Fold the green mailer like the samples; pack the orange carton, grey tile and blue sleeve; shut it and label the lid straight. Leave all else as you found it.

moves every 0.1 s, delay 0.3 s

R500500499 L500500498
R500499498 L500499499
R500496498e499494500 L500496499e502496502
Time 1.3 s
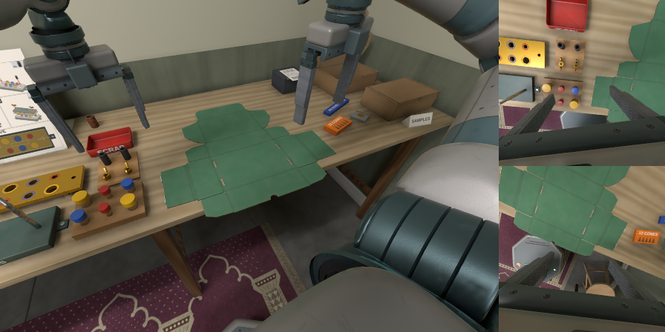C546 R540566359500600500578500562128e617532344 L424576348500600500578500562128e383523274 E461545

R500492498e499490500 L500492499e502491501
R500487499e499484501 L500487498e501486501
R500482499e499480501 L500483498e501482501
R500478499e499475501 L500478498e501477501
R500474498e499472500 L500474498e502474501
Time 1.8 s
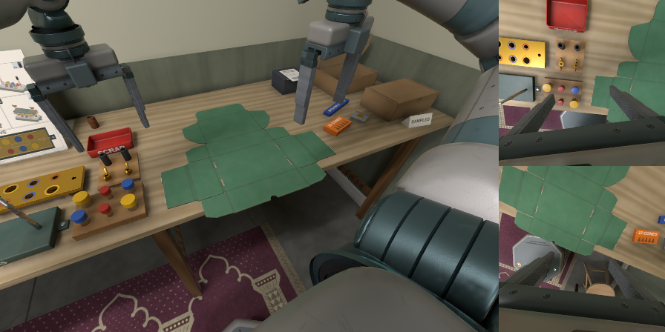C546 R540566359500600500578500562128e617531344 L424576348500600500578500562128e384523274 E461545

R500470498e498470500 L500470499e503472501
R500468498e498469500 L500469499e503472501
R499471499e498471501 L500471499e503472502
R499473499e498471501 L500473498e502473501
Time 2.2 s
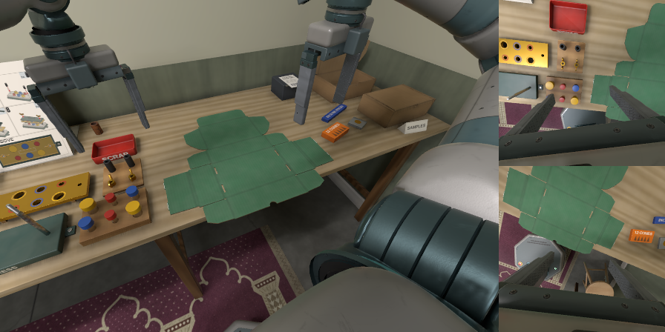C546 R540566359500600500578500562128e617530344 L424576348500600500578500562128e383521274 E461545

R500476499e499473501 L500476498e502474501
R500475498e499473500 L500475498e502475501
R500476498e499474500 L499476498e502476501
R500477498e499475500 L499477498e502477502
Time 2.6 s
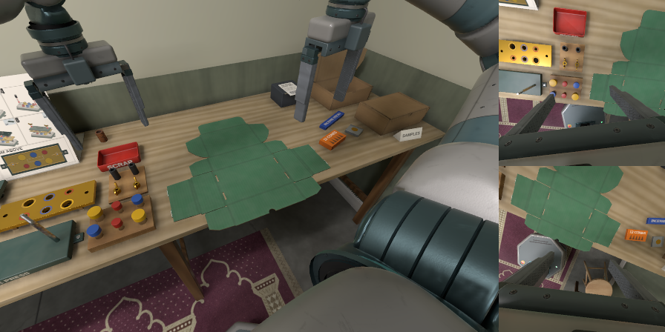C546 R540565359500600500578500562128e617530344 L424574348500600500578500562128e384521274 E461545

R500478499e499475501 L500478499e502477502
R500476499e499474501 L500476499e502475502
R500475498e499473501 L500475499e502474502
R500474498e499472500 L500474498e502473501
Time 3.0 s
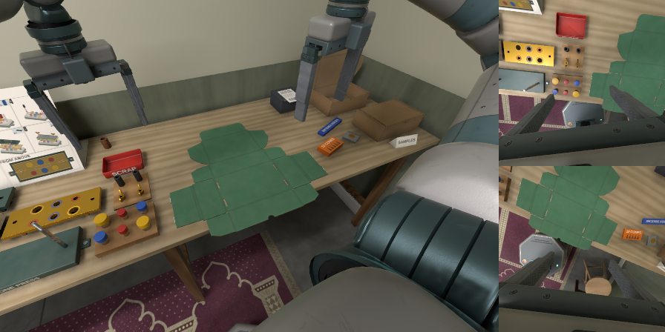C546 R540564359500600500578500562128e617529344 L424574348500600500578500562128e384521274 E461545

R500475498e499473500 L500475498e502475501
R499475498e499473500 L500476498e502476501
R500476498e499474501 L500476498e502477502
R500475498e499473501 L500475498e502475502
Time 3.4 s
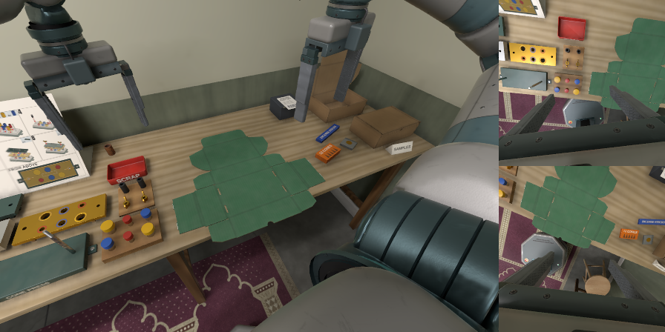C546 R540565359500600500578500562128e617531344 L424575348500600500578500562128e384522274 E461545

R500476498e499473501 L500475498e502474502
R500475498e499472501 L500475498e502473501
R500474499e499472501 L500475498e502474502
R500472499e499471501 L500473499e502473502
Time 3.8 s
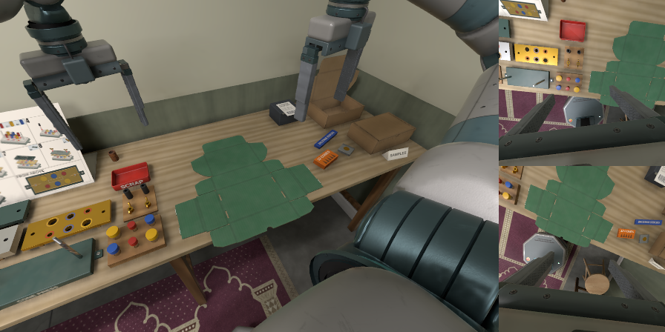C546 R540564358500600500578500562128e617530344 L424574348500600500578500562128e384521274 E461545

R500473499e499471501 L500473499e502473502
R499472498e499470500 L499472499e502471501
R500474498e499471500 L499474498e502473501
R500475498e499472500 L500475498e502474501
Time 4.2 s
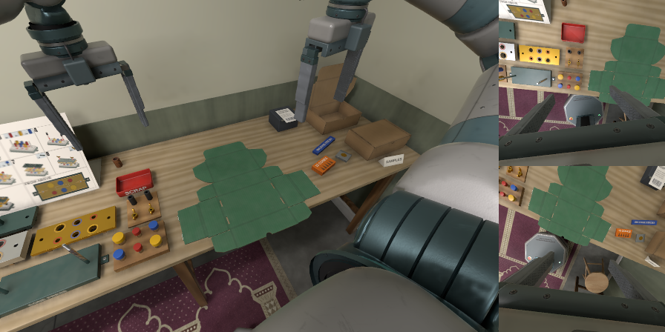C546 R540565359500600500578500562128e617531344 L424575348500600500578500562128e384522274 E461545

R500476498e499473500 L500476498e502475502
R499475498e499473501 L500475498e502474502
R500474498e499472501 L500475498e502474502
R500476498e499473501 L500477498e501475502
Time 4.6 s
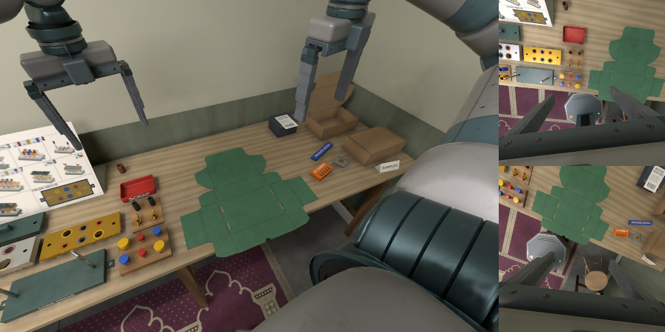C546 R540565359500600500578500562128e617531344 L424574348500600500578500562128e384522274 E461545

R500480498e500475500 L500480498e501477502
R500485498e500481500 L500485498e501482502
R500490498 L500490498e502488502
hold
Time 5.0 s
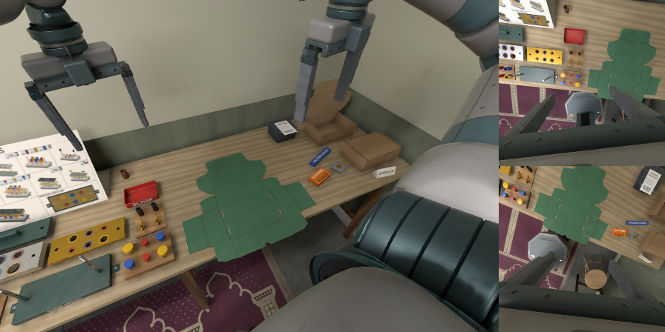C546 R540565358500600500578500562128e617531344 L424575348500600500578500562128e384522274 E461545

hold
hold
hold
B502494496
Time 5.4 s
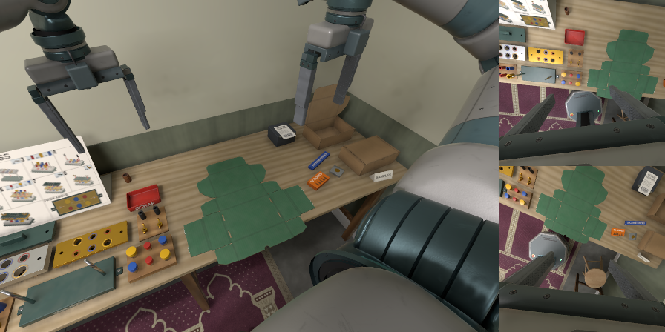C546 R540567358500600500578500562128e617532344 L424577348500600500578500562128e383523274 E461545

B507484488
B512471478
B516460469
B518451463
B520445459
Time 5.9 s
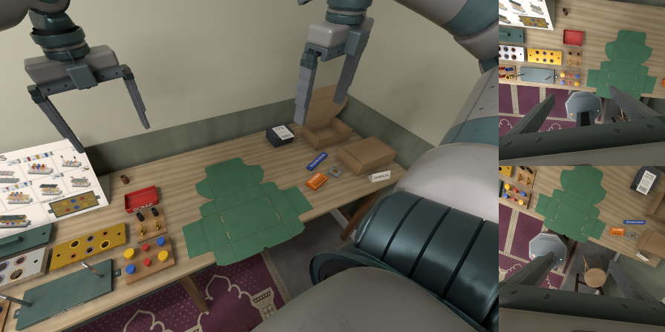C545 R541566359500600500578499562128e619532346 L424576348500600500578499562128e385523276 E461545

B521443457
B521444458
B519449461
B516456466
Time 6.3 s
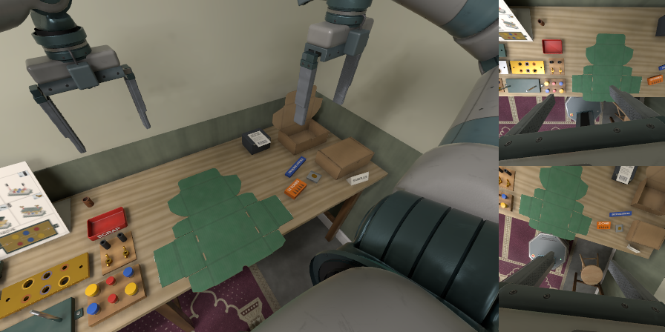C546 R541567359500600500578500562128e621532344 L424577348500600500578500562128e386523278 E461545

B513465473
B509477482
B504490492
hold
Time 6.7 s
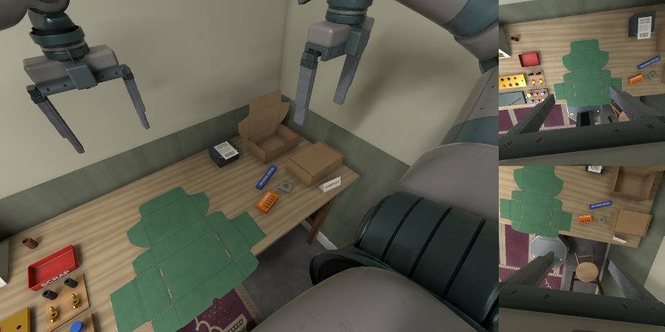C546 R540567358500600499578501562128e617532343 L424576347500600499578501562128e382523272 E461545

hold
hold
hold
hold
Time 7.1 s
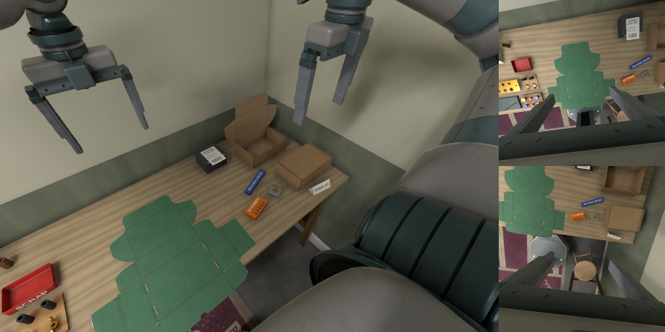C546 R539567358500600500578501562128e616531343 L423576347500600499578501562128e382523272 E461545

hold
hold
hold
hold
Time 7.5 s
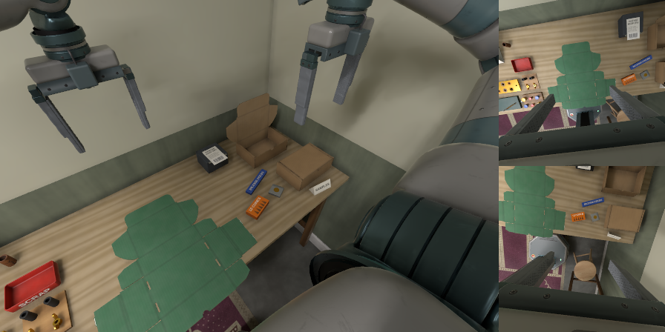C545 R541567359500600500578500562128e618532344 L424576348500600500578500562128e384523274 E461545

hold
hold
E501501
E516510
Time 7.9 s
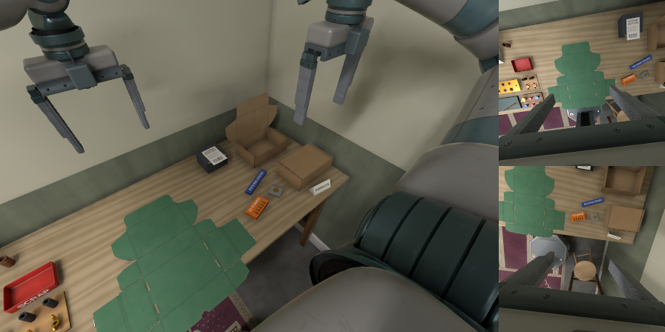C545 R540566358500600500578500562128e618532344 L424576348500600500578500562128e383523274 E461545

E544526
E573543
E588553
E581549
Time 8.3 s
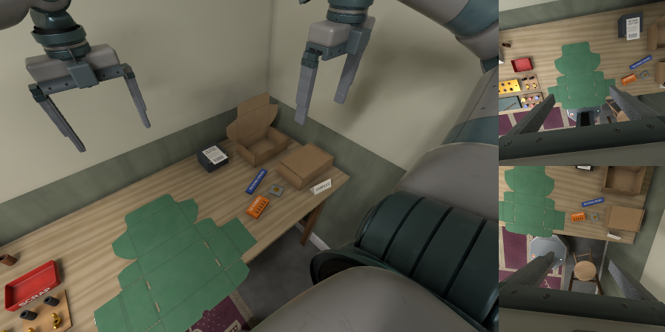C547 R544566357500600500580500560128e621531341 L428576350500600500580500560128e384522277 E463546

E555533
hold
hold
hold
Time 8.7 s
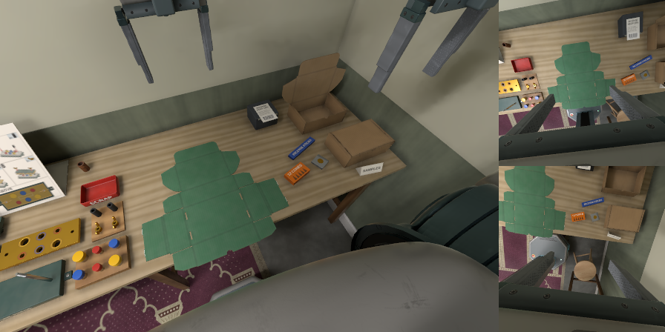C558 R583562338500600500595500530128e650528297 L471572370500600500595500530128e407519315 E482558

hold
hold
hold
hold
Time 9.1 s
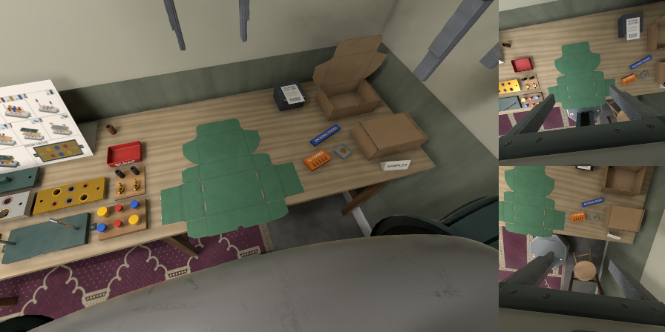C560 R590562333500600500597500524128e654527288 L480572372500600500597500524128e412518322 E486560

R498500498
R496501498500501501500
R492501498500502503500
R488502497499503504500
R484503497499505506500
R479503496499506508500
R475503496498507510500
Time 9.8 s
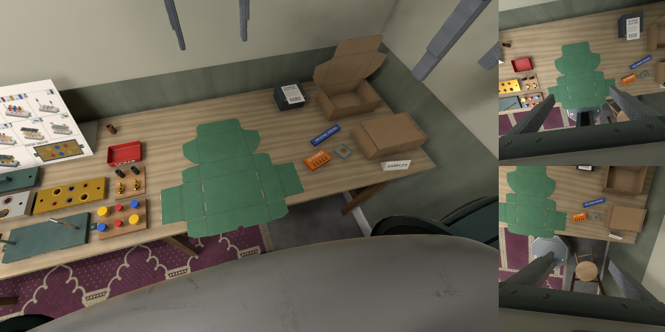C560 R588562333498600500597502522128e654527288 L480572372500600500597500524128e412518322 E486560

R470502495497509511500
R466501494496510513500
R462500493495512514500
R459498492493514516500
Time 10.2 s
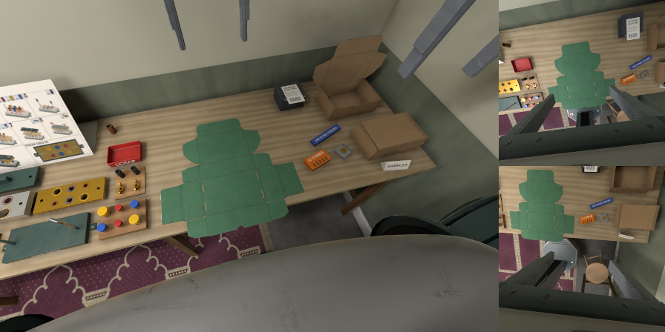C560 R581563332488599498598512515128e654528288 L480572372500600500597500524128e412518322 E486560

R457496492491515517500
R454493491490517519500e499500501
R451490491488518520500
R449486490485520521500
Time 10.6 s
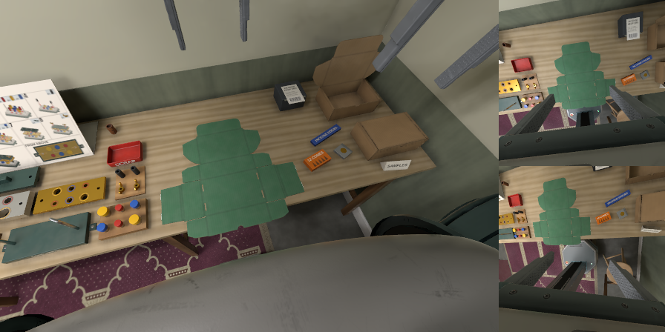C560 R568563331471596495596529498128e654528289 L480572372500600500597500524128e412518322 E486560

R448481491482521521500
R449477492479523522500
R449472494476524522500
R451468496473525523500
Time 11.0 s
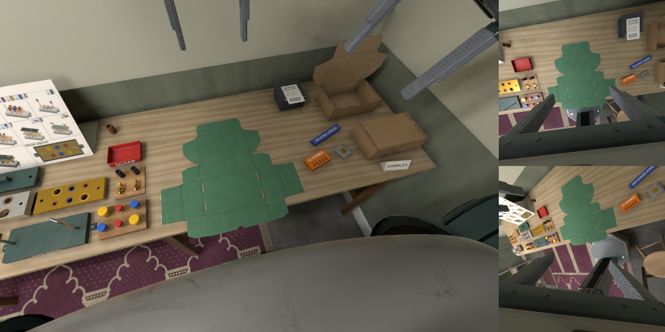C560 R551559328448585490583548472128e654529290 L480572372500600500597500524128e412518322 E486560

R453463499470525523500
R456460503467526524500
R460457509463526524500
R465456515460526524500
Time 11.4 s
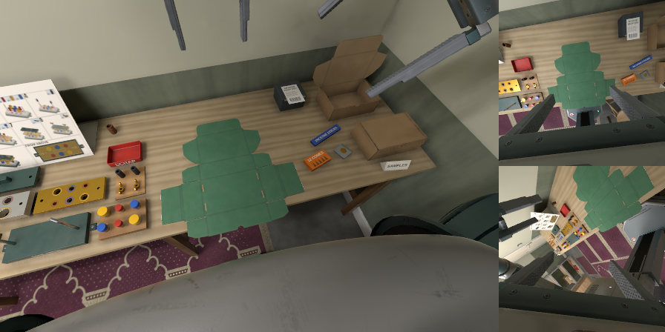C560 R534549327424564487556553436128e653529291 L480572372500600500597500524128e412518322 E486560

R470455522457526524500
R476457528455526525500
R483460534453526525500
R491464540451525526500
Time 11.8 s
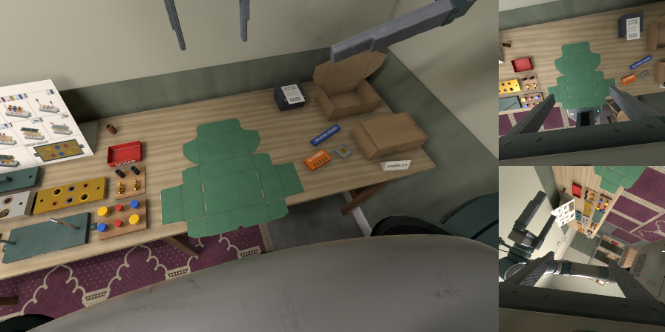C560 R519532332405530493513520403128e653531292 L480572372500600500597500524128e412518322 E486560

R498470547449524526500
R505478552448524526500
R511487556448524527500
R518496558448524527500
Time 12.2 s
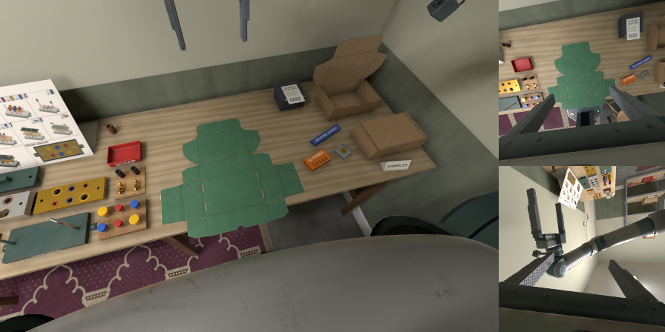C560 R515520344401505511488469406128e653532293 L480572372500600500597500524128e412518322 E486560

R524506559449524528500
R529515558450525527500e498503505
R531524556453526526500e497499507
R532531553456527524500
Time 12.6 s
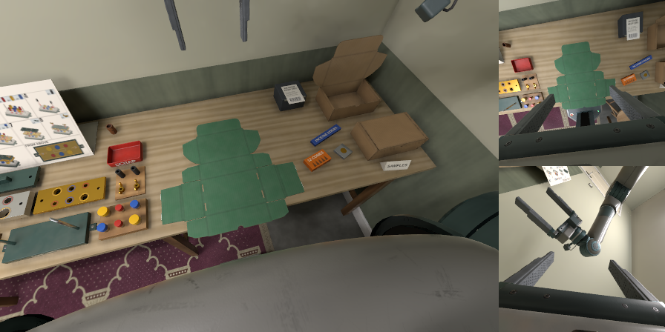C560 R520516367412489545488411456128e653534294 L480572372500600500597500524128e412518322 E486560

R532537549459527521500
R530542544462527516500e489488518
R525544536465526510500e485484523
R517544527468523503500e481482528
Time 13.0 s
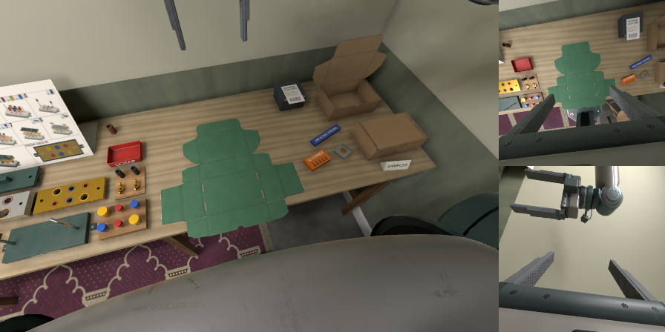C560 R532526386433499574514402511128e652534296 L480572372500600500597500524128e412518322 E486560

R509542517472519497500e476479531
R501539508474515492500e474479533
R495537499476511490500e472480533
R490535491477507488500e471481532
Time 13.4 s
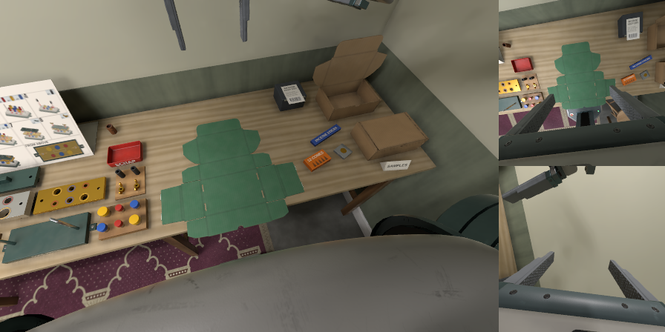C560 R540541398455527585529414543128e646529305 L480572372500600500597500524128e412518322 E486560

R487533484477504487500e472485531
R485530478478501487500e470487530
R484528472478499487500e469491530 L499500498
R483526468478497487500e470492528
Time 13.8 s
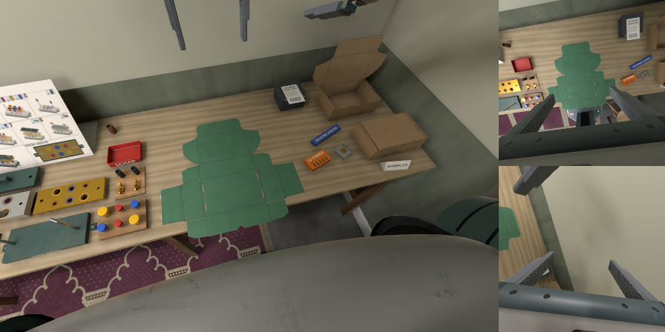C560 R538554396470556577524426563128e637522315 L480572372500600500597500524128e412518321 E486560

R483524464478496487500e471494527
R484521462479495488500e471495525
R485518461480493488500e473497523
R486514461482492489500e474498521
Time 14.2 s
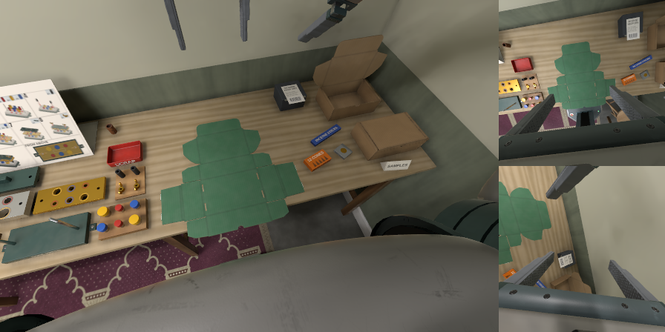C560 R533562388478576561514441579128e630520323 L480572372500600500597500524128e412518321 E486560

R488511461483492490500e475499519
R489508462484492491500e477500517
R491506465485492492500e478502516
R492503467486492492500e480500514
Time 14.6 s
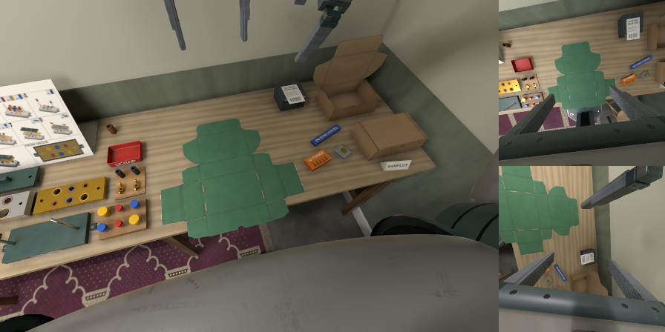C560 R527569373486592537498463593128e619519332 L480572372500600500597500524128e412518321 E486560

R494502470487492493500e482502513
R495501473489493494500e483501511
R496500477491494495500e485503510
R497500480492494496500
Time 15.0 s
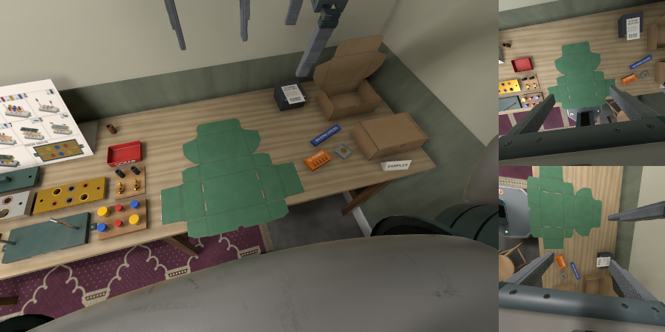C560 R525570363492597521487478597128e614519336 L480572372500600500597500524128e412518321 E486560

R497499484494495497500
R498500488495497498500
R498500492
R499500496499499499500
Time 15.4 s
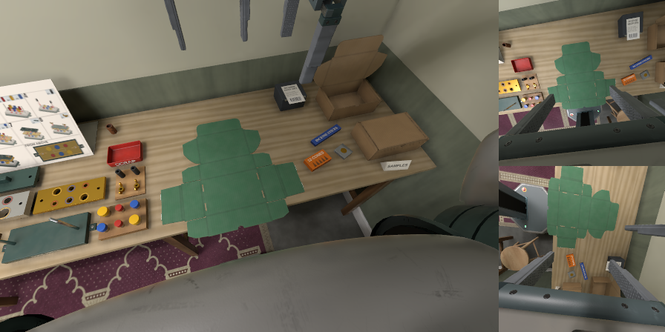C560 R524570355496600509479490597128e609519339 L480572372500600500597500524128e413518321 E486560

hold
hold
hold
hold
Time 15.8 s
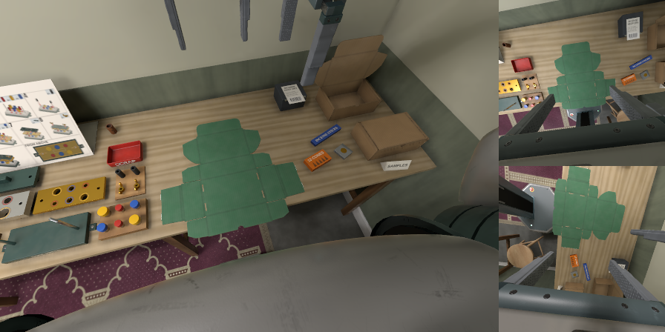C560 R524570353498600506476494597128e608519340 L480572372500600500597500524128e413518321 E486560

R499501498
R498501497
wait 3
R498522493500500500493 L493522491497500499500
R497543489500500500487 L487543484495500499496
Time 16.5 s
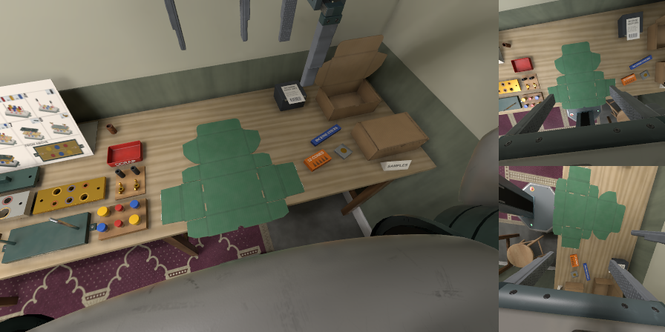C560 R523570353498600506476494597128e607519340 L480572372500600500597500524128e413518321 E486560

R496560486 L482560478492500498500
R495563487500500500480 L481562478492500498497e475538500
R495563486 L481562477492500498500e475538498
R496563484500500500473 L482561476492500498500e477538497
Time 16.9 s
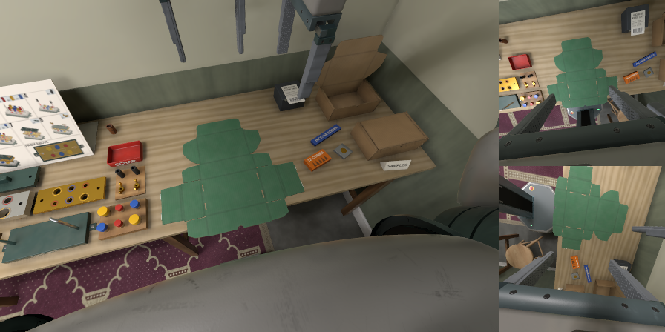C560 R523582350498600506476494597128e607525342 L477583368501600495597500524124e407525322 E486560

R497562484 L482561475492500498500e480538497
R496562484500500501493 L482561476492500498496
R496562485 L481562477492500498500
R496562486500500500494 L481562477492500498500
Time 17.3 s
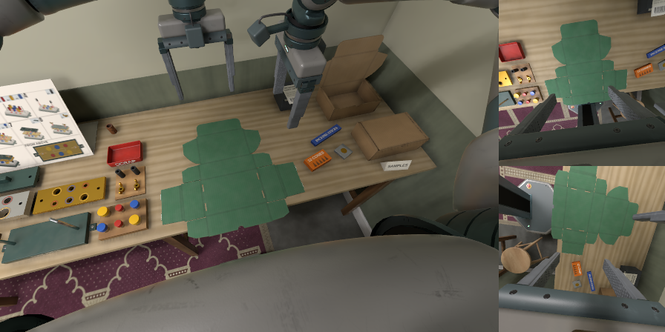C560 R521604346498600506476494597101e607536344 L471605360503599485597500524121e399539321 E486560

R496562486 L481562477492500498500
R496563485500500500493e492535504 L482561477492500498496
R496562485 L482561477492500498500
R496562485500500500494 L483561477492500498500e491537490
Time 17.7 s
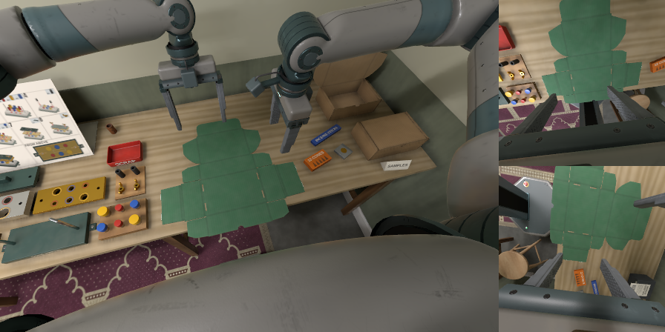C560 R520623342498600506476494597088e606547346 L465624353505597476597500524117e394550319 E486560

R495562484 L488562476493500498500e495537491
R493561482500500500496 L494561477493500498497e500537492
R488557476501500501500 L508559476495500498500e510537497
R482551470 L523554477496500499500
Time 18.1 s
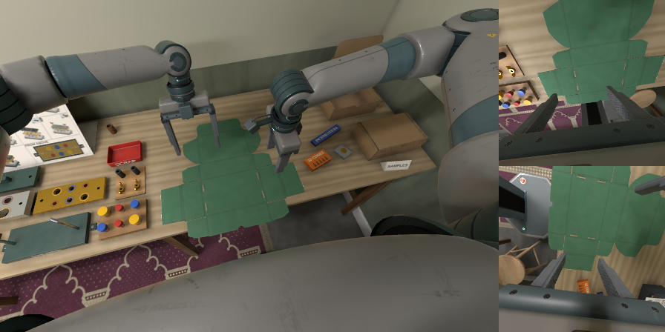C560 R519645337498600505476495597075e603560347 L459645346508594467597500524113e389565316 E486560

R474541462 L537548478
R469533457 L543540480
R465527453500500500500 L532526486
R464524451 L517513493
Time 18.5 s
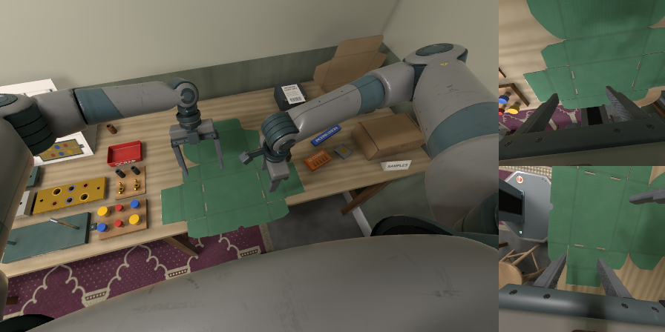C560 R513666327498600506476494597071e593579347 L465668337510591460597500524110e394581315 E486560

R463522451
R464519454
R475513468
R488507483
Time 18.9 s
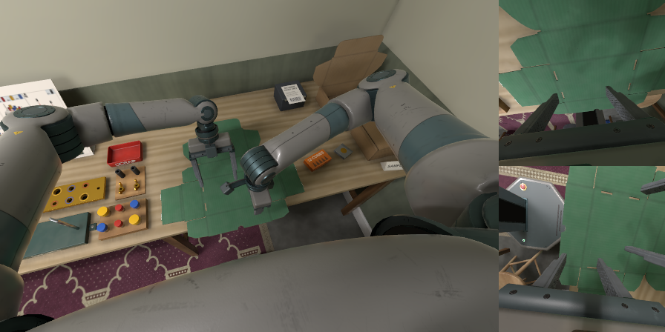C560 R501675310498600506476494597071e574594347 L473674334509591460597500524110e400586316 E486560

hold
R501501499 L501500499
hold
hold
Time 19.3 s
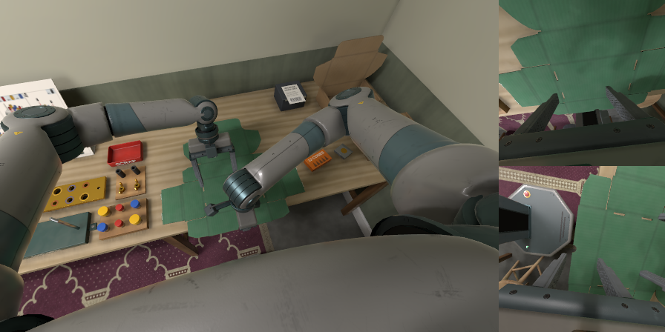C560 R495679303498600506476494597071e565601345 L473674334510591460597500524110e400586316 E486560

hold
hold
R501501500 L499501498
hold
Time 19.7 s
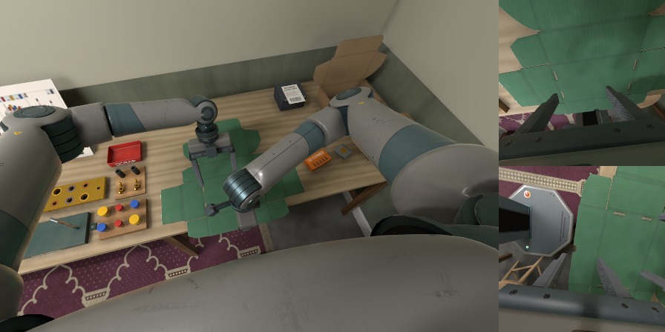C560 R495679303498600506476494597071e566601345 L473674334510591460597500524110e400586316 E486560

hold
hold
R493505497 L501519497
R487509494 L501537495
R482512492e479506498 L501542494
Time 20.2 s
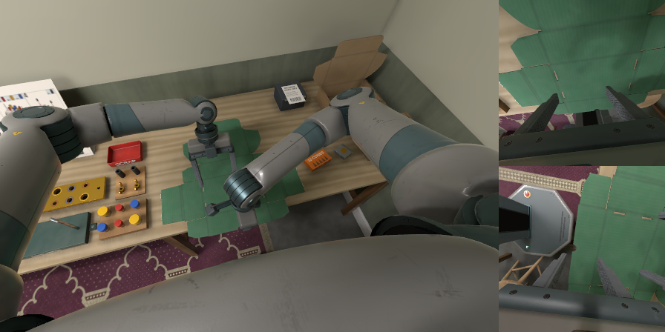C560 R495679303498600506476494597071e566601345 L473674333510591460597500524110e399586315 E486560

R482513492 L500533497
R482512492 L500522498
R483512492500501499500 L500517499
R488508494 L501510499
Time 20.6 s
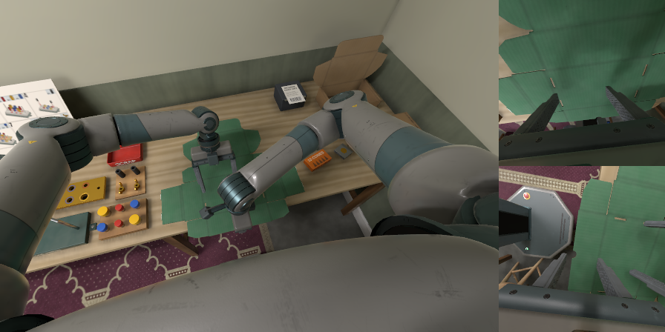C560 R490682301498600506476494597071e560603344 L473686332510591460597500524110e403593314 E486560

hold
hold
hold
R501501500 L500507499
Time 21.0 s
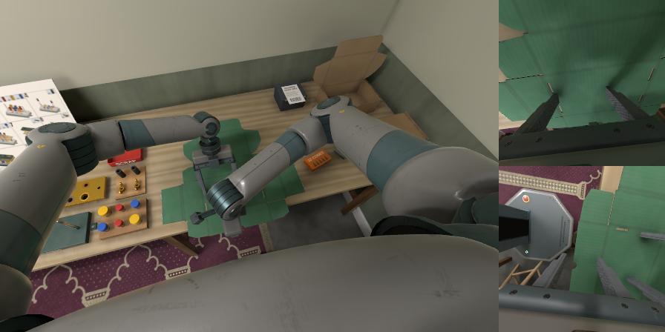C560 R485685300499600506477494597071e555606343 L473689333510591460597500524109e404595314 E486560

hold
hold
R501501500
hold
hold
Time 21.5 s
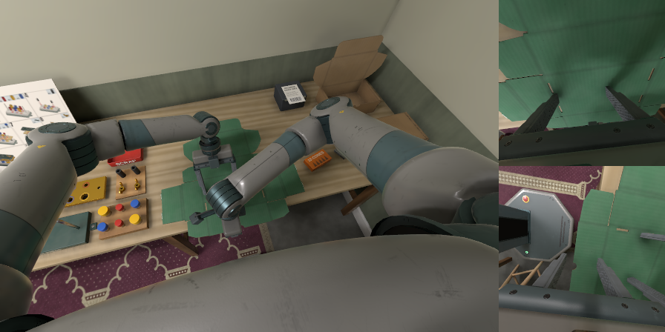C560 R485685300499600506477494597071e555606343 L473689333510591460597500524109e404595314 E486560

R501501500
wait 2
R500507501 L500508500
R499513503 L500510500
R499516504 L500511500e504501501
R499513505 L500513500
R499508507 L500515500
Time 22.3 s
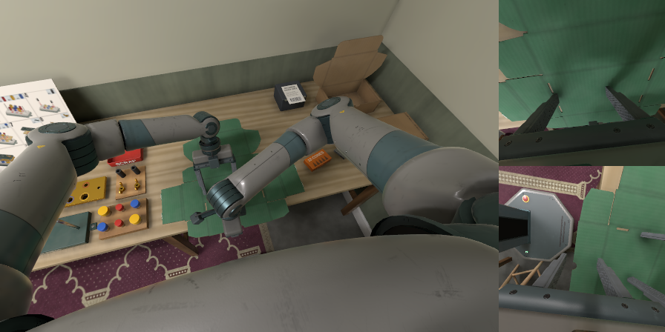C560 R485685300499600506477494597071e555606343 L473689333510591460597500524109e404595314 E486560

R498504508 L500516500
R498502510
R498501510
R499501508
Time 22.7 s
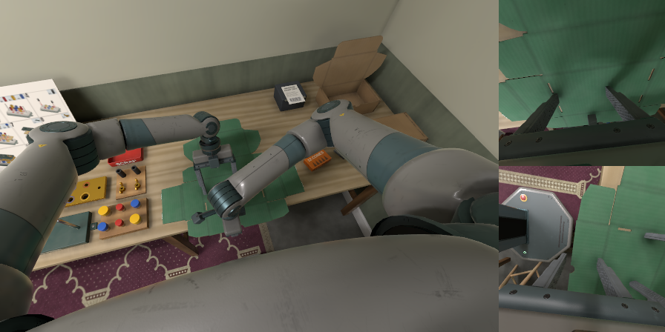C560 R485690302499600506477494597071e556608343 L473689333510591460597500524109e404595315 E486560

hold
hold
R499501506501500501500
R499500508
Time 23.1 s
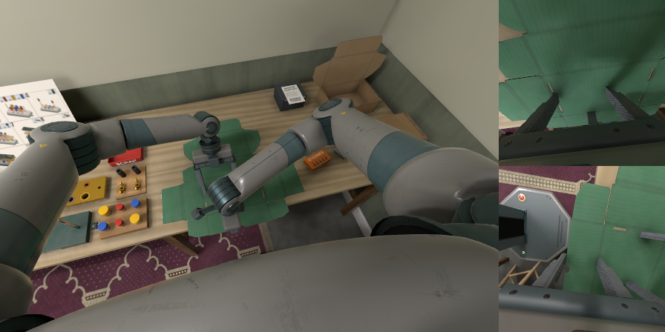C560 R484691305499600505477495597072e556607344 L473689334510591459597500524109e404595315 E486560

R499497509501500501497
R499493509
R498487509
R498483509502500500500
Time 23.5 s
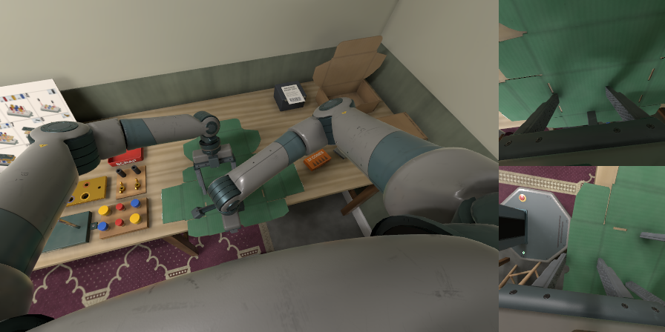C560 R484690305499600505477495597072e556607344 L473689334510591459597500524109e404595315 E486560

R497479512 L500516496
R496478514
R497483513
hold
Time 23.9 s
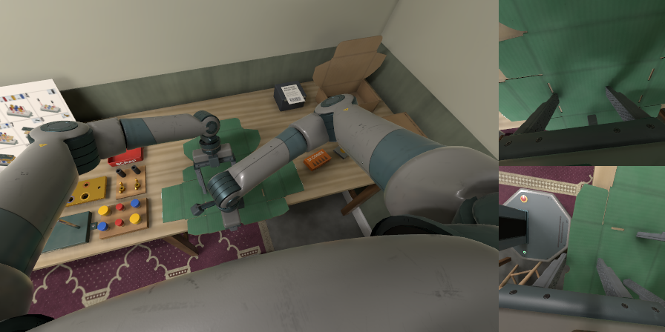C560 R484687306499600504477496597070e557604345 L473689335510591460597500524109e404595315 E486560

hold
hold
hold
R500499500
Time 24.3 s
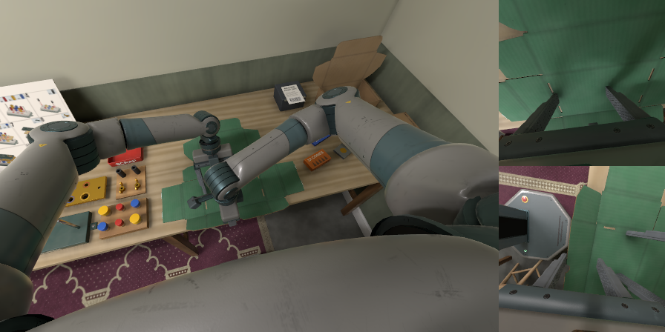C560 R483680308499600504477496597070e556601347 L473689334510591460597500524109e404594315 E486560

R502498496502500501503
R505499494
R511503494501500500507
R526509497500500500500e523499500
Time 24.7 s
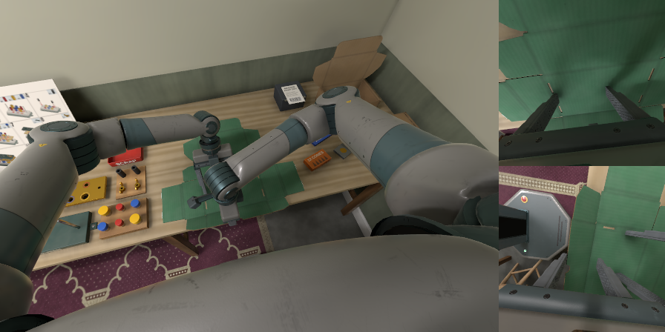C560 R484680308499600505477495597073e556601347 L473689334510591460597500524109e404594315 E486560

R541515500500500501503e542499498
R554517506499500503500e564495496
R558515510499500504500e573491493
R554512513499500504500e571486492
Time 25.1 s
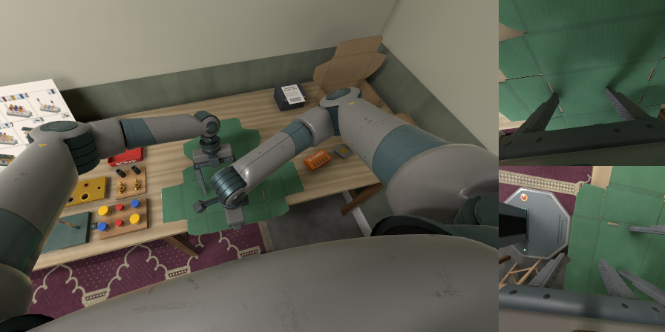C560 R491682306498600506477494597083e564601346 L473689334510591460597500524109e405594315 E486560

R545511511499499504500
R530512510
R518514508
R506510509
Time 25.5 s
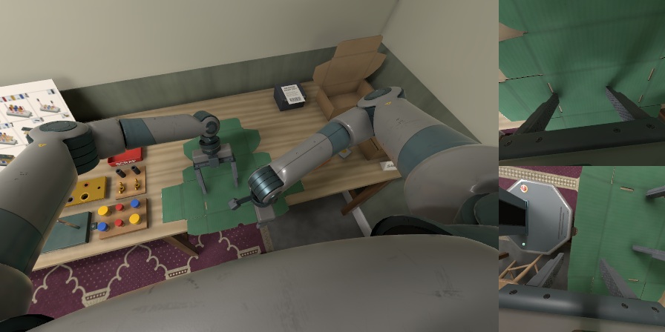C560 R508686309494600505477494597083e582599344 L473689334510591460597500524109e404594315 E486560

R500504510
R498495510
R498488509500500500496
R497480510
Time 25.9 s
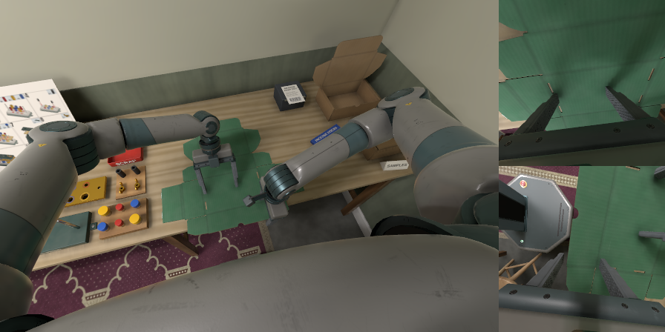C560 R514690312492600504476494597083e593597341 L473689334510591460597500524109e404594315 E486560

R496475515500501501489
R495474521
R492477527501501501490 L500516495500501500500
R491484531502500500500
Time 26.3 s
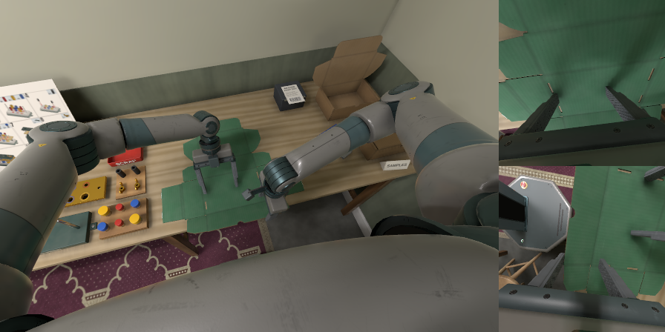C560 R514683315492600503476495597070e594592344 L473689335510591461597500524109e404594315 E486560

R491492534e495481509
R491498534e495484508
R491503534
R492510532
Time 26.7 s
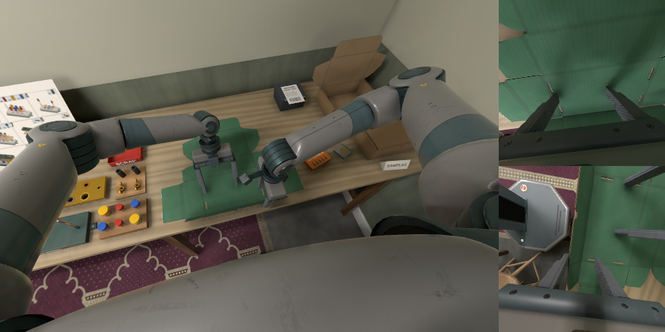C560 R512677323492600503476495597061e594587346 L473689335510591461597500524109e404594315 E486560

R492516531
R493522527
R495525522
R497520514
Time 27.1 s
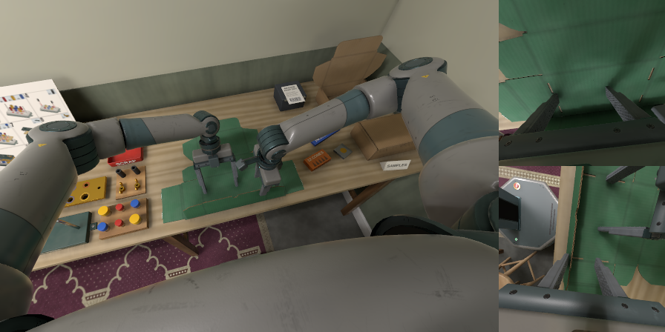C560 R509678335492600503477495597060e592583348 L473689335510591461597500524109e404594315 E486560

hold
hold
hold
hold
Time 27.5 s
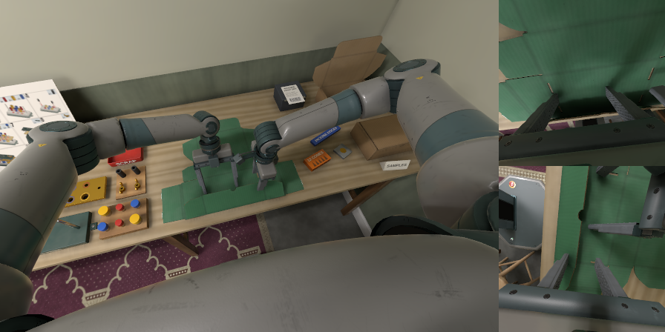C560 R508682340493600502477496597061e590584349 L473689335510592461597500524109e404594315 E486560

hold
hold
hold
hold
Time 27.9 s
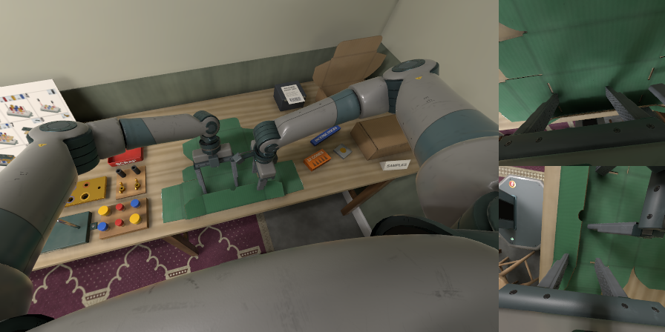C560 R508683340493600502477497597061e590584349 L473689335510592461597500524109e404594315 E486560

hold
hold
hold
hold
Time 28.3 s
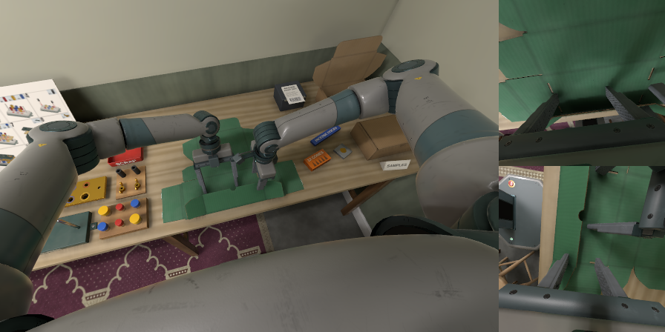C560 R508683340493600502477496597061e590584349 L473689335510592461597500524109e404594315 E486560

hold
hold
hold
hold
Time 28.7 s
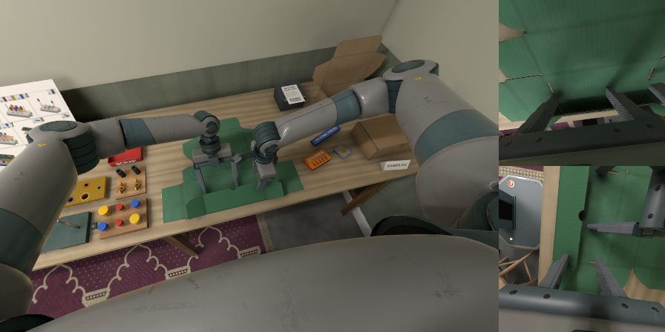C560 R508683340493600502477496597061e590584348 L473689335510592461597500524109e404594315 E486560

hold
hold
hold
hold
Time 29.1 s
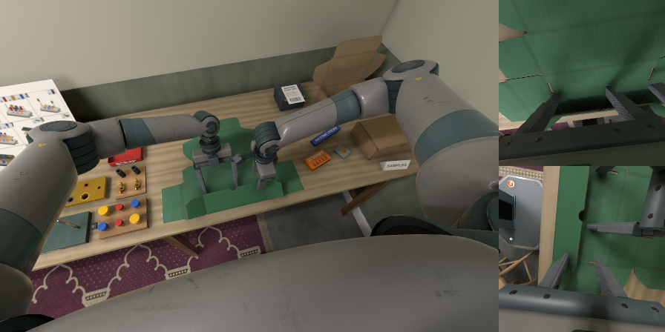C560 R508683340493600502477496597061e590584348 L473689335510592461597500524109e404594315 E486560

hold
hold
hold
hold
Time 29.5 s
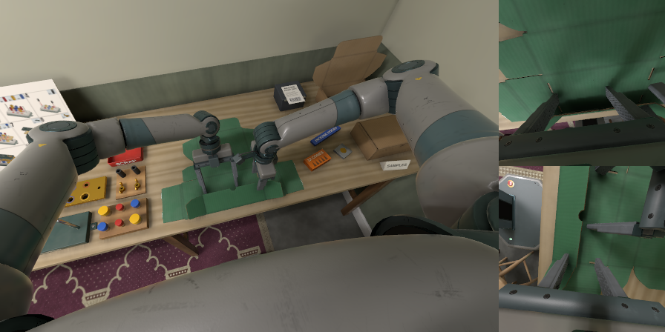C560 R508683340493600503477496597061e590584348 L473689335510592461597500524109e404594315 E486560

hold
hold
hold
hold
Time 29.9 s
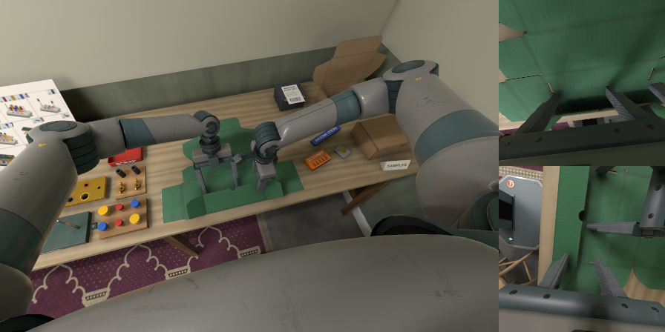C560 R508683340492600503477496597061e590584348 L473689335510592461597500524109e404594315 E486560

hold
hold
hold
hold
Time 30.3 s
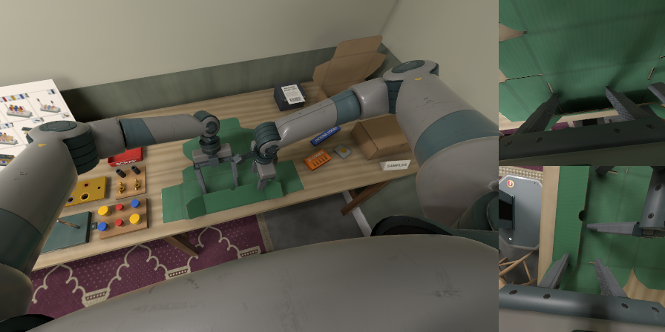C560 R508683340492600503477496597061e590585348 L473689335510592461597500524109e404594315 E486560

hold
hold
hold
hold
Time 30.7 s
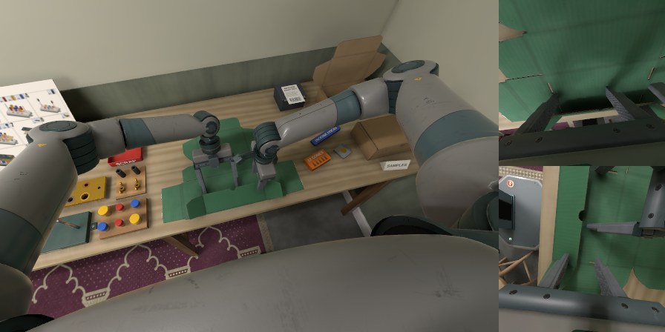C560 R507683340492600503477496597061e590585348 L473689335510592461597500524109e404594315 E486560

hold
hold
hold
hold
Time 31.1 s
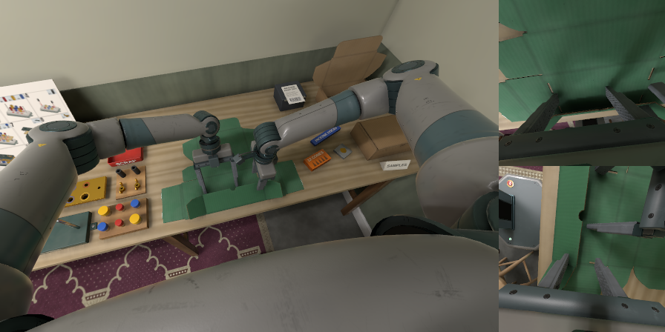C560 R507683340492600503477496597060e590585348 L473689335510592461597500524109e404594315 E486560

hold
hold
R501495495
R503485488
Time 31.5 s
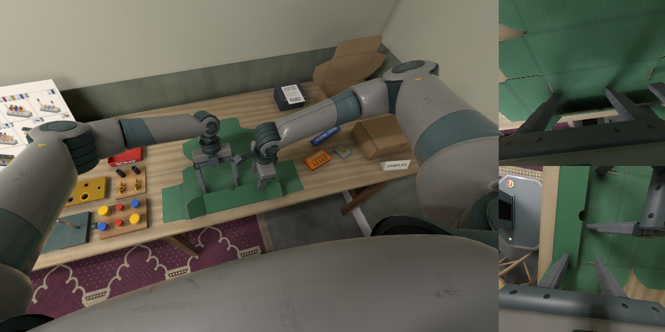C560 R507683340492600503477496597060e590585348 L473689335510592461597500524109e404594315 E486560

R506480476
R508481468e509494499
R508487469e506497499
R506491476500500500496
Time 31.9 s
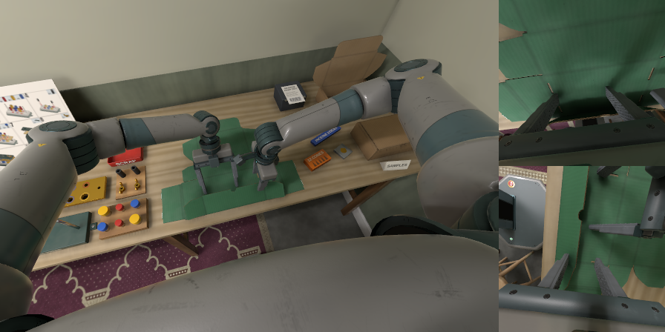C560 R509679336492600504477494597060e592583348 L473689334510591461597500524109e404594315 E486560

R504487481
R504480484
R504480488
R507486494 L500514495
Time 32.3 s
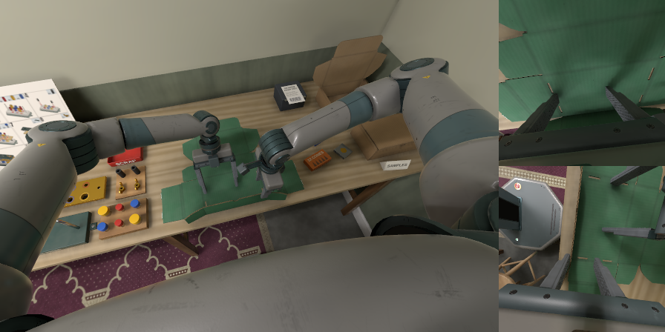C560 R511674327492600504477494597056e594583347 L473689334510591461597500524109e404594315 E486560

R512492503499500499500 L500504495
R520495511499500498509 L499493495
R533495522498500496500 L498489495
R544495529498500495506 L494487499
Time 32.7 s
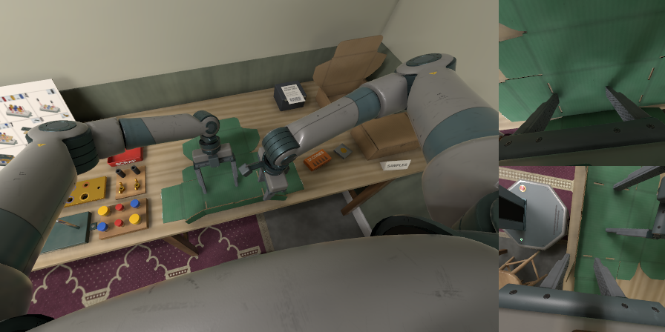C560 R513668324492600504477494597056e596580347 L473689334510592461597500524109e404594314 E486560

R548497533498500495500e539472486 L482491504
R545504532498500496510e533478486 L468495511
R536516531498500497500 L453498517
R528529529499501498509 L443499520500500500497
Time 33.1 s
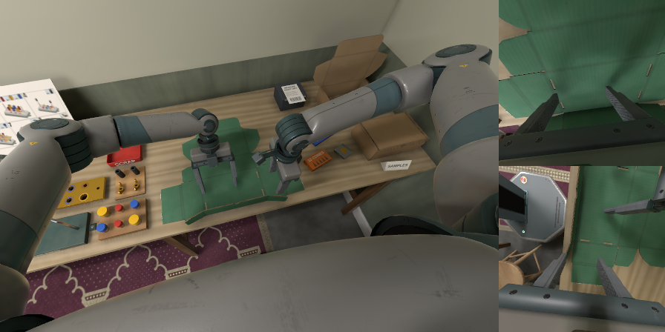C560 R527666333497600502476498597071e608572342 L471685333509591461597500523110e400592313 E486560

R520541526 L440499521501500500500e475488492
R516548522 L444500520505500501482
R510548514 L457502518514500502500
R505543506 L470505515523499503481
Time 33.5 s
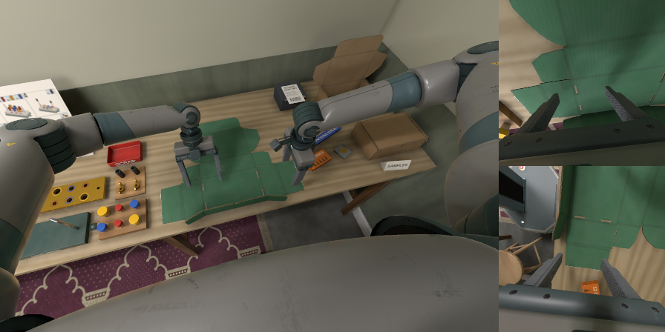C560 R537672342499600499477501597090e615569339 L456684339510591460597500523107e394590311 E486560

R501533500 L482507512529499503500
R500523499 L489507510530499503500
R499513499 L495504507522500502500
hold
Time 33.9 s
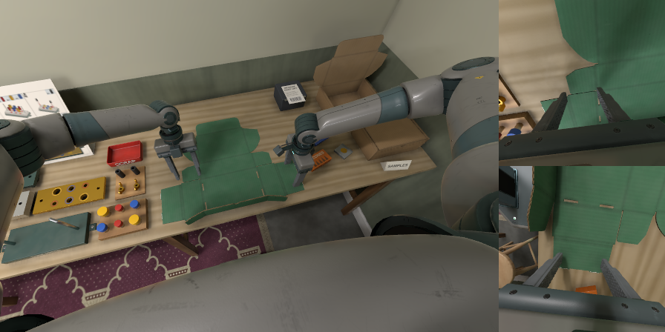C560 R541689347500600499477501597090e613578337 L441685346507598482597497524070e379584304 E486560

hold
R500510499500500500500
hold
hold
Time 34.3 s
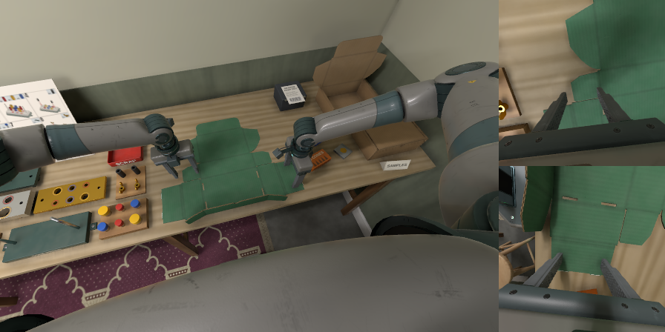C560 R541690349500600500477500597089e613579339 L439686349506600502597494523070e374584301 E486560

hold
hold
L501502500
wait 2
L500501500
hold
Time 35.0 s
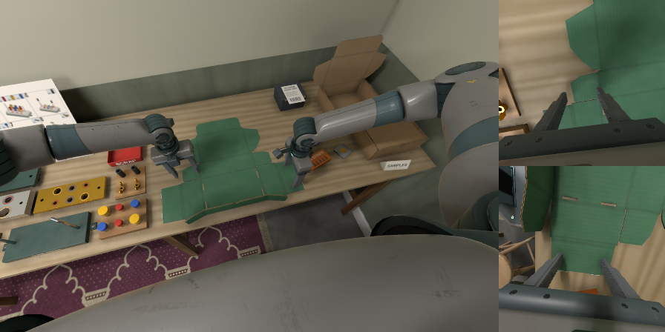C560 R541690348500600500477500597089e613579339 L439686349506600501597494523070e374584301 E486560

hold
L500501501500499499500
L500502501
L501503501
L501504500
L502505500
L502506500
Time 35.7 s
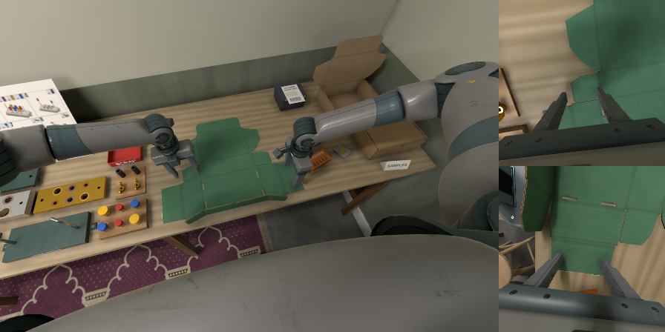C560 R541690348500600500477500597089e613579339 L440686349506600501597493524070e374585301 E486560

L502509501e505501504
L503510501
L506508502
L508505502
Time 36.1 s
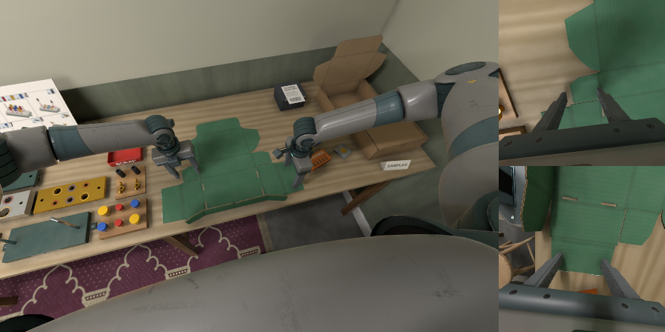C560 R541690348500600500477500597089e613579339 L440688349506600501597493524070e375586301 E486560

L509502502
L510502502
hold
R499510499
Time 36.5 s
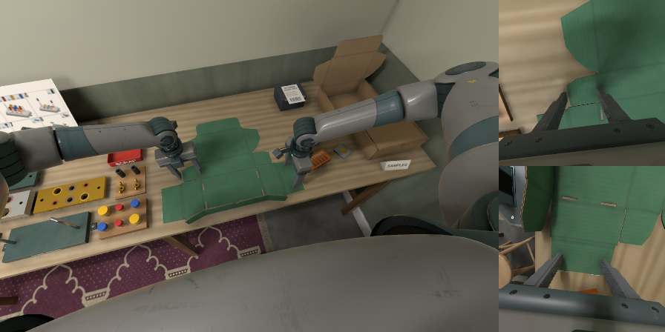C560 R541690348500600500477500597089e613579339 L442690350506600501597493524070e377587303 E486560

L506501501
hold
hold
L505501501
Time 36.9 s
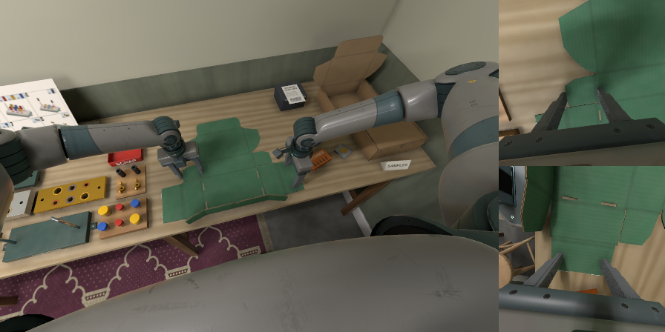C560 R542690349500600500477500597089e613579339 L443690350505600501597495524071e379587304 E486560

L504500500
L504496500
L505491501
L507484501
L510479502
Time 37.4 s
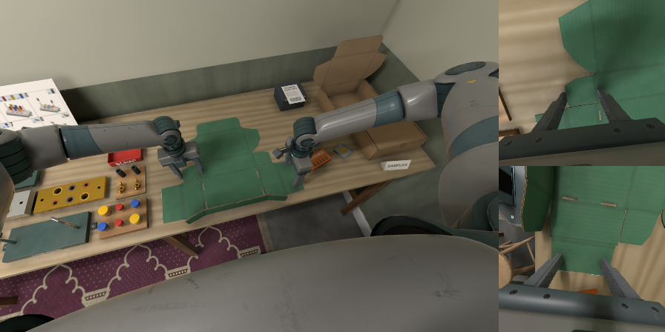C560 R541690348500600500477500597089e613579339 L443690350505600501597495524071e378587303 E486560

L514476503
L518476504
L516483503
hold
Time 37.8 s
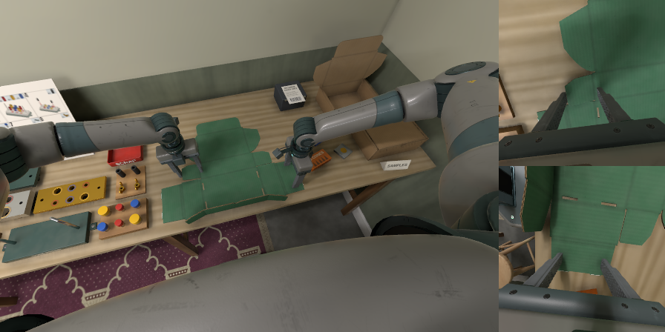C560 R541690348500600500477500597089e613579339 L444684350505600501597495524071e378583304 E486560

hold
hold
L500500499
L497499498e494495497
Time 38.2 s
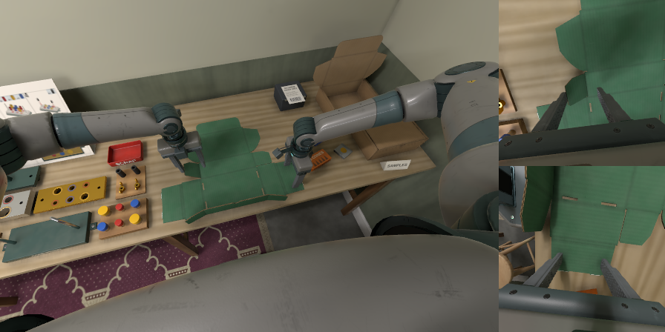C560 R541690349500600500477500597089e613579339 L447678351505600501597495524071e378581306 E486560

L494501497
L490505497500500498500
L487514497501500497500
L485522497501500496500
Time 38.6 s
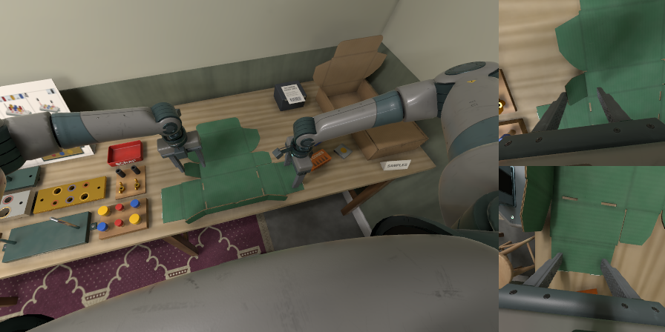C560 R541690348500600500477500597089e613579339 L446678351506600501597494524070e377580305 E486560

L488526497501499496500
L494523498501500497500
L499517499501500498500
L502511500501500498500
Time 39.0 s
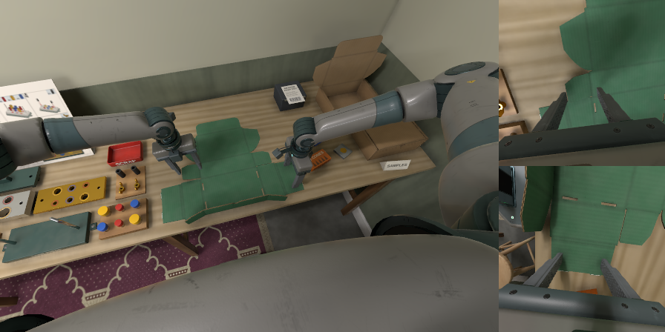C560 R541690348500600500477500597089e613579339 L443682350509600502597491524070e374582302 E486560

L504506501
L505503501500500498500
L506500501501500497500
L506496501501500495500
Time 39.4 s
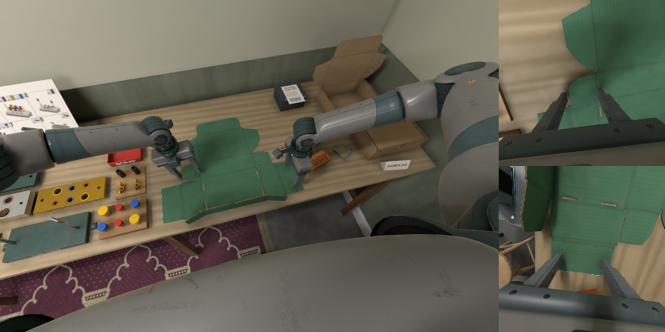C560 R541690348500600500477500597089e613579339 L442688350512599503596487524070e373587299 E486560

L507488502502500489500
L508480503500501483500
L510479503493503482500
L512482504485505485493
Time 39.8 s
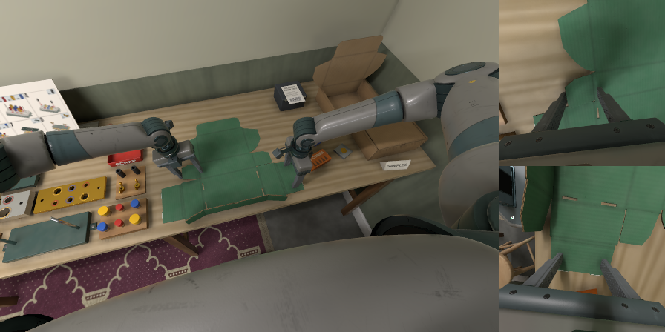C560 R541690348500600500477500597089e613579339 L443688350517599504596483524070e372587297 E486560

L514489504480506490500e526499525
L515494504478507495492
L513498504480507498500
L510501503482506499494
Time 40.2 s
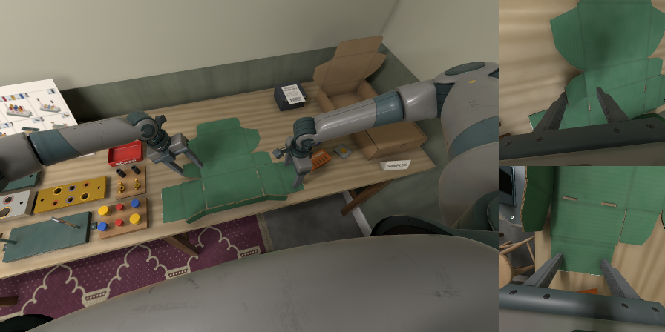C560 R541690349500600500477500597089e613579339 L446681351534594496592468523063e370587296 E486560

L506503503484506499500
L503505503485505499490
L500505504486505499500
L498505503489503499460
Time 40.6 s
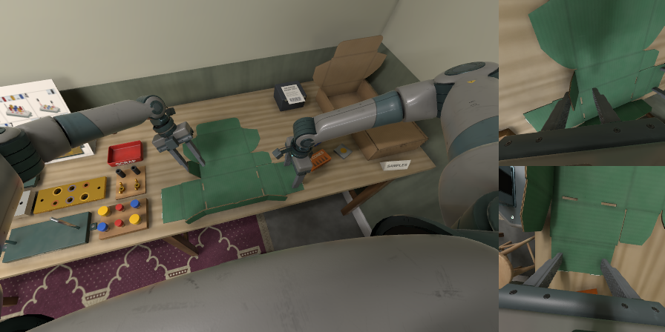C560 R541690348500600500477500597089e613579338 L451680352537587468592470524049e386589308 E486560

L494504500493502499500
L491505498
L495504497
hold
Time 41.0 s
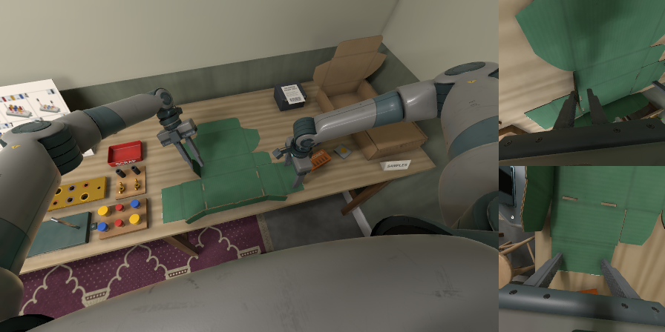C560 R541690348500600500477500597090e613579338 L449681353536580452593473524003e399593313 E486560

hold
hold
hold
L496498491505505500500
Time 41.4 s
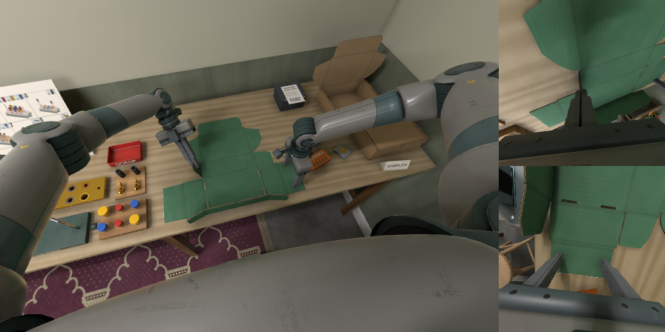C560 R541690348500600500477500597090e612579338 L449681353537579452593471523001e398593313 E486560

L496494483511511498500
R500510498500500500500 L496492478518515496500
L496495477522516495500e451486476
L495500478524517494500
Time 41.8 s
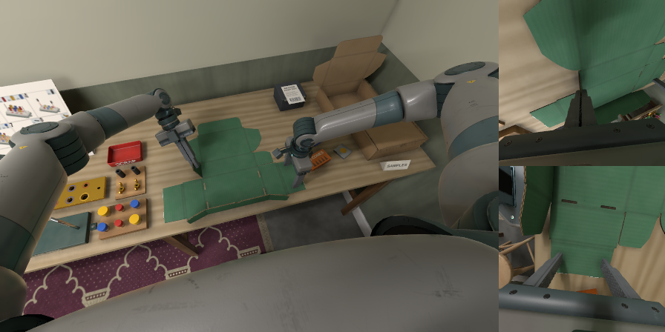C560 R541690348500600500477500597090e612579338 L449681353537580452593470522001e397593312 E486560

L494502481524518495500
R501510499 L494504484524519495500
L494505486525520496500
L494506486525521497500
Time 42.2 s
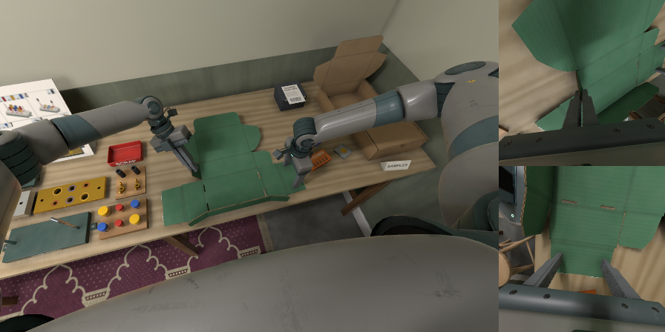C560 R541690348500600500474500597090e613579338 L449678348539588472592461503004e378588302 E486560

L493506487524522499500
L493507488523523501500
L493508489523524503500e485498481
L493509490523524504500e488498484
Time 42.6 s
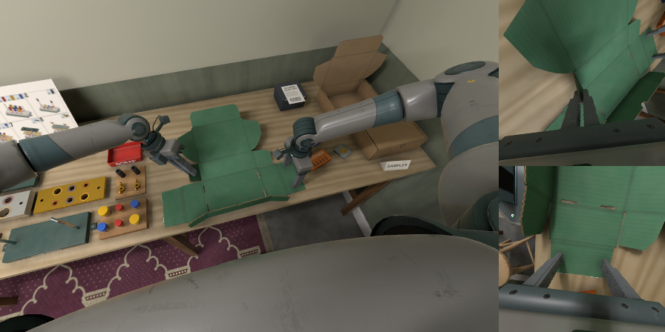C560 R541690348500600500474500597090e613579339 L448679344546589498585456472007e362590286 E486560

L492509490523525506500e490497487
L492510491522525508500
L492509493522525510500
L496507498523524509500
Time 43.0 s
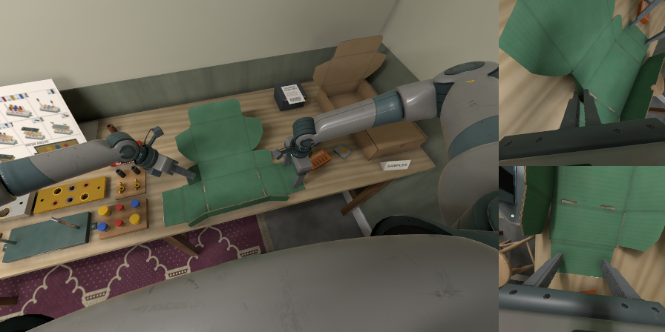C560 R540690348500600500475500597090e612579339 L447680343551584515575464444010e356592276 E486560

L497505498522523508500
L497505498522522510500
L498504498522522511500
L498504499521522512500
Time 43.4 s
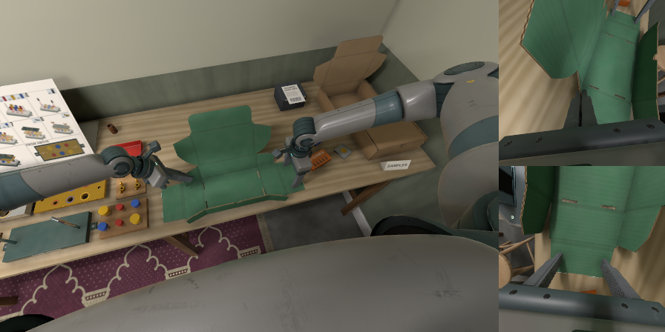C560 R541690349500600500476500597090e613579339 L445682341553581525558487420002e353592271 E486560

L499503500520521512500
L499502500519521514500
L500502500519520515500
L501501500519520516500
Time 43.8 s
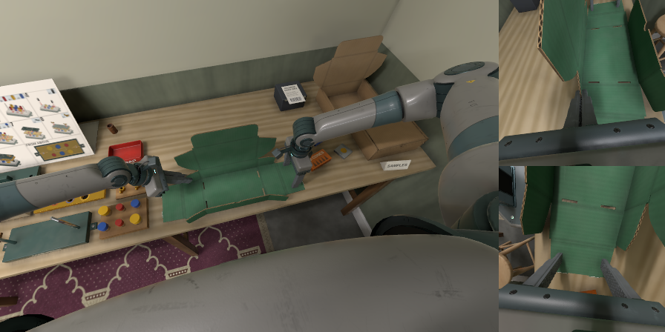C560 R541690349500600500476500597090e613579339 L444682341554578532538511408002e352592269 E486560

L501501500518519517500
L502500499518519518500
L503500499517518519500
L503500499517517520500
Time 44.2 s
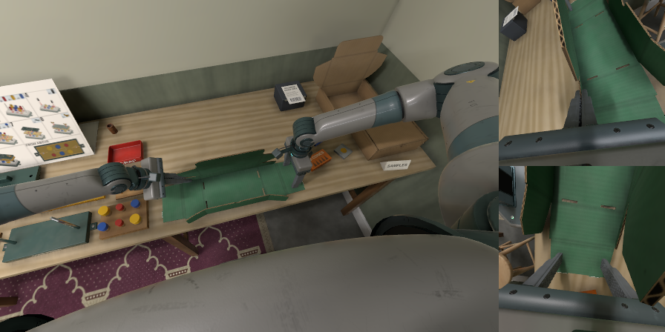C560 R541690349500600500476500597090e613579339 L444682341552576539509541409001e352591268 E486560

L504500498517516521500
L504500498517514521500
L505499497517513522500
L505500497518511522500
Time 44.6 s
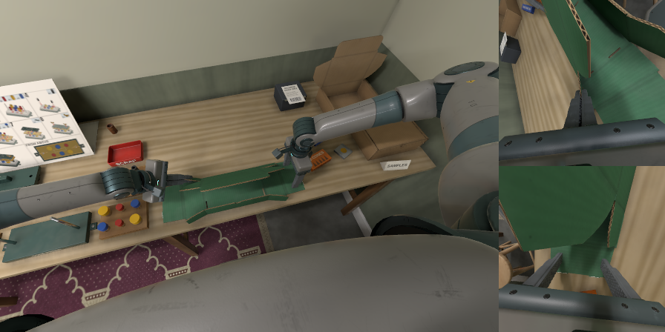C560 R541690349500600500476500597090e613579339 L445681341547577544483557419001e352593267 E486560

L505499497519509521500
L505499497515506515500
hold
L504501499507502504500
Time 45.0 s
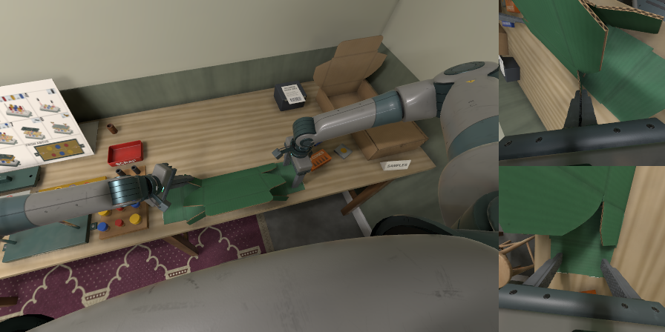C560 R541690348500600500475500597090e613579339 L446681340535577553453564439002e354598267 E486560

L503501499
hold
hold
Le500495505
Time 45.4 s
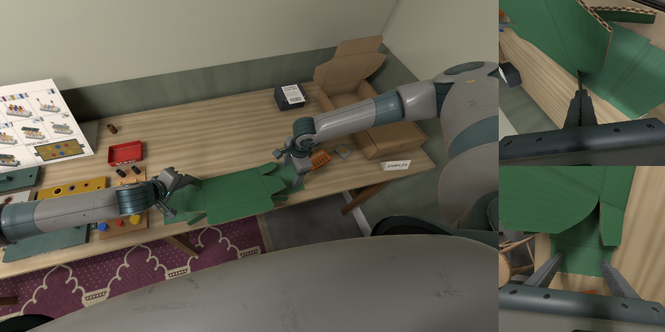C560 R541690348500600500475500597090e613579339 L446681340530576558445563445002e355600266 E486560

L503501500e500486515
Le500480521
Le501477524
Le503476526
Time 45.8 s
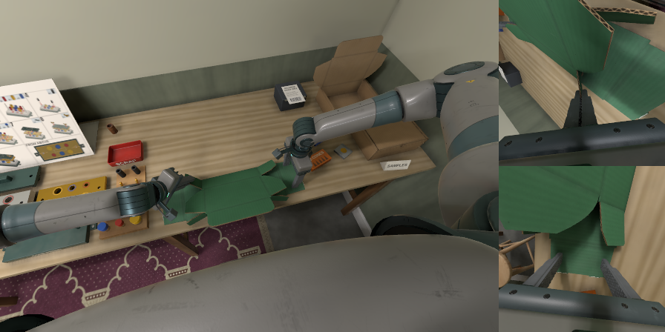C560 R541690349500600500475500597090e613579339 L446681340529575559446564445002e355600267 E486560

Le505476527
Le506475527
Le508475528
Le511474530
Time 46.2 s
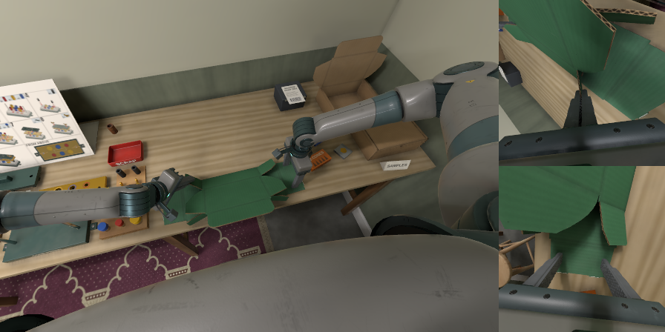C560 R541690349500600500475500597090e613579339 L446681340529575560445564446002e356590278 E486560

Le513475530
Le515474531
Le513480524
hold
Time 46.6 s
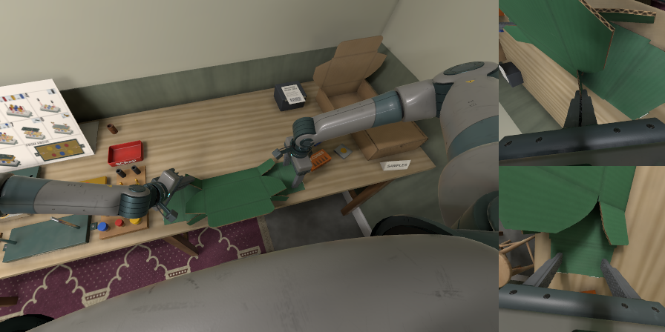C560 R541690349500600500475500597090e613579339 L446681340529574560445564447002e359583285 E486560

hold
hold
hold
hold
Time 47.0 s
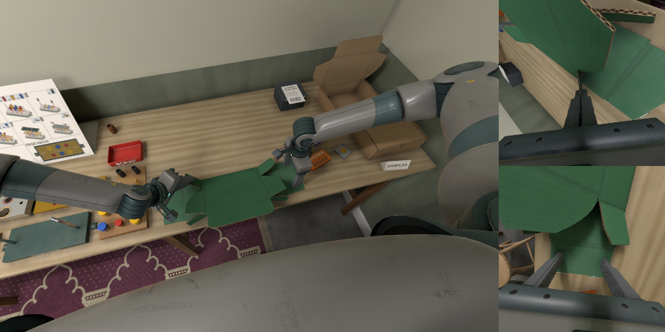C560 R540690348500600500475500597090e613579339 L446681340529574560444564447002e363576294 E486560

hold
hold
hold
hold
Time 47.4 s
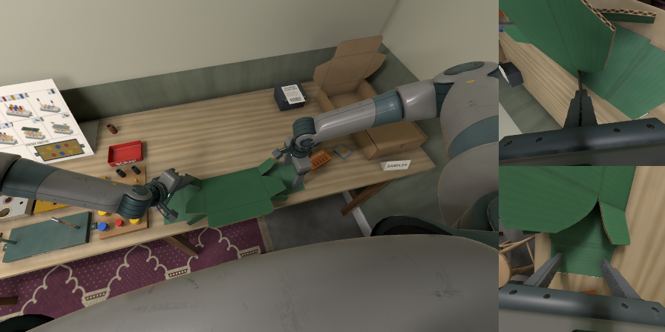C560 R541690349500600500475500597090e613579339 L446681340529574560444564447002e363576294 E486560

hold
hold
hold
hold
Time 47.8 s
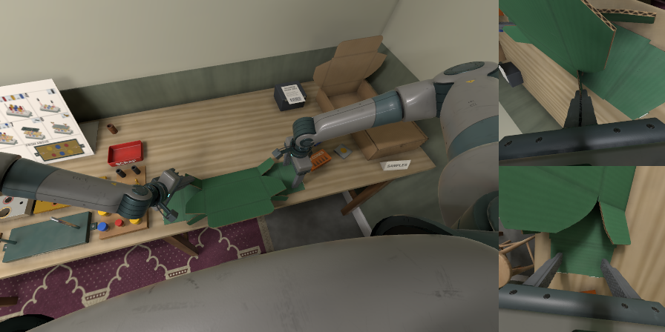C560 R541690349500600500475500597090e613579339 L446681340529574560444564447002e363576294 E486560

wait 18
L501503501494497492500e489501487
L499504502488493484500e480504475
L498505502483488478500e477508468
L499505501483486477500e481508472
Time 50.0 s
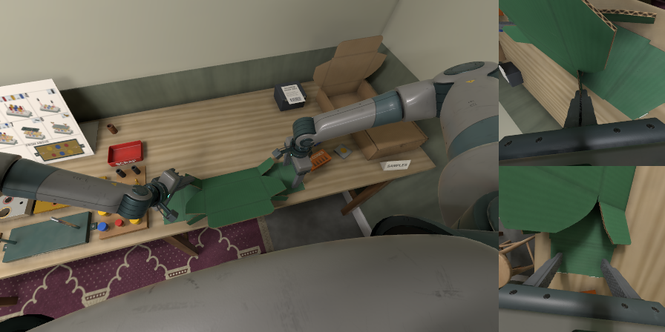C560 R541690349500600500475500597090e613579339 L446681340529574560445564447002e363576293 E486560

L500505500484483477500e486507478
L501504499485482478500e489507481
L502504498485480479500e491511481
L503503497485479479500e492512481
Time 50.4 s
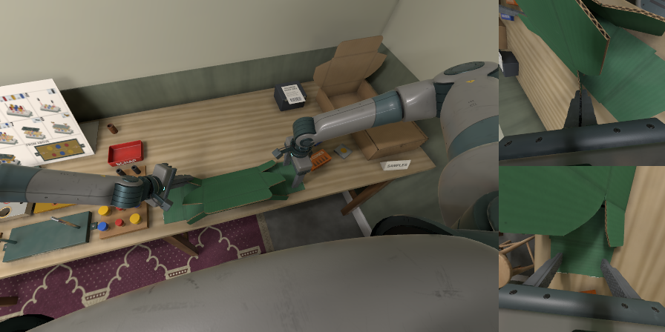C560 R541690349500600500476500597090e613579339 L445682341539577550470562428001e356578284 E486560

L504502496486477480500
L505501496487476481500
L506500496487475483500
L506500496487474483500
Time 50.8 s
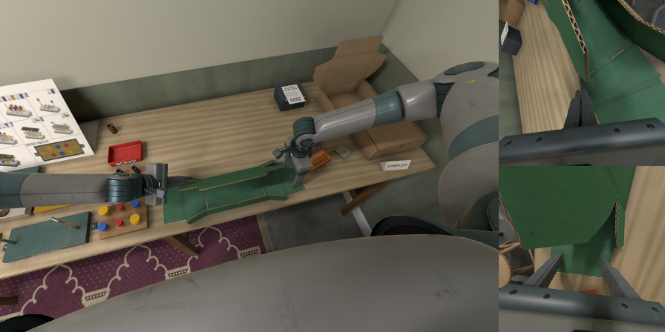C560 R541690349500600500476500597090e613579339 L444683341545576547504551414001e353582278 E486560

L507500496487474485500
L507500496487473486500
L508500497486472487500
L508500497486471488500e505519492
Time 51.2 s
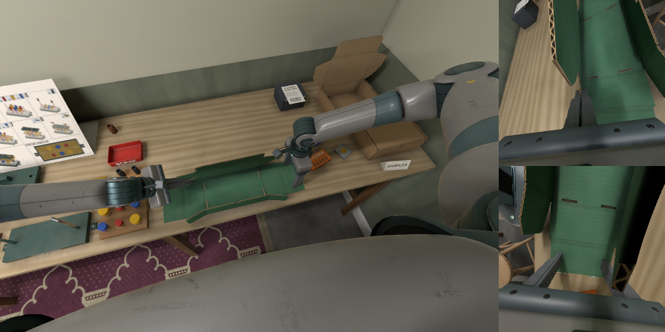C560 R541690349500600500477500597090e613579339 L444684339545575548535535413001e352587272 E486560

L508500498486471489500e507517497
L508499499487472490500
L506499499491481493500
hold
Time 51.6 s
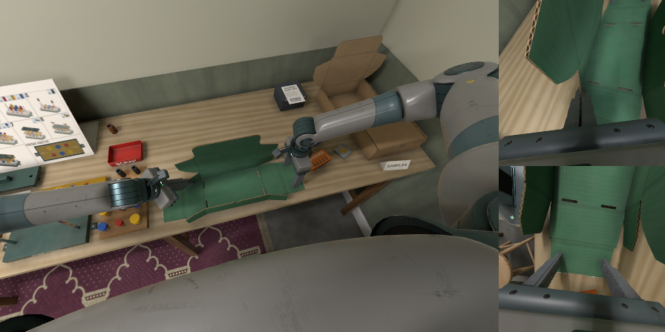C560 R541690349500600500477500597090e613579339 L446683338538579549569512428001e354595268 E486560

L502499500
hold
hold
L501499500501499499514
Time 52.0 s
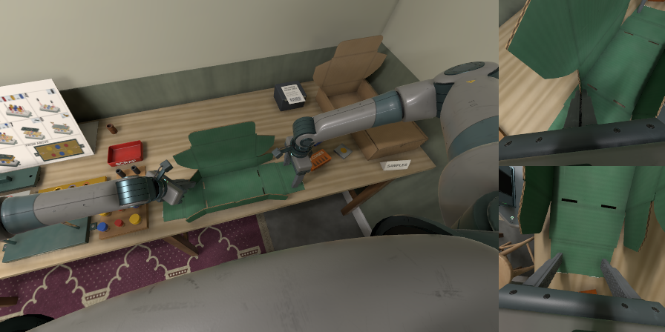C560 R541690349500600500477500597090e613579339 L447683337532582547583500444001e355598268 E486560

hold
hold
L501502500496500502500
L501502500488500508509
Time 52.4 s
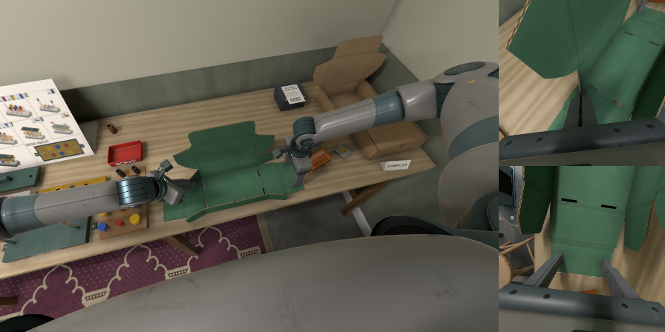C560 R541690349500600500477500597090e613579339 L447683337532582548583500444015e356598269 E486560

L503501501483497510500
L506500500483491509511
L509500498487484506500
L512498498491478504510e523509524
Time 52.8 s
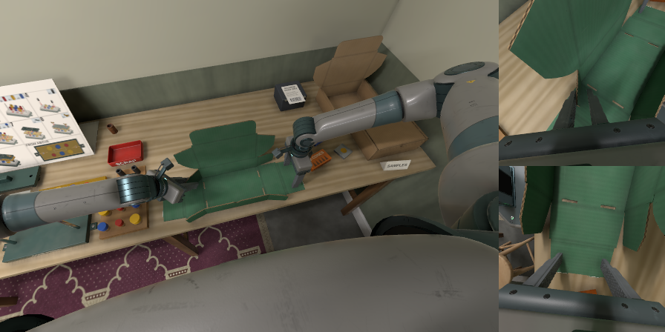C560 R541690349500600500477500597090e613579339 L447683337530584544583500444024e357597272 E486560

L513499498493475502500e524513520
L513498499494473501522
L514500500494473501500
L516501502494473501528
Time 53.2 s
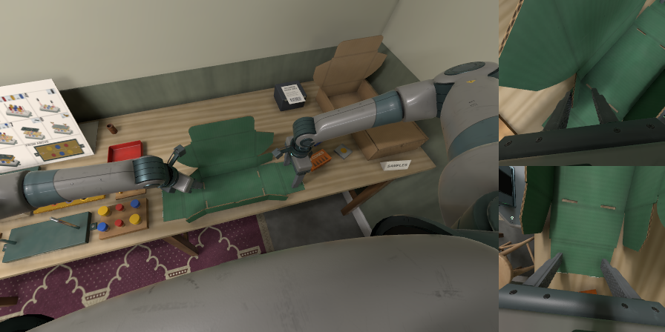C560 R541690349500600500477500597090e613579339 L450682337515594532593498462046e366598285 E486560

L518502504494474501500
L519503507494474501514
L518504508495477501500e532512519
L515505507496481501500
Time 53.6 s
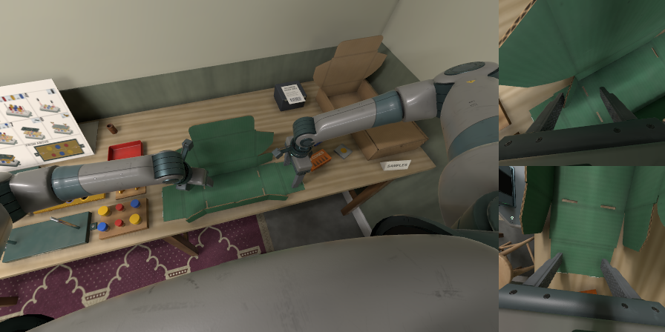C560 R541690349500600500477500597090e613579339 L454682337505596529600498490096e373603289 E486560

L510509505498488501500
L505515502
L501518500
L500518500
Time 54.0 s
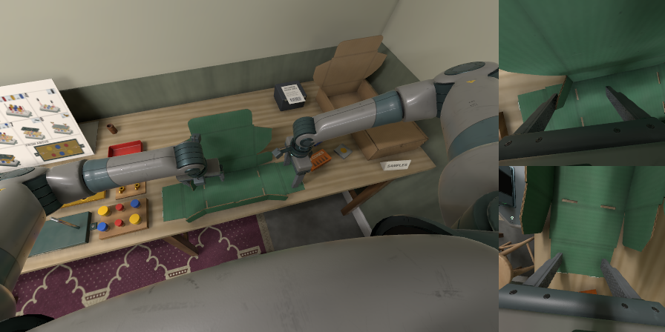C560 R541690349500600500477500597090e613579339 L461683340496597522598500522110e386608296 E486560

L500516500
L501515500
L501512500
hold
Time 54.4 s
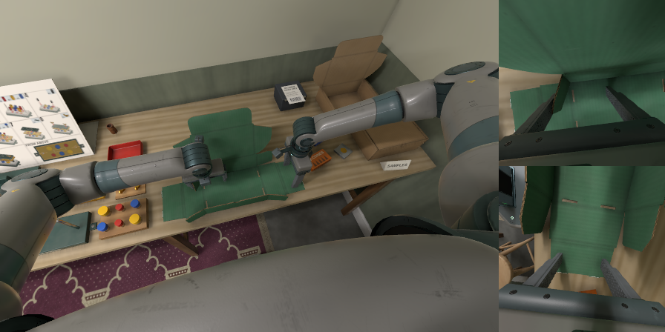C560 R541690349500600500477500597090e613579339 L461688340494598521597500525110e388611294 E486560

hold
R501508498
R501497498500500500500e501494501
R501486497500502500489e505487501
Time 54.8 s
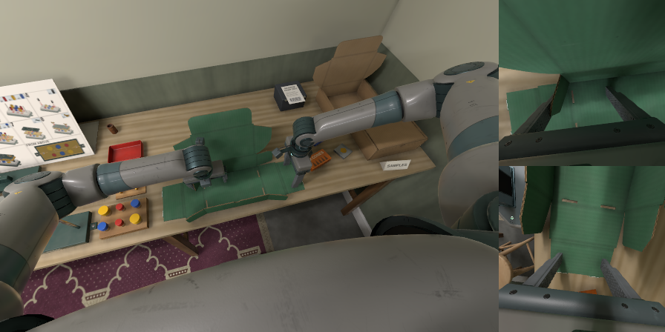C560 R541690349500600500477500597090e612579339 L461690341495597522597500525110e388612295 E486560

R501481494499507501500
R500483491499514501471
R499491487498522502500
R500497484497529503482
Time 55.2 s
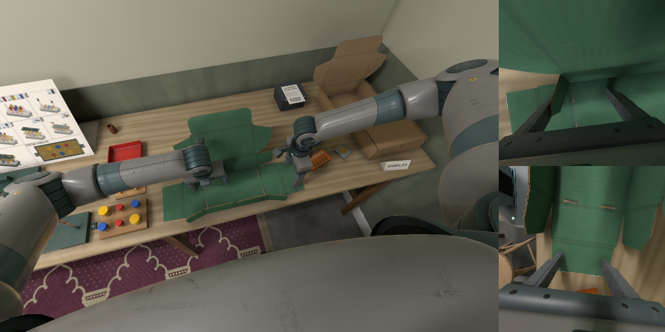C560 R541687348500600500480500598079e614577339 L461690340495598521597500525110e387612294 E486560

R499499483496532504500
R500500482496534504483
R499499481497534503500
R500500480497534503485
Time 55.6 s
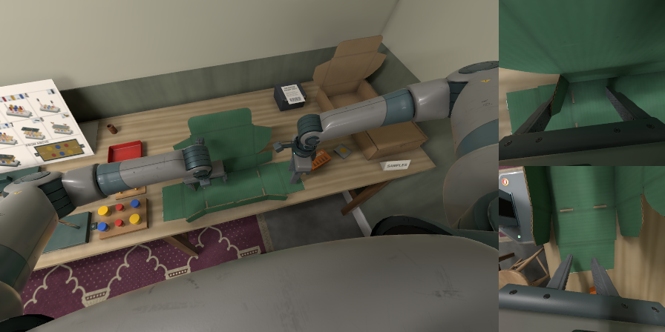C560 R541684343496600497511503599043e618578335 L461690340495598521597500525110e387612294 E486560

R500500479496533503500e514505487
R500500478496533503489
R501500476496534503500
R501500473496534502500
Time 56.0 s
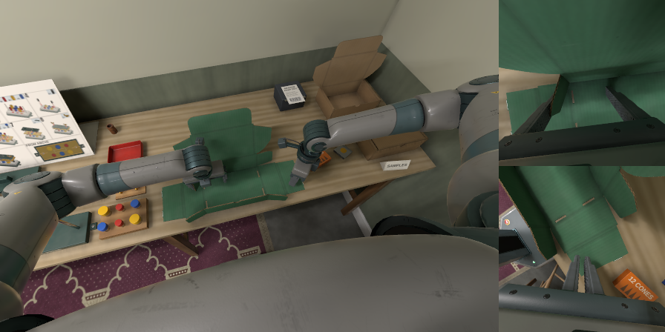C560 R541684336490599496550508586011e623581330 L461690340495598521597500525110e387612294 E486560

R503501468495534502500
R503501464495533502500
R502501465495529501500
R498501471496524501500
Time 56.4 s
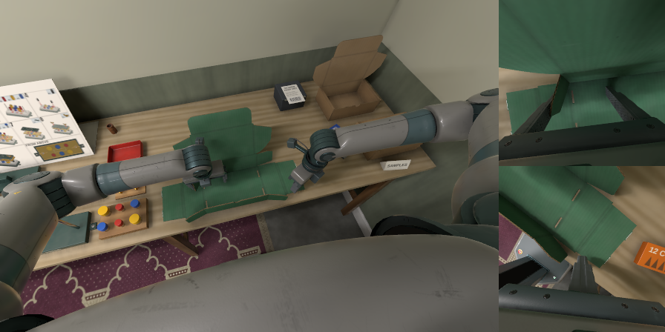C560 R541683327486599496580514558000e628584324 L461689340495598521597500525110e387612294 E486560

R493501479497517501500
R488501487498512500500e493509502
R477501494499507500500e482511512
R467501499499504500500e472514520
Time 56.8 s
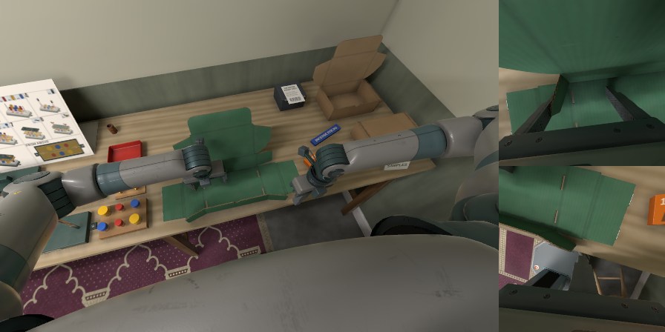C560 R541683316483599496594517530000e631588319 L461689340495598521597500525110e387612294 E486560

R468502501
R477501502
R489501504
R496501507
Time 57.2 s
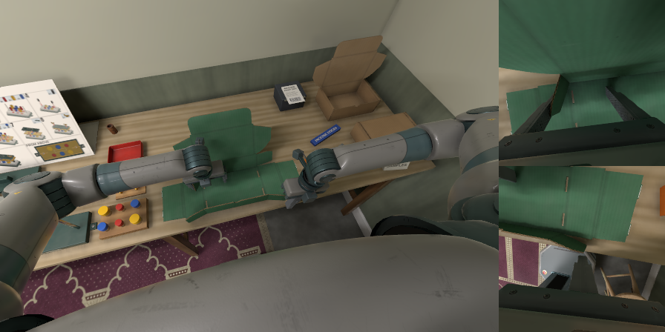C560 R533683315483598496596517523000e626592322 L461690340495598521597500525110e387612294 E486560

R502501514
R504501521
R500501533
R493501540
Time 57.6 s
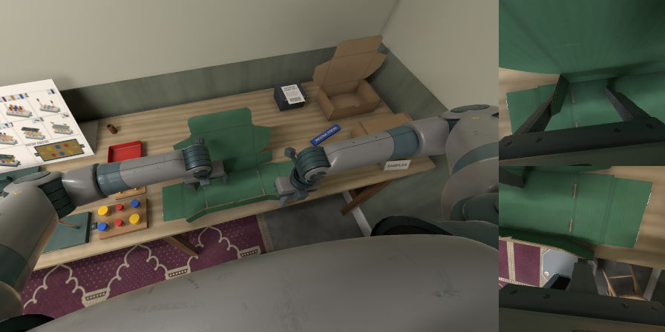C560 R529683317483598496596517523000e621594326 L461690340495598521597500525110e387612294 E486560

R481502541
R472503535
R462507523e463507523
R457512512
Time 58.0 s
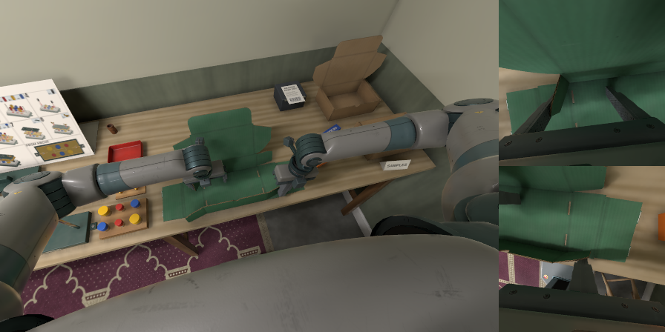C560 R527683330483598496596518523000e619592329 L461690340495598521597500525110e387612294 E486560

R457513498
R462511487
R470507482
R479504482
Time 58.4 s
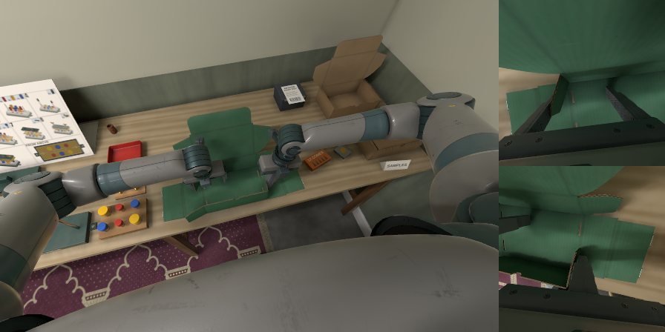C560 R514686335483598496596517523000e606596336 L461690340495598521597500525110e387612294 E486560

R488502488
hold
R499501498
hold
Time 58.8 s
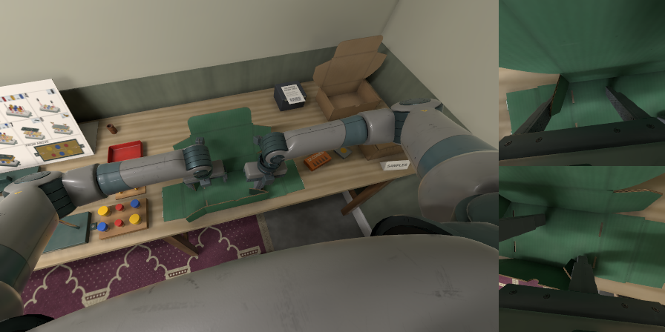C560 R505688330483598496596517523000e598601337 L461690340495598521597500525110e388612294 E486560

hold
hold
hold
hold
hold
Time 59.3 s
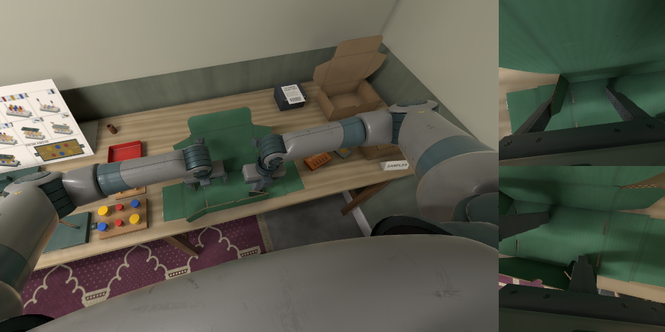C560 R505688329483598496596518523000e598601337 L461690340495598521597500525110e388612294 E486560

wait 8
R499501500
hold
hold
hold
R512500513
R525498526500500501500
R535494538498500507500
R536490540496500514500e553468485
R536487542494500520500e557468478
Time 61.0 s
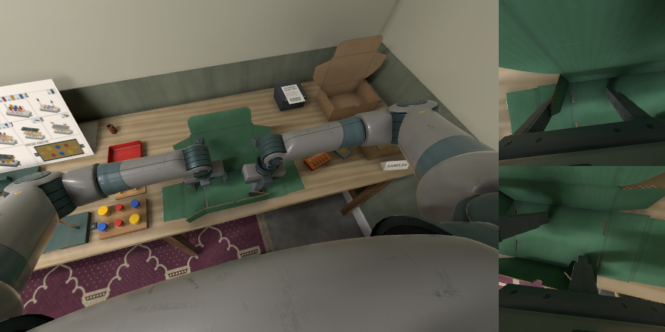C560 R507687332483598496596517523000e602599336 L462690340495598521597500525110e388612294 E486560

R535486544494500524500
R536488545494500525500
R535491545495501524500
R527493541497501519500
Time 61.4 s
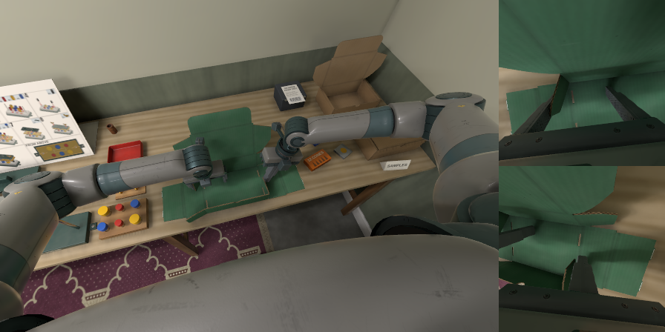C560 R519684345467594491591534522000e620589329 L461690340495598521597500525110e387612294 E486560

R515496536498500514500
R501498537498500509500
R491500539499500506500
R487501532499500504500
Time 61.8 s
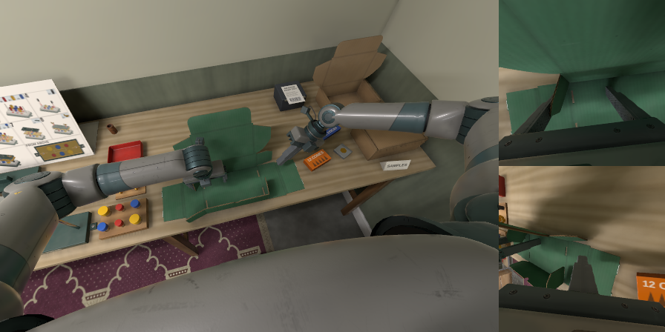C560 R530681359445582486580557519000e627587323 L461690340495598521597500525110e387612294 E486560

R487501520
R487501508
R485501500
R480501492501500499500e493498507
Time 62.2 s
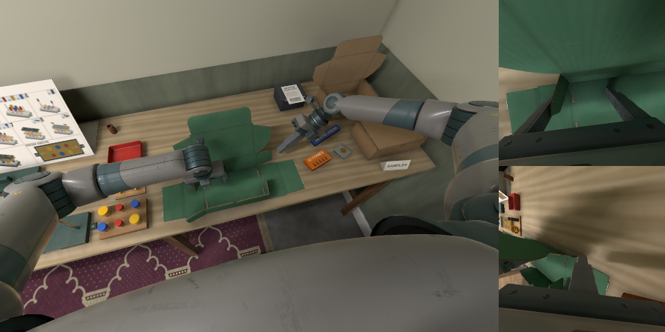C560 R529680373437576484574565518000e621593326 L461690340495598521597500525110e387612294 E486560

R476501487e494497507
R480500487
R487501489500500499500
R497501490500500498500
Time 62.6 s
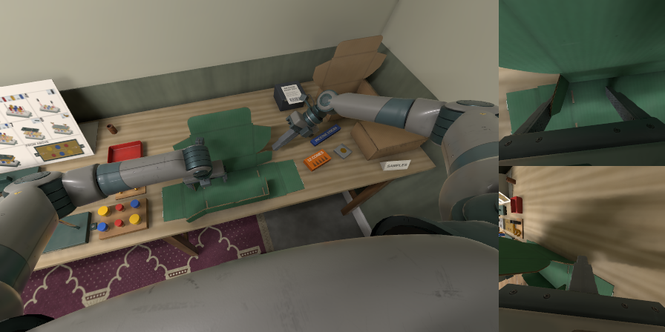C560 R523680373437576485574565518000e618593328 L461690340495598521597500525110e387612294 E486560

R504502488501500498500
R511503479504500498500
R514505469507500498500
R509509460511500498500
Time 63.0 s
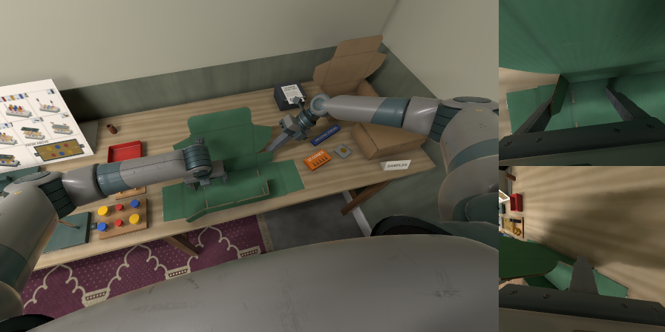C560 R519680370438577485575564518000e618592329 L461689340495598521597500525110e387612294 E486560

R501511456513500499500
R489510460511500498500
R479509465508501495500
R469511473506501489500
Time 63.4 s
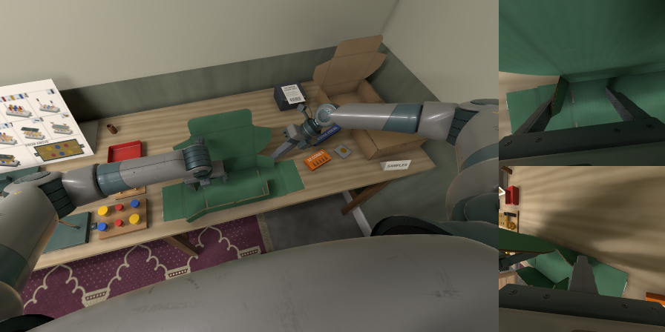C560 R523682359441580493577559524000e627589322 L461689340495598521597500525110e387612294 E486560

R462513479505502484500
R459512489505503482500
R460509497505504482500e444524528
R467505505505504485500
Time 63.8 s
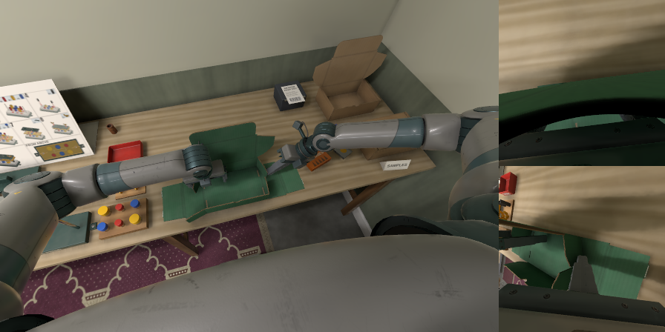C560 R515685347447585502582550529000e622595324 L461689340495598521597500525110e387612294 E486560

R475502508503503489500
R486501507502501494500
hold
hold
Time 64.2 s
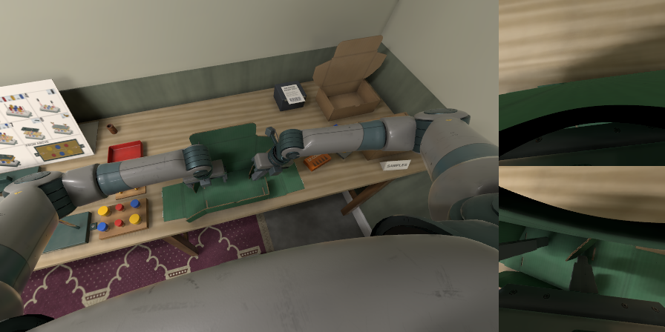C560 R502688346466593509591531527000e605603332 L461690340495598521597500525110e388612294 E486560

R500501500500500500500
hold
hold
hold
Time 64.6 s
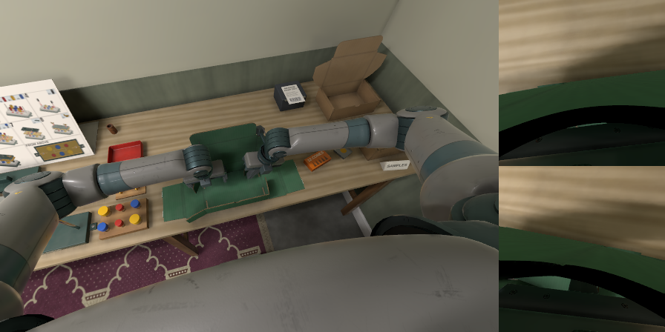C560 R500688347469595510592527527000e602603333 L461690340495598521597500525110e387612294 E486560

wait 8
R515501495500500501500
R530499493499500502500
R543495496498500500500
R545490503497500497512
R547488509495500492500e523471501
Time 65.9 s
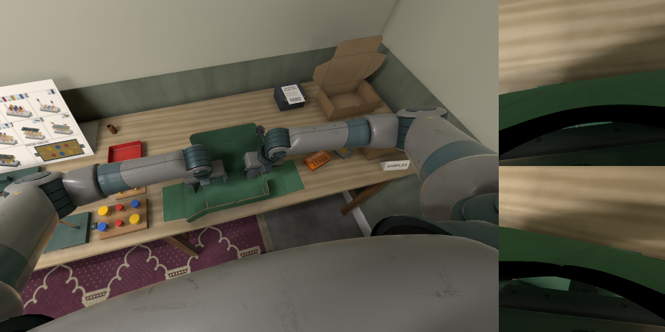C560 R502688346469594510592528527000e607602331 L462690340495598521597500525110e388612294 E486560

R549490510494501489534e518470504
R556495507493501486500
R560501503494501485524
R555507501495501487500
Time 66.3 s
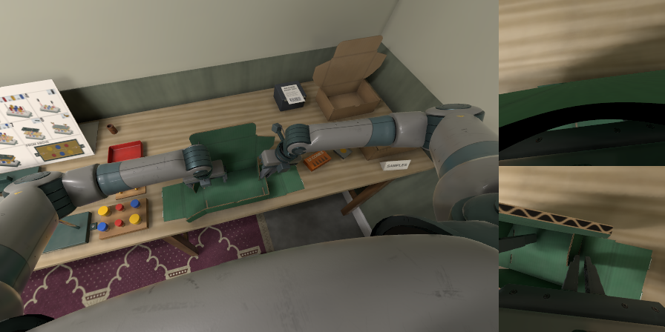C560 R516685347471596507593526526012e615596329 L461690340495598521597500525110e387612294 E486560

R544511500497500489504
R529512500
R516512499500500496500
R505513499500500498500
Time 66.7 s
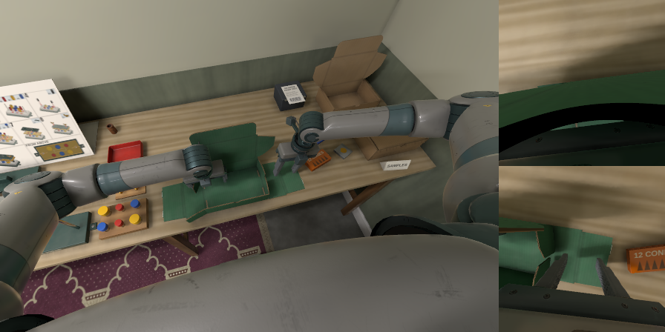C560 R536684349487599500596512524066e621588328 L461690340495598521597500525110e387612294 E486560

R498514499
R494511499
R491506498
R490503497
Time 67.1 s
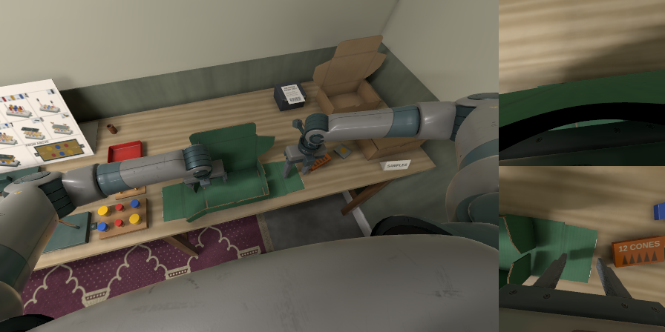C560 R544688348493600499597507524070e623588327 L461690340495598521597500525110e387612294 E486560

R490502497
R492502497
hold
hold
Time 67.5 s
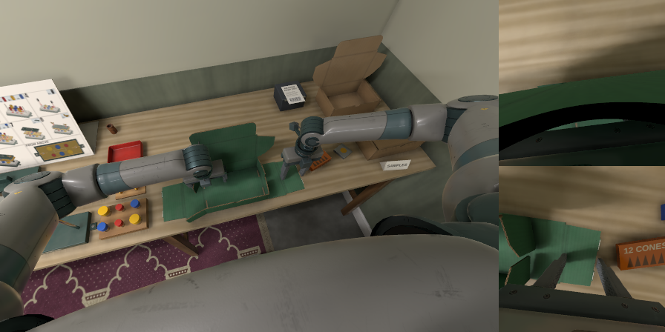C560 R542690348494600499597506524070e620590328 L461690340495598521597500525110e387612294 E486560

R493501498
R491500497
R490498497
R490494497
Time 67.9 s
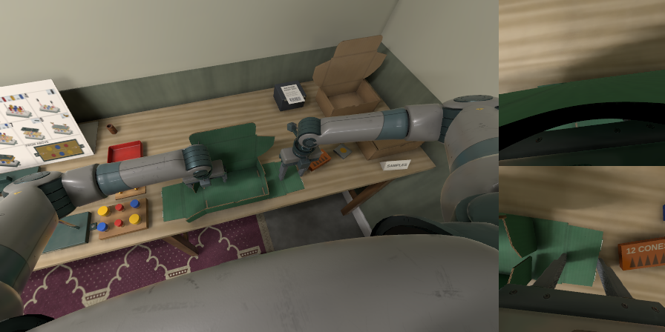C560 R541690348495600499597505524071e619591329 L461690340495598521597500525110e387612294 E486560

R490489497e499493504
R489485497
R487482497
R485481496
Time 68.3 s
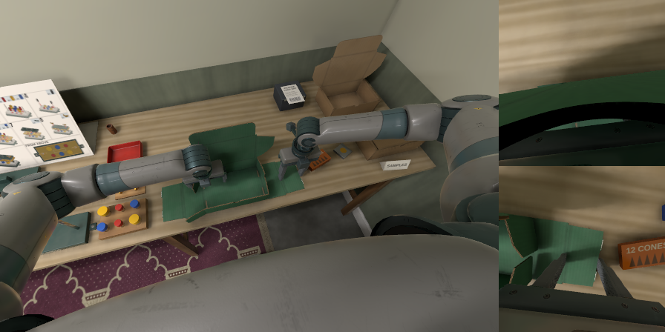C560 R540689347496600499597504523072e618591329 L461690340495598521597500525110e386612294 E486560

R482480495
R480480495
R483487496
R487495497
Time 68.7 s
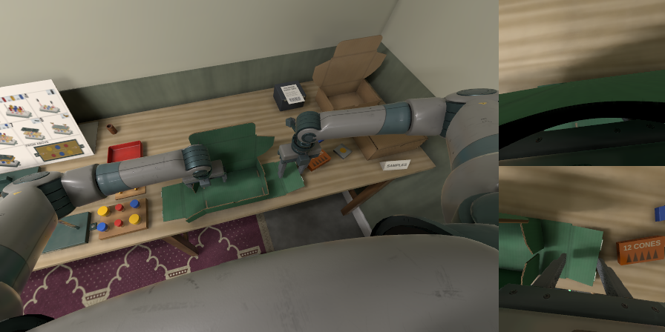C560 R538682347497600499597503523072e618587331 L461690340495598521597500525110e386612294 E486560

hold
hold
hold
R499501500
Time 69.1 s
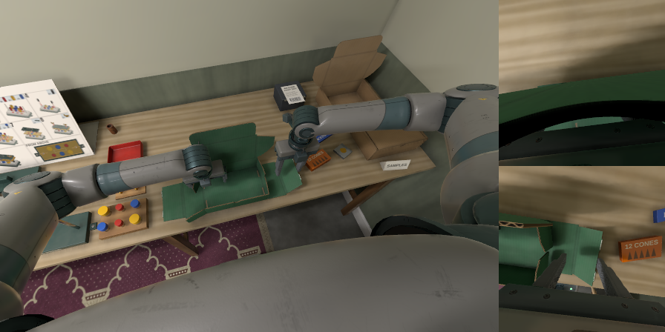C560 R536678347497600499597503523071e617587332 L461690340495598521597500525110e387612294 E486560

R504499501
R509502502499500504500
R512507503
R514518503499500504500
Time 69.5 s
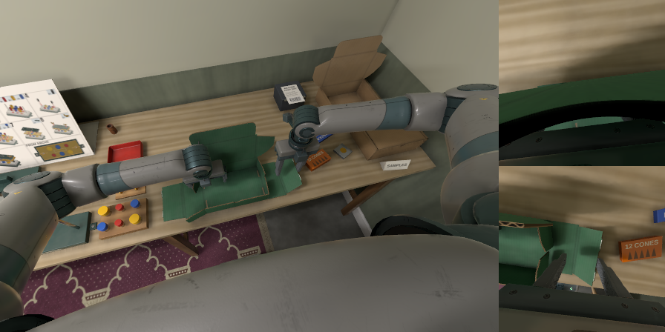C560 R536678347496600499597504523070e618586332 L461690340495598521597500525110e387612294 E486560

R514526503499500504500
R510527502499500504500
R505522502500500503500
R500515500500500502500e500502499
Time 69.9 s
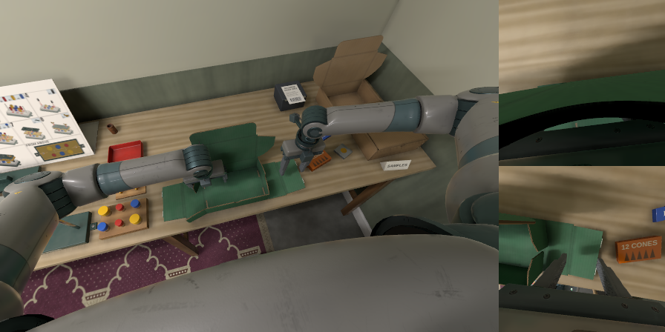C560 R540681347492600498597508524070e622586329 L461690340495598521597500525110e387612294 E486560

R497509499500500502500
R496505499
R495502499500500502500
R494499498499500503500
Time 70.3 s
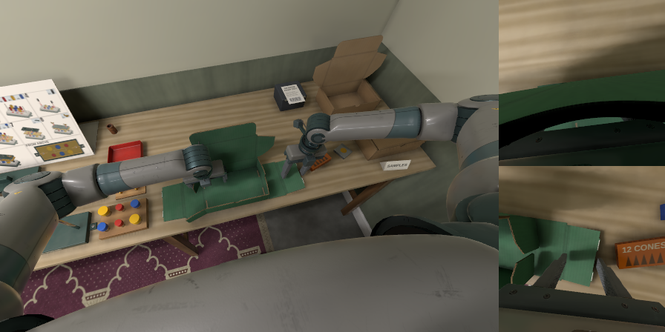C560 R542688348488599497596512523070e624588326 L461690340495598521597500525110e387612294 E486560

R494495498499500505500
R493487498497500511500
R490479497496500516500
R486477496496500516500
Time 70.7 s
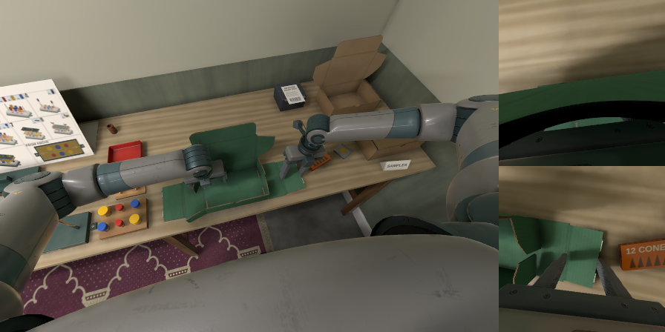C560 R541688348485599496596516523070e624588326 L461690340495598521597500525110e387612294 E486560

R483480495498500511493
R480488494499500504500
R480494495500500499491
R484499496501500497500
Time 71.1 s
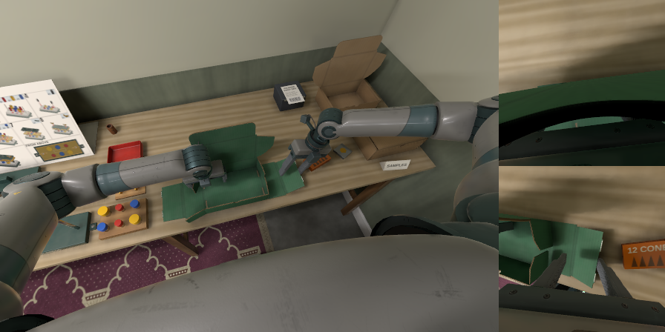C560 R538681347470595493592531522064e630584322 L461690340495598521597500525110e386612294 E486560

R488501497501500496493
R492503498501500497500
R493503498501500498490
R497504499500500498500
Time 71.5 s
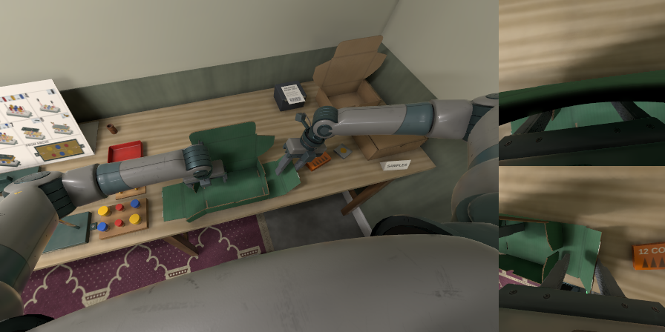C560 R533679346471596493593529522049e628585324 L461690340495598521597500525110e387612294 E486560

R500504500500500499461
R505505501
R507504502
hold
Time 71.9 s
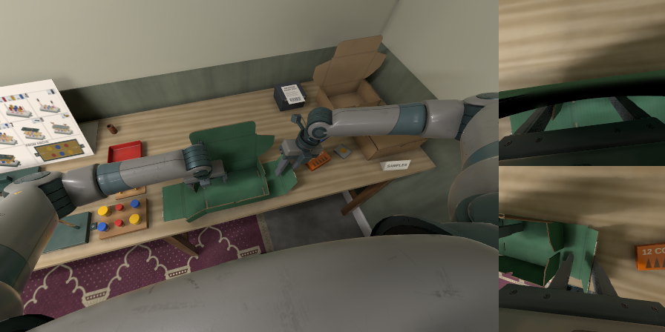C560 R532680345475597494594526522009e625587326 L461690340495598521597500525110e387612294 E486560

R501500500501500499500
R498489500502500495500
R493477499503500491500e487490517
R487469497503500488500
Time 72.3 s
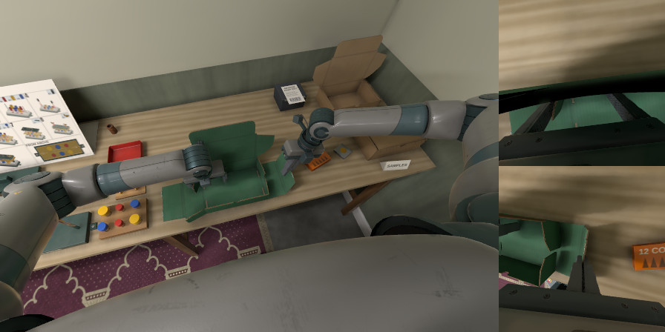C560 R533681346474596493594527522002e626586325 L461690340495598521597500525109e387612294 E486560

R483469496504500487500
R479472495504500485500
R476475494504500484500
R472479493504500484500
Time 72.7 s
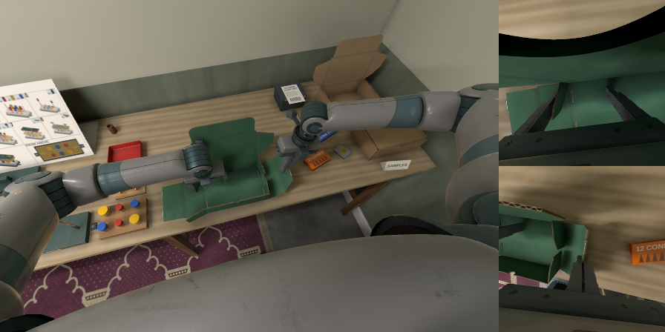C560 R529671345486599496596514523002e619584332 L462689340495598521597500525109e388612294 E486560

R469482492504500484500
R466485491504499485500
R467489491504499486500
R477493494503499491500
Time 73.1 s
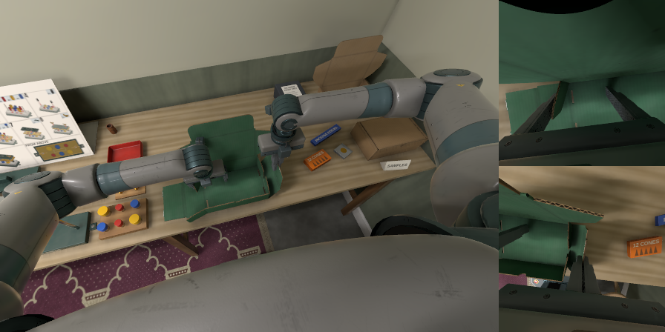C560 R520664343505600501597495523002e600584343 L462689340496598522597499525109e387612294 E486560

R488496496
R496498499
hold
hold
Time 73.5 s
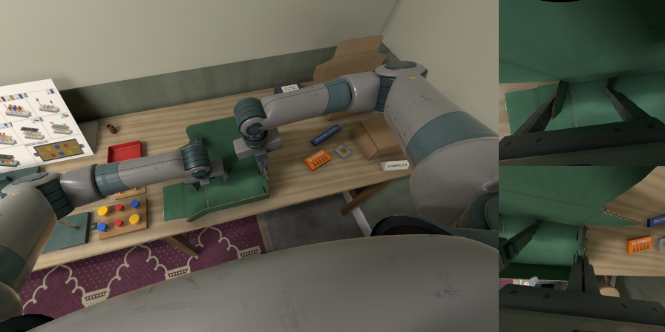C560 R512661340519598504595481523002e583586349 L462689340497597522597497525109e387612293 E486560

R509500502498500507500e528494494
R520501505497500515500e557492483
R529503507495500521500e580490472
R531506507495500522510e580491465
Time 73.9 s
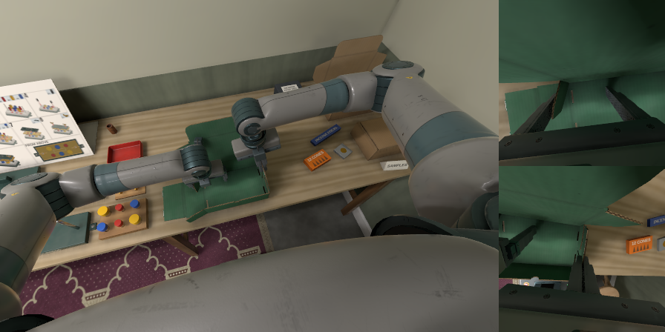C560 R512661340518598504596481523002e582586350 L462689340497597522597497525109e386612293 E486560

R527505506495500519507
R522501505496500516525
R517493504497500515500
R515486504497501514528
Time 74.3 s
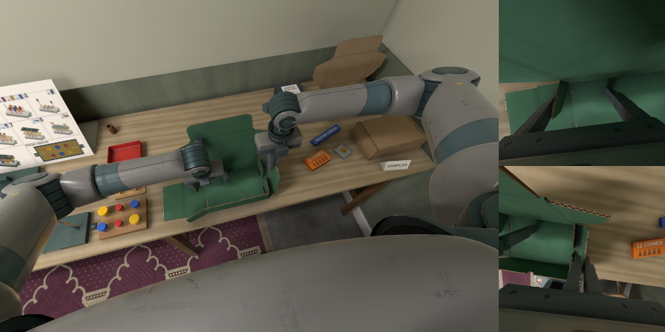C560 R522663343492600498597508524008e610583338 L462690340495597522597499525109e387612294 E486560

R515481503496500514500
R516480503496500513503
R519486504496500513500
R521493505497500512500
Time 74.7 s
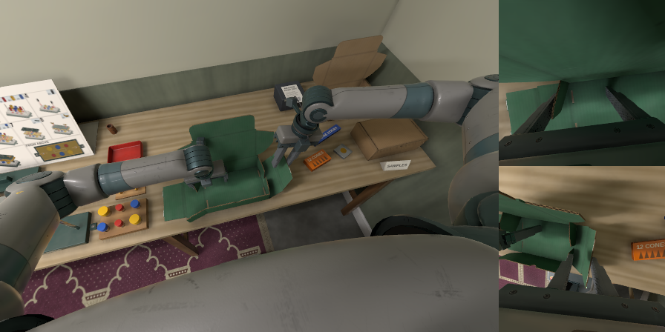C560 R528659345475597494594526523041e626578328 L462690340495597522597500525109e388612294 E486560

R525504507497500512500
R526510508497500512504
R522518508497501511500
R514524508498501509500
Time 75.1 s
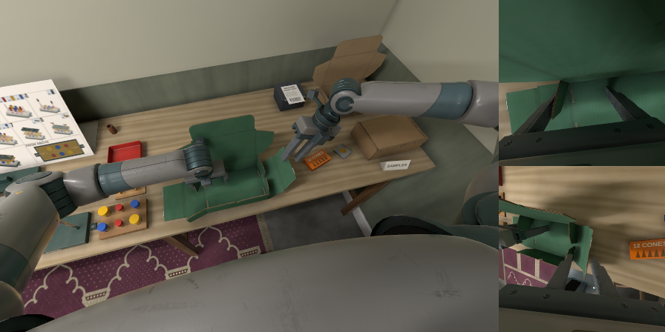C560 R536656346460591490589541522044e637574318 L462690340495597522597500525109e387612294 E486560

R504535508499500507500
R498542508499500506500
R494538506499500504500
R491527504500500503503
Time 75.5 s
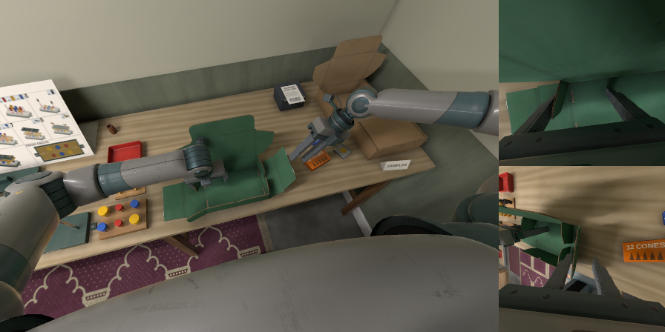C560 R542663350449585488583552520048e641576313 L462690341495597522597500525109e387612294 E486560

R485515501500500503500e491509508
R477508497499500504503
R468503492499500505500
R459499489498500506511
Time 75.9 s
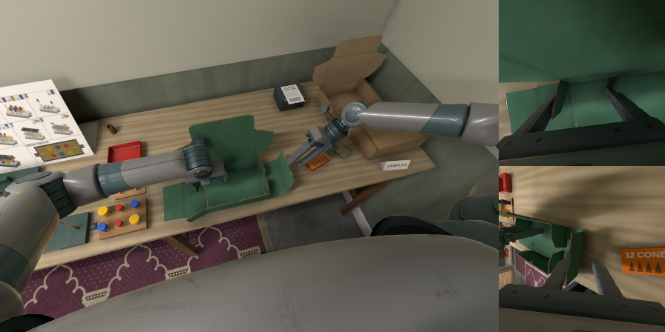C560 R540673351445582487580557520051e638581314 L461690341495597522597500525109e387612294 E486560

R455496488499500505500
R456495489499500504505
R459495489
R462496490
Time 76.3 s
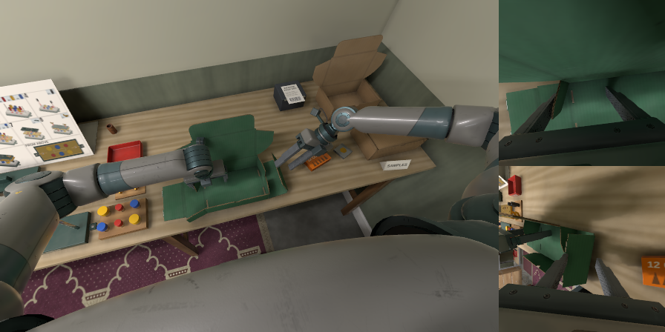C560 R529674349440578485576562518065e634584316 L462689340495597522597500525109e387612294 E486560

R465498491500500499500e481504517
R469500492500500498494
R476501494501500497500
R483503495501500496496
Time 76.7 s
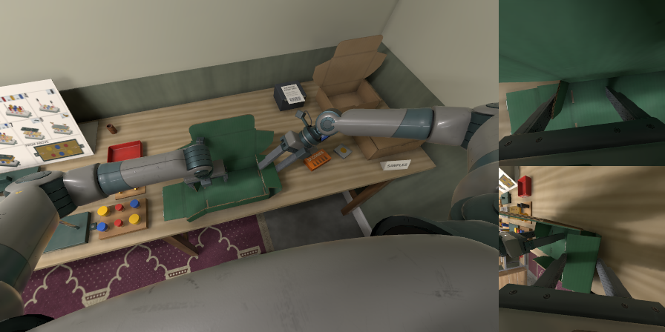C560 R513672345438577485575564518070e627589322 L462689340495597522597500525109e387612294 E486560

R491506497502500492500
R496509498503500487495
R498510499504500482500
R499511499505500480495
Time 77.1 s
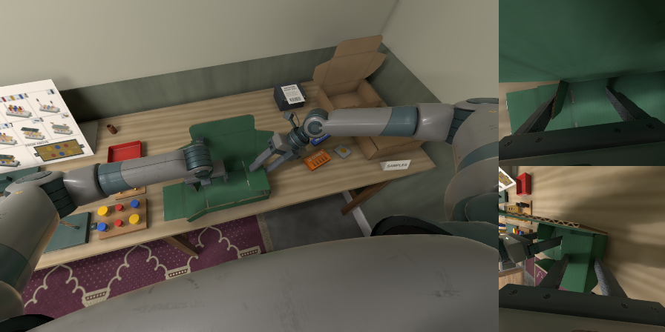C560 R507672344442580486578560519060e622590327 L462690340495597522597500525109e387612294 E486560

R500510500505500478500
R500510500505500478496
R502509500505500478500
R502509500506500479490
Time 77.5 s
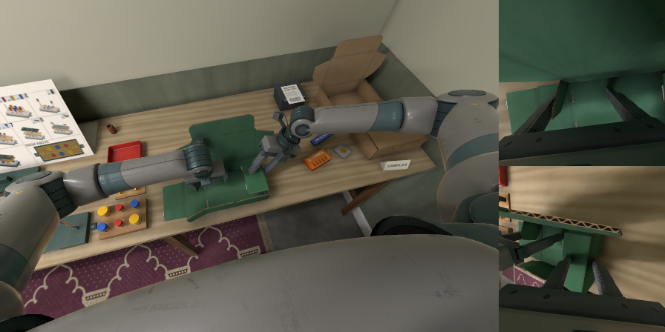C560 R507675344458590490588543521051e615590332 L462690340495597522597500525109e387612294 E486560

R503508501506499478487
R501508500505499480500e454499521
R500507500503500486500
R500505500502500493500
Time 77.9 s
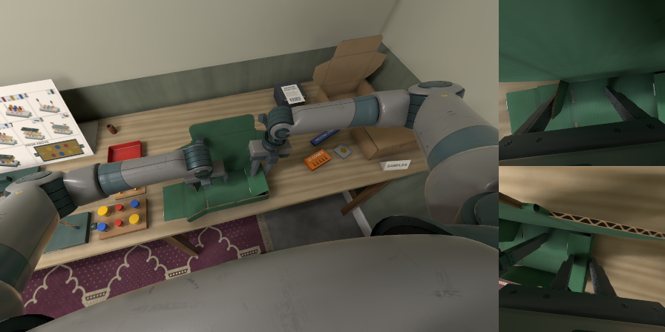C560 R508678344487599497596513523034e599591341 L462690340495597522597500525109e387612294 E486560

hold
hold
hold
R501509499
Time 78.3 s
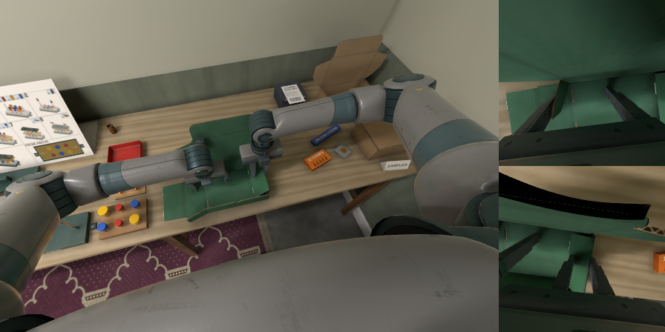C560 R509679344500600500597500523034e591590345 L462689340495597522597500525109e388612294 E486560

R502517500500500500494
R502524500
R499526499
R499523499
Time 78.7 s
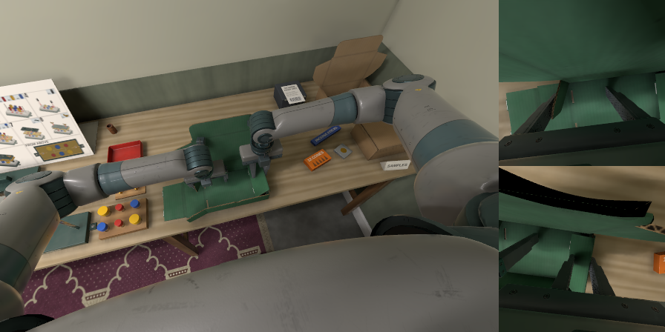C560 R509680344500600500597500523029e591591345 L462689340495597522597500525109e388612294 E486560

hold
R501508499500500500496
R503506499500500500490
R503505500499500500490
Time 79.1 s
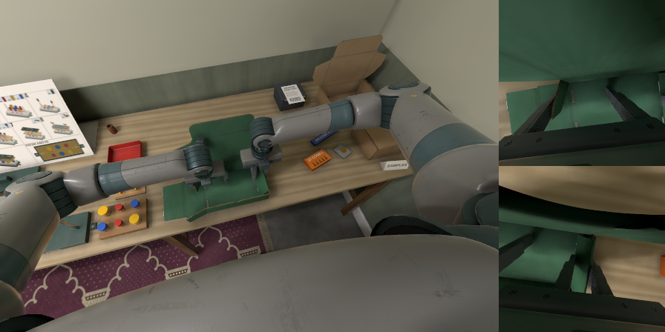C560 R509686344500600500597500523029e590594344 L462689341495597522597500525109e388612294 E486560

R503505500499500500490
R502504499500500500490
R501504499500500500491
R500503499500500500492
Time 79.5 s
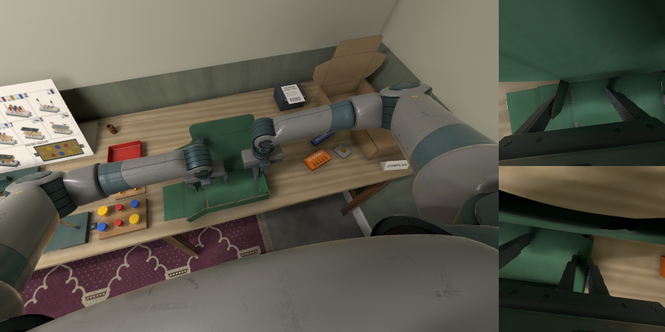C560 R510686345500600500597500523019e591594343 L462689341495597522597500525109e388612294 E486560

R499503499500500500493
R498503499500500500494
R498503498500500500494
R497503498500500500495
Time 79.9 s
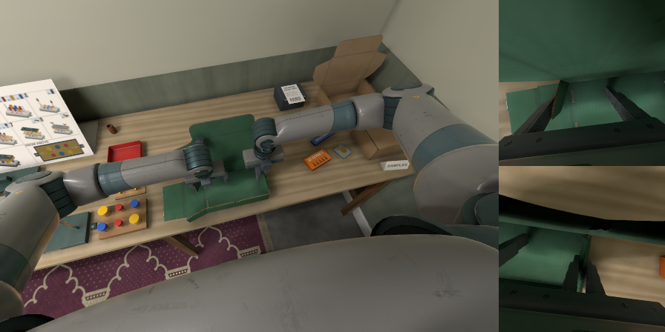C560 R511686345500600500597500523012e592594343 L462689340495597522597500525109e388612294 E486560

hold
L497506497
L497487497e495491504
L497466497e492482509
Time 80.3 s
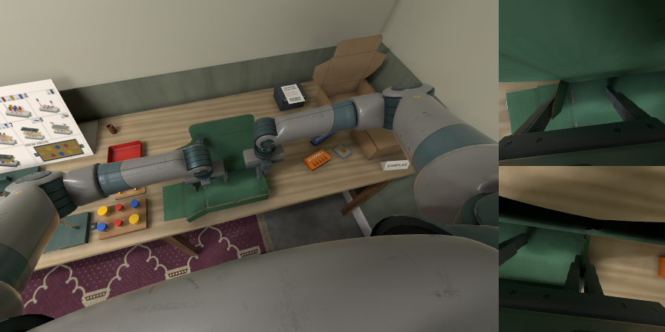C560 R511687345500600500597500523008e592594343 L462689340495597522597500525109e387612294 E486560

L499446498e491473514
L501442497500500500496e492473514
L502455496500501499500e494479510
L504472495501503498483e495486506
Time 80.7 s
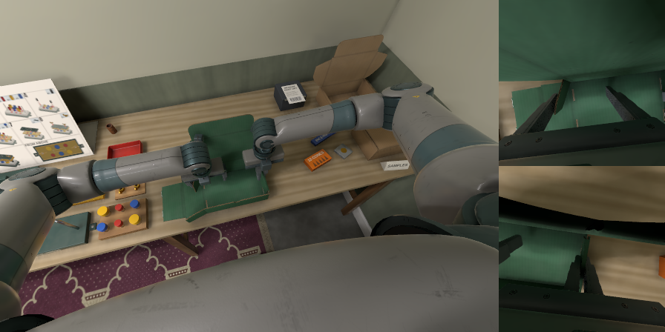C560 R511686344500600500597500523008e592594342 L462680339495597522597500524110e386607296 E486560

L508485493502506497500e494493500
L514491489504510494469e492497495
L523493482506517490500
L531494476509523487468
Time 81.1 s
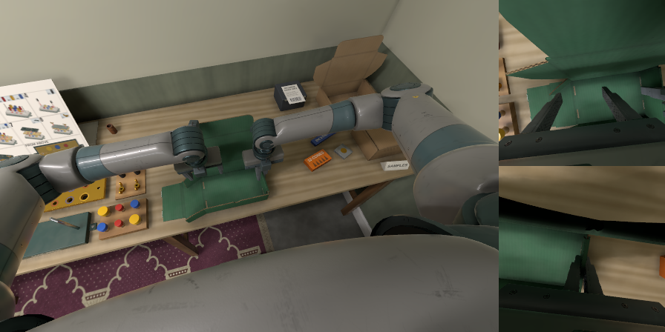C560 R511687344500600500597500523008e592594342 L463667338498597523598497521093e383602298 E486560

L536494472510527485500
L539494471511527484475
L542495473510525482500
L546497478508519481495
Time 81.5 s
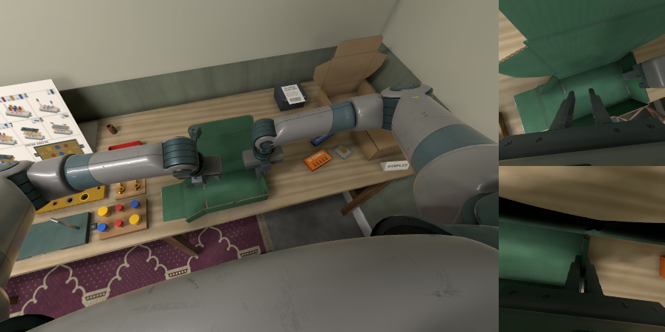C560 R511687344500600500597500523008e592595342 L471665332514595529599485501031e380603294 E486560

L552501489504506479500e505523485
L557505498499494478500
L561508506495484477500
L559509509494481478500
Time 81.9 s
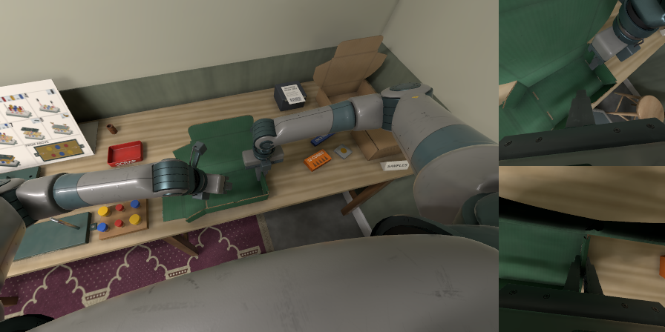C560 R511687344500600500597500523008e592595343 L488663323544584532589464471000e376609285 E486560

L549509509495483481500
L535509507496487486500e527530485
L520511504498492492500
L510512502
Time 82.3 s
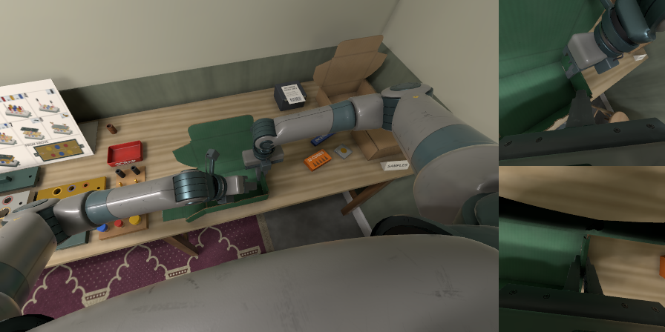C560 R511687344500600500597500523008e592594342 L507665325557574536581443488000e384621281 E486560

L504510500
hold
hold
hold
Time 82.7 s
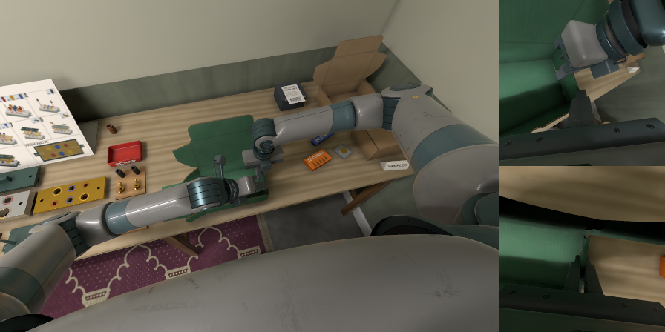C560 R511687344500600500597500523008e592594343 L514669327561569539576435497000e392630276 E486560

R500503499500500500508 L500503500
R500504499 L501505500
L502507500
R500505499 L502507500
R500506499 L502508500
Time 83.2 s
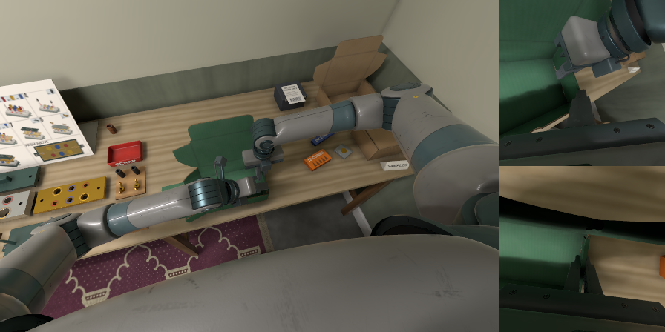C560 R511687344500600500597500523008e592594343 L514669327561569539576435497000e393631276 E486560

L502510500
L503512500
L504515500
L504517500
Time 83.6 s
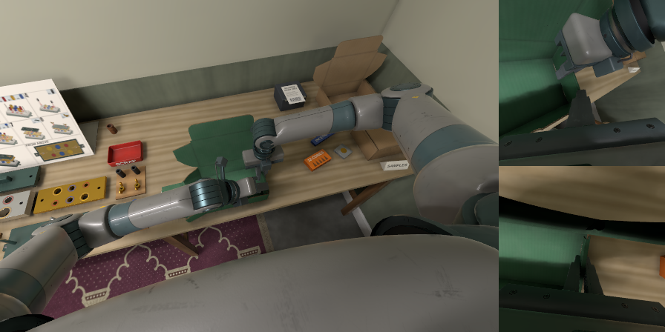C560 R511687345500600500597500523009e592595343 L515670328561568540575434497000e393631276 E486560

L504519500
L504519500
hold
hold
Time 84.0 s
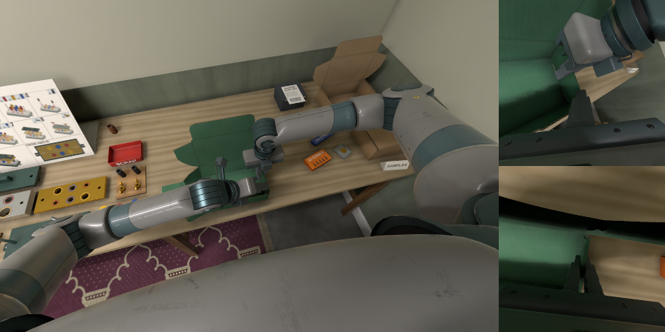C560 R511687345499600500597501523009e593595343 L515670328562567540575434496000e393632276 E486560

L504520500
L504521500
R499506499500500499508 L504522500
L504522500
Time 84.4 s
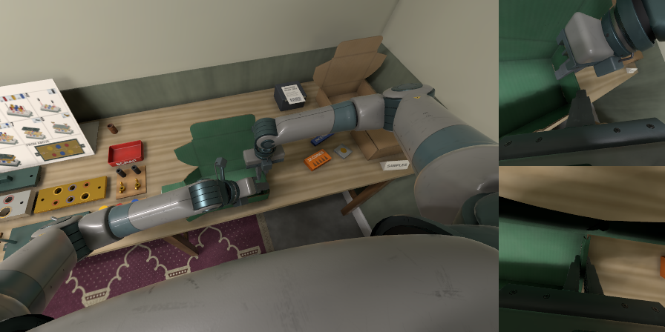C560 R512687345499600500597501523009e593595343 L515671329563567540574433496000e393632275 E486560

L504522500
L504522500
hold
hold
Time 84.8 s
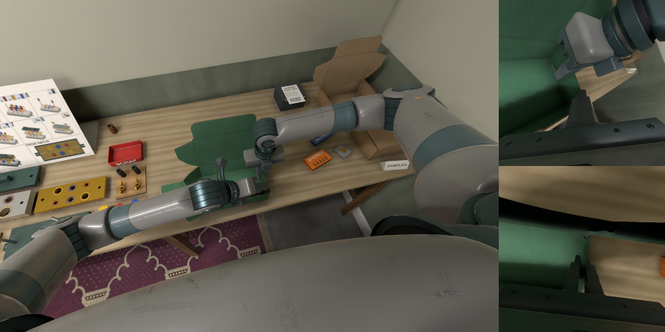C560 R512687346499600500597501523010e593595343 L516671329563566540574433496000e393632275 E486560

hold
hold
L504522500
L505523500
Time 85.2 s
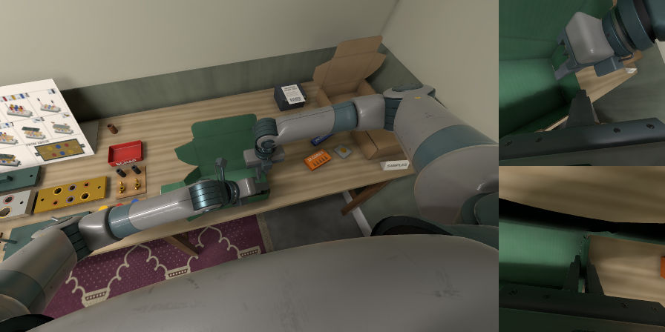C560 R512687346499600500597501523010e593595343 L516671329563566540574432496000e393632275 E486560

L505524500
R499504499500500499508 L505525500
hold
hold
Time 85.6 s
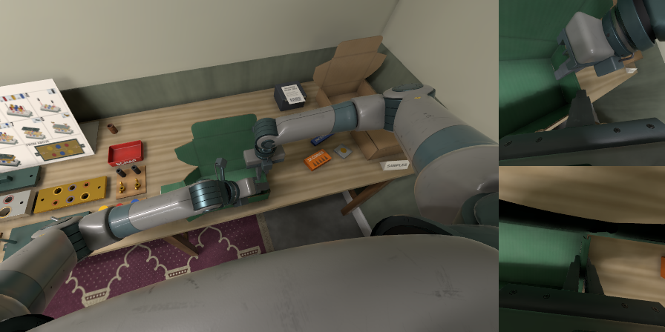C560 R512687346499600500597501523010e593595343 L516671329563566540574432496000e393632275 E486560

R499504499501500498508
hold
hold
R499504499500501499508
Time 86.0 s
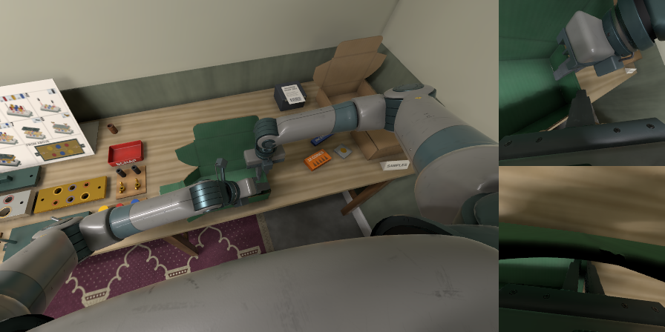C560 R512687345498600500597502524011e594595343 L516671329564566540573432496000e393632275 E486560

hold
hold
hold
R499503499501501498500
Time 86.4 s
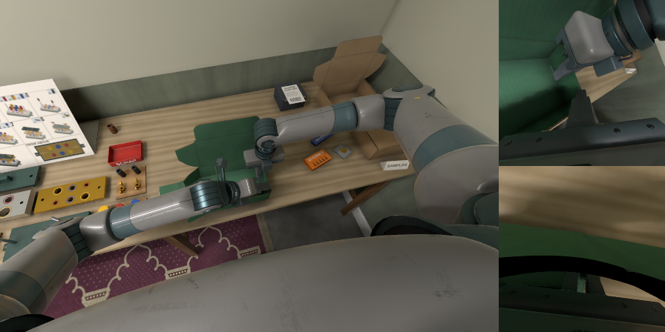C560 R512688345499600500597501524013e593595343 L516671329564566540573432496000e394632275 E486560

hold
R499503499501501498504 L501521499
L499511499
L497500498e501494510
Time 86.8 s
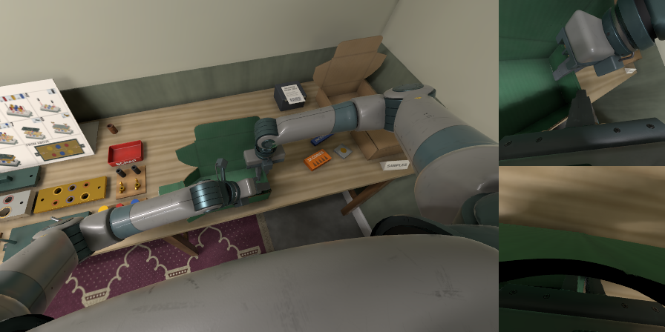C560 R512688345499600499597501524013e593595343 L516671329564566540573432496000e394633275 E486560

R500503499501501498504 L496490498
L494482497499499503500
R501503499500501500500 L488480495498499503500
R501503499500500500504 L479484492496499504500
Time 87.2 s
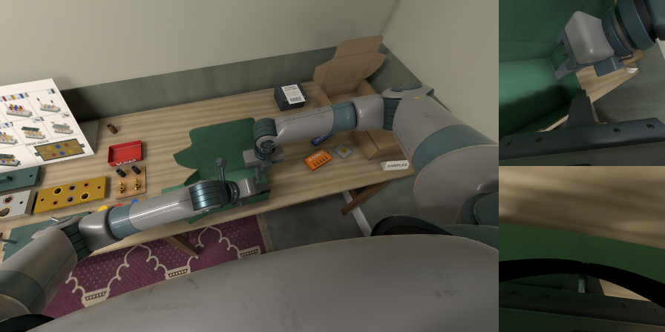C560 R511687345500600500597500524009e592595343 L515671328562568540575434497000e393631276 E486560

L463487487492498507500e475476509
L448488481488497510500e467469509
L438492476486497513500e462465507
L435497472485497514500e462466502
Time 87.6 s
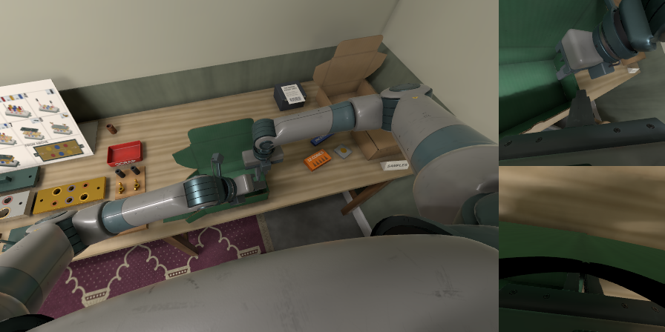C560 R511687344500600500597500524009e592595342 L511665326559571539577436499000e390629277 E486560

L435502469485498514500e464468498
L435505467485498515500e466469495
L436507465485498515500e468471493
L440510465485498515500
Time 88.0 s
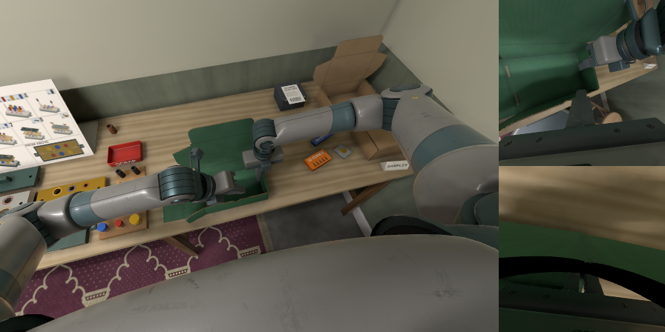C560 R511688344500600500597500524009e592595342 L492661319547583529585448511000e379618278 E486560

L451516465487499513500
L465523467490499511500
L479530468494500510500
L488534472496500508500
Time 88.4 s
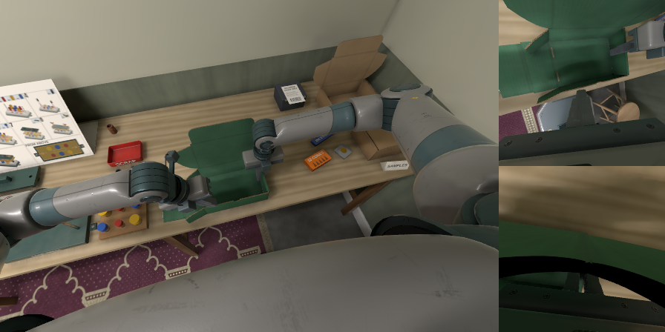C560 R511688344500600500597500524009e592595342 L467663306529595513592468522000e365607274 E486560

L492533483498500506500
L491530494
L489526504
L485522510
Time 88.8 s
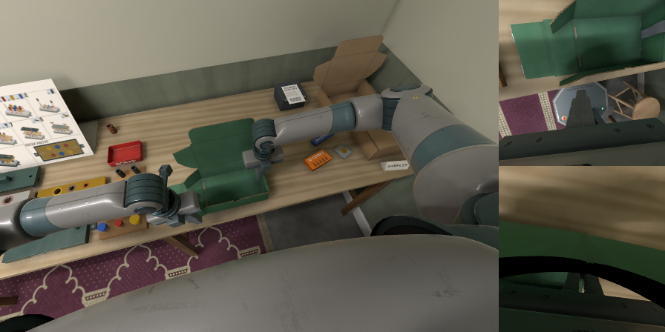C560 R511687344500600500597500524009e592595342 L460672297520598506595480524000e365610271 E486560

L482514516e490489498
L479507523
L482502533
L488501541
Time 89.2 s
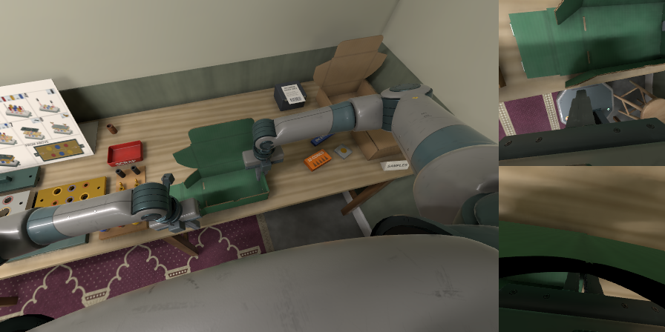C560 R511688344500600500597500524009e592595342 L456681297517598505595482524000e364612267 E486560

R500503499500500500500 L499501544
L511503542
R501503498 L525507536
L534512527e532511531
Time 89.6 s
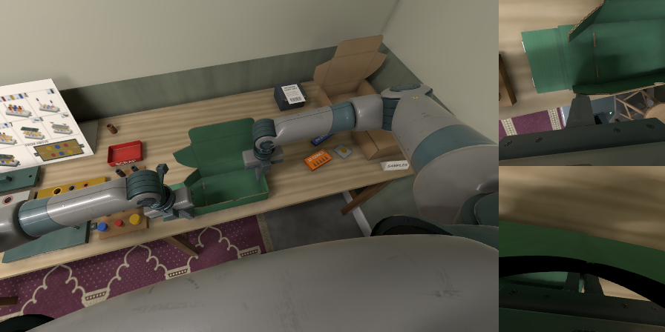C560 R511687344500600500597500523009e592595342 L449683309517598505595482524000e363607271 E486560

L539513515
L539510505
L533506497
L525503494
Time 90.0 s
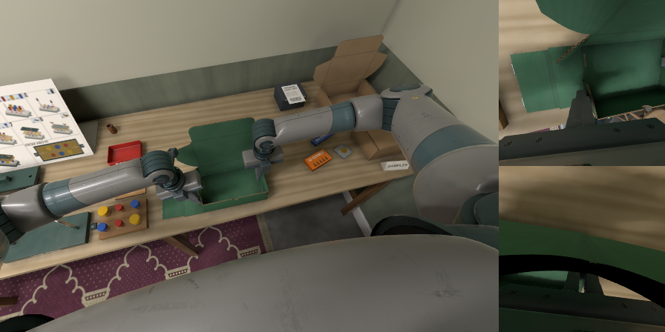C560 R511687344500600500597500522009e592595342 L456685320517598504595482524000e370609278 E486560

L514501494
L507501496
hold
hold
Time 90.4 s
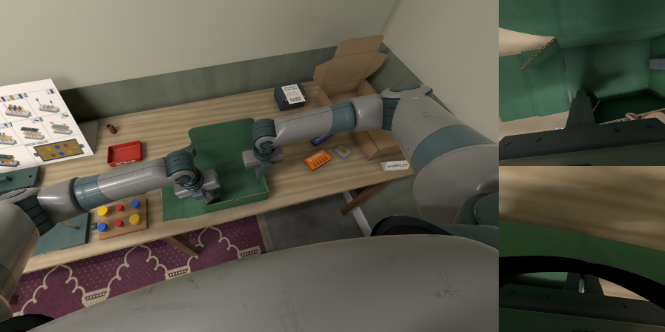C560 R511687344500600500597500524009e592595342 L468687321517598505595483524000e380614284 E486560

R500503499
hold
hold
hold
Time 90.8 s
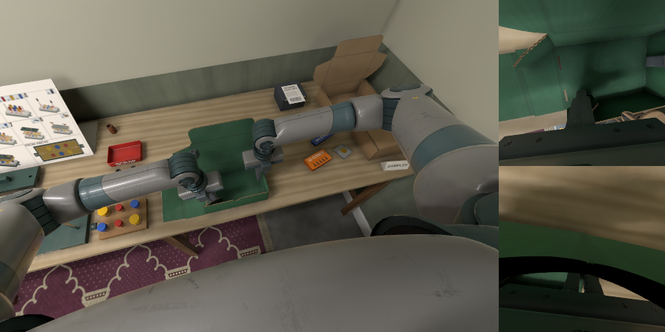C560 R511687344500600500597500524009e592595342 L470687321517598505595482524000e380615284 E486560

hold
hold
hold
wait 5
L483499505
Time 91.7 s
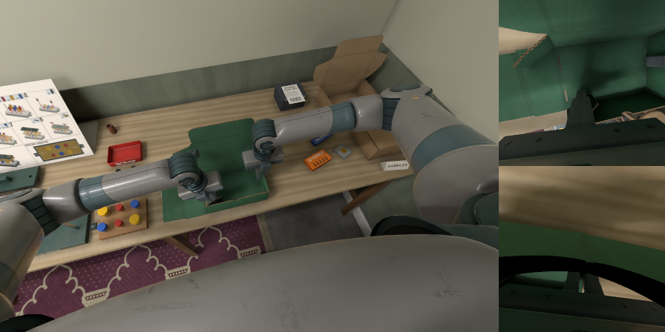C560 R511687344500600500597500524009e592595342 L469687321517598505595482524000e380615284 E486560

L467497509501500500500
L454494508503500497500
L454493501506501493500e453478464
L454492496510501488500e446477447
L455492494513501484500e444474436
L458495499513502480500
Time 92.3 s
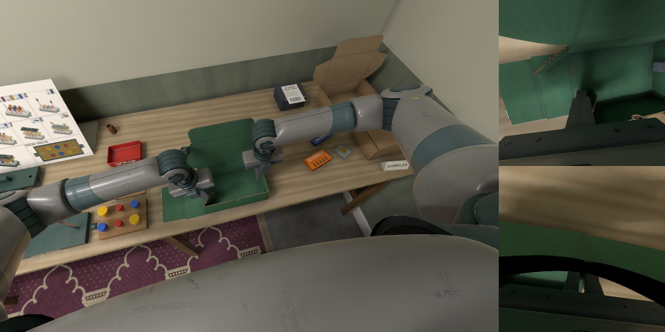C560 R511687344500600500597500524009e592595342 L458686323519598507595480524000e369610277 E486560

L463497507512502479500
L473498514510502481500
L483498517507501486500
L494499518505501491500
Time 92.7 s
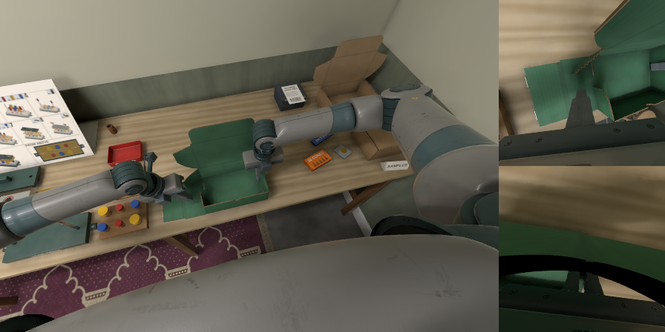C560 R511688344500600500597500524009e592595342 L443683322538590520589459517000e352601256 E486560

L502499519503500495500
L509499519
L513498519
L512499514
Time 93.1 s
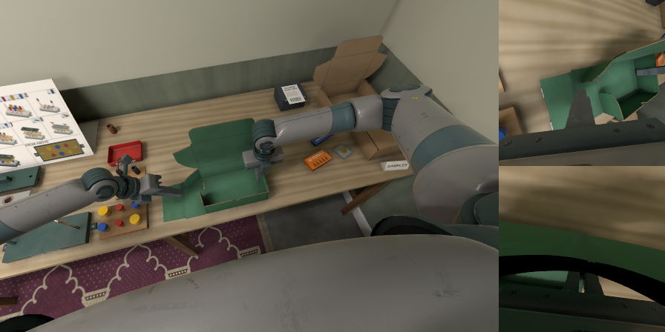C560 R511688344500600500597500524009e592595342 L437683329553581526581443512000e349598252 E486560

L511500507501500500500
L512501499
L515502494502500501500
L523504491502500503500
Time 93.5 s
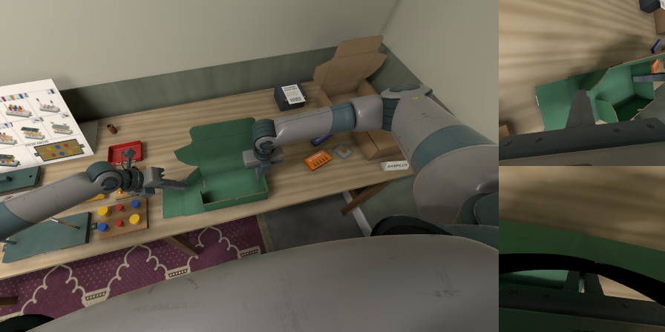C560 R512688345500600501598500521009e592595342 L441682334553580527581442512000e352600257 E486560

L530507491501499507500
L539511495498498512500
L542513501497497516500
L541512509496496518500e546526549
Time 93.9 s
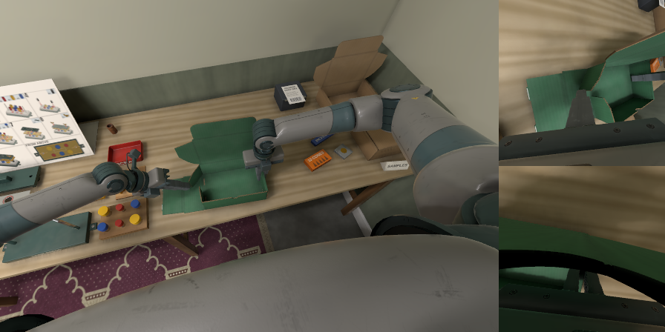C560 R512688345500600500598499521009e592595342 L446683332552581528582444511000e354604257 E486560

L536508514496496518500e547519553
L527504517497497515500
L518502516498498511500
L509500511499499507500
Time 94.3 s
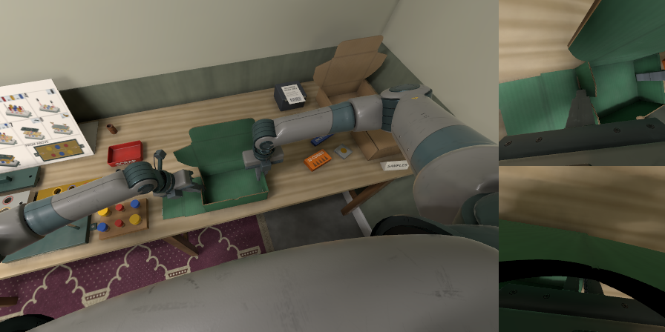C560 R511688344500600500597500523009e592595342 L459687333535590526590460516000e368613271 E486560

L504500505
hold
hold
hold
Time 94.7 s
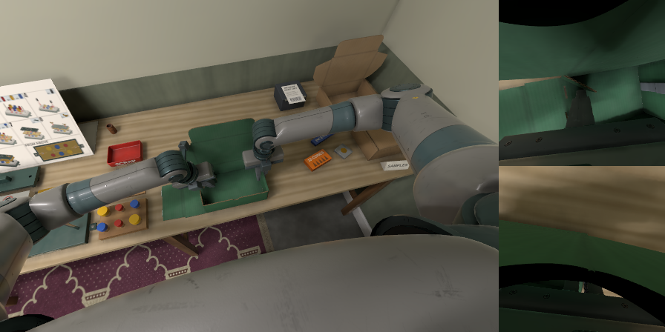C560 R511687344500600500597500523009e592595342 L465687338523594524594472519000e376615280 E486560

hold
hold
hold
hold
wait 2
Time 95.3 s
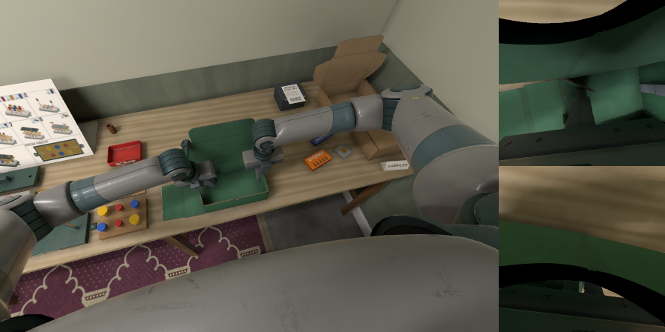C560 R511687344500600500597500523009e592595342 L466687338522594524594473519000e377615281 E486560

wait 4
L489500489500500498500
L477498479500500497500
L464495476499500499500
L458490481496500502512
L454488485492499505500e474472493
L451489485489499507534e476470498
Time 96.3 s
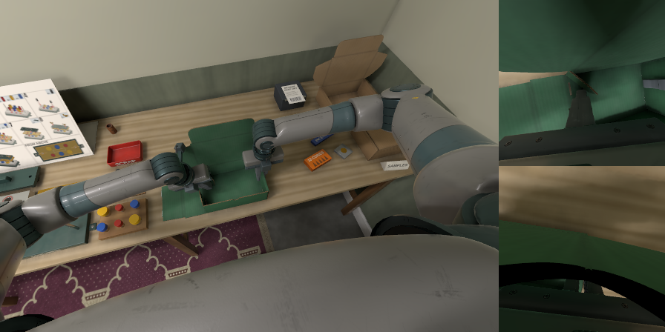C560 R511687344500600500597500523009e592595342 L461687334524594524594471519000e373614277 E486560

L448495479488499509500e478472496
L446501474488499510524
L451506474490499510500
L460510478492500508504
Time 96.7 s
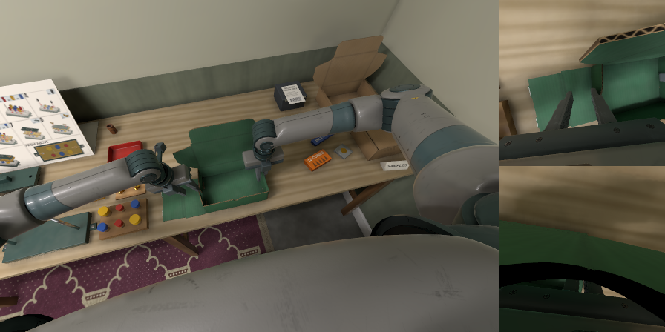C560 R511688344500600501597500523009e592595342 L442683328517598514595480522043e361604271 E486560

L474512486495500505500
L487512493497500503500
L497513497
L502514499
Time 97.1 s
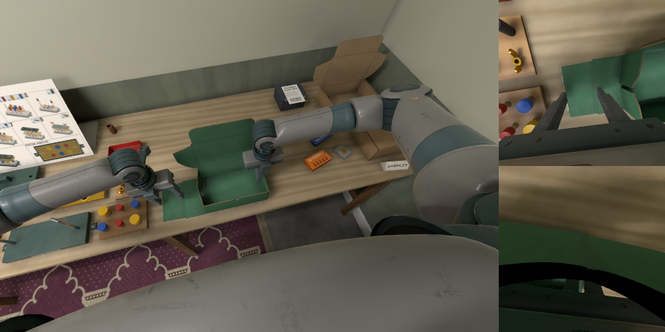C560 R511688344500600501597500523009e592595342 L428685321508600504597491524070e357600268 E486560

L506511500
L509506502
L510502502
L510501502
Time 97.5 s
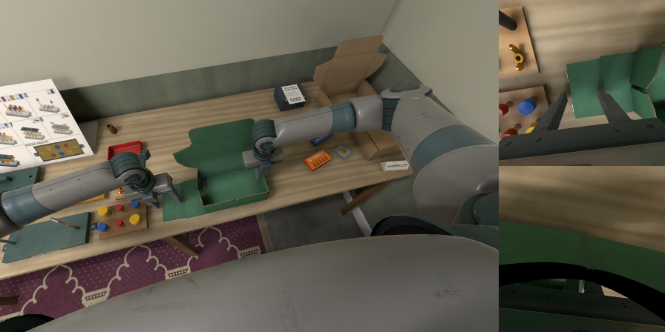C560 R511688344500600501597500524009e592595342 L426689319506600502597494524070e357602267 E486560

hold
L505500501
hold
hold
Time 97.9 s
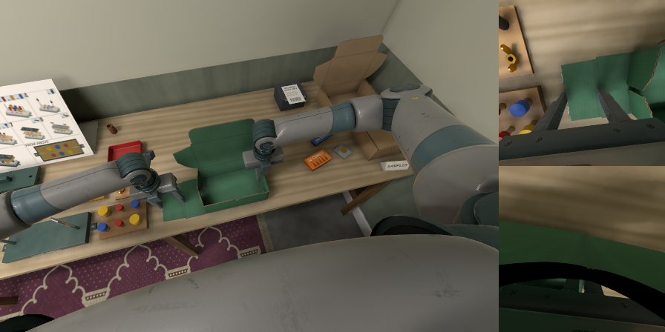C560 R511688344500600501597500524009e592595342 L429690320505600502597494525070e360604269 E486560

L505500501
L507500501
L509499501
L509499502
L509496502
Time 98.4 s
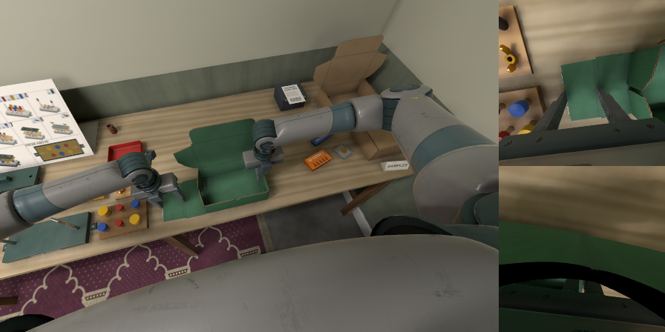C560 R512688345500600501597499524009e592595342 L429690320505600502597495525070e360604269 E486560

L508493502
L508489502
L509486502
L511482502
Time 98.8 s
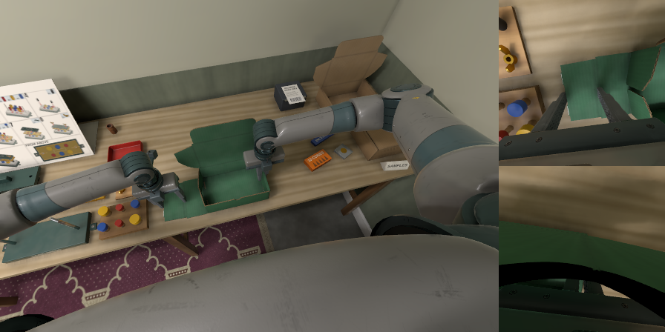C560 R512688345501600501597499524009e593595342 L430690320504600502597496525071e361604270 E486560

L513480503e500491509
L515479503
L517480504
L514486503
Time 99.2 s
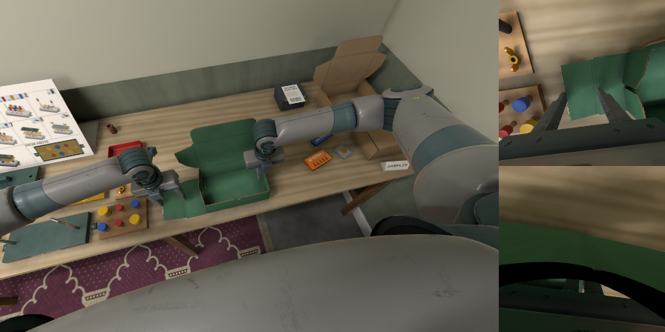C560 R512688345501600501597499523009e593595342 L431684321504600502597496525071e360602272 E486560

hold
hold
hold
hold
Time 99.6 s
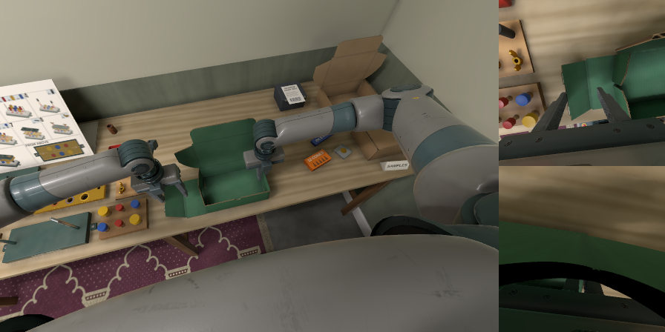C560 R512688345500600501597499523009e592595342 L435678322504600502597496525070e361600275 E486560

L498499499
L493498498
L488501497501500498500
L487507496501500497500
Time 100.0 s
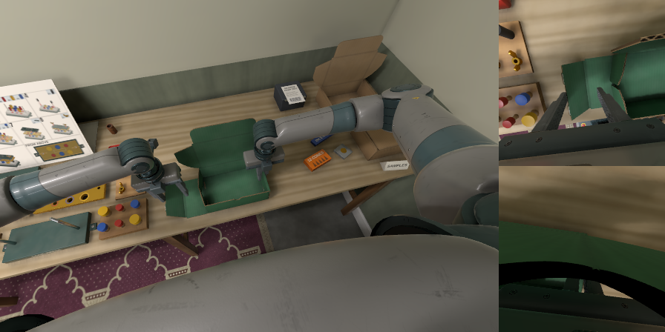C560 R512688345500600501597499523009e592595342 L435678322504600502597495525070e361600275 E486560

L485518495501500497500
L486526495502500496500
L489527496501500496500
L495522498501500497500
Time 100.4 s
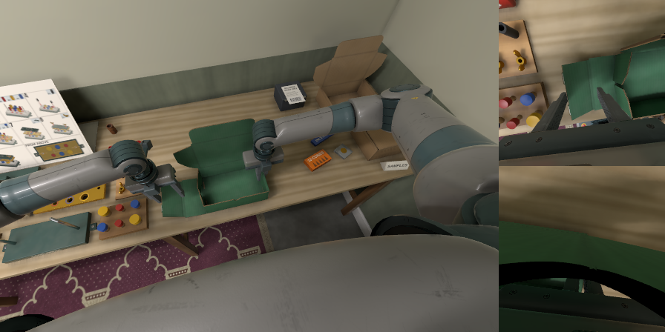C560 R511688344500600501597500523009e592595342 L430679321507600503597492524070e357599270 E486560

L500514500501500498500
L503509500
L505505500501500499500
L506502500500500498500
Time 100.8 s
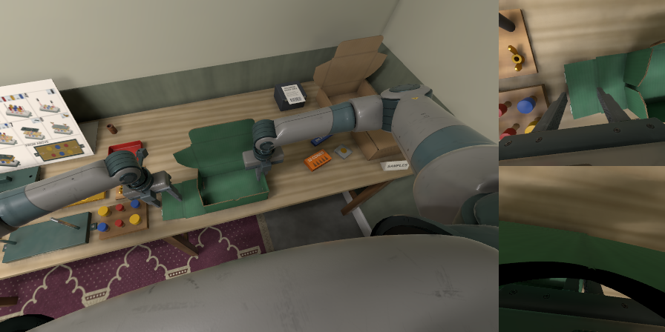C560 R511688344500600501597500523009e592595342 L428687320511599504596488524070e356601266 E486560

L506498501501500497500
L506494501501500495500
L508486501503500489500
L511479502504500484500
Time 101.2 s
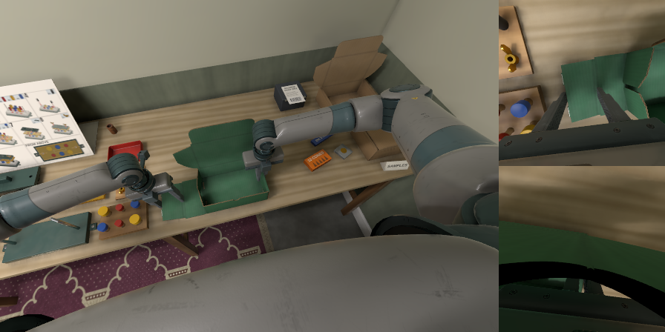C560 R511688344500600501597500523009e592595342 L429688320513599504596486524070e356602265 E486560

L514476503504500484500e486487485
L517479504503500489493e492491495
L519486504502500496500e501497508
L519494504500500501485
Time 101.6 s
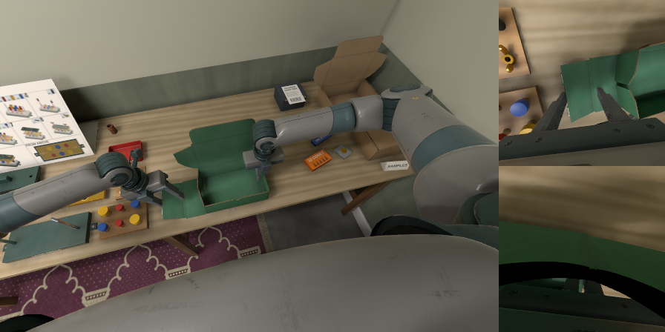C560 R512688345500600501597499524009e592595342 L431682321527596508593472524070e352599260 E486560

L516499503499500503500
L512501502499500503493
L508502502500500503500
L506503501500500503490
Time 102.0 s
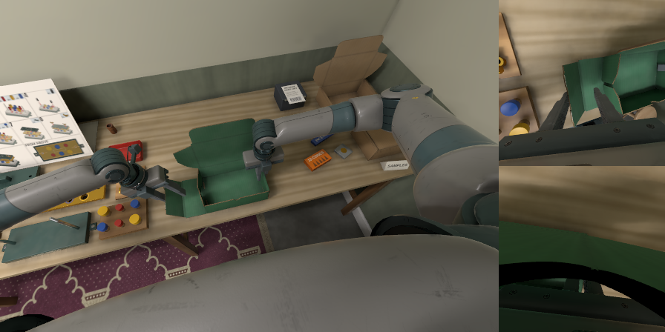C560 R511687344500600501597500524009e592595342 L436678322529595508592470523055e352598262 E486560

L503503500
L500504499500500501461
L496504498
L493504497
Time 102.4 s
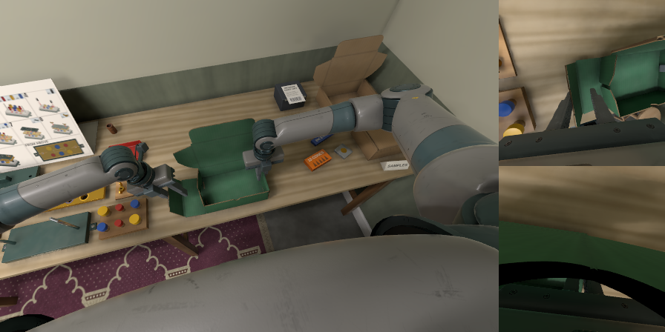C560 R511688344500600501597500524009e592595342 L439679323525596508593474524039e355600266 E486560

hold
L498500499500500501500
L502489500499500504500
L507476501498500508500
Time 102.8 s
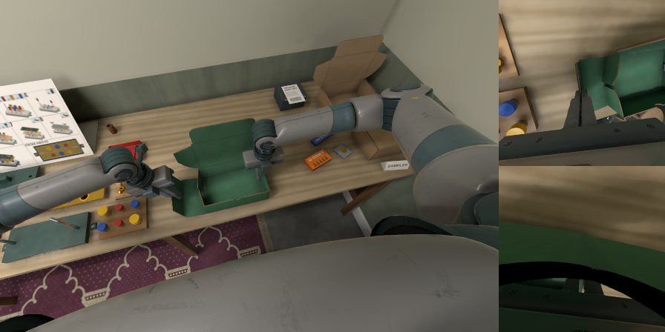C560 R511688344500600501597500524009e592595342 L437680322525596508594474523002e355600265 E486560

L514469503497499512500
L520469504496499514500
L525472506496500515500
L527475506496500515500
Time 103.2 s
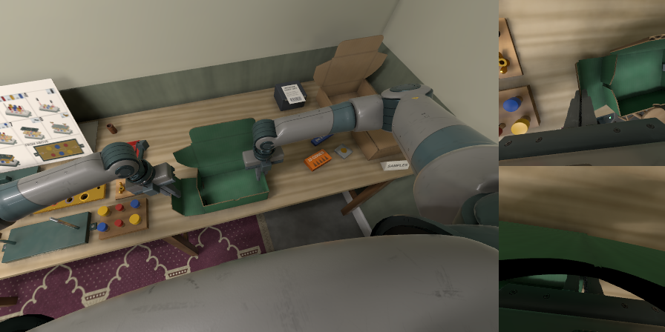C560 R511687344499600500597501524009e593595342 L438675322519598506595480524002e356599268 E486560

L529479507496500515500
L531483507496500515500
L534487507497500515500e555490554
L533491507497500514500e553480552
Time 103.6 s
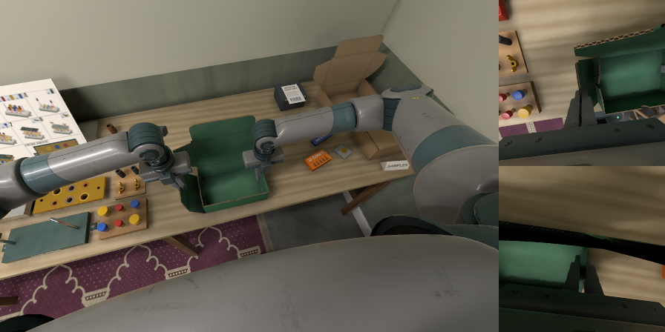C560 R511687344498600500597501524009e593595342 L447665324499600501597501524002e370597289 E486560

L524494505498500509500e538481537
Le518488518
hold
hold
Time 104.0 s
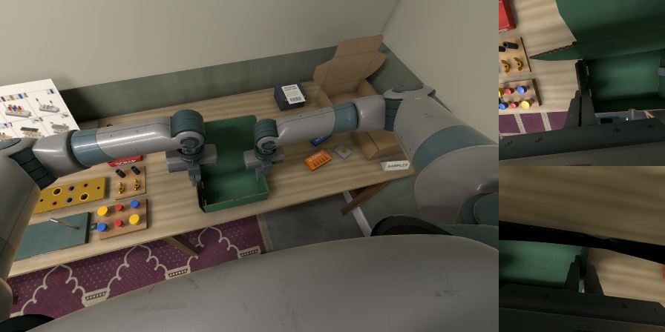C560 R510688344497600500597503524009e593595341 L458661327482598497595519524002e388593306 E486560

L489501497503500492500
L479502495504500485500
L470504492506499480500
L468505491506499479510
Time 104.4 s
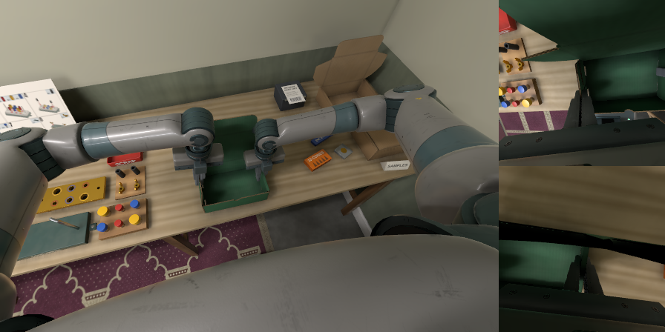C560 R511687344497600500597503524009e594595341 L459661327482598496595519524002e389592307 E486560

L472504492505499481507
L477501494504499483525
L482494495504500485500
L485486496504500486529
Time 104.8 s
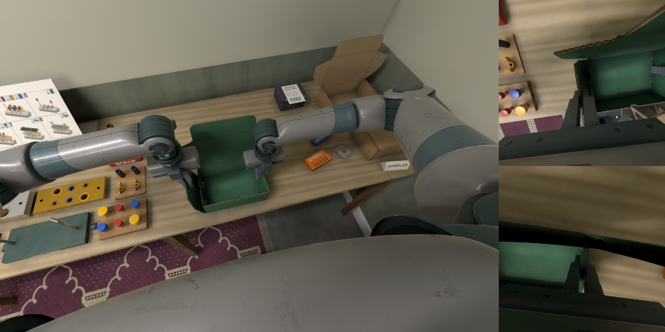C560 R511688344499600501597501524009e593595342 L448662325507600503597492524012e366593287 E486560

L485480495504500487500
L484480495503500487504
L481485494503500487500
L479494494503500487500
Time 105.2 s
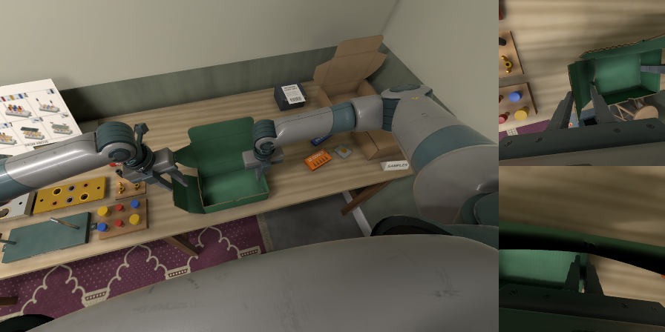C560 R511688344500600501597500524009e592595342 L442659323523597507594476524041e356591276 E486560

L475503493503500487500
L472511493503500488504e482489457
L476518496503500489500
L483525500502500491500
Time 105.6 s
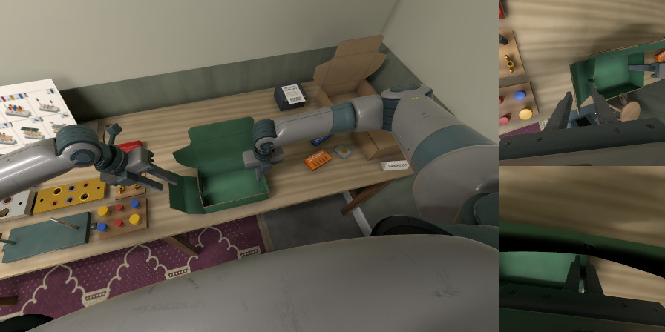C560 R511688344500600501597500524009e592595342 L436655322538592511589460522044e347586261 E486560

L493535505502500493500
L498542508501500494500
L503537508501499496500
L506526507501499497503
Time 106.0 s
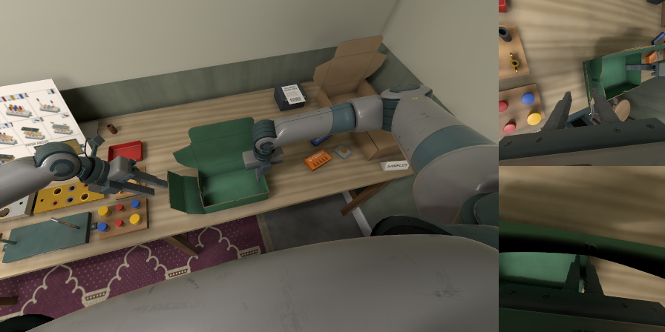C560 R511688344500600501597500524009e592595342 L428661321550586513583448521048e342584248 E486560

L513515506501499497500
L521508507502500496503
L531503509502500495500
L541499511502500494510
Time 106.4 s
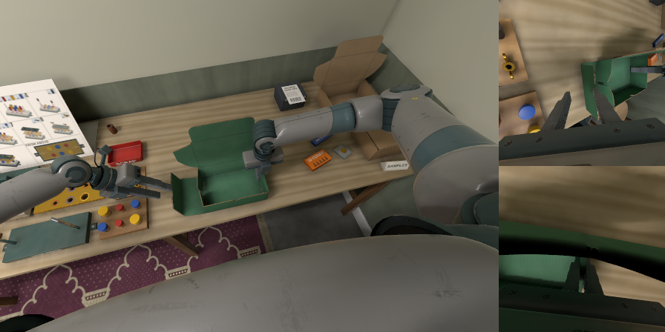C560 R511688345500600501597500523009e592595342 L428673324555582514580443520051e344591248 E486560

L544496511502499495500e514514522
L544495511501499496505e514512524
L541495510
L538496509
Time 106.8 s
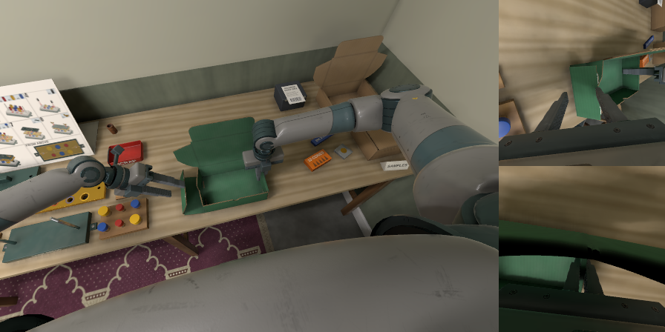C560 R511688345500600501597500522009e592595342 L439673327560578516576438519064e348596252 E486560

L535498507500500501500
L531499506500500502494
L524501505500500503500
L516503503499500504497
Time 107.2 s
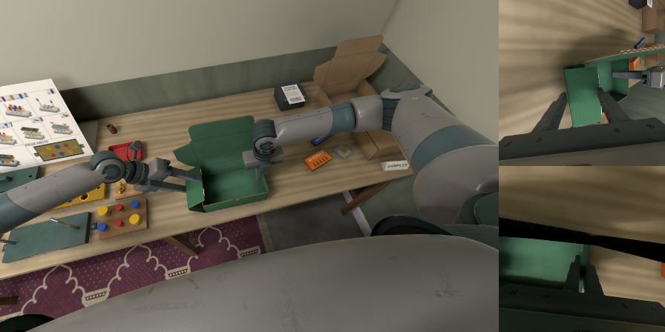C560 R511688344500600501597500523009e592595342 L453671330562576516574436519069e352600259 E486560

L509506501498500509500
L504509500497500513495
L501510500496500518500
L500510499495500520495
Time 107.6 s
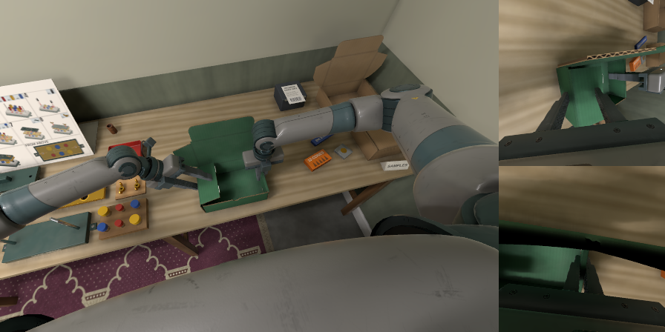C560 R511688344500600501597500523009e592595342 L461672332559579516577439520061e357603266 E486560

L499509499494500522500
L498508499495500522495
L497508499495500522500e529493541
L497508499495500522490
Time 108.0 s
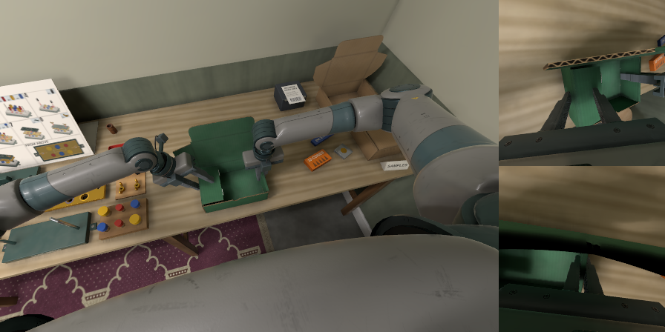C560 R511688344500600501597500523009e592595342 L461675332538592511589460523051e365603278 E486560

L497509499494500522487
L498508499495500521500
L499506499496500514500
L499504499498500507500
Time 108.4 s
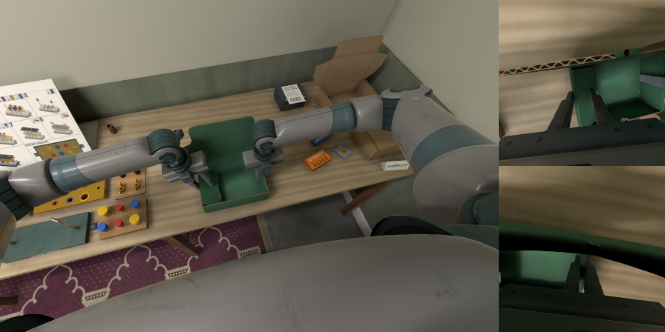C560 R511688344500600501597500523009e592595342 L460677332516599505596483524034e373602288 E486560

hold
hold
hold
L499509498
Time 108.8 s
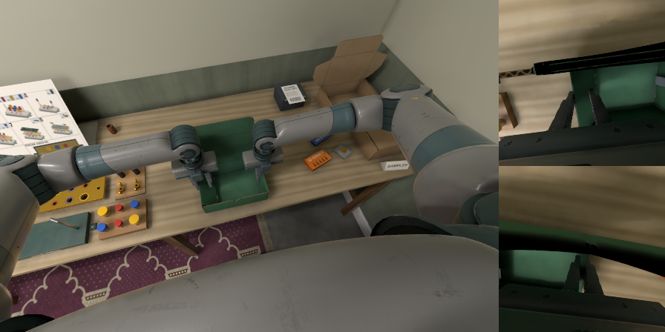C560 R511688344500600501597500523009e592595342 L459678332500600501597500524033e382601297 E486560

L498517498500500500494
L498524498
L499525499
L500518499
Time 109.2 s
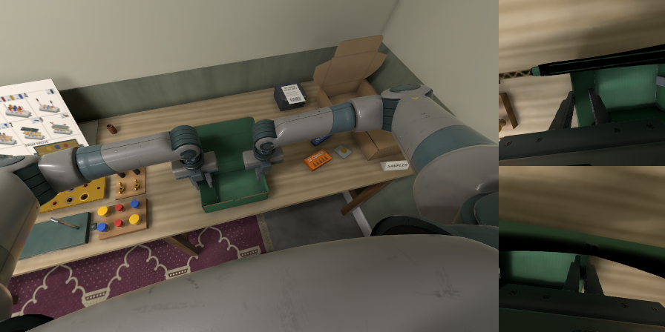C560 R511688344500600501597500523009e592595342 L459680332500600501597500524029e382602297 E486560

hold
L498506498
L497505498500500500490
L495504497500500500490
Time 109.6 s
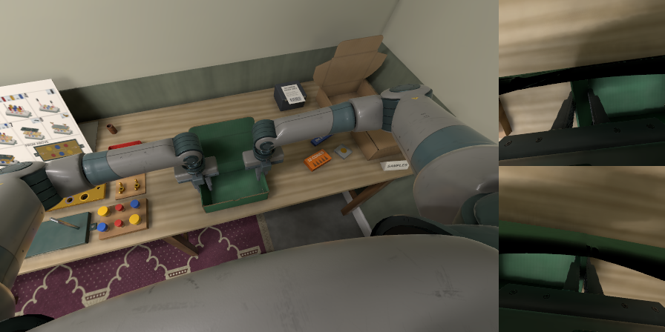C560 R511688344500600501597500523009e592595342 L459686332500600501597500524028e383605296 E486560

L496503497500500500492
L497502498500499500490
L498502498500499500491
L499502499500499500493
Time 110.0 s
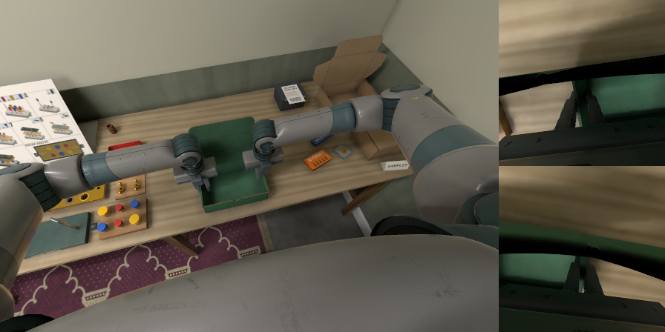C560 R511688344500600501597500523009e592595342 L458686331500600501597500524019e383605295 E486560

L500502499500500500494
L501501499500500500495
L501501499500499500495
hold
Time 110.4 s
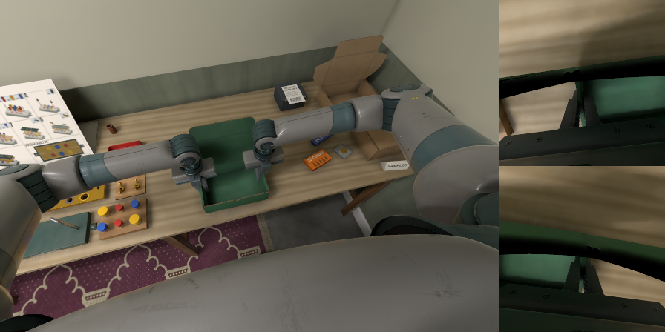C560 R511688344500600501597500523009e592595342 L457686331500600501597500524009e382605294 E486560

hold
hold
R499502498499500500517
hold
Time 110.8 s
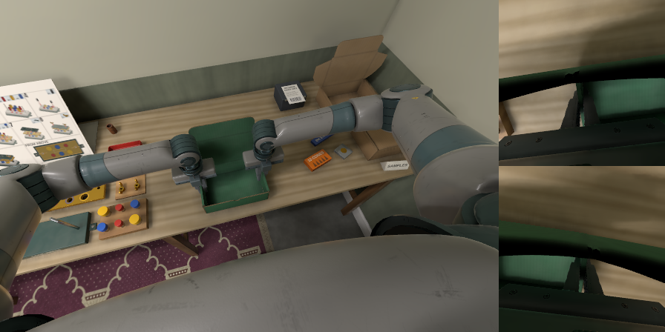C560 R511688344500600501597500524009e592595342 L457686331499600501597500524008e382605294 E486560

hold
hold
R500495499
R500477499
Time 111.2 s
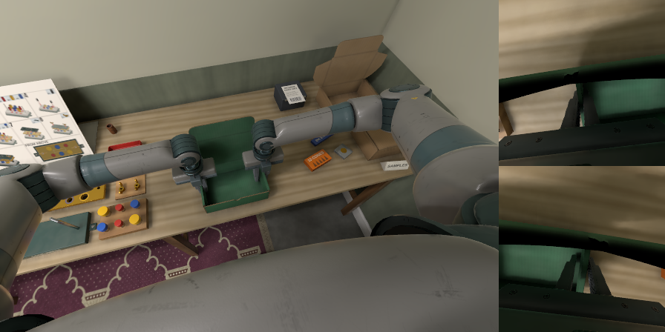C560 R511688344500600500597500524026e592595342 L457686331500600501597500525008e382605294 E486560

R500458499e505475509
R499448499e506470511
R499451499500500501500e505471510
R498464497500500502500
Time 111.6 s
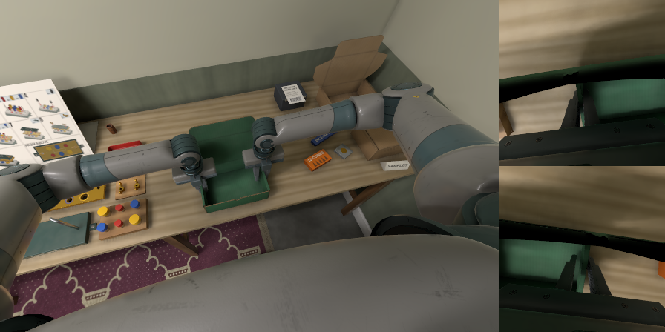C560 R511682344500600500597500524026e593592343 L457686331500600501597500525008e382605294 E486560

R495478494501500504492
R487488487501499510500 L500501500
R479492480502498516483
R469493470504497525500
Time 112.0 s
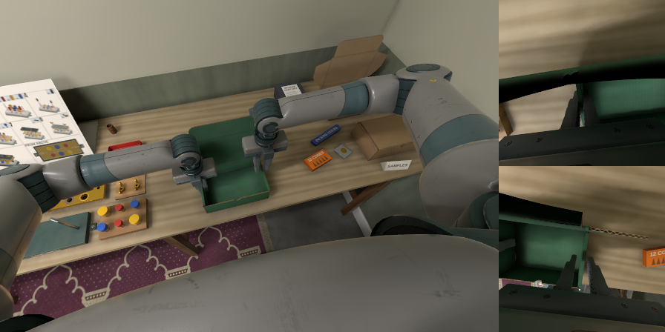C560 R510667343497600501597502524026e595584345 L457686331500600501597500525008e382605294 E486560

R461494463505497531492
R454495459505497533500
R448497460504496531500e514536473
R443501464504496526500e496539480
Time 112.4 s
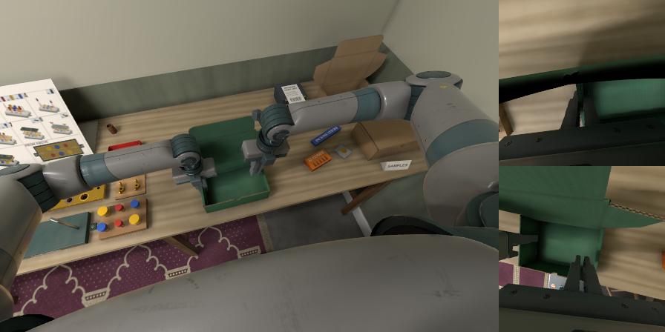C560 R501664334472596504593526527000e603589339 L457686331500600501597500525008e382605294 E486560

R441506469503496522500e483540484
R439509472503496519500e474541487
R443509475502496516500e472539486
R455508480502497512500e476532488
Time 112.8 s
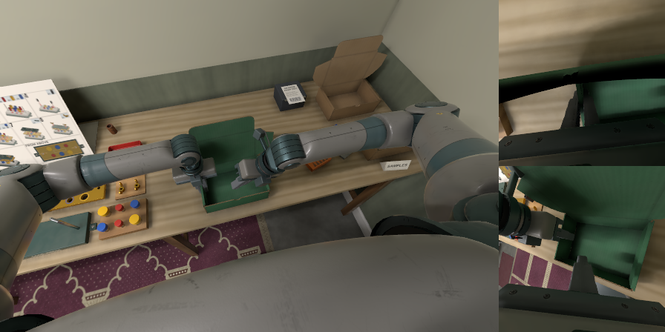C560 R482664322442581507578553533000e604603332 L457687331500600501597500525008e382605294 E486560

R469508485501498509500e483523490
R482510492501499505500
R491512495
R496509498
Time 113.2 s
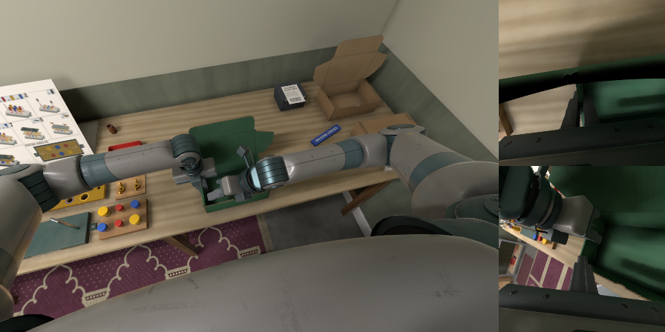C560 R466667316431572506568563537000e597613328 L457687331500600501597500525008e382605294 E486560

hold
hold
hold
R500503499 L500502499501500500508
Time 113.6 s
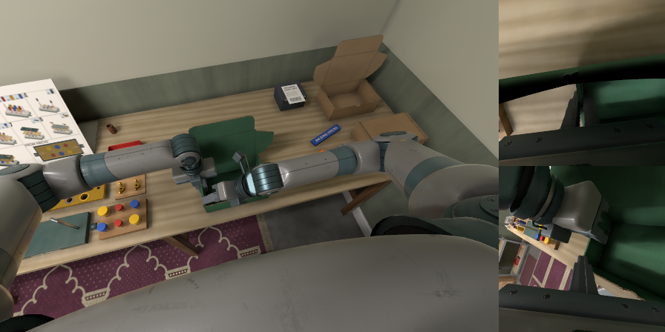C560 R462669314428570505566565538000e594618326 L457686331500600501597500525008e382605294 E486560

R499505499
R498507499 L500503499
R498507499 L500504499
R497509499 L500504499500500500500
R497511498 L500505499
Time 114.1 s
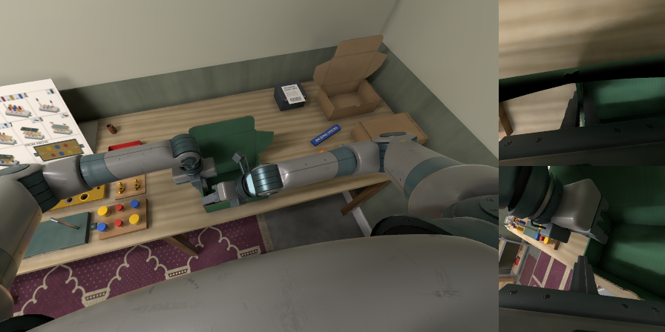C560 R462670314428570506566565537000e594618325 L457686331500600501597500525008e382605294 E486560

R496514498
R496516498
R496518498
R495519498 L501504499500500501508
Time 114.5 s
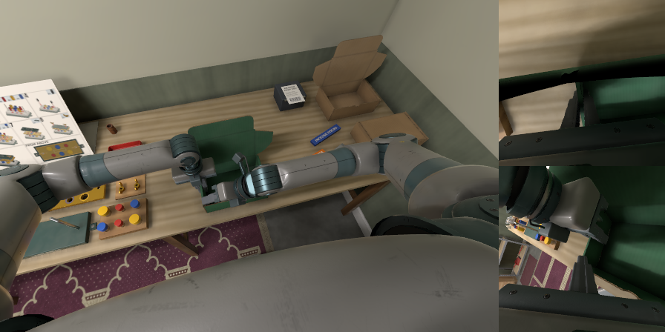C560 R462670315427569506565566538000e593619325 L457687332500600501597500525008e381605295 E486560

R495519498
hold
L500503499500500502508
hold
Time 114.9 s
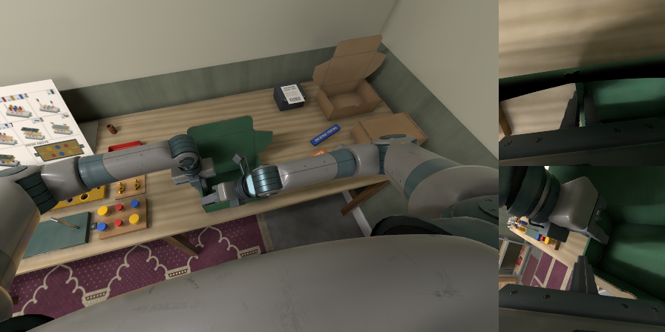C560 R461671315427568505564567538000e593619325 L456687332501600502597498524010e380606294 E486560

hold
hold
hold
R500506499 L500502499500499501504
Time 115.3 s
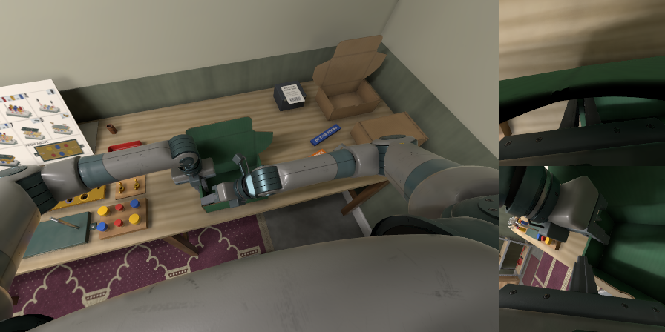C560 R461671315426567505564567538000e593619325 L457687332501600502597499524011e381606294 E486560

R503495500
R504487500e500489509 L500500499500499502504
R508480501501501498500e503484511 L499498500
R520481503499501495500e510478513 L496498506
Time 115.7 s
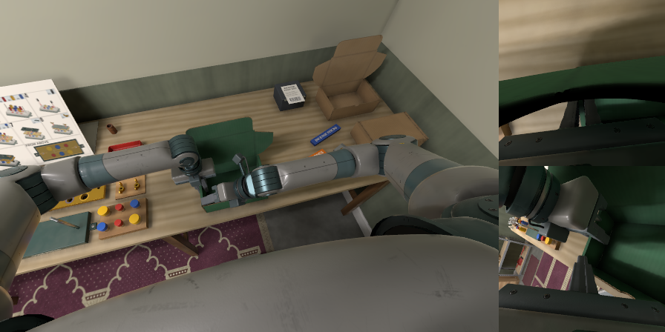C560 R462671315427568505565566537000e594619325 L457687332501600502597499524009e381606294 E486560

R533485505498501491500e517472514 L491498514
R547487511497500487500e523459519 L485499527
R556488518498497484510 L479500538
R555489528501489483509 L475501546e500485511
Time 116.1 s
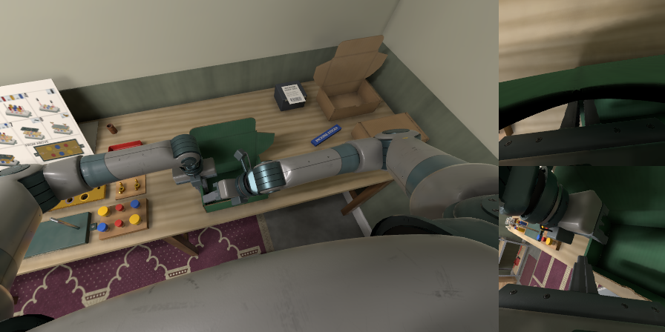C560 R465666314429571506567564537000e596615327 L457687332499600501597500524009e382605294 E486560

R550490537504480483514 L473501548e502485512
R544492543507474483500 L473500548
R541492545508471484508 L474500546
R539493545508471484500 L478500538
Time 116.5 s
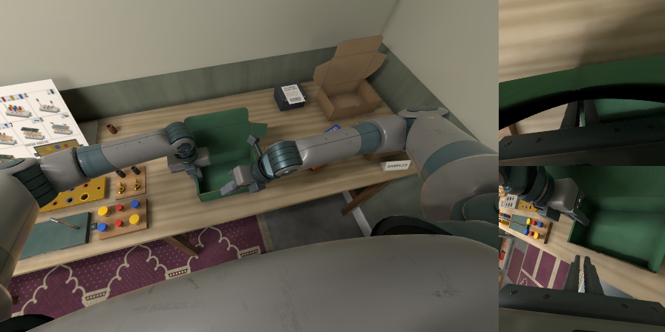C560 R484661322444583501576551541008e606594336 L449687346499600501597500524009e382600298 E486560

R539493545508471485507 L483500528
R539493544509471484500 L491500515
R539493544509470484506 L496500506
R538493544509470484500
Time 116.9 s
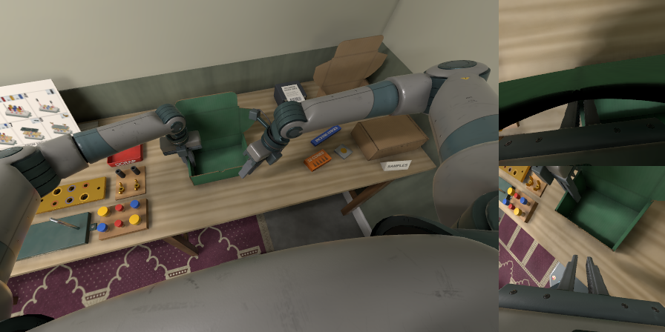C560 R499658338462592493565531569028e607574343 L441687361500600501597500524009e384598301 E486560

R539493545509471484506
R539493545509471485500e490476508
R537494542508472485500e492477507
R526496529506480490500
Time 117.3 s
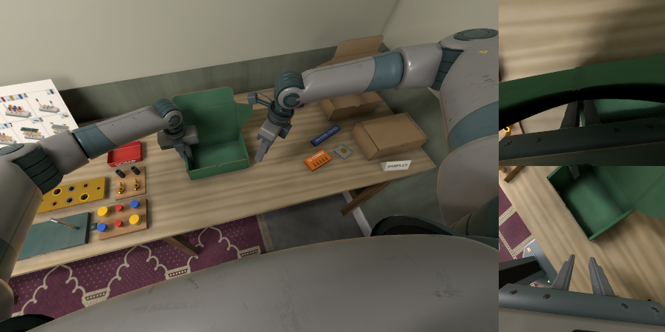C560 R511656352480598493544515589034e605566345 L439687364499600501597500524009e385597301 E486560

hold
hold
R500500499501500499500
hold
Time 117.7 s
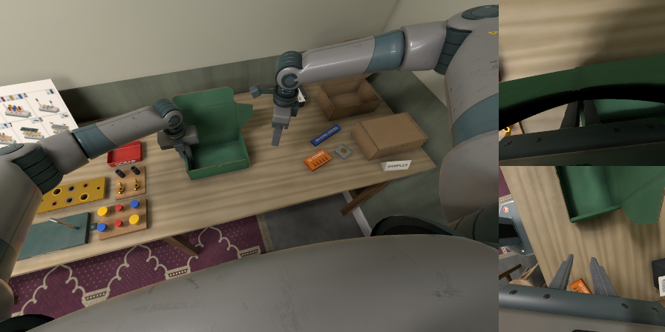C560 R524653366498600498514502599040e603558347 L439687364499600501597500524009e385597301 E486560

hold
hold
hold
hold
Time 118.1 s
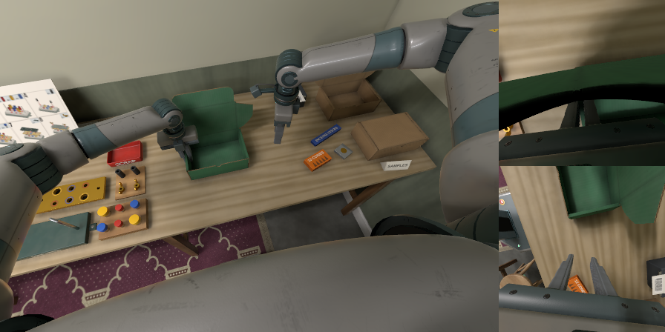C560 R525653367500600500511500599040e603558347 L439686364499600501597500524009e384597301 E486560

R499500498
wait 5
Re499501501 Le499499502
Re500503500 L500499499e498501503
Re501505500 Le497504503
R500499499e501507500 Le496507503
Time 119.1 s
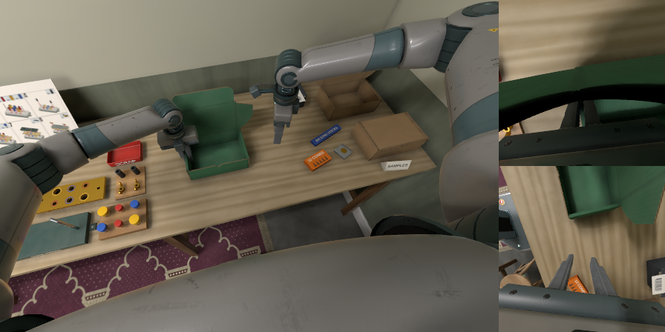C560 R525653367500600500512500599040e603558347 L439686364499600501597500524009e384597301 E486560

Re501508500 Le496509503
Re501509500 Le495511503
Re501510500 Le495511503
Re501511500 Le495512503
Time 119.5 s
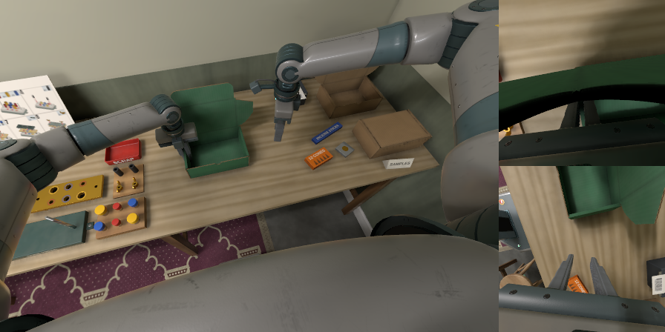C560 R525648367500600500512500599040e603555347 L439682364499600502597500524009e383594302 E486560

Re501512499 Le496512503
Re501512500 Le496512503
Re501511500 Le496512503
Re500511500 Le496512503
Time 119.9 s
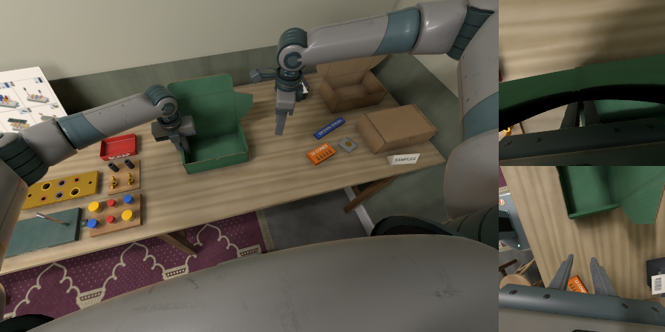C560 R525639367500600500512500599040e605550347 L439672364499600502597500524009e381590303 E486560

Re500511500 Le497511503
R499501498e500510500 Le497510503
Re499509500 L499501499e498508503
R500501499e499507500 Le499507502
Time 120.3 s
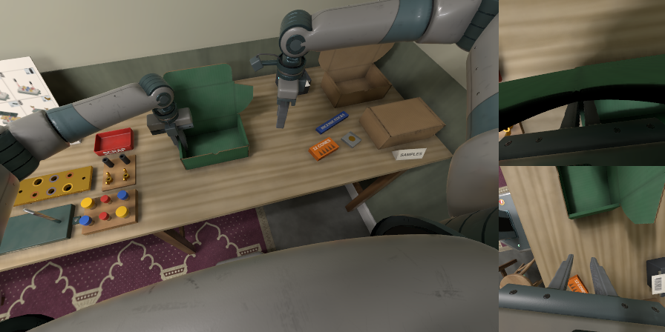C560 R525630367500600500512500599040e606546346 L439664364499600502597500524009e379586303 E486560

R500501499e499505500 L500501499e500504502
Le501503502
hold
hold
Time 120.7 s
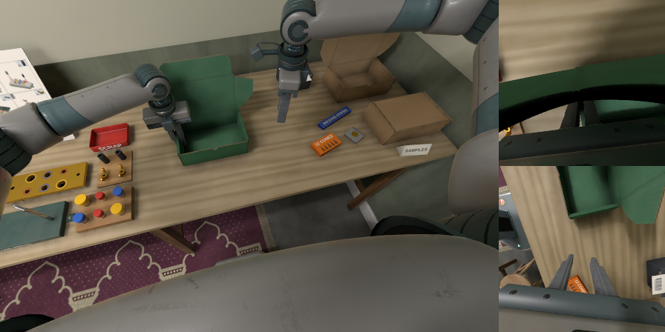C560 R525625367500600500512500599040e606543346 L439659364499600501597500524009e378583304 E486560

hold
R505503499501503501531 L500501499500500499517
R511505499501506501540 L500497499
R516506498501509502540 L500478499500501499500
R519507498501511502540 L500456499499501500500
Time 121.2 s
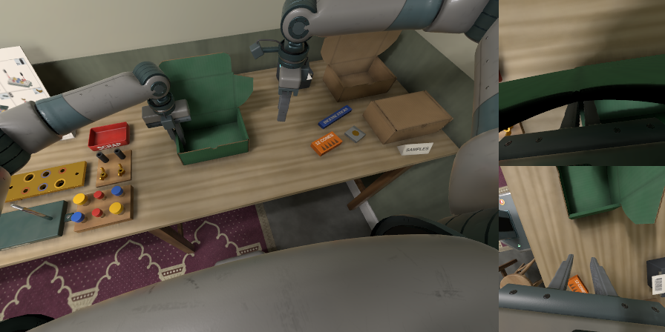C560 R525624367500600500512500599040e607543346 L439658364499600501597500524009e378583304 E486560

R527509498502516503536 L500445498499502500500
R536513498503521504500 L498449497499503500507
R547516497504527505500 L495463494499507500500
R553518497504531506500e552510459 L491476491499513500507
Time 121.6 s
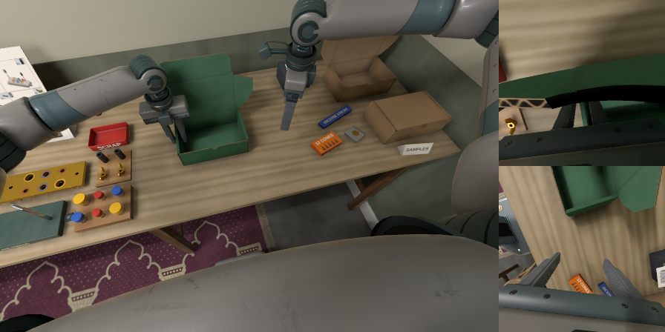C560 R529626367498600501521499598115e612544343 L439651364500600501597500524026e377579304 E486560

R556519497504533507500e552509454 L484484484499524500500
R557519497504534507500 L476486476500534500500
R557520496504534506500 L471486471500542500500e471485477
R554518497504532506500 L469486469500544500500e469483474
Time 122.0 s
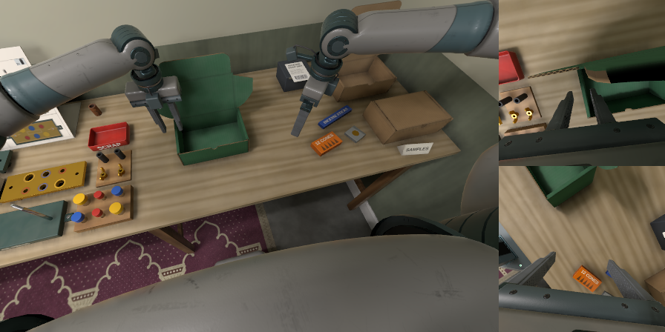C560 R544631366493600507549498587121e627548332 L438636363500600500599500516040e374572305 E486560

R538513497503522504500 L469486470499545500500
L469486470499545500500
L469486470499545500500
L470487472499542500500
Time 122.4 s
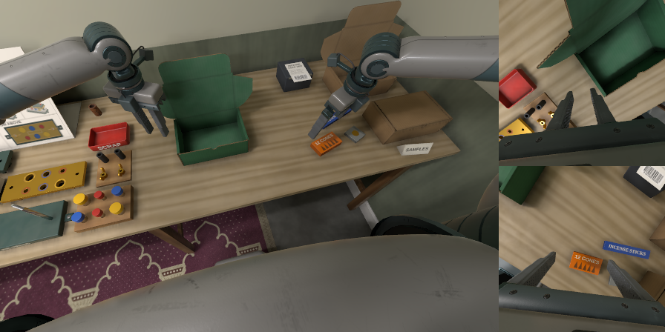C560 R566638366489598516583500556121e646552311 L427630353500600501593500464040e362566295 E486560

L479491480499530500500
hold
hold
L500501499
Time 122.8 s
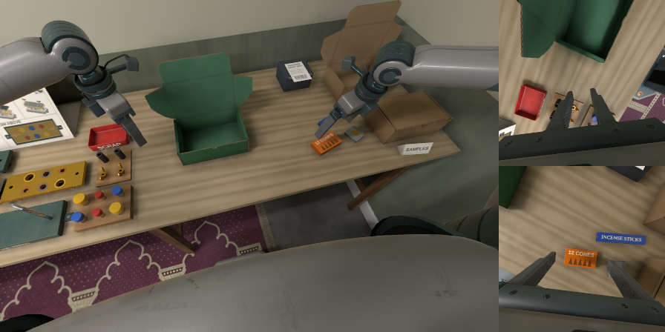C560 R569639366489598517585500552121e646552310 L418625344500600500567500425040e355563287 E486560

hold
hold
hold
L499500498
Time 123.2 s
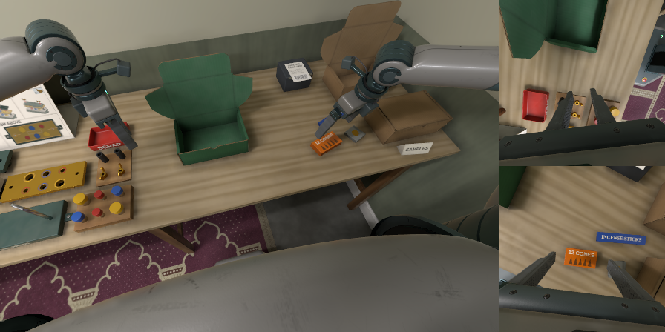C560 R569639366489598517585500552121e646552310 L415624342500600499556499417040e353562285 E486560

R500500499
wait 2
R500517498500500500497
R500533497500499500496
R501545497
R500544498501499500497 L500501499
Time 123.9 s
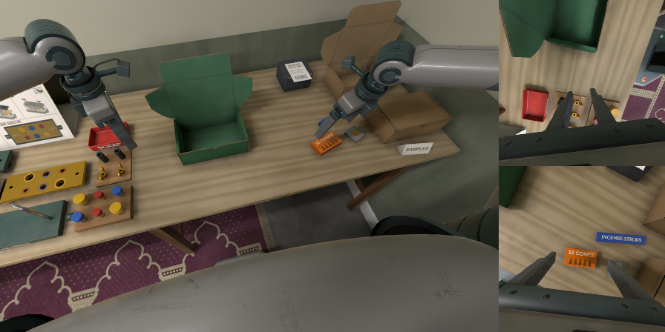C560 R569639366489598517585500552121e646553310 L415624342500600499556499417040e353562285 E486560

R500536498
R500527498501500500497
R500516499
R500507499500500500497
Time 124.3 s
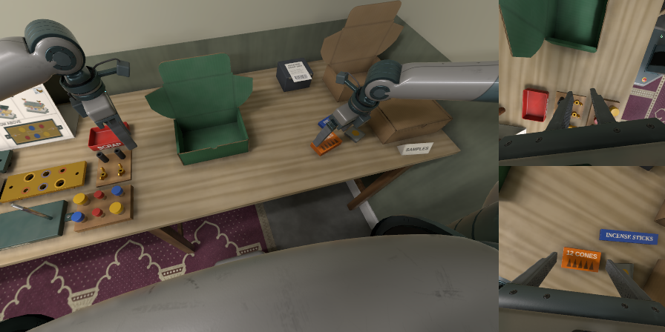C560 R569653365489598517585500553114e644558312 L415624342500600499556499417040e353562284 E486560

R499502499
R499500499500500500497
hold
R500500499500500500497
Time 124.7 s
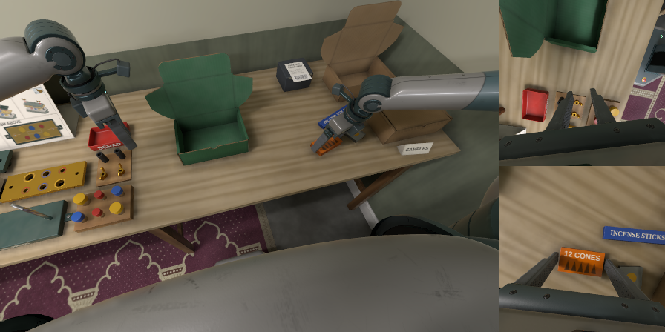C560 R570659365489598518585500553108e644559313 L415624342500600499556499417040e353562285 E486560

hold
R500500499500500500497
hold
R499500499500500500497
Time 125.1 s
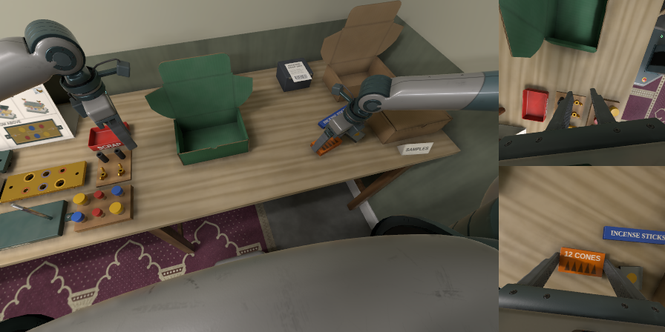C560 R569659365489598517585500553102e644559313 L415624342500600499556499417040e353562285 E486560

hold
hold
hold
R500485499e502490499
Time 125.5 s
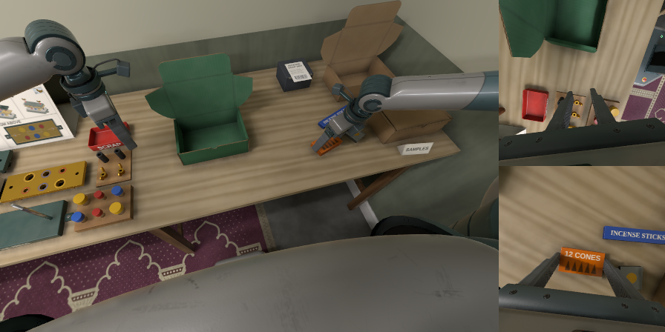C560 R569659365489598517585500553099e644559313 L415624342500600499556499417040e353562285 E486560

R500469500
R499454500
R497452498
R492460499
R486472500500501500500
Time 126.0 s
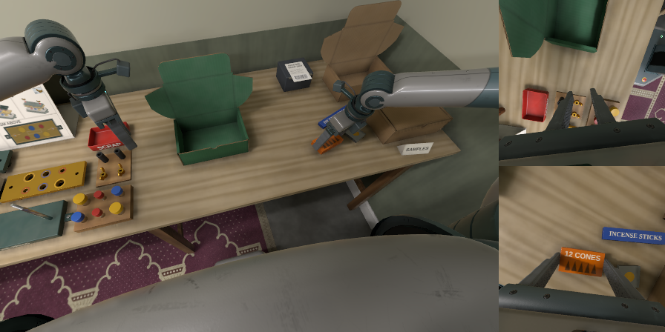C560 R569652365489598517585500553098e645555311 L415624342500600499556499417040e353562284 E486560

R475482502500502500500
R463488503500503500500
R450492505500504500500
R442494505500505500500e458496548
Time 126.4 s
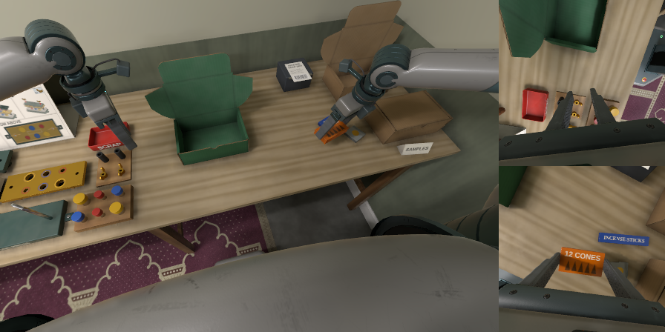C560 R566639366489598518585500553098e644552313 L415624342500600499556499417040e353562285 E486560

R438495506500505500500e451496550
R437495506500506500500e446495549
R437497505500506500500
R437497505501506500500
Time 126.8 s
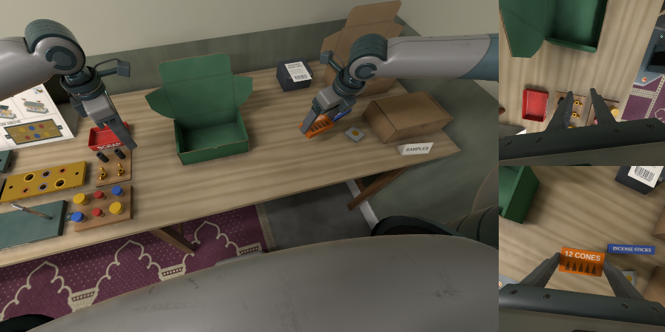C560 R549636367490598518588500548098e631551328 L415624342500600499556499417040e353562285 E486560

R437498505501506500500
R437498505500507500500
R437499505500507501500e438501530
R437499505500506501500e437500527
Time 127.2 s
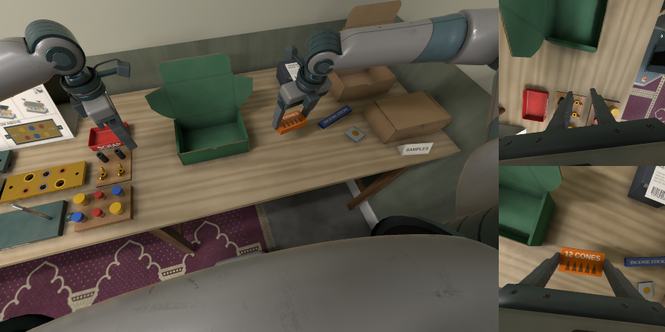C560 R527634370492598519591500542098e612552343 L415624341500600499556499417040e353562284 E486560

R437499505501505501500e436500522
R437500505501505500500e436504519
R437499506501505500500e436503515
R438502504500505500500e435504512
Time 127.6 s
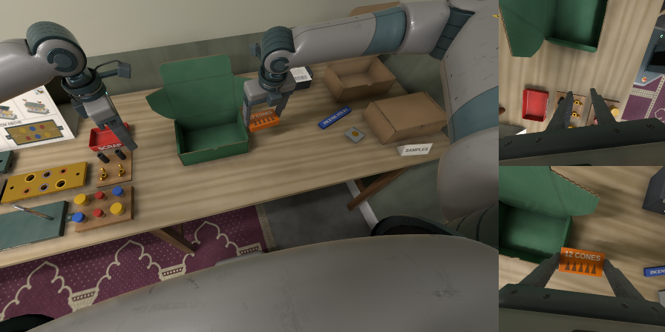C560 R508635372493598519594500535098e596553351 L415625341500600499556499417040e353562284 E486560

R437501505500504501500e436502508 Le500498501
R438501504501503501500
R437499505501502501500
R442501503501502501500
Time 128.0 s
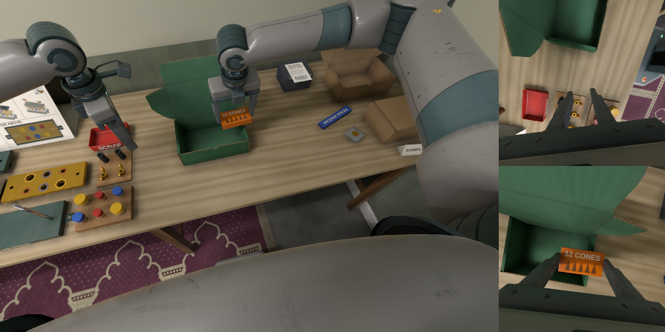C560 R483634374495598519596499528098e567553358 L416624341500600499556499417040e353562284 E486560

R460501502
R481501501
hold
hold
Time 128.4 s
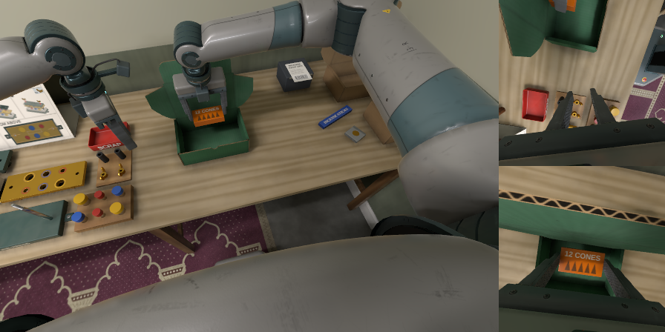C560 R463634376495598520597500525098e551555358 L416624341500600499556499417040e353561284 E486560

hold
hold
R500500499
R501500499
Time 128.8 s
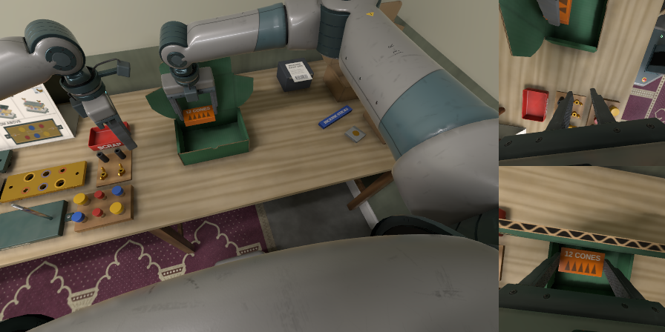C560 R458634377495598520597500525098e546555358 L416624341500600499556499417040e353561284 E486560

R502500500
hold
hold
hold
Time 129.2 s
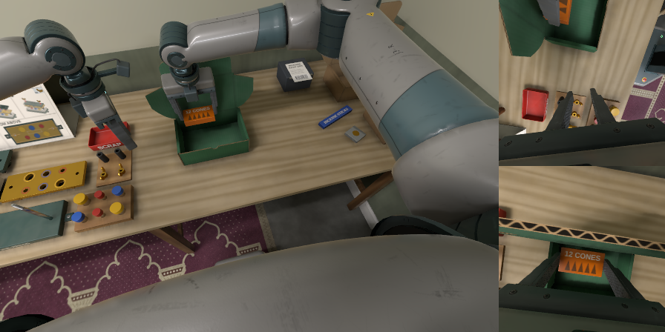C560 R458634376495598520597500525098e546555358 L416624341500600499556499417040e353561284 E486560

R501516499
R501532499e496517498
R501545499e495524497
R501545500500500500500e492523497
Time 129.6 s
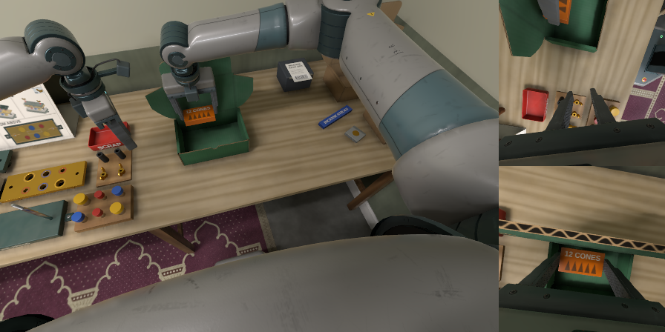C560 R458635377495598520597500525098e546556358 L416624341500600499556499417040e353561284 E486560

R502540500
R502533499
R501524499
R501518499500500500508
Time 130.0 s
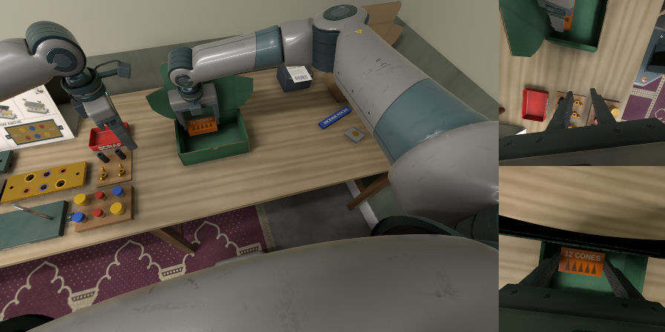C560 R459650377495598520597500525098e544564357 L416624341500600499556499417040e353561284 E486560

R501510499
hold
hold
R501501500
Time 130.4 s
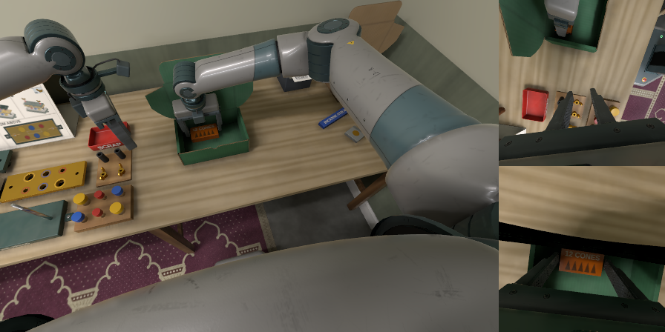C560 R459657377495598520597500525106e544568356 L416624341500600499556499417040e353561284 E486560

hold
hold
R501500499
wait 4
R502500500
hold
hold
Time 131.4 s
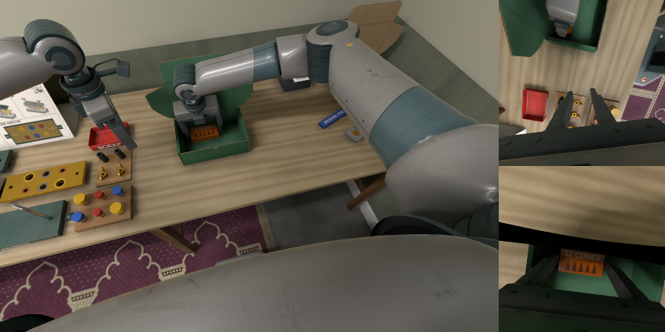C560 R459658377495598520597500525106e544569356 L416624341500600499556499417040e353561284 E486560

hold
R501478499
R501456499
R502442499e507464505
R503447498500499500496e506467504
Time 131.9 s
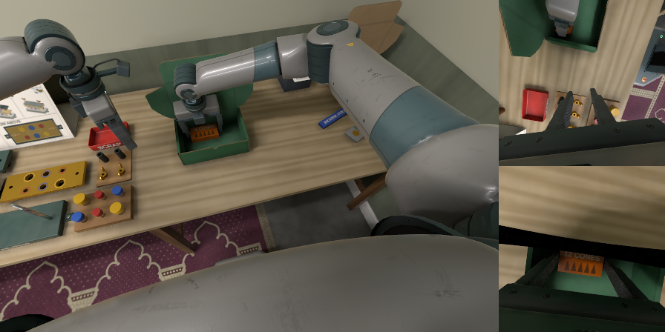C560 R459658377495598520597500525106e544568356 L416624341500600499556499417040e353561284 E486560

R507462499e507475503
R511477499500498500485e511485502 L501501499
R523488499499495499500e522490502
R535493499499491499491e535492502
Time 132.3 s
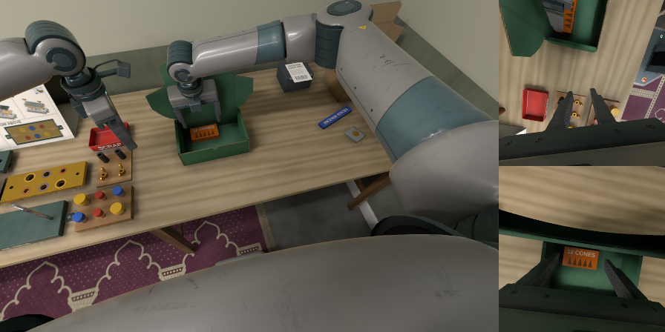C560 R459640377495598520597500525102e547558358 L416625341500600499556499417040e353561284 E486560

R551497499499486498500e550494501
R561499498499481498500e559492499
R566499497499477497500
R568500496499473497500
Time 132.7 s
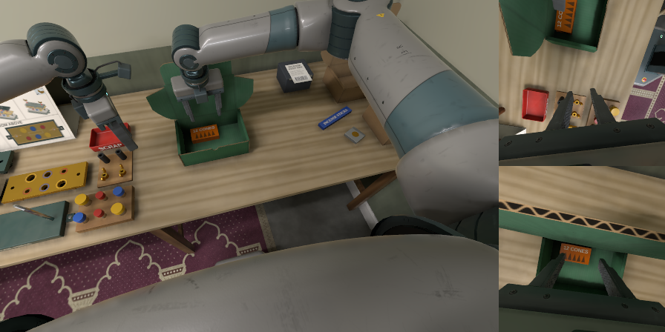C560 R466636377495598519595499530078e554556358 L416625341500600499556499417040e354562284 E486560

R567499496499470496500
R568501496498467496500
R568502495498465495500e562493481
R568503495498462495500e559493479
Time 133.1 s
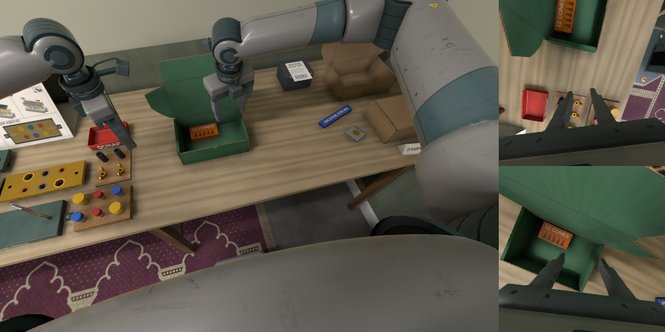C560 R487633376492598517584497554078e576551357 L416623341500600499556499417040e353561284 E486560

R568503496499460495500e556493476
R568504496498459495500e552494474 Le501498502
R568503497498460495500
R568504497498460494500
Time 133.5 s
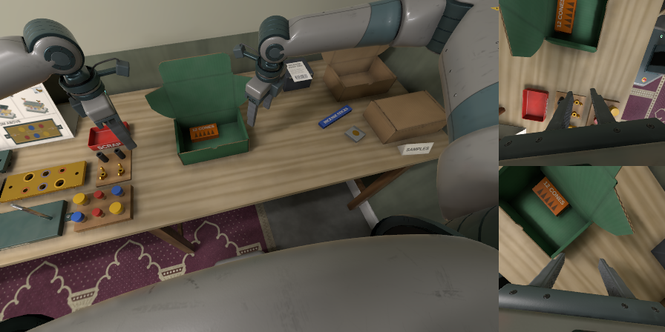C560 R511634375491599512554495584078e598550350 L415624341500600499556499417040e353561284 E486560

R569504497499462495500
R568505498499463495500
R568505499499466496500e537499469
R568506500499469496500e533497470 Le501502501
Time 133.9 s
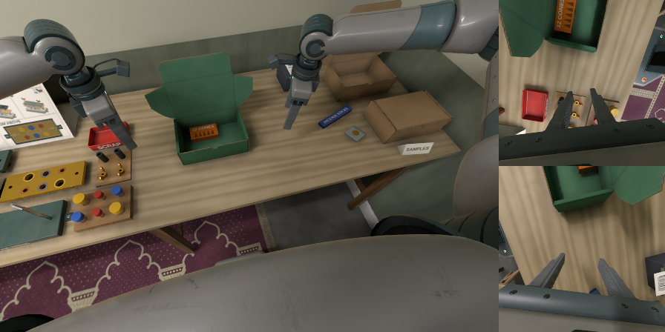C560 R538635374493600505501495600078e621549337 L415624341500600499556499417040e353560284 E486560

R568506501499474496500
R568507502499477496500
R568507503499481497500
R568507504500485498500
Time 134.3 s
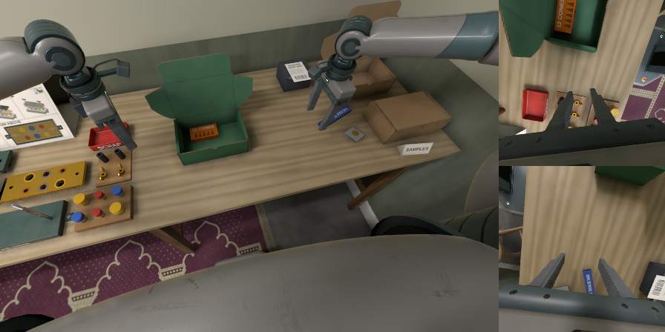C560 R562637374496600502462497592078e634549325 L415624341500600499556499417040e353561284 E486560

R567507505500489498500
R563506505500492498500
R543504503500495499500e511499485
R521502501
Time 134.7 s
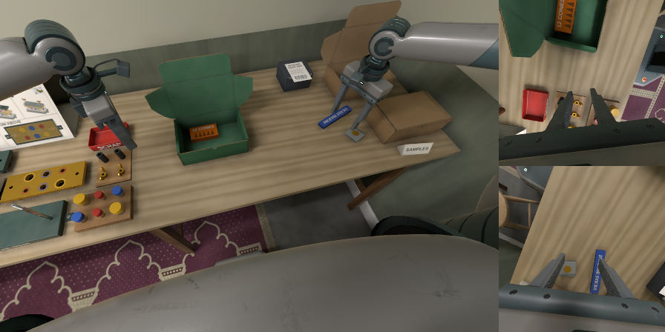C560 R583639375499600500444499583078e642550316 L415624341500600499556499417040e353561284 E486560

hold
hold
hold
hold
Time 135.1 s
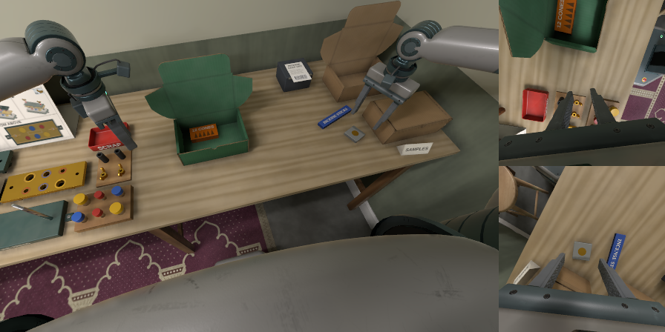C560 R600641376499600500437500578078e647551309 L415624342500600499556499417040e352561284 E486560

R500500499
R499500499
R498500499
hold
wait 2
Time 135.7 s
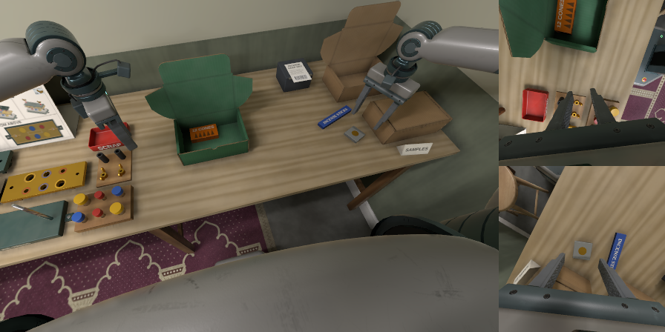C560 R600641376500600500437500578078e647551309 L415624342500600499556499417040e353561284 E486560

R500517499500500500497
R500533499
R500545498500500500497
R499544499
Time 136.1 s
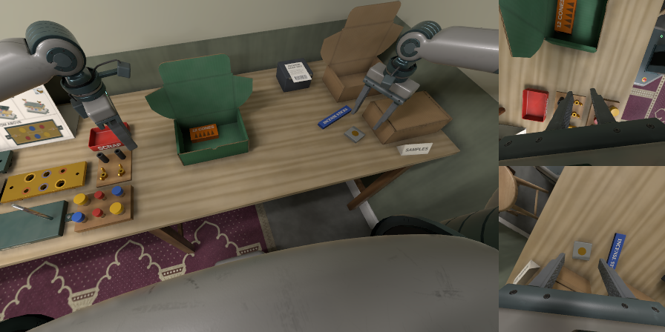C560 R600642376500600500437500578075e647551309 L415624342500600499556499417040e353561285 E486560

R499537498501500500497
R500527499
R500515498501500500497
hold
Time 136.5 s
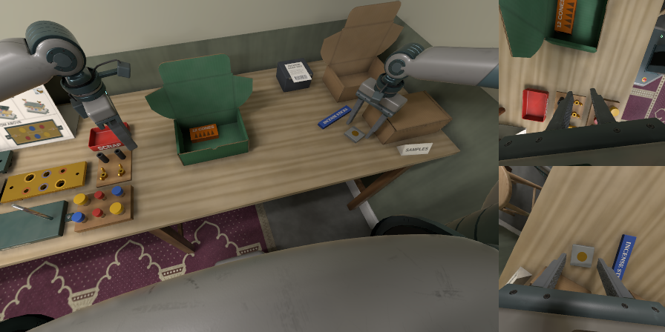C560 R600656376500600499437500578069e645555312 L415624342500600499556499417040e353561284 E486560

hold
R499500499500500499497
hold
R499500500500500500497
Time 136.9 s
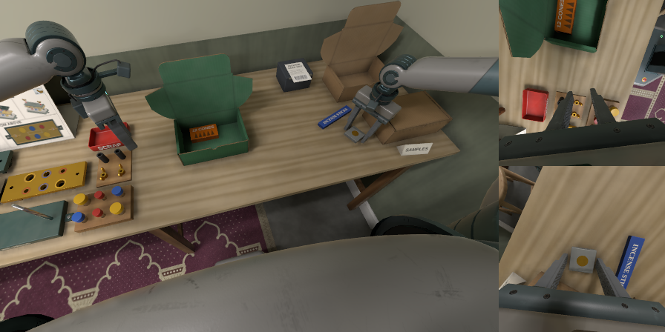C560 R600661376500600500437500578066e644557313 L415624341500600499556499417040e353561284 E486560

hold
R500500499500500500497
hold
R500500499500500500497
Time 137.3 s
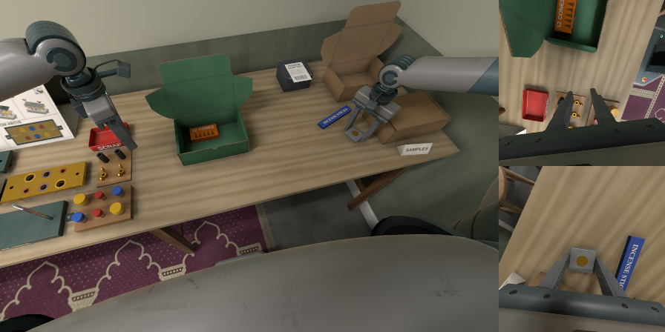C560 R600661376500600500437500578060e644557313 L415624341500600499556499417040e353561284 E486560

hold
R499500499500500500497
hold
hold
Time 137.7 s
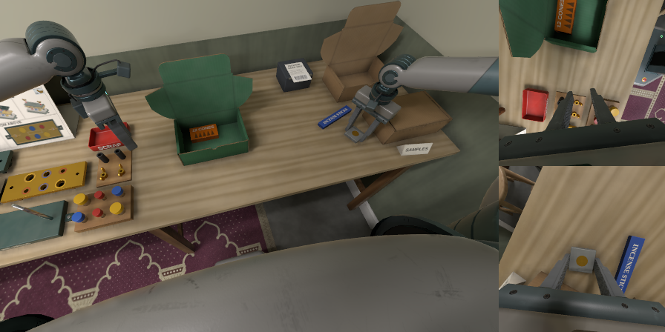C560 R600661376500600500437500578056e644557313 L415624341500600499556499417040e353561284 E486560

hold
hold
R500483499e501491500
R499466499
R498452500
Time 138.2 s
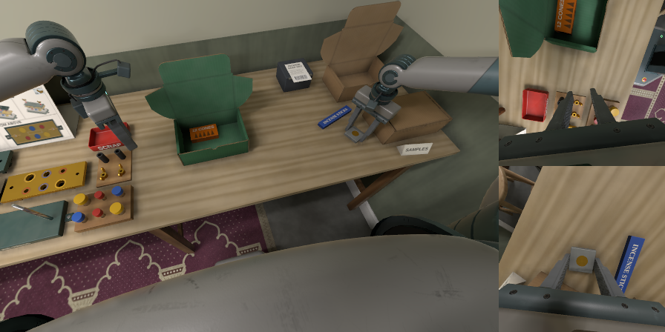C560 R600661376500600500437500578056e644557313 L415624341500600499556499417040e353561284 E486560

R496451498
R492460499501501500500
R485472499
R472484499502503501500
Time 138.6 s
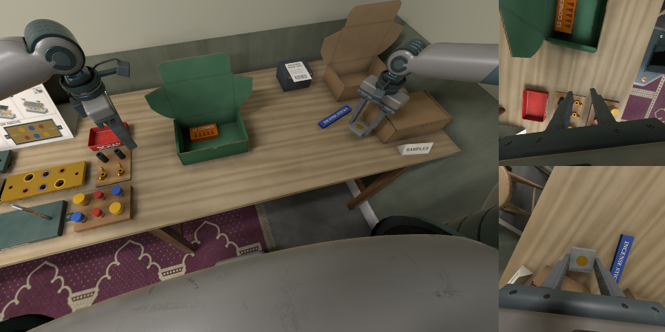C560 R599647376500600500437500578056e646552310 L415624341500600499556499417040e353561284 E486560

R458490499502504501500
R445494499503506502500e481496526
R437496499503506502500e475495531
R434497499504507502500e472495534
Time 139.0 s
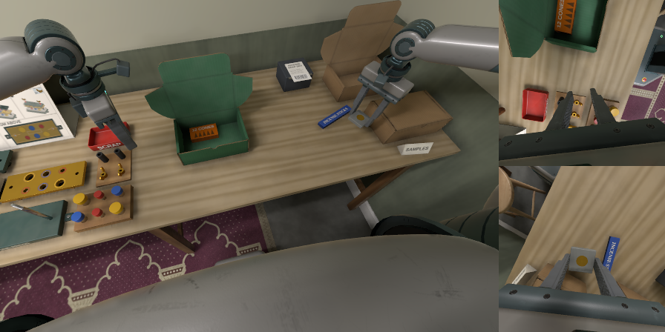C560 R591639376499600502440498580056e645550312 L415624342500600499556499417040e352561284 E486560

R433497499504507502500
R432496500504507502500
R432496500504506503500
R433497499504506503500
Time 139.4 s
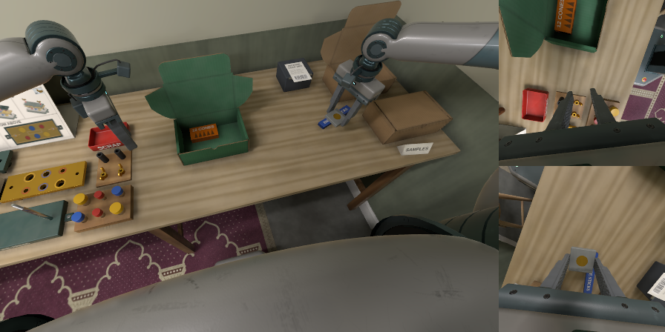C560 R572638376498600506446494584056e639549320 L415624341500600499556499417040e353561284 E486560

R433498498504507502500e458499535
R433497499504507502500e451498536
R433497499503507502500e449497534 Le501501501
R433497500504506502500e447500532
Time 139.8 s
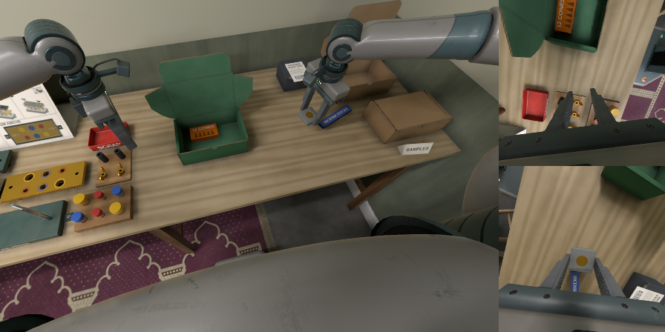C560 R545637377496599512454488588056e623549335 L415624341500600499556499417040e353561284 E486560

R433496499504506503500e446501529
R434497499504507503500e444503527
R434497499504507503500e442503524
R434497499504507502500e439502522
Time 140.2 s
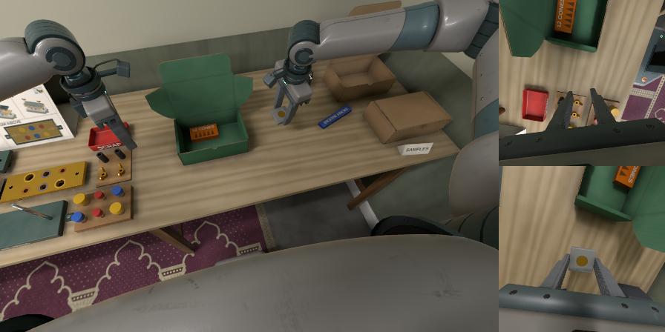C560 R521636377495599516461483591056e605549347 L415624341500600499556499417040e353562284 E486560

R434497499504506502500e437501519
R434496499504506502500e437500516
R438497499504506503500
R457498499503505502500
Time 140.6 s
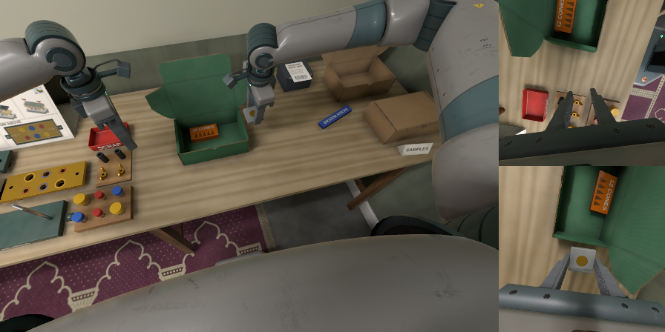C560 R501635377494598521469479593056e590550353 L415624341500600499556499417040e353562284 E486560

R479499499
hold
hold
hold
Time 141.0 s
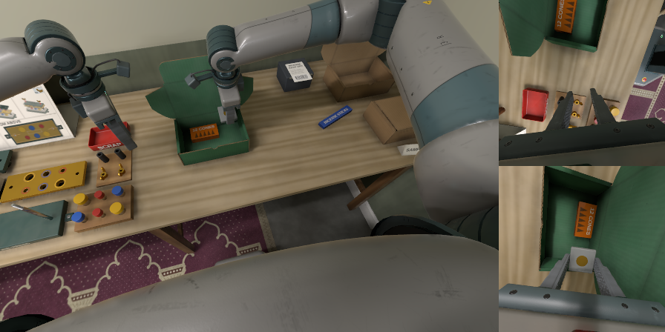C560 R481634377494597525476475594056e569551358 L416624341500600499556499417040e354562284 E486560

hold
hold
hold
R502501500
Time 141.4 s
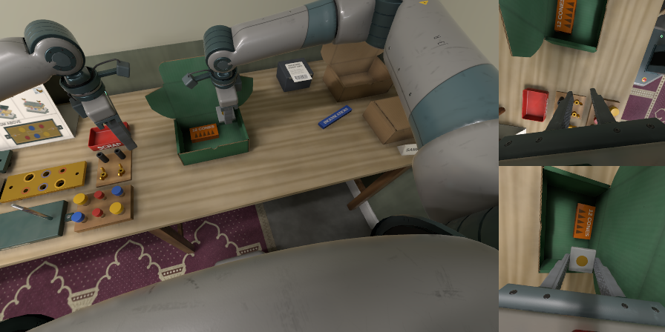C560 R481634377494597525476474594056e568551358 L415624341500600499556499417040e353562284 E486560

hold
hold
hold
hold
R501516499
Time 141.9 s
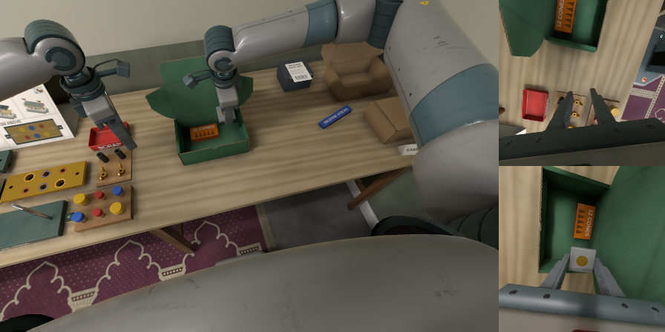C560 R481634378494597525476474594056e569551358 L416624341500600499556499417040e353562284 E486560

R501531499
R501544499
R501545500
R501540499
R501534499e494517499
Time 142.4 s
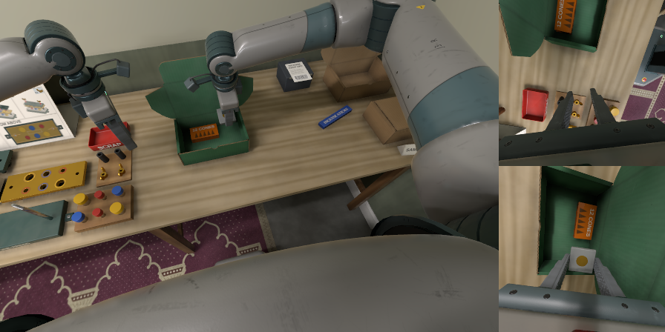C560 R481639378494597525476475594056e568554358 L416624341500600499556499417040e353562284 E486560

R500524499e495512499
R501518499501500500508e496509499
R501510499
hold
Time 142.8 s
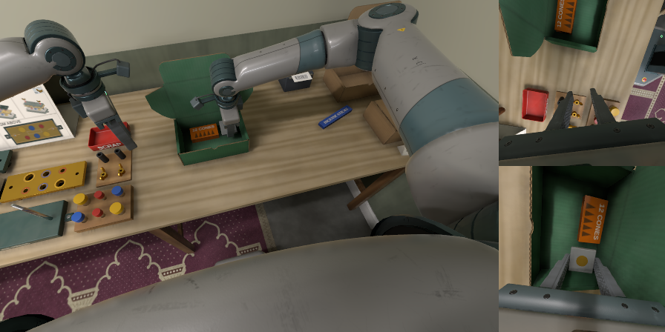C560 R481653377494597525476475594056e567563357 L416624341500600499556499417040e353562284 E486560

hold
hold
hold
R501479499
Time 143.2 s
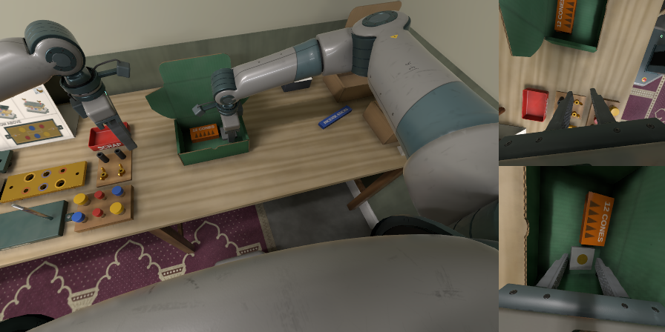C560 R481658378494597525476474594064e566566357 L416624341500600499556499417040e353562284 E486560

R501458499
R501444500
R502448499499499500500e505466502
R504462499
R507476500499499500496
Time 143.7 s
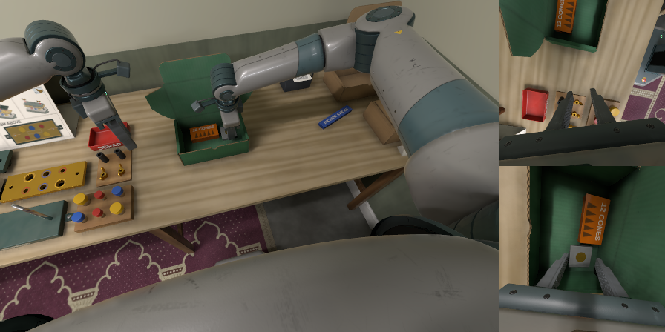C560 R481652378494596526476474594064e567562357 L416624341500600499556499417040e353562284 E486560

R514488500498498499500
R522494501497496499492
R538499502496493498500
R552502504494491497500
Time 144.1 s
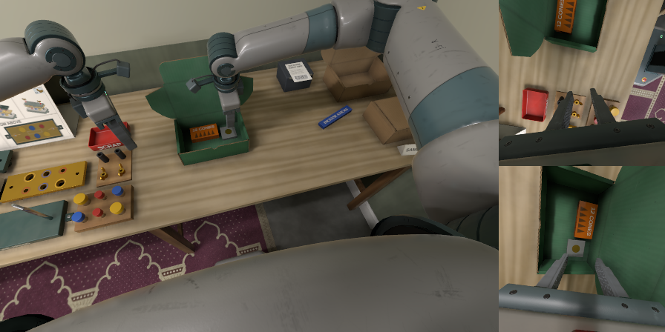C560 R483637378494597525475474594060e570552358 L416624341500600499556499417040e353562284 E486560

R562503506493490497500
R564504507493489497500e551495486
R564504508494490497500
R563503509494491497500
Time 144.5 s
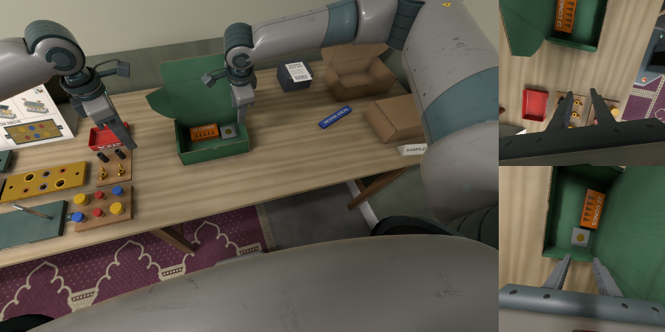C560 R494635379494598520468479592052e580551356 L416624341500600499556499417040e353562284 E486560

R563503511495492497500
R563503512495492497500
R563503513496493497500e536498482
R562503514496494498500e533498482
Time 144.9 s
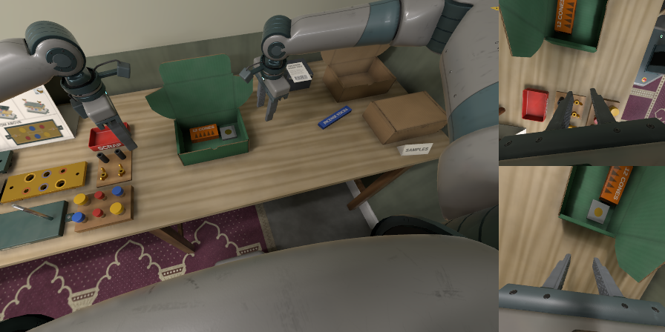C560 R516637382495599511456488589052e598550350 L415625341500600499556499417040e353562284 E486560

R562504514497495498500e531499482
R561504514497495498500e529501482
R561504514497496498500e525501483
R561504515498497498500e523501483
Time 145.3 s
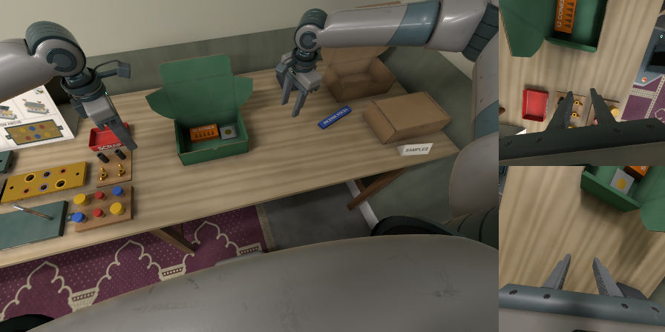C560 R541638387498600505447495585052e615550341 L415625341500600499556499417040e353562284 E486560

R562505515499498499500e522502483
R562506515499498499500e520501484
R562506514
R557506513
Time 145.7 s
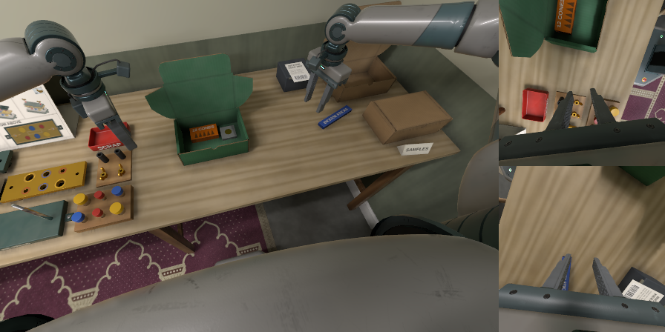C560 R562639392499600501443499582052e624550334 L415624341500600499556499417040e353562284 E486560

R540504509500499499500
hold
hold
hold
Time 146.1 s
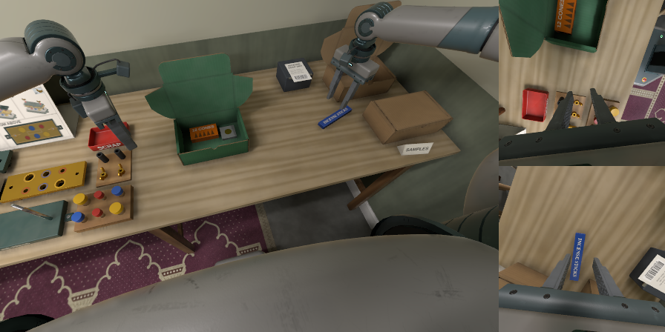C560 R583641397499600500442500582052e631551329 L415624341500600499556499417040e353562284 E486560

hold
hold
R500500499
hold
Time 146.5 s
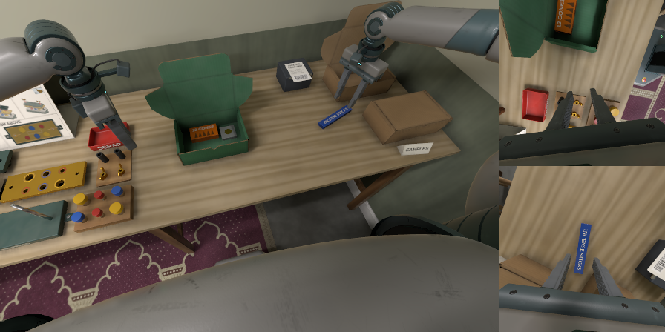C560 R586641398500600500441500581052e631551329 L415624341500600499556499417040e353562284 E486560

R499500499
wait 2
R498516498500500500497
R498533497500501500496
R498545497500501500497
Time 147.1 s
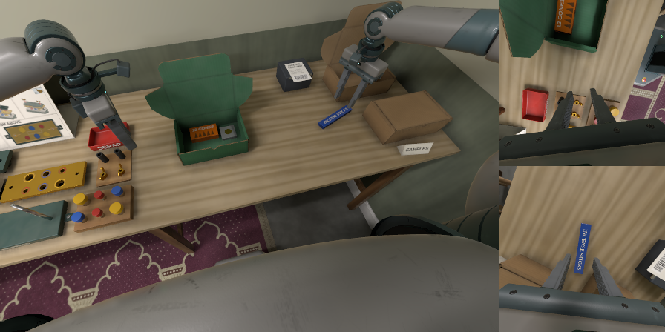C560 R586641398500600500441500581052e631551329 L415624341500600499556499417040e353562284 E486560

R498544498e490516508
R499535498500500500497
R499526498
R499515498501500500497
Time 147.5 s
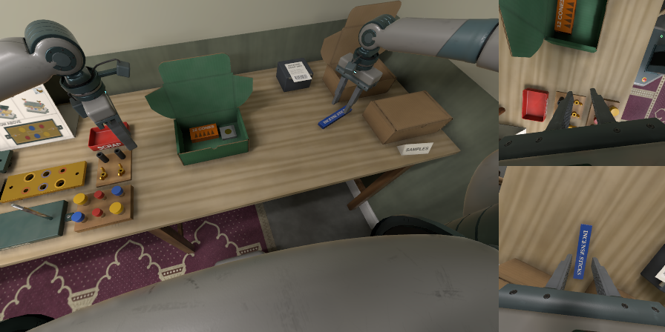C560 R586650398500600500442500581046e629555330 L415624341500600499556499417040e353562284 E486560

hold
R500501499
R500500499500500500497
hold
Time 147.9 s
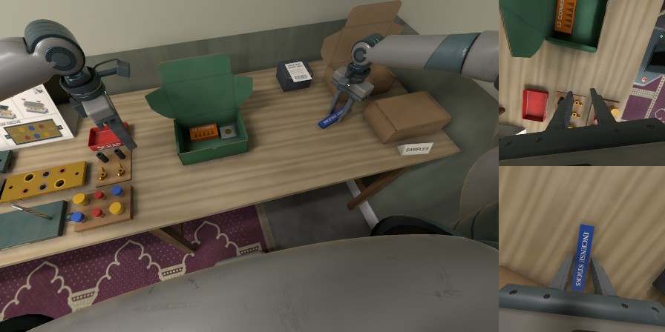C560 R585661397500600500442500581040e627559331 L415624341500600499556499417040e353562284 E486560

R500500499500500500497
hold
R500500499500500500497
hold
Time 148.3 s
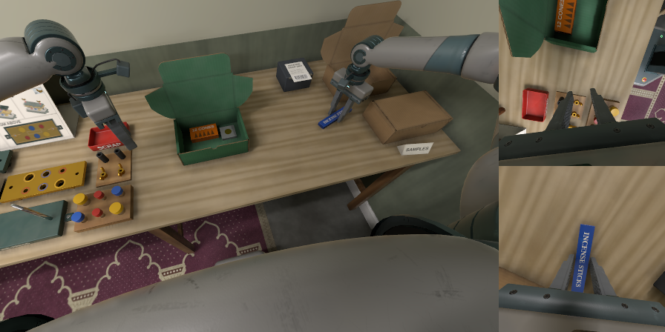C560 R585661397500600500442500582034e627559331 L415624341500600499556499417040e353562284 E486560

R499500499500500500497
hold
hold
hold
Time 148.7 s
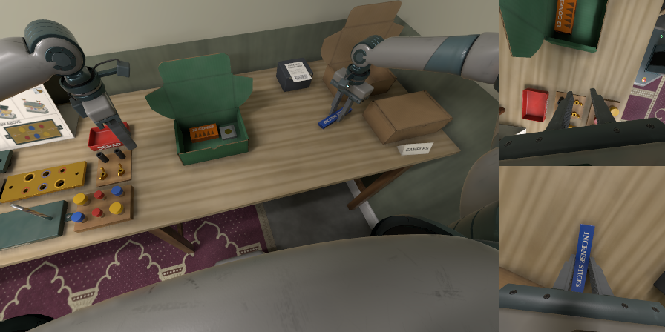C560 R585661398500600500442500582031e627559331 L415624341500600499556499417040e353562284 E486560

R500483499
R500466499
R498451499
R496451497e505478497
R491460496500501500500
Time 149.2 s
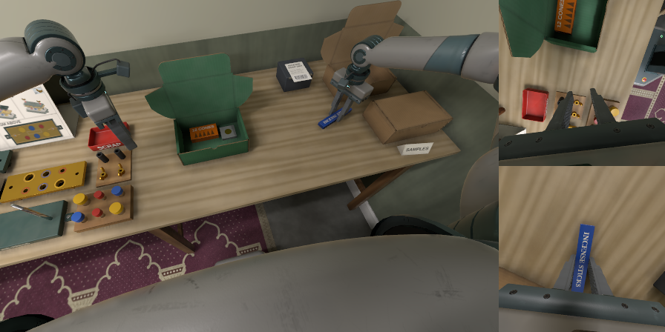C560 R585658397500600500442500582029e628557330 L415624341500600499556499417040e353562284 E486560

R485472493
R472484489500503500500
R458490484500504500500
R446494479500505500500
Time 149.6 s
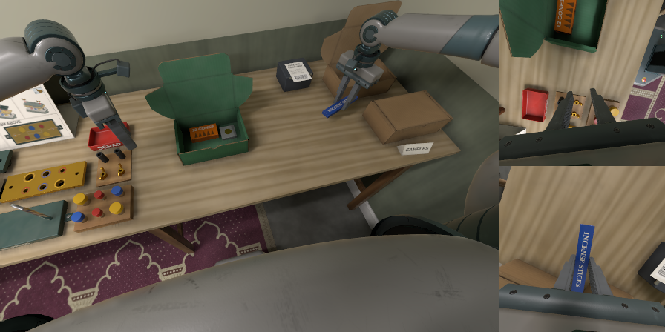C560 R583642397500600500443499582029e630551329 L415624341500600499556499417040e353562284 E486560

R440495476499506500500e478496520
R437496475499506500500e473494521
R436496476500507500500e469496524
R435497477500507500500e465498525
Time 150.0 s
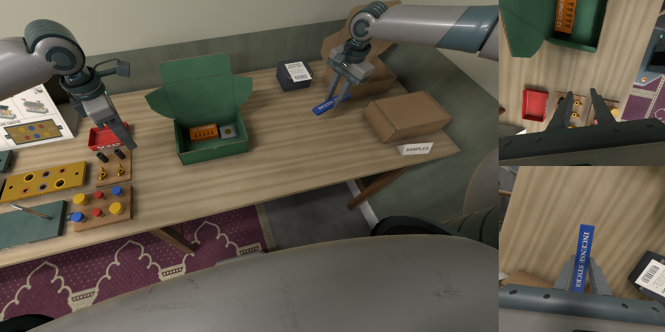C560 R569638391500600501447499585029e626550333 L415624341500600499556499417040e353562284 E486560

R436497477500507500500e462497525
R435497478500507501500
R435498478500507501500
R435497479500507501500
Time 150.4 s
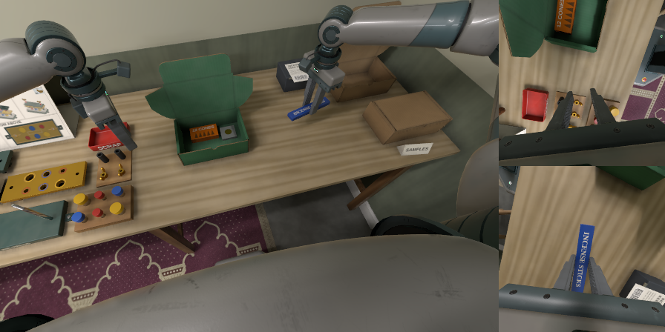C560 R546637384500600500454500589029e615549341 L415624341500600499556499417040e353562284 E486560

R435498480499507500500e447499524
R435498481500507500500e445499522
R435499481500506500500e442500520
R435501481500506501500e443503517
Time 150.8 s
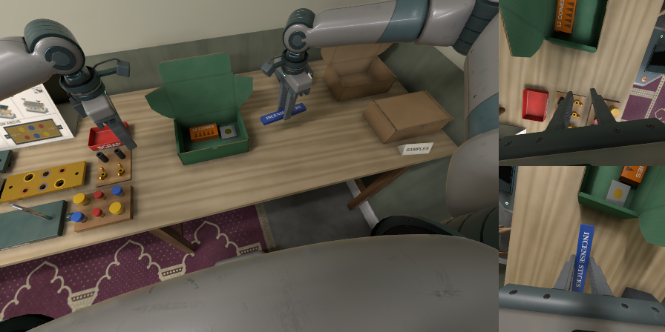C560 R524636376500600500462500592029e599549350 L415624341500600499556499417040e353561284 E486560

R435500481500505501500e441503514
R436501481500505501500e440503512
R436501480500504500500e438503509
R436501480500504500500e437503505
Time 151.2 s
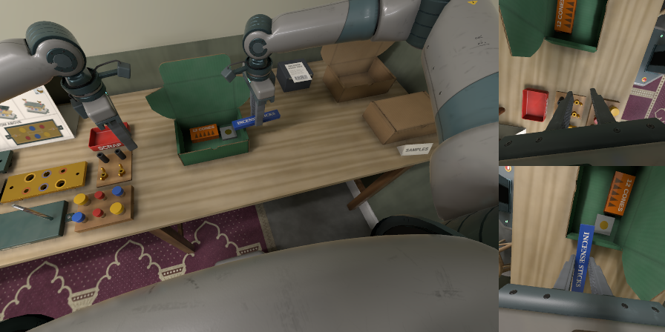C560 R503636371501600500468500595029e584549355 L415625341500600499556499417040e353562284 E486560

R439502481e440503502
R458501487500502501500
R479501493
hold
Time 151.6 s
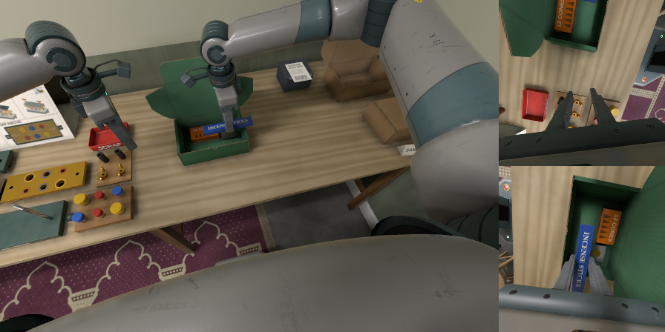C560 R478636364501600500474501597029e557550358 L416624341500600499556499417040e353562284 E486560

hold
hold
hold
hold
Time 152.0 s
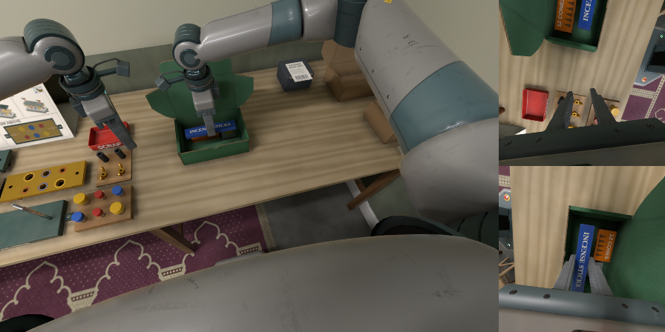C560 R469636361500600500475500597029e552550358 L416624341500600499556499417040e353561284 E486560

R502501500
hold
hold
hold
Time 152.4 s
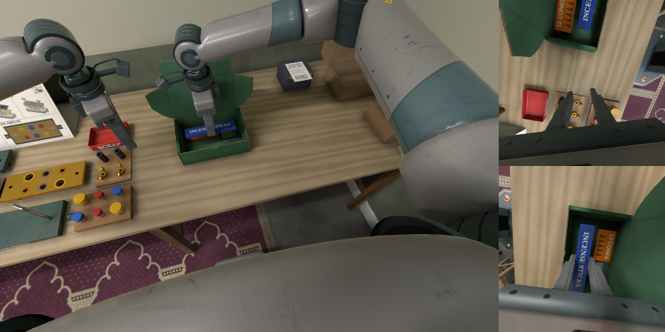C560 R469636361500600500475500597029e553550358 L416624341500600499556499417040e353561284 E486560

hold
R502516499
R502532499501500500500
R503545498
R503545499
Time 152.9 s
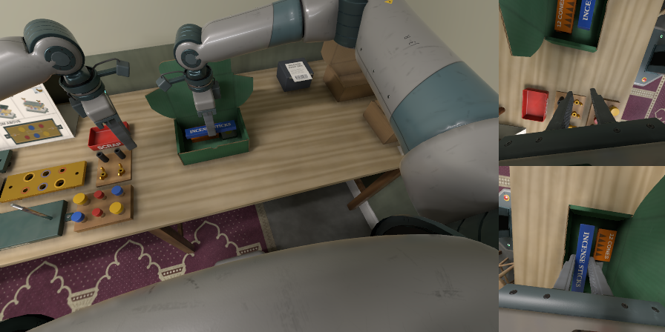C560 R470636362500600500475500597029e553551358 L416624341500600499556499417040e353561284 E486560

R503540499
R502534499
R501525499e496513498
R501518499500500500508e496509498
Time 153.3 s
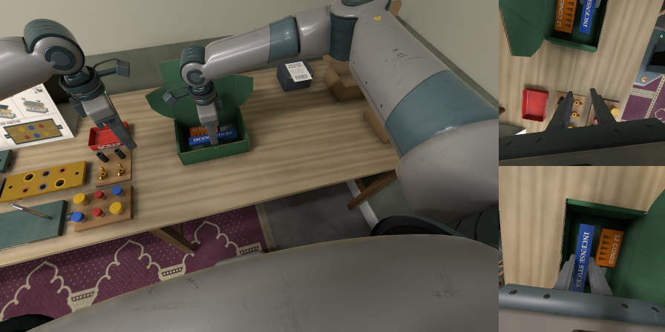C560 R470651362500600500475500597029e552561358 L416624341500600499556499417040e353561284 E486560

R501510500e498504499
Re498501500
hold
hold
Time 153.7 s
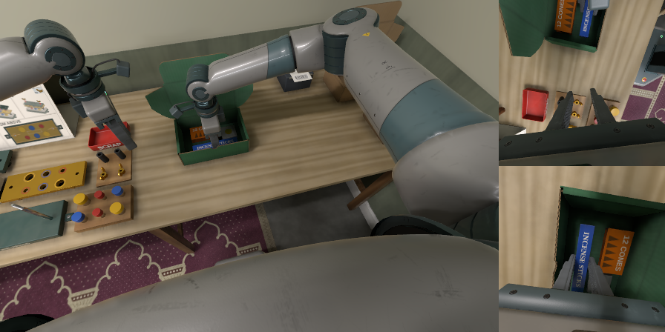C560 R470659362500600500475500597037e551565357 L416624341500600499556499417040e353562284 E486560

hold
hold
R501477499 L504488515499509503500
R501455499 L508475531498518507500
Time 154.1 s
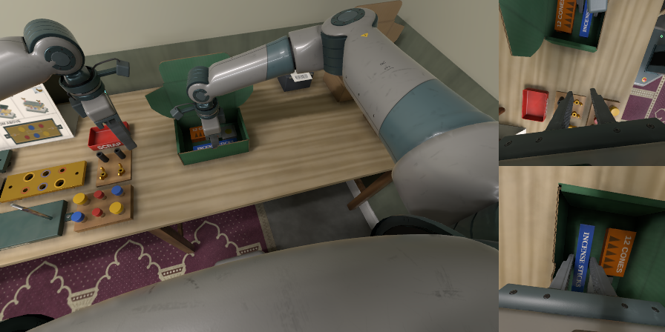C560 R470660362500600500475500597037e551565357 L416624341500600499556499417040e353561284 E486560

R502439500 L513465544497524509500
R506442499500500499503 L517466546497525510500e542469549
R513451497501500498500e508465502 L519470548497521509500e545465545
R521459496501500496500 L519474549498517507500e547462542
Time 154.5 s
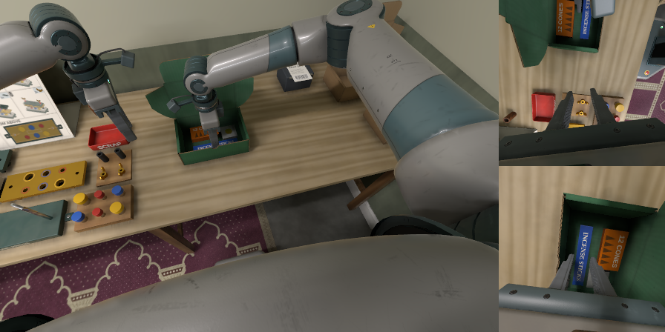C560 R471650362500600500475500597037e552561358 L417619348496600498545500411040e357559289 E486560

R533462500502500494500 L519478552499511505500
R544461506502500493500 L518483551500508504500
R548457514502500493500 L513489536501504502500
R548456521501501494500e534467495 L507495518
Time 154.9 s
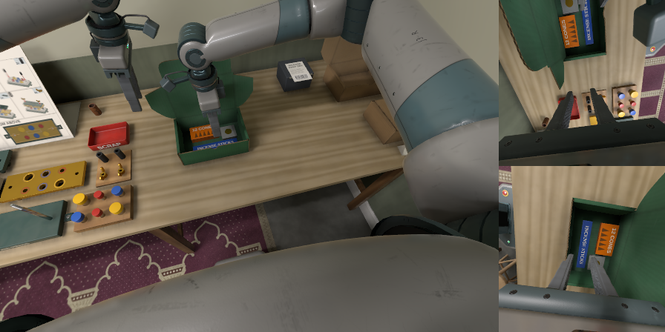C560 R477631361504600502475499597040e557546358 L424607367485599496520499402040e376545308 E486560

R544457528501501495500
R539459535501500496500
R531466542501500496500
R522472549501500496500
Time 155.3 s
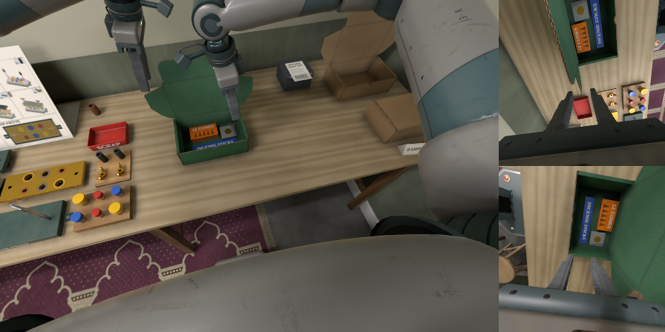C560 R493616367511599504476499597040e569535356 L427604377483598497517500401040e384543313 E486560

R508483554
R497491554501500497500e473499503
R493497538e474500503
R495500519
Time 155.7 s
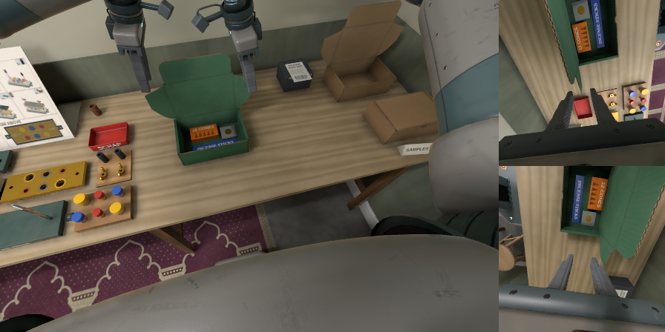C560 R502606382515599504476499597040e573531355 L427605377483598497517500401040e383543314 E486560

hold
hold
R500500499
hold
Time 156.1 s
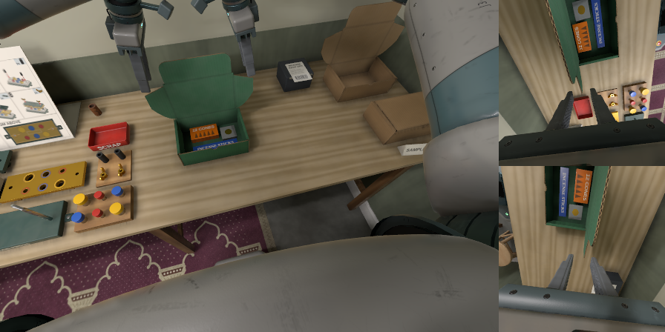C560 R500605394517598505476500597040e567531356 L427605377483598497517500401040e384543313 E486560

hold
R499501499
R498500499 L501501500
hold
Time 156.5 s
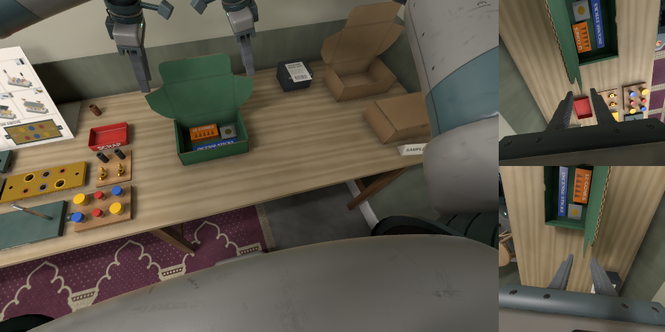C560 R500605394517598505476499597040e567531356 L427605377483598497517500401040e383543313 E486560

hold
L500500499
hold
hold
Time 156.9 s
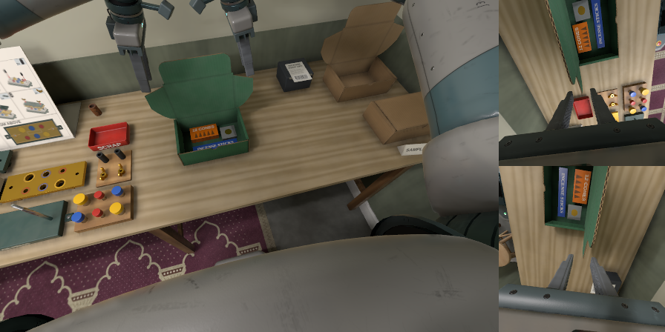C560 R499605394517598505476499597040e566531356 L427605377483598497517500401040e384543314 E486560

R499509500500497500500 L499508499500498500500
R498517502500494500496 L498517499500496500496
R498525502 L498525499499496500500
R499527501500497500496 L499527499500497500496
R500528500 L500527499500499500500
R500526499500500500496 L500525498500500500496
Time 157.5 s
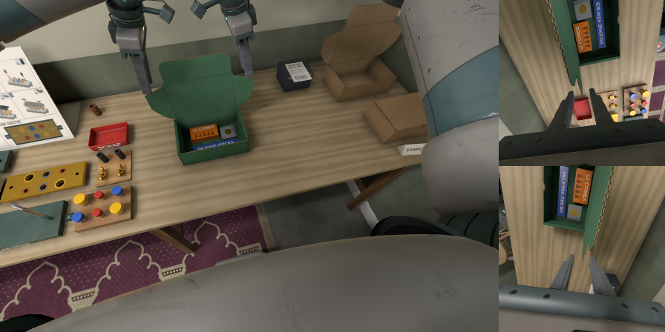C560 R499608395516598506472499596036e566532357 L427608377483598497520500402036e384545314 E486560

R501518498 L500517498500500500500
R500509499500500500495 L500510498500500500496
hold
R500500499500500500496 L500501499500500500496
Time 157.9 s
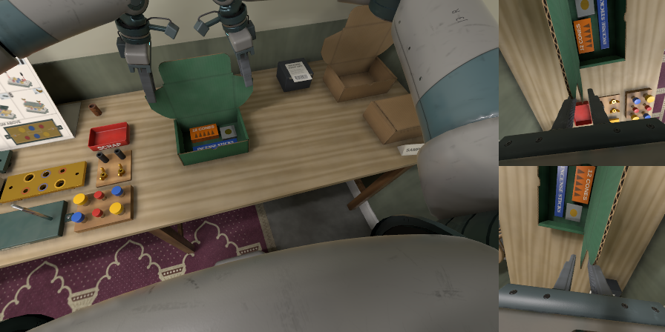C560 R499618395517598506471499596029e565539357 L426618377483598496521499402028e384551314 E486560

hold
R500500499500500500496 L501500499500500500496
hold
R500500499500500500496 L501500499500500500496
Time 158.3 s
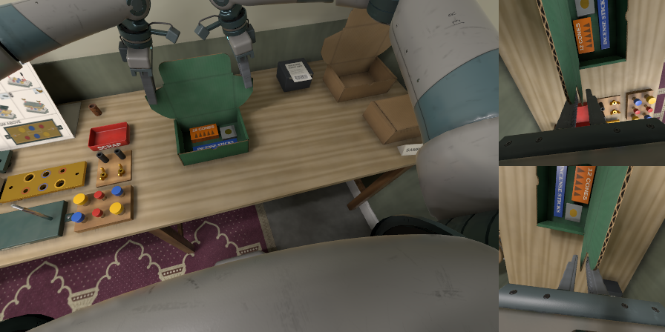C560 R499619395517598506470500596020e565539357 L426619377483598496521499402020e384551314 E486560

L500500499
R501500499500500500497 L500500499500500500497
hold
R501501499500500500497 L500500499501500500497
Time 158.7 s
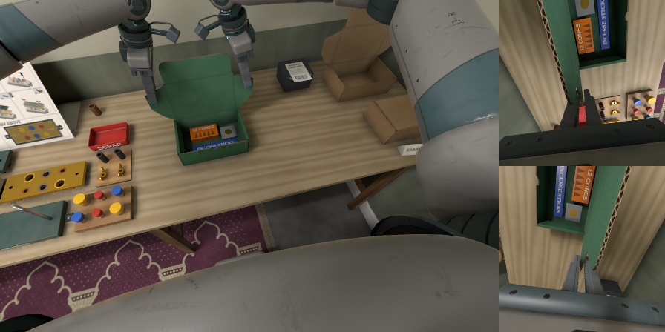C560 R499619395517598505470500596012e565539357 L427619377483598496521499402012e384551314 E486560

R500501498
L500500498500500500497
hold
R500501499500500500497
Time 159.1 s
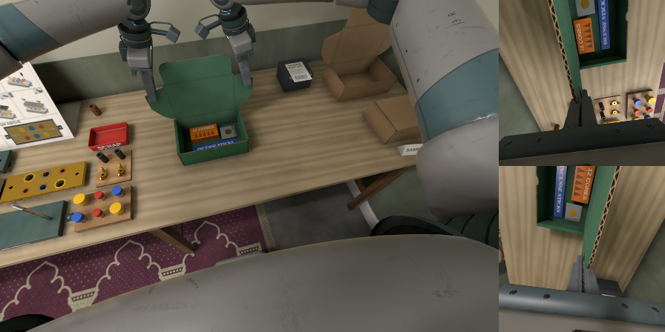C560 R499618395517598505471500596002e565539357 L427619377483598496521500402002e384551314 E486560

L500500499500500500505
hold
R500501499501500500505
hold
hold
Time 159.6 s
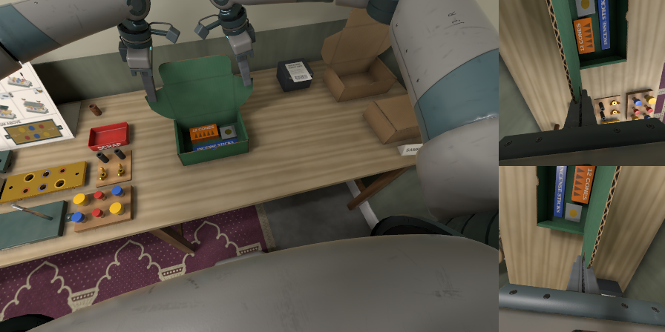C560 R499618395517598505471500596002e565539357 L426619377483598496521500402002e383551314 E486560

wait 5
L501499499
hold
hold
R501501493502510501500e499497500 L502500494501490500500
R502501488503520501500e503496499 L504500489503480500500
R502501484504527502500e505496499 L506501485504473500500
R502502483504529502500 L507501484504471500500
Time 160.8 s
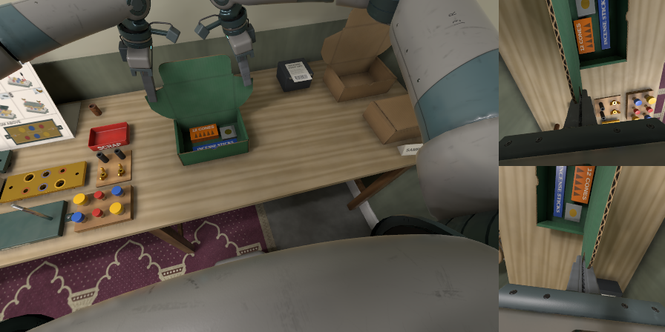C560 R499619395516598506471499596002e565539357 L426619377483598496522500402002e383551314 E486560

R501502483504530503500 L508501485504470499500e496502497
R499502483504531503500 L509502486505470498500e495502497
R498503484504531503500 L510502487505470498500
R497503484504530504500 L511503487505471498500
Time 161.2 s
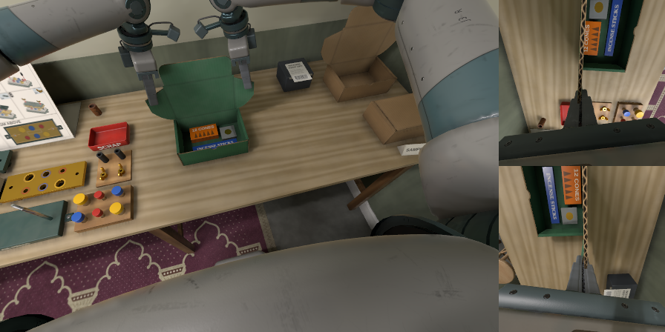C560 R500619391516599505497495600002e567538357 L428619373483599496547504412002e382552312 E486560

R497503485503530505500e505501500 L512502488505471497500
R496503485503530505500e504499500 L512503489505471497500
R495503485503530505500e503499500 L513503490505471496500
R494504486503530505500e503502500 L513503491505471496500
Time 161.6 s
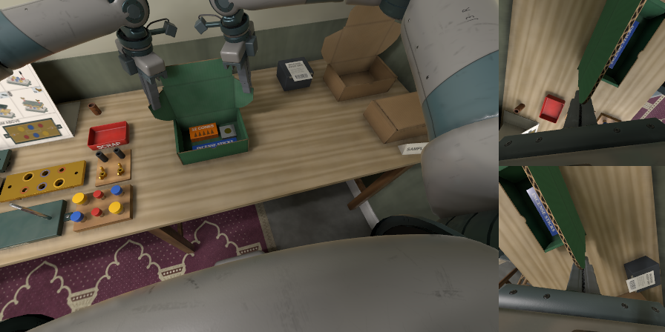C560 R499618386514599505534491594002e570537357 L430618369486599497575509435002e379552311 E486560

R493504487503529506500e503503500 L513503492506471496500
R492504488503529506500e504504500 L513503493506471495500
R492504489503529507500e503504500 L513503495506471495500
R491504489503529507500e503504500 L513503496506472494500
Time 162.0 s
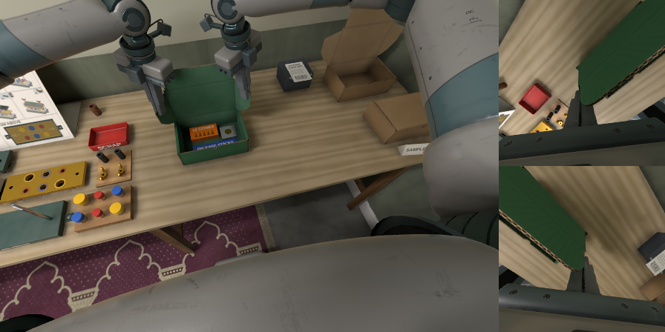C560 R497620381510599504566491575002e572538357 L434620365490599499593509465002e377555309 E486560

R491504490503529508500e506502499 L513503496506472494500
R491505490504528508500 L513504496507474494500
R494507490508521508500 L511507493511480497500
R498511488513513507500 L508510490516488500500
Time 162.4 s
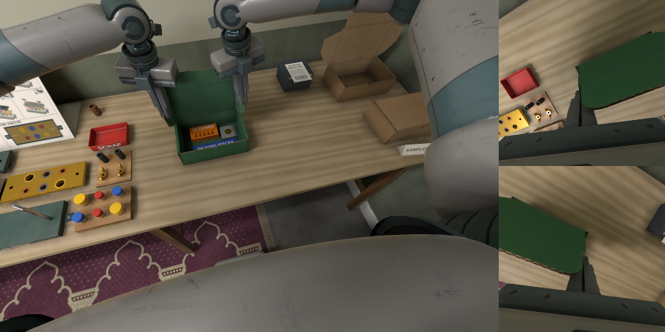C560 R494621378503600506588494547002e574539356 L439621364495600503600505501002e376557308 E486560

R502516485520506507500 L506515486521495503500
R504520483524502507500 L505519483525499505500
R505524483527500506500 L504523483527501507500
R505525485528499506500 L503524485528501508500
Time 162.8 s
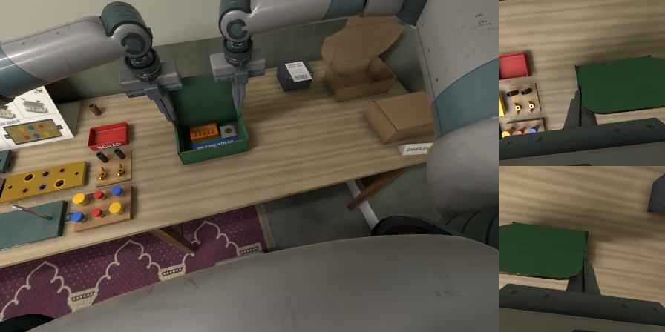C560 R492623374496599515598501521002e578539356 L442623362497599515596499527002e373560305 E486560

R504527488529499505500 L502526488528502508500
R503525490527499505500e484542502 L502524490526502508500
R501518494519499503500e488530502 L501517493518502505500
Re493513501 L501508496509501502500
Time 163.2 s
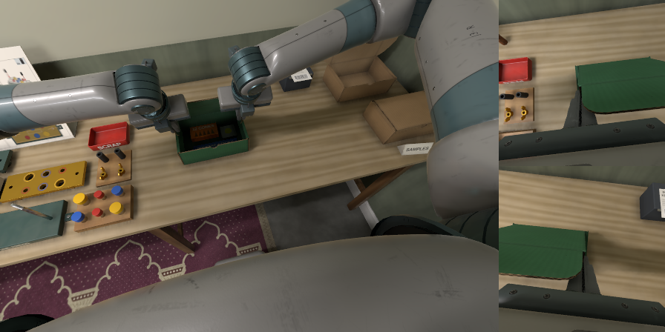C560 R494632369488586549598502521002e579550356 L444632356488586549596498526002e370572301 E486560

R500503499503500500500
hold
hold
L501500499500500500514
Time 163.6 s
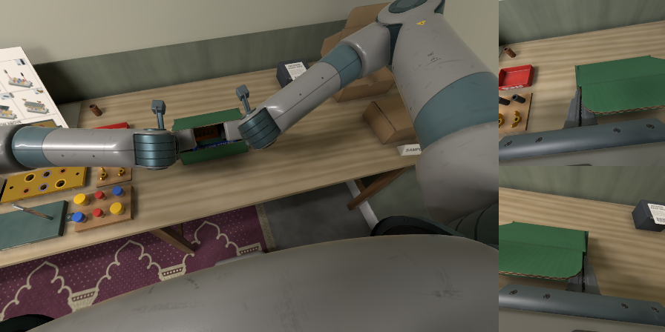C560 R494637367484574566597501523002e576558357 L444637354484574566597499524002e371579300 E486560

hold
hold
hold
L500499497
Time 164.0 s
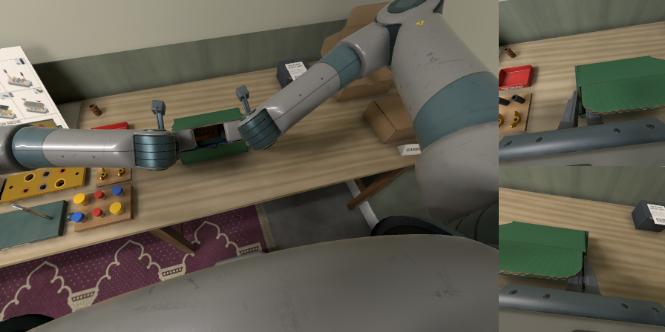C560 R494637366484573566597501523002e576558357 L444637354484573566597499524016e371579300 E486560

L503493489
L505486481
L505483478e500492504
L502485480499501499503e496490500
L496488485497503495500e482485488
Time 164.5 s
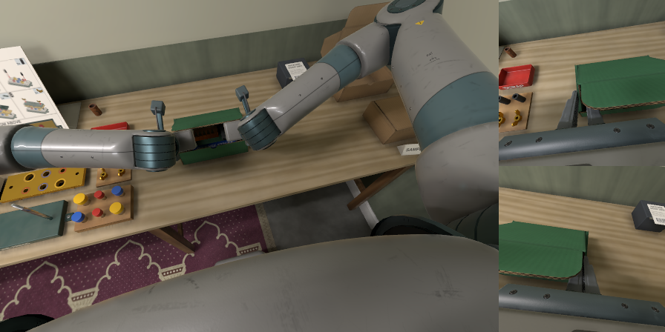C560 R494637367484573566597501523002e576558357 L445635351485573566597499524016e371579300 E486560

L488489489493505491510
L476488491488509486500
L469485491485512481514
L471484494486511481500
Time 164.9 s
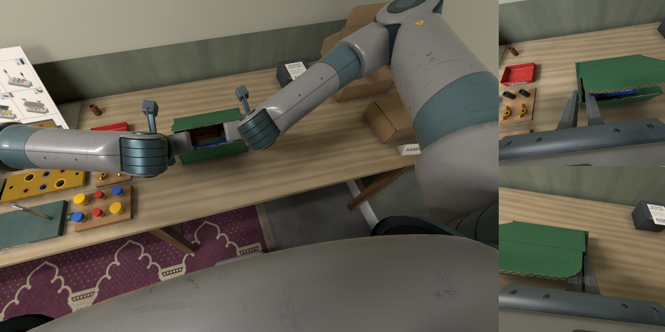C560 R494637367484573566597500523002e575558357 L444630346488575565597496522016e369577299 E486560

L479486497490509483505
L489490503493508488500
L494493509494507490514
L500494519494509490500
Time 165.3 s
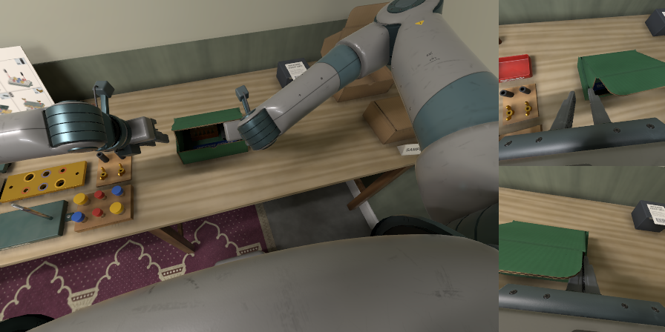C560 R494637367484573566597500523002e576558357 L435625344512585551597479512035e351566280 E486560

L503494530493511488518e501491504
L507493543493515485500e508493517
L510492552493517483514
L514493552494516483500
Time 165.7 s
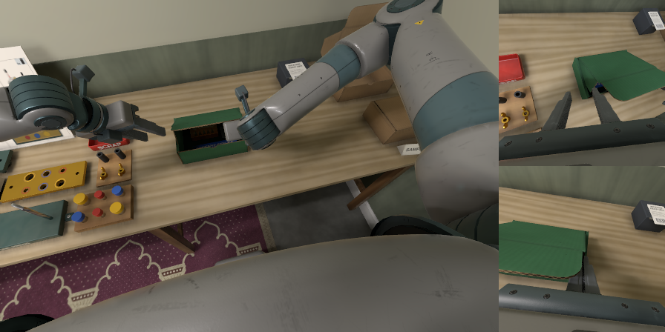C560 R494637367485574566597500523002e575558357 L433622350530586541594465503067e345561271 E486560

R501500500500500501500 L519495547495515485510
L529503537498513488500
L539510530501511492510
L548515526504510494500
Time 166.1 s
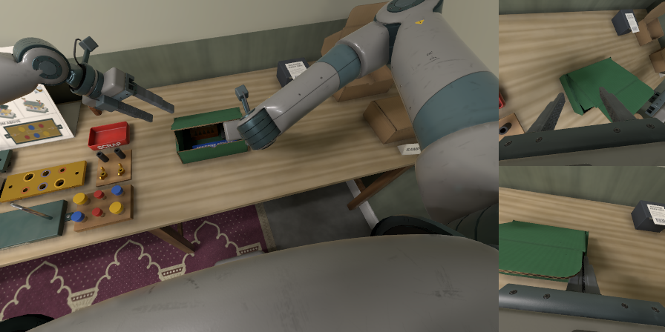C560 R494637367485573566597500522002e576558357 L436620365551581527586449491091e349560278 E486560

L553518525505509496509e536520536
L556520524506509496500e539521535
L556520524506508496505e541519534
L547519519505507497500
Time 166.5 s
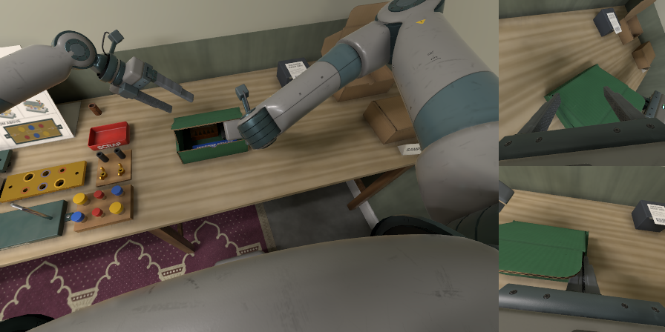C560 R494637367484574566597501522002e576558357 L452624378564575518577440478110e362570294 E486560

L536517514504505498500
L524520506
L517523500
L510523496501500500500
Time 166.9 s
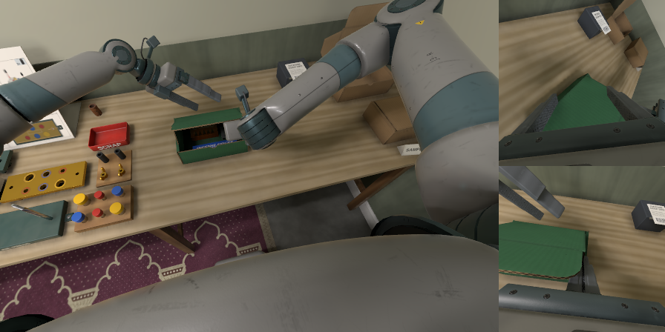C560 R494637366484574566597501522002e576558356 L468630385568571517572439468115e373575302 E486560

L508520494
L504513495
hold
hold
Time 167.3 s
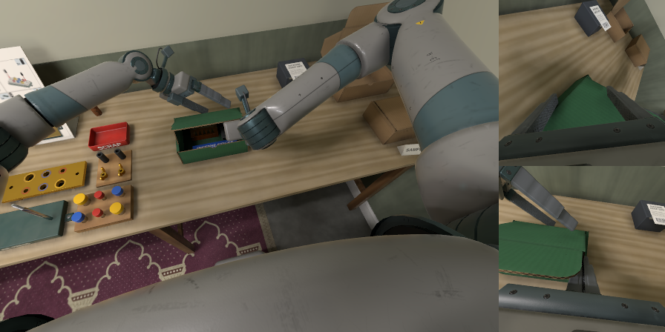C560 R494637367484574566597501522002e576558356 L474638385569571517571439466115e378582304 E486560

hold
hold
R500501500501500500514
hold
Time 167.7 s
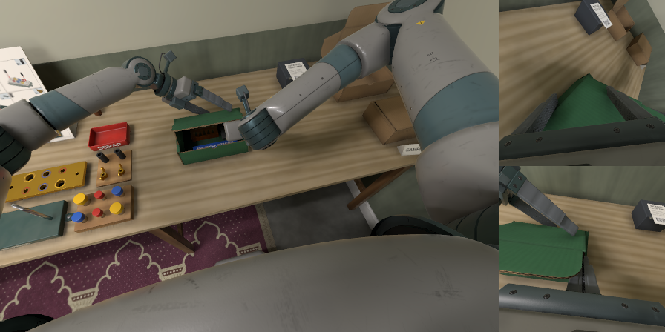C560 R494637366484574566597501523002e576558356 L474640385569571517571439465115e378583304 E486560

hold
hold
R501497494
R503489485
R506483478499500500500e500489501
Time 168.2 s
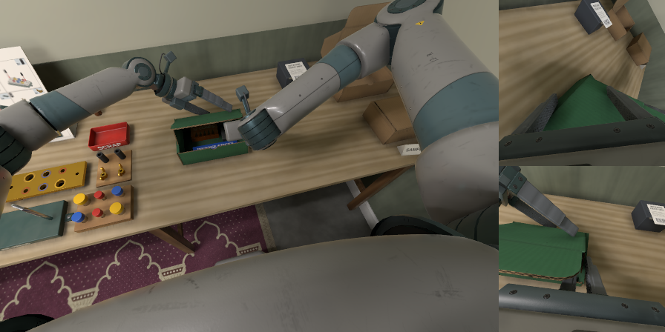C560 R494637367484573566597501523016e576558356 L474640384569571517571439466115e378583304 E486560

R508482477498500500500e504487501
R513483481493498501493e520481496
R521484487484496501500e549469489 Le502497501
R526482491477494502492e568460481
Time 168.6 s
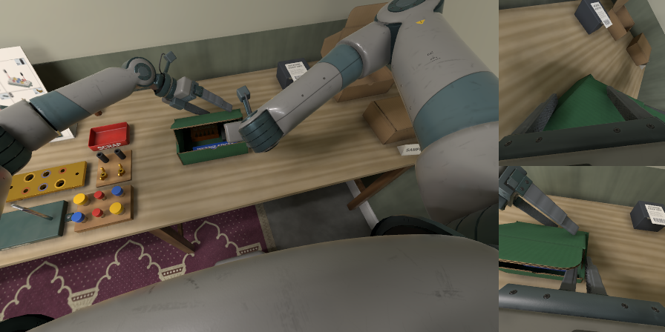C560 R495634363484573566597501523016e575557356 L474640384569571517571439466115e378583304 E486560

R526483491473494503500e570460476
R519483489473494504500e559465475
R510483488474496504500
R501485484473497503500
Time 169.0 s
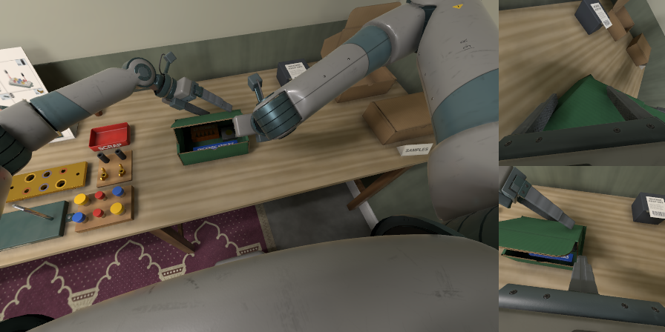C560 R503628357480584550596507527000e594545351 L474640385569570517571439466115e378583304 E486560

R493484479470498502500
R487484474466499502500
R483483471463500502500
R479483471462500502500
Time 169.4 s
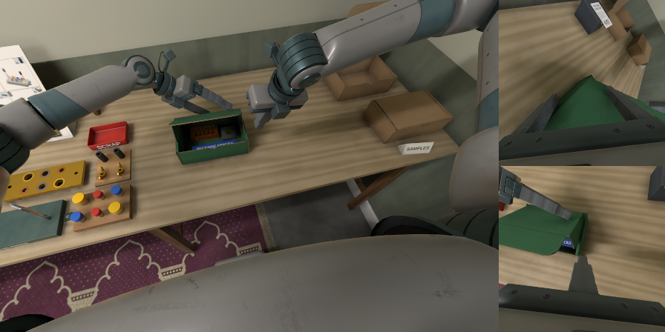C560 R506621353474595519594520527000e605536346 L474639385569571517571439466115e378582304 E486560

R474484473463501502500
R465485477463501501500
R454487484463503499500e447527522
R447489489463503498500e436531522
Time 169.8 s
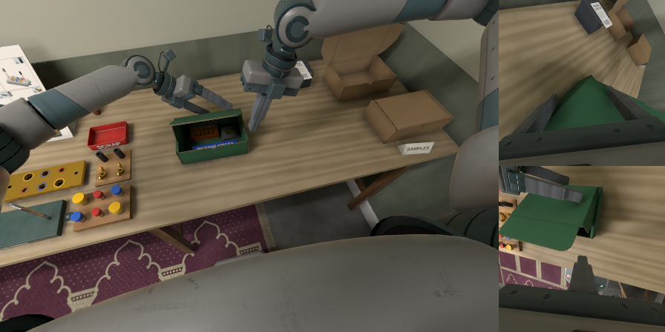C560 R501615345473595483594530518000e603536347 L474639385569571517571439466115e378582304 E486560

R445491492466504498500e435534518
R454494494472503499500e444533512
R469497497481503499500e460522507
R483500500490502500500
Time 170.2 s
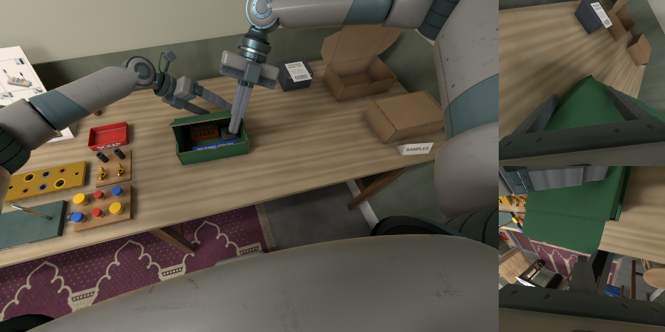C560 R487611340472578444594534500000e586546354 L474640384569571517571439466115e378583304 E486560

R493504502496501500500
R497505503
R499505503
hold
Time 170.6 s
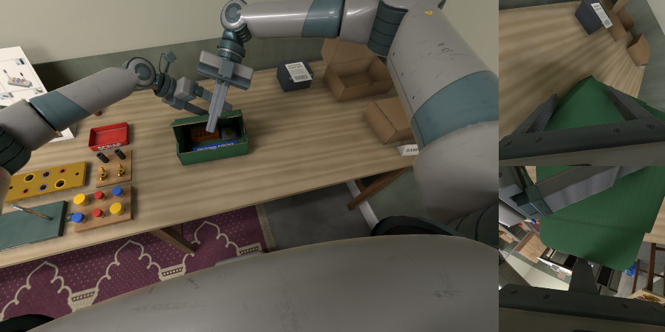C560 R474610338471560425594531488000e572555357 L474640384569570517571438466115e379582304 E486560

hold
hold
R501509500504500501500
R502514499508500502500
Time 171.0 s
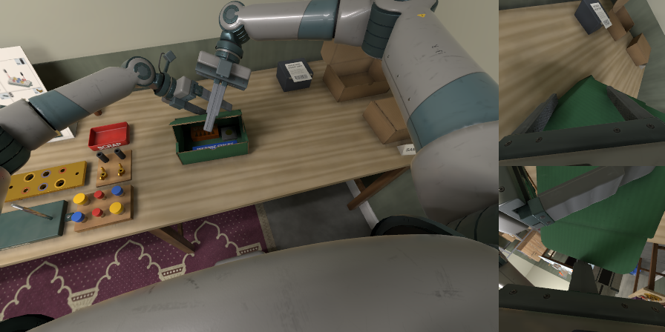C560 R473610340470559425594531488000e570556358 L474639385569570517571439466115e378582304 E486560

R503517497511500503500
R502518497513500503500
R502519498514501503500
R501520499515501503500
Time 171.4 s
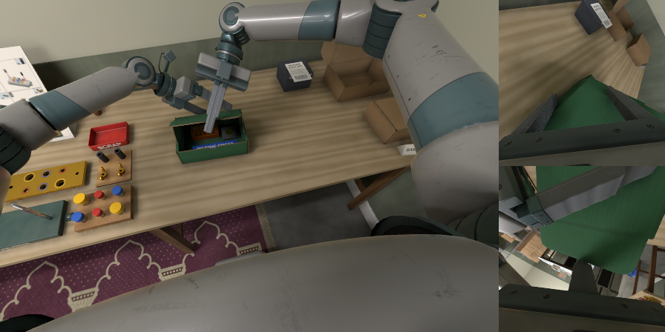C560 R473613339470562428594533489000e572556357 L474640385569570517571439466115e378582304 E486560

R501523500517501504500
R501525502519500504500
R500528504520500505500e511492498
R499529507521500505500e506490499
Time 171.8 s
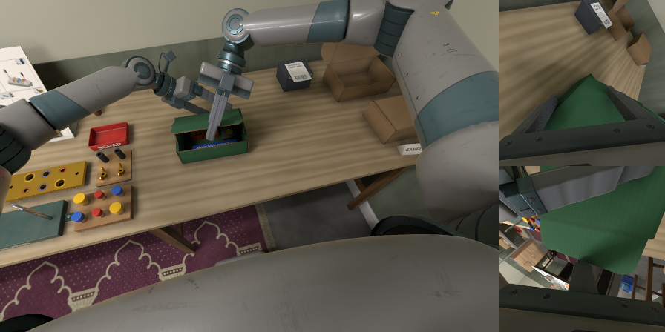C560 R473618337467572439592538495000e577554357 L474640385569571517571439465115e378582305 E486560

R498529511520500505500
R497528512518500505500
R496525516517500505500
R496523518517500504500
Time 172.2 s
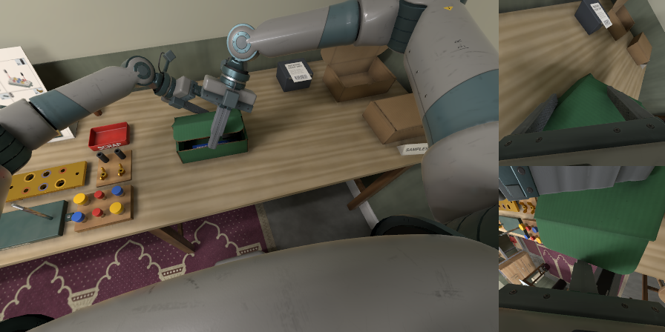C560 R473626338463581454590543503000e580552356 L473640385569571517571440464116e378582305 E486560

R495520520517500504500
R495518522516500504500
R496514522513500504500
R498511520511500503500
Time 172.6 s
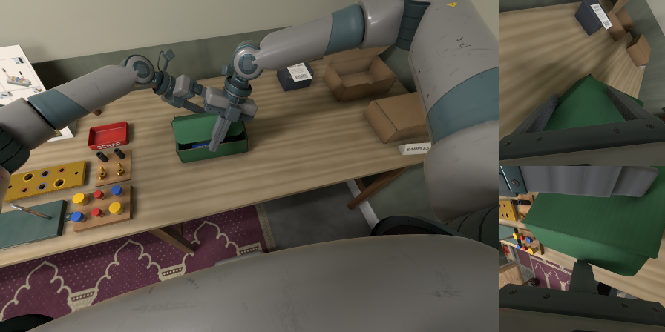C560 R472634342459587472588546512000e581550356 L474639385569570517571439465115e378582304 E486560

R499506514 L501506497
L501510497
L501514497
L501517496
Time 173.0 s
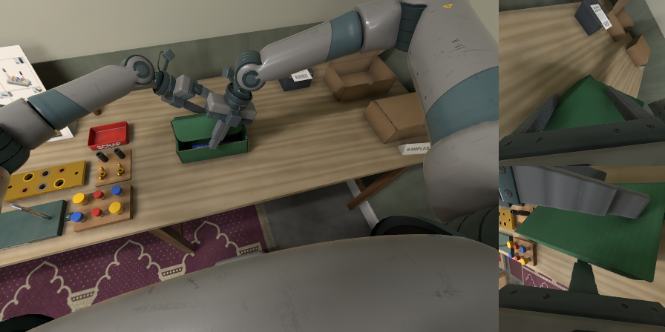C560 R471640349455588485586547520000e581551356 L474638385569570517571438466115e378582304 E486560

L501518496
L501517496
R501499499 L501516496
R501499497 L500513496
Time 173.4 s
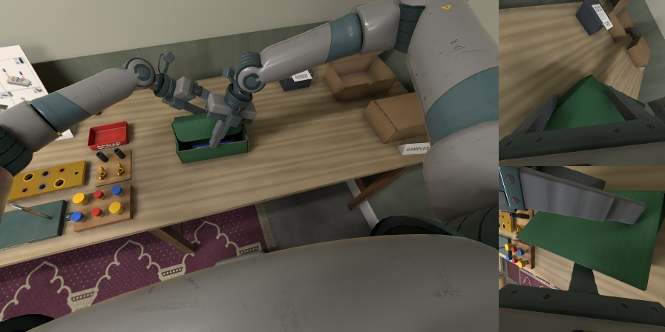C560 R471641350455588488586547521000e580551356 L474641385570569517570437467115e379585304 E486560

R502499496e500494500 L500511497
R501499496e501495500 L500511497
R501500497 L501510497
L501510497
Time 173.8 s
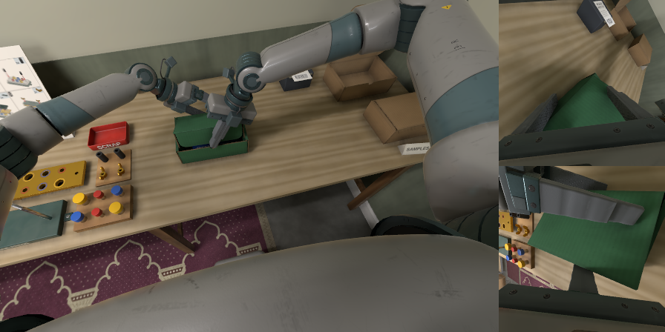C560 R471641350455588488586547521000e581551356 L474644385570569517570437466115e379586304 E486560

hold
hold
hold
hold
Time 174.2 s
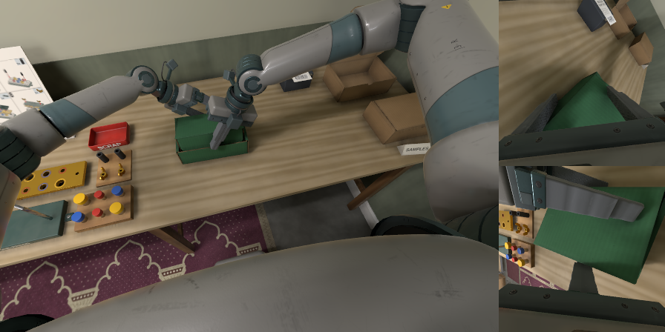C560 R471642349455589488586546521000e581551356 L474646385570570517570438466115e380587304 E486560

R501493497
R503485493501500500500
R507471493502500499500
R510463495502500498500 L500506498
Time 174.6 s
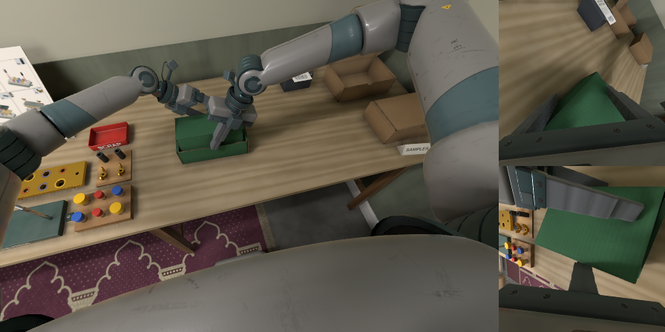C560 R471642349455589488586546521000e581551356 L474646385570569517570437466115e380587304 E486560

R509466499501500497500e507471497
R506477502 Le502498502
R501488505500500498500
R499494510500500498500
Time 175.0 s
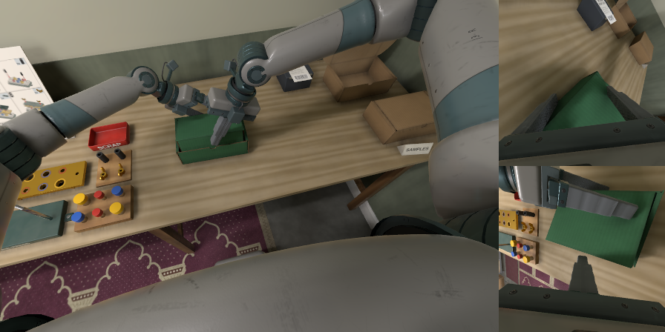C560 R474630347457590490587545522000e584543355 L474646385570570516570438466115e380587304 E486560

R496498516501500498500
R495501521501500498500
R495504519501500498500
R497508513
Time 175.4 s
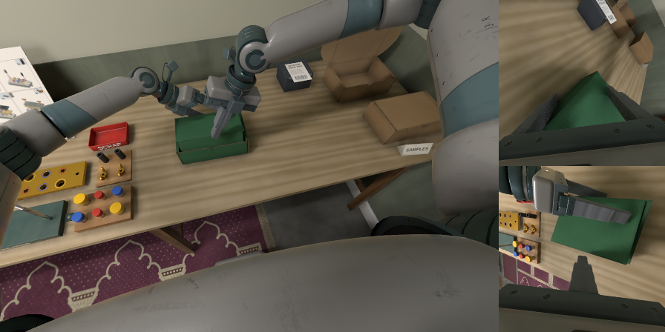C560 R474627350459591490588543522000e583540355 L474647385570570516570438466115e380587304 E486560

R498515507
R500520503500500499500 L498502498
R500523501501500495500 L489486497
R500522500503500491500 L478468496500501502493
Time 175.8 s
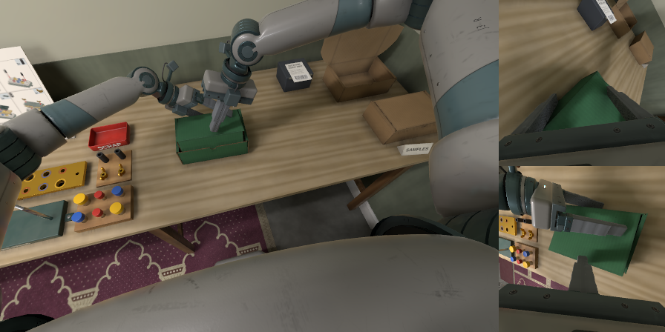C560 R472629356461591490589540522000e580541356 L474647385570570516570438466115e380587304 E486560

R500522498504500488500 L469454495501508503500
R500521499504501488500 L467456493502516506484e493466508
R500519499502501491500 L471466493502525509500
R500515500501500495500 L476476494502531511490
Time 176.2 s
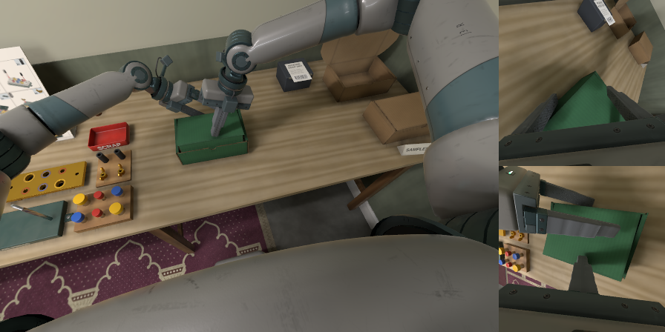C560 R472636356469595492592532523000e573543357 L468638384569571515571439464108e375582302 E486560

R501513500 L481484494502535512500
R501511500 L483487494502536513491
R501508499 L483488493503536513500
Re497498500 L482488493503536514490
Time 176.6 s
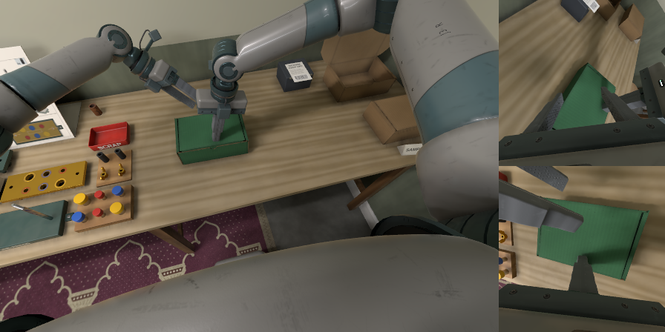C560 R473642356477597494594524523000e566544358 L459628382562579495561448440089e380572308 E486560

L482489493503535514500
L483490494502533513500e538473523
L488493495501523509500
hold
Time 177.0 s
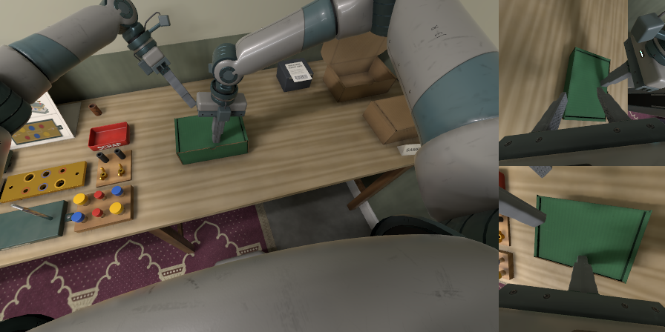C560 R472643356477597494594524523000e566544358 L453624380545586477540458419070e388565315 E486560

L498500498
hold
hold
hold
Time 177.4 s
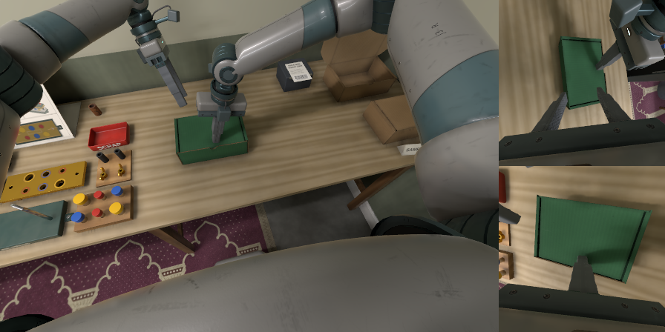C560 R472643356477597494594524523000e565543358 L449622379529590469522462410070e396558320 E486560

hold
L501501499
hold
L501502499
hold
L501501498
hold
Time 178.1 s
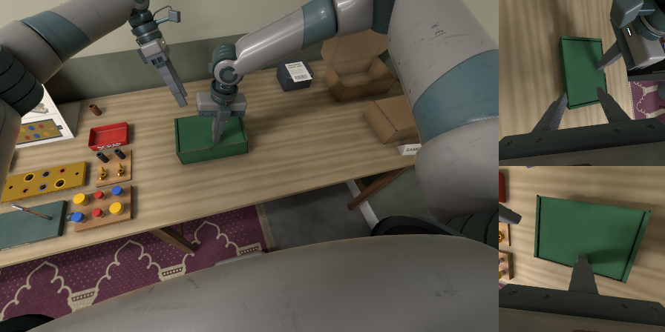C560 R472643356477597494594524523000e565543358 L449622379529590469522462410070e397558321 E486560

hold
R505485498
R510470498501500499510
R513466500503498499509
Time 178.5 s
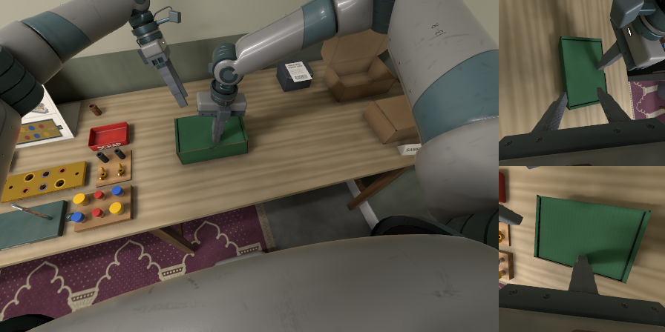C560 R472643356477597494594524523000e565543358 L449622379529590469522462410070e397558321 E486560

R515476504505496497521
R523489512510492494500
R533497522515487490509
R545501532522481486500e505475495
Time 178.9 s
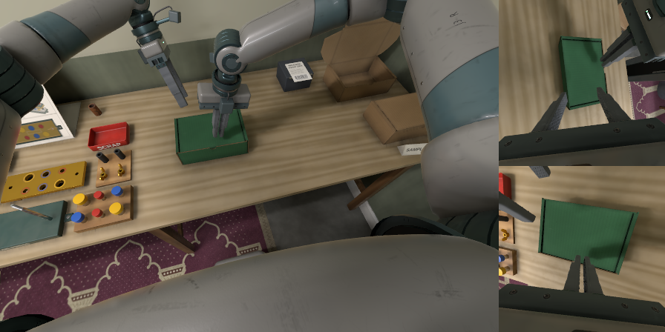C560 R476634357478598496594522526026e570536357 L449622379529590469522462410070e397558320 E486560

R554503538527477483500
R559503542530475482500
R561504542530475481500e520500497
R560504543530476481500e530516498
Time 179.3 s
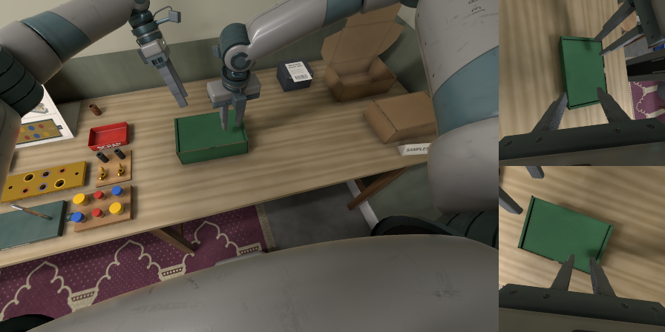C560 R490633367491598516588500547035e572529355 L449622379529590469522462410070e397558320 E486560

R559505542530476482500e541534497
R558505542530476482500e551544493
R558505541530476482500e561552486
R557504540529477483500e566555479
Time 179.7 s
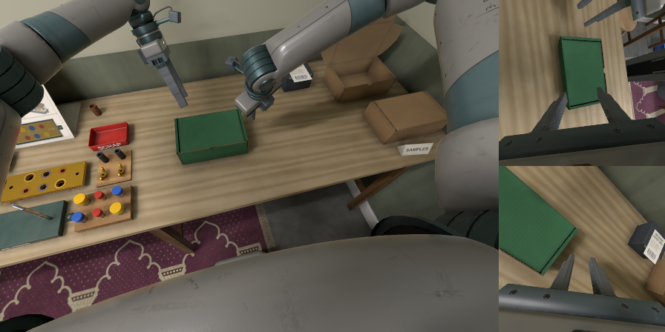C560 R509634380502589545570466563035e578529354 L449622379529590469522462410070e397559321 E486560

R556504539529477483500e569554470 Le504499502
R554503539529478484500e571549462
R554504538529478484500e565545457
R553503538528478484500e562536453
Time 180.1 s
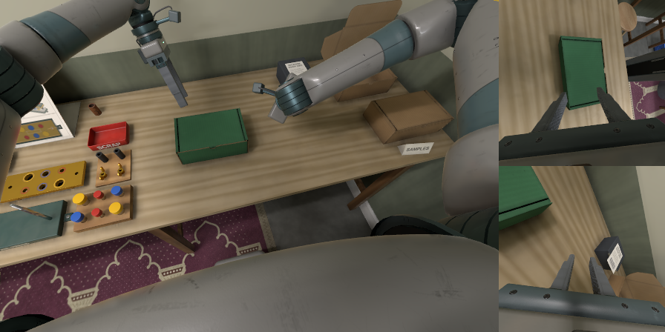C560 R529635395501568574540432562035e598545350 L449622379529590469522462410070e397558320 E486560

R551503536527478484500
R541505530521482487500
R527508525515487490500
R511512523508493495500
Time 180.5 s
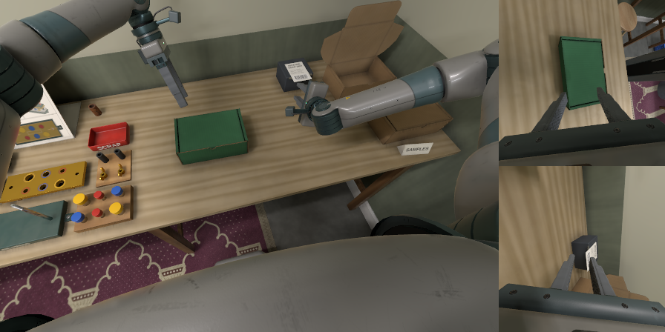C560 R547637409489541591510410542035e621562335 L449622379529590469522462410070e397558321 E486560

R502515523504497497500
R498511517
hold
R500502501
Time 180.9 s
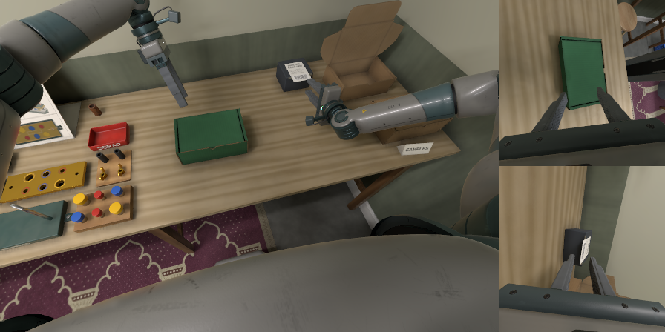C560 R557640418479526594495403526035e630567328 L449622379529590469522462410070e396558321 E486560

hold
hold
R497500508500499500494
R495500516500498500490e492496508
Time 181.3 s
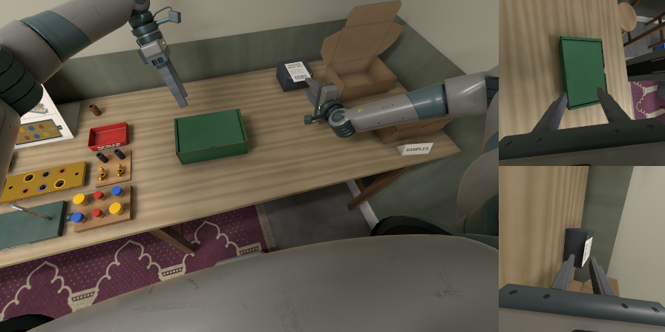C560 R556642422479526594494403525035e627569329 L449622379529590469522462410070e397558320 E486560

R494500520
R495500519500498500495
R495500516
R496500513
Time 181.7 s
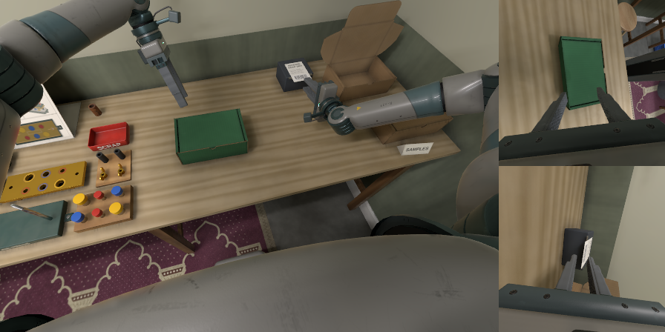C560 R555642426477526594494403525025e625568331 L449622379529590469522462410070e397558321 E486560

R497500508
hold
hold
R499500499500500500480
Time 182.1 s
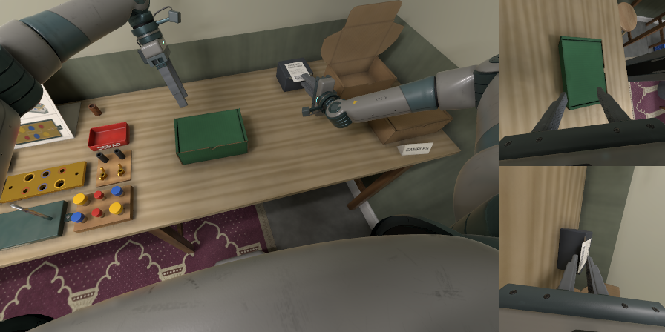C560 R554642432476526594494403525020e623569333 L449622379529590469522462410070e397558320 E486560

hold
hold
hold
hold
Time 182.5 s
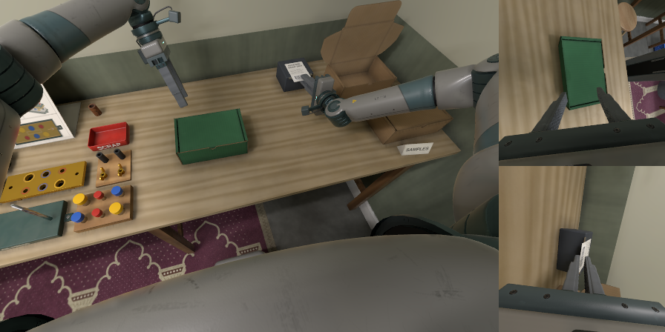C560 R554641432476525594494403524000e623568333 L449622379529590469522462410070e397558321 E486560

hold
R500499495
R501494491
R503488485
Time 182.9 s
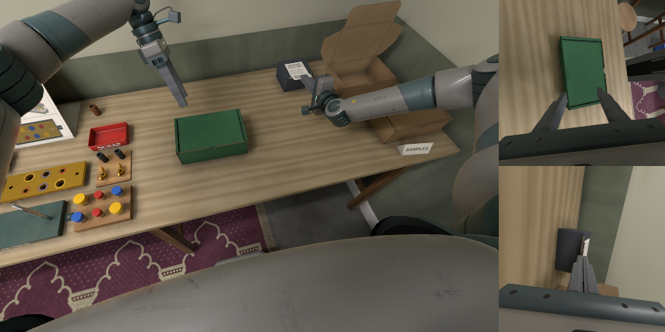C560 R554641432476525594494403524000e623569333 L449622379529590469522462410070e397558321 E486560

R504483480500500500500
R505479478e513487491
R504480479
R505480477
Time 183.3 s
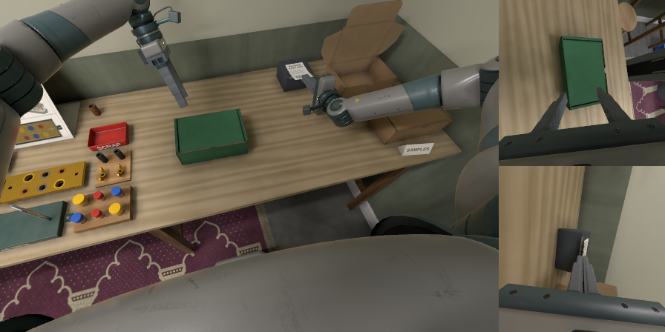C560 R555639429476526594494403525000e625567331 L449622378529590469522462410070e397558320 E486560

R505480474
R503480473e519497481
R498482473
R485487472
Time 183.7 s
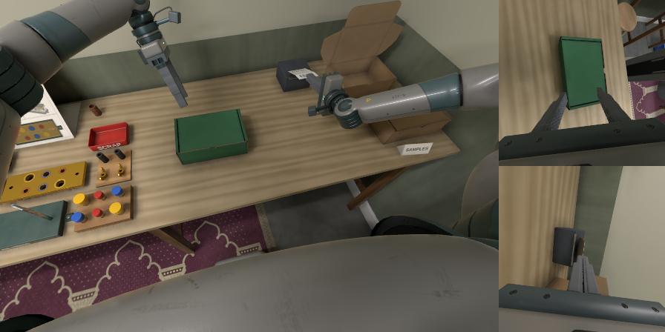C560 R557631420477526594494403525000e632562326 L449622379529590469522462410070e397558320 E486560

R473491470
R459494466
R451495463499500500500e474508524
R446496461e466510530
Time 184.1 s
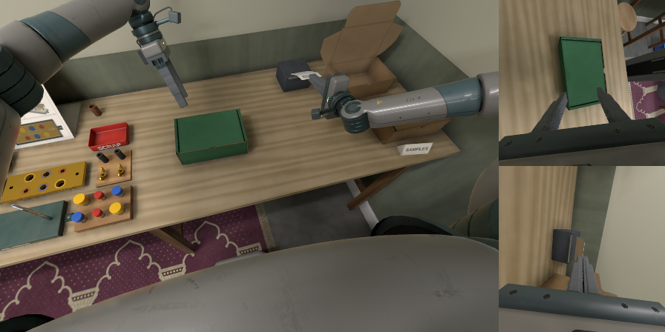C560 R553626411477526594494403525000e635563323 L449622379529590469522462410070e396558321 E486560

R444497461499500499500e458512534
R443498462e454517534
R443498463e449520533
R442499464499500500500e444521532
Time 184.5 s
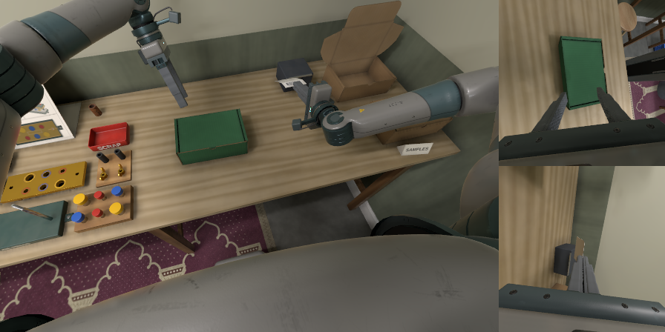C560 R535624398477527594494404526000e625566332 L449622379529590469522462410070e397558321 E486560

R442500464e439522530
R441500464498500500500e434523527
R441501465e431524523
R441501466499500499500e428523519
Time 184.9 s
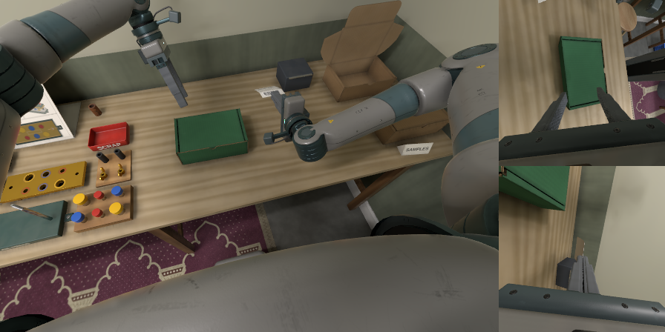C560 R518624387477528593493404527000e612572340 L449622379529590469522462410070e397558321 E486560

R441502467499500499500e426524513
R441502467e426523508
R440503468498500500500e426522503
R440503469e427520499
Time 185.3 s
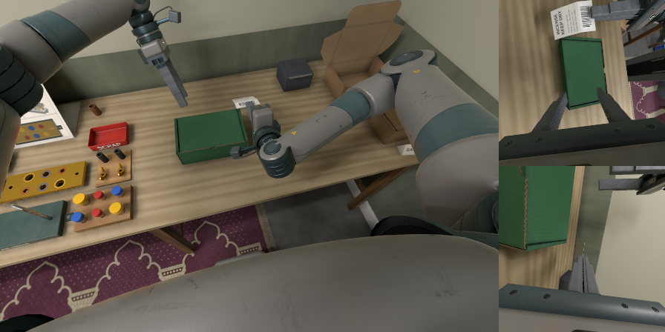C560 R495624374477530593492405529000e582583350 L449622379529590469522462410070e397558321 E486560

R442503472498500500500e432517495
R460502481 L500500499
R480501490
hold
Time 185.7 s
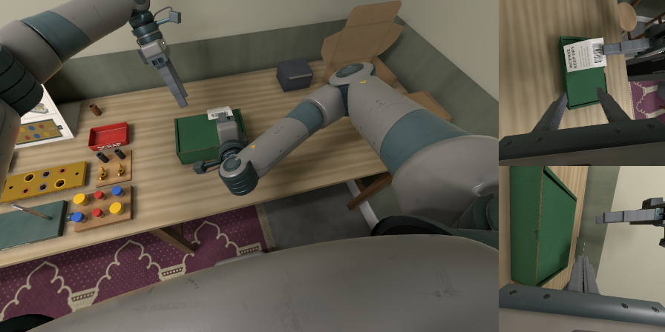C560 R474625363478532592492405531000e556591350 L449622379529590469522462410070e397558321 E486560

hold
hold
hold
hold
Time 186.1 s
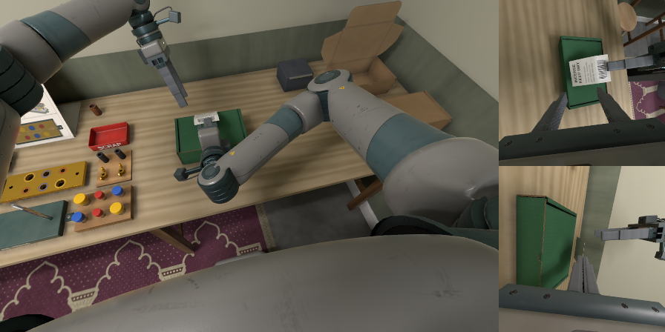C560 R469625361478532592492405532000e550592350 L449622379529590469522462410070e397558321 E486560

R501501499
R502501499
hold
hold
hold
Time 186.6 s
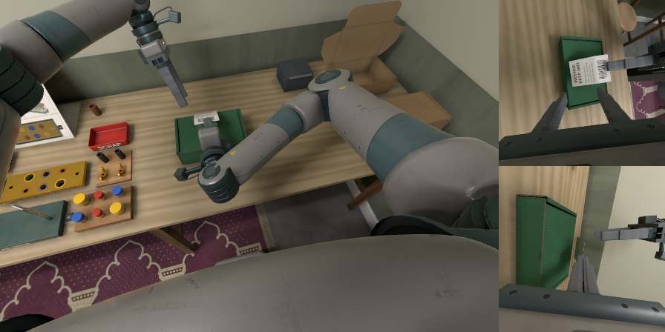C560 R469625361477532592492405531000e550592350 L449622379529590469522462410070e397558321 E486560

R501511496500502500500e505525489 L508506498500502503482
R501520493500504500500e507543479 L516513497499504506465
R503527491e507544478 L523517497498505508500
R503524491 L524518497498505508482
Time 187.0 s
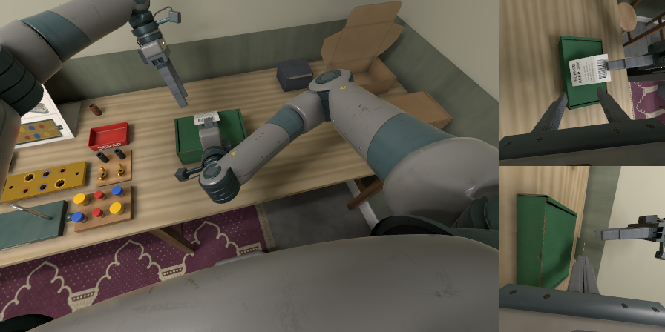C560 R469625361477532592492405531000e551592350 L449622379529590469522462410070e397558321 E486560

R503522492 L524518497499504508500
R501521492 L523519497499504508483
R501520494 L523518497499504507500
R501518495 L522518497498504507500
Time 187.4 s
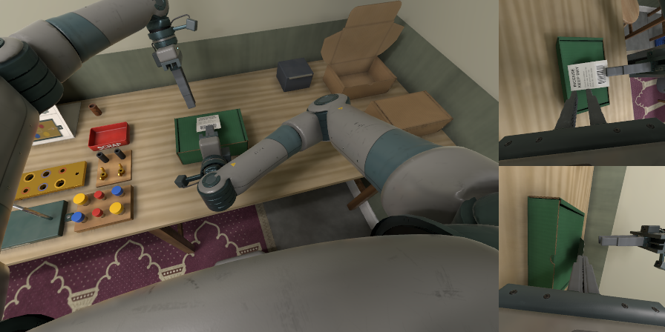C560 R469633359481533593493405532000e552606342 L456628378519592465520462410017e408559325 E486560

R501513497 L516521497499503505500
L508523497
L502522497
L499518497
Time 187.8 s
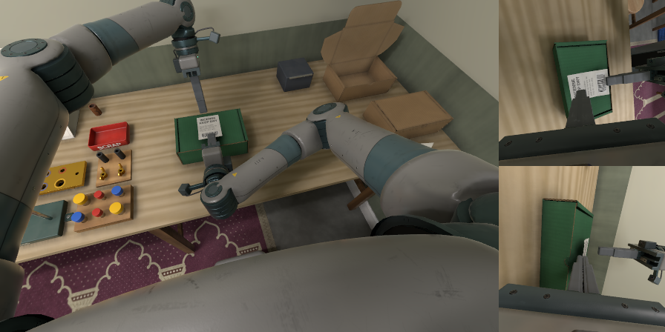C560 R470640357481532593493405532000e553610340 L464634378509592463519462410000e420562327 E486560

L500513498
L500509499
L500506499
hold
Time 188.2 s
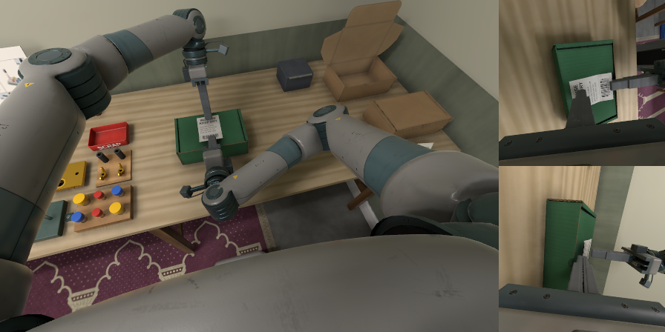C560 R470641357481532593493405532000e553610340 L466641377508592463519462409000e421566327 E486560

hold
R500499499500500500510 L500504499
R500498499500500500509
R500501498
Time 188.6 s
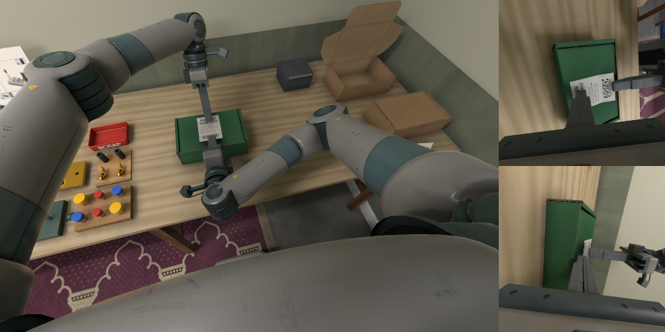C560 R470641357481532593493405532000e553610340 L465642377508592463519462409000e422567328 E486560

R501500496
R502500488499495499500
R504500479498490499500e514492505
R506499474497487499500e519490507
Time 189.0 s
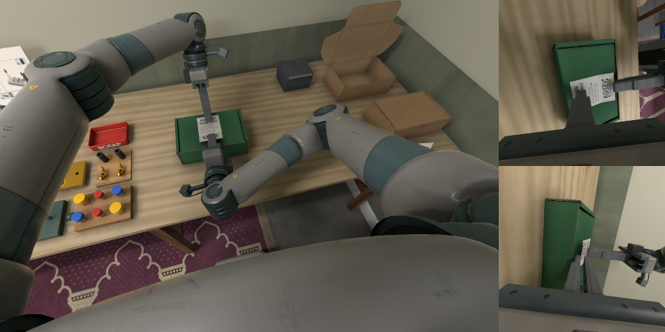C560 R470640357481532593494405531008e553610340 L466642377508592463519462410000e422567328 E486560

R506499474496487499500
R505501478496489499500
R503503485497491499500
R502507492496494498500
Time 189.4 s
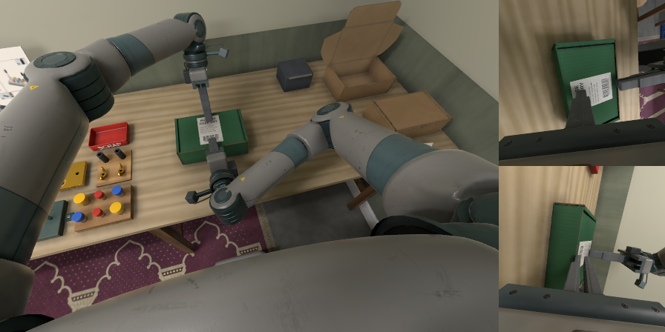C560 R471640352472534590490406532008e556609341 L466642377508592463519462409000e422567328 E486560

R501512496495495497500
R500517497493495497500
R500521499492494496500e514490505
R500519500493495497500
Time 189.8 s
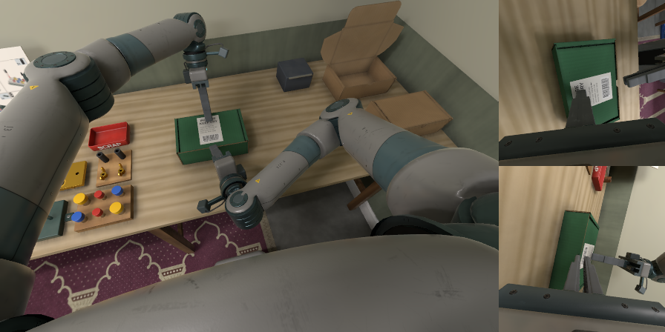C560 R472640346463538584484408535008e562607342 L465642377508592463519462409000e422567328 E486560

R499514501495496497500
R499508503
R499504506 L500504498
R499502505 L502504490
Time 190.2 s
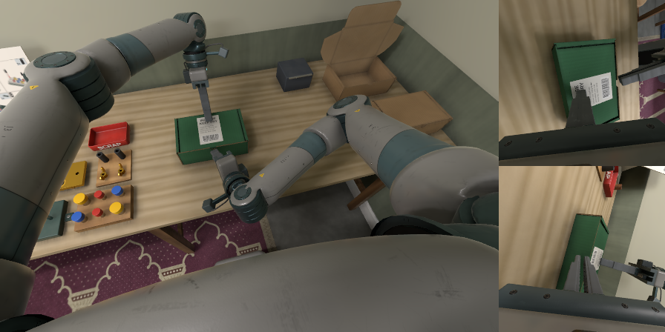C560 R472646345459547578478412542008e566605343 L465642377508592463519462409000e422567328 E486560

L504504481
L505505473
R499500500500500500500 L506505469e477502494
L506505469e479500494
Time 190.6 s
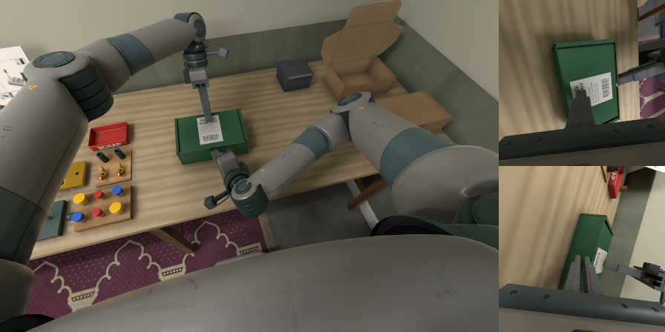C560 R472649347459550576476413543008e567603344 L466642376508593463519462409000e419567327 E486560

L507505469e483502495
L506505469
L506505469
L506505469
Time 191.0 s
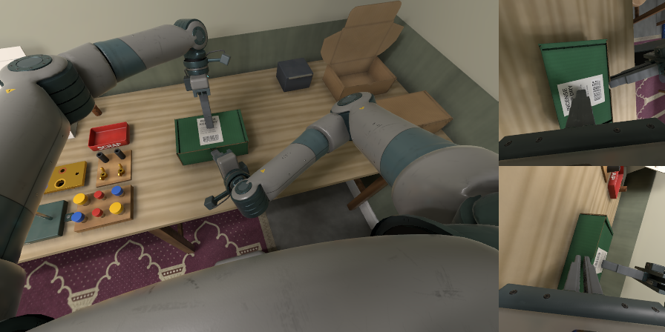C560 R472649346458550576476413544008e568604344 L467642369508593464519463409000e412567325 E486560

L506505471
L505504478
hold
hold
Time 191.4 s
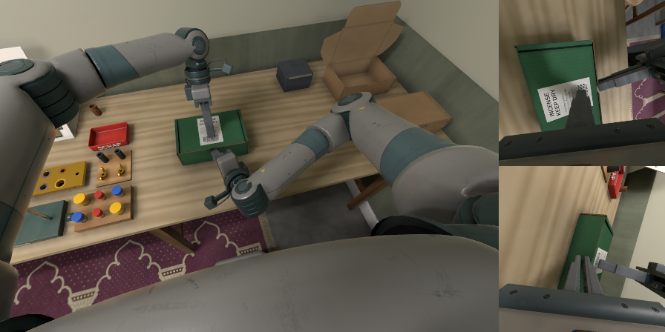C560 R472649346459550576476413544008e568603344 L469643358507593464519464409000e404568322 E486560

hold
R502497494498500499500 L500492497
R506493489495499497504 L499482497499500500510
R509490488493499496500 L495477498501499500507
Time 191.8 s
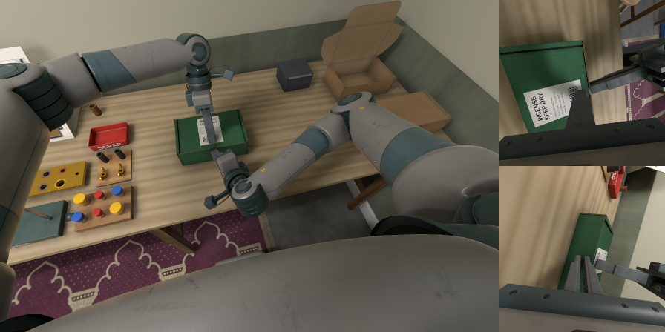C560 R472649347459550576476413544008e568603344 L470643355508593464519463409000e403568322 E486560

R513488493492498495516 L490480498502497501516e488482498
R522481502489497493500 L479485497504494502500e478485493
R533473509486495490516 L468486497506490504517e467482487
R541465513483494488500 L457485496509487505500
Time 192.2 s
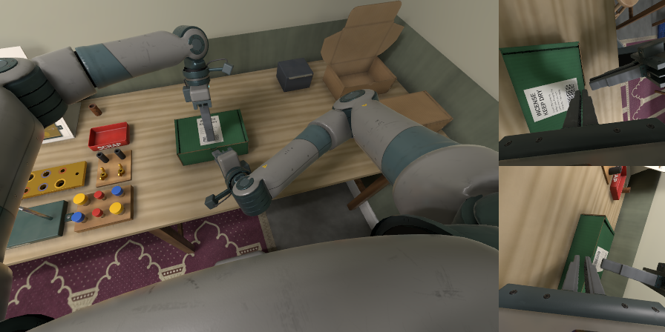C560 R475645344460557572472418550028e569601345 L469637354508593464520464409015e400565321 E486560

R544463513481493487516e558420512 L450484495510484505516
R544462513480492487500e559416504 L446483495511483505500
R542463513481493488500 L446483495511483505516
R529474508487495492500 L446484495511483506500
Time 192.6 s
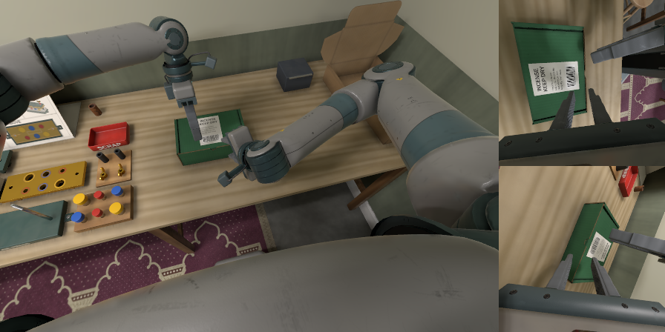C560 R486636347463572559460430560058e580586349 L458632353507596473532472410046e391560317 E486560

R515487504 L446484495511484506516
R504498500 L446484495511484506500
L448485495510484506500e466484466
L464489496507489504500
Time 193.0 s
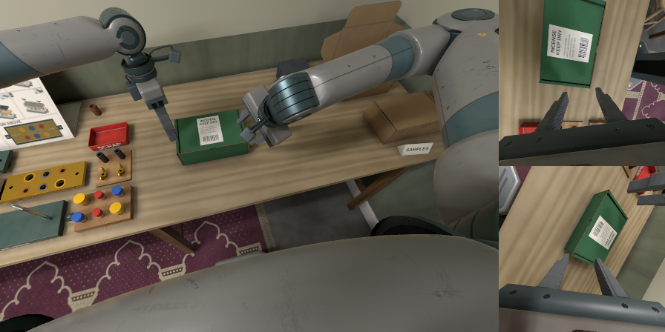C560 R498625351469586541448449568060e599561349 L439626352505599488552487416078e373554306 E486560

hold
hold
hold
hold
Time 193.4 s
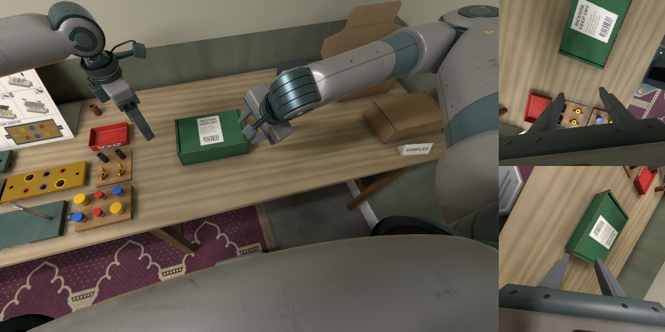C560 R499625352470586540447450568060e600560349 L423621351501600500566500425080e360548294 E486560

hold
hold
hold
hold
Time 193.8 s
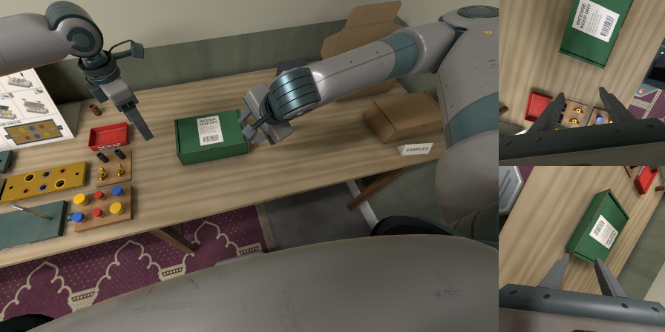C560 R499625351470586540447450568060e600560349 L423621351500600500566500425080e360548294 E486560

hold
hold
hold
hold
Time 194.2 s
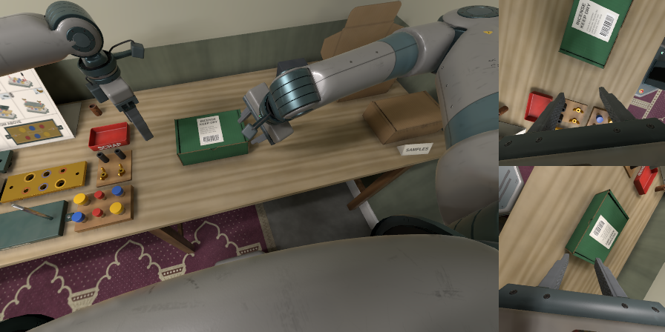C560 R499625351470586540447450568060e600560349 L423621351500600500566500425080e360548294 E486560

hold
hold
hold
hold
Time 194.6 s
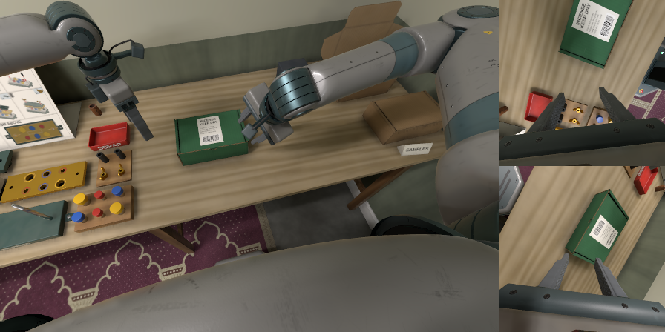C560 R499625351470586540447450568060e600560349 L423621351500600500566500425080e360548294 E486560

done
